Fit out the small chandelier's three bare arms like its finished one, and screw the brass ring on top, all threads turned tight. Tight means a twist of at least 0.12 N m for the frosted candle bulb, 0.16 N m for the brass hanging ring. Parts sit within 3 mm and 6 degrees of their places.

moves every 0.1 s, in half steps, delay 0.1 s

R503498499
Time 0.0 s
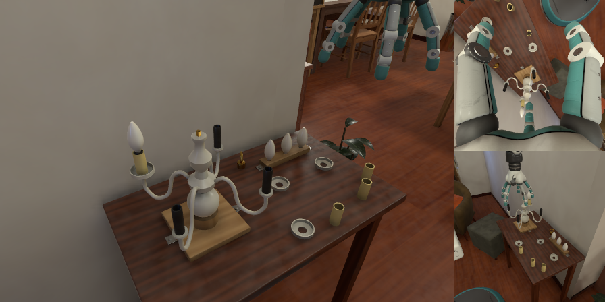C535 R566541383500600500421500438158t500410647i585472647m553573647r447573647l415472647e627446308

B503503500
B509511500
B518522500
B526532501
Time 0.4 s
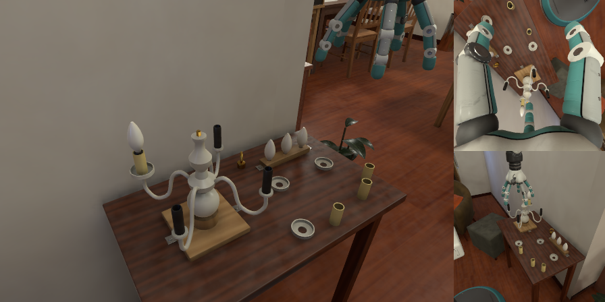C535 R562540383500600500421500438158t500410647i585472647m553573647r447573647l415472647e621446308

B533540501
B537545501
B538546500
B537545500
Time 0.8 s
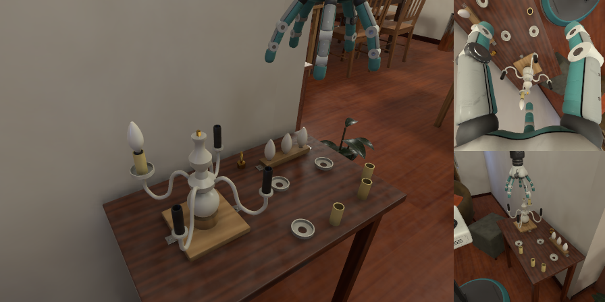C535 R532541384500600500421500438158t500410647i585472647m553573647r447573647l415472647e597446309

B534542501
B529536501
B523527500
B514517500
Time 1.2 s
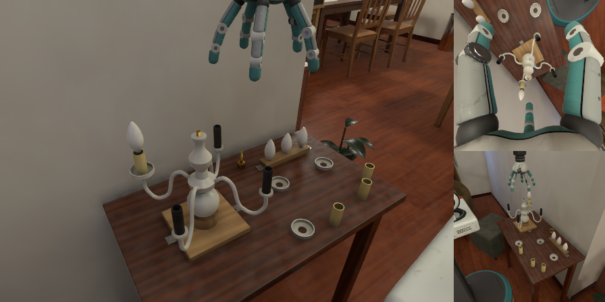C535 R514541384501600500422500438158t500410647i585472647m553573647r447573647l415472647e576446309

B506507500
hold
hold
hold
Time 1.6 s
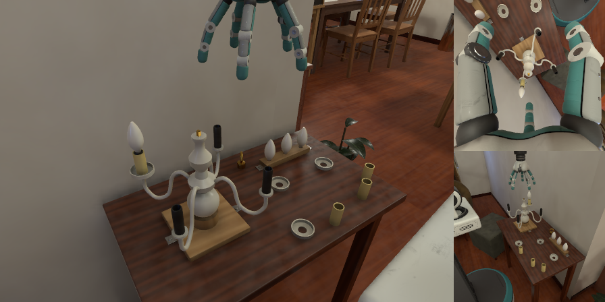C535 R513540384500600500421500438158t500410647i585472647m553573647r447573647l415472647e574446309

hold
hold
hold
R504498500
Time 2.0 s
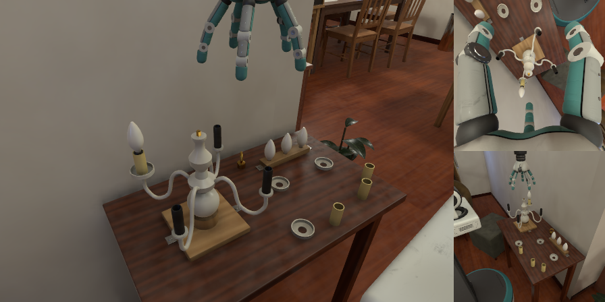C535 R512541384500600500422500438158t500410647i585472647m553573647r447573647l415472647e573446310

hold
hold
R510518508t500502500i498501500m499499500r501499500l502501500
R518542518t500505500i495502500m497496500r503496500l505502500
R524566530t500508500i492502500m495493500r505493500l508502500
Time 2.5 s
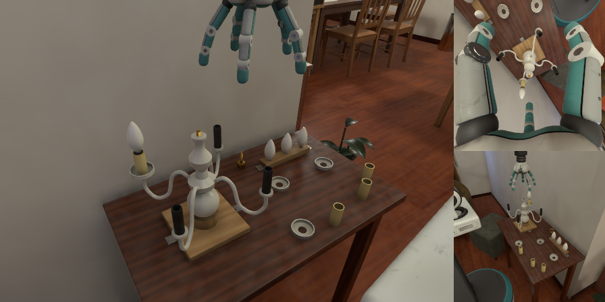C535 R514545386500600500422500438158t500413647i583473647m551571647r449571647l417473647e572446311

R529580536t500510500i491503500m494492500r506492500l509503500
R532588537t500509500i491503500m494492500r506492500l509503500
R534588538t500507500i491503500m494492500r506492500l509503500
R534588538t500506500i490503500m494492500r506492500l510503500
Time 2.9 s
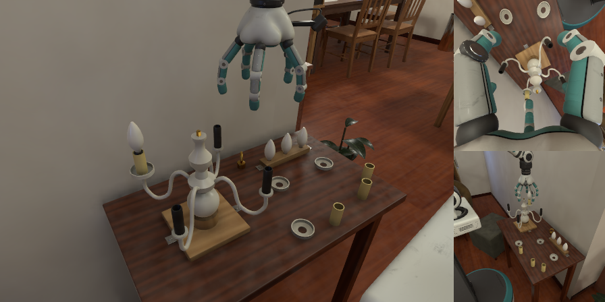C535 R520564394500600499422500438134t500425647i571477647m544560647r456560647l429477647e568449321

R534588538t500506500i490503500m494491500r506491500l510503500
R532588537t500506500i490503500m494491500r506491500l510503500
R532586537t500507500i490504500m494491500r506491500l510503500
R532586537t500508500i490504500m493491500r507491500l510504500
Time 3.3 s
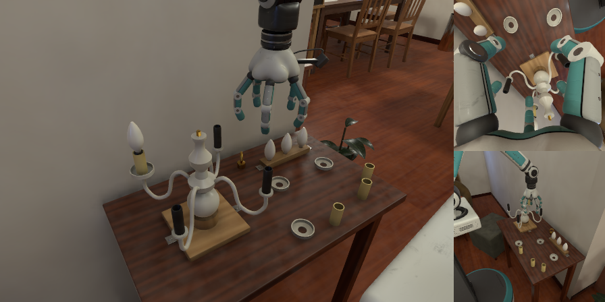C535 R528587404500600499422500438108t500434647i557481647m535548647r465548647l443481647e564456335

R532588537t500508500i489504500m493491500r507491500l511504500
R532588537t500508500i489503500m493491500r507491500l511504500
R532588537t500508500i494501500m497496500r503496500l506502500
R530588536t500509500i495501500m497496500r503496500l505501500
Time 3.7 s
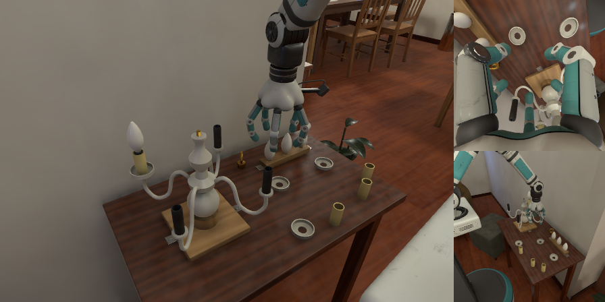C535 R533604412500600499422500438088t500443647i547485647m529540647r471540647l453485647e561466349

R530586536t500509500i496501500m498497500r502497500l504501500
R529582534t500505500
R524576530t500506500
R518560520t500506499i491503498m495492498r505492498l509503498
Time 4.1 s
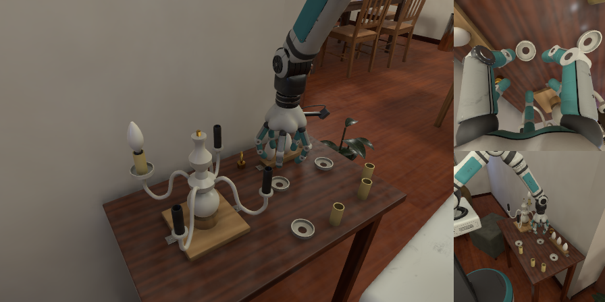C535 R540625420500600499422500438077t500453647i543486647m527537647r473537647l457486647e561479362

R511540511t500502500i499500500m500499500r501499500l500500499
R505518504t500501500
hold
Ri502500500r499502500
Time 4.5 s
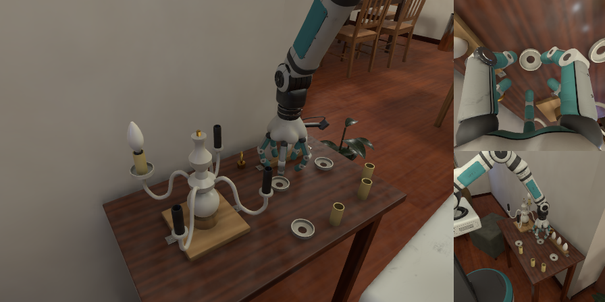C535 R541629421500600500422500438074t500455647i543486647m527536647r474537647l457486646e560483365

hold
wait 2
R503496497
hold
hold
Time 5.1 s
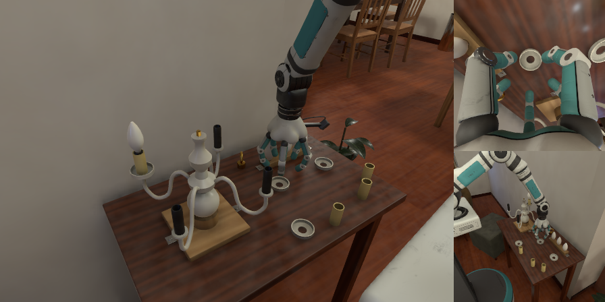C535 R541628421500600500422500438075t500455647i543486647m527536647r473537647l457486646e561483365

hold
R499510497500506500500
R499524497500512500500
R499540497502516501500
R497548497502516501500
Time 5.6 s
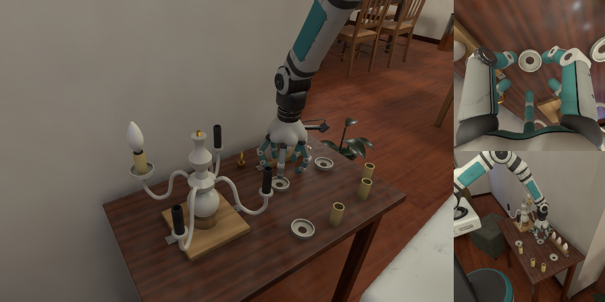C535 R540634421500600500417500444075t500455647i543486647m527536647r473537647l457486646e560486367

R497544497499514502500
R499536497499514502500
R501532498
R501530498
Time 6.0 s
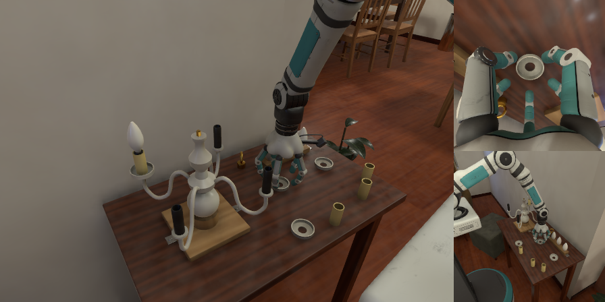C535 R540642420499600500412499452075t500455647i543486647m527536647r473537647l457486646e558493370

R501524498
R500516500
R501508498
hold
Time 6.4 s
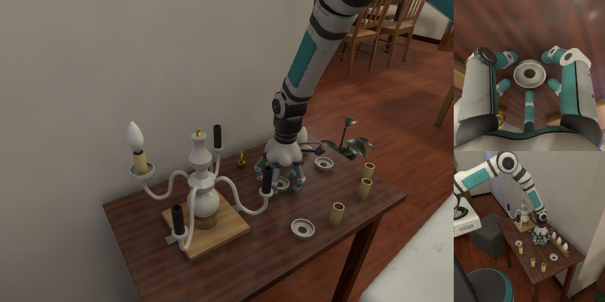C535 R540647420499600500412499452075t500455647i543486647m527536647r473537647l457486646e558496372

hold
hold
Rt500504500i496501500m497497500r502497500l502501501
Rt500507500i493502500m495494500r504494500l506502501
Rt500510500i490503500m493492500r506491500l509503501
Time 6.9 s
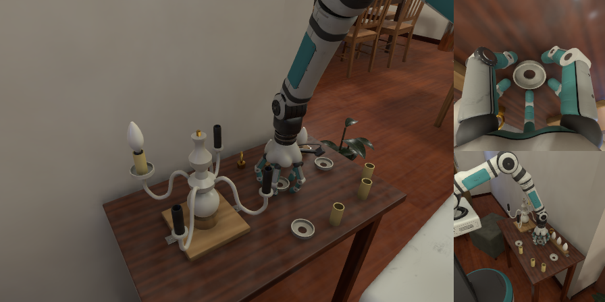C535 R540647420499600500412499452071t500457647i541487647m526535647r474536647l457486647e558496372

Rt500506500i495502500m496495500r503495500l511503500
Rt500505500i495502500m497495500r503495500l506502500
Rt500502499i498501499m499498499r501498499l502501499
Rt500505498i493502497m495493497r505494497l506502497
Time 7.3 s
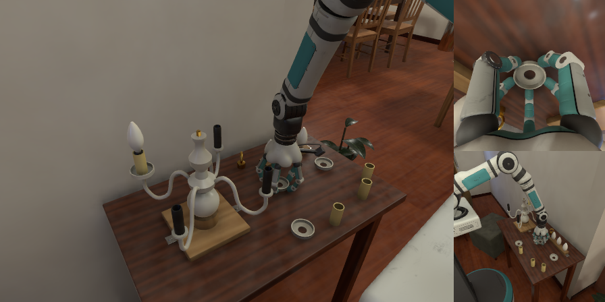C535 R540647420499600500412499452055t500465647i534489647m521529647r479529647l467489647e558496372

Rt500509496i487504495m492488494r508490495l512504495
Rt500511495i485505494m490486493r509488494l514505494
Rt500511496m491487494l513504495
R501490498i486504495
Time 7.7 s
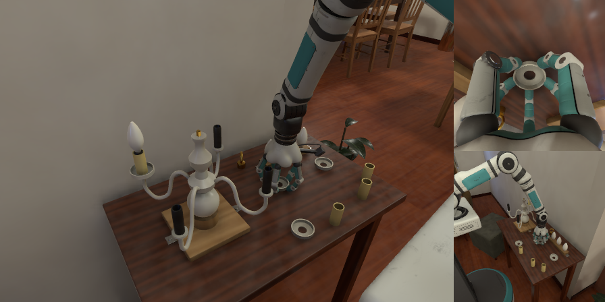C535 R540647420499600500412499452052t500466646i533490646m520528646r480527646l469490646e558496372

R501478498r509489495
R497464503500502500500
R489450506500504500500
R476438510500504500500
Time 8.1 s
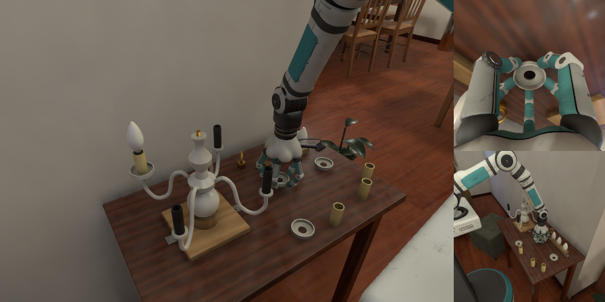C535 R538638421499600500411499454052t500466646i532490646m520528646r480527646l469490646e558491369

R462428513500506500500
R452420517500508500500
R445414518500508500500
R440412514500508500500
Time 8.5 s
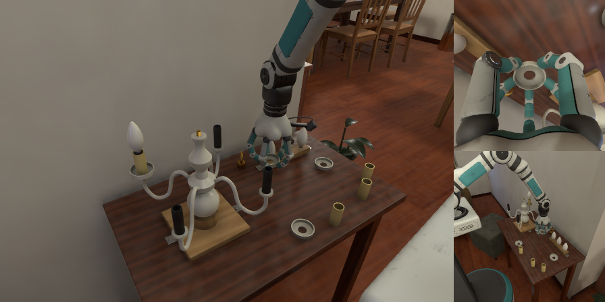C535 R528623424500600500409500458052t500466646i532490646m520528646r480527646l469490646e556483363

R438412509500508500500
R438412504500506500500
R435412499500506500500
R436414493500508500500
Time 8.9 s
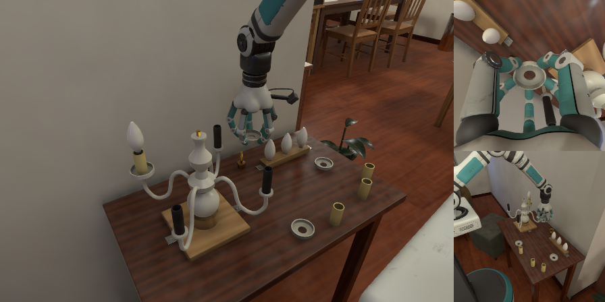C535 R514604426500600501407500463052t500466646i532490646m520528646r480527646l469490646e552477356

R436416487500508500500
R432422481500508500500
R427434472498508499500
R439464475497506501500
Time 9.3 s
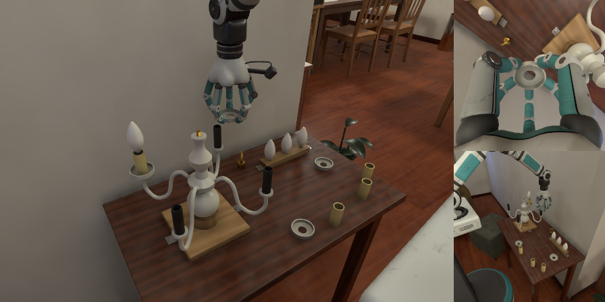C535 R497586421501600500405501470052t500466646i532490646m520528646r480527646l469490646e548472349

R466504484499504502500
R490524494
R499514497500502500500
hold
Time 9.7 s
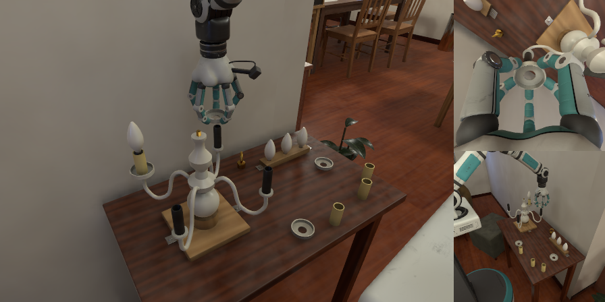C535 R494589419501600500404501472052t500466646i532490646m520528646r480527646l469490646e545474349

hold
Ri486503494m490488494
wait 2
R504498502
hold
R504498500
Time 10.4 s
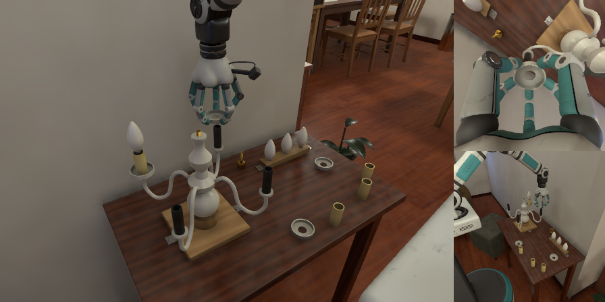C535 R494589420501600500404501472052t500466646i532490646m520528646r480527646l469490646e545474349

hold
hold
R506508502
R507518505
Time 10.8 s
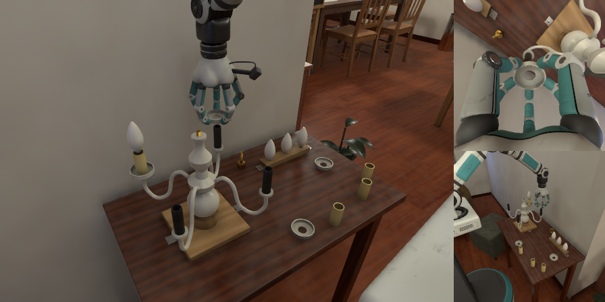C535 R494591420501600500404501472052t500466646i532490646m520528646r480527646l469490646e546474349

R505522504i486503495r510490495l512503496
R504518502
R503514499
R503514499
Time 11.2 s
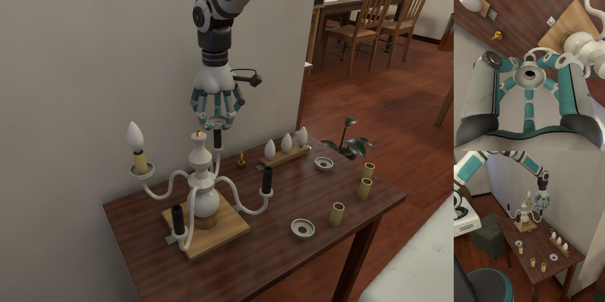C535 R495595420501600500404501472052t500466646i532490646m520528646r480527646l469489646e545476351

R503516499
R503518499
R502524501
R502532501
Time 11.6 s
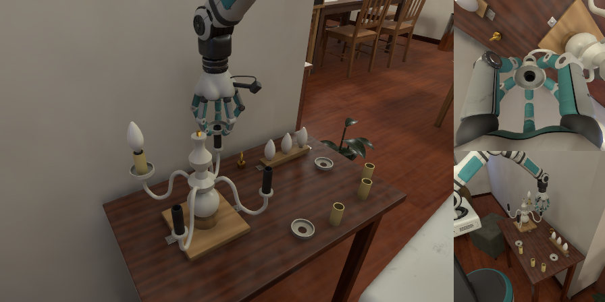C535 R495599420501600500404501472052t500466646i532490646m520528646r480527646l469489646e544479352

R503540499
R503540499
R503534499
R502526501
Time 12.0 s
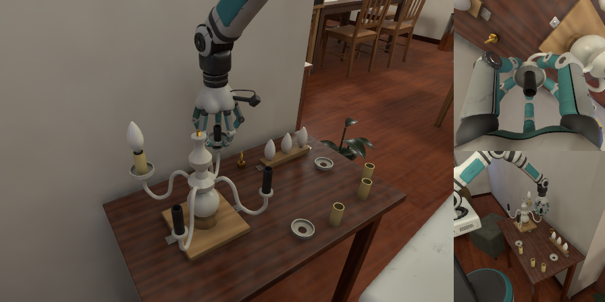C535 R495608420501600500404501472052t500466646i532490646m520528646r480527646l469489646e542483355

R503518499
R503512499
hold
hold
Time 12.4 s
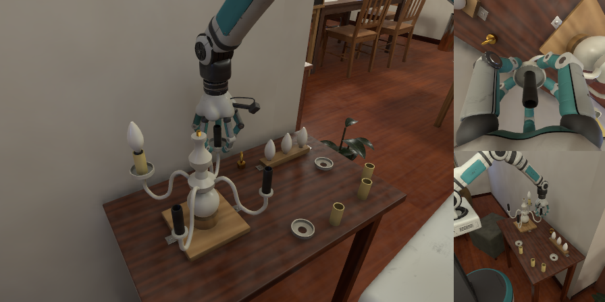C535 R495611420501600500404501472053t500466646i533489646m520528646r479528646l468489646e541485356

Rt500508497i489502496m493491496r507492497l509503497
Rt500503499i496501499m498497499r503497499l503501499
Rt500499500i501500500m500501500r500501500l499500500
hold
Rt500499500m500501500r500501500
Rt500499500i501500500r500501500l499500500
Rt500497500i503499500m502502500r498502500l497499500
Rt500493500i507497500m505506500r495506500l492497500
Rt500492500i508497500m506507500r495507500l491497500
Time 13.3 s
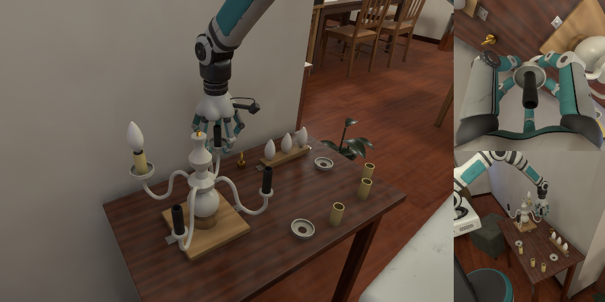C535 R495611420501600500404501472062t500461646i537488646m523532646r477531646l464488646e541485356

Rm504505500
Rt500497500
hold
R503494499
R503474499
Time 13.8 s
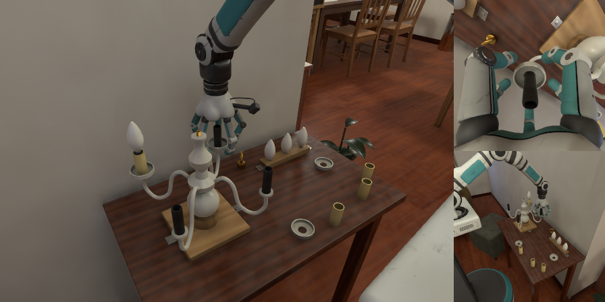C535 R495611420501600500404501472074t500455646i543486646m526536646r473536646l457486646e541484356

R503448499
R511420500
R524408499499502502500
R556424495499506502500
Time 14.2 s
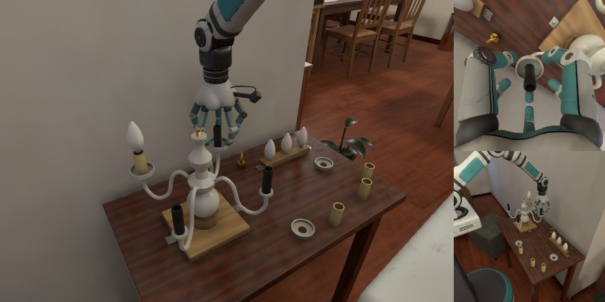C535 R496598420500600500404500472074t500455646i543486646m526536646r473537646l457486646e546476351

R586454490500508500500
R601488481500508500500
R601514475500506500500
R596532466498506499500
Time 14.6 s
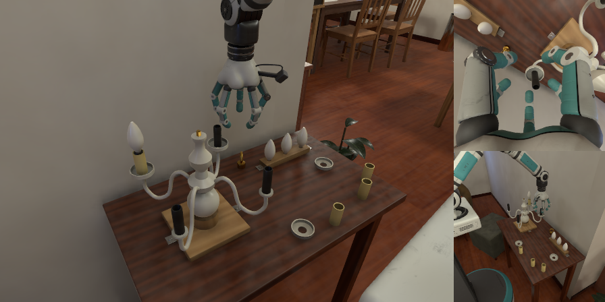C535 R514591417499600501403500477074t500455646i543486646m526536646r473537646l457486646e556466347

R589542457498506499500
R580550449500508500500
R570556440501508498500
R560560434501506498500
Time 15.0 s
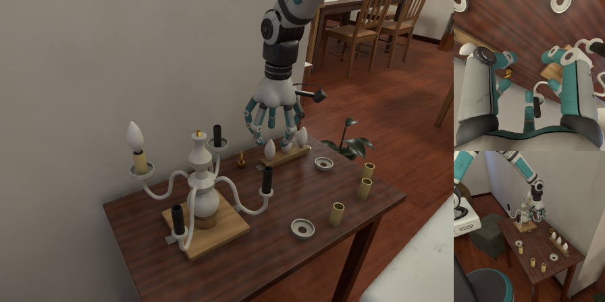C535 R534603406500600500401500483074t500455646i543486646m526536646r473537646l457486646e562463345

R551562428500506500500
R544562425500508500500
R539564423500508500500
R533564427500506500500
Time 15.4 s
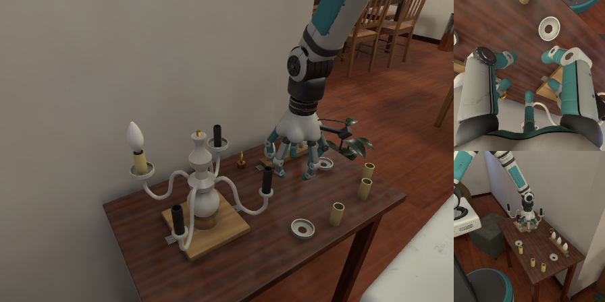C535 R543616392499600500401500488074t500455646i543486646m526536646r473537646l457486646e563464347

R528560434500506500500
R518548451500506500500
R510534470
R504516486500502500500
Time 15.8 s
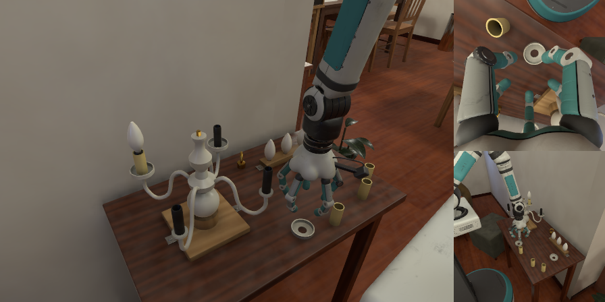C535 R548628379499600500400499492074t500455646i543486646m526536646r473537646l457486646e561468352

hold
hold
R503498499
R503500499
R500514494
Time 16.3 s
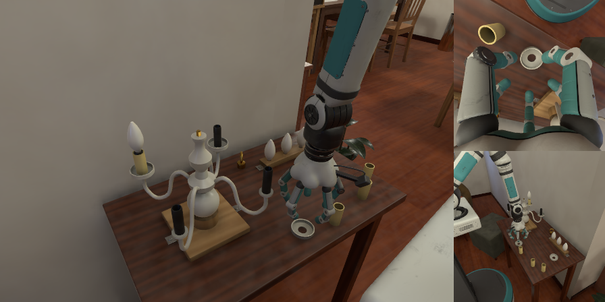C535 R548629378500600500400500493074t500455646i543486646m526536646r473537646l457486646e560469352

R498532490498500499500
R499548493
R500556496
R502552496
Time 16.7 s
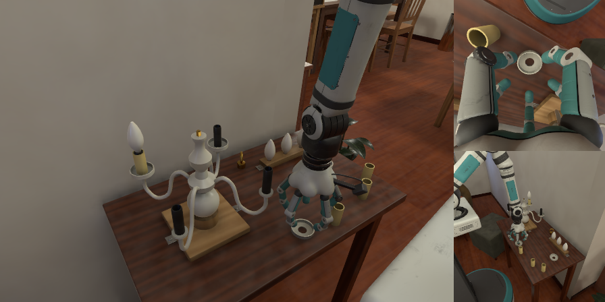C535 R548639377500600499400500493074t500455646i543486646m526536646r473537646l457486646e557477358

R503542499
R502528501
R503518499
R501508498
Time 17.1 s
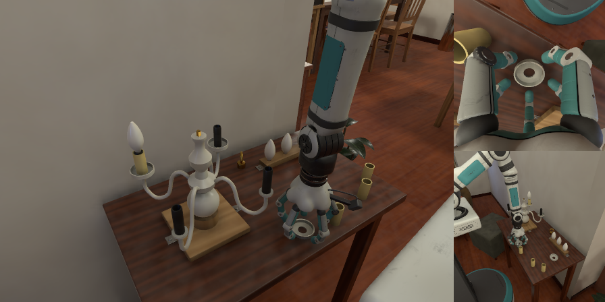C535 R548646377500600499400500493074t500455646i543486646m526536646r473537646l457486646e555483363

R501502498
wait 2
Rt500503500i498501500m498497500r502498500l502501500
Rt500506500i494502500m496495500r504495500l506502500
Rt500509500i491503500m494492500r505493500l509503500
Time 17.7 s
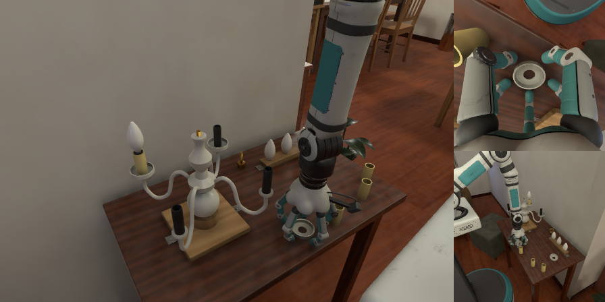C535 R548647377500600500400500493071t500457646i542486646m526535646r474536646l458486646e555484363

Rt500510500i490503500m494492500r506492500l510503500
Rt500503499i496501499m497496499r502497499l504501499
Rt500506498i491503497m494492497r506492497l509503497
Rt500510496i487504495m491487494r508488495l513505495
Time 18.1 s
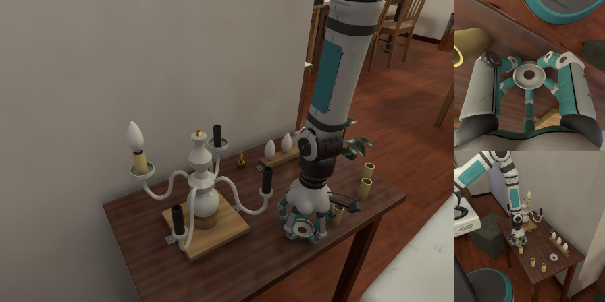C535 R548647377500600500400500493055t500464646i533489646m521529646r479529646l466489646e555484363

hold
R503492499
R503480499m492489495r508490496
R502462501l512504496
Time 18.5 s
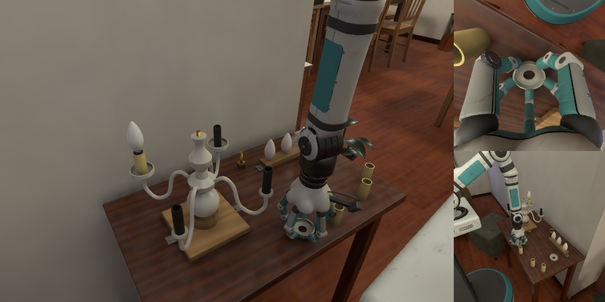C535 R548645377500600500400500493052t500466646i531489645m520527646r480527645l467489645e555482362

R500448500500502500500
R499434497500506500500
R497418497500508500500
R493406495500510500500
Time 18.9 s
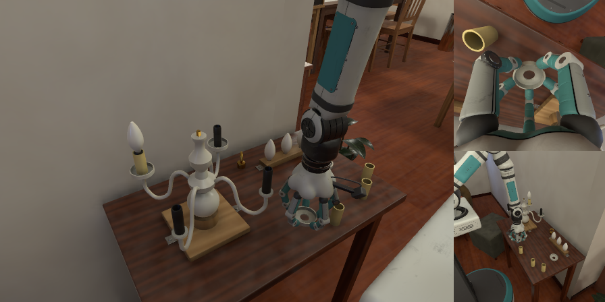C535 R547628377500600500400500497052t500466646i531489645m520527646r480528645l467489646e559470352

R488400493500510500500
R482398492500510500500
R477398488500510500500m491490495r507490496l513503495
R469400485500510500500
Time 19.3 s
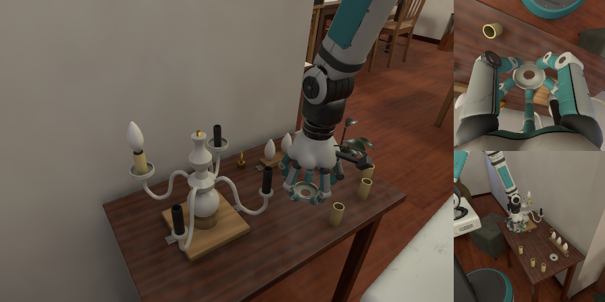C535 R543608375500600501400500504052t500466646i531489645m520527646r480527645l467489646e565455334

R460404481498508499500
R448412479498508499500
R437420474499510502500
R428432470499510502500
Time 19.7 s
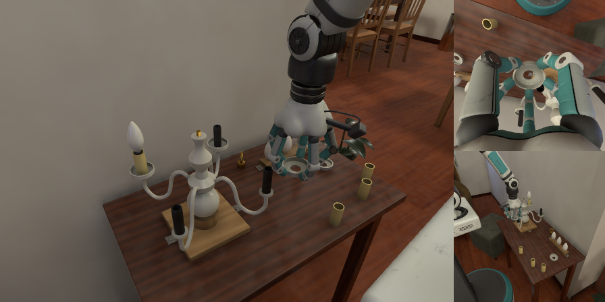C535 R532589370500600501401500512052t500466646i531490645m520527646r480527646l468489646e570448317

R419446466499510502500
R411458463500510500500
R410468461498510499500
R408476460497508501500
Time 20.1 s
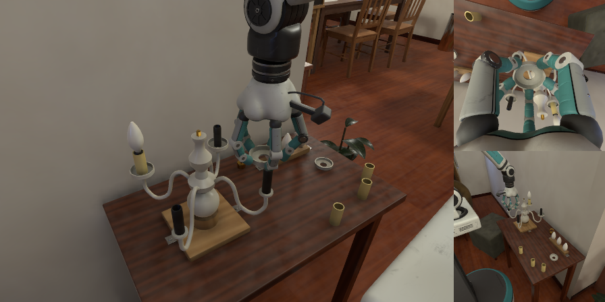C535 R513579362501600501402501519052t500466646i531490645m520527646r480527646l468489646e567447311

R406484461499508502500
R404494460499510502500
R405504458499510502500
R412520461499510502500
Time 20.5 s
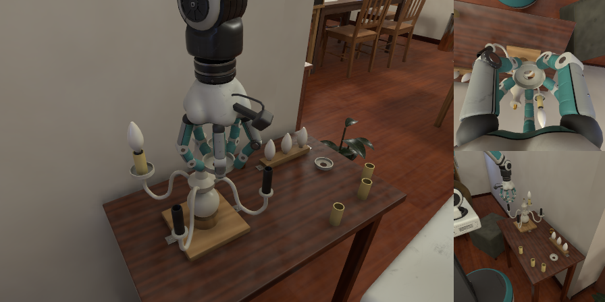C535 R489578352501600501404501527052t500466646i531490645m520527646r480527646l468489646e558450312

R419540466499510502500
R441548475499508502500
R471546486499506502500
R493532495
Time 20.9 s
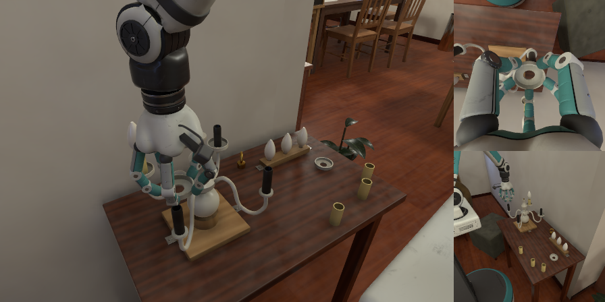C535 R477588347501600500405501533052t500466646i531490645m520527646r480527646l468489646e545456314

R502512501501502503500
hold
R503498499
hold
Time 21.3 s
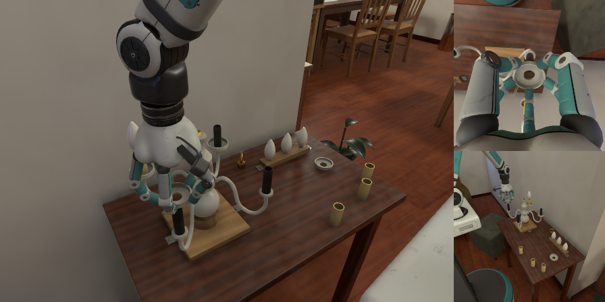C535 R477589347500600501406500533052t500466646i531490645m520527646r480527646l468489646e544456315

R502504501
R502514501i489503496r508491495
R500518500
R501518498
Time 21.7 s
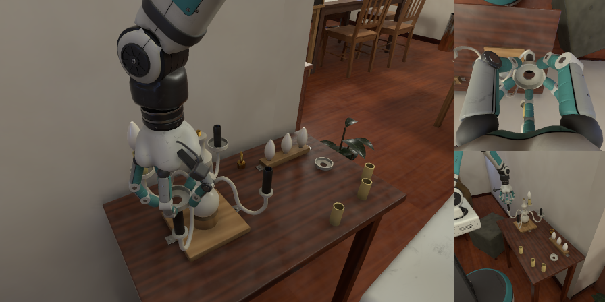C535 R477592347500600501406500533052t500466646i531489645m520527646r480527645l468489646e542457316

R503516499
R504514500
R502514501
R502516501
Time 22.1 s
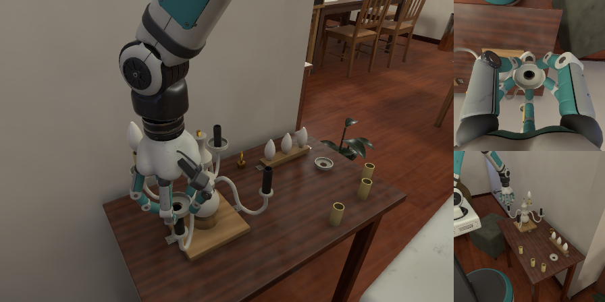C535 R477596347500600501406500533052t500466646i531489645m520527646r480527645l468489646e540459317

R503522499
R503530499
R503536499
R504540500
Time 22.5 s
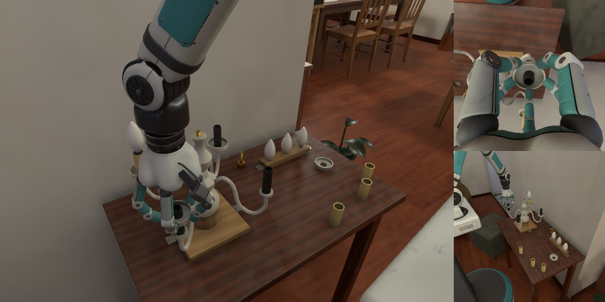C535 R477604347500600501406500533052t500466646i531489645m520527646r480527645l468489646e536462318

R502536501
R503530499
R503522499
R503514499
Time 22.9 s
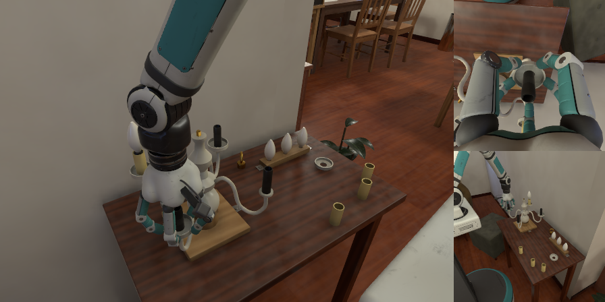C535 R477610347500600501406500533052t500466646i531489645m520527646r480527645l468489646e532466320

R502508501
R504502500
hold
hold
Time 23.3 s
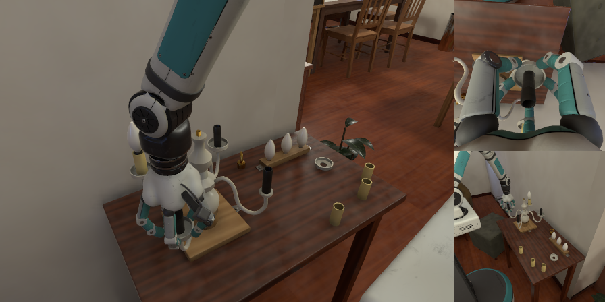C535 R477611347500600501406500533054t500465646i532489645m520528646r479528646l467489646e532466321

Rt500507498i492502498m494492497r506493498l510502497
Rt500502499i497501499m498497499r502498499l503501499
Rt500499500i501500500m500501500r500501500l499500500
hold
Rt500499500m500501500r500501500
Rt500499500i501500500m500501500l499500500
Rt500497500i503499500m502502500r498502500l497499500
Rt500493500i508497500m505507500r495506500l493497500
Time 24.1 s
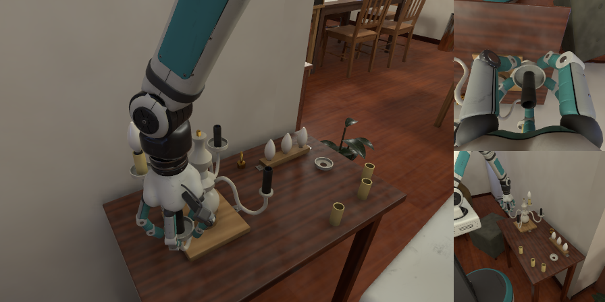C535 R477611347500600501406500533057t500463646i533489645m521529646r479529646l465489646e532466321

Rt500493501i508497501r495507501l492497501
Rt500495501i507498501
Rt500497501
Rt500498500m501502500l499500500
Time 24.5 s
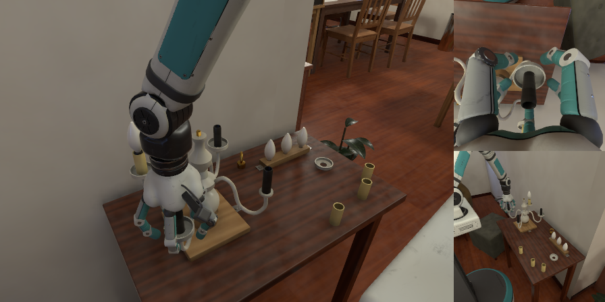C535 R477611347500600501406500533073t500455647i542486646m526536646r474536647l457486647e532466321

R502494501
R502474501
R503448499
R506418500
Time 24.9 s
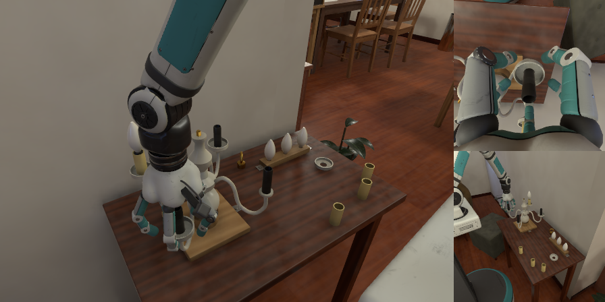C535 R477606347500600501406500533075t500454647i543486646m527537646r474536647l457486647e535463319

R512400507498498499500
R528400520498496499500
R549412533500494500500
R568438545500494500500
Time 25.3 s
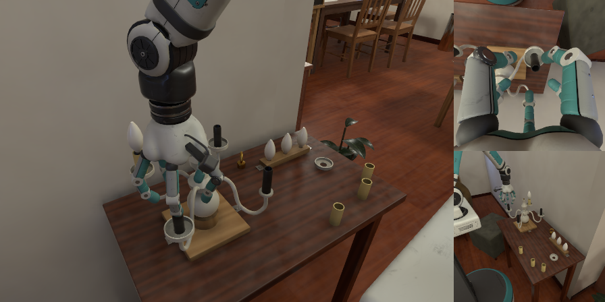C535 R483585351500600500405500530075t500454647i543486646m527537646r474536647l457486647e549454315

R581462555500494500500
R587486562500494500500
R590502565501494498500
R587514567501494498500
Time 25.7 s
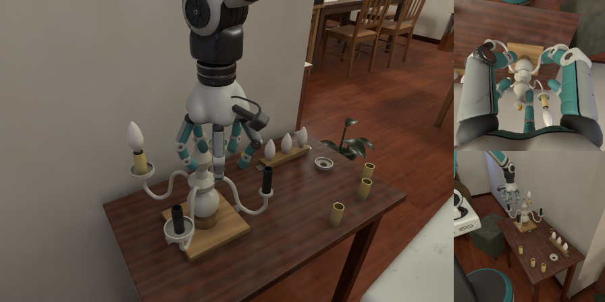C535 R501581364500600500403500526075t500454647i543486646m527537646r474536647l457486647e560450316

R585522566501494498500
R585528566501496498500
R585528568500496500500
R582530569500494500500
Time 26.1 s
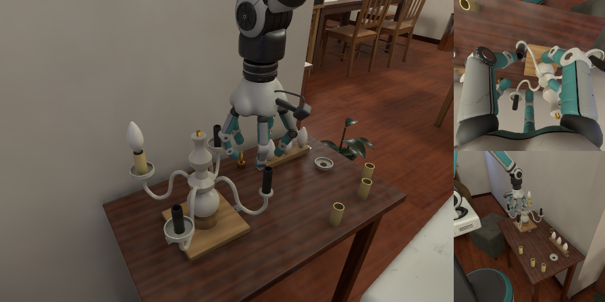C535 R519587379500600499403500522075t500454647i543486646m527537646r474536647l457486647e563451323

R580532568503494499500
R579532572503494499500
R577532571501494498500
R576534573501494498500
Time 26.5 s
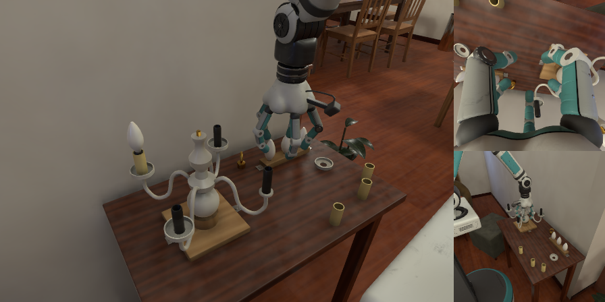C535 R538595397500600499401500517075t500454647i543486646m527537646r474536647l457486647e566455335

R576534573503494499500
R573534574502494501500
R571534573
R571536575501496498500
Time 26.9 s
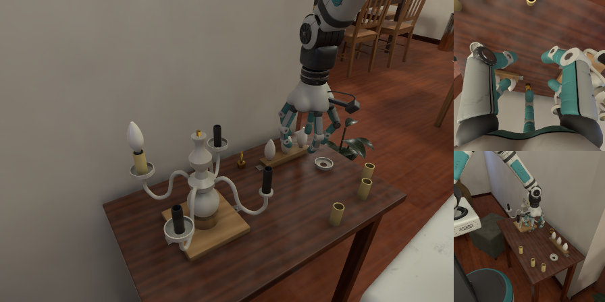C535 R554603413499600499401500513075t500454647i543486646m527537646r474536647l457486647e571462348

R568538576501494498500
R566540575503494499500
R566542575503494499500
R564544574502494501500
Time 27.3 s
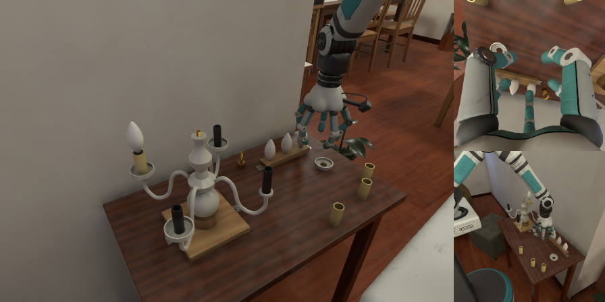C535 R567611428500600499400500509075t500454647i543486646m527537646r474536647l457486647e576473361

R561550571500494500500
R554556563501496498500
R542558554503496499500
R527550535503496499500
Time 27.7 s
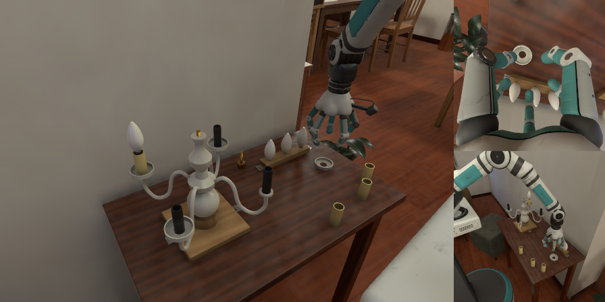C535 R579624443500600499400500505075t500454647i543486646m527537646r474536647l457486647e582488372

R514538514502496501500
R503518503
R501504498
hold
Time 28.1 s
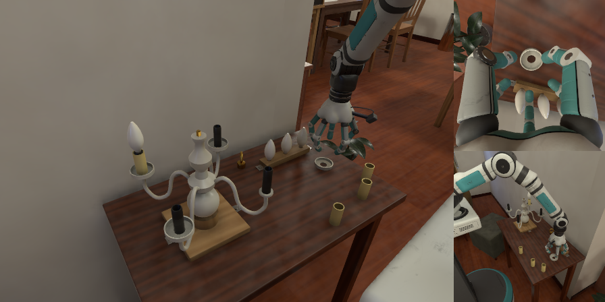C535 R581629445500600499400500503075t500454647i543486646m527537646r474536647l457486647e583493375

hold
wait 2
R497496497
hold
hold
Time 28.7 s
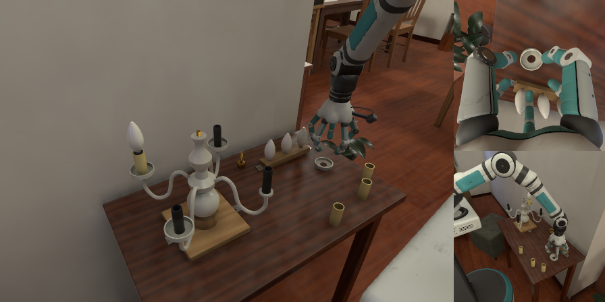C535 R581629445500600500400500503075t500454647i543486646m527537646r474536647l457486647e583493375

R499498497
hold
hold
R498514495501500498500
R495532491
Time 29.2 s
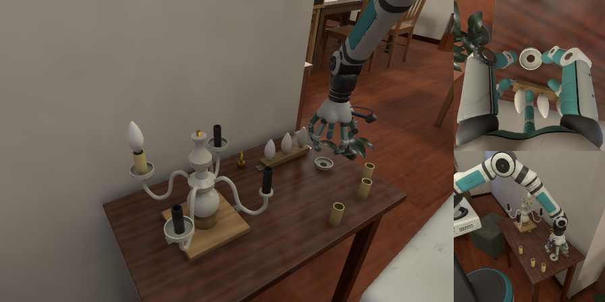C535 R580630445500600500400500503075t500454647i543486646m527537646r474536647l457486647e582493375

R496550494
R499556497
R501552498
R501542498
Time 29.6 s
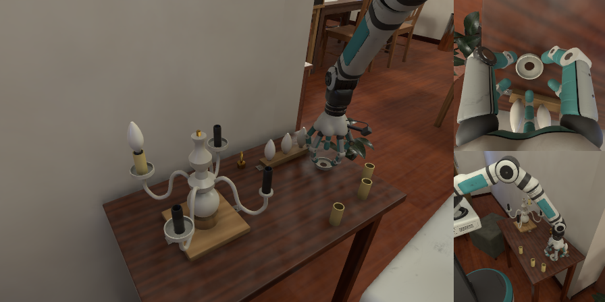C535 R580642444501600499400501503075t500454647i543486646m527537646r474536647l457486647e582501378

R501528498
R500518496
R499506497
hold
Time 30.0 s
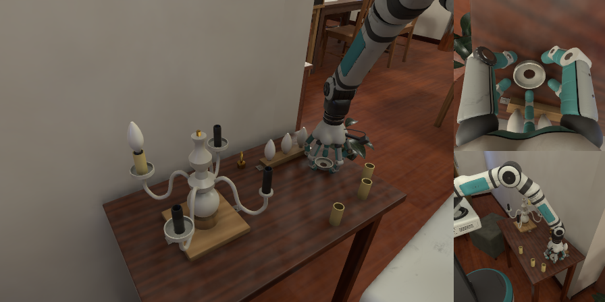C535 R580647444500600500400501503075t500454647i543486646m527537646r474536647l457486647e582505380

R501498498
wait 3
Rt500504500i497501500m499498500r502497500l503501500
Rt500507500i494502500m497495500r504494500l507502500
Rt500510500i491503500m495492500r506492500l510503500
Rt500505500i491503500m494491500r503496500l505502500
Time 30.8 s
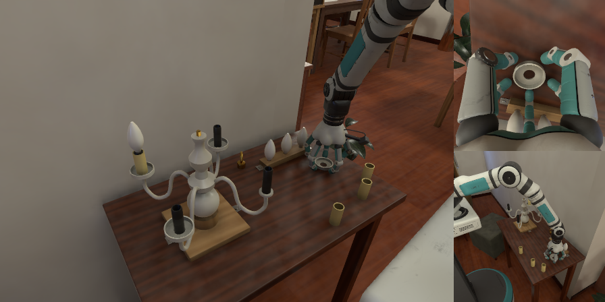C535 R580647444500600500400501503063t500461647i537488646m524533646r477531647l463488647e582505380

Rt500505500i496501500m497497500r503496500l505502500
Rt500504500i496501500m497497500r502497500l504502500
Rt500503499i497501499m498498499r502497499l505502499
Rt500506498i491503497m494492497r505492497l510503496
Rt500510496i486505494m491487494r509488494l515505493
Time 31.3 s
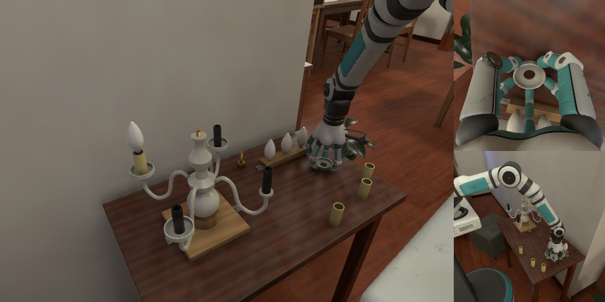C535 R580647444501600500400501503053t500466646i532489646m521529646r480528646l467489647e582505380

Rr509488494
R500492500
R500480500r507489495l514504495
R496466494l514503495
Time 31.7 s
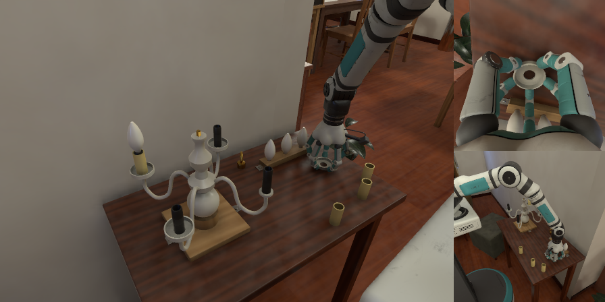C535 R580645444500600500400501503052t500466646i532489646m520528646r481527646l468490646e582504379

R489454485
R479446472
R469440461
R462436452
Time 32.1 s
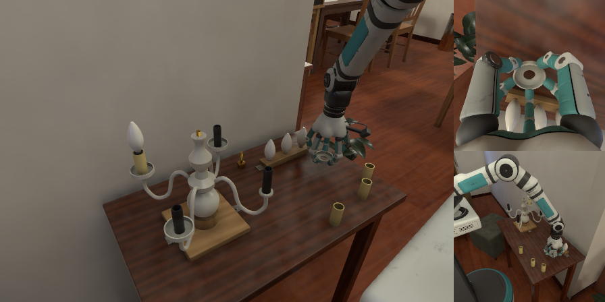C535 R575634439501600500400501503052t500466646i532489646m520528646r480527646l468489646e580493374

R457432443
R452434439
R450436438
R450440438
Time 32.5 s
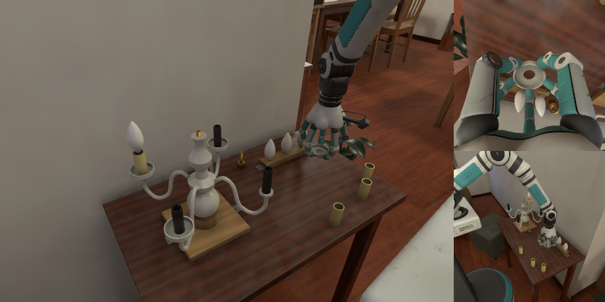C535 R566622428501600500400501503052t500466646i532489646m520528646r480527646l468489646e574477364

R449442435
R448444433
R448444433499500502500
R446448432
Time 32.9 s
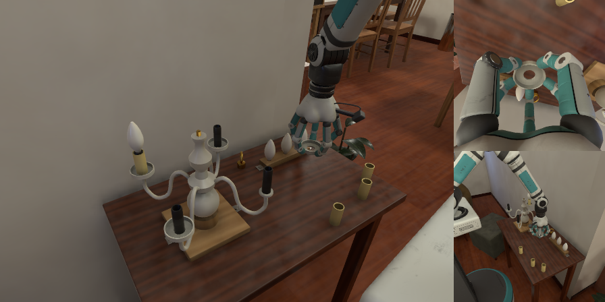C535 R555609414501600500400501503052t500466646i532489646m520528646r480527646l468489646e570465351

R446450432
R444452431
R444456431
R443458429
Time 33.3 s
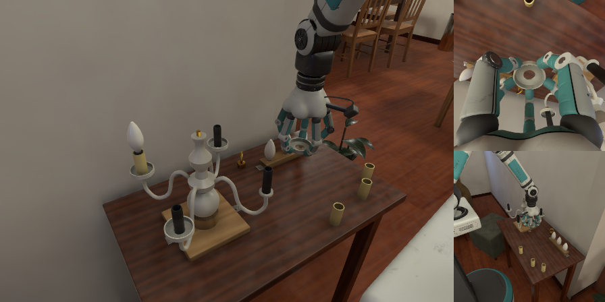C535 R542599399500600501400500503052t500466646i532489646m520528646r480527646l468489646e567456337

R443460429
R443464429
R441470428
R450480438
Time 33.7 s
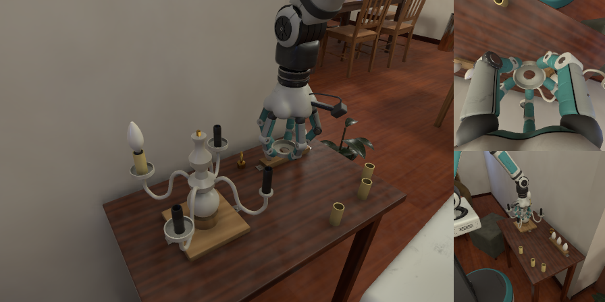C535 R527590381500600501400500503052t500466646i532489646m520528646r480527646l468489646e565451325

R466492456
R482500475
R494500489
hold
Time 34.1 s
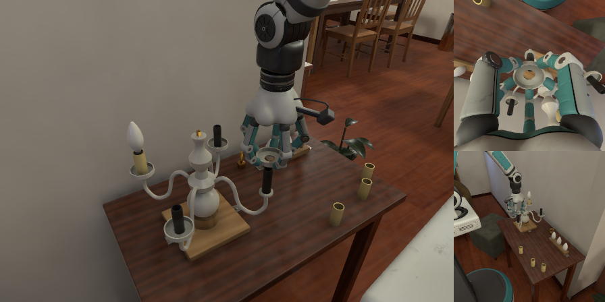C535 R522589374500600500400500503052t500466646i532489646m520528646r480527646l468489646e564450322

hold
hold
Ri487506495m493488495r508490495l514502495
hold
R506500502
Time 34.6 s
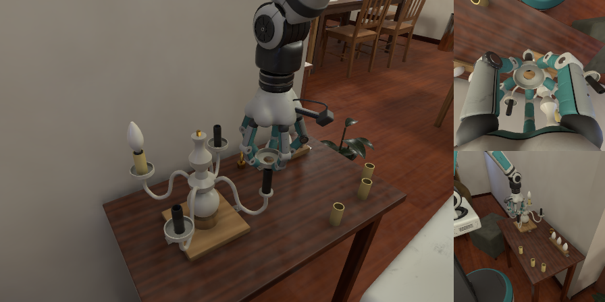C535 R522589374500600500400500503052t500466646i532490646m520528646r481527646l468489646e564450322

hold
hold
hold
R503508499
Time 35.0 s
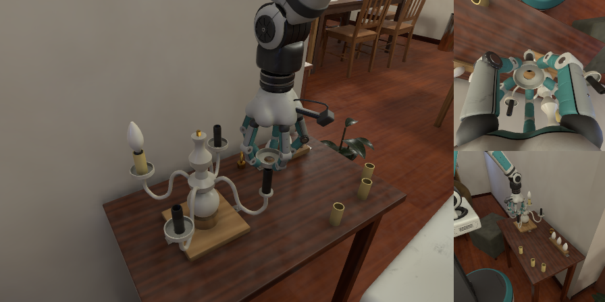C535 R522590375500600500400500503052t500466646i532490646m520528646r481527646l468489646e564450322

R502516501499500497500
R502518501
R502516501
R503514499
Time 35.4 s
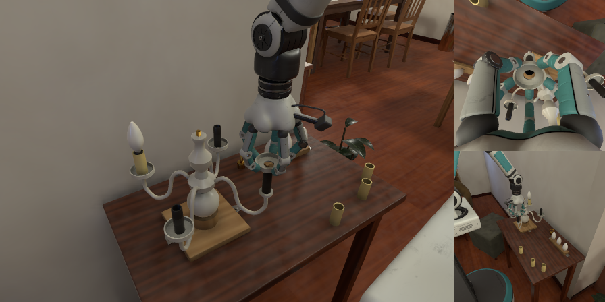C535 R522593375501600499400501503052t500466646i532490646m520528646r481527646l468489646e562452325

R503514499
R503516499
R502518501
R502524501
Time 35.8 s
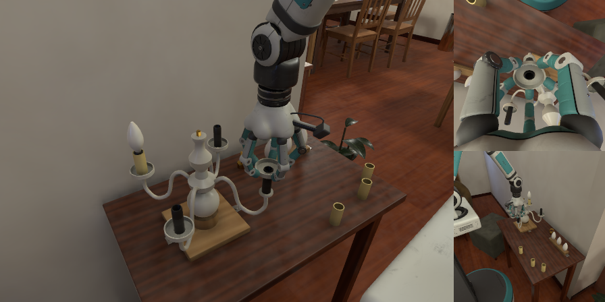C535 R522598375501600499400501503052t500466646i532490646m520528646r481527646l468489646e560454327

R503534499
R503540499
R503540499
R503534499
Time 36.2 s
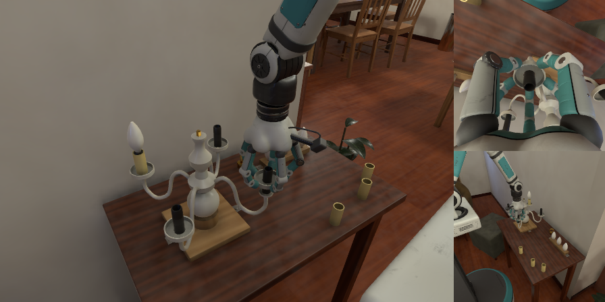C535 R522606375501600499400501503052t500466646i532490646m520528646r481527646l468489646e556457333

R503524499
R502516501
R502512501
R503506499
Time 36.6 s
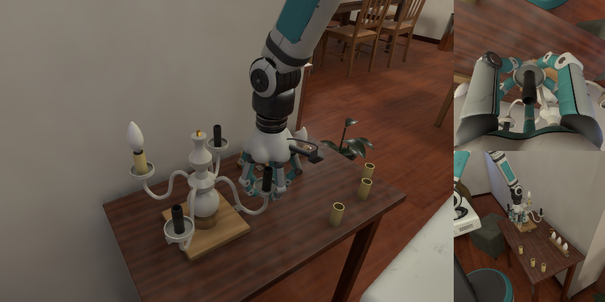C535 R522611375501600499400501503052t500466646i532489646m520528646r481527646l468489646e553460335

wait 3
Rt500505498i493503498m497493498r504495498l507501498
Rt500499500i499500500m500499500r500499500l501500500
Ri501500500m500501500r500501500l499500500
Rm500501500r500501500
Rt500499500i501500500m500501500r500501500
Rm501501500r499501500l499499500
Rt500495500i505499500m503504500r497504500l495498500
Rt500495500i506498500m504505500r496504500l494498500
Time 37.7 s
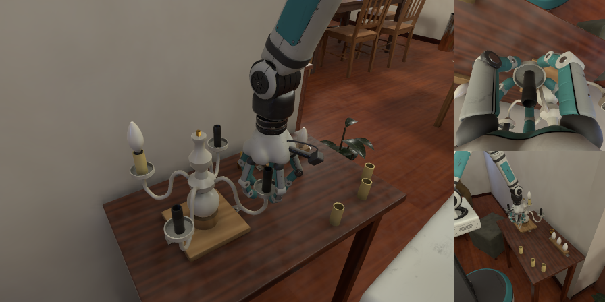C535 R522611375501600500400501503057t500463646i534489646m521530646r479529646l465488646e553460335

Rt500496500m503503500l496499500
Rt500498500r498502500
R502486501i501500500
R502462501
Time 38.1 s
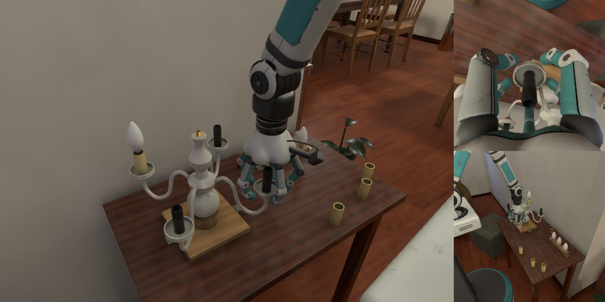C535 R522611375501600499400501503067t500459647i540487646m525534646r476533646l461487647e554459335

R506432500
R513408501
R533410505
R566438512
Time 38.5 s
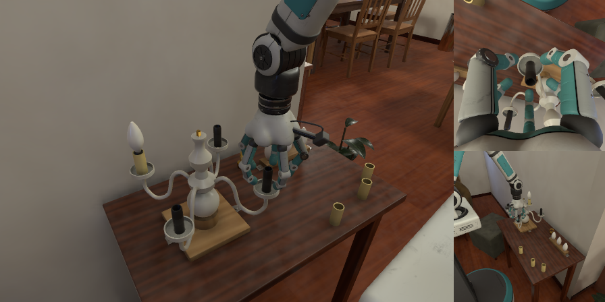C535 R524595375501600500400501503067t500458646i540487646m525534646r475534646l461487647e564451324

R589478520
R597518521499500502500
R596546520
R592560519
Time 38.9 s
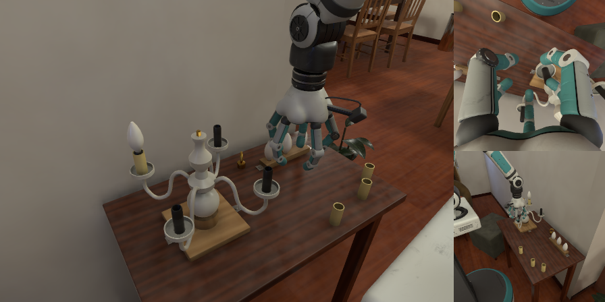C535 R545595380500600499400500503067t500458646i540487646m525534646r475534646l461487647e571450325

R586570516
R583576515
R574576514
R566576512503500499500
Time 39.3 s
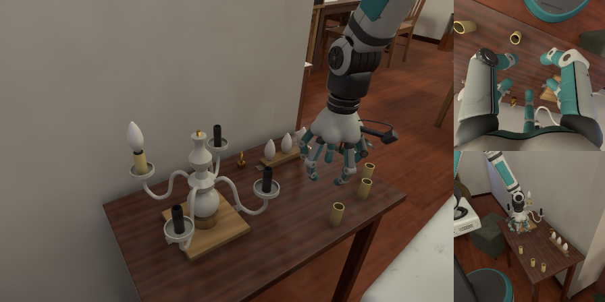C535 R561609383500600499400500503067t500458646i540487646m525534646r475534646l461487647e574457340

R552568511
R534550506
R517530501
hold
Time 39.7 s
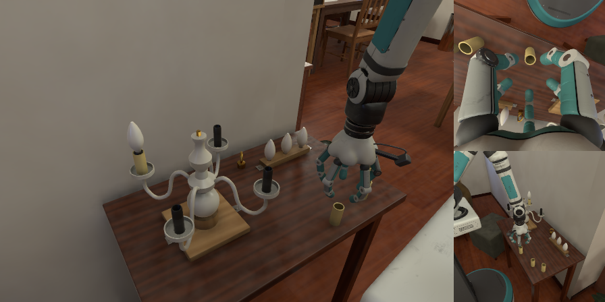C535 R571622385500600499400500503067t500458646i540487646m525534646r475534646l461487647e576464351

R503500499
hold
hold
R499522493t500503500i497501500m498498500r502498500l503501500
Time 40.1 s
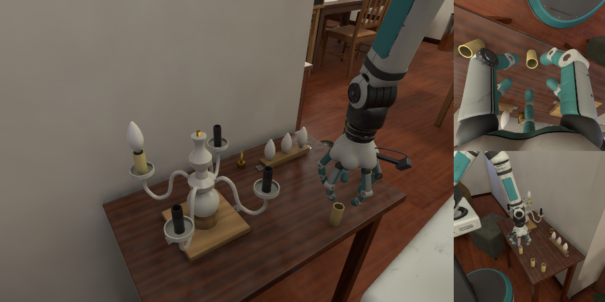C535 R571623385500600500400500503067t500458646i540487646m525534646r475534646l461487647e576464351

R496546490t500507500i494502500m496495500r504495500l506502500
R497556492t500510500i491503500m494493500r506493500l509503500
R499554497r504494500
R501542498t500503499i495502499m497496499r503496499l506502499
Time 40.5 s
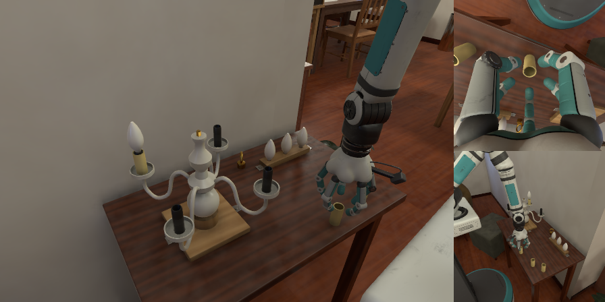C535 R570634384500600500400500503051t500468647i532490646m520528646r480528646l468490647e574472360

R501526498t500501500i499500500m500500501r500500501l501500500
R501512498t500503500i497501500m499498500r501498500l503501500
Rt500501500i498500500l502501500
Rt500505498i492503497m495493497r505493497l509503497
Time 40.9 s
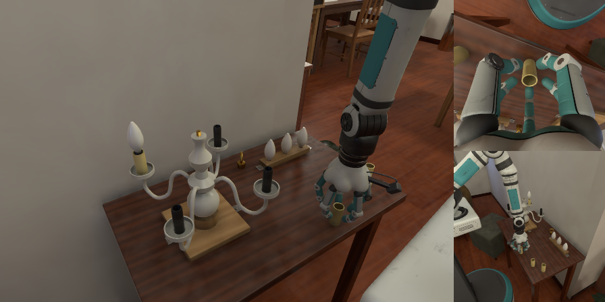C535 R570638384500600500400500503046t500470646i529491646m519526646r481526646l471491646e574476363

Rt500501500i499500500m499498500r501498500l501500500
Rt500502499i498501499m499498499r501498499l502501499
Rt500505499i494502498m496494498r504495498l506502498
Rt500499501i501500501m500501501r500501501l499500501
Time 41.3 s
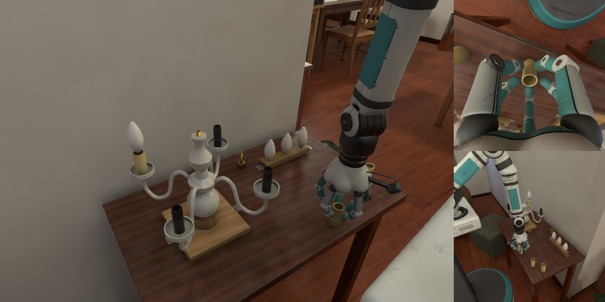C535 R570638384500600500400500503037t500474645i525492645m516521645r484521645l476492645e574476363

R501498498t500502500i497501499m498497499r502497499l504501499
Rt500497501i504499502m502503502r498503502l495498502
hold
Rt500497501
hold
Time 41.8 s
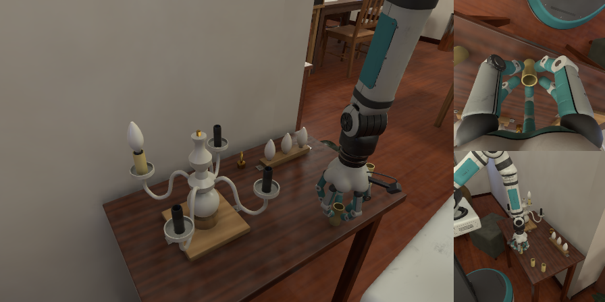C535 R570638384500600500400500503040t500472646i527492646m516522646r484522646l474491646e574476362

Rt500502500i498500500m498498500r502498500l503501500
Rt500507500i494502500m496495500r504495500l507502500
Rt500510500i491503500m494492500r506492500l510503500
Rt500507500i491503500m497496500r503496500l505502500
Rt500504500i495501500m497496500r503496500l505502500
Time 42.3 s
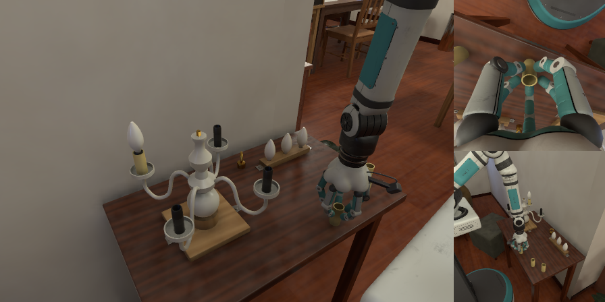C535 R570638384500600500400500503025t500480647i520494647m512517647r488517647l481493647e574476362

Rt500501499i499500499m499497499r501498499l502501499
Rt500504497i494502496m496493496r505493496l508502496
Rt500508495i489504493m493489493r507490493l512504493
R501492498t500506497i491503495m494492495r505493495l509503495
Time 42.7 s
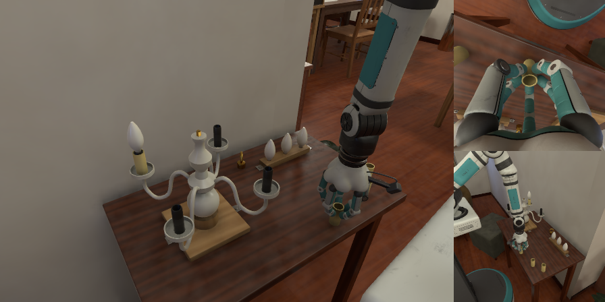C535 R570638384500600500400500503022t500481646i519494646m511515646r489515646l482494646e574476362

R501480498i492503496r504494496l508503496
R493466501
R482456508
R468448515i492502496
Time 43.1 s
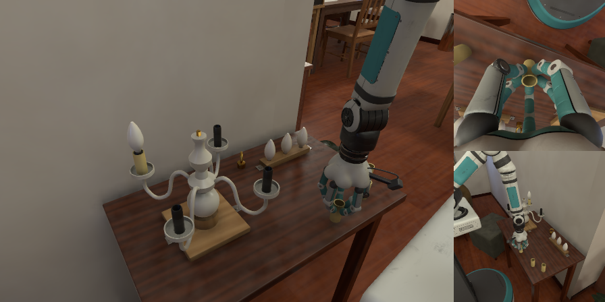C535 R569633384500600500400500503022t500481646i519494646m511516646r489515646l482494646e573470358

R451444523
R438442529
R428440533
R425440536
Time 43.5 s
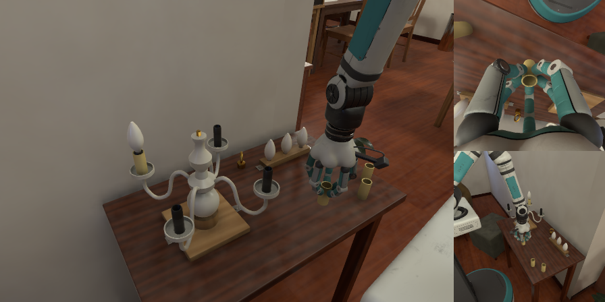C535 R555619391500600500400500503022t500481646i519494646m511516646r489515646l482494646e568464349

R423442535
R422442537
R422442537
R422444537501500503500
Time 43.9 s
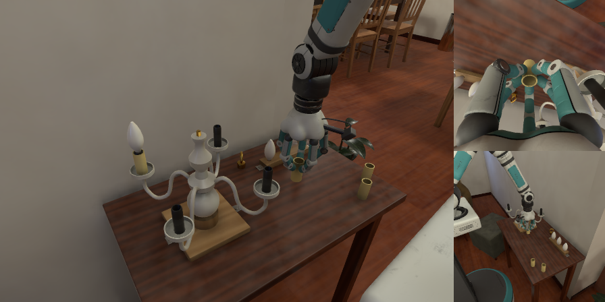C535 R540608398501600500400501503022t500481646i519494646m511516646r489515646l482494646e563462344

R422444537
R422444537
R422444537
R423446539
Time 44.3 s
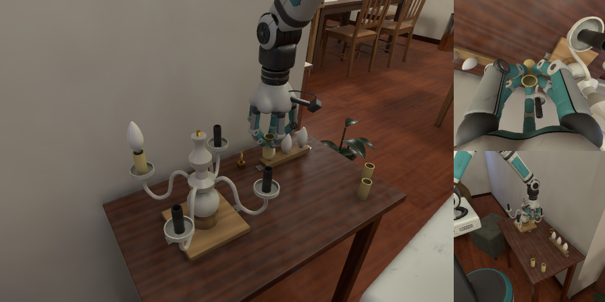C535 R522595406500600501400500503022t500481646i519494646m511516646r489515646l482494646e558462342

R423446539
R422448537
R422448537
R430460532
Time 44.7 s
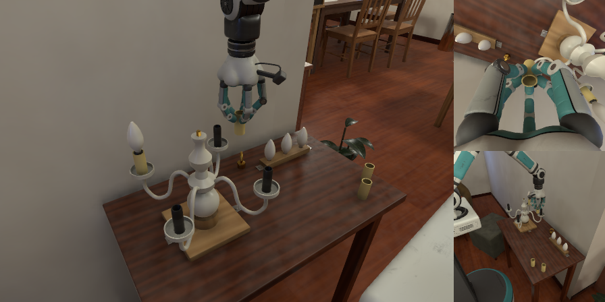C535 R504584415500600500400500503022t500481646i519494646m511516646r489515646l482494646e552466344

R451478523m495492495r505495497l509502496
R473490513
R491494505
hold
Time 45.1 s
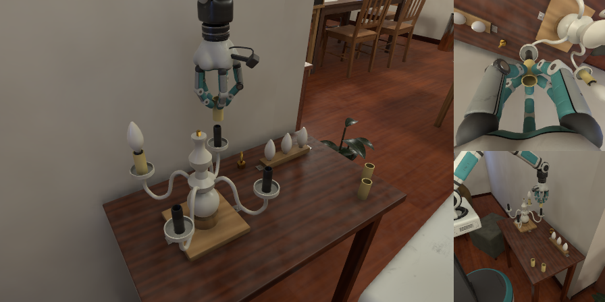C535 R494579420500600500400500503022t500481646i519494646m511515646r489515646l482494646e548470346

hold
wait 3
R504500500
hold
hold
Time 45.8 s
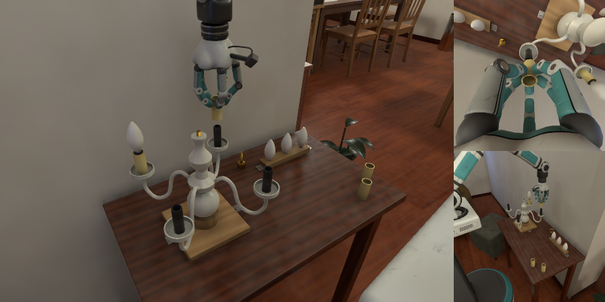C535 R495580420500600500400500503022t500481646i519494646m511515646r489515646l482494646e548470346

hold
R501508503
R503518503
R503520503
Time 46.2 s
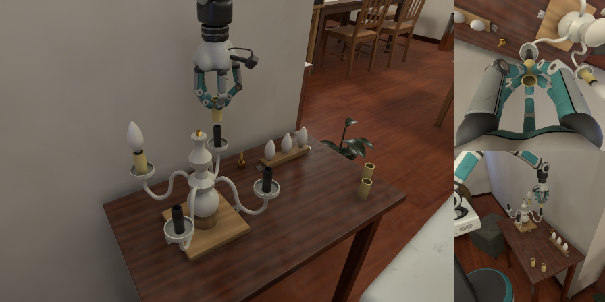C535 R495582420500600500400500503022t500481646i519494646m511515646r489515646l482494646e548471347

R502516501
R503516499
R503516499
R503516499
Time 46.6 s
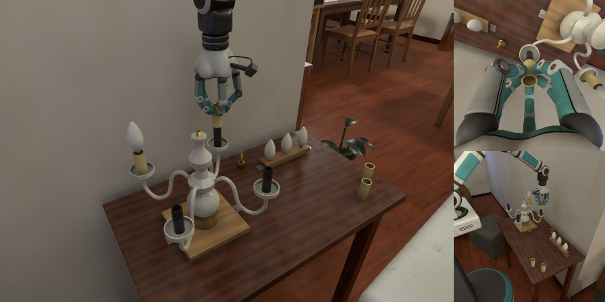C535 R495586420500600500400500503022t500481646i519494646m511515646r489515646l482494646e547472348

R503518499
R503526499
R503532499
R503536499
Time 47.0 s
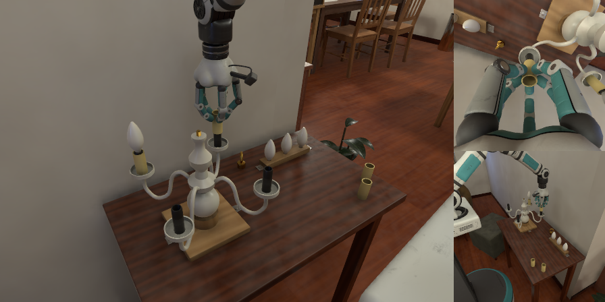C535 R495592420500600500400500503022t500481646i519494646m511515646r489515646l482494646e546475350

R503534499
R503528499
R503524499
R503518499
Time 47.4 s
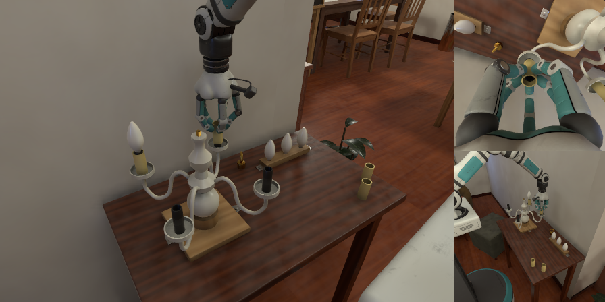C535 R495600420500600500400500503022t500481646i519494646m511515646r489515646l482494646e544478352

R502512501m496492496r504495498l509503495
hold
R503500499
hold
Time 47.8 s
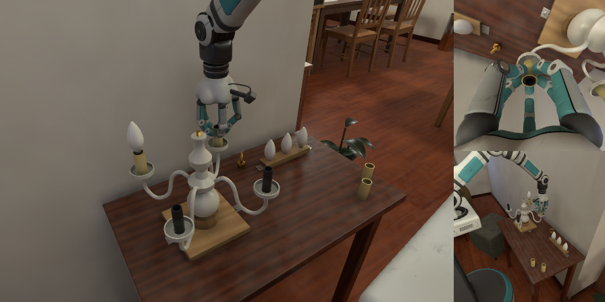C535 R495601420500600501400500503023t500480646i519493646m512516646r489516646l482494646e544479353

hold
Rt500504498i494501497m496494497r503496498l507502497
Rt500501499i498500499m499498499r501499499l502501499
Rt500499500i501500500m500501500r500501500l499500500
hold
Rt500499500m500501500r499501500l499500500
Rt500499500i501500500m501501500
Rt500497500i503499500m502502500r498502500l497499500
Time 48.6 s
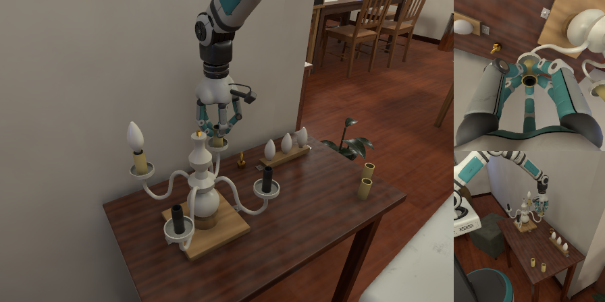C535 R495601420500600500400500503027t500478646i521493646m513517647r488517646l480493646e544479353

Rt500493500i507498500m505506500r495506500l493497500
Rl493498500
Rm503504500
R503494499m501502500
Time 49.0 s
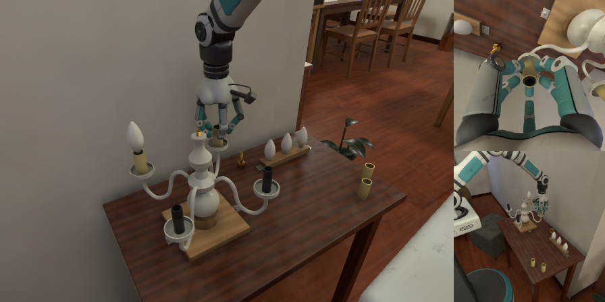C535 R495601420500600500400500503040t500472646i527491646m517522646r484522646l474491646e544479353

R503474499r499501500l498500500
R504450500t500499500
R525432497500498500500t500499500
R550430495t500500501
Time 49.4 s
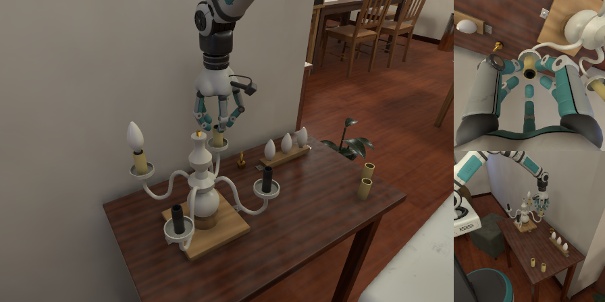C535 R498590420500600501400500502042t500471646i527491646m517523646r483523646l472491646e547474350

R577454493500498500500
R595486490500496500500
R602510488498496499500
R600522488498496499500
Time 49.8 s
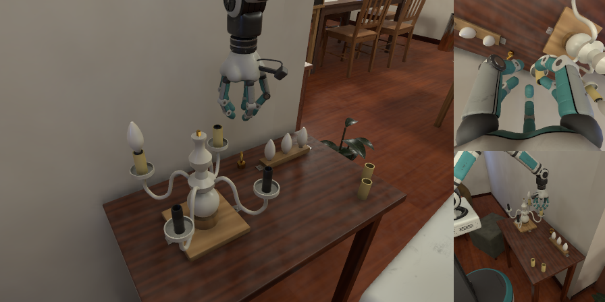C535 R516587418499600500400499500041t500471647i527491646m517523646r483523646l472491646e557465346

R598530489
R598534489500496500500
R598536489
R598536489501496498500
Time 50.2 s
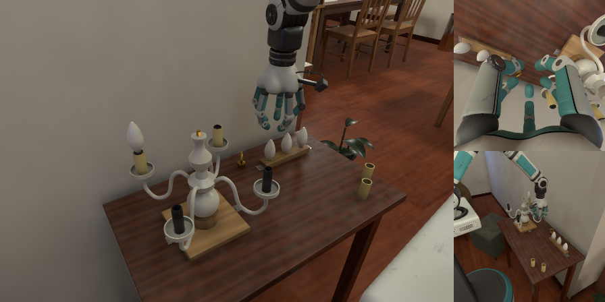C535 R539596415499600500400499497041t500471647i527491646m517523646r483523646l472491646e565463346

R598536489
R596536488500496500500
R596538488
R596538488501498498500
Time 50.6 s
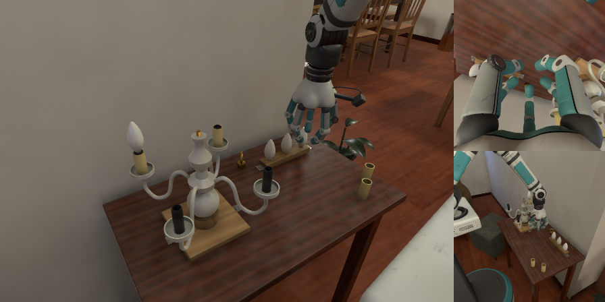C535 R558603413499600500400499495041t500471647i527491646m517523646r483523646l472491646e573463349

R596538488501496498500
R594538487
R594538487500496500500
R593540489
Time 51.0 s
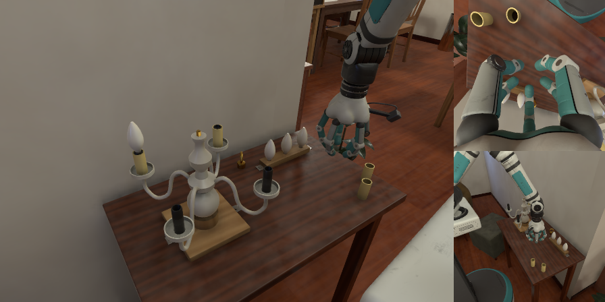C535 R579612411499600500400499492041t500471647i527491646m517523646r483523646l472491646e582465353

R589540489501496498500
R580538490
R558532491501498498500
R535524495501498498500
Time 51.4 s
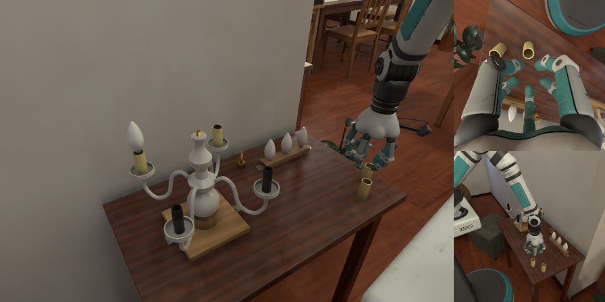C535 R596621409499600500401499490041t500471647i527491646m517523646r483523646l472491646e591470358

R515512495
hold
hold
hold
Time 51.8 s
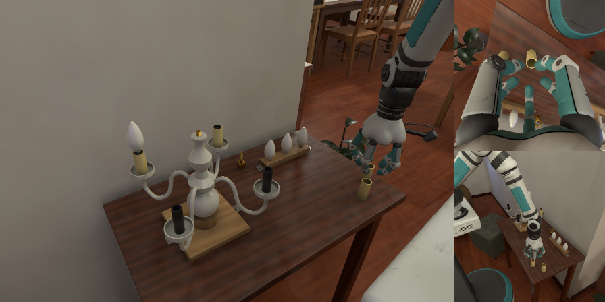C535 R598622409500600500401500489041t500471647i527491646m517523646r483523646l472491646e592471359

hold
hold
hold
R499498497
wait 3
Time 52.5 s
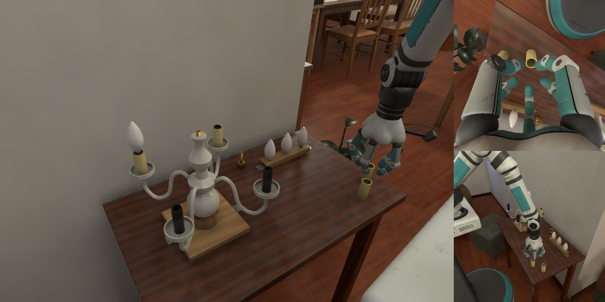C535 R598622409500600500401500489041t500471647i527491646m517523646r483523646l472491646e592471359

R499520493
R498544488
R499556491
R502554496
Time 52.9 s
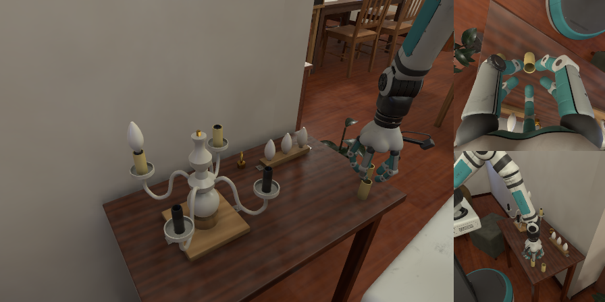C535 R597632408500600500401500489041t500471647i527491646m517523646r483523646l472491646e593476363

R502544496
R501528498
R501512498
hold
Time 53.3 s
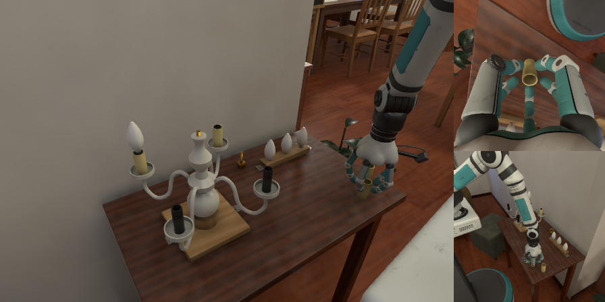C535 R597638407500600500401500489041t500471647i527491646m517523646r483523646l472491646e593481367

hold
hold
Rt500502500i499500500m499499500r501499500l501500500
Rt500506500i496501500m497496500r503496500l504501500
Rt500509499i493502500m495493500r505493500l508502500
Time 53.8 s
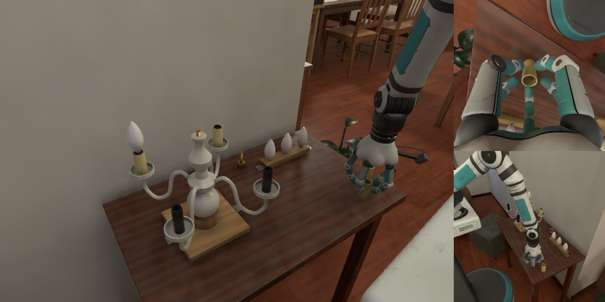C535 R597638407500600500401500489035t500475647i525492646m515521647r485521647l474492646e593481367

Rt500506500i490503500m494492500r506492500l510503500
Rt500505500i496501500m497496500r503496500l505501500
Rt500504500i496501500m497496500r503496500l505502500
Rt500502498i497501498m498497498r502497498l503501498
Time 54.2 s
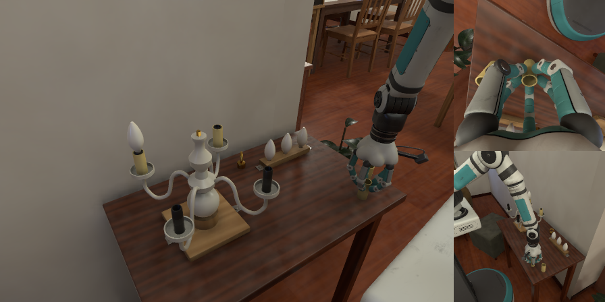C535 R597638407500600500401500489024t500480647i520494647m512516647r488517647l481494647e593481367

Rt500505497i492503496m494492495r506492495l508503496
Rt500509495i488504493m491488492r508488492l512504493
Rl512504493
R500496500t500509495m492490493l512504493
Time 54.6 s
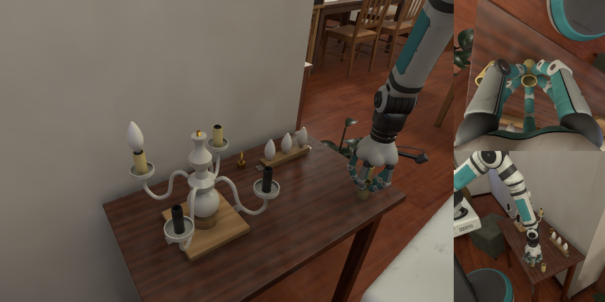C535 R597638407500600500401500489022t500481646i518494645m511515646r489515646l482494646e593481367

R498484499
R498472495
R487464484
R475458472
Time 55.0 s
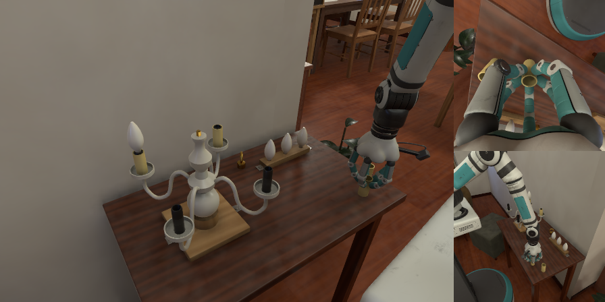C535 R596633406500600500401500489022t500481646i518494645m511515646r489515646l482494646e592477364

R459456457
R449456446
R439456438
R433456433
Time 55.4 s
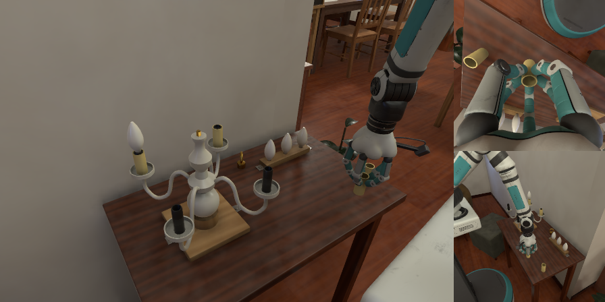C535 R583622394500600500401500489022t500481646i518494645m511515646r489515646l482494646e585467355

R428458433
R427458435
R424460438
R423460440
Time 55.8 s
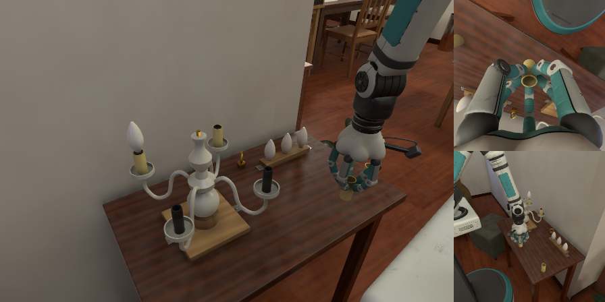C535 R567613380501600500401501489022t500481646i518494645m511515646r489515646l482494646e576458342

R421460441
R419460445
R417462448
R417462450
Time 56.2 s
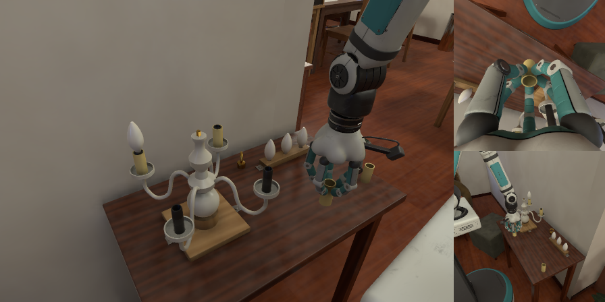C535 R551606369501600501401501489022t500481646i518494645m511515646r489515646l482494646e570452328

R413462453i490503495l512503494
R412460457
R409460462
R407462468
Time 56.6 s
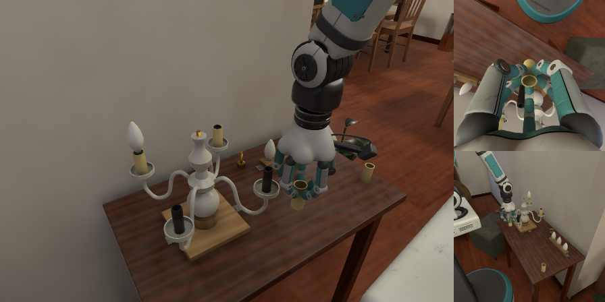C535 R531597359501600501401501489022t500481646i518494645m511515646r489515646l482494646e566449317

R406462470
R406462472
R404462475
R403462477
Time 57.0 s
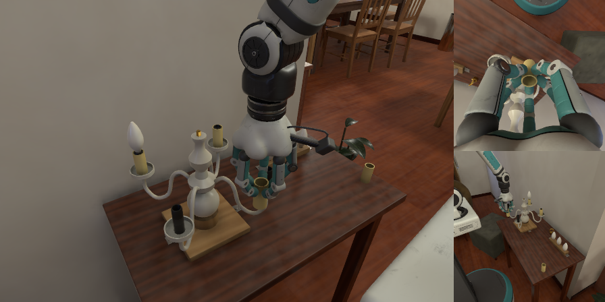C535 R508588352501600501401501489022t500481646i518494645m511515646r489515646l482494646e562449313

R404464480
R404466482
R405466484
R408470486
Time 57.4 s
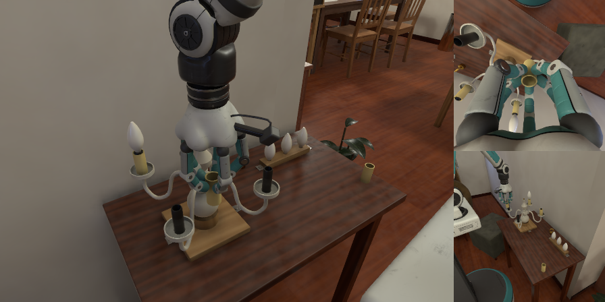C535 R489582348501600500401501489022t500481646i518494645m511515646r489515646l482494646e555451312

R428482490
R455492494
R479498498
hold
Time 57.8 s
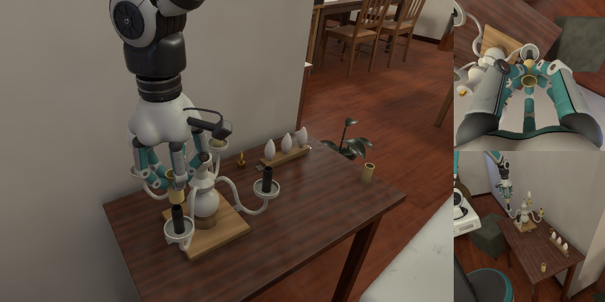C535 R477580347500600500401500489022t500481646i518494645m511515646r489515646l482494646e549453313

hold
hold
hold
hold
R506498500
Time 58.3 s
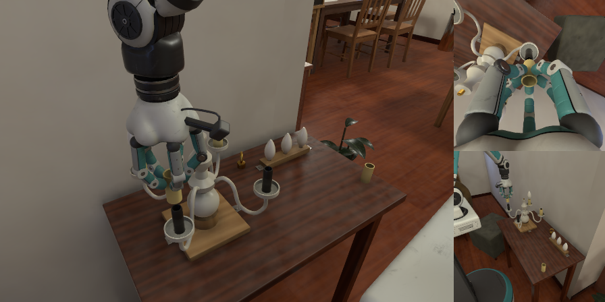C535 R477580347500600500401500489022t500481646i518494645m511515646r489515646l482494646e549453313

hold
hold
hold
R502508501i491502496
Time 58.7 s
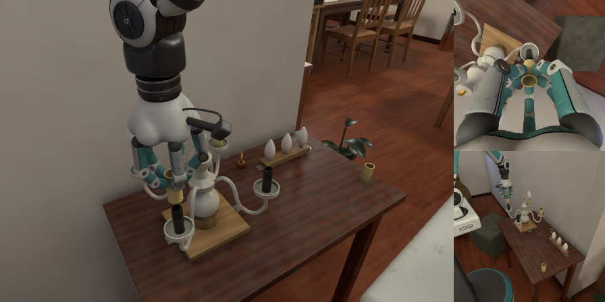C535 R477580347500600500401500489022t500481646i518494645m511515646r489515646l482494646e549453313

R502518501
R502520501
R502516501
R503514499
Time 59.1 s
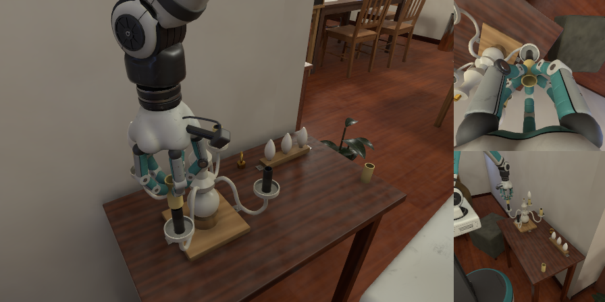C535 R477584347500600500401500489022t500481646i518494646m511515646r489515646l482494646e547455314

R504514500
R504516500
R502518501
R502526501
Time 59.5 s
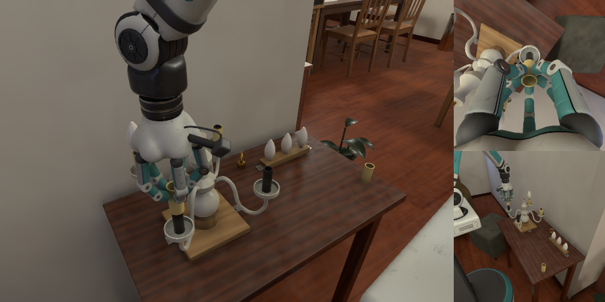C535 R477588347500600500401500489022t500481646i518494646m511515646r489515646l482494646e544456315

R503532499
R503534499
R503534499
R503530499
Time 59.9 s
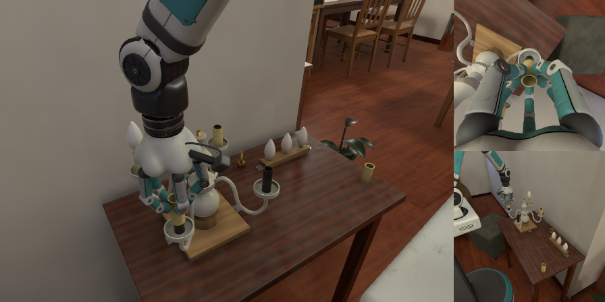C535 R477596347500600500401500489022t500481646i518494646m511515646r489515646l482494646e540459317

R503524499
R502516501
R502510501
R504506500
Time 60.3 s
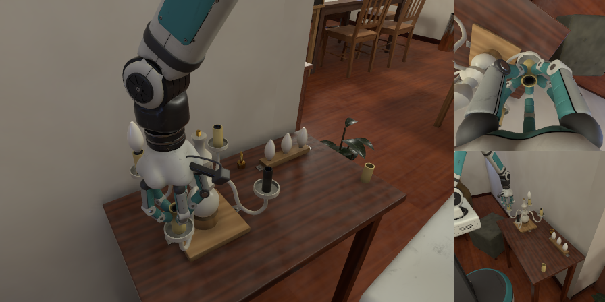C535 R477601347500600500401500489022t500481646i518494646m511515646r489515646l482494646e538461318

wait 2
Rt500505498i495502498m496495497r504494497l506502497
Rt500499500i499500500m500499500r500499500l501500500
Ri501500500m500501500r500501500l499500500
Rr500501500
Rt500499500i501500500m500501500r500501500l499500500
Ri501499500m501501500r499501500
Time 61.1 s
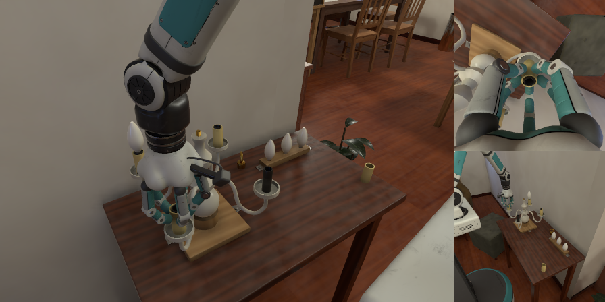C535 R477601347500600500401500489025t500479646i519493646m512516646r488517647l480493646e537461318

R502498501t500495500i505498500m503504500r497504500l495498500
Rt500493500i507498500m505507500r495506500l493498500
Rm504506500
hold
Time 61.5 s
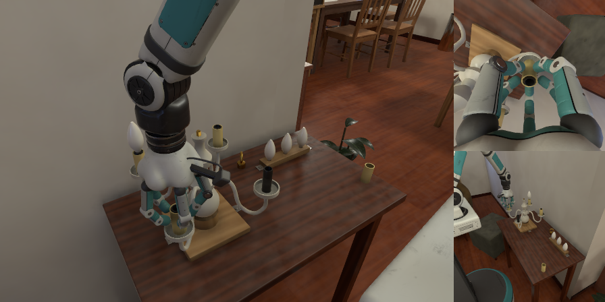C535 R477601347500600500401500489040t500472646i526491646m516522646r484522647l474492646e537461318

hold
hold
R503484499i501500500
R503462499
R515442506
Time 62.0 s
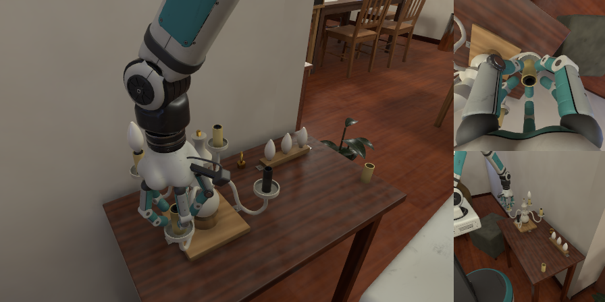C535 R477597347500600500401500489041t500472646i527491646m517523646r483523647l473491646e540459317

R535428519
R560436533
R579462544
R589484552
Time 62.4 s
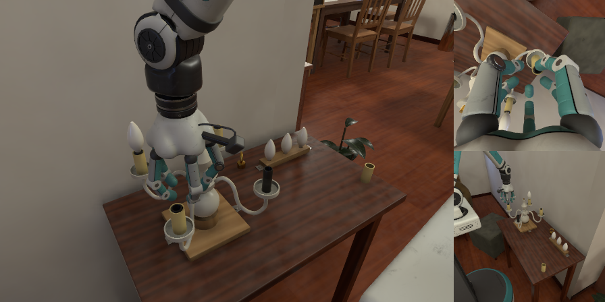C535 R489585354500600500401500489041t500472646i527491646m517523646r483523647l473491646e552452315

R591498553
R591506553
R591510553
R593512554
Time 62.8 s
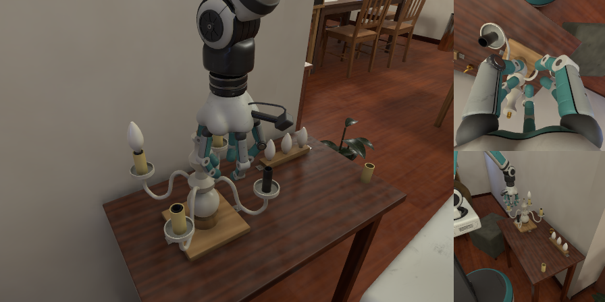C535 R506586364499600500401499489041t500472646i527491646m517523646r483523647l473491646e561450318

R591516553
R591518551
R591520553
R591520553
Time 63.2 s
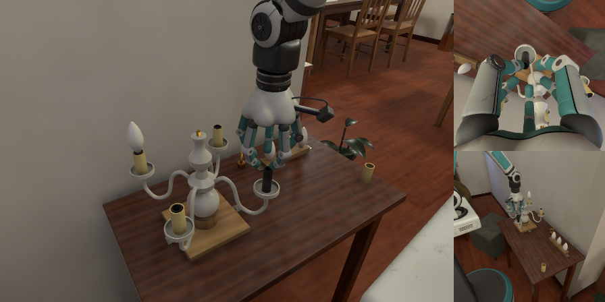C535 R528590378499600500401499489041t500472646i527491646m517523646r483523647l473491646e566450323

R591520553
R591520553
R589520552
R589520552
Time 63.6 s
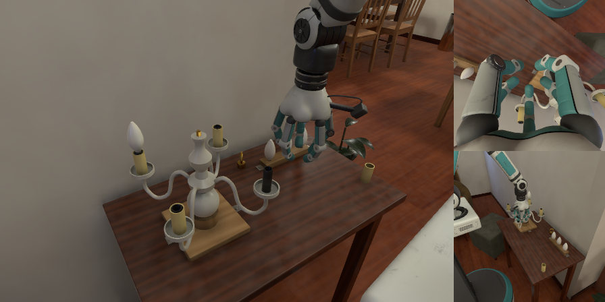C535 R547595389499600499401499489041t500472646i527491646m517523646r483523647l473491646e571452331

R590522550
R589522552
R589522552
R589524552
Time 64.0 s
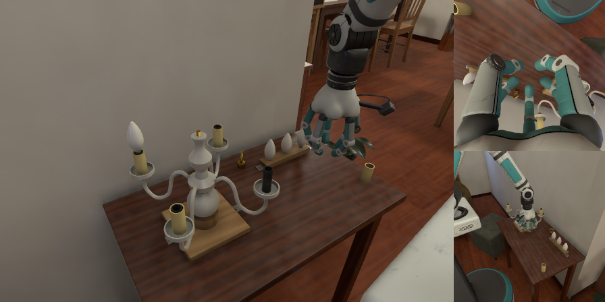C535 R564599400499600500401499489041t500472646i527491646m517523646r483523647l473491646e578456340

R588524549
R588526549
R588528549
R585532551
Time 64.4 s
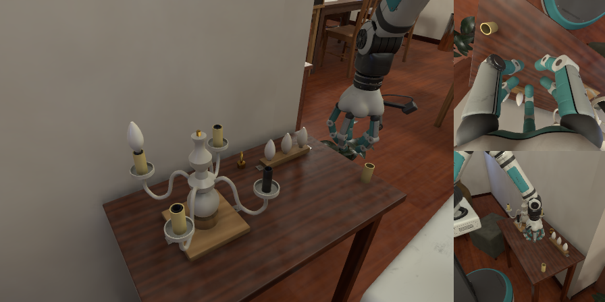C535 R584605411499600499401499489041t500472646i527491646m517523646r483523647l473491646e586463350

R583536550
R579542546
R570548540
R551548528
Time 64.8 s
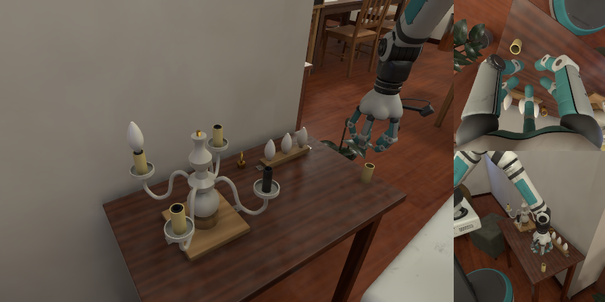C535 R602614422499600499401499489041t500472646i527491646m517523646r483523647l473491646e595473361

R527542513
R509526504
R503510499
hold
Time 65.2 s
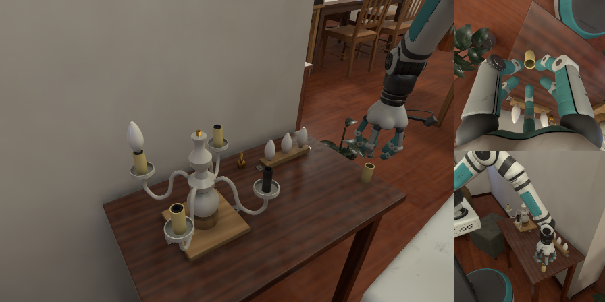C535 R607623425500600500401500489041t500472646i527491646m517523646r483523647l473491646e597479365

hold
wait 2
R499496497
R497496497
hold
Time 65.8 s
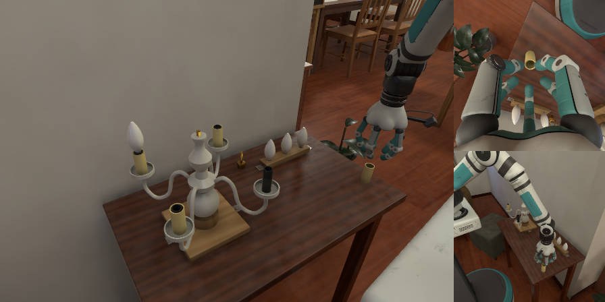C535 R607622425500600500401500489041t500472646i527491646m517523646r483523647l473491646e597478365

hold
hold
R497512497
R497528497
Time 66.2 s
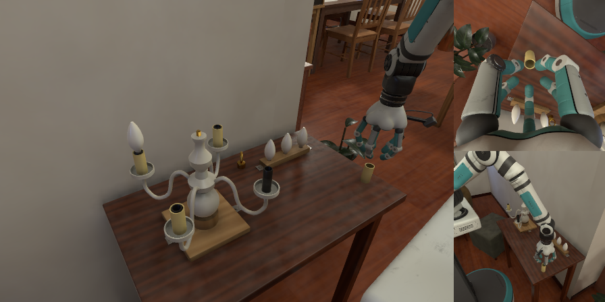C535 R606625425500600500401500489041t500472646i527491646m517523646r483523647l473491646e597479365

R499542497
R499548497502500501500
R499544497
R502536496
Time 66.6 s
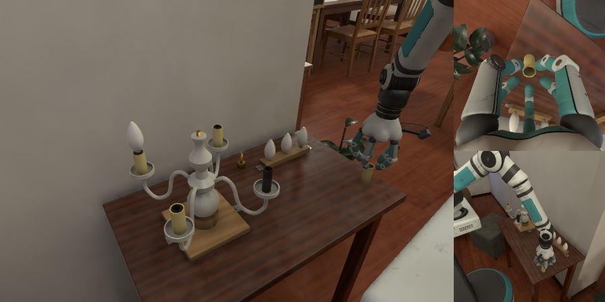C535 R606634425500600500401500489041t500472646i527491646m517523646r483523647l473491646e597485370

R501524498
R501514498
R499506497
hold
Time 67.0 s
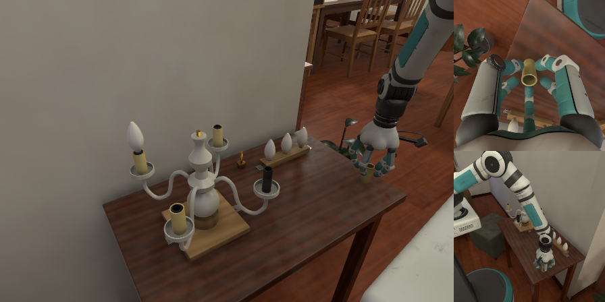C535 R606638425500600500401500489041t500472646i527491646m517523646r483523647l473491646e598489371

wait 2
R501498498t500503500i498501500m498497500r502497500l503501500
Rt500506500i494502500m496495500r504494500l506502500
Rt500509500i491503500m494492500r506492500l509503500
Rt500504500i491503500m497496500r504496500l505501500
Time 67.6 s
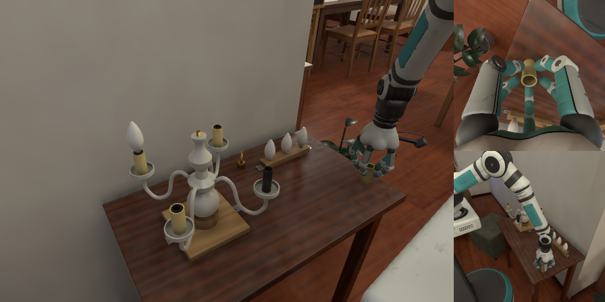C535 R606638425500600500401500489030t500477646i523493646m514519647r486518647l478493647e598489371

Rt500504500i495501500m497496500r504496500l505502500
Rt500501500i499500499m499499499r501498499l501500499
Rt500504498i495502497m496494497r504494496l506502497
Rt500507496i490504494m493491494r507490493l511503494
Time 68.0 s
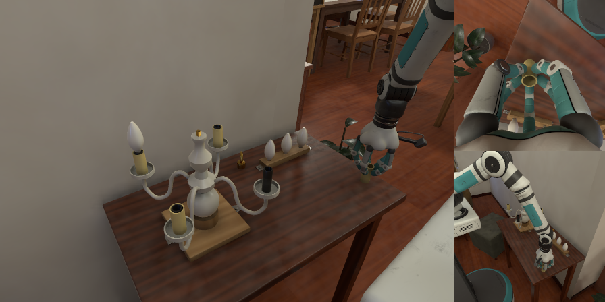C535 R606638425500600500401500489025t500480647i520493647m512517647r488516647l481494647e598489371

R501490498i491503495m495492495r506492495l509503495
R499478497t500506497m495493496r505493496l507503496
R492466492
R480458485i492502496
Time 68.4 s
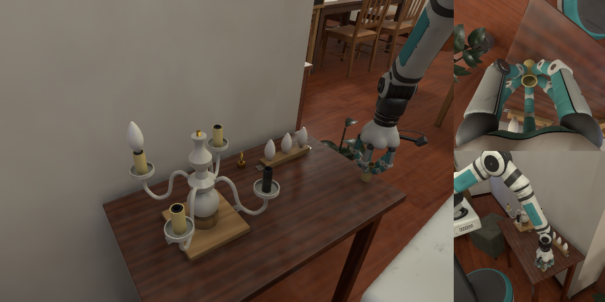C535 R606635425500600501401500489022t500481646i519494646m511515646r489515646l482494646e597485370

R466450477
R448446468
R436446461
R428444455
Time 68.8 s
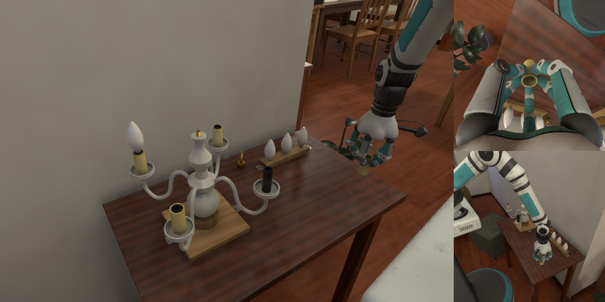C535 R597624419500600501401500489022t500481646i519494646m511515646r489515646l482494646e591475362

R424444453
R423446451t500507497i490503495m494491495r507492495l509503496
R423450451t500508496i489503494m494490494r508491494l511503495
R422450453i488503494m493490494r508490494l511503494
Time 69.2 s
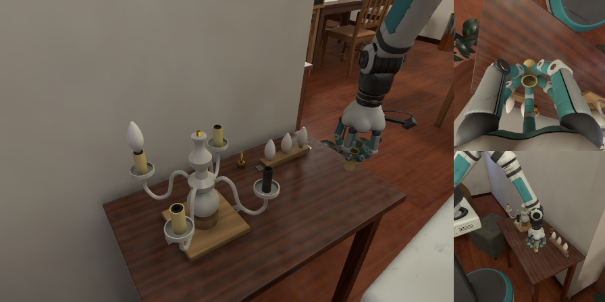C535 R578611408500600501401500489022t500481646i519494646m511515646r489515646l482494646e582464351

R420450452
R421450450
R423450451i488504494
R422450453
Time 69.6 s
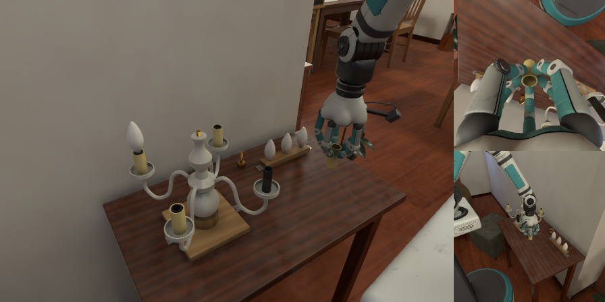C535 R563602399500600501401500489022t500481646i519494646m511515646r490515646l483494645e575456338

R422450453
R422450453
R422450453
R422452453497500501500
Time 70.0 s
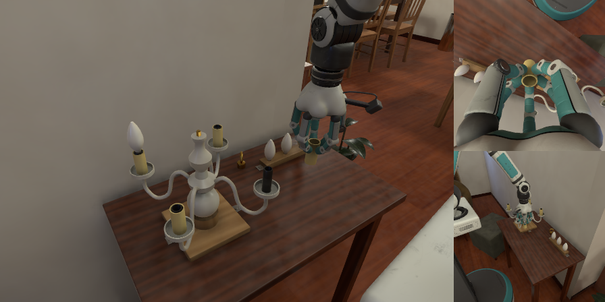C535 R543590387500600501401500489022t500481646i519494646m511515646r490515646l483494645e571450326

R422454453
R420456452
R431466458
R452480469
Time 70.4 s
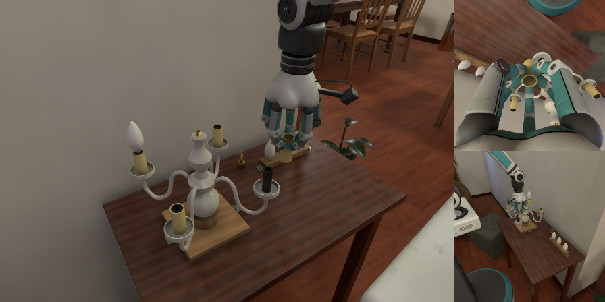C535 R526581377500600501401501489022t500481646i519494646m511515646r490515646l483494645e569448317

R475492483
R492496494i490502495m494491495r506493495l508502496
R500498500t500506497i491502496m496493496r505495497l506501497
hold
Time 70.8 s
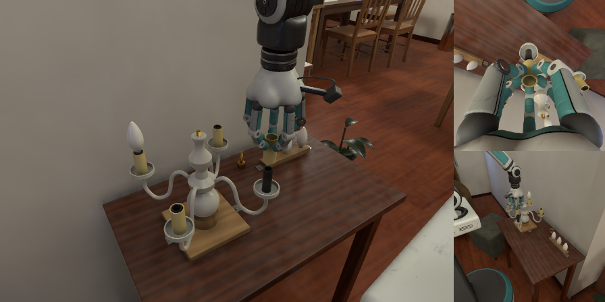C535 R522580374500600500401500489022t500481646i519494646m511515646r490515646l482494646e569448316

hold
Rm495493496r505494496
hold
R504500502
R506500502
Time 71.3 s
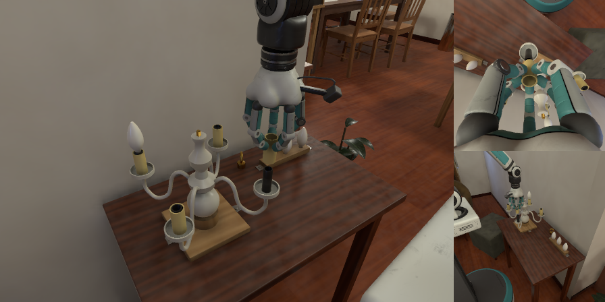C535 R522580375500600500401500489022t500481646i519494646m512515646r489515646l482494646e569448316

hold
hold
hold
R503508499
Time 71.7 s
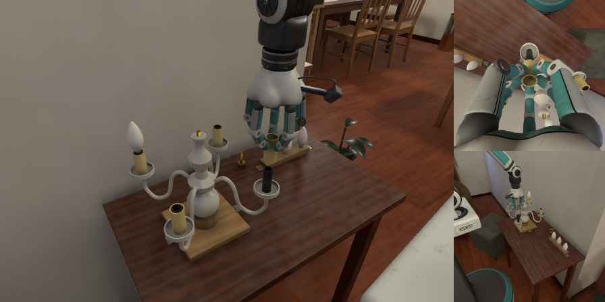C535 R522580375500600500401500489022t500481646i519494646m512515646r489515646l482494646e569448316

R502518501
R502520501
R502516501
R503514499
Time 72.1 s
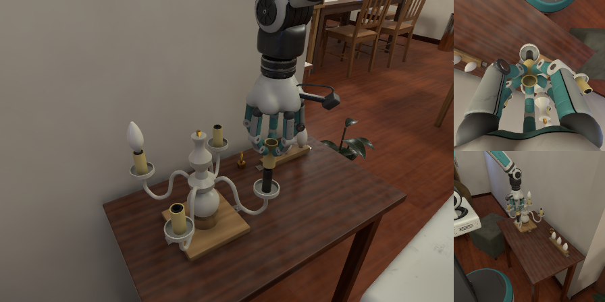C535 R522584375500600500401500489022t500481646i519494646m512515646r489515646l482494646e567449319

R503516499
R503518499
R503518499r504494497
R503526499
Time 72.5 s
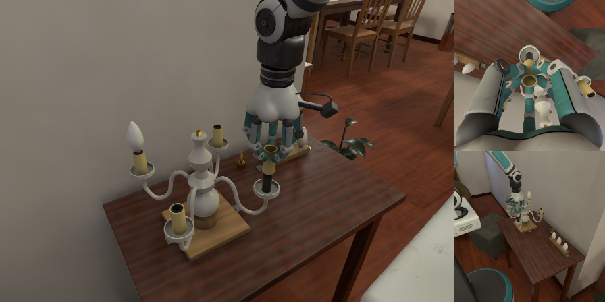C535 R522589375500600500401500489022t500481646i519494646m511515646r489515646l482494646e565450321

R503534499
R503536499
R503534499
R503528499
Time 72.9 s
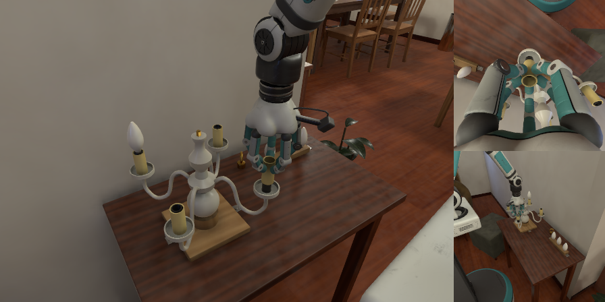C535 R522596375500600500401500489022t500481646i519494646m511515646r489515646l482494646e561453326

R503524499
R503518499
R503512499
hold
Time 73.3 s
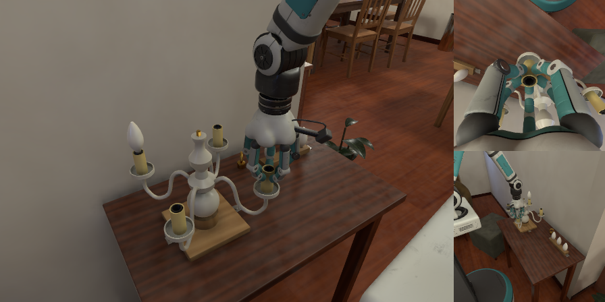C535 R522601375500600500401500489022t500481646i519494646m511515646r489515646l482494646e559455329

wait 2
Rt500505497i494502497m497494497r504496497l505501498
Rt500502499i498501499m499498499r501498499l502500499
Rt500499500i501500500m500501500r500501500l499500500
hold
Rt500499500m501501500r500501500l499500500
Rt500499500i501499500r499501500
Rt500497500i503499500m502502500r498502500l497499500
Rt500493500i507497500m504505500r495506500l494498500
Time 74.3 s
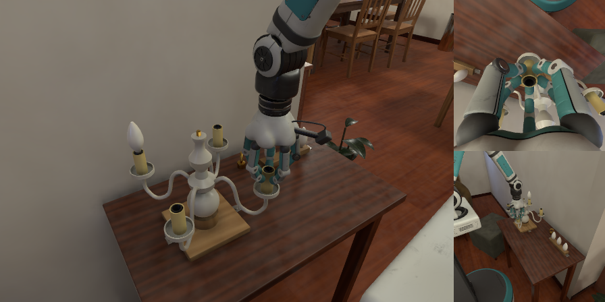C535 R522601375500600500401500489028t500478646i521493646m513517646r487517647l480493646e559455329

Rt500490500i509497500m506508500r494509500l490497500
Rr495507500
hold
Rl498499501
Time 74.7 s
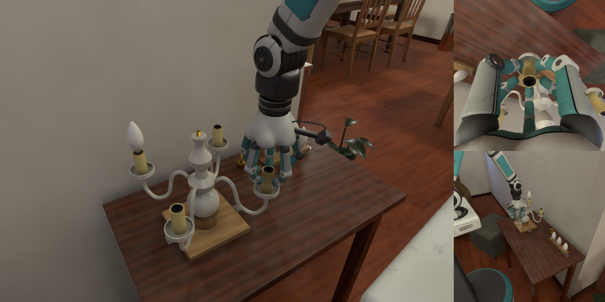C535 R522601375500600500401500489046t500469646i529490646m518524646r482525647l471491646e559455329

R502496501
R502474501
R503448503
R509430521
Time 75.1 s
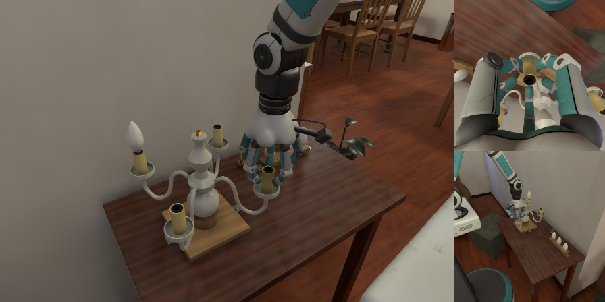C535 R522595375500600500401500489048t500468646i530490646m519525646r481526647l470490647e561452326

R511426546
R516458576t500500501
R518500596
R520528604
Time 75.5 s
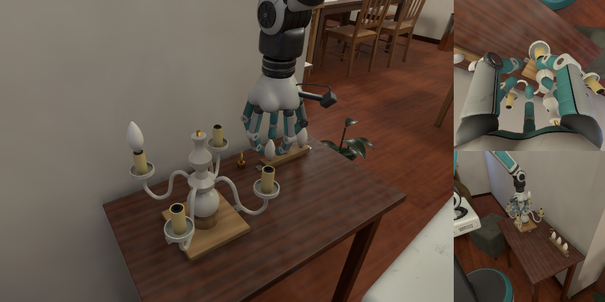C535 R525586387500600500401500489048t500468647i530490646m519525646r481526647l470490647e564453329

R521540602
R520544597
R521546595
R521548595
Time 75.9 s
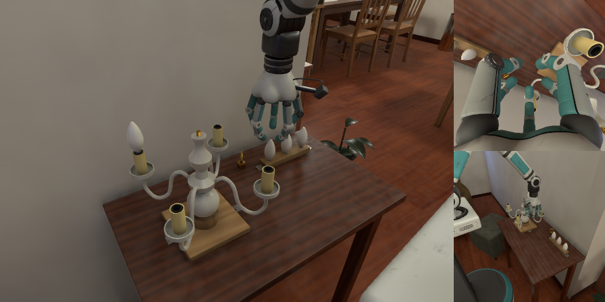C535 R529595410500600499401500489048t500468647i530490646m519525646r481526647l470490647e561464346

R518550596503500499500
R518550596
R517550594
R518548588
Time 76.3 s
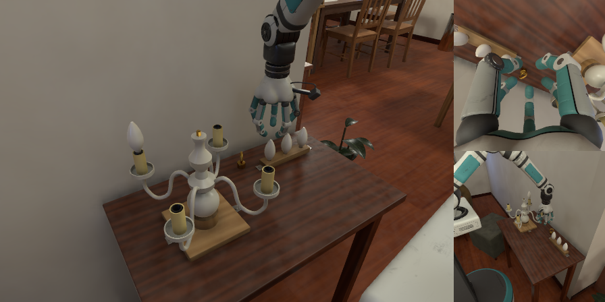C535 R533606431500600499401500489048t500468647i530490646m519525646r481526647l470490647e560479361

R517546579
R511538557
R506530533
R503514514
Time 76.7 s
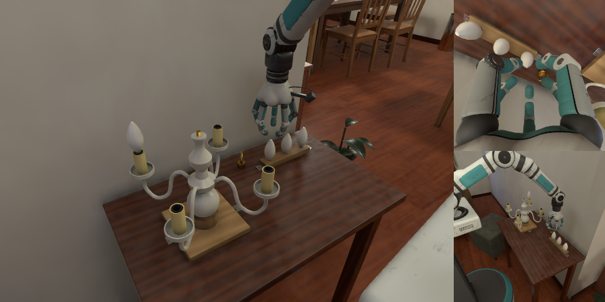C535 R536616447500600499401500489048t500468647i530490646m519525646r481526647l470490647e561492370

R501502503
hold
hold
hold
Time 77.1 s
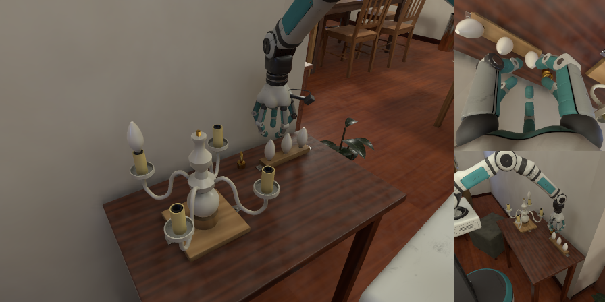C535 R536617448500600500401500489048t500468647i530490646m519525646r481526647l470490647e561492371

hold
R499498497
hold
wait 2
R500514494
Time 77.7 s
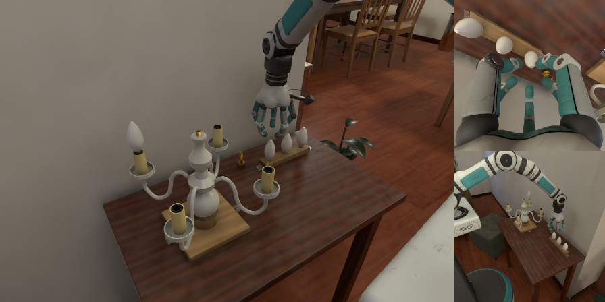C535 R535617448500600500401500489048t500468647i530490646m519525646r481526647l470490647e560492370

R500534489
R499552491
R499560497
R501556498
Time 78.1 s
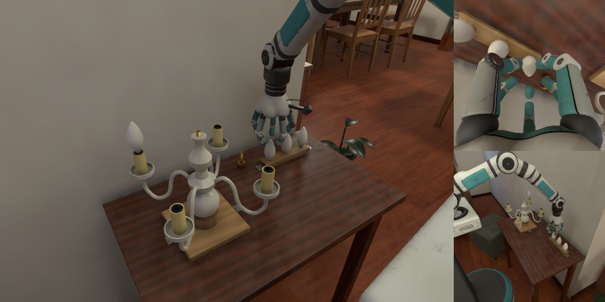C535 R535630446501600500401500489048t500468647i530490646m519525646r481526647l470490647e559498373

R501544498
R503530499
R501520498
R501510498
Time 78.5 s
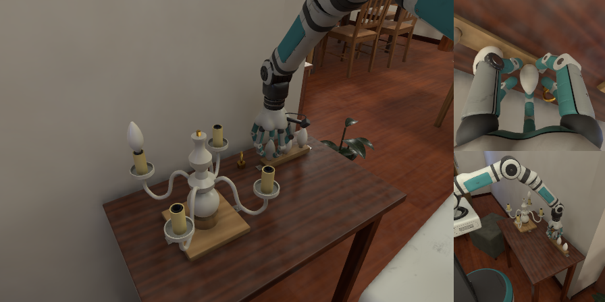C535 R535636446500600500401500489048t500468647i530490646m519525646r481526647l470490647e559504375

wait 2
Rt500503500i499501501m499499501r501499500l502501500
Rt500506500i496502501m497496501r503496500l505502500
Rt500506500i493503500m495494500r505493500l505502500
Rt500506500i494502500r503496500l505502500
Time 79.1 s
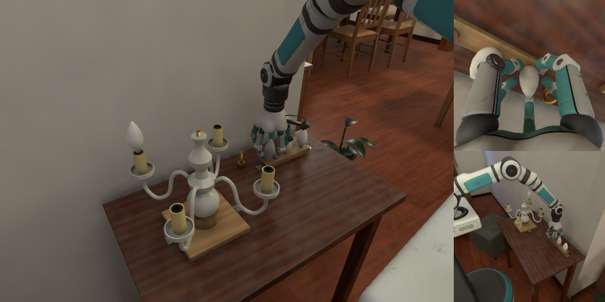C535 R535636446500600500401500489041t500472647i528491647m517523647r483524647l473491647e559504375

Rt500506500i494502500m496495500r503496500l506502500
Rt500503500i497501500m499498500l503501500
Rt500504498i494502498m497495498r504495498l506502498
Rt500507496i491503495m494491495r506491495l509503495
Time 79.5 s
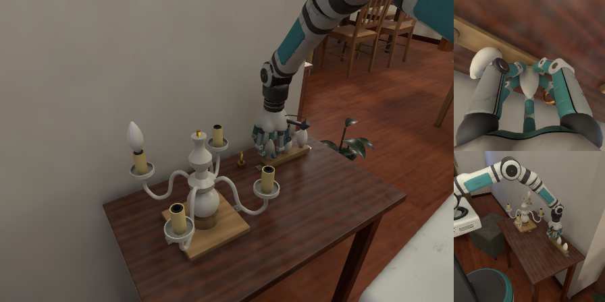C535 R535636446500600500401500489032t500477647i522493647m514519647r486520647l477493647e559504375

R501496498t500509495i488504493m492489493r508489493l512504493
R501484498r507490494
R501472498499496502500l510503495
R501456498499484502500i490503495
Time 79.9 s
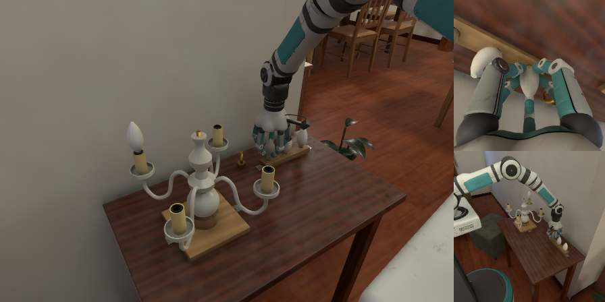C535 R535634446500600500401500489029t500478646i521493646m513518646r487518646l479493646e559502374

R498444495500470500500
R487430490500454500500
R474422480500440500500
R463416474500434500500
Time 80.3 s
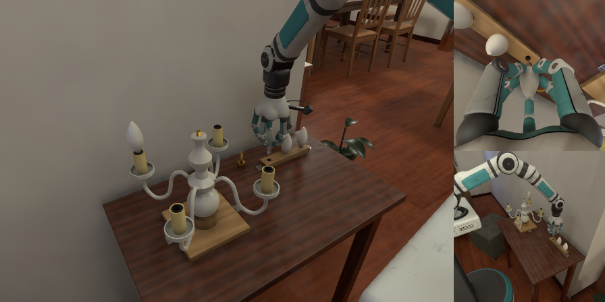C535 R533621445500600500407500462029t500478646i521493646m513518646r487518646l479493646e559492370

R457414469500434500500
R451416467500432500500
R448418463500432500500
R444422462500434500500
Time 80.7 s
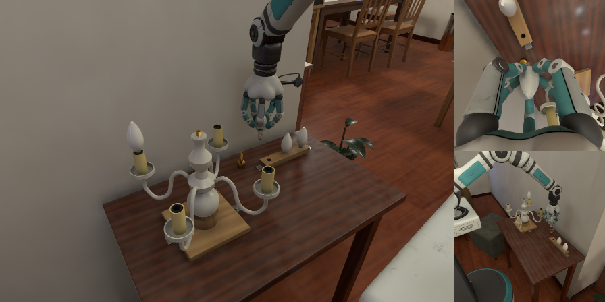C535 R523603438500600500438500421029t500478646i521493646m513518646r487518646l479493646e556480360

R443426461500434500500
R440430458500434500500
R436434456498434499500
R432440455498432499500
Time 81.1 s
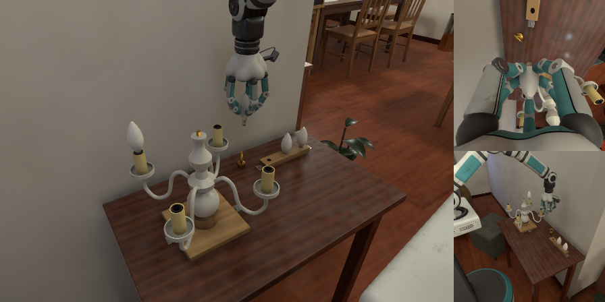C535 R507585428500600500491500400029t500478646i521493646m513518646r487518646l479493646e552472351

R434450455499436502500
R448470463499448502500
R467490475500462500500
R484500487500480500500
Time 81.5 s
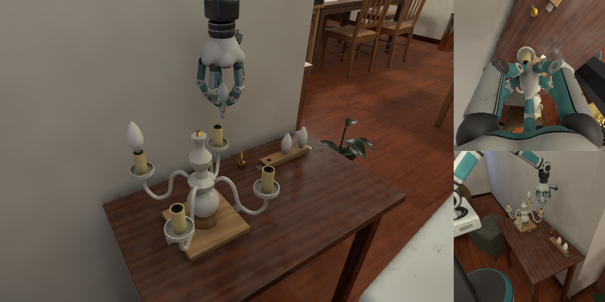C535 R495579420500600500531500405029t500478646i521493646m513518646r487518646l479493646e549469346

R497500497
R503498499499500502500
R504498500
hold
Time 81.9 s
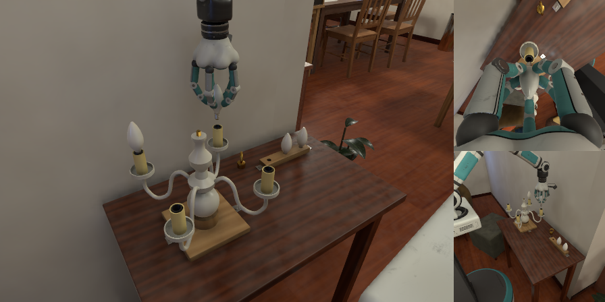C535 R495579420499600500534500406029t500478646i521493646m513518646r487518646l479493646e548469346

hold
hold
R504498502
hold
hold
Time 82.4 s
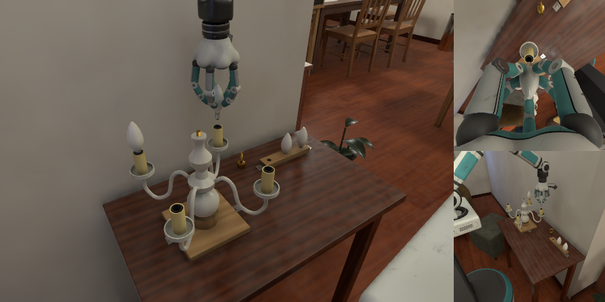C535 R495579420499600500533500406029t500478646i521493646m513518646r487518646l479493646e549470346

hold
R503500499
R503506499
R500510500498500499500
R500510500
R500508500
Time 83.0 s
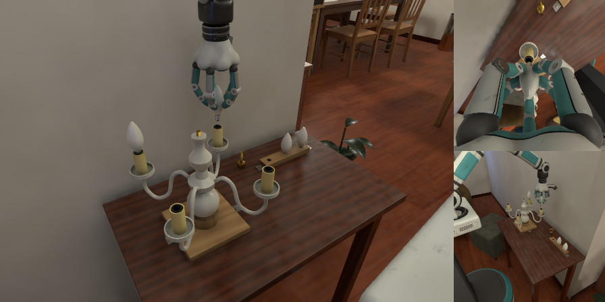C535 R495581420500600499533499406029t500478646i521493646m513518646r487518646l479493646e548471347

R503508499
R503508499
R503510499
R503510499
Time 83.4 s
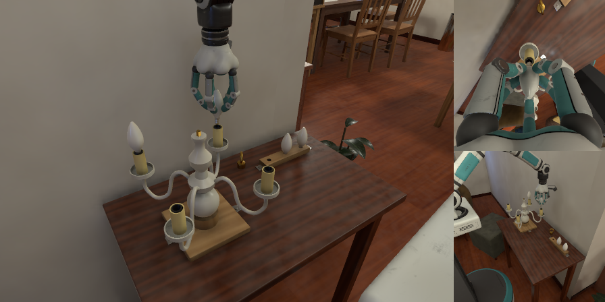C535 R495583420500600499533499406029t500478646i521493646m513518646r487518646l479493646e547472348

R503510499i491503496r508490494
R503508499
R503508499
R503508499
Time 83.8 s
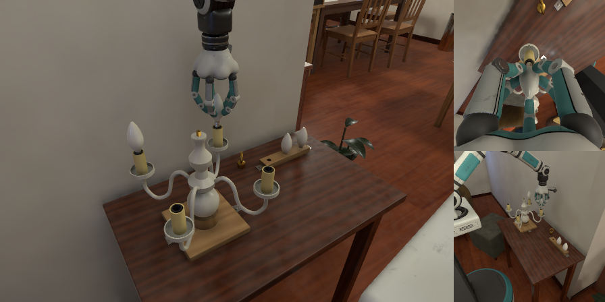C535 R495586420500600499533499406029t500478646i521493646m513518646r487518646l479493646e547473348

R502510501
R502508501
R503506499
R503498499
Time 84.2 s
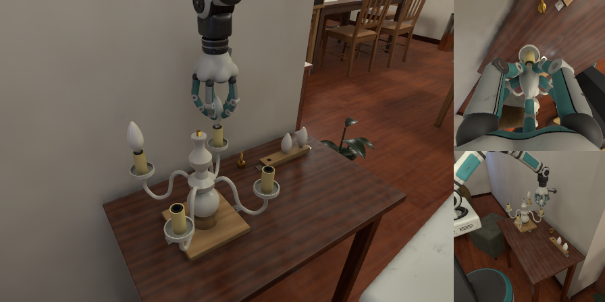C535 R495587420500600499533499406028t500478646i521493646m513518646r487518646l479493646e546473349

hold
hold
hold
hold
hold
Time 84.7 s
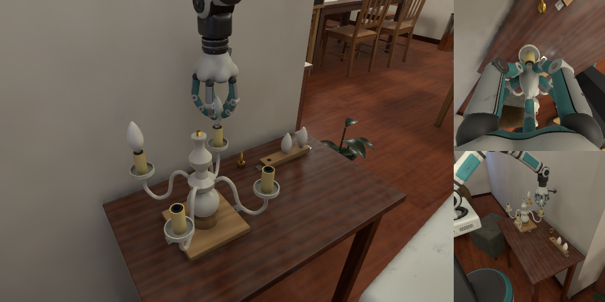C535 R495587420500600499533499406028t500478646i521493646m513518646r487518646l479493646e546473349

R503498499500544500500
R503498499500588500500
R503500499500604500500
R503500499500604500500
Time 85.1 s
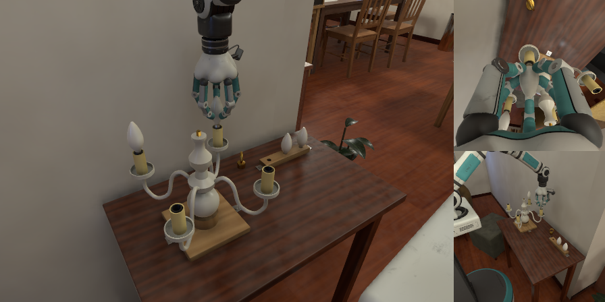C535 R495587420500600499472499404028t500478646i521493646m513518646r487518646l479493646e547473349

R503498499499604497500
R503498499499606497500
R503500499500606500500
R503500499500604500500
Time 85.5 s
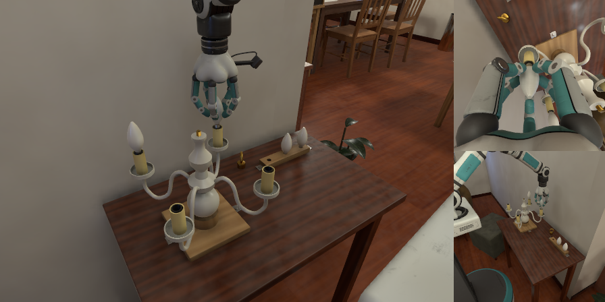C535 R494587420500600499412499453028t500478646i521493646m513518646r487518646l479493646e546473349

R503500499500604500500
R503500499501606498500
R503500499501606498500
R503500499500604500500i490505495r506490494l509503496
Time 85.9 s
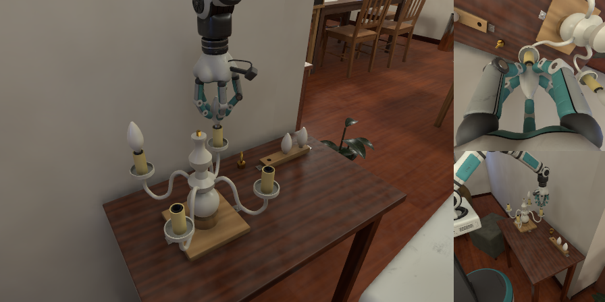C535 R494587420500600499405500530028t500478646i521493646m513518646r487518646l479493646e546473349

R504500500500604500500
R504500500500604500500
R503500499500606500500
R503500499498606499500
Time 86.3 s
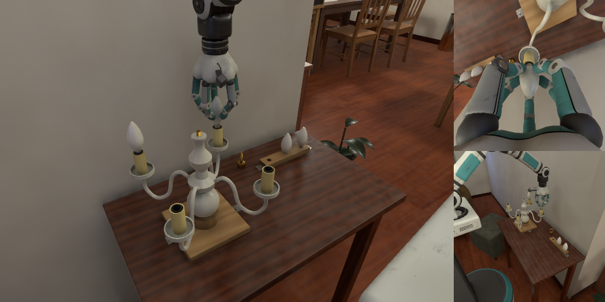C535 R494587420500600500446500584029t500478646i521493646m513518646r487518646l479493646e546473349

R503500499498604499500
R504500500501604498500
R504500500501604498500
R503500499500606500500
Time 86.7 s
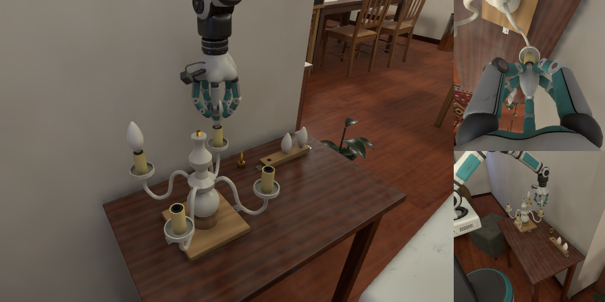C535 R494588420500600499522501597028t500478646i521493646m513518646r487518646l479493646e546473349

R503500499500606500500
R503500499500604500500
R503500499500604500500
R503500499500606500500
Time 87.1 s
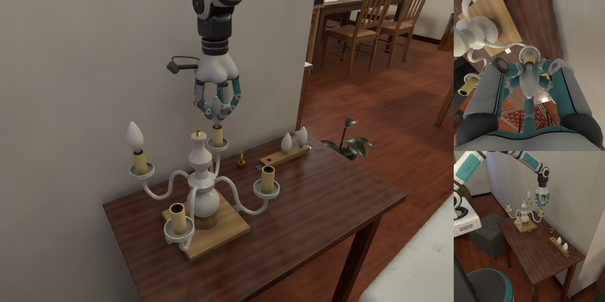C535 R494588420500600499590500543028t500478646i521493646m513518646r487518646l479493646e546473349

R503500499498606499500
R503500499498598499500
R503500499501560498500
hold
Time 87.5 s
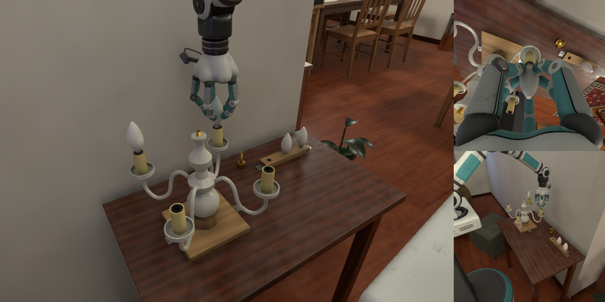C535 R494588420500600499599499488028t500478646i521493646m513518646r487518646l479493646e546474349

R503498499500502500500
hold
Rt500506497i493503496m494493496r505493496l507502497
R503500499500504500500t500502499i497501499m498497499r502497499l503501499
R503500499500506500500t500499500i501500500m501500500r500501500l499500500
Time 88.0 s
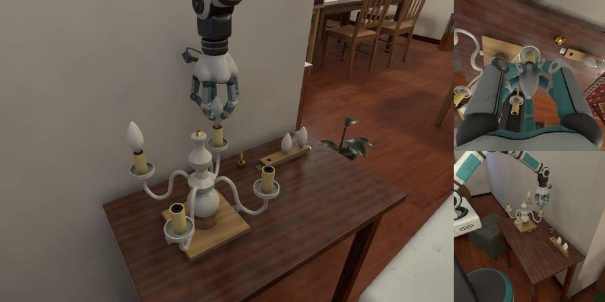C535 R495588420500600499599500487029t500477646i521493646m513518646r487518646l478492646e546474349

R503500499500506500500m500501500
R503500499500500500500i501500500m500501500r499501500l499500500
R503500499499460502500t500499500m500501500
R503498499499420502500t500497500i503499500m502503500r498502500l497499500
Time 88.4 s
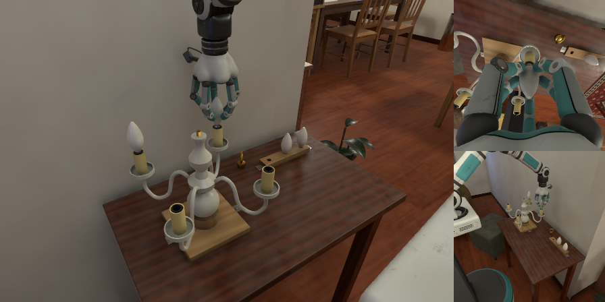C535 R495588420500600499599500489032t500476646i523492647m514519646r486520646l477492647e546474349

R503498499500402500500t500496500i504499500m503503500r498503500l496499500
R503498499500398500500r499502500l497499500
R503498499499398502500i502499500r499502500
R502498501499398502500l499500500
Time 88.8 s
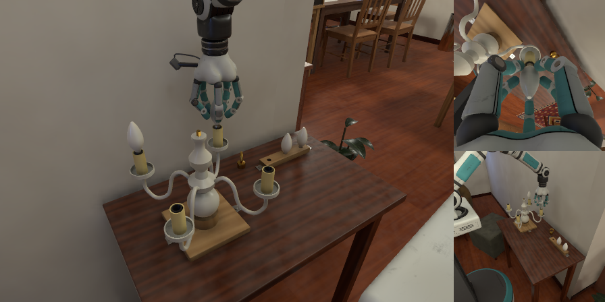C535 R495588420501600499581500559039t500472647i527492647m516522646r484522646l474491647e546474349

R502498501499398502500m500501500
R503498499499398502500l499500500
R503498499499398502500
R503498499502398501500t500499500
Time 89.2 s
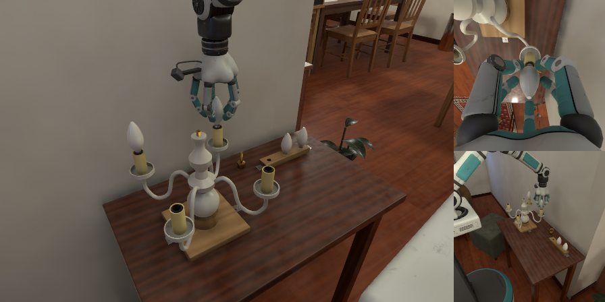C535 R495588420500600499507501600041t500472647i527491647m517523646r484523646l473491647e546474349

R503498499502398501500
R503498499499398502500
R503498499499398502500
R502498501500398500500
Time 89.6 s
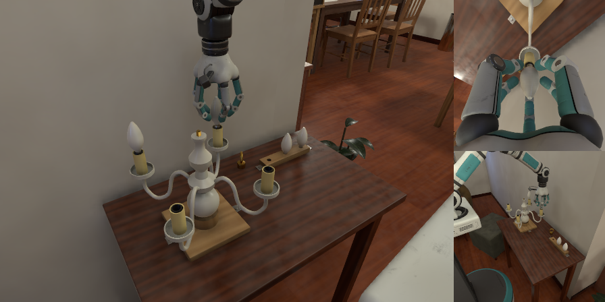C535 R495588420500600499435501576041t500471647i527491647m517523646r484523646l473491647e546473349

R502496501500398500500
R503498499499400502500
R503498499499400502500
R503498499500398500500
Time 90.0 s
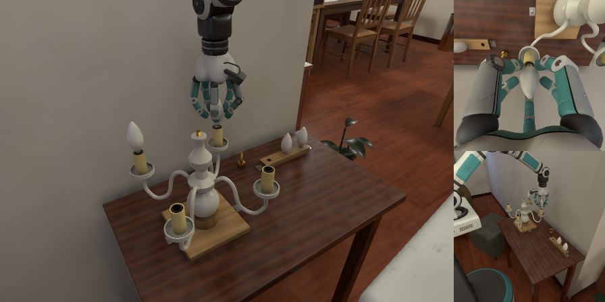C535 R495588420500600499402500519041t500471647i527491647m517523646r484523646l473491647e546474349

R503498499502398501500
R503498499501398503500
R503498499499398502500
R503498499500398500500
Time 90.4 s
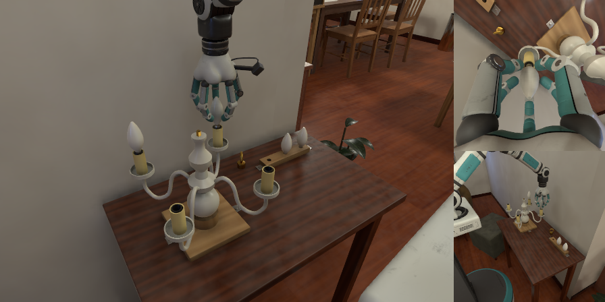C535 R495588420500600499417499445041t500471647i527491647m517523646r484523646l473491647e546473349

R503498499500398500500
R503498499500398500500
R502498501499398502500
R503498499499406502500
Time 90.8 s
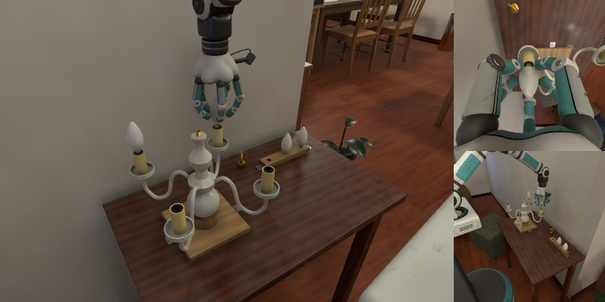C535 R495588420501600499479499402041t500471647i527491647m517523646r484523646l473491647e546474349

R503498499501442503500
R503498499502480501500
hold
R503498499500500500500
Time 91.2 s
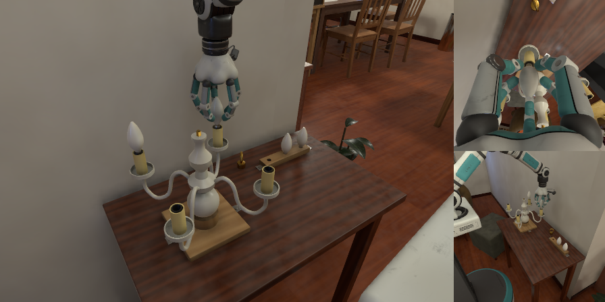C535 R495588420500600500515499401041t500471647i527491647m517523646r484523646l473491647e546473349

hold
Rt500502500i498501500m499499500r500499500l502500500
R503498499500504500500t500505500i495502500m497496500r502497500l505501500
R502498501500506500500t500505500
R500498500500506500500t500505500i495502500m497496500r502497500l505502500
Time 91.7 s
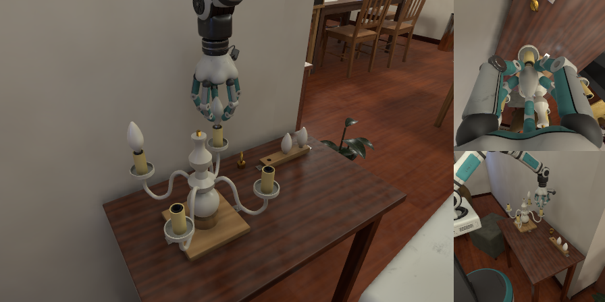C535 R495588420500600499513499401035t500475647i523492647m515521647r485521646l476492647e546473349

R503498499500506500500t500504500i496501500m498496500r502497500l504502500
R503498499500506500500t500501500i499500500r502497501l501501500
R503500499500514500500t500503499i495502498m497496498r502498499l505501498
R503500499500548500500t500506497i491503495m494493495r505494496l510503495
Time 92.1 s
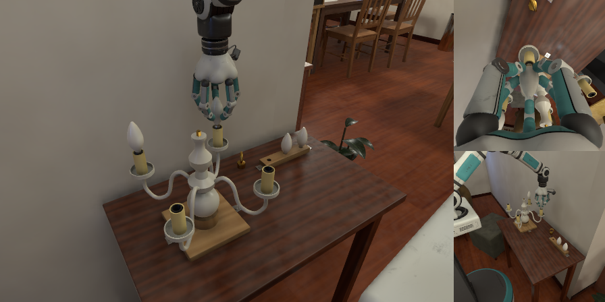C535 R495588420500600499506499400031t500477647i522493647m514519647r486519647l477493647e546473349

R503500499500584500500
R503500499500600500500t500506496i491504495r504494496
R503498499500602500500t500507497i490504495m493492495r505492496l511503495
R503498499500602500500t500508496i489504494m493491494r506491495l512503494
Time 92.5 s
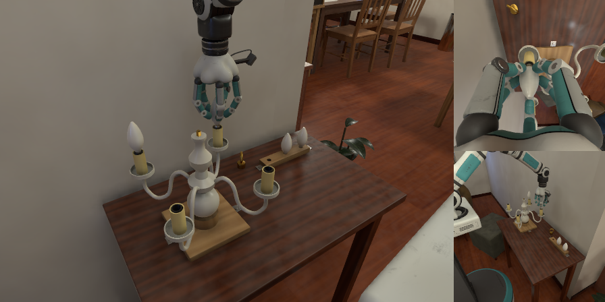C535 R495588420500600499441499420029t500478646i521493646m513518646r487519646l478493647e546473349

R503498499500602500500
R503498499501602498500
R503498499499602497500m493491495
R503498499500604500500
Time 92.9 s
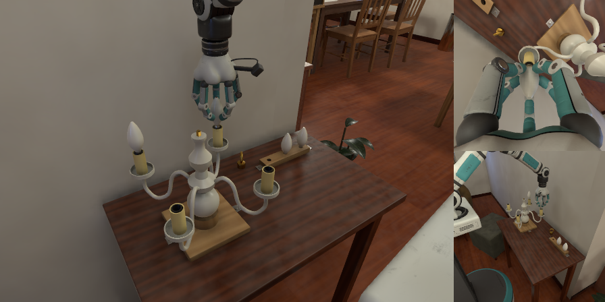C535 R495588420501600499401500484029t500478646i521493646m513518646r487519646l478493646e546474349

R503498499500604500500
R503498499500602500500
R503498499500602500500
R503498499500602500500
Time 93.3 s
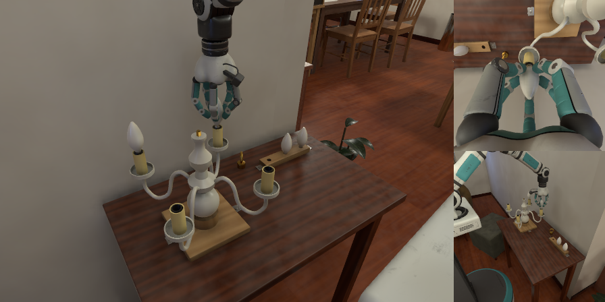C535 R494588420500600500419500558029t500478646i521493646m513518646r487519646l478493646e546473349

R503498499498602499500
R504498500498604499500
R504498500501604498500
R504498500501602498500
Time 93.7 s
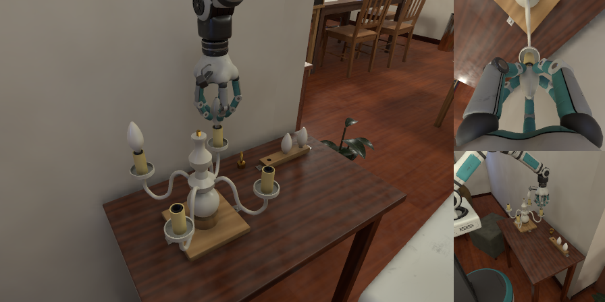C535 R494588420500600499493501600029t500478646i521493646m513518646r487519646l478493646e546474349

R503498499500602500500
R504498500500602500500r505491495l512502494
R504498500500602500500
R504498500500602500500
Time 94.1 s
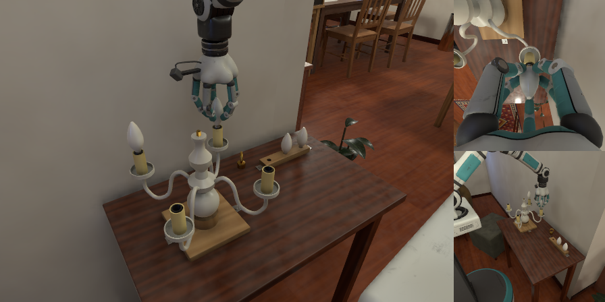C535 R494588420500600499565501576029t500478646i521493646m513518646r487518646l479493646e546474349

R503498499500604500500
R503498499498604499500
R503498499498602499500
R503498497501600498500
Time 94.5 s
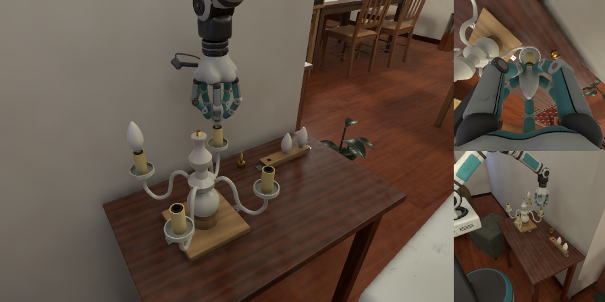C535 R494588420500600499598500518029t500478646i521493646m513518646r487518646l479493646e546474349

R503498497501568498500
R503498499500526500500
hold
Rt500506497i491503496m494493496r504493496l510502495
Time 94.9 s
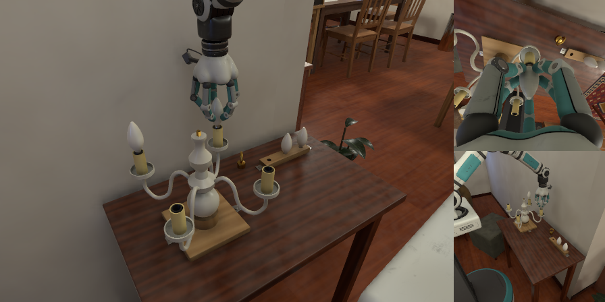C535 R495588420500600499599500487029t500477646i521493646m513518646r486518646l478492646e546474349

Rt500504498i494502497m496495497r503496498l507501497
R503498497500502500500t500502499i497501499m498498499r501498499l503501499
R503498497500506500500t500501500i500500499m501500500r501500500l500501500
R503498499500506500500t500500499i501500500r500501500l499500500
Rt500499500m500501500r499501500
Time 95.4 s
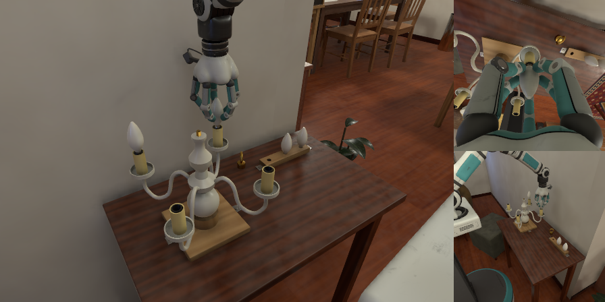C535 R495588420500600499599500484032t500476646i523492646m515519646r486519646l477492647e546474349

R503498499500470500500l499499500
R503498499500426500500t500498500i502500500m501502500r498502500l498499500
R503498499499404502500t500496500i503499500m502503500r498502500l497499500
R503498499499400502500i503499500
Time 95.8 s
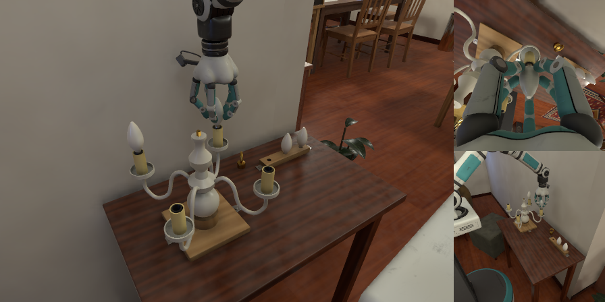C535 R495588420500600499596500529036t500473646i524492646m515521646r485521646l475491647e546474349

R503498499499398502500t500498500l498499500
R502498501500398500500i502499500m501502500r499501500l498500500
R502498501500398500500
R503498499499398502500r499501501
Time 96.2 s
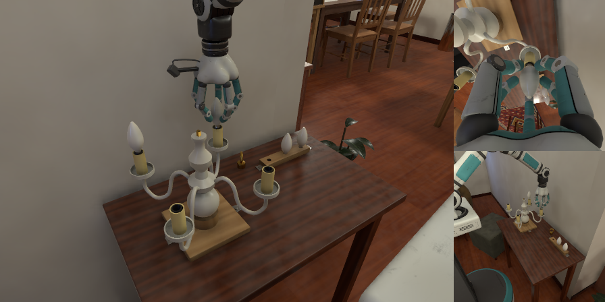C535 R495588420501600499539501592040t500472646i527491646m517523646r483522646l473491647e546474349

R503498499499398502500
R503498499499398502500
R503498499499398502500r500501500
R503498499502398501500
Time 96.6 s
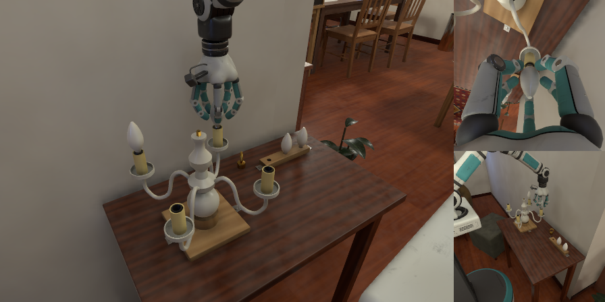C535 R495588420500600499473501596041t500472646i527491646m517523646r483523647l473491647e546474349

R502498501502398501500
R503498499500398500500
R503498499499400502500
R503498499499400502500
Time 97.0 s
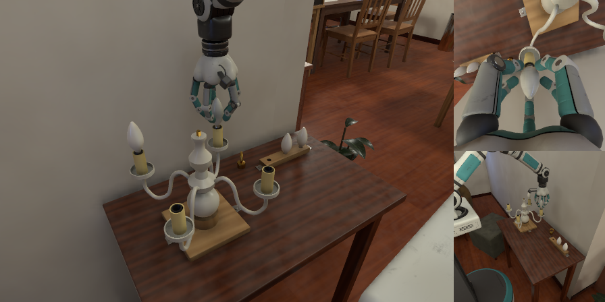C535 R495588420500600499409500542042t500472646i527491646m517523646r483524647l473491647e546474349

R503498499500398500500
R503498499500398500500
R502498501500398500500
R502498501499398502500
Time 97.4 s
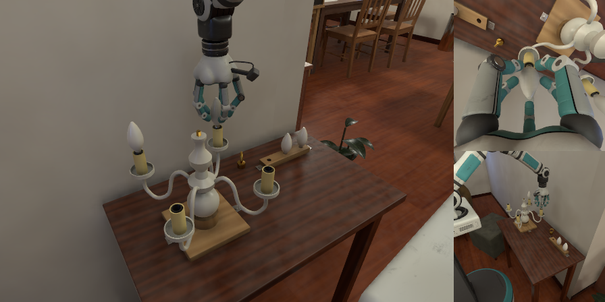C535 R495588420500600499403500475042t500472646i527491646m517523646r483524647l473491647e546474349

R503498499499398502500
R503498499502398501500
R503498499502398501500
R503498499499398502500
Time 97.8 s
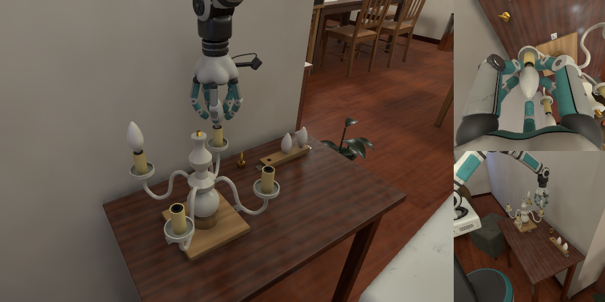C535 R495588420500600500449500414042t500472646i527491646m517523646r483524647l473491647e546474349

R503498499499398502500
R503498499500402500500
R503498499500434500500
R503498499500474500500
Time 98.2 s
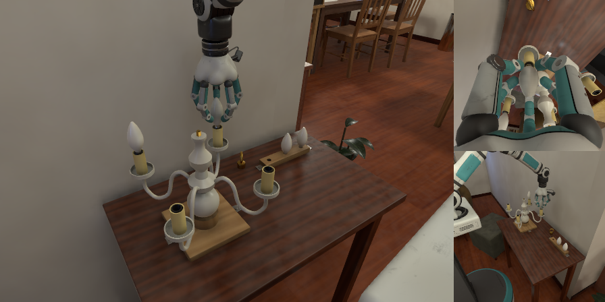C535 R495588420500600499514499401042t500472646i527491646m517523646r483524647l473491647e546474349

hold
hold
R500498500499504502500i499500500m500499500r501499500l501501500
R502498501499506502500t500504500i496501500m498497500r503496500l505502500
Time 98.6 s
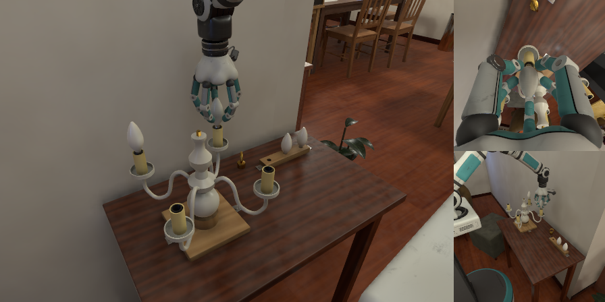C535 R495588420500600499514499401042t500472646i527491646m517523646r483524647l473491647e546474349

R503500499500506500500m497496500
R503498499500506500500t500505500i496502500m497496500r503496500l505501500
R503498499500506500500t500505500i495502500m497496500r503496500l504501500
R503498499500514500500t500501499i498501499m499499499r501498499l503501498
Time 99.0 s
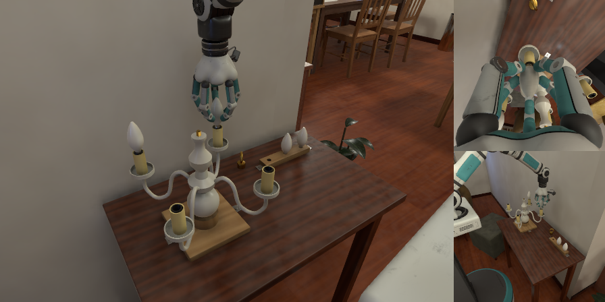C535 R495588420500600499509499400032t500476647i523493647m514519647r486520647l477493647e546474349

R503498499500548500500t500503498i495502497m496495497r504494497l508502496
R503500499501584498500t500505497i493502496m495494496r505493495l509503495
R503498499501600498500t500506497m495494496
R503498499500602500500t500507497i491503496m495493496r505492495l511503495
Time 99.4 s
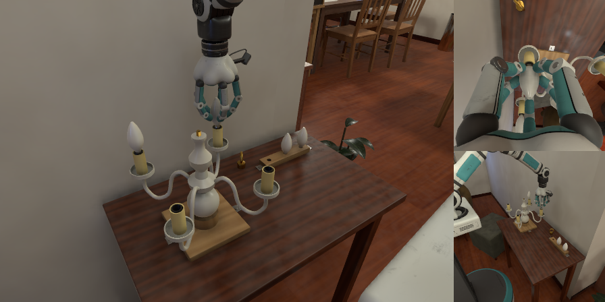C535 R494589420500600499457499410030t500477646i522492646m513518646r487518646l478493646e546474349

R504498500500602500500i490504495m494492495r506491495l512503494
R504498500501602498500
R503498499501602498500
R503496499500602500500r505491495
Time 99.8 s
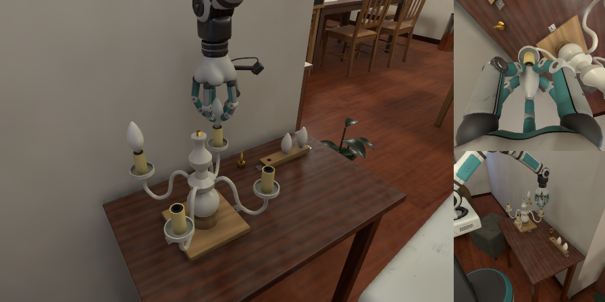C535 R494589420500600499406500466029t500477646i522493646m513518645r487518646l478493646e546474349

R504496500500602500500
R504498500500604500500
R503498499500604500500
R503496499500602500500
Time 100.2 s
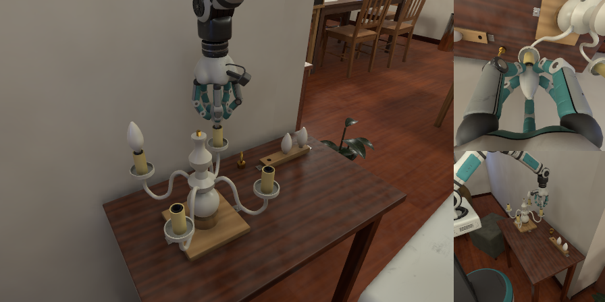C535 R494589420500600499414500551030t500477646i522493646m513518645r487518646l478494646e546474349

R503498499498602499500
R503498499498602499500
R503498497501602498500
R503498497501602498500
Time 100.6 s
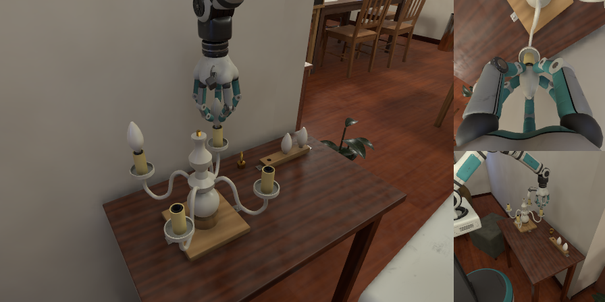C535 R494589420500600499474501597030t500477646i522493646m513518645r487518646l478494646e546474349

R503498499500602500500l512502495
R503498499500604500500
R503498499500604500500
R503498499500602500500
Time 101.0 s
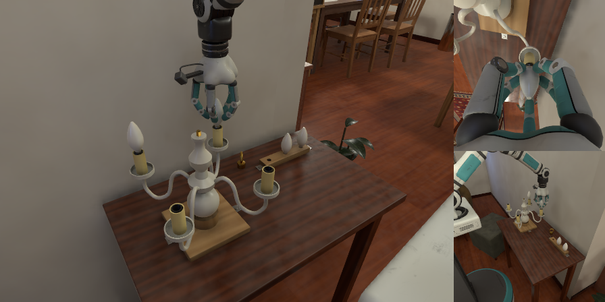C535 R495589420500600499541501591029t500477646i522493646m513518645r487518646l478493646e546474349

R503498499500602500500
R503498499500602500500
R503498499501602498500
R503498499501602498500
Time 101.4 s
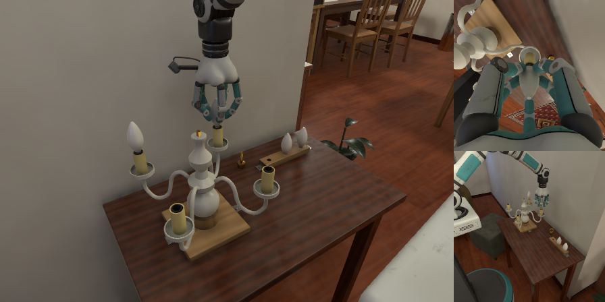C535 R495589420500600500596500527029t500477646i522493646m513518645r487518646l478493646e546474349

R503498499500600500500
R503498499500568500500
R503498499500528500500
Rt500505498i494502497m496496498r502494498l508501496
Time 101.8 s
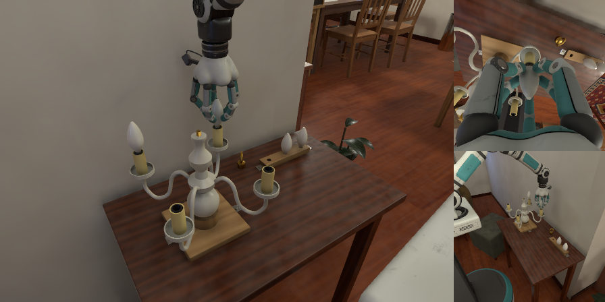C535 R495589420500600499599500487029t500477646i522493646m513518645r487518646l478493646e546474349

hold
Rt500504498i495502497m497496498r502495498l507501497
R503498499500502500500t500502499i498501499m499498499r501498499l503501499
R503498499500504500500t500500499i499500500m500499500r501500500l500501500
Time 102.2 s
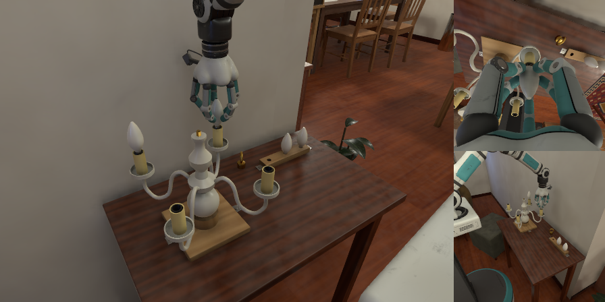C535 R495589420500600499599500486031t500476646i523493646m514519646r486519646l478493647e546474349

R503498499500506500500t500499500i501500500m500501500r500501500l499500500
Rm500501500
R503498499500470500500t500499500i501500500m501501500r499501500l499499500
R503498499499426502500t500498500i502499500m501502500r498502500l498499500
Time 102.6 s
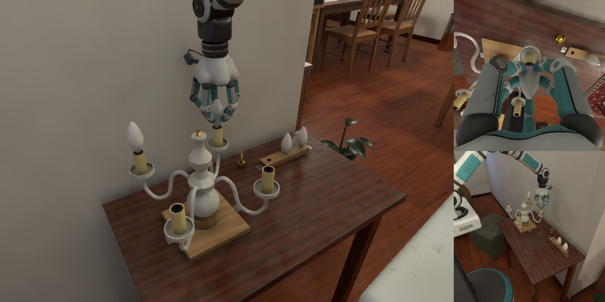C535 R495589420500600499600499493033t500475646i524492646m514520646r486520646l477492647e546474349

R503498499499404502500t500497500i503499500m502502500
R503498499500400500500t500498500i502499500m501501500l498499500
R502498501500398500500m501501500r499502500l497499500
R502498501499398502500t500499500i501500500m501502500r499502500
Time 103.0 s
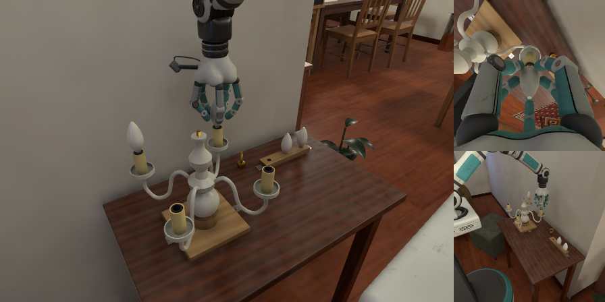C535 R495589420501600499578500563038t500472646i526491646m516521646r484522646l474492647e546474349

R503498499499398502500
R503498499499400502500r499501500
R503498499499400502500
R503498499500398500500
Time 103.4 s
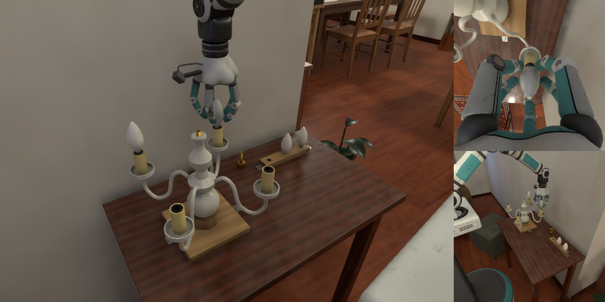C535 R495589420500600499513501599041t500471646i527491646m517523646r483523646l473491647e546474350

R503498499502398501500
R502498501499398502500
R503498499499400502500
R503498499500400500500
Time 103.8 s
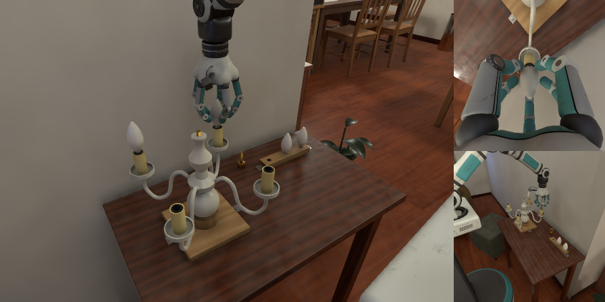C535 R495589420500600499440501580041t500471646i527491646m517523646r483523646l472491647e546474349

R503498499500398500500
R503498499499398502500
R502498501499400502500
R502498501502400501500
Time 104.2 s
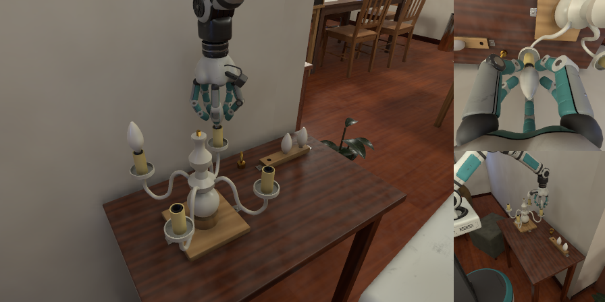C535 R495589420500600499400500506041t500471646i527491646m517523646r483523646l472491647e546474350

R503498499502398501500
R503498499499398502500
R503498499499398502500
R503498499500398500500
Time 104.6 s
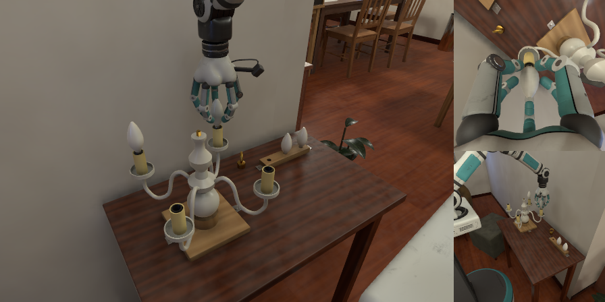C535 R495589420500600499419499442041t500471646i527491646m517523646r483523646l472491647e546474350

R503498499500400500500
R503498499500400500500
R503498499499398502500
R503498499499402502500
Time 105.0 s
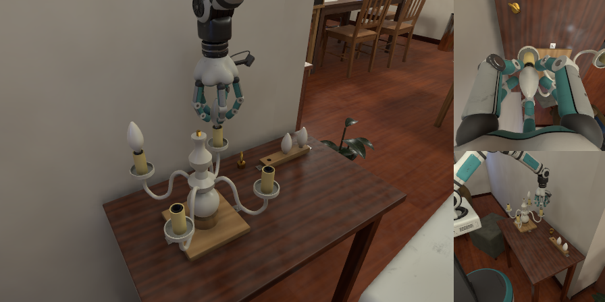C535 R495589420500600499482499402041t500471646i527491646m517523646r483523646l472491647e546474350

R503498499501434503500
R503498499502474501500
hold
R503498499500500500500
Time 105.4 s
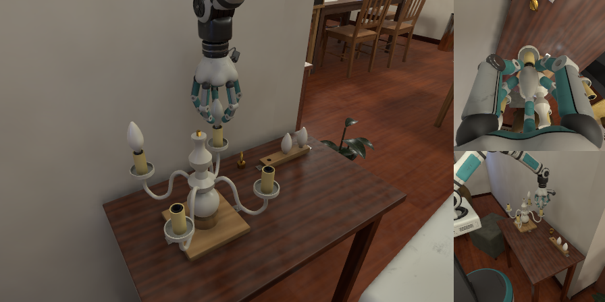C535 R495589420500600499512499401041t500471646i527491646m517523646r483523646l472491647e546474349

hold
Rl501500499
R502498501500502500500t500504500i497501500m498497500r502497500l505502499
R502498501500506500500i496501500r503496500l504502500
R503498499500506500500t500504500l504501500
R503498499500506500500t500504500i496501500m498497500r503496500l504501500
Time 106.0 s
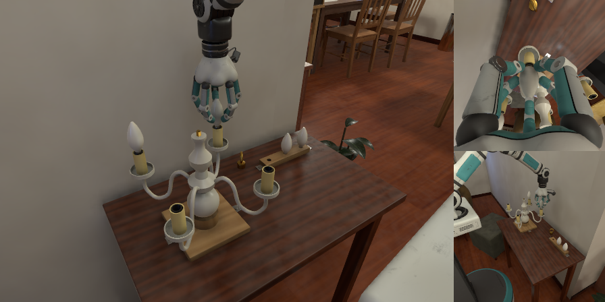C535 R495589420500600499509499400034t500475646i524492646m515521646r485520647l476492646e546474349

R503498499500508500500t500504500i496501500m498497500r503496500l500499500
R503498499500510500500t500499500i496501500m498497500r500499500l499500500
R503498499500538500500t500501500i499500500m500499500r501498499l502501500
R503500499500576500500t500506497i494503497m496495497r505492496l508503497
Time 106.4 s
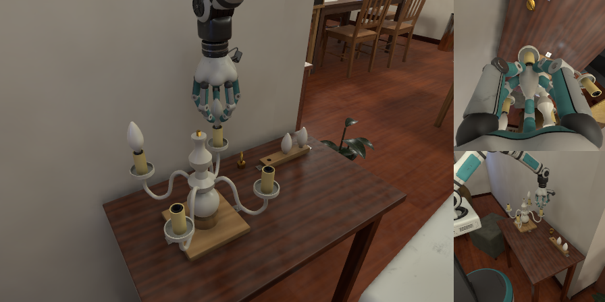C535 R495589420500600499494499400032t500476647i521492647m514519647r486520647l476493647e546474349

R503500499500596500500t500510495i490505494m493492494r508488493l513504494
R503500499500600500500t500511495i487505493m492490493r509486492l514504493
R503498499500602500500t500511495i486506492m491489493r509485491l516504492
R503498499500602500500t500511495i486506492l516504492
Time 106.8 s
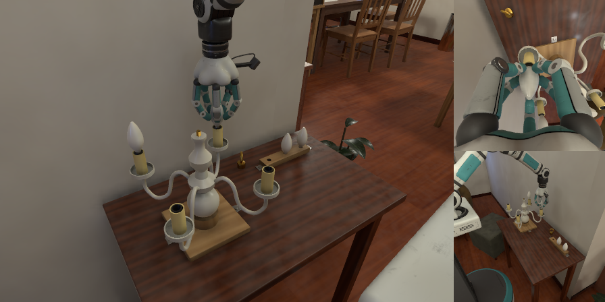C535 R495589420500600499428499431029t500478646i520493646m513517645r487519647l478493646e546474349

R503498499501602498500m491489493r509485491
R503498499501602498500
R503498499500600500500
R503498499500600500500
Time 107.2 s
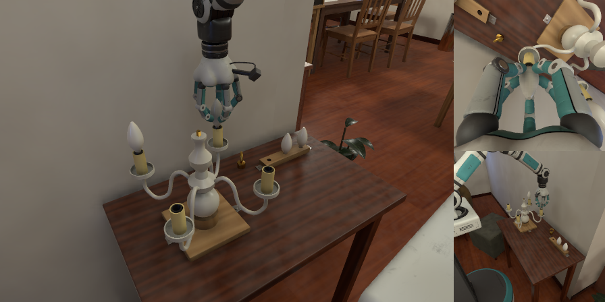C535 R495589420500600500400500501028t500478646i520493646m513518645r487519646l478493646e546474349

R503498499498602499500
R504498500498602499500
R504498500500602500500
R504498500500602500500
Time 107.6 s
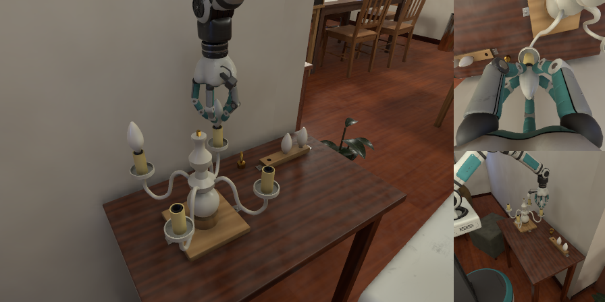C535 R494589420500600499429501570028t500478646i520493646m513518645r487519646l478493646e546474349

R504498500500600500500
R504498500501600498500
R504498500501598498500
R504498500500576500500
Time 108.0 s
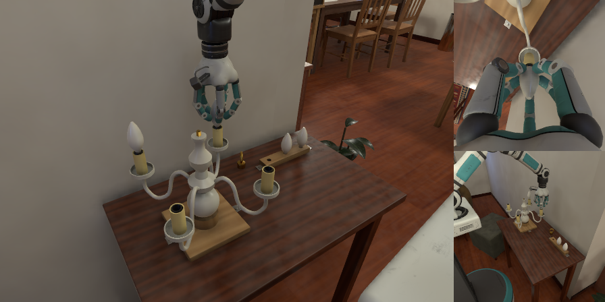C535 R494589420500600500497500600028t500478646i521493646m513518645r488519646l478493646e546474349

R504498500500554500500
R504498500500544500500
R504498500500542500500
R504498500500542500500m489490493r508484491l516503492
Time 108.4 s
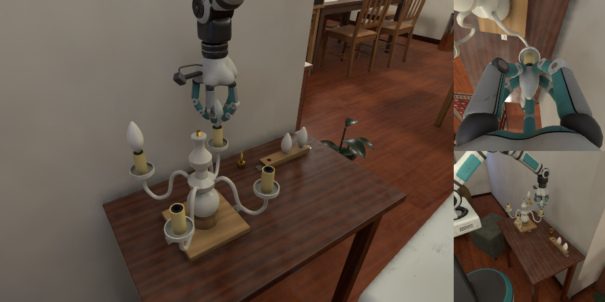C535 R494589420500600500533500594028t500478646i520493646m514517645r488519646l478494646e546474349

R504498500498542499500
R504498500500542500500
R505498498500542500500i486508492r507484491l516502492
R503498497500542500500
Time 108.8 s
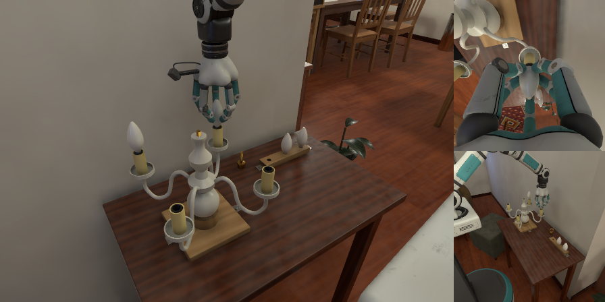C535 R494589420500600499564500577028t500478646i521492646m514517645r489519646l479494646e546474349

R503498499500540500500
R503498499500530500500i486509492m487492493r505483492l516500493
R504498500500522500500i487511492m485493493r503481492l517497492
R504498500500518500500
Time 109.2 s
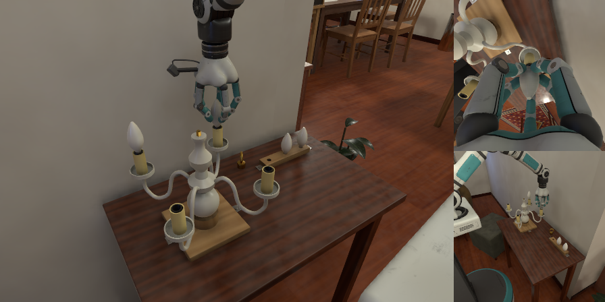C535 R494589420500600499577500563028t500478646i519490646m516515645r491520646l478496646e546474350

R503498499500496500500i488514492m484494493r501480492l518495492
Rt500512494i489516492m483495493r500480491l518493492
hold
hold
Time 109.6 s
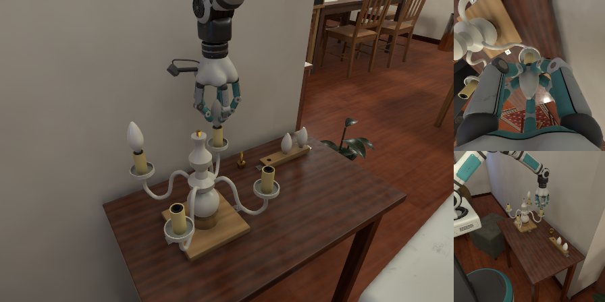C535 R494589420500600499575500566028t500478646i520491646m515516645r490520646l478496646e546474350

Ri489516491m484495493r500479491l519493491
Rt500508497i491507495m492495496r503488495l512498495
Rt500502499i498501499m498499499r500497499l503499499
Rt500500499i499497500m501500500r500501500l500501500
Rt500500499i500497500m500501500l499500500
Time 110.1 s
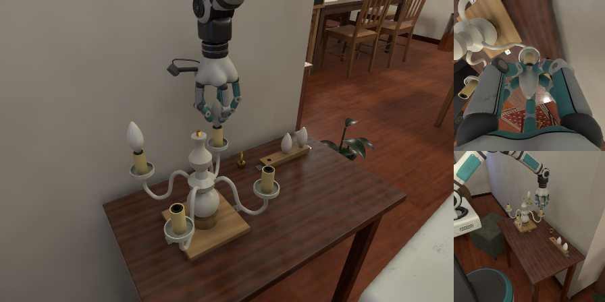C535 R494589420500600499576500565031t500476647i522493646m516516646r490521647l476496647e546474350

Rt500500499m500501500r499500500
Rt500499500i500498500m500501500r499500500l499499500
Rt500496500i502497500m501503500r497503500l497498500
Rt500492500i508497500m503509500r492506499l494496500
Rt500494500i508498500m503509500r493505500l495496500
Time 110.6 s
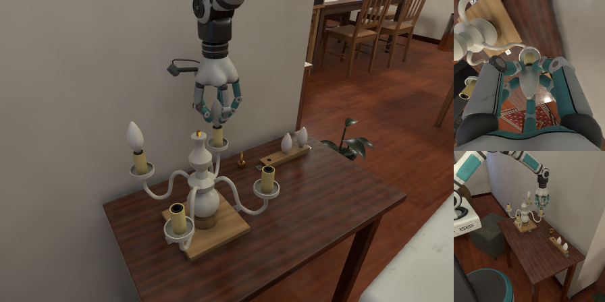C535 R495590420500600499576500565039t500472646i525489646m518520646r487524646l473494646e546474350

Ri506500500m502506501r495503500l496497500
Ri502501500m500502501r498500500l498498500
hold
R503490499i500501500l500499500
R503470499500498500500
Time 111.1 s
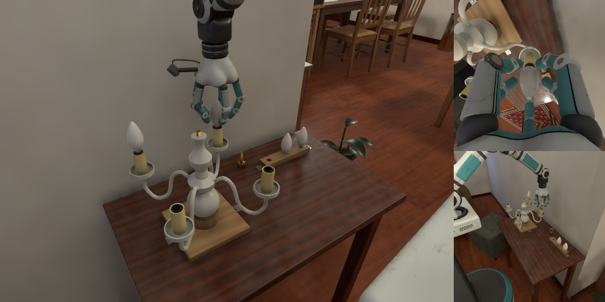C535 R494589420500600499576500565048t500469646i530489646m519526647r482526646l469491647e546474349

R504444502500492500500
R508418506500478500500
R524414514500462500500
R553446533499444502500
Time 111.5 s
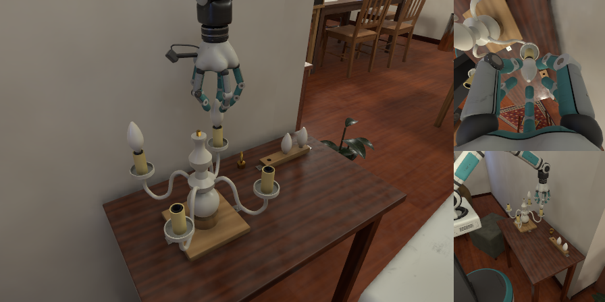C535 R497574422500600500564500577048t500468646i530490646m519526647r482526646l470490647e550468346

R575488549499432502500
R582524553500426500500
R581542551500424500500
R580550548500424500500
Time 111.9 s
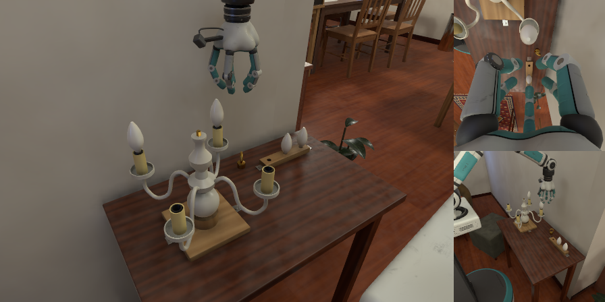C535 R511575431500600499522501597048t500468646i530490646m519526647r482526646l470490647e556470351

R578554547502426501500
R578556547502426501500
R576556547503424499500
R574558546503424499500
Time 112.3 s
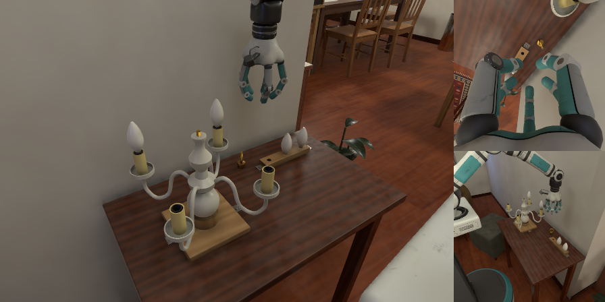C535 R530589444500600499459500591048t500468646i530490646m519526647r482526646l470490647e561477360

R572560545500424500500
R569564544500426500500
R564568539502426501500
R552572530502424501500
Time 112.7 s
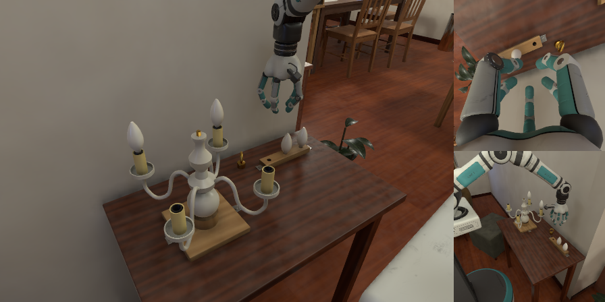C535 R545604453500600499416500555048t500468646i530490646m519526647r482526646l470490647e566488370

R538570522503428499500
R521556513503444499500
R509536504502462501500
R503516499502482501500
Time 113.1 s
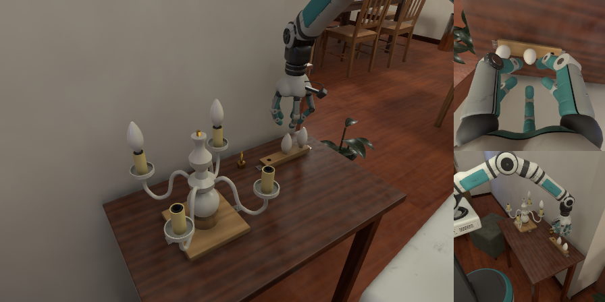C535 R550616457500600499402500518048t500468646i530490646m519526647r482526646l470490647e568496375

hold
hold
hold
hold
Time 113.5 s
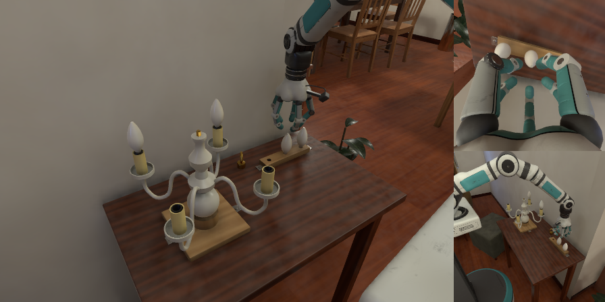C535 R550617457500600500401500513048t500468646i530490646m519526647r482526646l470490647e568497375

hold
R500498496
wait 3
R500514494
R499532491499500497500
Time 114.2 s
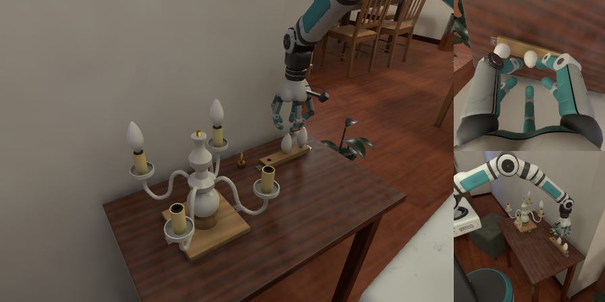C535 R550618457500600500401500513048t500468646i530490646m519526647r482526646l470490647e568497375

R499552491
R500560496
R501556498
R501544498
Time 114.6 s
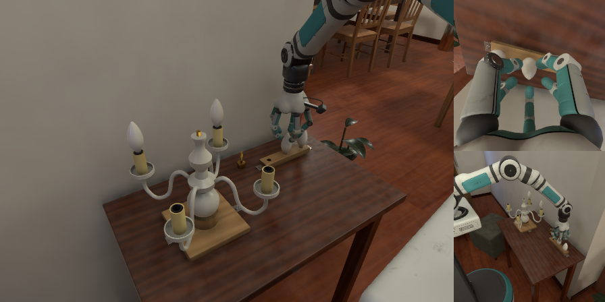C535 R550629456501600499401501513048t500468646i530490646m519526647r482526646l470490647e567505378

R501530498
R501518498
R501508498
hold
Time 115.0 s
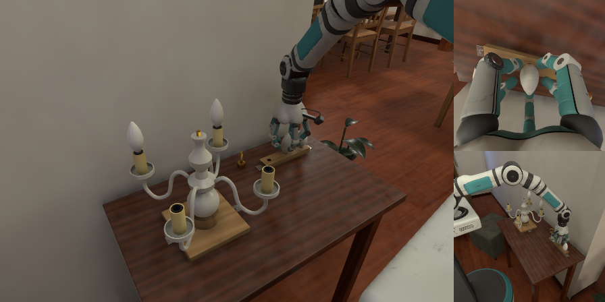C535 R550636455501600499401501513048t500468646i530490646m519526647r482526646l470490647e567508379

hold
Rt500501500i499501500m499499500r500499500l502500500
Rt500504500i496502500m497496500r502496500l505501500
Rt500508500i493502500m495493500r504493500l508502500
Rt500509500i491503500m497496500r506492500l505502500
Rt500504500i496501500m497496500r503496500l505502500
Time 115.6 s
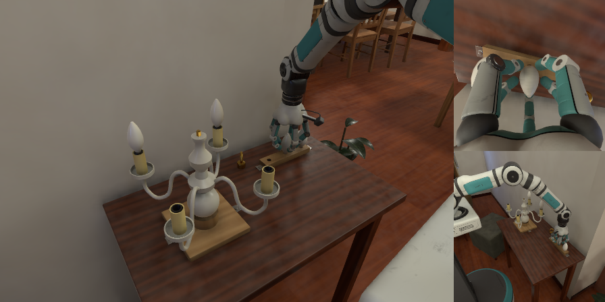C535 R550636456501600500401501513034t500476646i524492646m515521647r485520647l476492647e567508379

Rt500503500i495501500m497496500r503497500l504502500
Rt500502499i497501498m497496498r502497498l504501498
Rt500505497i493503496m495493496r505493496l507502496
R501496498t500508496i489504494m493491494r507490494l511503494
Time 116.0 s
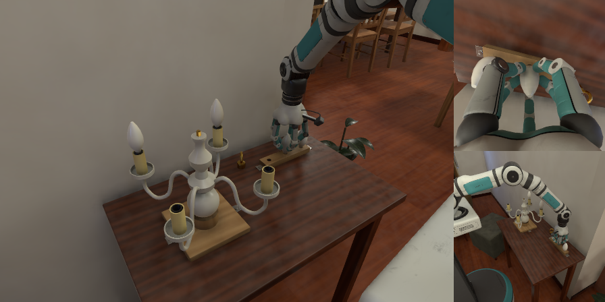C535 R550636456501600500401501513030t500477646i522493646m514519647r486519647l478493646e567508379

R501486498i490504495
R501470498502498501500
R500454496502488501500
R499444487500478500500
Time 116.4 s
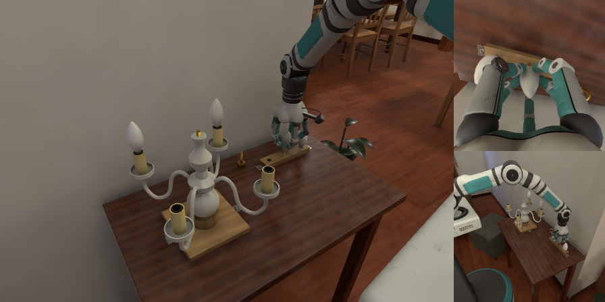C535 R550632455500600500401500511029t500478646i521493646m513518646r486518646l479493646e567504377

R492442462498464499500
R484442439500454500500
R480442422500450500500
R478444413500450500500
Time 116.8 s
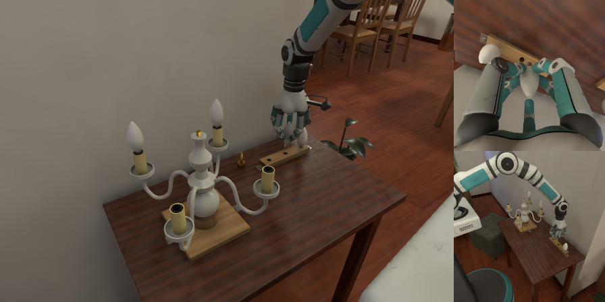C535 R547618444501600501403501477029t500478646i521493646m513518646r486518646l479493646e566487369

R473446409497450501500
R471450408497448501500
R469452409498448499500
R466454410498450499500
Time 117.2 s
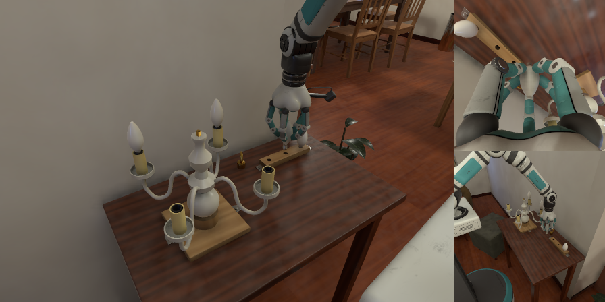C535 R542608426500600500416500446029t500478646i521493646m513518646r486518646l479493646e564471356

R463456411500450500500
R461456410499450502500
R457458411497450501500
R454460414498450499500
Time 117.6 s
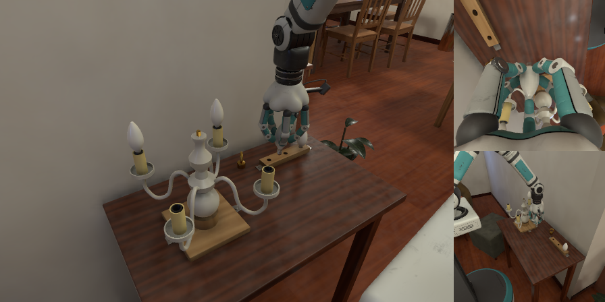C535 R533599406500600501443500418029t500478646i521493646m513518646r486518646l479493646e562460342

R448462416500450500500i491503496l509503496
R447464415499450502500
R443466418497450501500
R440466421498450499500
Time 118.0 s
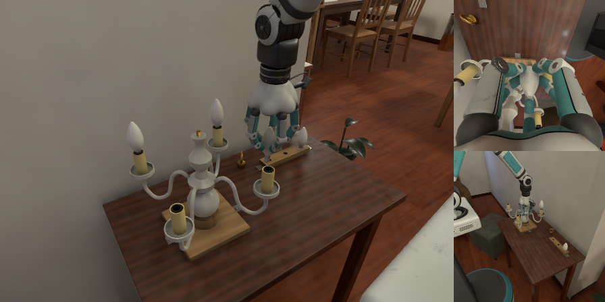C535 R519590386500600501483501401029t500478646i521493646m513518646r487518646l479493646e561454328

R437468422500450500500
R434470425499448502500
R431474426497448501500
R430476430497450501500
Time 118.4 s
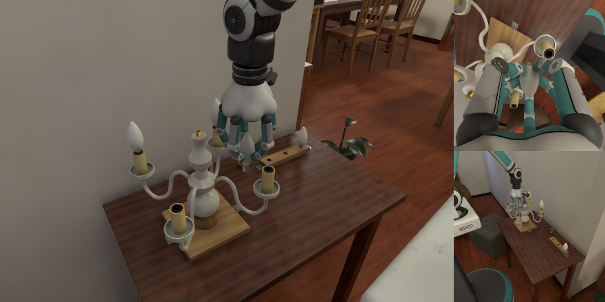C535 R504584369500600501522501403029t500478646i521493646m513518646r487518646l479493646e559451319

R427476431499450502500
R424478432500450500500
R423482435500450500500
R425486441499452502500
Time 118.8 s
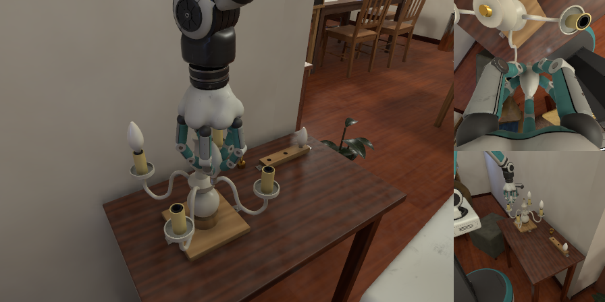C535 R489580355501600501554501416029t500478646i521493646m513518646r487518646l479493646e554451313

R443494455497460501500
R463502469497472501500
R484502487499486502500
R497498497
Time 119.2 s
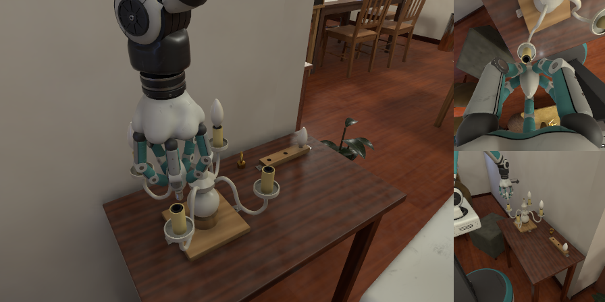C535 R477580346500600501574500433029t500478646i521493646m513518646r487518646l479493646e550453312

hold
hold
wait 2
R504498502
R506500502
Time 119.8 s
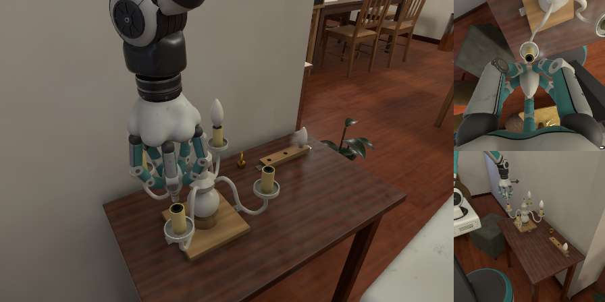C535 R477579346500600500574501433029t500478646i521493646m513518646r487518646l479493646e550453312

hold
hold
hold
R502500501
R501504503
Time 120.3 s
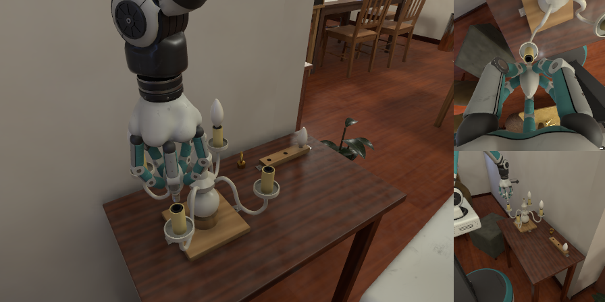C535 R478580347500600500574501433029t500478646i521493646m513518646r487518646l479493646e550453312

R499508502
R500508500m495491495r506490494l508503496
R502508501
R502508501
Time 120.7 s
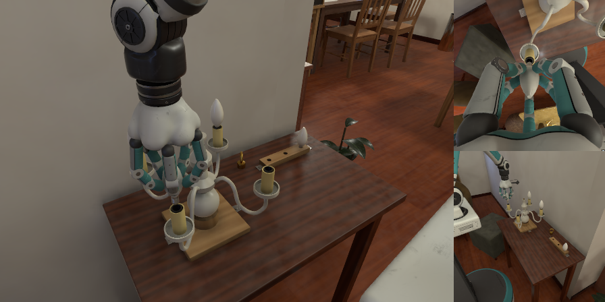C535 R477582347500600500574500433029t500478646i521493646m514518646r487517646l479493646e548454313

R502510501
R503510499
R504510500
R504508500
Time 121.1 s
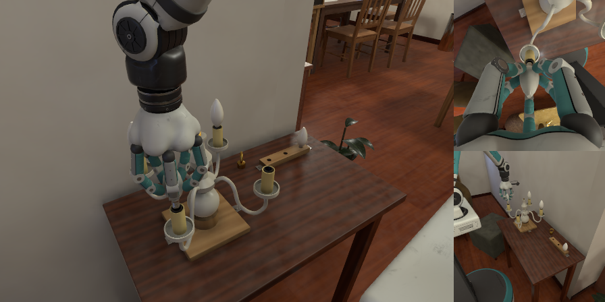C535 R477585347500600500574501433029t500478646i521492646m514518646r487517646l479493646e547455314

R503508499
R503510499
R502510501t500508496m494492495r505491495l508502496
R502506501
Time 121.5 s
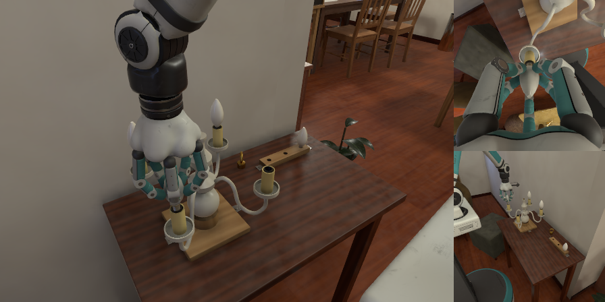C535 R477587347500600500574500433029t500478646i521493646m514518646r487518646l479493646e545455314

R503504499
hold
hold
R503506499500542500500
R503506499500586500500
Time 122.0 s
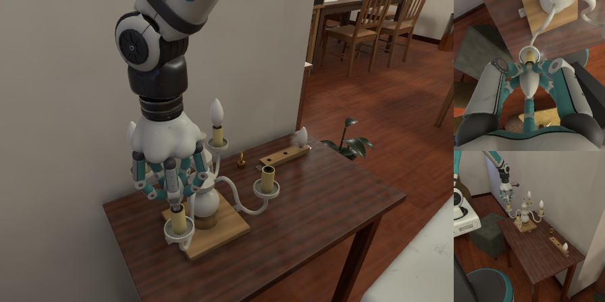C535 R477587347500600501571501430029t500478646i521493646m514518646r487518646l479493646e545456314

R503504499499602502500
R502506501499602502500
R502506501498604499500
R503504499498604499500
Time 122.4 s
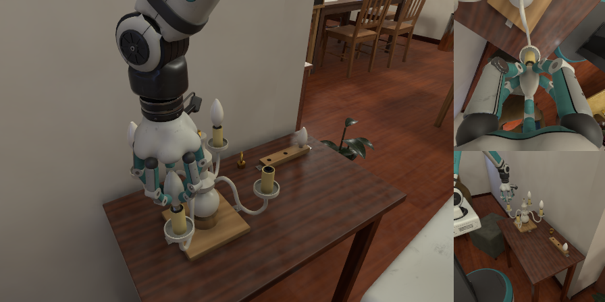C535 R477587347500600501495501400029t500478646i521493646m514518646r487518645l479493645e545456315

R503506499499602502500
R503506499499602502500
R503504499500604500500
R502506501500604500500
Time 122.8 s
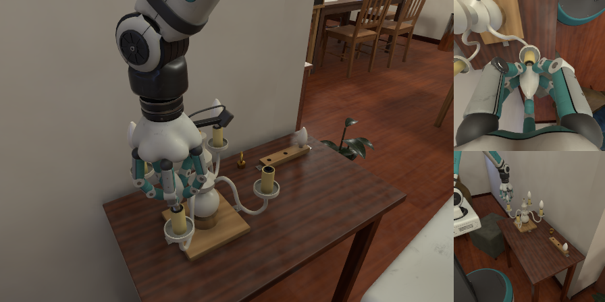C535 R477587347499600501433500425029t500478646i521492646m514518646r487518645l479493645e545456314

R502506501499604502500
R503504499499604502500
R503506499499602502500
R502506501499602502500
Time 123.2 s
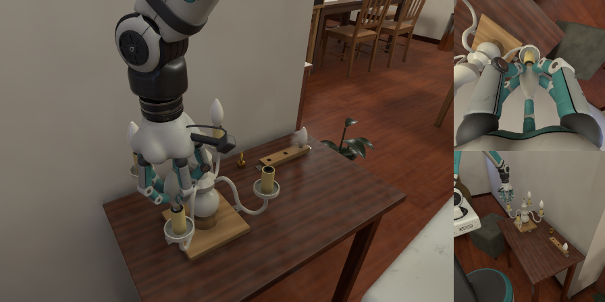C535 R477587347500600501400500494028t500478646i521492646m514518645r486517645l479493646e545456314

R502504501499604502500m494493496
R503506499500604500500
R503506499500604500500
R502504501499602502500
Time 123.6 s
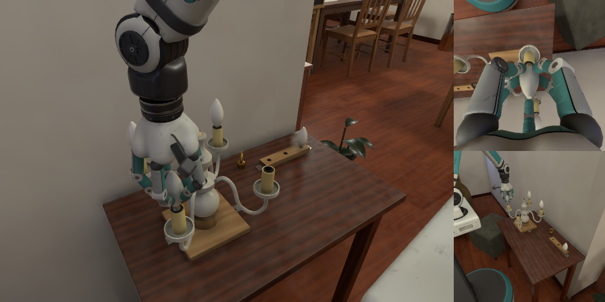C535 R477587347500600501431499572029t500478645i521493645m513518645r486517645l479493646e545456314

R502506501499602502500
R502506501499604502500
R502504501499604502500
R503506499500604500500
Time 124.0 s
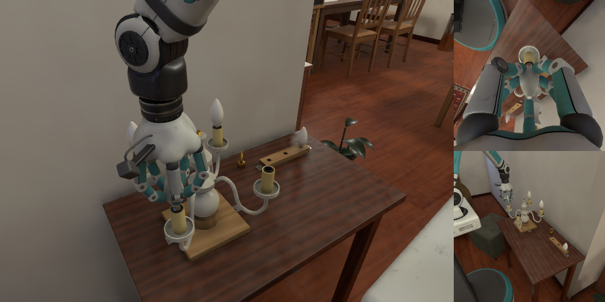C535 R477588347500600500491499600029t500478645i521493645m513518645r486517645l479493646e545456315

R503506499500604500500
R504504500499602502500
R504506500499602502500
R503506499500604500500
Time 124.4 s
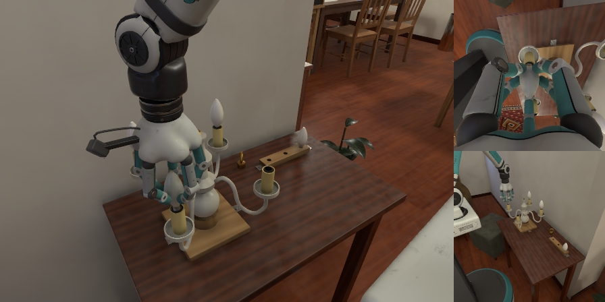C535 R477588347499600500570500571029t500478645i521493645m513518646r486518645l479493645e545456315

R503504499500604500500
R503506499500602500500
R504506500500602500500
R504504500500576500500
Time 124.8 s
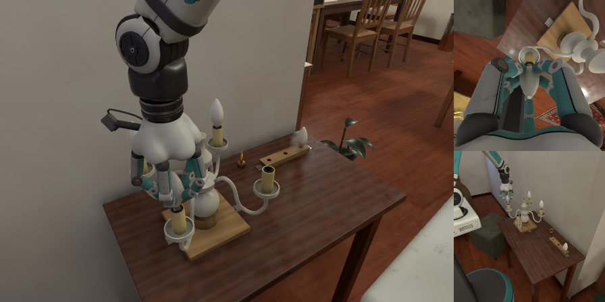C535 R477588347500600501599500512029t500478645i521493645m513518646r486518645l479493645e545456315

R503504499500536500500
hold
hold
R502498501
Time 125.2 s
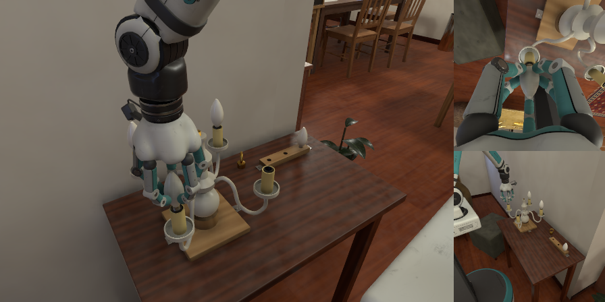C535 R477588347500600501599500486029t500478645i521493646m513518646r486518645l479493645e545456315

hold
hold
hold
R503498499
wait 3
R503502499500502500500i491502496m496493497r505492496l507501498
R504506500500506500500t500503498i496501498m498497498r502496498l503500498
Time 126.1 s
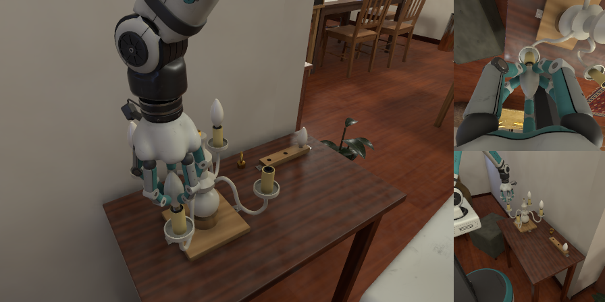C535 R477588347500600501599500486029t500478645i521493646m513518646r486518645l479493646e545456315

R504506500499508502500t500499500i501500500m499500500r499500500l500500499
R504506500500500500500m500501500l499500500
R502504501500462500500t500499500i501500500m500501500r499501500
R502502501500420500500i501500500m501501500l499500500
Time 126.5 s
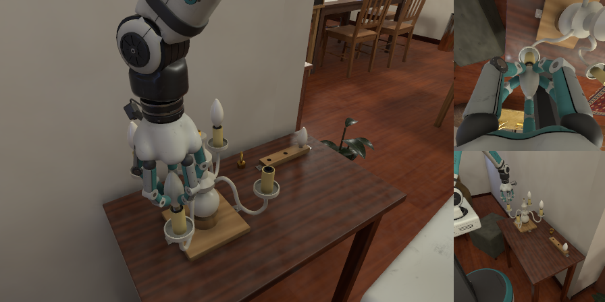C535 R477588347500600501599501488032t500476646i523493646m514520646r485519646l477492645e545456315

R504500500500402500500t500498500i502499500m502501500r500502500l498499500
R504500500500398500500t500497500m502502500r499502500l497499500
R503498499500398500500t500498500i502499500r499502500
R503498499501398498500t500498500i502499500
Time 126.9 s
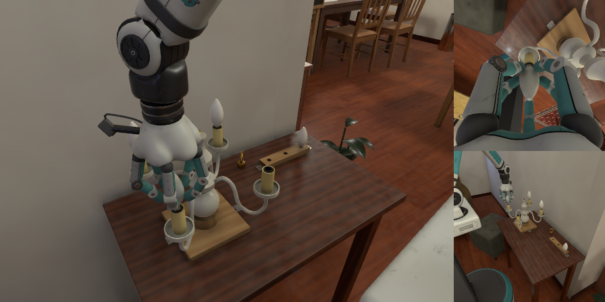C535 R477589347499600500576500565037t500474646i525492646m516522646r484521646l475491646e545456315

R503498499501398498500i502499500m501501500r500502500
R502498501500398500500t500498501r500502501l499500501
R504498502500398500500i502500501
R504498500500400500500l499500501
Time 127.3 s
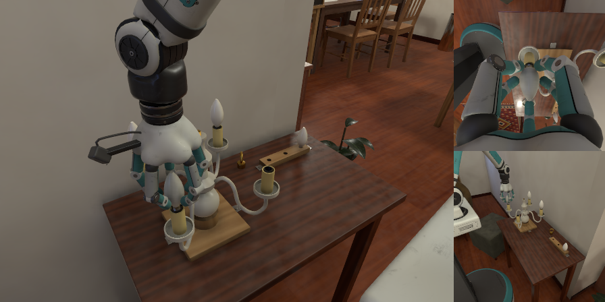C535 R477589347500600501518499598040t500472646i526491646m516523646r484523646l473491646e544456315

R503498499500400500500m500501500
R503498499500398500500
R502498501500398500500
R502498501500398500500
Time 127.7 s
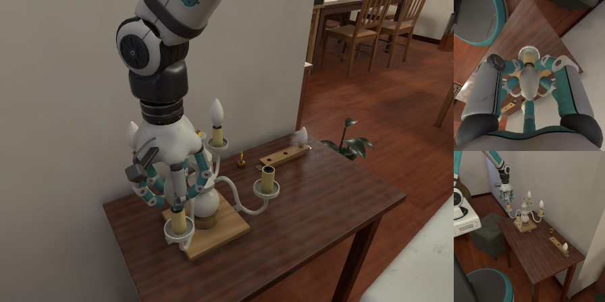C535 R477589347500600500437499577042t500471647i528491647m517523646r483523647l473491647e545456315

R503498499500398500500
R503498499500398500500
R503498499500398500500
R504498500502400501500
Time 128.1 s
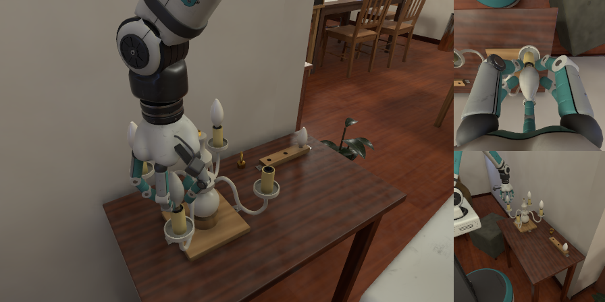C535 R477588347500600500402500520042t500471647i528491647m517523646r483523647l473491647e544456315

R504498500502400501500
R503498499501398498500
R502498501501398498500
R502500501500398500500
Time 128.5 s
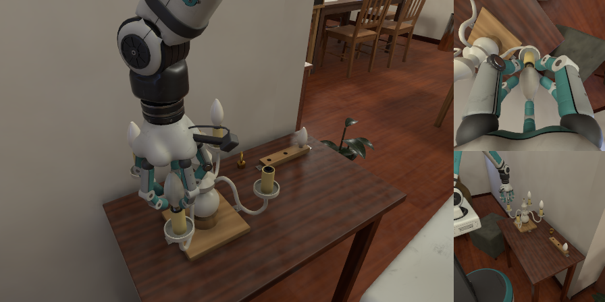C535 R477588347500600500416500446042t500471647i528491647m517523646r483523647l473491647e544456315

R503498499500398500500
R503498499500400500500
R503498499500402500500
R504498502500432500500
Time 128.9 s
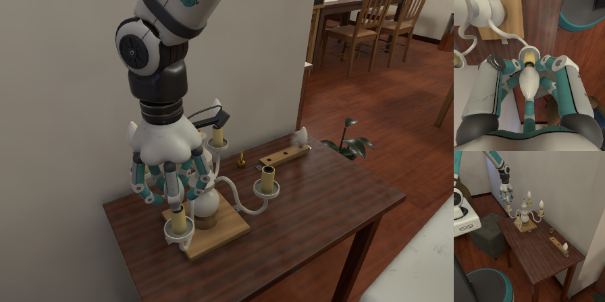C535 R477589347500600500476500403042t500471647i528491647m517523646r483523647l473491647e544456315

hold
R503498499502496501500
hold
hold
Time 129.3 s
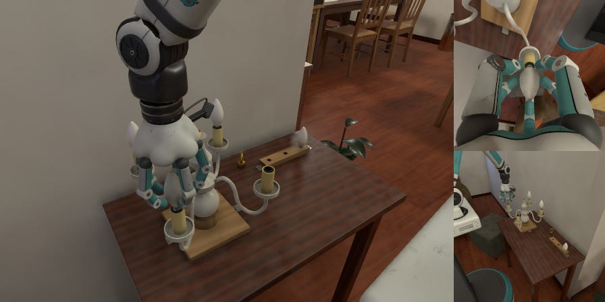C535 R477589347500600501497501400042t500471647i528491647m517523646r483523647l473491647e544456315

R502498501500504500500t500501500i499500500r501499500l502501500
R504498502500506500500t500504500i495501500m498497501r503496500l505502500
R504498500499506502500t500505500r503495500l505502500
R503498499499506502500t500505500i495502500m498496500r503495500l506502500
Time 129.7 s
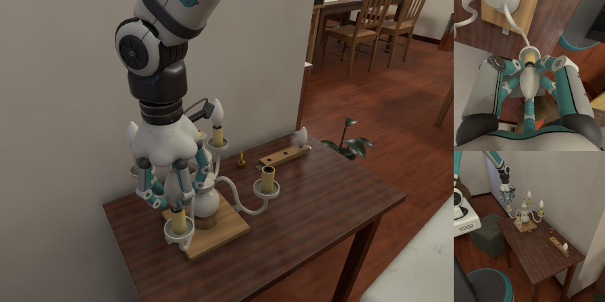C535 R477589347500600501494501400037t500474647i525492647m516522647r485521647l475492647e545456315

R503498499500506500500t500505500i495502500m497495500
R503498499500514500500t500502498i496502497m497496497r503496497l505502497
R503500499500548500500t500505497i491503495m495493496r505492495l509503495
R503500499500584500500i492503495
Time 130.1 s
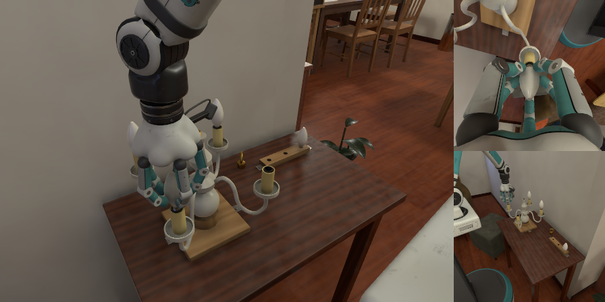C535 R477589347500600501483501401031t500476646i522492647m514519647r487519647l478493647e544456315

R503498499500600500500
R504498500499604502500t500506497i491504495m494493496r505492495l510503495
R504498500499604502500t500507497i490504495m494493495r506491495l511503494
R503498499499604502500i489504495m493492495r506490495l512503494
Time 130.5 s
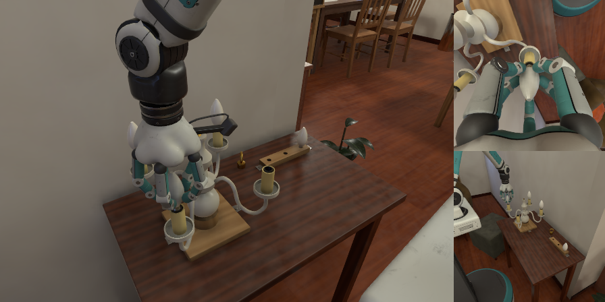C535 R477589347499600501420500440030t500477646i522493646m514519646r487519646l478493647e544456315

R503496499500606500500
R502496501500606500500
R502498501499604502500
R503498499499604502500
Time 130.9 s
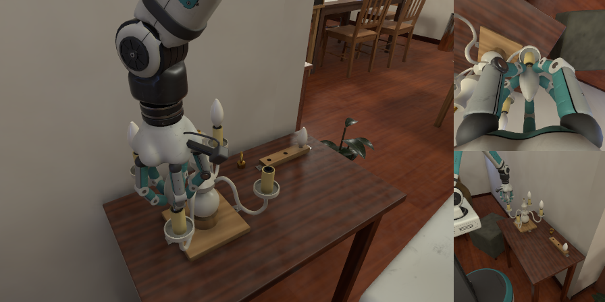C535 R477589347500600501401500515030t500477646i522492646m514519646r487519646l479493646e544456315

R503496499499604502500
R502498501499604502500
R502498501499604502500
R503496499500604500500
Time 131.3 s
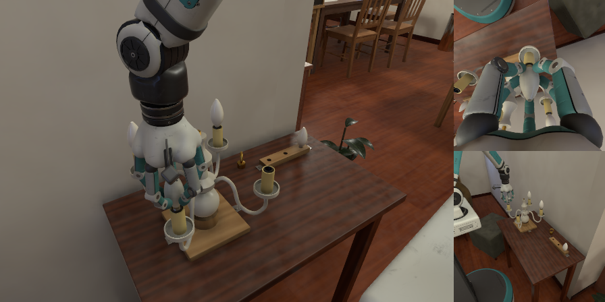C535 R477589347500600501441499581030t500477646i522492646m514519646r487519646l479493646e544456315

R502498501500604500500
R502498501499604502500
R503498499499604502500
R502498501499604502500
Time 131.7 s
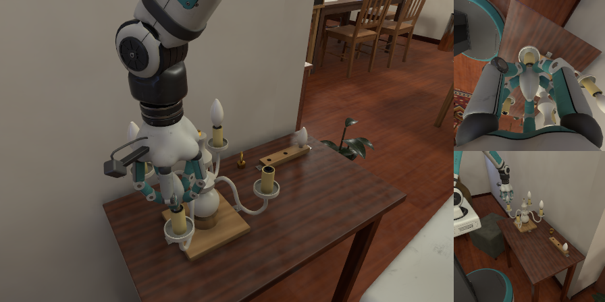C535 R477589347500600500516500599030t500477646i522492646m514519646r487519646l479493646e544456315

R502498501500604500500
R503498499500604500500
R503498499502604501500
R502498501502604501500
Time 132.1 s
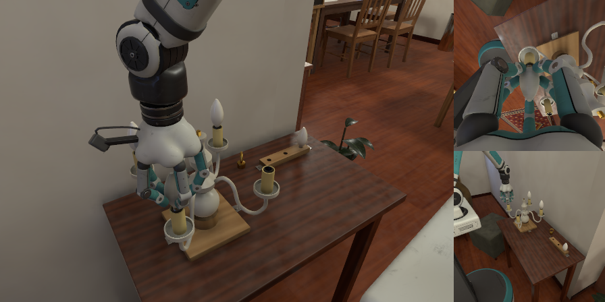C535 R477589347500600500581500558030t500477646i522493646m514519646r487519646l478493646e544456315

R502498501499604502500
R502498501499598502500
R502498501500560500500r505489495l512502495
R502498501500520500500
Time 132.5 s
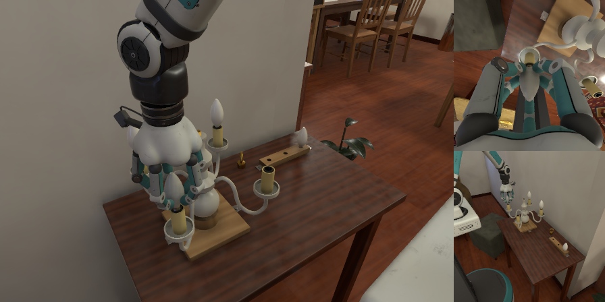C535 R477589347500600500599500487030t500477646i522493646m513519646r487519646l478493646e544456315

hold
R503496499502500501500
hold
Rt500506497i491503496m496494497r505491495l510502495
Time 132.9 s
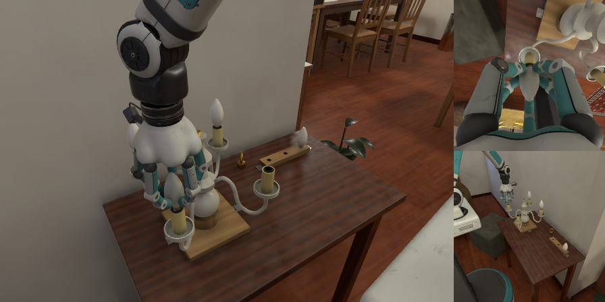C535 R477589347500600500599500485030t500477646i522493646m513519646r486518646l479493647e544456315

Rt500504498i493502497m497495498r504493497l508502496
hold
hold
Rr504493496
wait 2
R503496499500502500500t500502499i496501498m498497499r502496498l504501498
R503496499500506500500t500499500i499500500m499500500r500500501l500500501
R503496499500506500500i501500500m500501500r500501500l499500500
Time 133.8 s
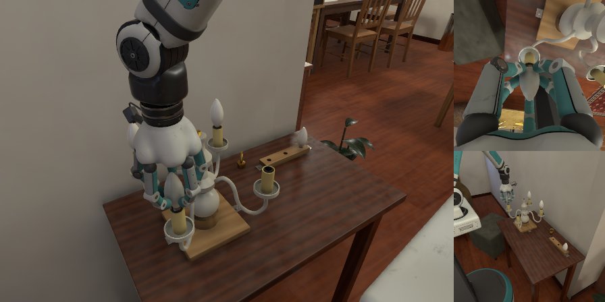C535 R477589347500600501599500483033t500476646i523492647m514520647r486520647l477493647e544456315

R503498499500498500500m500501500r499500500
R503498499500462500500t500499499i501500499m501501499r499500499l499499499
R502498501500422500500t500498500r499501500
R502498501500402500500t500497500i503499500m502503500r498503500l497499500
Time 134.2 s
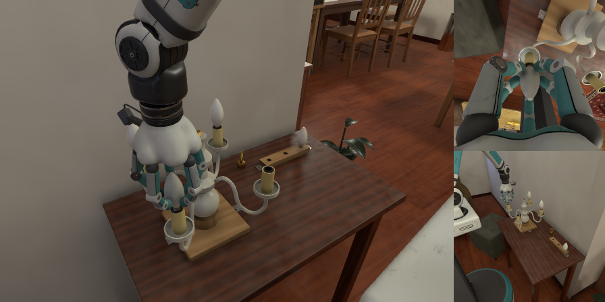C535 R477589347500600501599500512035t500475646i524492646m515521646r485520647l477492646e544456315

R504498500500398500500
R504498500500398500500m501502500
R504498500500398500500t500499500r499502500l498500500
R503498499500398500500m501500500
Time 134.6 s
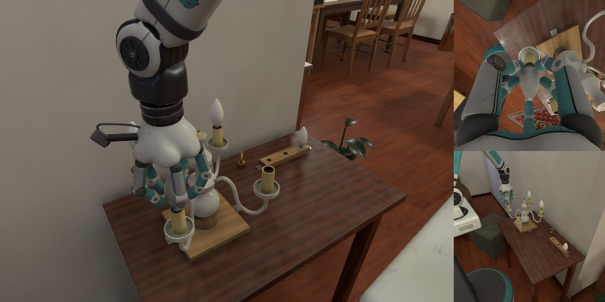C535 R477589347500600501562500578040t500472646i527491647m516523646r483523647l474491647e544456315

R502498501500400500500t500499501
R502498501500400500500i501500500
R503498499500398500500
R503498499500398500500
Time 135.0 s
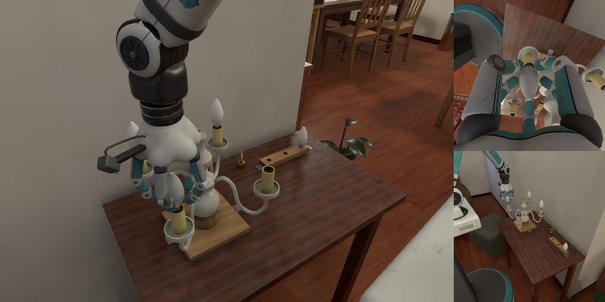C535 R477589347500600500490500600042t500471647i527491647m517523646r483524647l473491647e544456315

R503498499500398500500
R504498502500398500500
R504498502500400500500
R503498499500400500500
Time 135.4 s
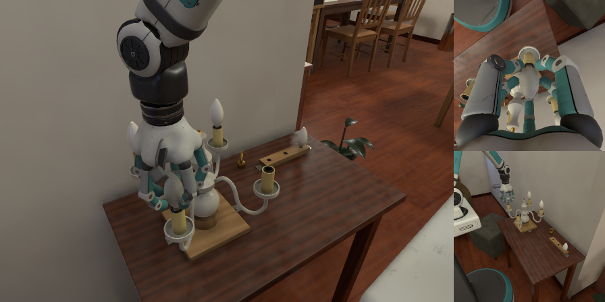C535 R477589347500600500418500557042t500471647i528491647m517523646r483524647l473491647e544456315

R503498499502398501500
R503498499502398501500
R503498499501398498500
R503498499501398498500
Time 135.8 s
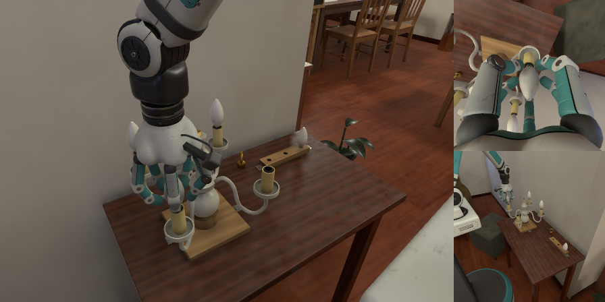C535 R477589347500600500400500493042t500471647i528491647m517523646r483524647l473491647e544456315

R502498501500398500500
R502498501500400500500
R503498499500400500500
R503498499500398500500
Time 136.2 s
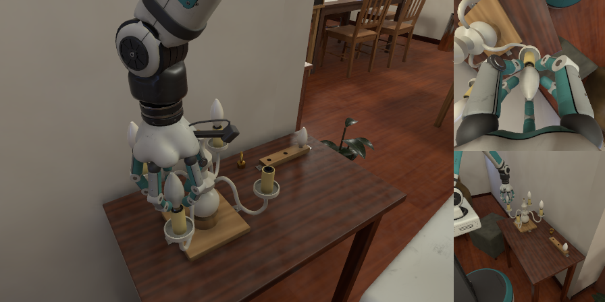C535 R477589347500600500433500425042t500471647i528491647m517523646r483524647l473491647e544456315

R504498500502398501500
R504498500502402501500
R503498499500434500500
R502498501500474500500
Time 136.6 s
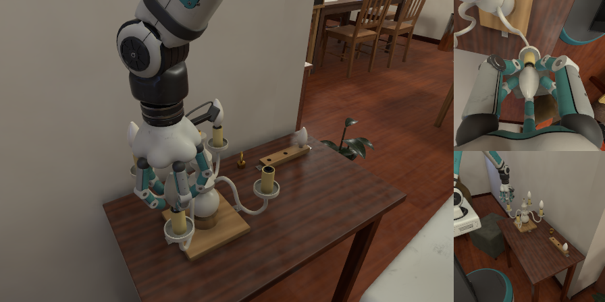C535 R477589347500600500494500400042t500471647i528491647m517523646r483524647l473491647e544456315

hold
R503498499500500500500
Rt500502500i499500500r501499500l501500500
R503498499500502500500t500505500i496501500m498497500r503496500l504501500
R504498502500506500500t500506500i495501500m497497500l505501500
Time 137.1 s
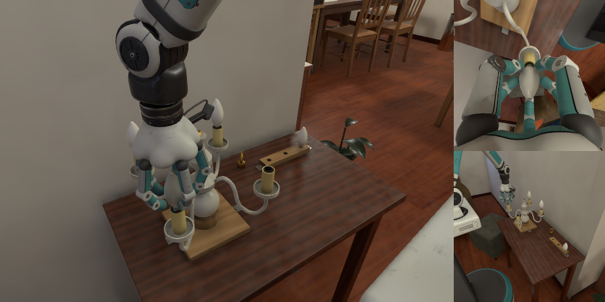C535 R477589347500600500495500400037t500475647i526492647m516522646r484522647l475492647e544456315

R504498502500506500500t500506500i495501500m497496500r503495500l505502500
R503498499500506500500t500501500i495502500m497496500r503496500l505502500
R503498499500508500500t500502499i498501499m499499499r501498499l502501499
R503498499500510500500t500506497i494502497m497496497r504495497l506502497
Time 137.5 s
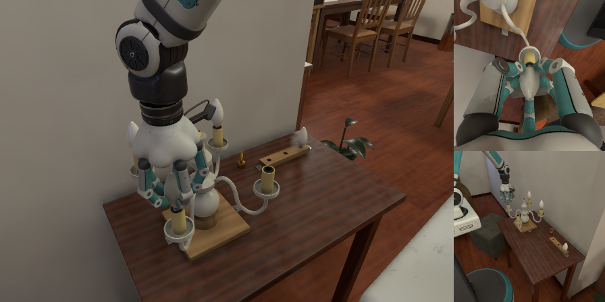C535 R477589347500600501489501401032t500476647i523492647m515520647r486519647l478493647e544456315

R503498499499540502500t500510495i490504494m494492495r506491494l510503494
R503498499499578502500t500510495i488504494m493491495r507490494l512503494
R503498499500598500500
R503498499500604500500
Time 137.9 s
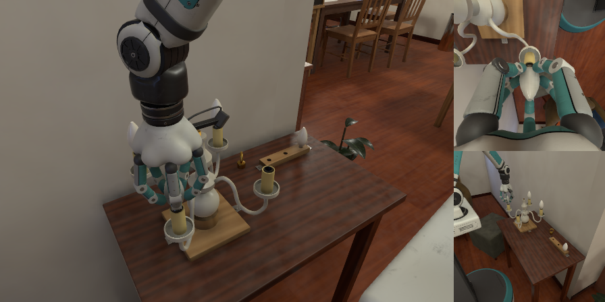C535 R477589347500600500436500423030t500478646i522492646m514519646r487519646l479493646e544456315

R503498499499604502500
R503498499499604502500
R503498499500604500500
R503498499500604500500
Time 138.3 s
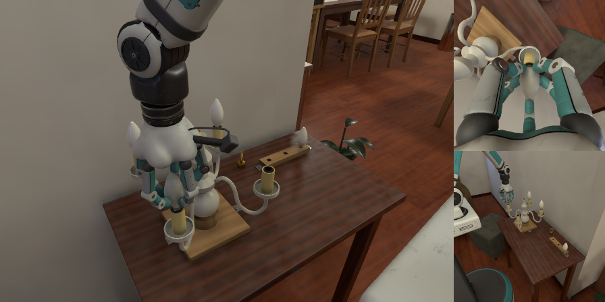C535 R477589347500600501400500491030t500478646i522492646m514519646r487519646l479493646e544456315

R503498499499604502500
R503498499499604502500
R501498498500604500500
R501498498500604500500
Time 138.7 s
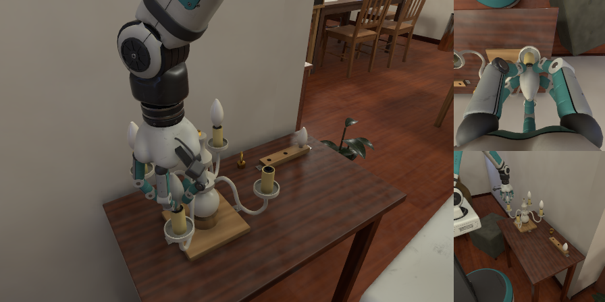C535 R477589347500600501424500565030t500478646i522492646m514519646r487519646l478493646e544456315

R503498499499604502500
R502498501499604502500i490505494m493492495r506490494l512501494
R502498501499604502500
R502498501500604500500
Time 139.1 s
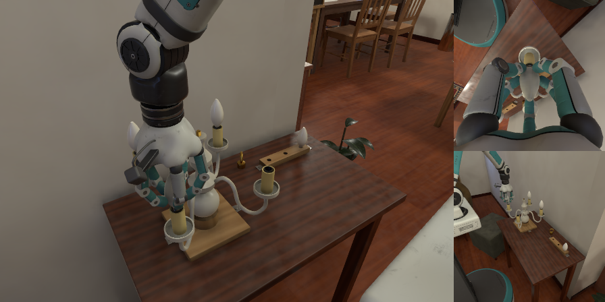C535 R477590347500600500492500600030t500478646i522493646m514519646r486518646l479493646e544456315

R502496501500604500500
R503496499501604503500
R503498499501604503500
R502498501500604500500
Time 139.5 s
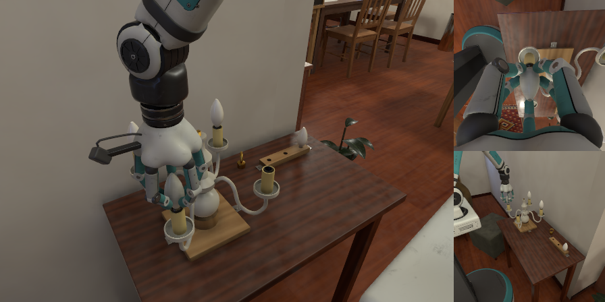C535 R477590347499600501558500582030t500478646i522493646m513519646r486518646l479493646e544456315

R502496501500604500500
R503498499499604502500
R503498499499604502500
R503496499500600500500
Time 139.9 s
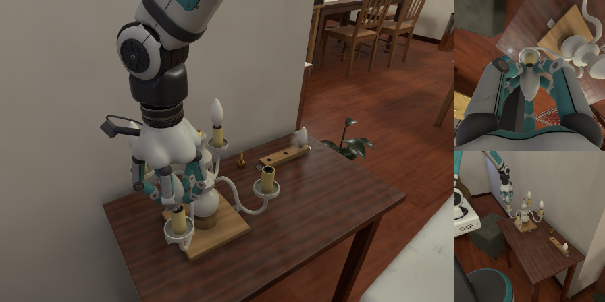C535 R477590347499600500599500516030t500478646i522493646m513519646r486518646l479493646e544456315

R503498499500568500500i489503495m494491495l511502495
R503498499500528500500
hold
hold
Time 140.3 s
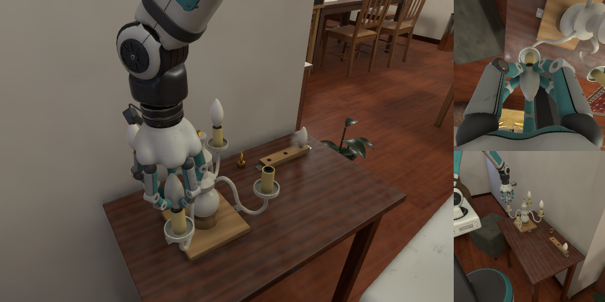C535 R477590347500600500599500485030t500478646i522493646m514519646r486519646l479493646e544456315

R504496500500502500500t500508497i491503496m495493496r505491496l509502496
R504496500500504500500t500503499i496501499m498497499r502496499l504501499
R503498499500506500500t500500499i500501500m500501500r500501500l500500499
R503498499500500500500t500500499i501500500l499500500
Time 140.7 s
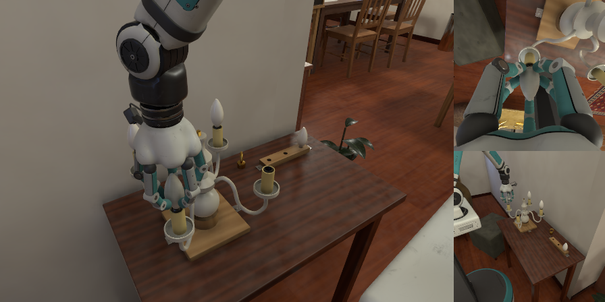C535 R477590347500600500598500483032t500476647i523492647m515520646r486520647l478493646e544456315

R503498499500462500500t500499499m500501499r499501499
R503498499500420500500t500499500i501500500m500501500l499499500
R504498502500402500500t500498500i502499499m502501500r499502500l498499500
R504498502500400500500t500497500i503499499m502502500r498503500l497499500
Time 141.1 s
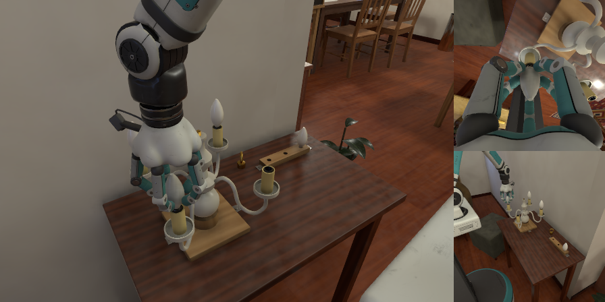C535 R477590347500600500592500540036t500475646i525492646m516521646r485521646l476492646e544456315

R503498499500400500500t500497500m502502500r498502500
R503498499500398500500t500497500i502499500l497499500
R502498501500398500500i501500501r499501501
R502498501500400500500
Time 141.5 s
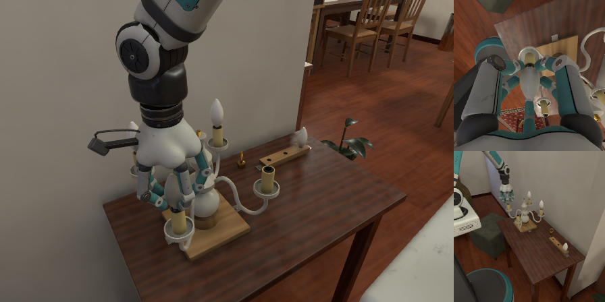C535 R477590347500600500547500588041t500471646i527491646m517523646r483523646l473491646e544456315

R503498499500400500500
R503498499500398500500
R503498499500398500500
R504498502500400500500m500501501
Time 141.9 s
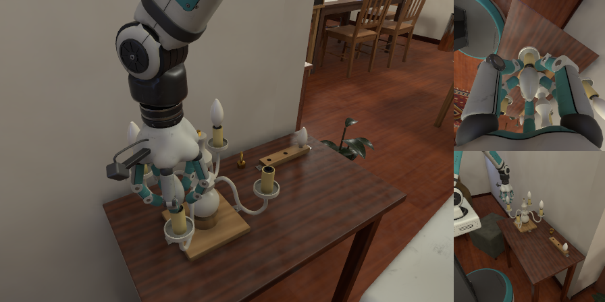C535 R477590347500600501472499596042t500471646i527491647m517523646r483523647l473491646e544456315

R504498502500400500500
R503498499500400500500
R503498499500400500500
R503498499500398500500
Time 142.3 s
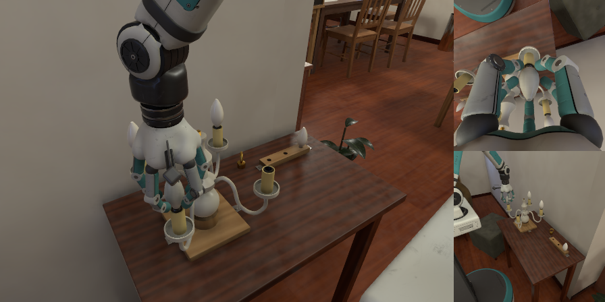C535 R477590347500600500409500541042t500471646i527491647m517524647r483523647l473491646e544456315

R502498501500398500500
R502498501500400500500
R503498499500400500500
R503498499502400501500
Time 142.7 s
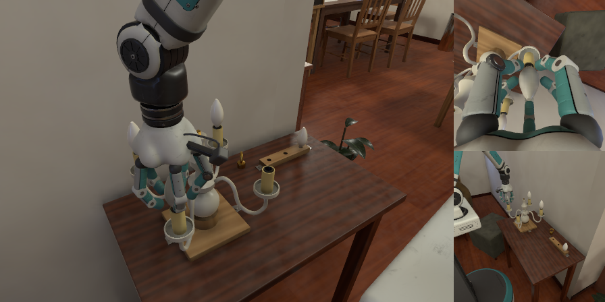C535 R477590347500600500403500476042t500471646i527491647m517524647r483523647l473491646e544456315

R504498500502398501500
R504498500500398500500
R503498499501400498500
R502498501500400500500
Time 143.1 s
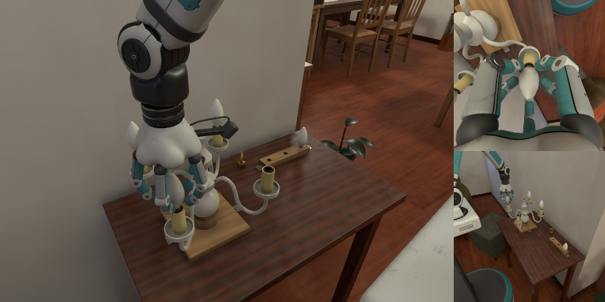C535 R477590347500600500456500410042t500471646i527491647m517524647r483523647l473491646e544456315

R502498501500402500500
R503498499502434501500
R503498499502474501500
hold
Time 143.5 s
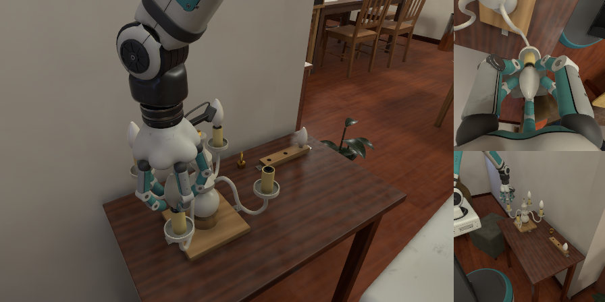C535 R477590347500600501493501400042t500471646i527491647m517524647r483523647l473491646e544456315

hold
hold
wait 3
R504498500500502500500t500502501i497501500m498497500r502497500l502501501
R504498500500506500500t500505501i495501500m497495500r503495500l504502501
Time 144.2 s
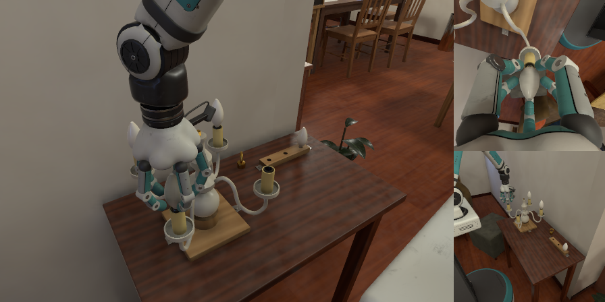C535 R477590347500600501493501400041t500471647i527491647m517523647r483523647l473491646e544456315

R503498499500506500500t500505500i495501500m497495500r504495500l504502500
R503498499500506500500t500506500i495502500m496495500r504495500l506502500
R502498501500506500500t500502499i499501499m499498499r501498499l502501499
R502498501500514500500t500506497i493503496m495494496r505493496l507502496
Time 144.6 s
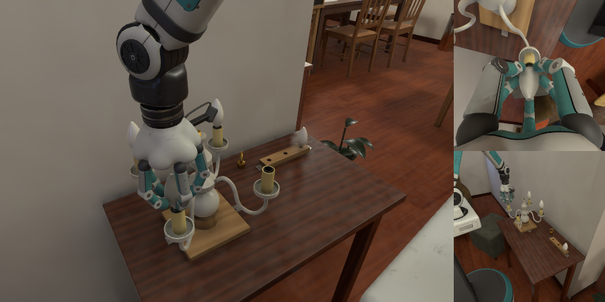C535 R477590347500600501488501401032t500476647i523492647m514519648r486519648l477493647e544456315

R503500499499546502500t500510495i487504493m492489492r508488492l513504493
R503498499499582502500t500512493i484505491m489486490r510485490l516505491
R503498499500598500500t500512494m490487492
R503498499500600500500i485506492l515504492
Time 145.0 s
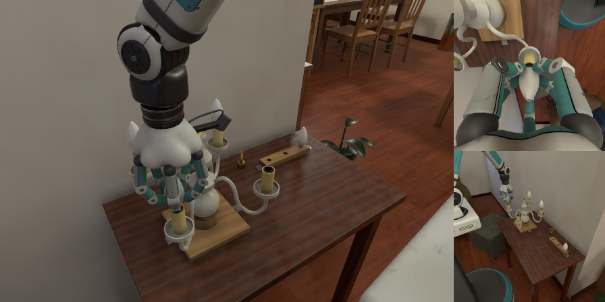C535 R477590347500600501440501420029t500477646i521492646m514518646r487518646l478493646e544457315

R503496499499600502500r509486492
R503496499499600502500
R503498499499602502500
R503498499500602500500
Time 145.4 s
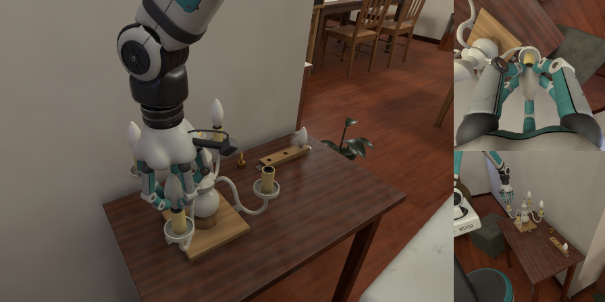C535 R477590347500600501400500494029t500477646i521493646m514518646r487518646l478493646e544456315

R503496499500600500500
R503498499499600502500
R503498499499600502500
R503498499499602502500
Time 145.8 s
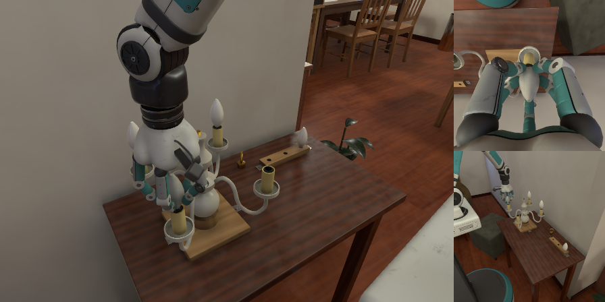C535 R477590347500600501418499557029t500477646i521493646m514518646r487518646l478493646e544457315

R503498499499602502500
R503498499499600502500
R503498499500600500500
R503498499500596500500
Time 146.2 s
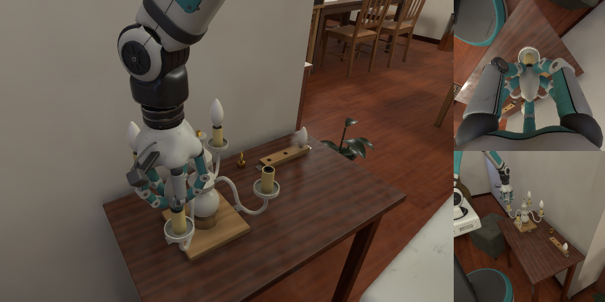C535 R477590347500600501480499598029t500477646i521493646m514518646r487519646l478494646e543457315

R503498499499576502500
R503496499499554502500t500511495i486506493m489487492r509485491l515503493
R503496499500544500500
R503498499500542500500
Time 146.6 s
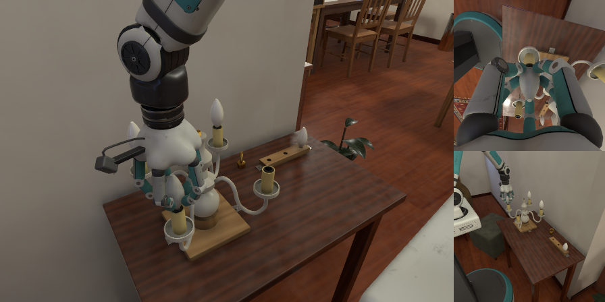C535 R477590347500600500527500596030t500477646i522493646m514518646r487519646l478493646e543457315

R503498499499542502500
R503496499499542502500
R503496499500542500500
R502498501500542500500
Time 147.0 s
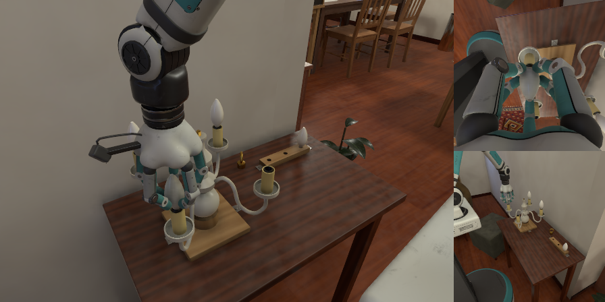C535 R477590347500600500556500583029t500478646i522492646m514518646r488519646l478494646e544457315

R502496501500542500500i485507492m488488491r507484491l515501493
R502496501500540500500
R503498499500530500500
R503496499502520501500i486509492m487489492l515500493
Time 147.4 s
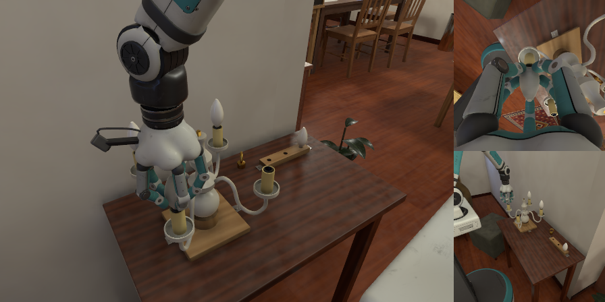C535 R477590347500600500576500565029t500477646i521491646m515517646r489519646l478495646e543457315

R503496499502516501500m486490492r505483491l516498493
R502496501500516500500
R502496501499516502500i487512492m484491491r503481491l516496493
R503498499500496500500
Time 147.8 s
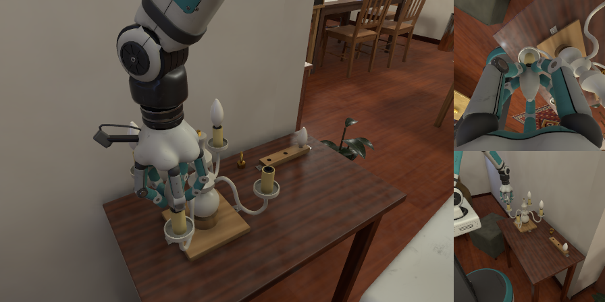C535 R477590347500600500583500556029t500478646i520490646m516516646r490520646l478496646e544457315

Ri488514492m483492491l516495493
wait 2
Ri488513492r503481491l517495493
Rt500508496i491508495m490493494r503487494l511499495
Rt500502499i497503499m496498499r501496499l504499499
Rt500499500i501500500m500501500r500501500l499500500
hold
Rt500499500m500501500r499500500
Rt500499500i501500500l499499500
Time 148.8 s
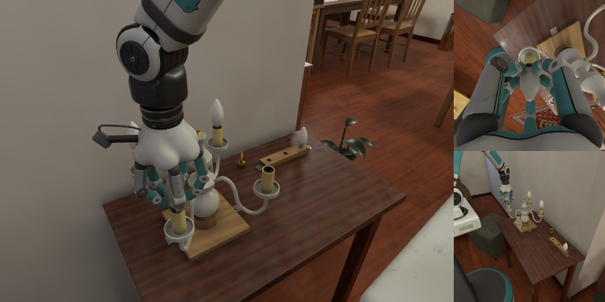C535 R477590347500600501580500560034t500475646i523490646m517519647r488522647l476495646e543457315

Rt500497500i503499500m501503500r497502500l497498500
Rt500493500i508499500m503507499r494505499l493497500
Rm503507499r494505499l494497500
Ri505500500m502505500r496503500
Rl498498500
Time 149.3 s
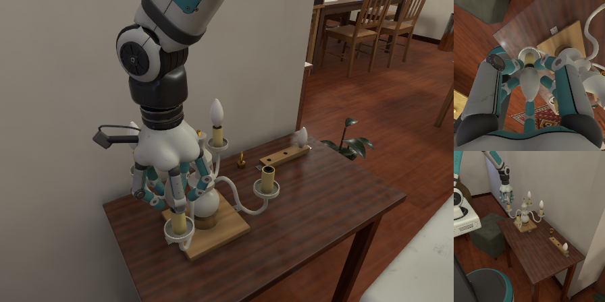C535 R477590347500600501580500560047t500469646i530490646m519525646r482526646l470492646e543457315

Rt500499500m499501500
R502492501m499500500
R503472499
R504446500500496500500
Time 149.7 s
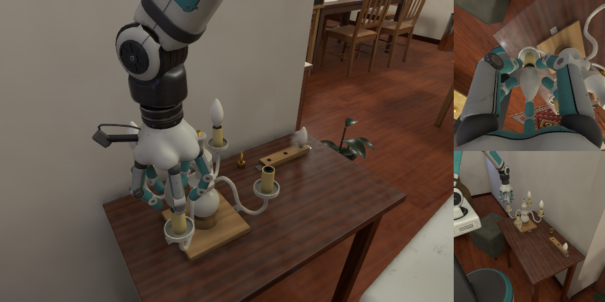C535 R477588347500600501580500560048t500468646i530490646m519526646r482526646l469490646e545456315

R507420503500490500500
R511404509500484500500
R522406524500478500500
R535420545500472500500
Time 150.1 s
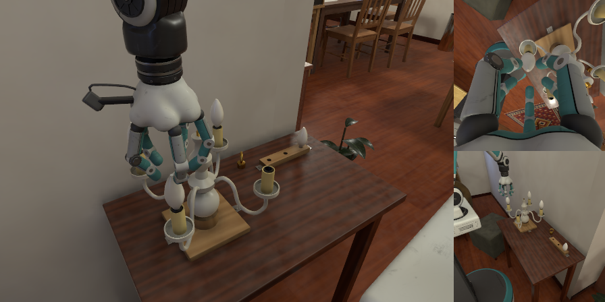C535 R479569350500600501573500569048t500468646i530490646m519526646r482526646l469490646e555450310

R549448564500470500500
R559474577500470500500
R564498581501470498500
R564512581501468498500
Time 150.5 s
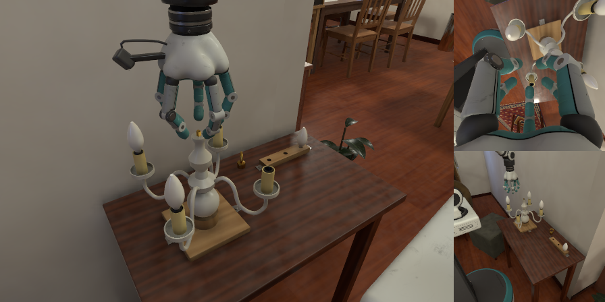C535 R491562366499600501555500583048t500468646i530490646m519526646r482526646l469490646e562448312

R562522580501468498500
R562528580500470500500
R560534579500470500500
R561534577503470499500
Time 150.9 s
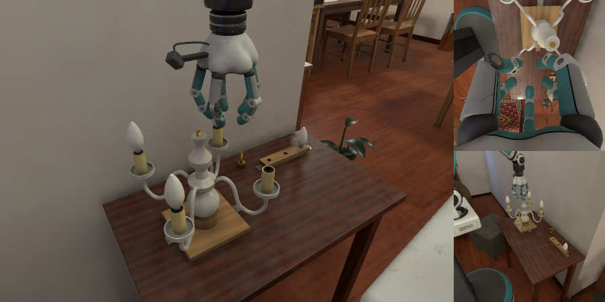C535 R506570385500600500531500595048t500468646i530490646m519526646r482526646l469490646e562450320

R561536577503468499500
R560538575500468500500
R560540575500470500500
R559540577502470501500
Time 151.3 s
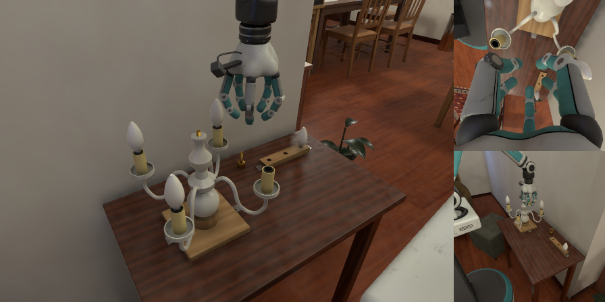C535 R519579402500600500508500600048t500468646i530490646m519526646r482526646l469490646e562455331

R559540577503470499500
R558542574503470499500
R558542574502468501500
R560540575500468500500
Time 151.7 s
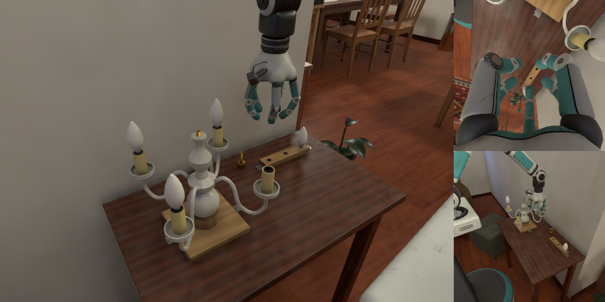C535 R529587417499600500487500599048t500468646i530490646m519526646r482526646l469490646e563462344

R560540575501470498500
R558540574503470499500
R556540573502470501500
R558542574502470501500
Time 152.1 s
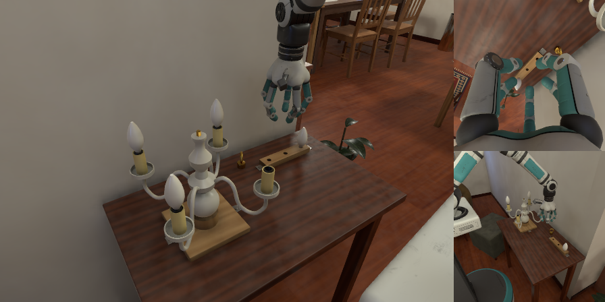C535 R542596434499600500464500593048t500468646i530490646m519526646r482526646l469490646e566471357

R557542576503468499500
R557542576503468499500
R556542573500470500500
R555544571500470500500
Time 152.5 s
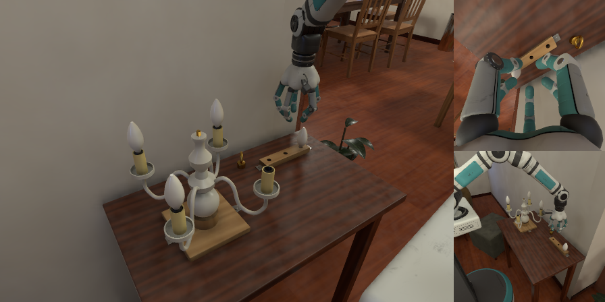C535 R555606451499600499443500582048t500468646i530490646m519526646r482526646l469490646e571485369

R552544567503470499500
R546540560503472499500
R534532542502476501500
R520522526502484501500
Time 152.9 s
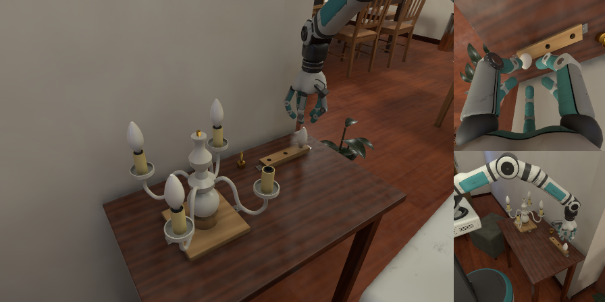C535 R565616464499600500427500568048t500468646i530490646m519526646r482526646l469490646e575500377

R509510510503492499500
hold
hold
Rr499500500
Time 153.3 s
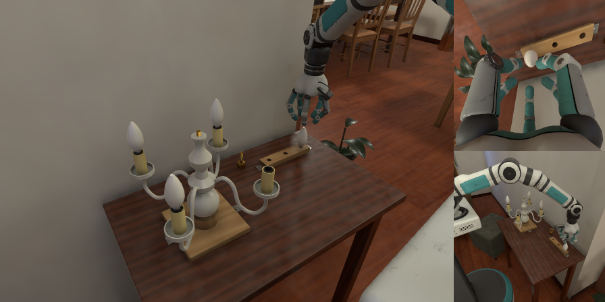C535 R566617466500600500425500566048t500468646i530490646m519526646r482526646l469490646e576502378

hold
hold
R499496497
R497496497
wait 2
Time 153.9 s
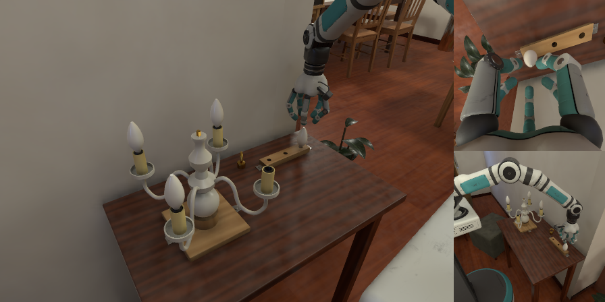C535 R565617466500600501425500566048t500468646i530490646m519526646r481526646l469490646e576502378

R502500496
R500516494
R499534491498500499500
R499552493
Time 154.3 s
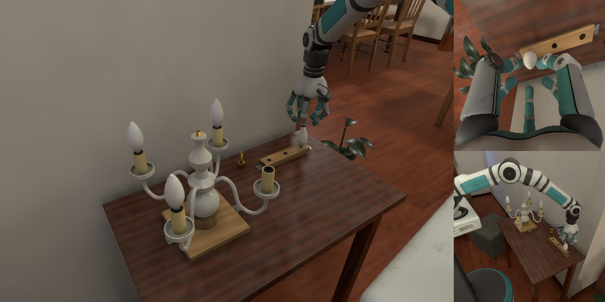C535 R565621465500600500425500566048t500468646i530490646m519526646r481526646l469490646e575504379

R499560497
R499556497
R499544497
R501530498
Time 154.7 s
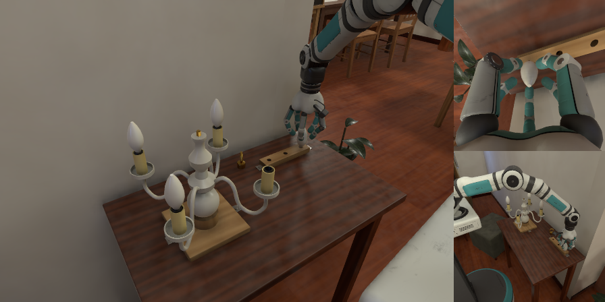C535 R565633465500600499425501566048t500468646i530490646m519526646r481526646l469490646e575513381

R501518498
R501508498
hold
hold
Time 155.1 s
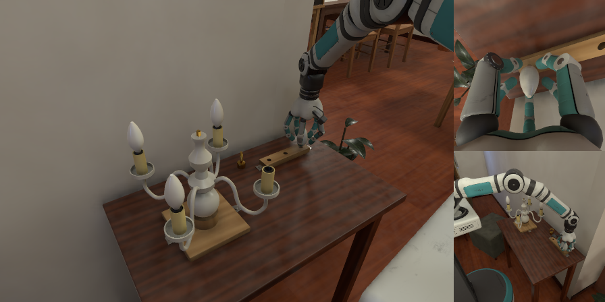C535 R565636465500600500425500566047t500469646i530490646m519526646r481526646l470490646e575515382

Rt500501500i499501500r501499500
Rt500505500i496502500m498497500r503496500l504501500
Rt500508500i493503500m495494500r505493500l507502500
Rt500510500i490503500m494492500r506492500l510503500
Rt500505500i496501500m497497500r503496500l504501500
Rt500504500i496501500m497496500r503496500l504501500
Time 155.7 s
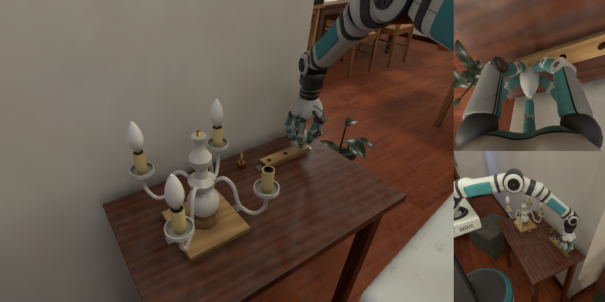C535 R565636465500600500425500566032t500477647i523493647m514520647r486520647l477493646e575515382

Rt500502499i497501499m498497499r502497498l502501499
Rt500505497i493502496m496494496r505493496l507502497
Rt500509495i489504494m493490494r507490493l511503494
Rr507490494
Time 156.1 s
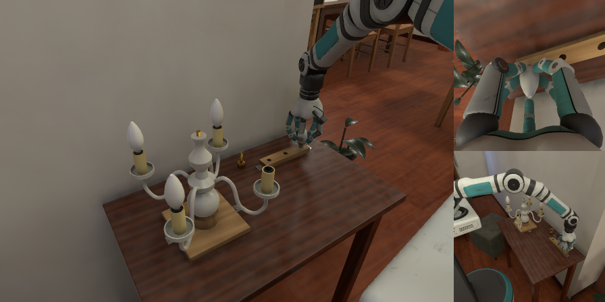C535 R565636465500600500425500566029t500478646i521493646m513518646r487518646l478493646e575515382

R501496498
R501484498l509503496
R500470496500498500500
R499454493502486501500
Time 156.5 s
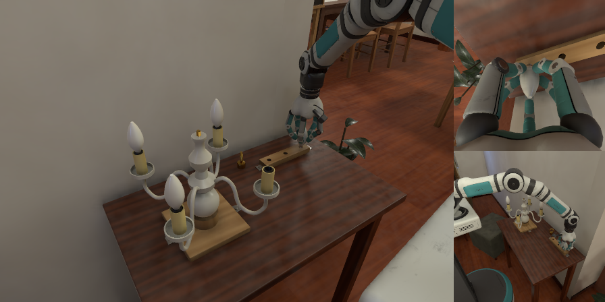C535 R565632464500600500423500564029t500478646i521493646m513518646r487518646l479493646e575512381

R495444487500470500500
R484438465500450500500
R474440442500436500500
R466440425500432500500
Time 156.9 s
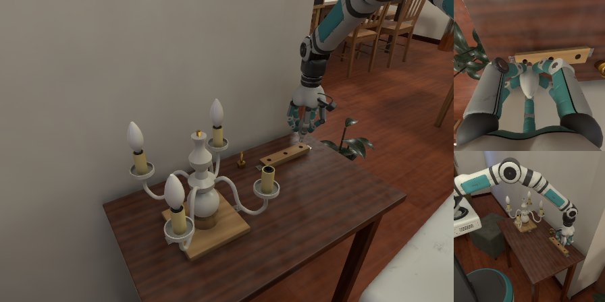C535 R561619456500600500404500529029t500478646i521493646m513518646r487518646l479493646e574497376

R461444417500430500500
R459448411500430500500
R459450411498430499500
R459450411498430499500
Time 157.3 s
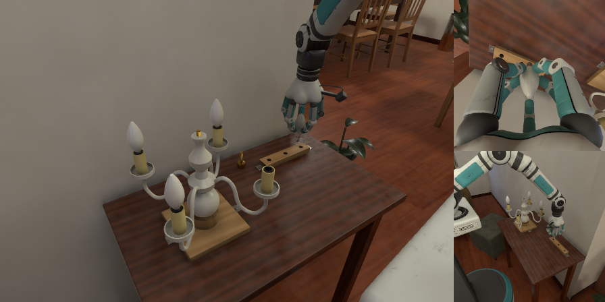C535 R553609439500600501401500483029t500478646i521493646m513518646r487518646l479493646e570479364

R459452411498432499500
R460454410497432501500
R460454410499430502500
R459452411500430500500
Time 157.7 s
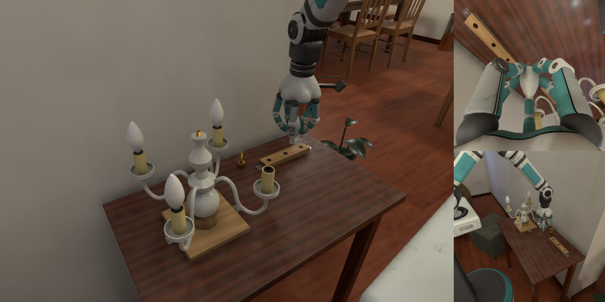C535 R543598417500600501428500430029t500478646i521493646m513518646r487518646l479493646e567465350

R459454411498430499500
R459454411498430499500
R461454410500432500500
R461454410499432502500
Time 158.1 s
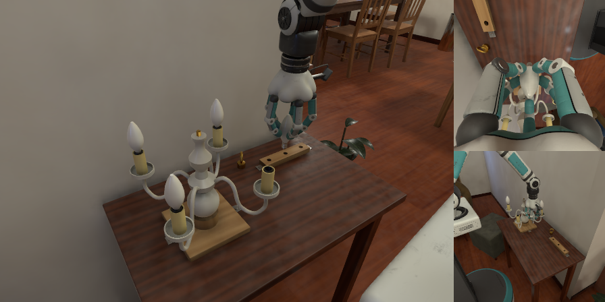C535 R534589400500600501467501405029t500478646i521493646m513518646r487518646l479493646e566455334

R459456411497430501500
R459460411498430499500
R462464415498434499500
R471476434500446500500
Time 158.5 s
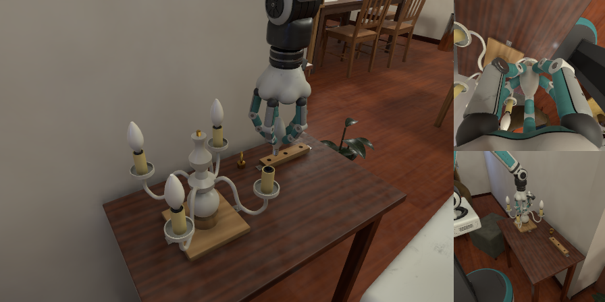C535 R524580378500600501524501403029t500478646i521493646m513518646r487518646l479493646e568449319

R482488456499462502500
R491496479497480501500
hold
R502500501
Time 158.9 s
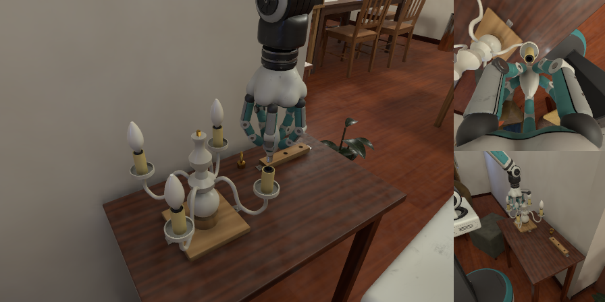C535 R522579374500600500537500407029t500478646i521493646m513518646r487518646l479493646e569448315

hold
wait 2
R504498500
R506498502
hold
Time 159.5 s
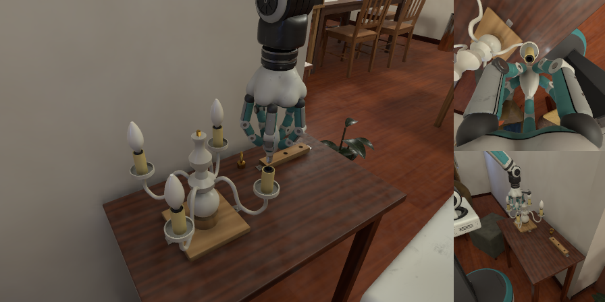C535 R522580374500600500537500407029t500478646i521493646m513518646r487518646l479493646e569448316

hold
hold
R503502499
R503506499
R500508500
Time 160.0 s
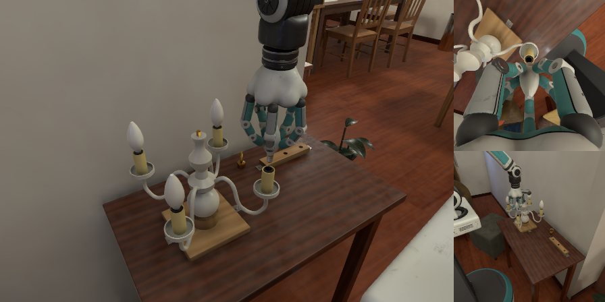C535 R523580375500600500537500407029t500478646i521493646m513518646r487518646l479493646e569448316

R500510500
R502510501
R502510501
R503510499
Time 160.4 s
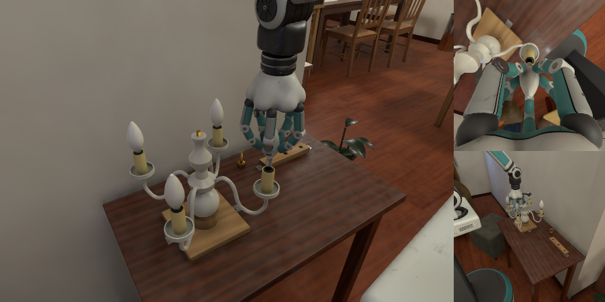C535 R522583375500600500537500407029t500478646i521493646m513518646r487518646l479493646e567449318

R503510499
R503508499
R503508499
R503510499
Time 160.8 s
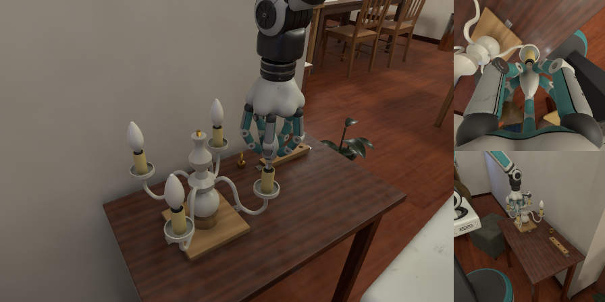C535 R522585375500600500537500407029t500478646i521493646m513518646r487518646l479493646e566449319

R503510499
R503510499
R503508499
R503506499
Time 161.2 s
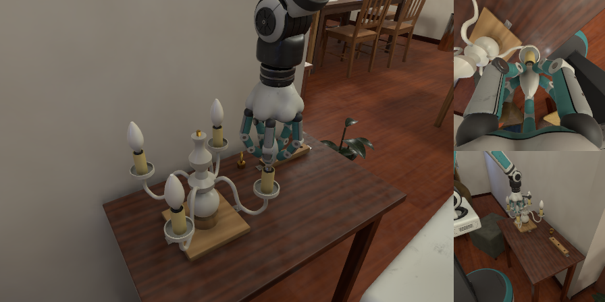C535 R522587375500600500537500407029t500478646i521493646m513518646r487518646l479493646e565450320

R503498499
hold
hold
hold
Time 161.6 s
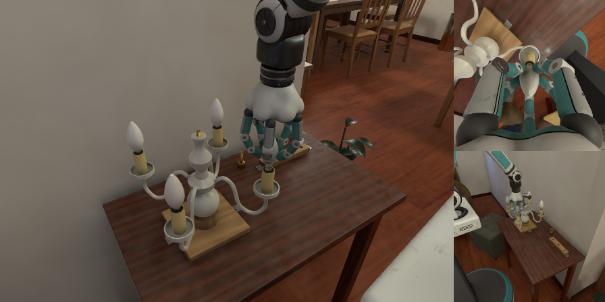C535 R522587375500600500537500407029t500478646i521493646m513518646r487518646l479493646e565450320

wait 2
R503500499500542500500
R503500499500586500500r507492495l509502496
R503500499500600500500
R503500499500600500500
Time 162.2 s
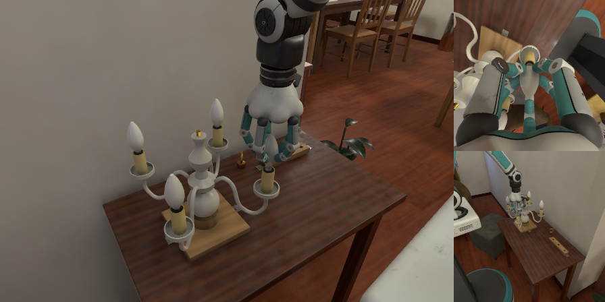C535 R522587375500600500487500401029t500478646i521493646m514518646r487518646l479493646e565450320

R503500499500602500500
R503500499500602500500
R503500499499602502500
R503500499501602503500
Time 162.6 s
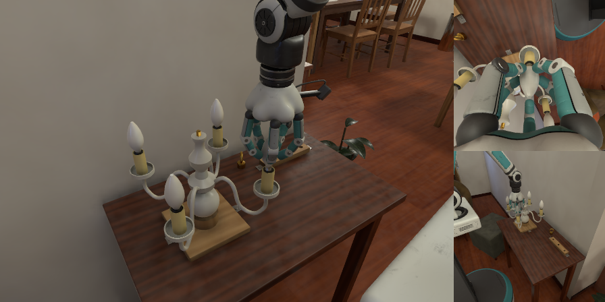C535 R522587375500600500421500438029t500478646i521493646m514518646r487518646l479493646e565450320

R501500498500602500500
R501500498500602500500
R503500499500602500500
R503500499499602502500
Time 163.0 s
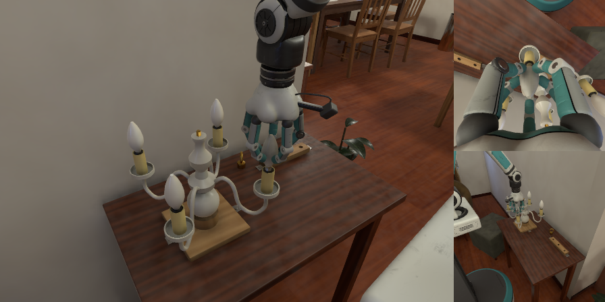C535 R522587375500600501401500511029t500478646i521493646m514518646r487518646l479493646e565450320

R503500499499602502500m492492494r506491495l509501496
R503500499500600500500
R503500499500600500500
R503500499500602500500
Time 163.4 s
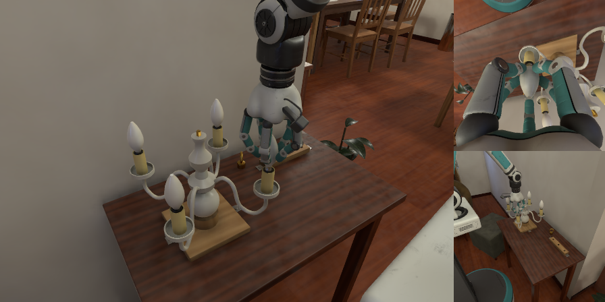C535 R522587375500600500444500583029t500478646i521493646m513518645r487518646l479493646e565450320

R503500499499602502500
R503500499499602502500
R503500499500602500500
R503500499500602500500
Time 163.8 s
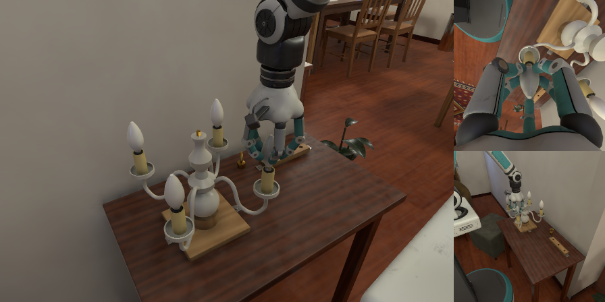C535 R522587375500600500508500600029t500478646i521493646m513518645r487518646l479493646e565450321

R503500499502602501500
R503500499502602501500
R503500499499602502500
R503500499499602502500
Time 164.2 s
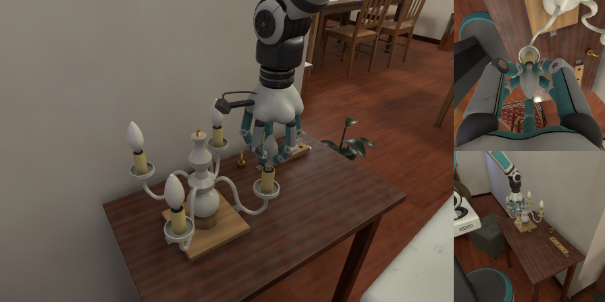C535 R522588375500600500575500566029t500478646i521493646m513519645r487518646l479493646e565450321

R503500499500602500500
R503500499500600500500t500509496m494491495l508502496
R503500499500600500500
R503500499500602500500
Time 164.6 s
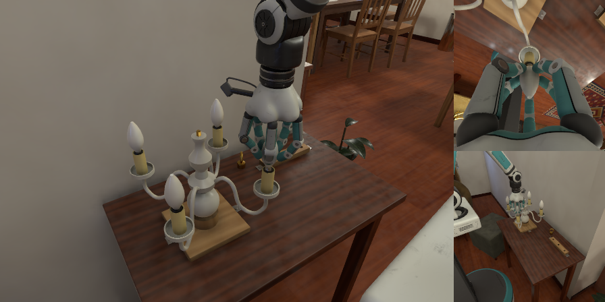C535 R522588375500600500600500495029t500478646i521493646m513518645r487518646l479493645e565450321

R503500499502602501500
R503500499502576501500
R503500499500534500500
hold
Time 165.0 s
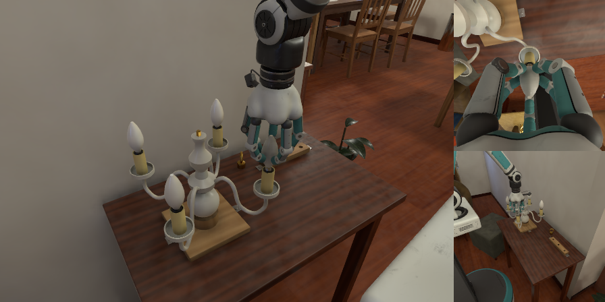C535 R522588375500600500583500444029t500478646i521493646m514518645r487518646l479493645e565450321

hold
R503500499500502500500t500506497i493503497m495494497r504493497l506501498
R503500499500504500500t500502499i498501499m498498499r501498499l502500499
R503500499500506500500t500499500i501500500m500501500r500501500l499500500
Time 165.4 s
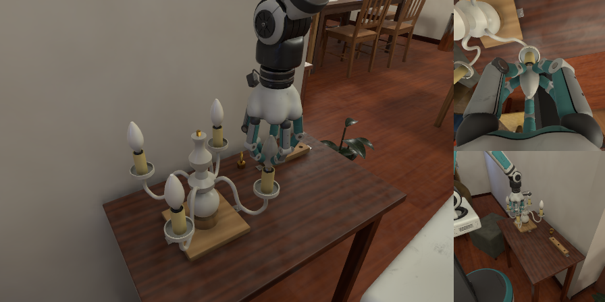C535 R522588375500600500582500443030t500478646i522493646m514518646r487519646l478493646e565450321

R503500499500498500500
R503500499500460500500t500499500m500501500r499501500l499500500
R503500499500420500500i501500500m501501500
R503498499500402500500t500497500i503499500m503502500r498503500l497499500
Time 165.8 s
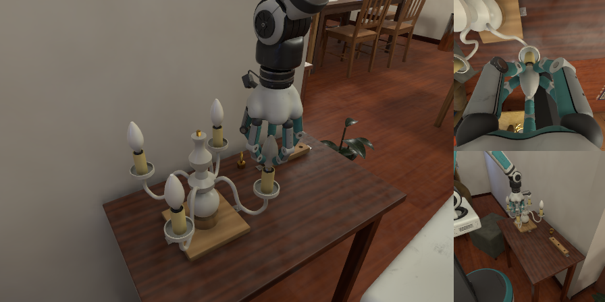C535 R522588375500600500597500478034t500476646i524493646m515520646r486520646l477493646e565450321

R503498499500398500500t500496500i503498500m502502500
R503498499500398500500
R503498499500398500500i502499500r499501500l498499500
R502498501500398500500t500499500m500501500
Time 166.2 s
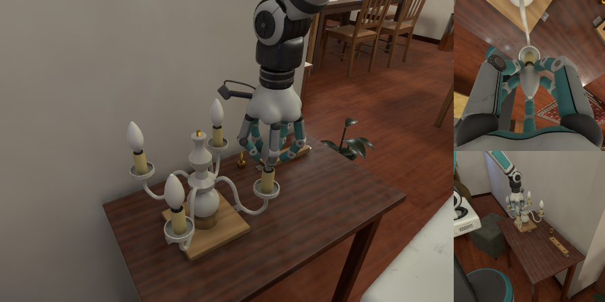C535 R522588375500600501585499552040t500472646i526491646m516522646r484523646l474491646e565450321

R502498501500398500500r499501500
R503498499500400500500m501501500l499500500
R503498499500400500500l499500500
R503498499500398500500m501501501l499500501
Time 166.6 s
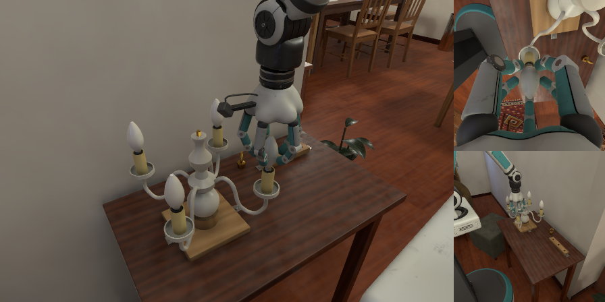C535 R522588375500600501525499597041t500471646i527491646m517523646r483523646l473491646e565450321

R502500501500398500500
R504500502500398500500
R504498500500398500500
R503498499500398500500
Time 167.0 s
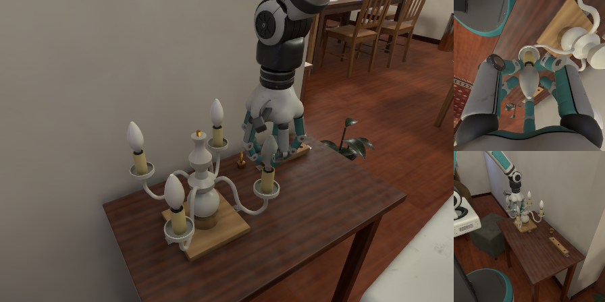C535 R522588375500600501450499586042t500471646i527491646m518524647r483524646l472491647e565450321

R503498499500398500500
R503498499500398500500
R503498499501400498500
R503498499501400498500
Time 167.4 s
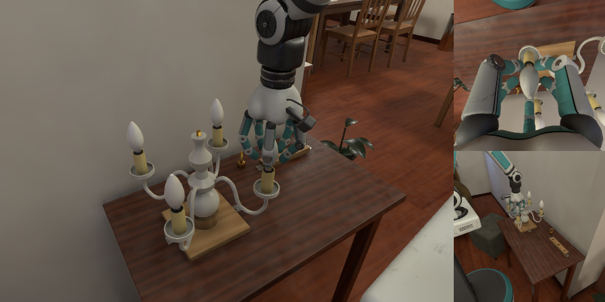C535 R522588375500600501407500536042t500471646i527491646m518524647r483524646l472491647e565450321

R503498499500398500500
R503498499500398500500
R503500499500398500500
R502500501500398500500
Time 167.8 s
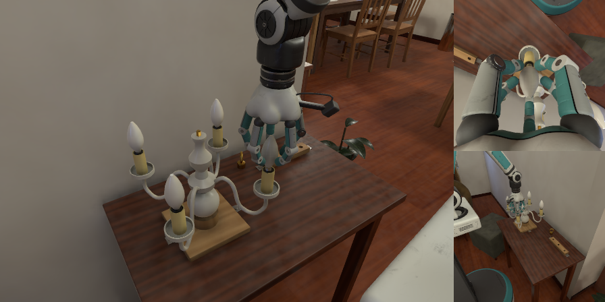C535 R522588375500600500408500460042t500471646i527491646m518524647r483524646l472491647e565450321

R502498501500398500500
R503498499500402500500
R503498499500434500500
R503498499500474500500
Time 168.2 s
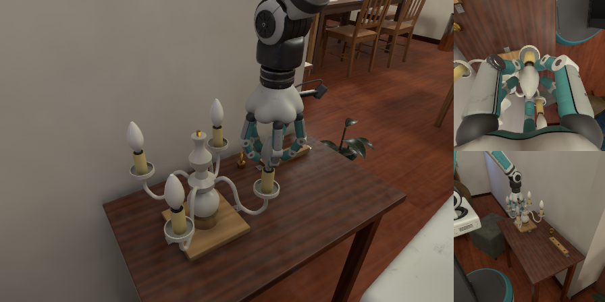C535 R522588375500600500454500411042t500471646i527491646m518524647r483524646l472491647e565450321

hold
hold
R503498499502504501500t500502501i499501501m498497500r501498501l503501500
R503498499502506501500t500504501i497502501m496495500r502497501l505502500
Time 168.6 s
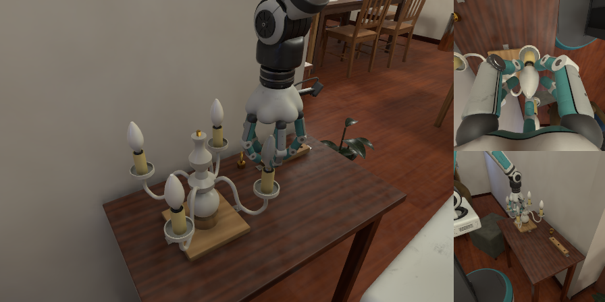C535 R522588375500600501453501412040t500472647i527491647m517522647r483523647l474492647e565450321

R503498499500506500500t500505500i496502500r503496500l505502500
R503500499500506500500t500506500i494502500m496495500r504495500l505502500
R502500501500508500500t500503499i497501499m498497499r502497499l503501499
R503498499500514500500t500505497i494502497m496494496r504494497l507502497
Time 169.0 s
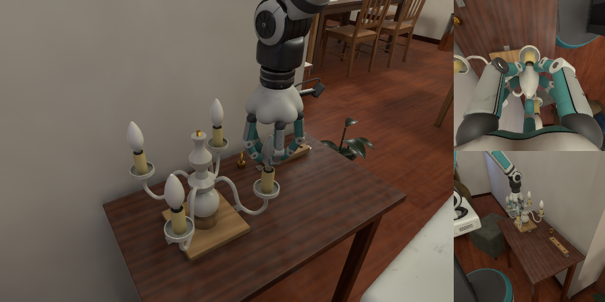C535 R522588375500600501448501415031t500476647i523493647m514519647r486519647l477493647e565450321

R503500499500548500500t500508495i490503494m493490493r506491494l511503494
R503500499499584502500t500509495i489503494m492490493r506491494l511503494
R503498499499600502500m493491494
R503498499500604500500
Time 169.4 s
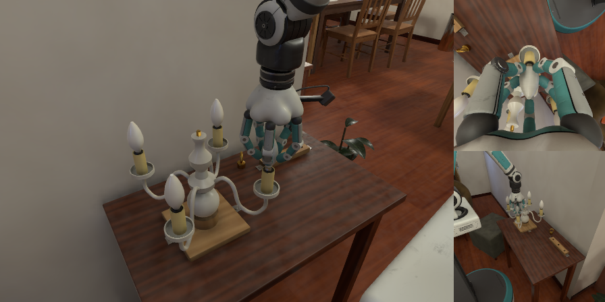C535 R522588375500600500408500461029t500477646i522493646m513518646r487518646l478494646e565450321

R503498499500604500500l511502495
R503496499499604502500m493491495
R503498499499604502500
R503498499500604500500
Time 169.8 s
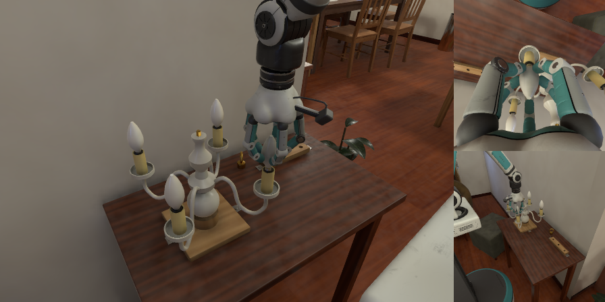C535 R522588375500600500404500529029t500477646i522493646m513518646r487518646l478493646e565450321

R503498499500604500500
R503498499499604502500
R503498499499606502500
R503498499500606500500
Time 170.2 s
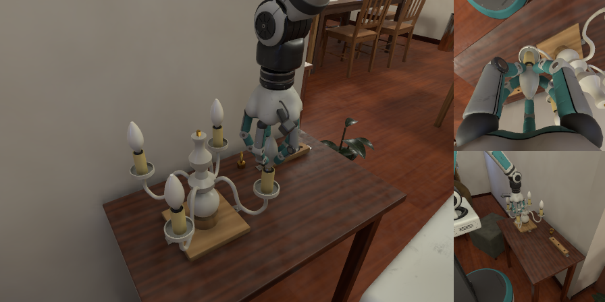C535 R522588375500600500454500589029t500477646i522493646m513518646r487518646l478493646e565450321

R503498499500604500500
R503498499499604502500
R503498499499604502500
R503498499500604500500
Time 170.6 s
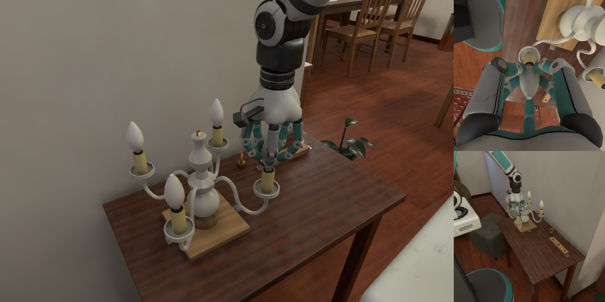C535 R522588375500600500531500595029t500477646i522493646m513518646r487518646l478493646e565450321

R503498499500604500500
R503498499500604500500
R503498499502604501500
R503498499502604501500
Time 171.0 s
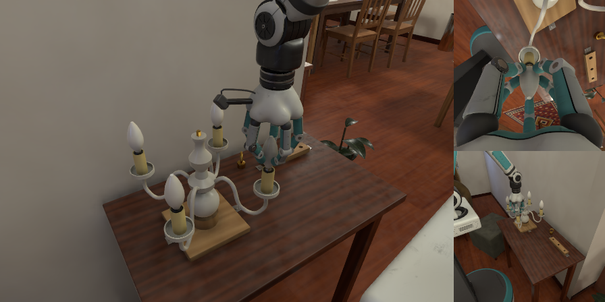C535 R522588375500600500589500545029t500477646i522493646m513518646r487518646l478493646e565450321

R503498499499604502500
R503498499499604502500
R503498499500604500500
R501498498500598500500
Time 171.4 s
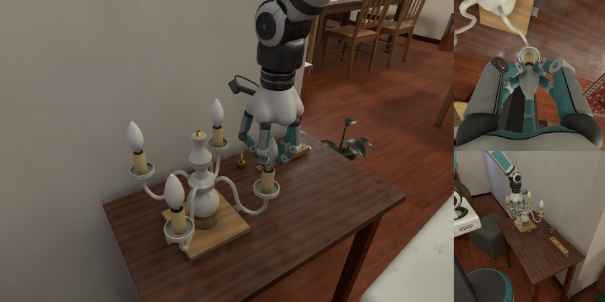C535 R522589375500600500592500460029t500477646i522493646m513518646r487518646l478493646e565450321

R501498498500560500500
R503498499500520500500
hold
hold
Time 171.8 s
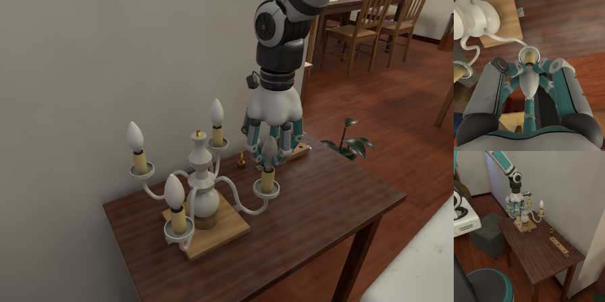C535 R522589375500600500583500444029t500477646i522493646m513518646r487518646l478493646e565450321

R503496499500504500500t500504498i495502498m496495497r503496498l506501497
R503496499500506500500t500499500i499500500m500499500r501500500l501500500
R503498499502506501500i501500500m500501500r500501500l499500500
R503498499502498501500m500501500r499501500
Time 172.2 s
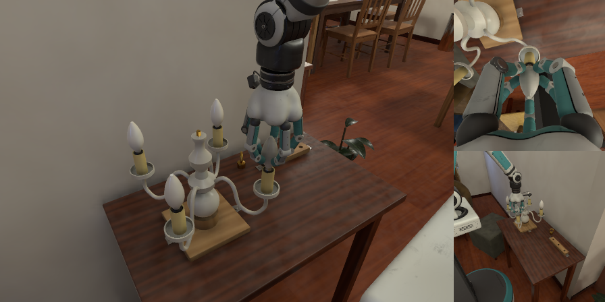C535 R522588375500600501581500441032t500476646i523493646m514519647r487520646l477493646e565450321

R503498499500460500500t500499500l499499500
R503498499500420500500i501500500m500501500r499501500
R503498499500404500500t500497500i503499500m502503500r498502500l497499500
R503498499500400500500
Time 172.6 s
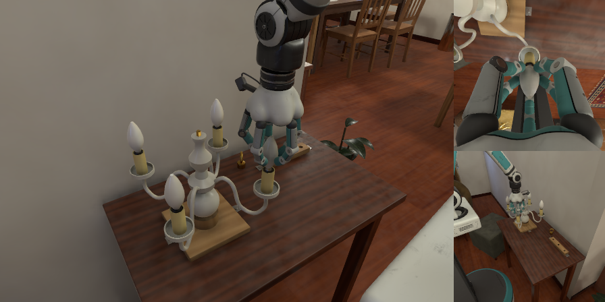C535 R522588375500600501599500486035t500474646i524493646m515521647r485521646l476492646e565450321

R502500501500398500500i502499500m502502500
R502500501500398500500t500499500r499502500l498499500
R503498499500398500500t500499500i501499500m501501500
R503498499500400500500t500499500r499501500
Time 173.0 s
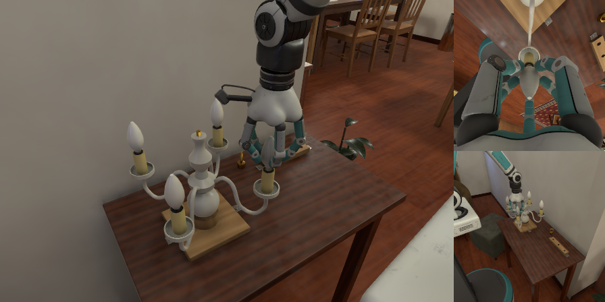C535 R522588375500600501580500560040t500472646i526492646m516523647r484523646l473492646e565450321

R503498499500400500500
R503498499500398500500
R503498499500398500500
R503498499501398498500
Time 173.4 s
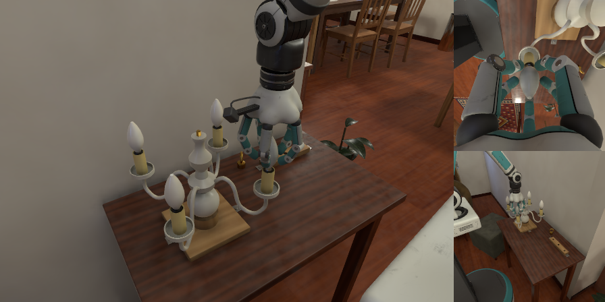C535 R522588375500600500516500599041t500472646i527491646m517523647r483523646l473491646e565450321

R503498499501398498500
R503498499500400500500
R502498501500400500500
R504500502500398500500
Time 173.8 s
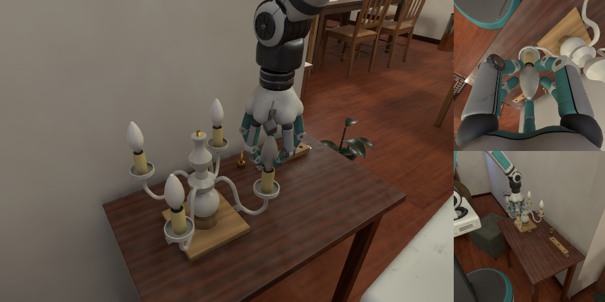C535 R522588375500600501443500582041t500472646i527491646m517523647r483523646l473491646e565450321

R503500499500398500500
R503498499500398500500
R503498499500398500500
R503498499500400500500
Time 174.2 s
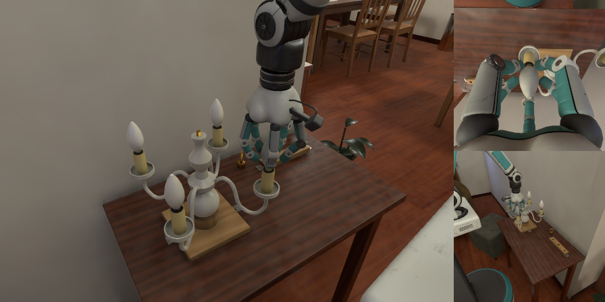C535 R522588375500600500400500509041t500472646i527491646m517523647r483523646l473491646e565450321

R503498499500400500500
R503498499500398500500
R503498499500398500500
R502498501500398500500
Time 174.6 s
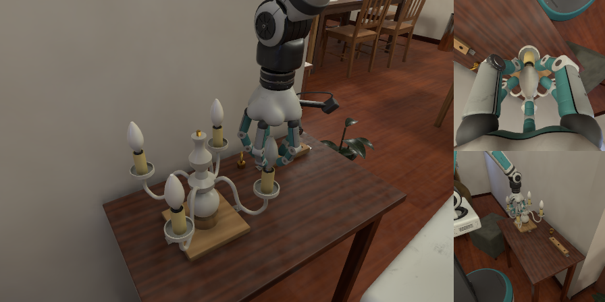C535 R522588375500600500417500445041t500472646i527491646m517523647r483523646l473491646e565450321

R502498501502402501500
R503498499502434501500
R503498499500474500500
hold
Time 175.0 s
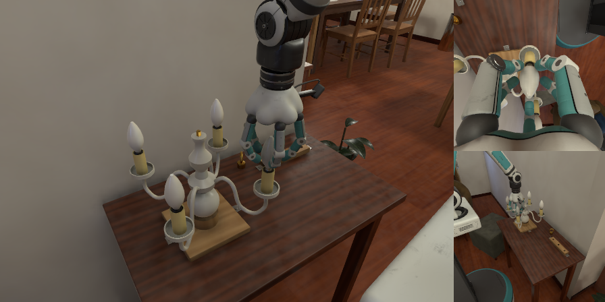C535 R522588375500600500453500412041t500472646i527491646m517523647r483523646l473491646e565450321

hold
R503500499500504500500m499499500
R503498499500506500500t500504500i497501500m497496500r502497500l504501500
R503498499500506500500i496501500
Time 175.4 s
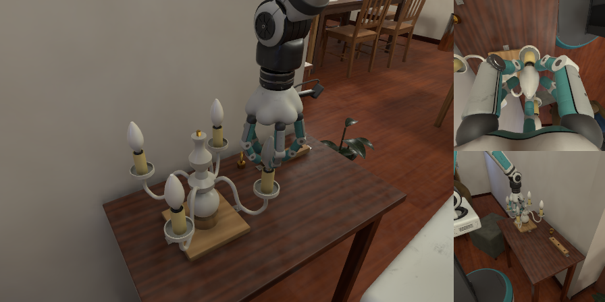C535 R522588375500600500451500413039t500472646i526491646m516522647r484522646l474491646e565450321

R503498499502506501500t500504500m497496500r502497500l504501500
R503498499500508500500t500504500i496501500m497496500r503497500l504501500
R503498499500514500500t500504500i496501500r503497500l504501500
R503500499500548500500t500502499i498501499m498497498r501498499l503501499
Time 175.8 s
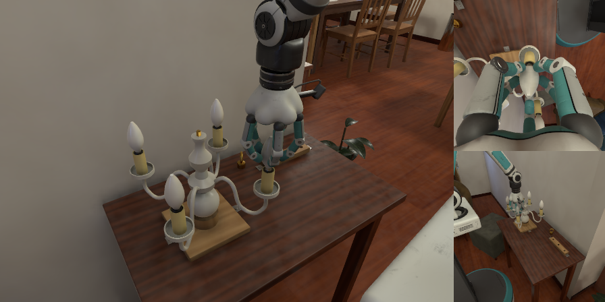C535 R522588375500600501441500419031t500476647i523492647m514519648r487519647l478493647e565450321

R503500499500584500500t500504497i494502496m495493495r503495496l507502496
R503500499500600500500t500508495i490504494m492490493r506491494l511503494
R503498499499604502500t500508496r506492495
R503498499499604502500r505493496
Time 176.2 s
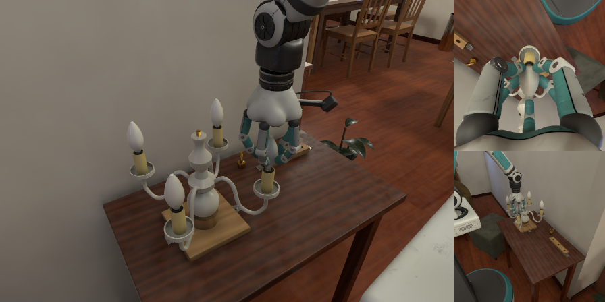C535 R522589375500600500402500482029t500477646i522493645m513518646r487518645l478493646e565450321

R503498499500604500500i491503496
R503498499500604500500
R503498499500604500500
R503498499499604502500
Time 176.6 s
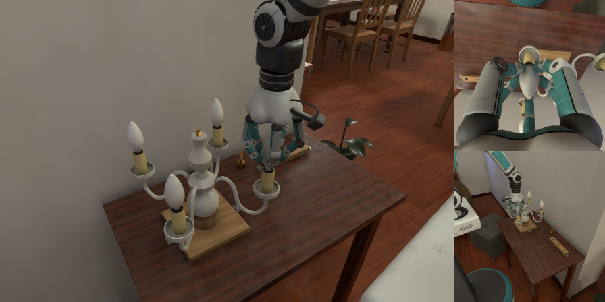C535 R522589375500600500418500557029t500477646i521493645m513518646r487518645l478493646e564450321

R503498499499604502500
R503498499500604500500
R503498499500604500500
R503498499500604500500
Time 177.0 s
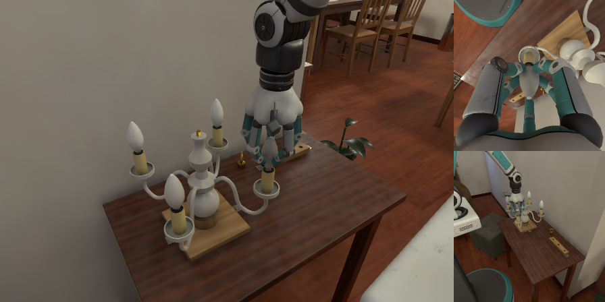C535 R522589375500600500473500596029t500477646i521493645m513518646r487518645l478493646e564450321

R503498499499604502500
R503498499501604503500
R503498499502604501500
R501498498500604500500
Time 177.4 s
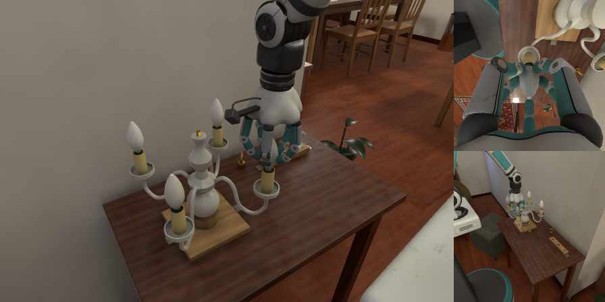C535 R522589375500600501558499582029t500477646i522493645m513518646r487518645l479493646e565450321

R503498499499604502500
R503498499499604502500
R501498498500604500500
R503498499500604500500
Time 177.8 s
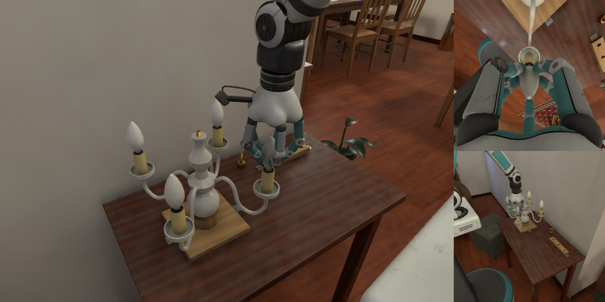C535 R522589375500600500599500516029t500477646i522493645m513518646r487518645l479493646e564450321

R503498499500604500500
R503498499500604500500
R503498499500596500500
R503498499502560501500
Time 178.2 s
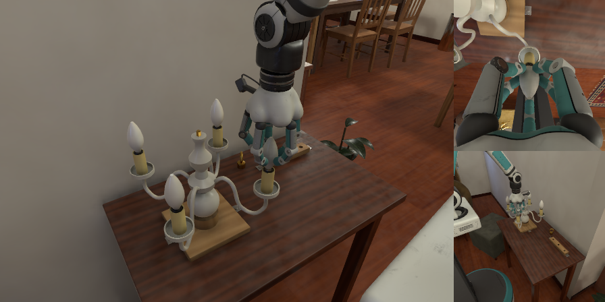C535 R522589375500600500585500447029t500477646i521493645m513518646r487518645l479493646e564450322

R503498499502522501500
Rt500506498i493502497m494491495r504495498l509502496
Rt500504498i494501497m495493496r503497498l507501496
Rt500503498i496501498m496494497r502497499l505501497
R503498499500502500500t500501499i498500499m499498499r501499499l502501499
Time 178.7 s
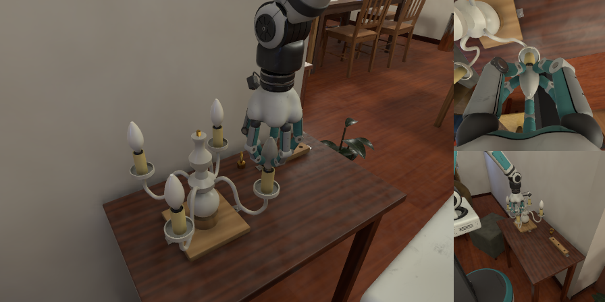C535 R522589375500600501582500443030t500477646i522493646m513518646r487518645l478493646e564450321

R503498499500504500500t500501500i500501500m500501500r500500499l500500501
R500498500500506500500t500500499i501500500m500501500r500501500
R503498499500500500500t500499500m500501500r499501500l499500500
R503498499500462500500i501500500
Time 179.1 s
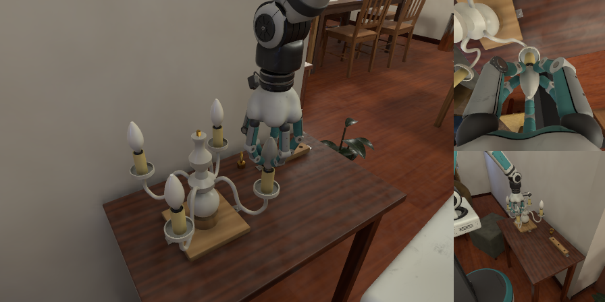C535 R522589375500600501581500442033t500476646i523492646m514520647r486520645l477493647e564450321

R503498499500420500500t500497500i502499499m501502499r498502499l497499499
R503500499500402500500i502499500r499501500
R503500499500400500500
R503498499500400500500m502502501r499501501l498499501
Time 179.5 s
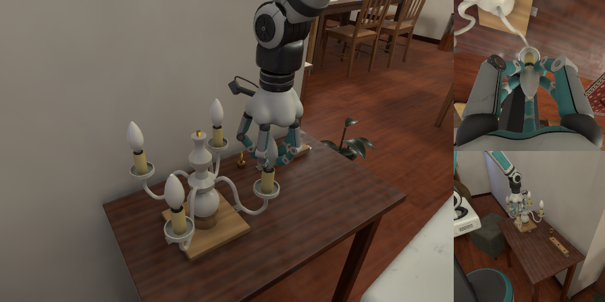C535 R522589375500600501600500505037t500473646i525492646m515521646r485521645l475492646e564450321

R502498501500400500500t500499501i502500501r499502501
R502498501500398500500r498502501
R503498499500398500500t500499501m501501500l499500500
R503498499500400500500t500499500i501499500
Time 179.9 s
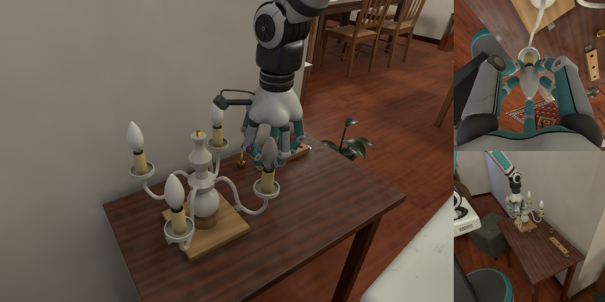C535 R522589375500600501568500573040t500472647i527492646m516523647r483523646l473491647e564450321

R503498499500400500500
R504498500500400500500
R504498500500398500500
R503500499500398500500
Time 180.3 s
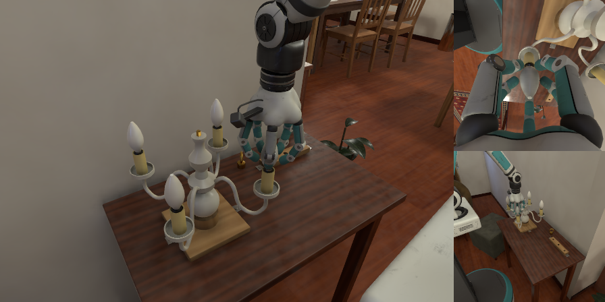C535 R522589375499600501498499600042t500471646i527491646m517523647r483523646l473491646e565450321

R503500499501400498500
R502498501501400498500
R502498501500398500500
R503498499500398500500
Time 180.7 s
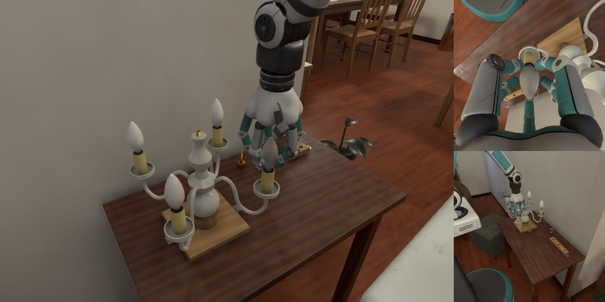C535 R522589375500600501429499571042t500471646i527491646m517523647r483523646l473491646e564450321

R503498499500400500500
R503498499500400500500
R503498499500400500500
R503498499500400500500
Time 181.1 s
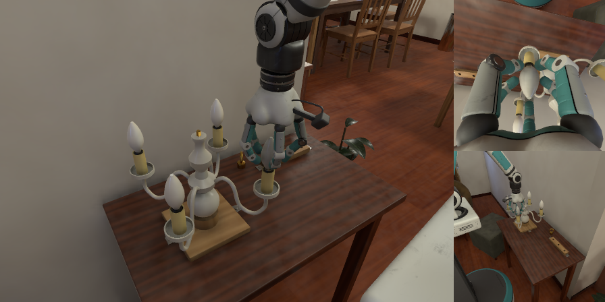C535 R522589375500600500400500493042t500471646i527491646m517523647r483523646l473491646e565450321

R503498499501398498500
R503498499501398498500
R503498499500400500500
R502500501500402500500
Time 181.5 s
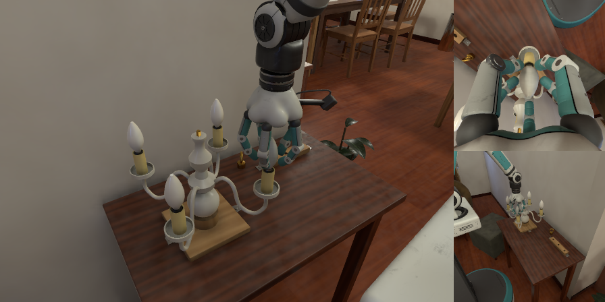C535 R522589375500600500433500425042t500471646i527491646m517523647r483523646l473491646e564450321

R502500501500434500500
R503498499500474500500
hold
hold
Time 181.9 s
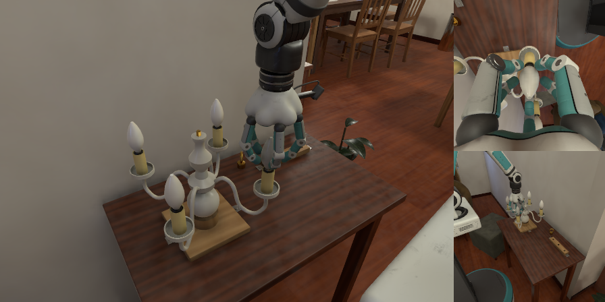C535 R522589375500600500450500413042t500471646i527491646m517523647r483523646l473491646e564450322

R503498499501504503500t500501500m499499500l501500500
R503498499499506502500t500504500i496502500m497496500r502497500l504501500
R503498499500506500500t500505500r503497500
R502500501500506500500t500505500i496502500m497496500r503496500l505501500
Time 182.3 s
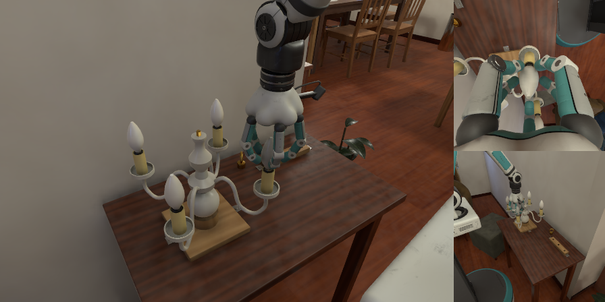C535 R522589375500600500447500415034t500475646i524492646m515520647r485521646l476492647e564450321

R503498499500508500500t500505500i495501500m497496500r503496500l505501500
R503498499500514500500t500499500i495501500m497496500r503496500l505502500
R503500499500546500500t500502499i497501499m498497499r501498499l503501499
R503500499500582500500t500507496i492503495m494492495r505493495l509503495
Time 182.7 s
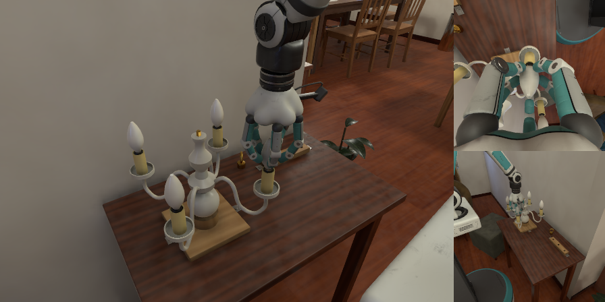C535 R522589375500600500427500432031t500476647i522492647m514518647r487519647l478493647e564450321

R503500499500598500500t500512494i486505492m490488491r508488492l515504491
R503500499500600500500t500512494i485506491m490487490r509487491l517505490
R503498499499600502500i486506492m490487491r508488492l516504491
R503498499499600502500t500511495r508488493
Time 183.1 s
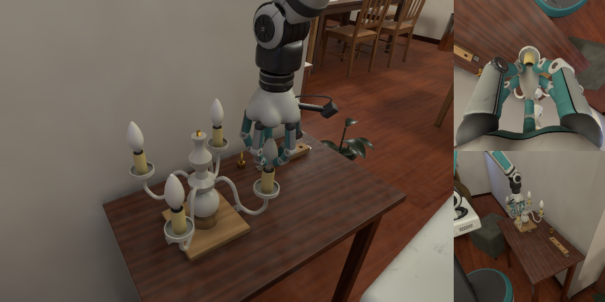C535 R522589375500600500400500491028t500477646i521493646m513518646r487518645l479493646e564450322

R503498499500600500500
R503498499500602500500
R503498499500602500500
R503498499499600502500
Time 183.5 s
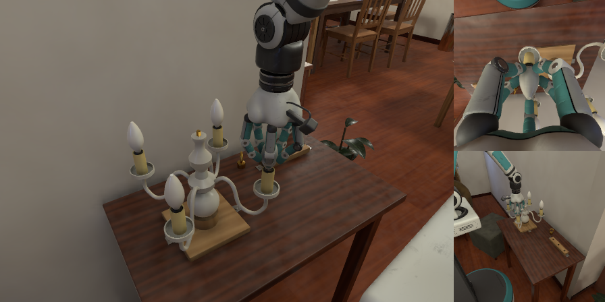C535 R522589375500600500429500570028t500478646i521493646m513518646r487518646l479493646e564450322

R503498499501600503500
R503498499500600500500
R503498499500600500500
R503498499500602500500
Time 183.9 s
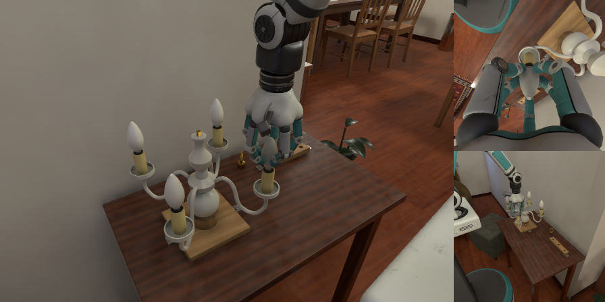C535 R522589375500600500487500599028t500478646i521493646m513518646r487518646l479493646e564450322

R503498499499602502500
R503498499499596502500
R503498499502576501500
R503498499502554501500
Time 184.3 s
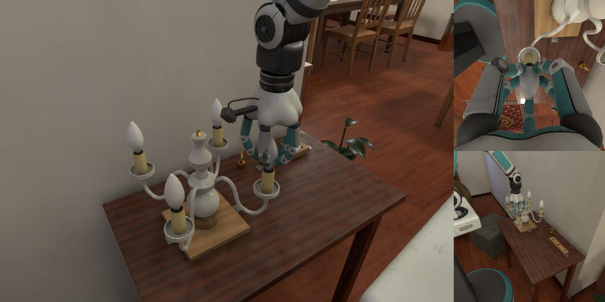C535 R522589375500600500553500585028t500478646i521493646m513518646r487518646l479493646e564450322

R503498499500544500500
R503498499500542500500
R503498499500542500500
R503498499500542500500
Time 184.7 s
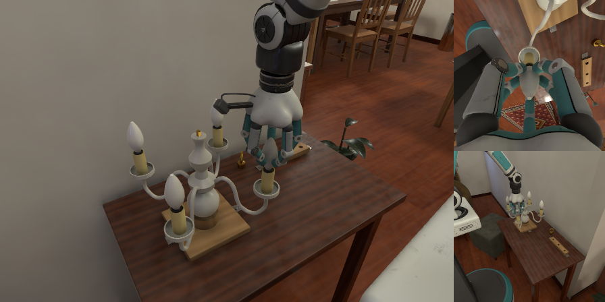C535 R522590375500600500580500560029t500478646i521492646m514517646r488519646l479494646e564450322

R503498499500542500500r507486493l516502492
R503498499499542502500
R503498499501542503500i486507492m487488491l516500492
R503498499502542501500
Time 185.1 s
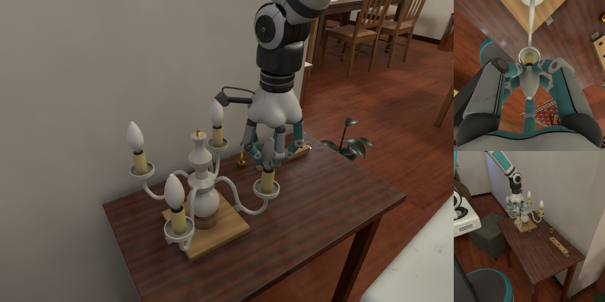C535 R522590375499600501595500532029t500478646i521491646m516516646r490519646l479495646e564450322

R501498498500542500500i487509492m486490491r504485492l517499492
R501496498500542500500i488512492m484491491r502484493l517497492
R503498499500494500500
Ri489514492m482492491r500482492l517495492
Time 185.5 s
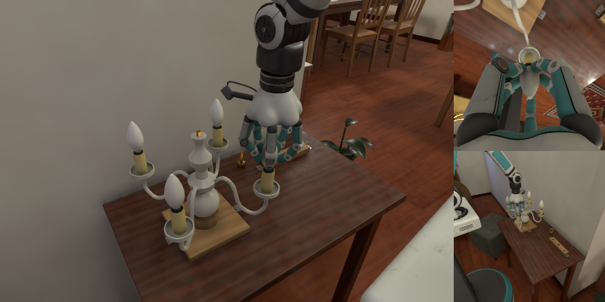C535 R522589375500600501598500520028t500478646i520491645m516516646r490520646l479495646e564450322

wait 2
Ri489509493l518498491
Rt500508496i490506495m490491494r505488494l514501494
Rt500503499i496503498m496497498r501495498l506500498
Rt500499500i501500500m501500500r500501500l500499500
Rm500501500l500499500
Rr499500500l499499500
Rt500499500i500500499m500501500r499500500
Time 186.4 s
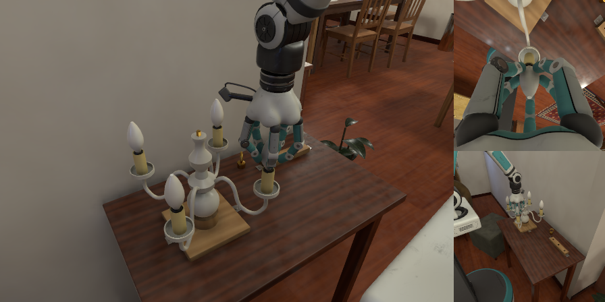C535 R522589375500600501597500524033t500476646i523493645m516519647r487521646l477493646e564450322

Rt500497500i502500500m501502500r498501500l497499500
Rt500493500i507498500m503506499r495505500l494498500
Rt500490500i512496500m505510499r493508500l491497500
Ri510497501m505508500l492497500
Ri505498501m503505501
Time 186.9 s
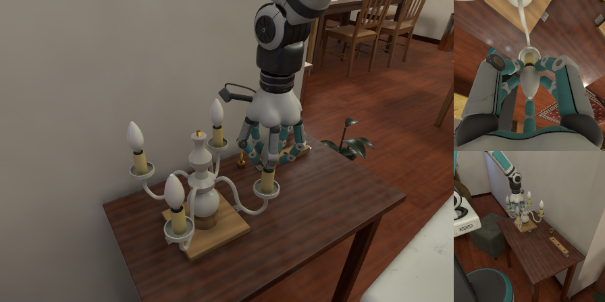C535 R522590375500600500597500523048t500468646i531490645m519525646r482526646l470491646e564450322

hold
R502496501r499500500
R503476499
R504450500500496500500
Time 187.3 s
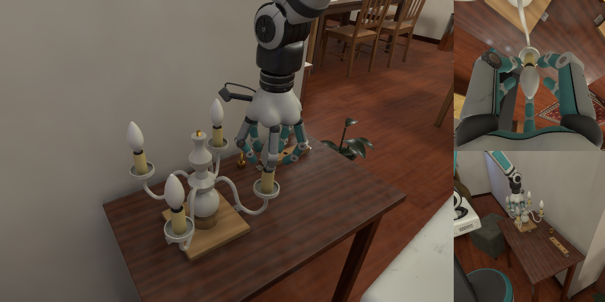C535 R522586375500600500597500524054t500465646i534489646m521529647r480528646l467489646e565450320

R505424504500484500500
R506406516500472500500
R509416545500454500500
R512440576500438500500
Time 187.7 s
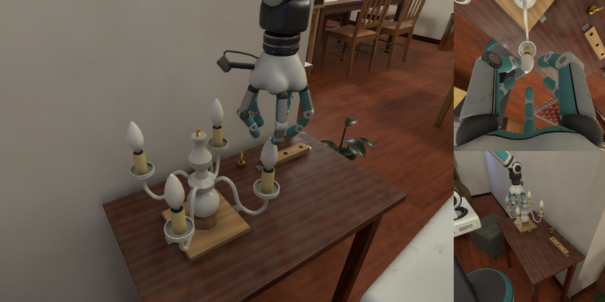C535 R524568382499600501587500550054t500465646i534489646m521529647r480528646l467489646e572447313

R510480595500432500500
R509512603500432500500
R504536601501432498500
R499550595501430498500
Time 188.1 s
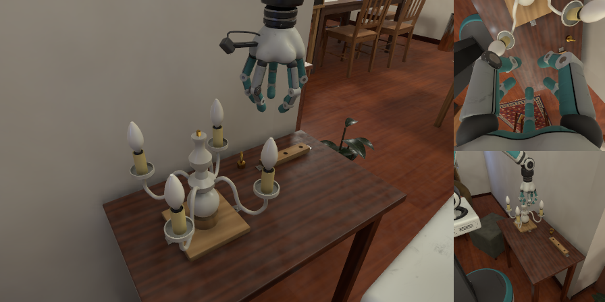C535 R524571401500600500556500583054t500465646i534489646m521529647r480528646l467489646e567452327

R494562586503430499500
R491570579502432501500
R489574573502432501500
R486578570502430501500
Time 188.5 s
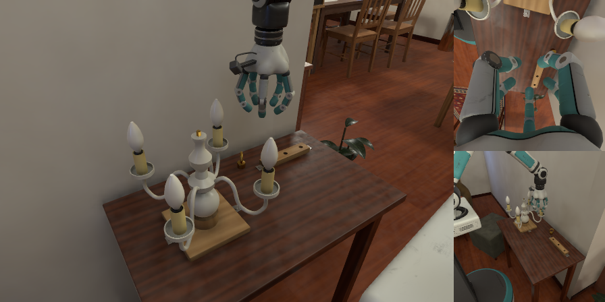C535 R522586419500600500507500600054t500465646i534489646m521529647r480528646l467489646e560464345

R481582566502430501500
R481584561502430501500
R480586559502432501500
R479586556502432501500
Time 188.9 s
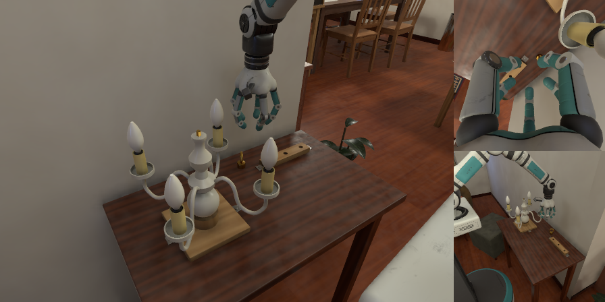C535 R517607435500600499450501587054t500465646i534489646m521529647r480528646l467489646e554481360

R479586550502430501500
R482580544502432501500
R485562531502444501500
R490542518502460501500
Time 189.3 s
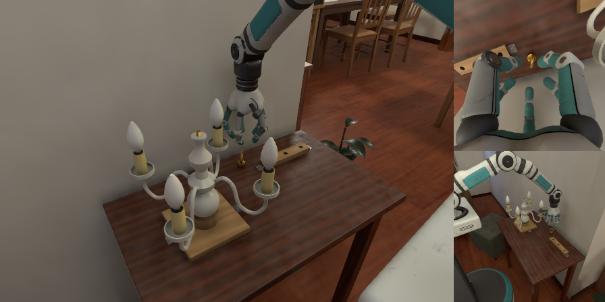C535 R514623444500600499417500555054t500465646i534489646m521529647r480528646l467489646e550499369

R495520507502478501500
R500506500502492501500
hold
hold
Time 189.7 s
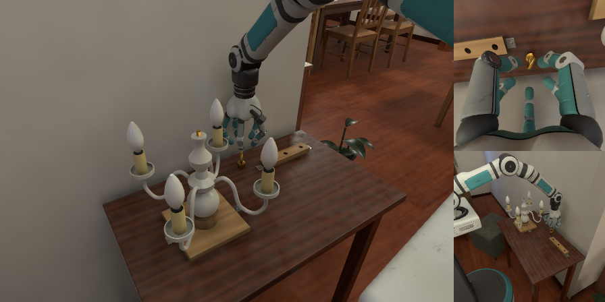C535 R513625445500600500413500550054t500465646i534489646m521529647r480528646l467489646e549501370

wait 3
R501496498
hold
R501498498
hold
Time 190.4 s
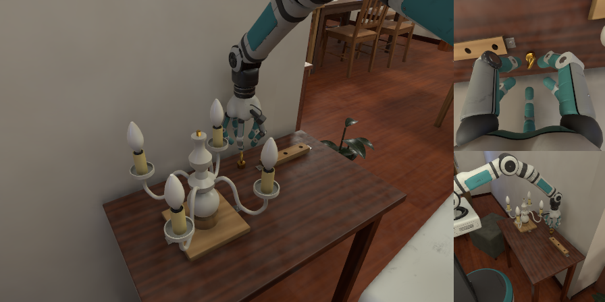C535 R513625444500600500413500550054t500465646i534489646m521529647r480528646l467489646e549501370

hold
R497518497
R495540496
R497560497
R501568498
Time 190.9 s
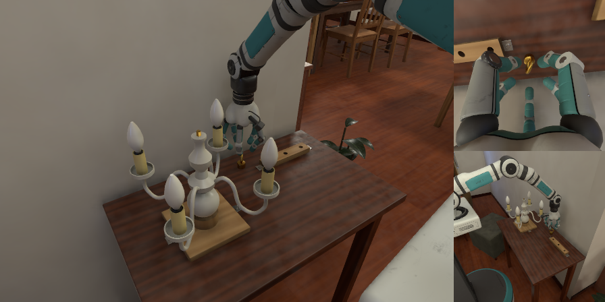C535 R512633444500600500413500550054t500465646i534489646m521529647r480528646l467489646e548507372

R502566496
R501552498
R503536499
R503522499
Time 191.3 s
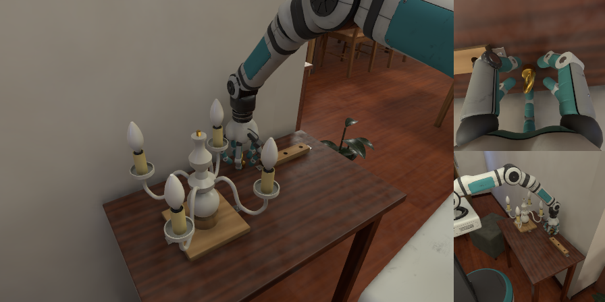C535 R512645444500600500413500550054t500465646i534489646m521529647r480528646l467489646e547516374

hold
R500500500
hold
hold
Rt500501500i499500500m499499500r500499500l501500500
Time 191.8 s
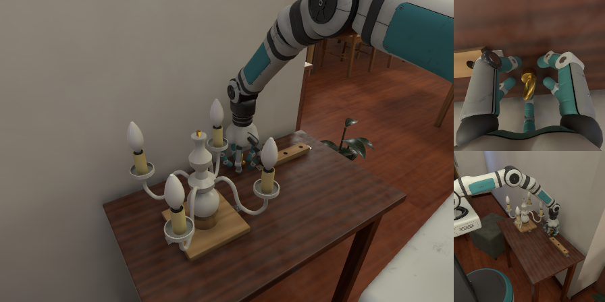C535 R512646444500600500413500550054t500465646i534489646m521528647r480528646l467489646e547517374

Rt500504500i496501500m497496500r502496500l504501500
Rt500508500i493503500m495493500r505494500l508502500
Rt500510500i490503500m494491500r506492500l510503500
Rt500511500i489504500m493491500r507491500l511504500
Rt500510500i489503500r506491500l510504500
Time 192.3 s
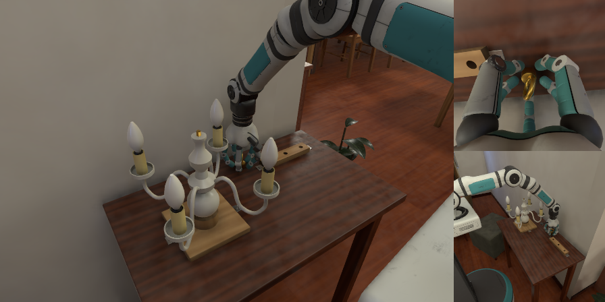C535 R512646444500600500413500550030t500478646i523493647m514519647r486519647l478493647e547517374

Rt500503499i495502498m496495498r503496498l505502498
Rt500505497i492503495m494491495r505493495l509503495
Rt500507495i490503494m492489493r507490493l511503493
Rt500506497i493502497m495493496r505493496l508503496
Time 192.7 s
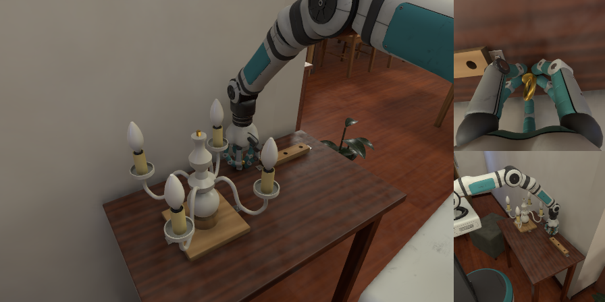C535 R512647444500600500413500550023t500481645i518494645m512515646r488516645l481494645e547517374

R503496499t500505498i494502497m495494496
R503484499
R501468498500498500500r504494497
R502452496500486500500
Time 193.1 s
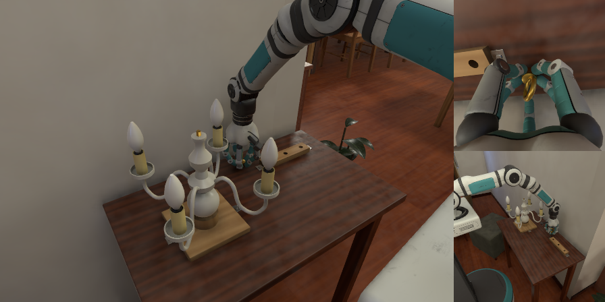C535 R512642444500600500412500548023t500481645i518494645m512516646r488516645l481494645e547515373

R505440493500470500500
R507422488500452500500t500507497i492502496m493492495r506492495l510504495
R511410479498438499500t500508496i491503495m492491494r507490494l511504494
R516404468498432499500i490503495m492490494l512504494
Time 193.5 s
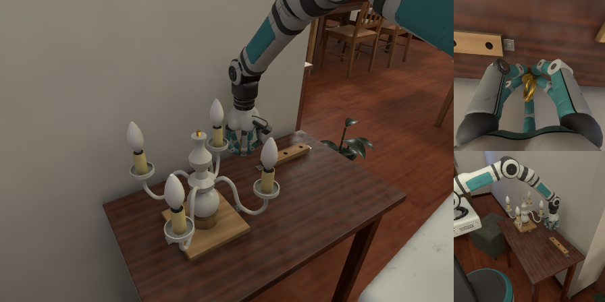C535 R514628441500600500402500517023t500481645i518494645m511516646r488516645l481494645e549501370

R520404456500430500500m492490493
R524406443500430500500
R526412433498430499500
R524420426498432499500
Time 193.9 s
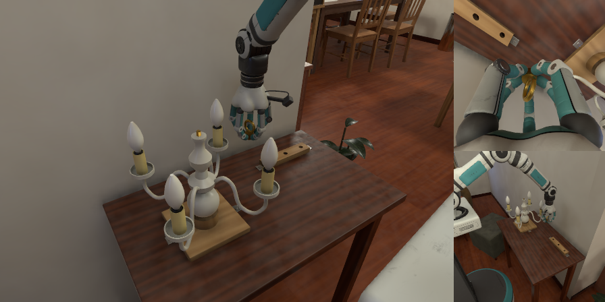C535 R519605428500600500409500459022t500481645i518494645m511515645r488516645l481493645e554479359

R520426420500432500500
R511430416500430500500
R502434412498430499500
R487436412499432497500
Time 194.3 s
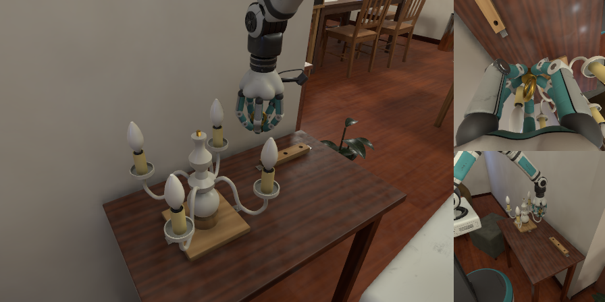C535 R521592411499600501437500422022t500481645i518494645m511515645r488516645l481493645e559463343

R472436417498432499500
R453436426498430499500
R438438435498430499500
R426442443498432499500i491502496m492491494r507490494l512505494
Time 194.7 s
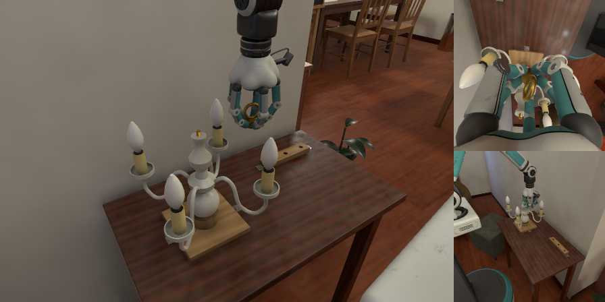C535 R509577393500600500491500400022t500481645i518494645m511515645r488516645l481493645e560455329

R419446451498432499500
R413452459499430502500
R415458465499434502500
R435472475497446501500
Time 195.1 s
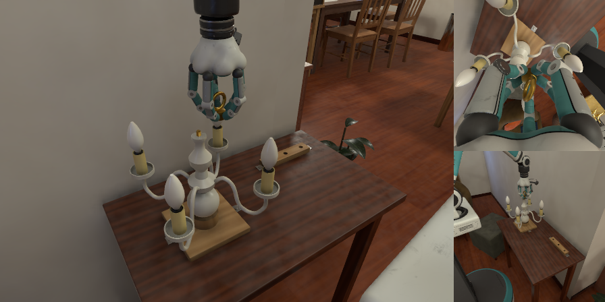C535 R490568385501600500541500409022t500481645i518494645m511515645r488516645l481493646e555454324

R456488486497462501500
R478496495499480502500
R496498498
hold
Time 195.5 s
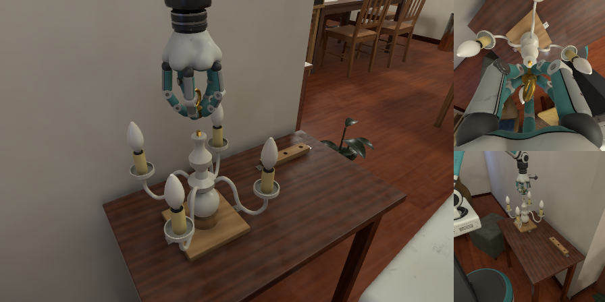C535 R485567383500600500553500415022t500481645i518494645m511515645r488516645l481493646e552455324

hold
hold
Rt500508495l512506493
R504498502
hold
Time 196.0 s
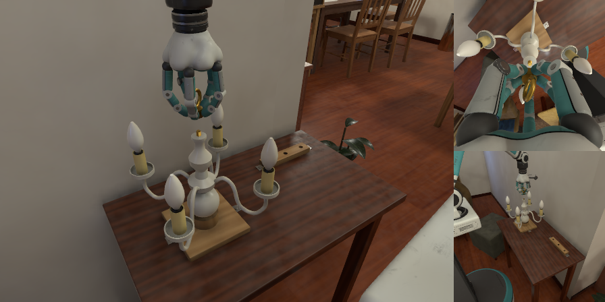C535 R486567384500600500552500415022t500481645i518494645m511515645r488516645l481494645e553455324

R504498500
R504498500
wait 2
R503500499
R504504500
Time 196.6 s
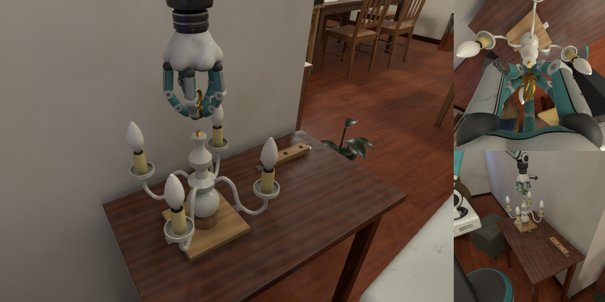C535 R486567384500600500552500415022t500481645i518494645m511515645r488516645l481494645e553455324

R504508502498500499500
R504508502
R502508501497500501500
R504510500497500501500
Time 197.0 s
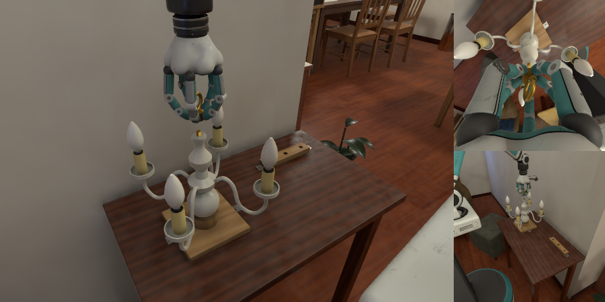C535 R486570384500600498552498415022t500481645i518494645m511515645r488516645l481494645e552456326

R504510502497500501500
R504508502497500501500
R502508501497500501500
R503508499
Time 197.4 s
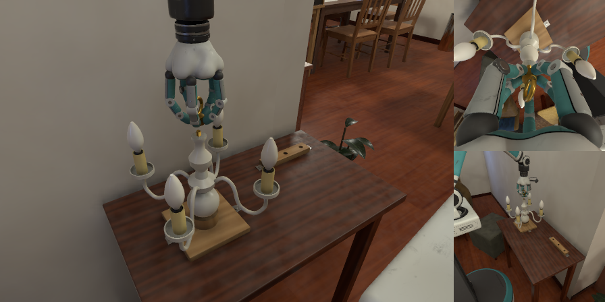C535 R486572384500600496552497415022t500481645i518494645m511515645r488516645l481494645e551457327

R503508499
R503508499
R503510499
R504510500i492502496r507489493
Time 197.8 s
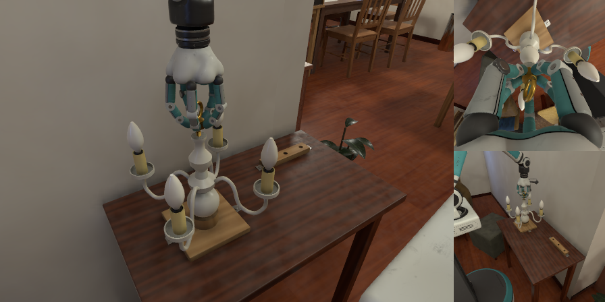C535 R486575384500600496552497415022t500481645i518494645m511515645r488516645l481494645e550458328

R504508500
R503508499
R503508499
R502508501
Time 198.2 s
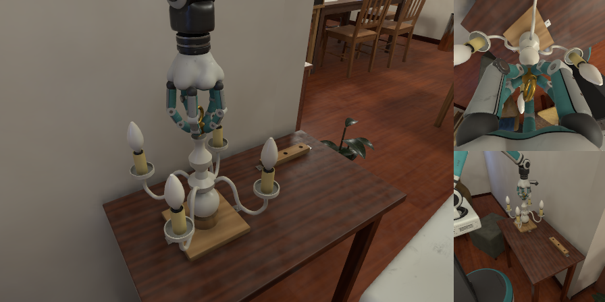C535 R486578384500600496552497415022t500481645i518494645m511515645r488516645l481494645e549458329

R504506502
R504504502
hold
hold
R504504502499542497500
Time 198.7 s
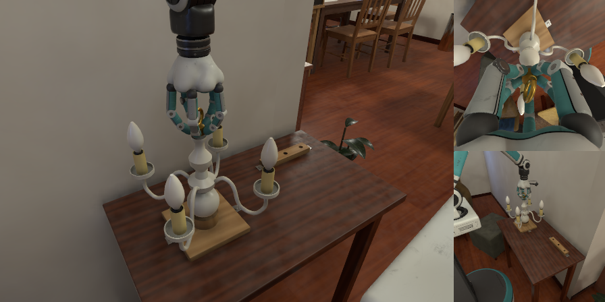C535 R486578384499600496552497415022t500482644i517494645m511515645r488516645l482494645e549459329

R504504502500586496500
R504504502500602496500t499507497i493501497r507488493l513505493
R504504500500602496500
R504504500500602496500
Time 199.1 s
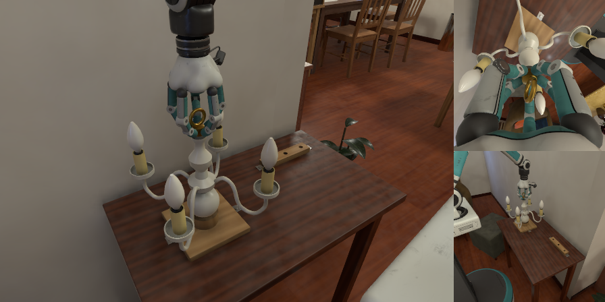C535 R486578384500600496495496400022t500482644i518494645m512516645r489516645l482495645e549459329

R504504502500604496500
R504504502500604496500
R504504502500604496500
R504504502500602496500i492502497m489491494l512503494
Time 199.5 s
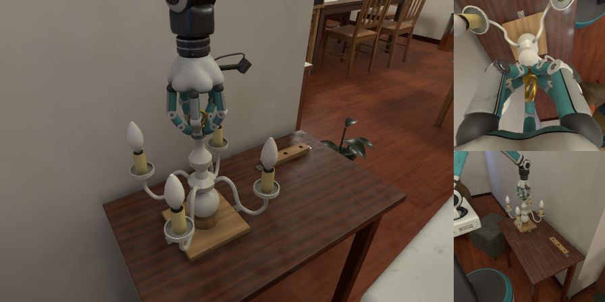C535 R486578384500600496427497432022t500482645i518494645m513515646r490516645l482495644e549459329

R504504502500602496500
R504504502500604496500
R504504502500604496500
R504504502500602496500i492503495m489492493r504488493
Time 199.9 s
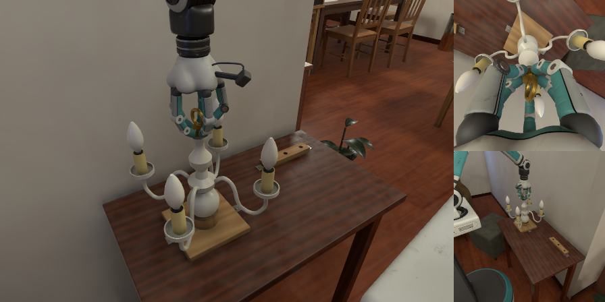C535 R486578384500600496401500512022t500481645i519493646m513515646r490515645l483494644e549459329

R504504502500602496500
R504504502500604496500
R504504502500604496500
R504502500500604496500r504490495l510505495
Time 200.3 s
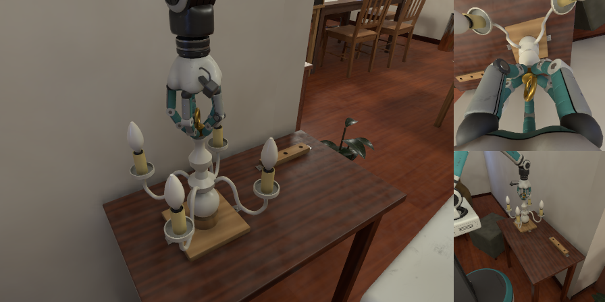C535 R486578384500600496438503578021t500481645i519493645m512514645r489514644l483493645e548459329

R504502500500602496500
R504504502500602496500
R504502502500604496500
R504502502499604497500
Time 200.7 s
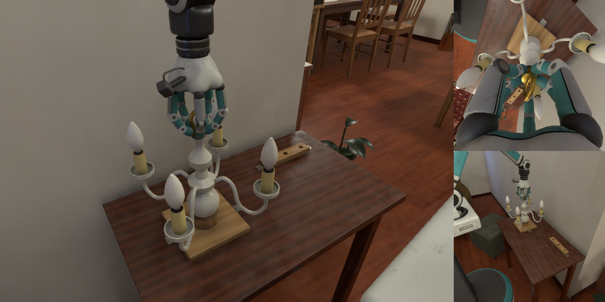C535 R486578384500600496510504599022t500480645i518493645m512514645r489514644l482493645e548459329

R504504502499602497500
R504502502500602496500t500509495i492503497m491493495r505491495l512505494
R504502502500604496500
R504504502500604496500
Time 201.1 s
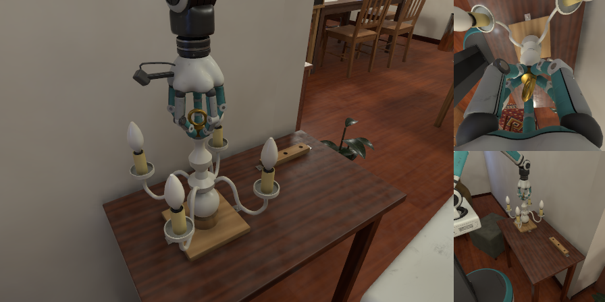C535 R486578384500600495570503572022t500481645i518493645m511515644r488514645l482493645e548459329

R504502500500604496500
R504502500500602496500
R504504502500602496500t500509495r506491494l512506493
R504504502500602496500
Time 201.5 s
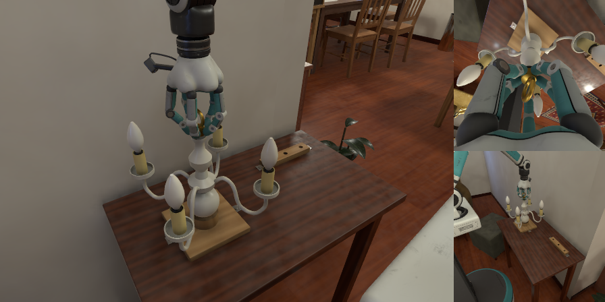C535 R486578384500600495600501503022t500481645i517494645m510515645r488515645l481493645e549459329

R504502500500576496500
R504502500501536498500
hold
Ri493501497r507490494l512506493
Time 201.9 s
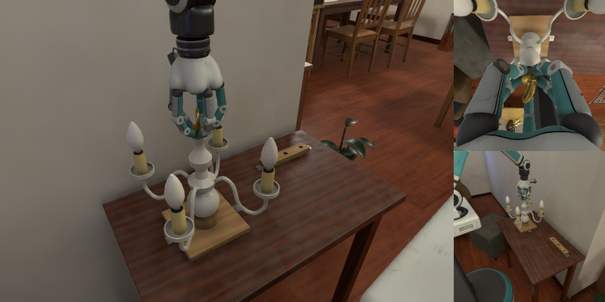C535 R486578384500600496591499459022t500482645i517494645m510516645r487515645l481493645e549459329

R503498499
hold
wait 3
R504502502500504500500t500505497i496500498m496495497r504494496l507504496
R504504502500506500500t500501500i499500500m500499500r500499500l501500500
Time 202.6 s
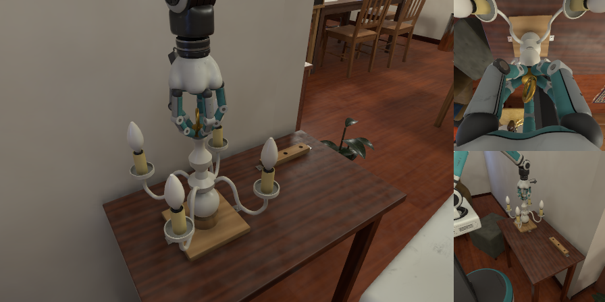C535 R486578384500600496591499459022t500481645i517494645m511516645r488515645l481494645e549459329

R504504500500506500500t500499500i501500500m500501500r500501500l500499500
R504504500500500500500i501500500m500501500l499500500
R504502500499462502500t500499500i501500500r499501500l499500500
R503500499498420504500t500499500i501499500m500501500
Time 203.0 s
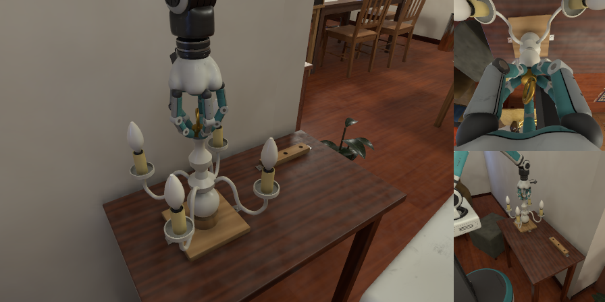C535 R486579384500600496592499461025t500480645i519494645m512517645r487517645l480492646e548459329

R503498499500402504500t500498500i502499500m501502500r499501500l499500500
R504498500500400504500
R504498500500398504500m501501500
R502498501500398504500
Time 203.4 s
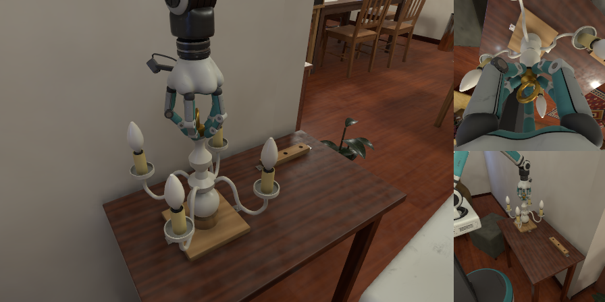C535 R486579384500600496595501532029t500478645i520493645m512518645r486518646l479492646e548459329

R502498501500400504500
R503498499500400504500
R503498499500398504500
R503498499500398504500
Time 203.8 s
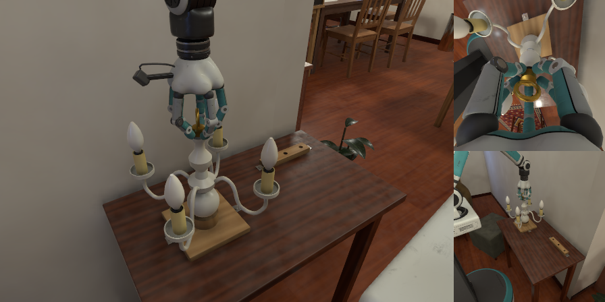C535 R486579384500600496537504593029t500478645i521493645m513518645r486518646l478492646e548459329

R503498499500400504500t500499500i502499500m501501500r500501500l499500500
R504498500500400504500
R504498502500398504500t500499501i502499501m501501501r499502501
R502498501500398504500t500498501i502500501m502501501l498500501
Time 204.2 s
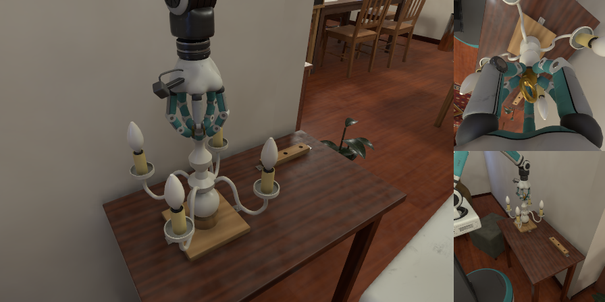C535 R486579384500600496471504596031t500477645i522492645m513519645r486519646l478492646e548459329

R503498499498400504500t500498501i502500501m502501501r499502501
R503498499498400504500
R502498501500398504500m501501500
R503498499500398504500l499500500
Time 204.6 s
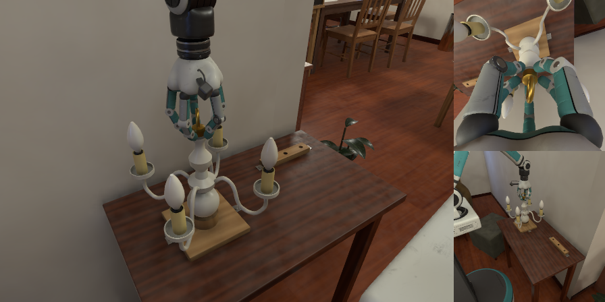C535 R486579384500600496408502540035t500475646i524492646m515520646r485520647l476492647e548459329

R503498499500400504500t500499500
R504498500500400504500
R504498500500398504500
R503498499500398504500
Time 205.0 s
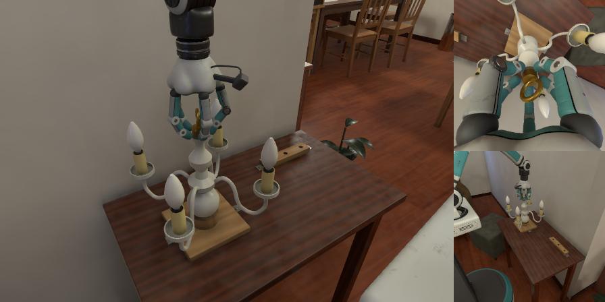C535 R486579384500600496403499474036t500474646i524492646m515521646r485520647l476492647e548459329

R503498499500400504500
R502498501500400504500
R502498501500398506500
R503498499500398506500
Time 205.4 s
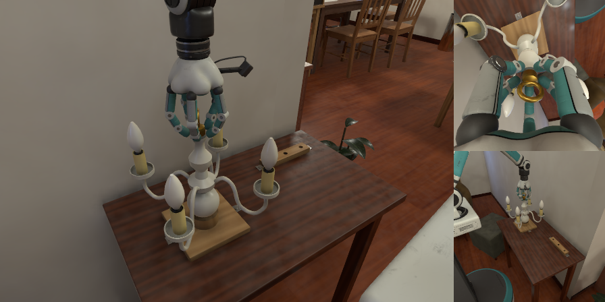C535 R486579384500600495458496409036t500474646i524492646m515521646r485520647l475492647e548459329

R504498500500400504500
R504498500501430503500
R503498499501470503500
hold
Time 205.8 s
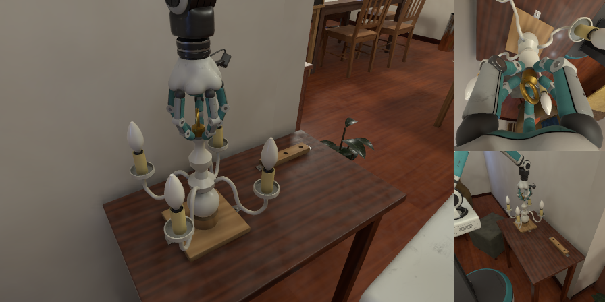C535 R486579384500600496507496400036t500474646i524492646m515521646r485520647l475492647e548459329

hold
R502498501500504500500r501500500l501500500
R502498501500506500500t500503500i497501500m498497500r503497500l504501500
R504498500500508500500t500504500i496501500m497497500r503496500l505501500
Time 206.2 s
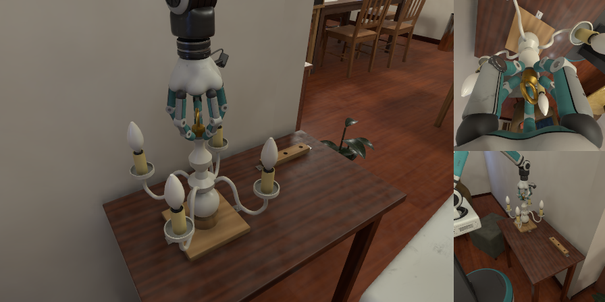C535 R486579384499600496506496400035t500474646i524492646m515521646r485520647l476492647e548459329

R504498500500508500500t500504500i496501500m497497500r503496500l505502500
R503498499500506500500t500504500i496501500m497496500r503496500l505502500
R503498499501514498500t500504500i496501500r500500499
R504498500499548497500t500501500i499500500m500499500r501498499l502500499
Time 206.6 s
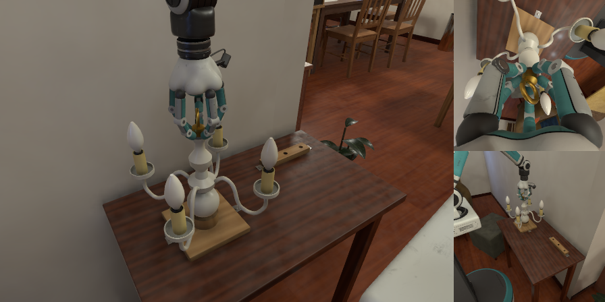C535 R486579384500600496500496400026t500479646i520494646m512517647r488517647l481494647e548459329

R504500502499584497500t500503498i495502497m496495497r505493496l507502496
R502500501500600496500t500506496i490504494m493491494r508488494l512503493
R503498499500604496500t500508495i486505492m491488492r510486491l516504491
R504498500500604496500t500507496m491489492r509487492
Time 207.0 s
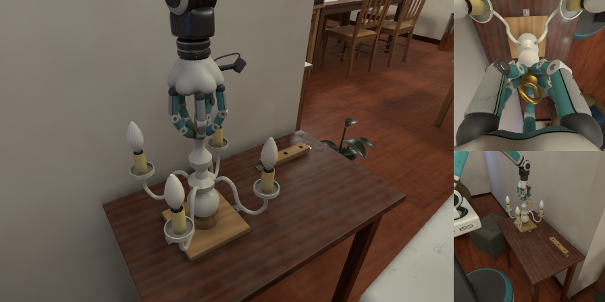C535 R486579384500600496442496419022t500482645i518493646m512515646r489516646l482495646e548459329

R504498502500604496500i487506492
R504496502500604496500m490491493
R504496500500604496500i487507492l514503493
R502498501500604496500r508488493
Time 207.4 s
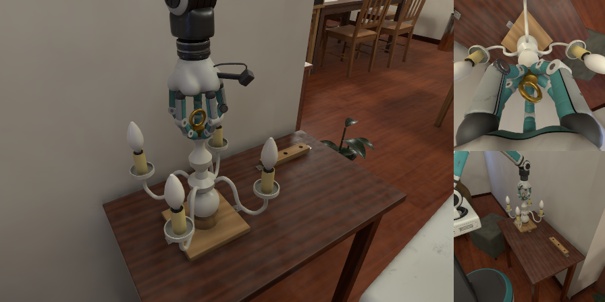C535 R486579384500600496400499494022t500482645i518492646m513514646r490516646l482496646e548459329

R502496501500604496500
R504496502500604496500
R504498502500604496500
R502498501500604496500
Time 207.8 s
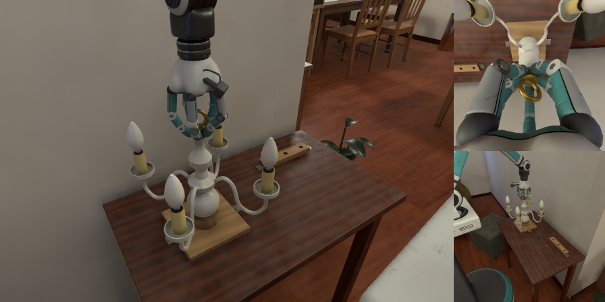C535 R486579384500600496426503567021t500481645i518492646m513514646r490515646l483495646e548459329

R502496501500604496500
R504496502500604496500
R504498502500604496500i487509492m491492494r507489493l514503492
R504498502500604496500
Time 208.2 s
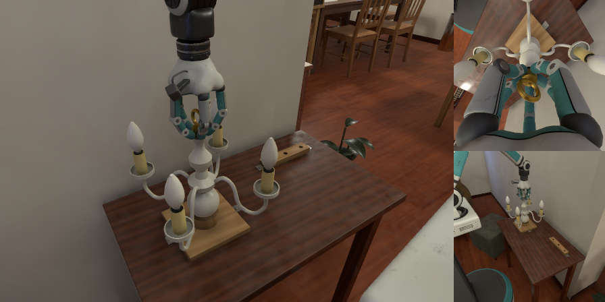C535 R486579384500600496485504599021t500481645i518492646m512514645r490515646l482495646e548459329

R504496502499604497500
R502496501499604497500
R502498501500604496500
R504498502500604496500
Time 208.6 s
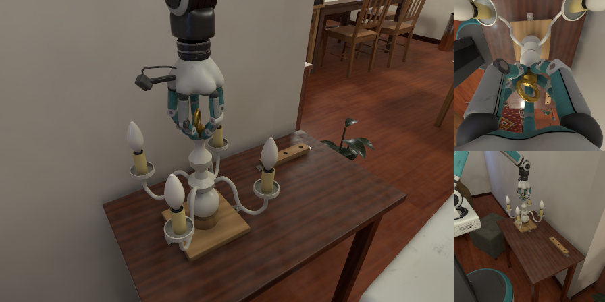C535 R486579384500600496567503574021t500481645i518492646m512514645r489514646l482494646e548459329

R504496502500604496500
R504496502500604496500t500508496m492493495r509490493l516504491
R504498502500604496500
R504496502500604496500
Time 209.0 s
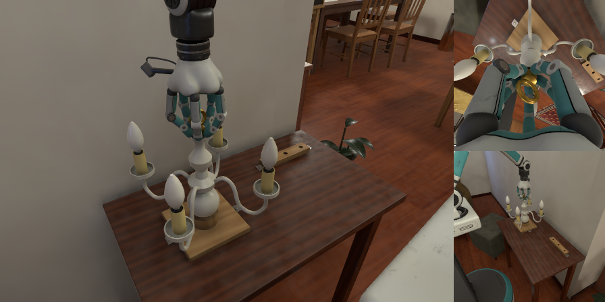C535 R486579384500600496600500504021t500481645i518493645m511514645r488515646l482494646e548459329

R504496502500596496500
R504498502501560498500
R504496502500522500500i488506493m494492495r511490492
hold
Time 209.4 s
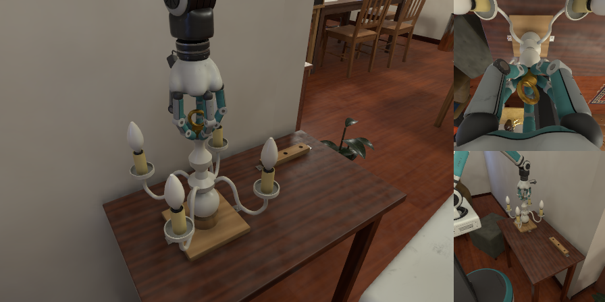C535 R486579384500600496591498458022t500481645i517493645m511515645r488515646l482494646e548459329

hold
R504496502502502501500t500504499i494503497m497496498r506494497l508502496
R504496502502504501500t500499500i500501500m499500500r500499500l501500500
R504498502500504500500i501500500m500501500r499500500l500499500
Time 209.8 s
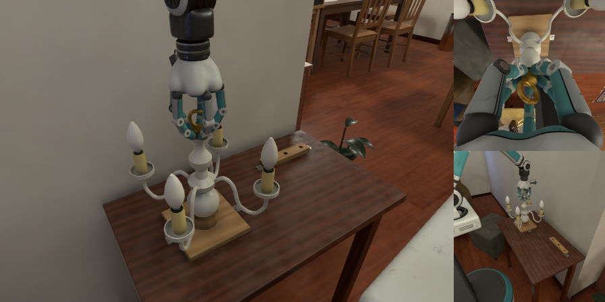C535 R486579384500600496590498456023t500481646i518492646m512515646r488516647l481494647e548459329

R504498502500498500500l500499500
R504498500499460502500t500499499i501500499m501501499r500501499l500500499
R503498499500420504500t500499500i501500500m501501500r500501499l500500499
R503498499500402504500t500497500i503499500m502503500r499503499l498499499
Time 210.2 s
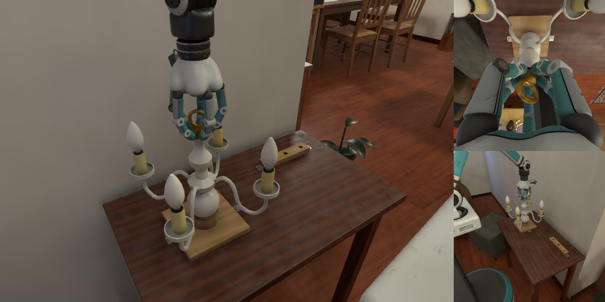C535 R486579384500600496597499475026t500479645i519492645m512516645r486517647l479493647e548459329

R503498499500400504500t500497500l497499499
R503498499500400504500
R504498500500398504500i502500500m501501500r499502500l498499500
R503498499500398504500t500499501i502500501m501502501r500502501
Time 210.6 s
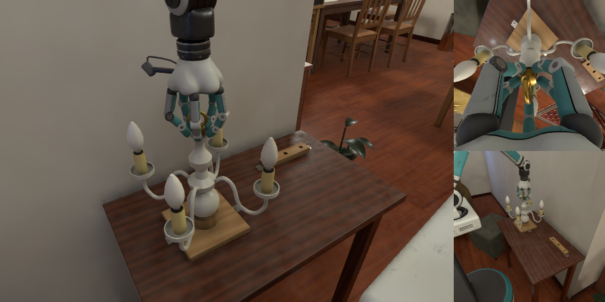C535 R486579384500600496587502549032t500476645i521492645m514519645r485519646l477492646e548459329

R502498501500400504500t500499501i503500501m501502501
R502498501500400504500t500499501
R504498500500398504500
R503498499500398504500m501501500l499500500
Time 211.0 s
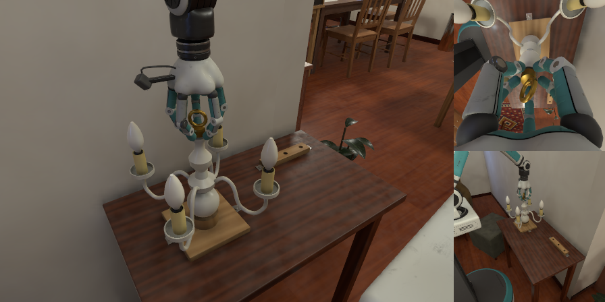C535 R486579384500600496528504596035t500475646i524492646m514520646r485521647l476492646e548459329

R503498499500400504500t500499500
R503498499498400504500
R502498501498398504500
R502498501500398504500
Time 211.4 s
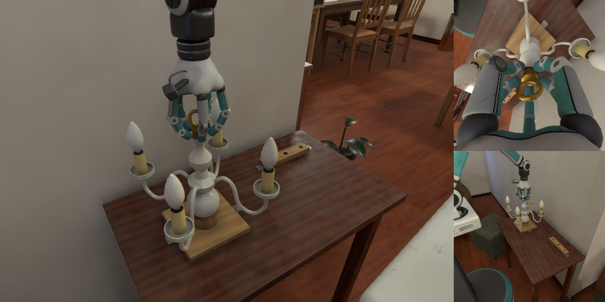C535 R486579384500600495454504589036t500474646i524492646m515521646r485521647l475492646e548459329

R504498500500400504500
R504498500500400504500
R503498499500398504500
R503498499500398504500
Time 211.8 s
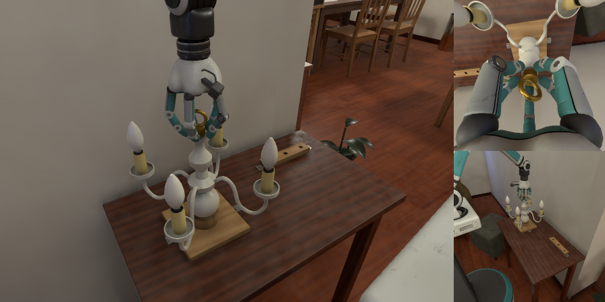C535 R486579384500600496402501522036t500474646i524492646m515521646r485521647l475492646e548459329

R503498499500400504500
R503498499500400504500
R503498499500398504500
R504498500500398504500
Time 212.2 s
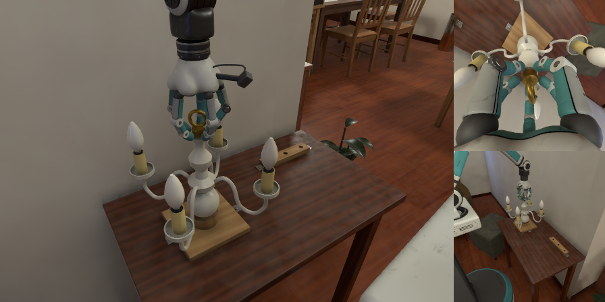C535 R486579384500600496415498448036t500474646i524492646m515521646r485521647l475492646e548459329

R504498502500400504500
R502498501500400504500
R503498499500398504500
R503498499500400504500
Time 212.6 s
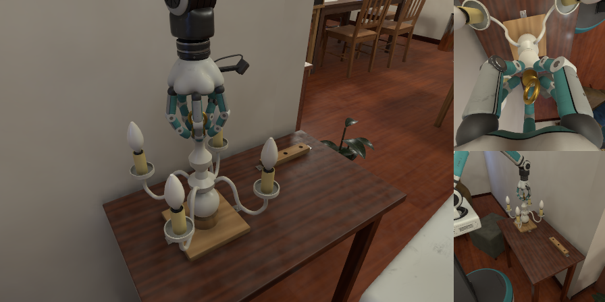C535 R486579384500600496466496406036t500474646i524492646m515521646r485521647l475492646e548459329

R503498499500430504500
R503498499499470502500
hold
hold
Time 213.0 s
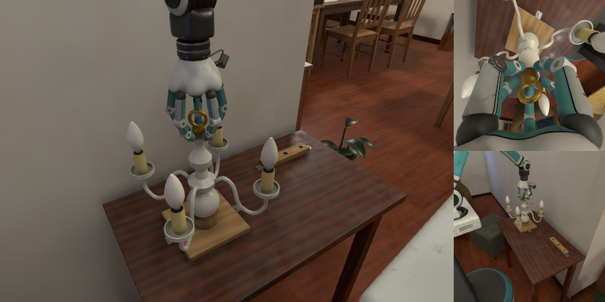C535 R486579384500600496507496400036t500474646i524492646m515521646r485521647l475492646e548459329

R504498500500504500500t500502500i499501500m499499500r502498500l501501500
R504498500500506500500t500504500i496502500m498497500r503496500l504501500
R502498501500508500500t500504500r503495499
R502498501500508500500t500504500i496501500m497496500r503495499l504501500
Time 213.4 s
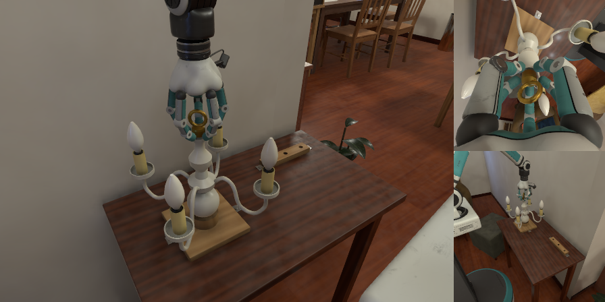C535 R486579384500600496504496400031t500477646i522493646m514520646r487519647l477493646e548459329

R503498499500506500500t500504500i496501500m497496500r502496500l504501500
R503498499500512500500t500504500i496501500m497496500r499500500l504502500
R502498501501548498500t500501500i498501499m499498499r502497499l502501499
R504500502501584498500t500504497i493502496m495494495r505492495l507502496
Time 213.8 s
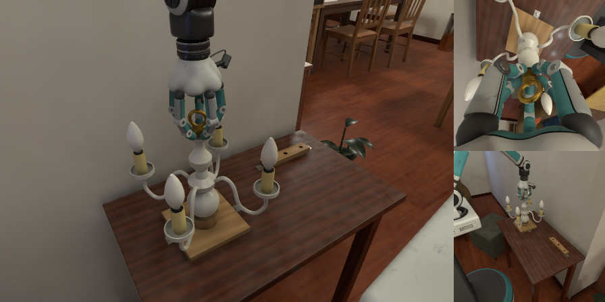C535 R486579384500600496485496401026t500480647i518494647m513517647r488517647l481494647e548459329

R503500499500600496500t500506496i492503495m492492494r507489494l509502495
R503498499500604496500t500507496i491504495m491492494r507489493l509502495
R502496501500604496500i490505494m491491493r507488493l510503494
R504496502500604496500t500508496i489505493m490490493r508488492l511504494
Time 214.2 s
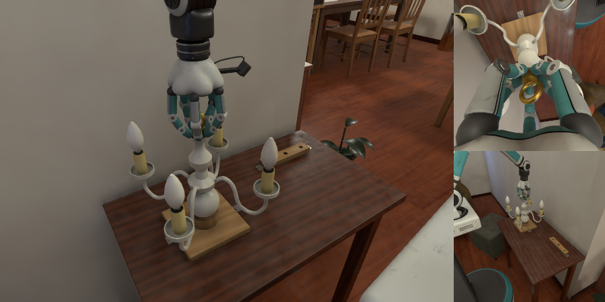C535 R486579384500600496427497432023t500481646i517494646m513516646r489516646l482494645e548459329

R504496502500604496500
R504496502500604496500
R504496502500604496500r507488493
R504496502500604496500
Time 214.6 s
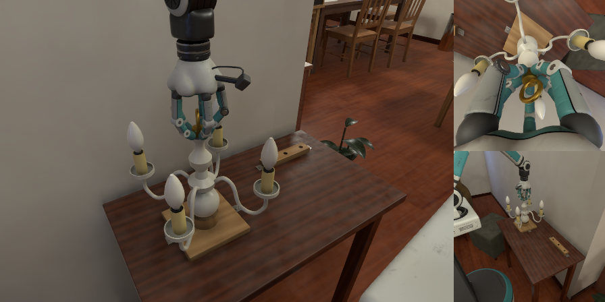C535 R486579384500600495400500504023t500481646i518493645m513515646r490516646l483494645e548459329

R504496502500604496500
R504496502500604496500
R504496502500604496500
R504496502500602496500t500509495i489507493m489492493r506488493l510503494
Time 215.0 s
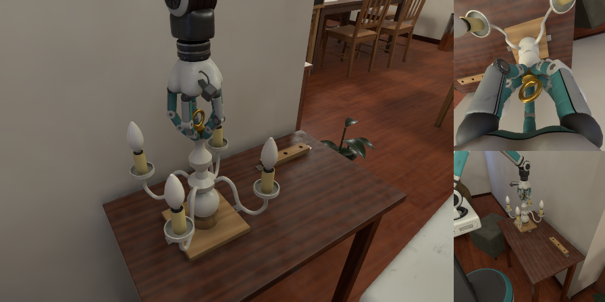C535 R486580384500600496433503574023t500480646i518493645m513515646r490516646l483494645e548459329

R504496502500602496500
R504496502500604496500
R504496502500604496500
R504496502500604496500m492491495r506489494
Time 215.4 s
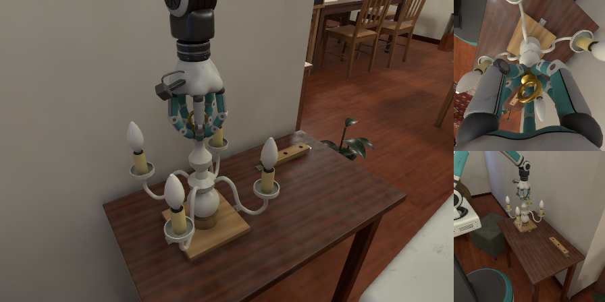C535 R486580384500600496505504600022t500480646i517493645m510516645r489515645l483493645e548459329

R504496502500604496500
R504496502500604496500t500510495m494491495l510505494
R504496502500604496500
R504496500500604496500
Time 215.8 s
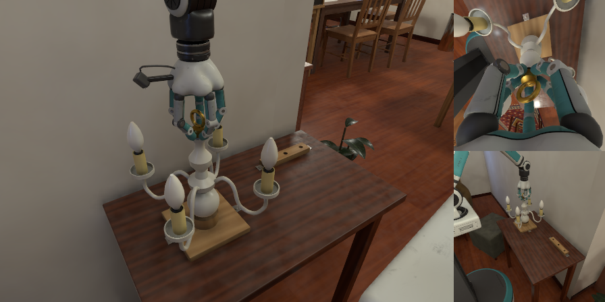C535 R486580384500600496574503567022t500480646i517494645m510515645r488515646l482493645e548459330

R504496500500604496500
R504496502500604496500
R504496502500604496500
R504496500500596496500i491506495m495490494r508489493l511506494
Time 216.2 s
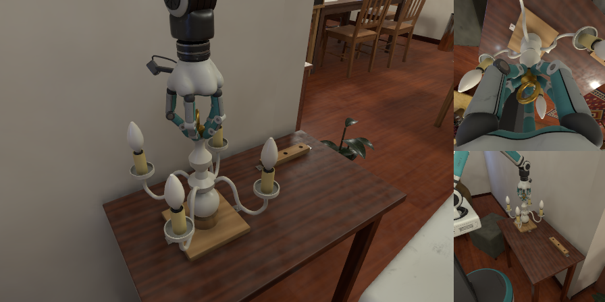C535 R486580384500600496600500494022t500480646i517494645m510516645r488515646l482493645e548459330

R504496500501560498500
hold
hold
R504496502500500500500
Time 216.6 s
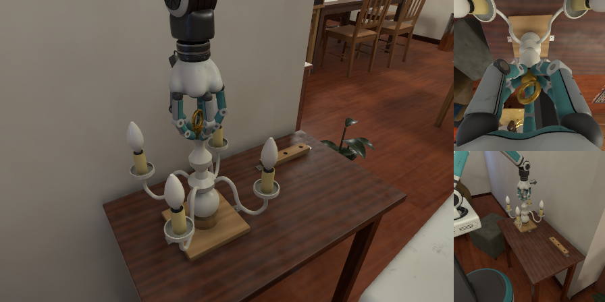C535 R486580384500600496591499459022t500480646i517494645m511516645r489515646l482494645e548459329

hold
hold
R504496502500502500500t500508496i493504496m496492496r505491495l509503495
R504496502500504500500t500503499i498502499m499497499r502497499l503501499
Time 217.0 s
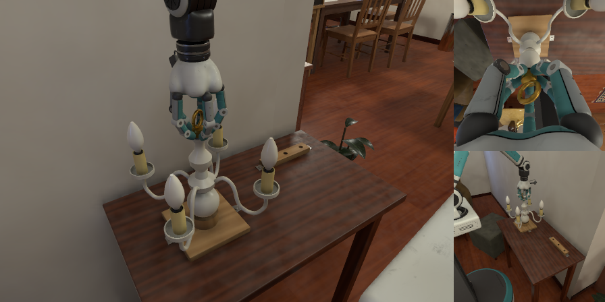C535 R486580384500600496591498458022t500481646i517494645m511516645r489515646l482494646e548459329

R504496502500506500500t500499500i501500500m500501500r500501500l499500500
R504496502500498500500
R503498499499458502500t500499499m500500499r500500499l500500499
R503498499500416504500i501500500m501500500r500500499l500500499
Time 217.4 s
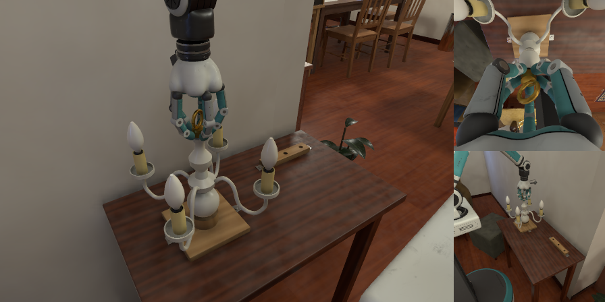C535 R486579384500600496597499476026t500479646i518494645m511517646r488517646l480492646e548459329

R503498499500398504500t500497500i503499500m503502500r498502500l498500500
R503498499500394504500i503498500r498503500l497500500
R503498499500394504500i503498500l498500500
R504498500500394504500t500499500m501502500r499502500
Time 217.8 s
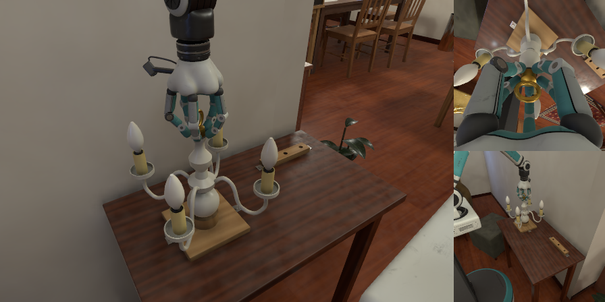C535 R486579384500600496590502544031t500476646i521492645m513519646r486519646l477492646e548459329

R504498500500394504500t500499500i502500501l499500500
R502498501498394504500i502500501m501502500r499501500
R502498501498394504500t500499501i502500501m501501501l499500501
R503498499500394506500m501501501
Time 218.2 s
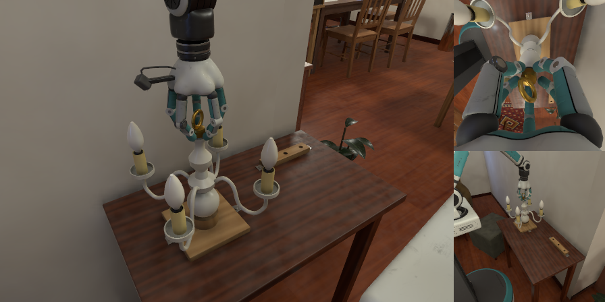C535 R486579384500600496530504595035t500475646i523492646m514521646r485521646l476492646e548459330

R503498499500394506500
R503498499500394504500
R503498499500394504500
R504498500500394504500
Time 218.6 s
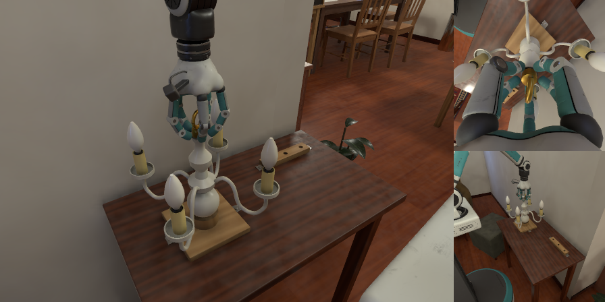C535 R486579384500600496452504587036t500474647i524492646m515521647r485521646l476492647e548459329

R504498502500396504500
R502498501500396504500
R503498499500394504500
R503498499500394504500
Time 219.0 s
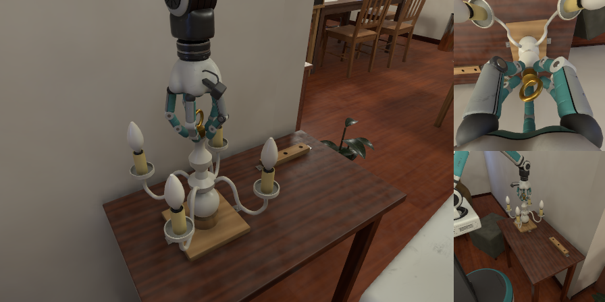C535 R486579384500600496404501526036t500474647i524492646m515521647r485521646l476492647e548459329

R503498499500394504500
R503498499500394504500
R503498499500394504500
R504498500500394504500
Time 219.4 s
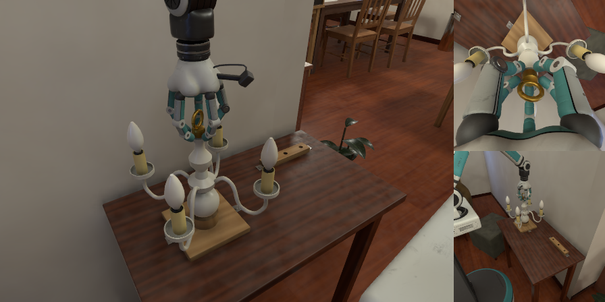C535 R486579384500600496414498449036t500474647i524492646m515521647r485521646l476492647e548459329

R504498500500394504500
R502498501500394504500
R502498501500394506500
R503498499500402504500i501500500
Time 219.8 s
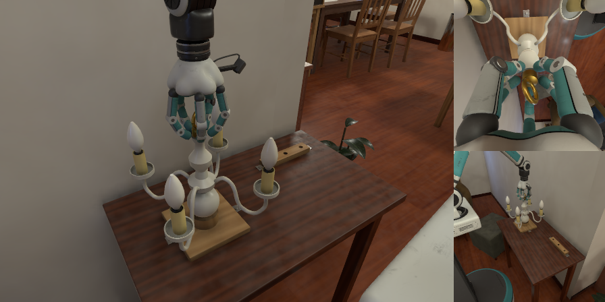C535 R486580384500600496487496401036t500474647i524492646m515521647r485521646l476492647e548459330

R504498500501440503500
R503498499499478502500
hold
hold
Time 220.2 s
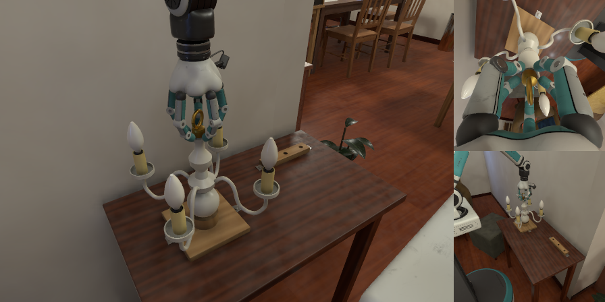C535 R486579384500600495506495400036t500474647i525492646m515521647r485521646l476492647e548459330

R503498499500504500500t500502500i499501500m499498500r501499500l502501500
R503498499500506500500t500506500i496502500m497496500r503497500l505502500
R504498500500508500500l506502500
R504498500500508500500t500506500i496501500m497496500r503496500l506502500
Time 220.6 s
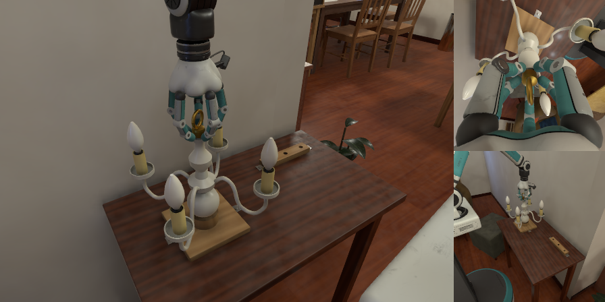C535 R486580384500600495502495400028t500479647i522493646m513518647r487519646l479494647e548459330

R502498501500506500500i496501500m497496500r502496500
R502498501500512500500t500501500i496501500r500499500l501500499
R504498500501548498500t500504498i496501498m497495497r503496497l507502496
R504498500502584496500t500507496i492503495m494492494r506492495l512503494
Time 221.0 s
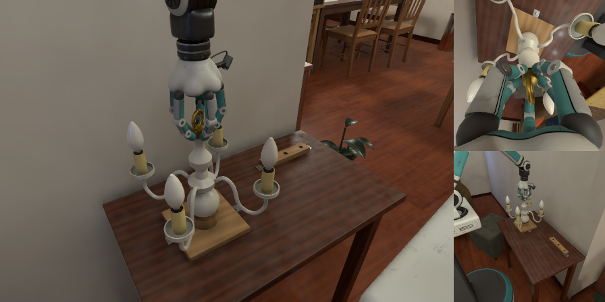C535 R486579384500600496475496403023t500482647i519493646m512516647r488517646l481495647e548459329

R503498499500600496500i494503495l512502494
R503498499500604496500t500508496i492504495m492492494r506491495l514502493
R503498499500604496500t500509495i490505494m490490493r506490494l515502492
R503496499500602496500t500510495i488505494m489489492r507489493l516502492
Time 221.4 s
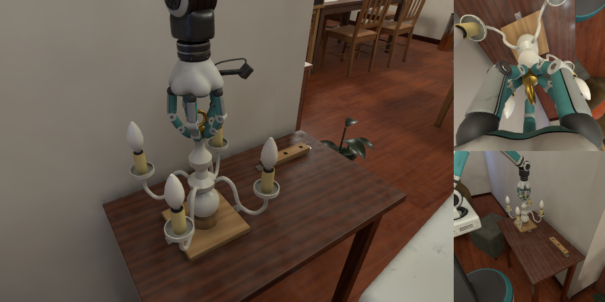C535 R486580384500600496419498441022t500482646i519493645m512515646r489516646l482495646e548459329

R502496501500604496500
R502496501500604496500l516502492
R502496501500604496500t500510494
R502496501500604496500
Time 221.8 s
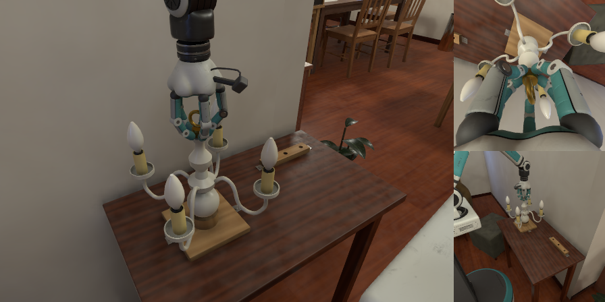C535 R486580384500600496401501515021t500482646i519493646m512515646r489516645l482495646e548459329

R502498501499604497500
R502496501499604497500i488506493m488490492r506490494l516501492
R504496502500604496500
R504498502500602496500
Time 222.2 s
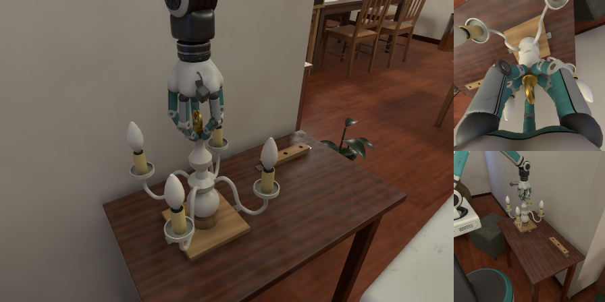C535 R486580384500600496449504586021t500482646i519493646m512514646r489515645l482495646e548459329

R504496502500602496500
R504496502500604496500t500511494m488492493r507491495l516501492
R504496502500604496500
R504496502500604496500
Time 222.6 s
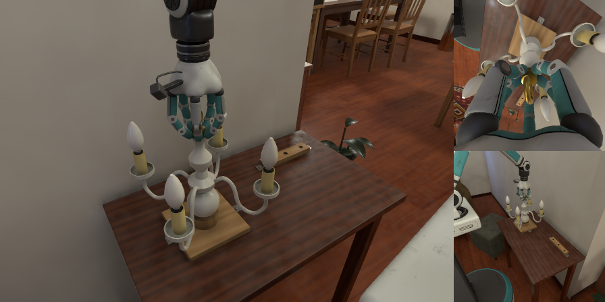C535 R486580384500600496515504599021t500482646i518493646m511514645r489515645l482494647e548459329

R504498502500604496500
R504498502500604496500
R504496502500604496500
R504498500500604496500
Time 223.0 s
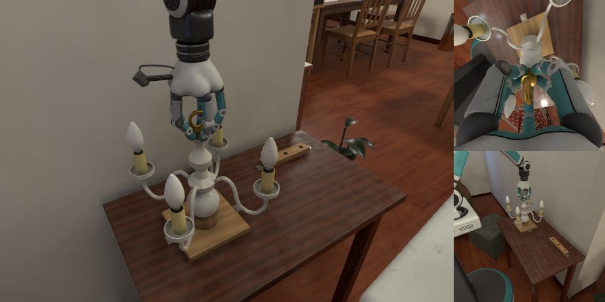C535 R486580384500600496581502559021t500482646i518494645m510515645r488515646l482494647e548460330

R504498500499604497500
R504496500499604497500m491492494r509492494l517503491
R504498500500604496500t500510495i492504495m492494495r508494495l515502492
R504498500500596496500t500511494i490504494m491493494r509493494l517502491
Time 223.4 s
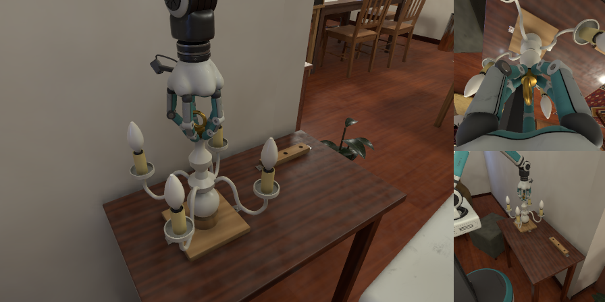C535 R486580384500600496597499475021t500482646i518494645m511515645r488515646l482494647e548459330

R504496500501560498500m491492494r510492493
Rt500511494l518503490
R504496502500502500500
hold
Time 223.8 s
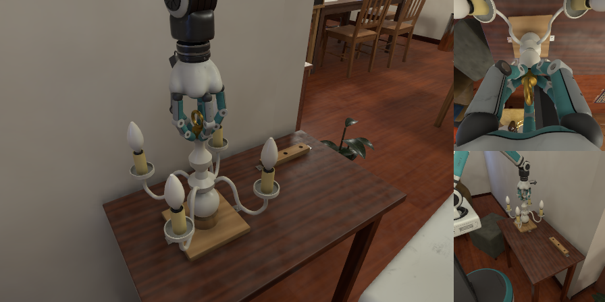C535 R486580384500600496591498458021t500482646i518494645m511515645r488515646l482494647e548459329

R504496500500500500500t500508496i492503496m493494495r507493495l513502493
R504496500500502500500t500503499i497501499m497498499r502498499l505501498
R504496500500504500500t500499500i501500500m500501500r500501500l500499500
R504496500500506500500l500499500
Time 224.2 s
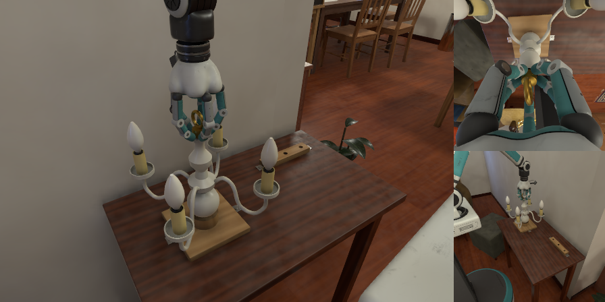C535 R486580384500600496590498456024t500480647i519493646m511516646r487516646l480494648e548459329

R504498500500498500500t500499500m500501500r500500499l500499500
R502498501499458502500i501500499m501501499r500501499l500500499
R502498501500418504500t500498499i503499500m502502500r498503500l498499499
R503498499500398504500t500494499i506498500m503504500r497505500l494498499
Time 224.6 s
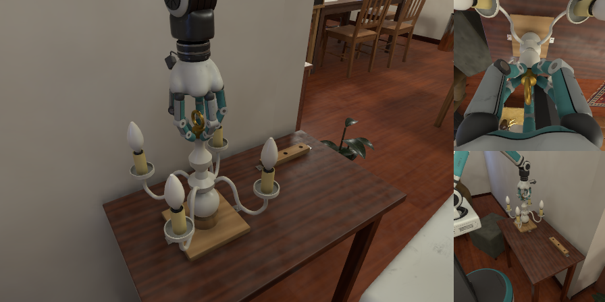C535 R486580384500600496600500495029t500478646i521493645m512518645r486518646l479493647e548459330

R504498500500394504500i505499501m503503501l495499500
R503498499500396504500m502502501r499502501l497499500
R503498499500396504500t500499501i501500501m501501501
R503498499500394504500i500500501
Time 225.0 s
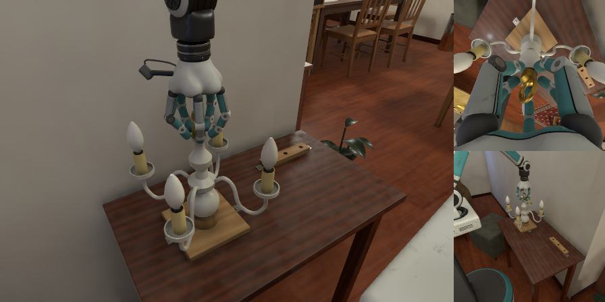C535 R486580384500600496573503568036t500474647i525492646m515520646r484521647l475492647e548459329

R502498501500394504500
R502498501500396504500
R503498499500396504500
R504498500498394504500
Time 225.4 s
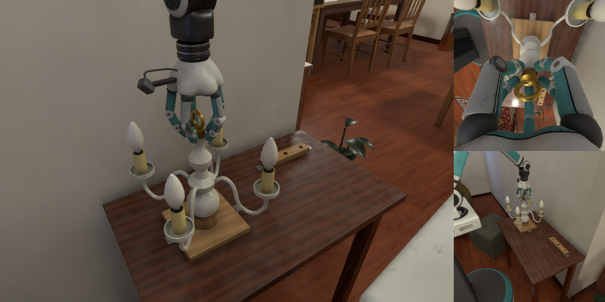C535 R486580384500600496512504599036t500474647i525492647m515520647r484521647l475492647e548459329

R504498500498394504500
R503498499500396506500
R503498499500396506500
R502498501500396504500
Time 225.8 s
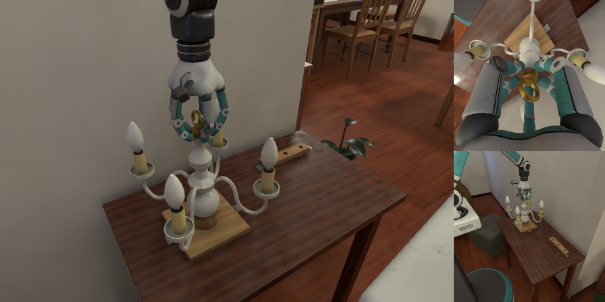C535 R486580384500600496430503571036t500474647i525492647m515520647r484521647l475492647e548459329

R502498501500394504500
R503498499500394504500
R504498500500396504500
R504498500500396504500
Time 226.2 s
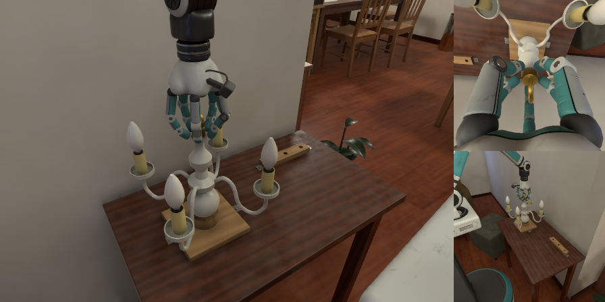C535 R486580384500600495400500509036t500474647i525492647m515520647r484521647l475492647e548459330

R503498499500394504500
R503498499500394504500
R503498499500396504500
R503498499500396504500
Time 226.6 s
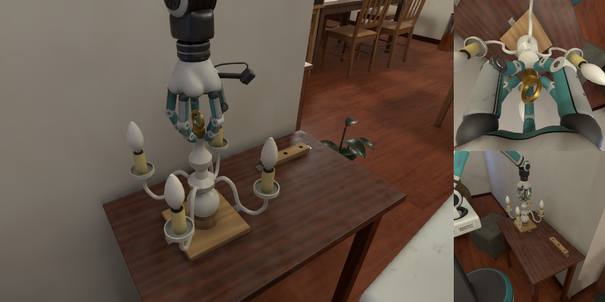C535 R486580384500600496431497428036t500474647i525492647m515520647r484521647l475492647e548459330

R503498499500394506500
R502498501500394506500
R504498502500404504500
R504498500501440503500
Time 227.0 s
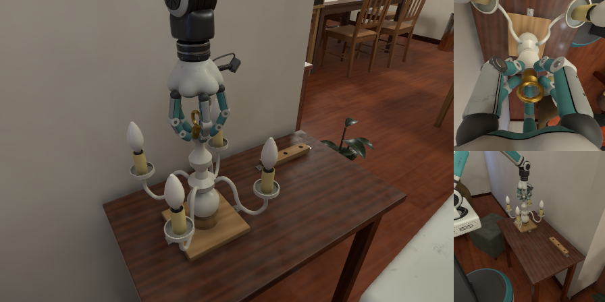C535 R486580384500600495497495400036t500474647i525492647m515520647r484521647l475492647e548460330

hold
R503498499
R502498501500500500500
hold
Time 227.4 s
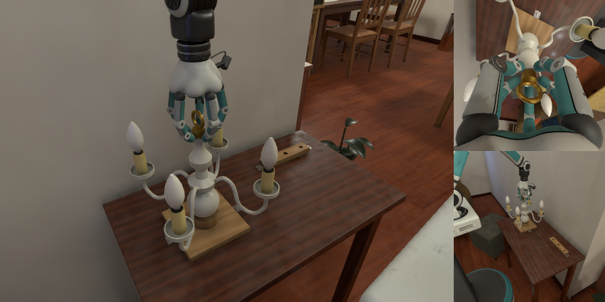C535 R486580384500600496501496400036t500474647i525492647m515520647r484521647l475492647e548459330

R503498499t500503500i498501500m499499500r501499500l502501500
R503498499500504500500t500506500i495502500m497496500r503496500l505502500
R503498499500506500500t500506500r503496500l505502500
R504498500500506500500t500506500i495502500m497496500r503496500l506502500
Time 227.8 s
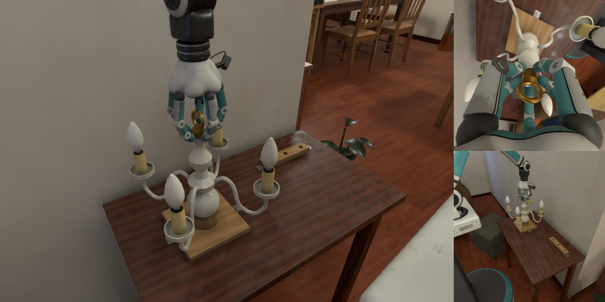C535 R486580384500600496499496400028t500479647i521493647m513518647r486518647l478493647e548460330

R504498500500506500500t500505500i495501500m497495500r504496500l506502500
R503498499500506500500t500502499i499500499m499498499r501499499l502501499
R503498499500514500500t500508495i491503495m493491494r506491494l510503494
R503500499501546498500t500514492i484506490m488484488r511484489l517505489
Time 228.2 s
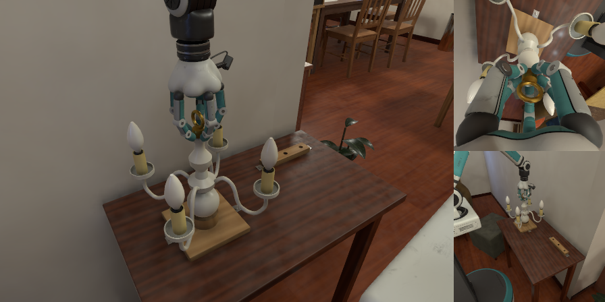C535 R486580384500600496492496400024t500481647i518494646m512516647r488517647l482494647e548459330

R503498499501580498500t500517490i480507487m486481485r513481486l521506486
R504498500499596497500i480507487m485481485
R504498502500600496500t500517490i480508487r511481487l520504488
R502498501500600496500i481510487m484483486r509479487l521502488
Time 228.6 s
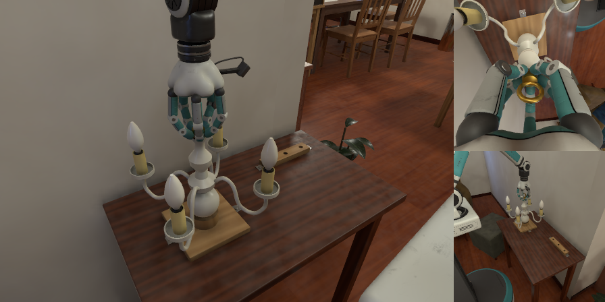C535 R486580384500600496431497427022t500482646i516492645m513514646r492517646l482497645e548459329

R503498499500600496500l521500488
R502498501498602495500
R502498501498600495500i481512487m482484486r507478487l521499489
R502498501500600496500
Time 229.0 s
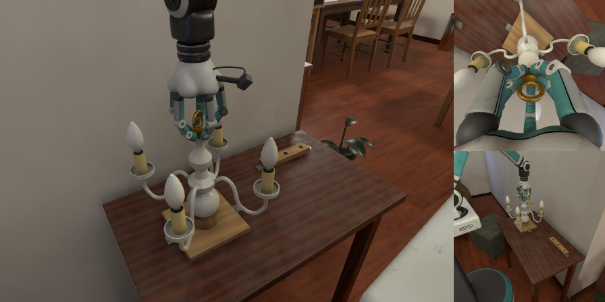C535 R486580384500600496400500504022t500482646i517492646m513514646r492517645l483496645e548459330

R502498501500600496500
R504498502499600497500i481513487r506478488l521498489
R504498502499602497500
R504498502497602497500
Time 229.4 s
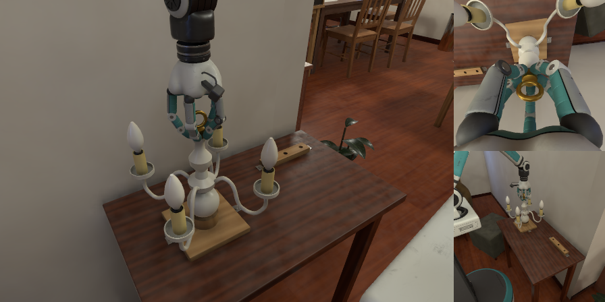C535 R486580384500600497424502565021t500481647i517493646m512514646r491516645l483495645e548459329

R504498502497600497500i481513486m482485486r506479488
R504498502498600495500
R504498500498600495500t501518489m484485486r506480488l520503488
R504498500499600497500
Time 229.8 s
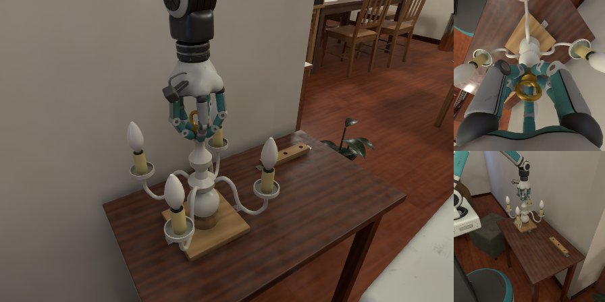C535 R486580384500600496489504599021t500481647i517496645m509516645r487513645l484490646e548459329

R504498500499598497500t501519489i481509487m489482487r510483489l519508488
R504498500499578497500
R504498500499554497500i481507488m491481488r511484489l519510488
R504498500498544499500
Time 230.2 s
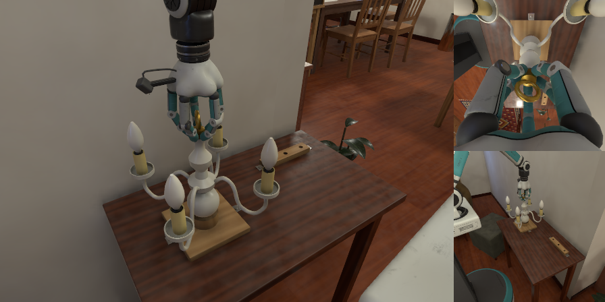C535 R486580384500600496545503589021t500481647i517495645m509516645r487513645l483491646e548459329

R504498500498542499500
R504498500499542497500
R504498500499542497500
R504498500499542497500
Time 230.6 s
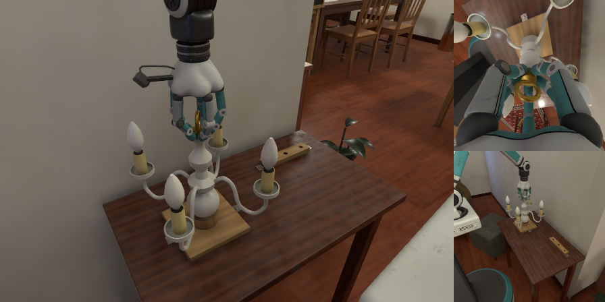C535 R486580384500600496571503570021t500481647i517494645m510515645r488514646l483493646e548459329

R504498500498540499500
R504498500498532499500
R504498500500520500500
R504498500501514498500i483512488m487484488r507480488l522504487
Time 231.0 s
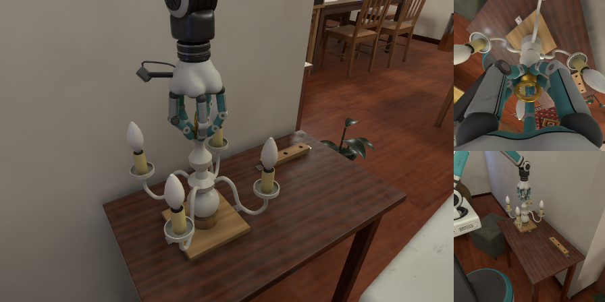C535 R486580384499600496585503552021t500481647i516492645m512513645r490516646l482495646e548459329

R504498500499514497500
R504498500498514499500i483514488m486485489r506479488l522503487
R504498500500514500500
R504498500500514500500i484515488m485486489l522502487
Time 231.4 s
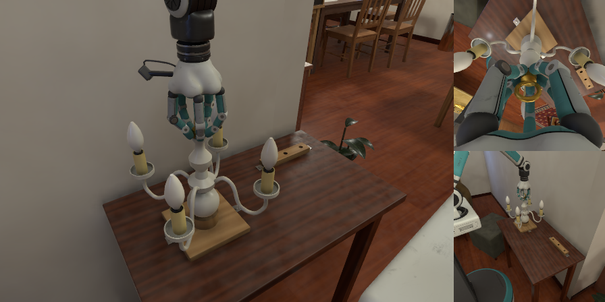C535 R486580384500600496590502543021t500481647i516491645m513513645r490516646l482495646e548459329

R504498500498516499500
R504498500498516499500r505478487l523501486
R504498500498514499500
R504498500499514497500t501519488i484516487m484487488r504478487l523500486
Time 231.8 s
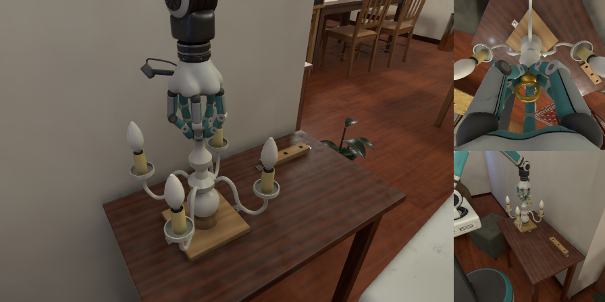C535 R486580384499600496594502533021t500481647i516492645m513513645r490516646l482495646e548459329

R503498499499516497500
R504498500500526500500i485517487r504477487
R504498500498538499500
R504498500499544497500t501518489i485518488m483488489l524499486
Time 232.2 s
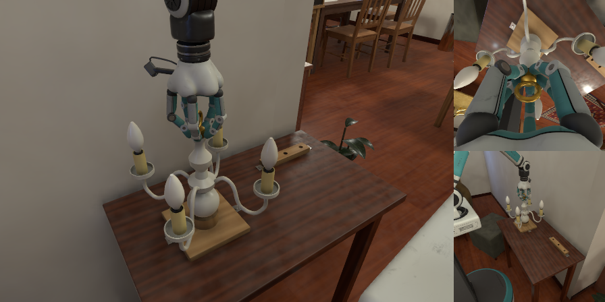C535 R486580384500600496599501511021t500482646i516492645m512513645r490516646l482495646e548459329

R504498500499542497500
R503498499498532499500t501518489r503476486l524498486
R503498499500490500500t501518489i486519488m482489489r503475486l525496486
Rm480489488r510482488l525495486
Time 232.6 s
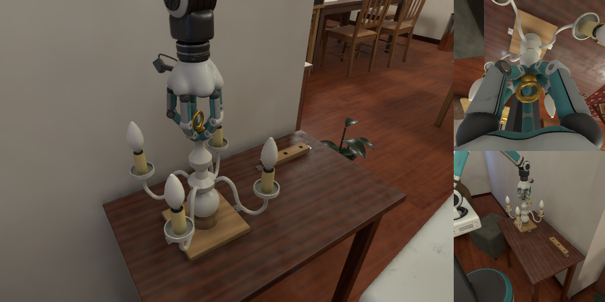C535 R486580384500600496600500501021t500482646i516492645m513513645r483510645l482496646e548459329

Rr513485489
Rr515487489l525496485
hold
Rt500511494i489507493m490491493r510492494l516498492
R506498500499500502500t500502499i498502499m498499499r502498499l503500499
Rt500499500i501500500m500501500r499500500l499500500
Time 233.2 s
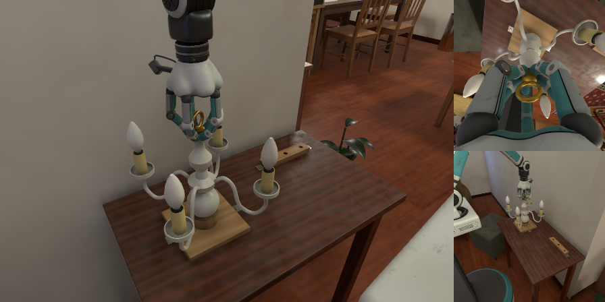C535 R486580384500600497600500505022t500482646i516492645m513514646r483510645l481495646e548459329

Rm500501500r499500500
Rt500500499i501501500m500501500r499501500l500500499
Rt500500499l500500499
Rt500497500i504500500m502503500r498504500l497499500
Rt500492500i509500500m504507500r498509501l492497500
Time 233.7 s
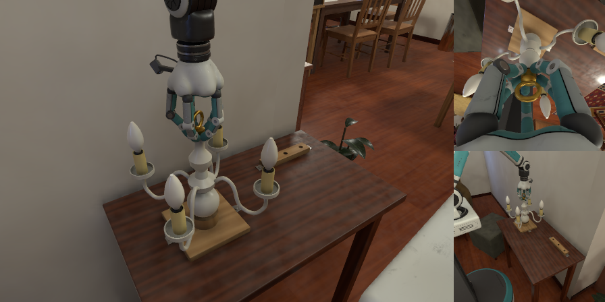C535 R486580384500600496600500505026t500479646i518491646m513515646r481511645l479494646e548459329

Rt500488500i514498500m506510501r498513501l489495500
Rt500488500i512498501m506511501r497514501l489496500
Rr498509501
Rt500497500r499505500
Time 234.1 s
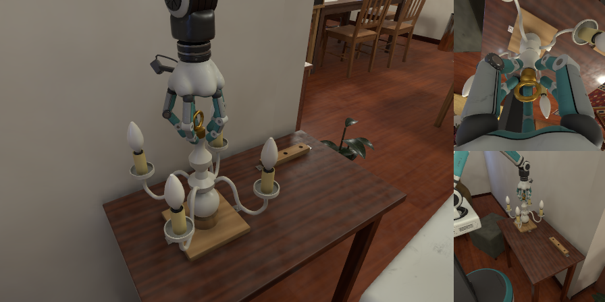C535 R486580384500600496600500505050t500466646i531490646m519526647r479525646l468490646e548459329

R502490501
R502470501
R504446502500498500500r500501500
R508424501
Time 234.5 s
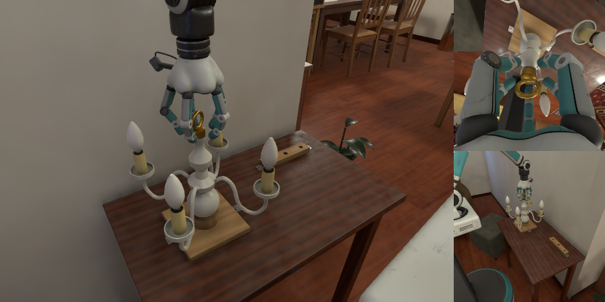C535 R486576384500600496600500505055t500464646i533489647m521528647r479528646l466489646e550458328

R523416503
R552430504502500501500
R578450506
R590464507
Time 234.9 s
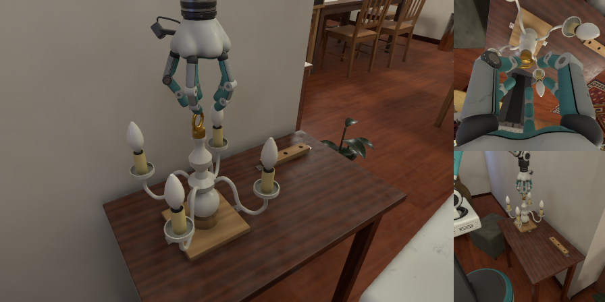C535 R493560385499600497600501506055t500464646i533489647m521528647r479528646l466489646e560451321

R594472509
R595478507503500499500
R595480507
R590482507
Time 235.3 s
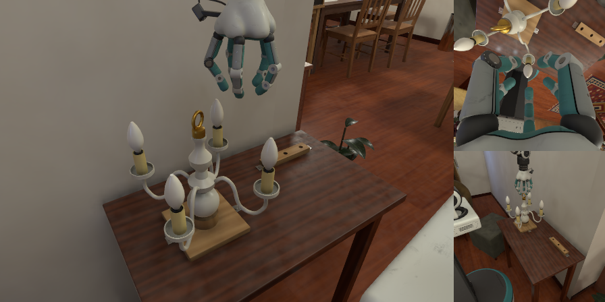C535 R516554387499600499600501506055t500464646i533489647m521528647r479528646l466489646e571447314

R578490506502500501500
R555502503
R532506500501500498500
R514504502
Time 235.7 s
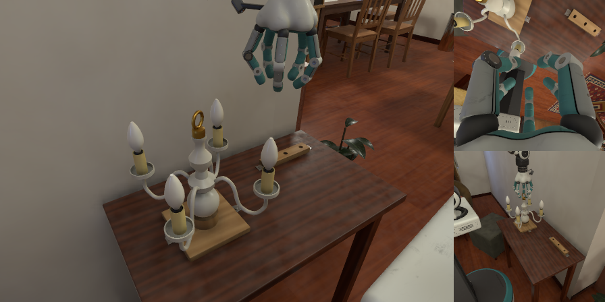C535 R528554388498600499600502506055t500464646i533489647m521528647r479528646l466489646e576445310

hold
hold
hold
hold
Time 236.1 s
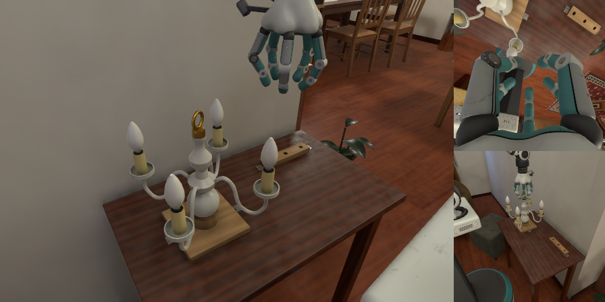C535 R529554388499600499600501506055t500464646i533489647m521528647r479528646l466489646e576445310

hold
hold
hold
hold
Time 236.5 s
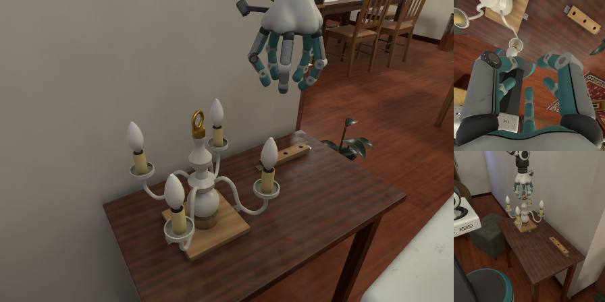C535 R529554388499600499600501506055t500464646i533489647m521528647r479528646l466489646e576446310

hold
hold
hold
hold
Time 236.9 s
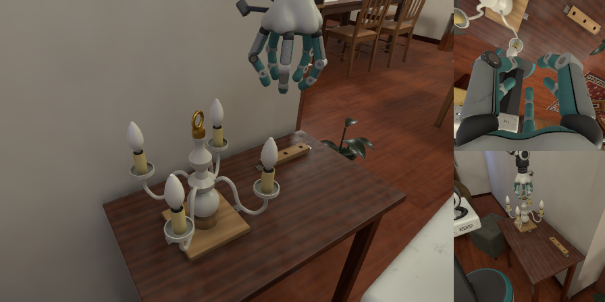C535 R529554388499600499600501506055t500464646i533489647m521528647r479528646l466489646e576446310

done
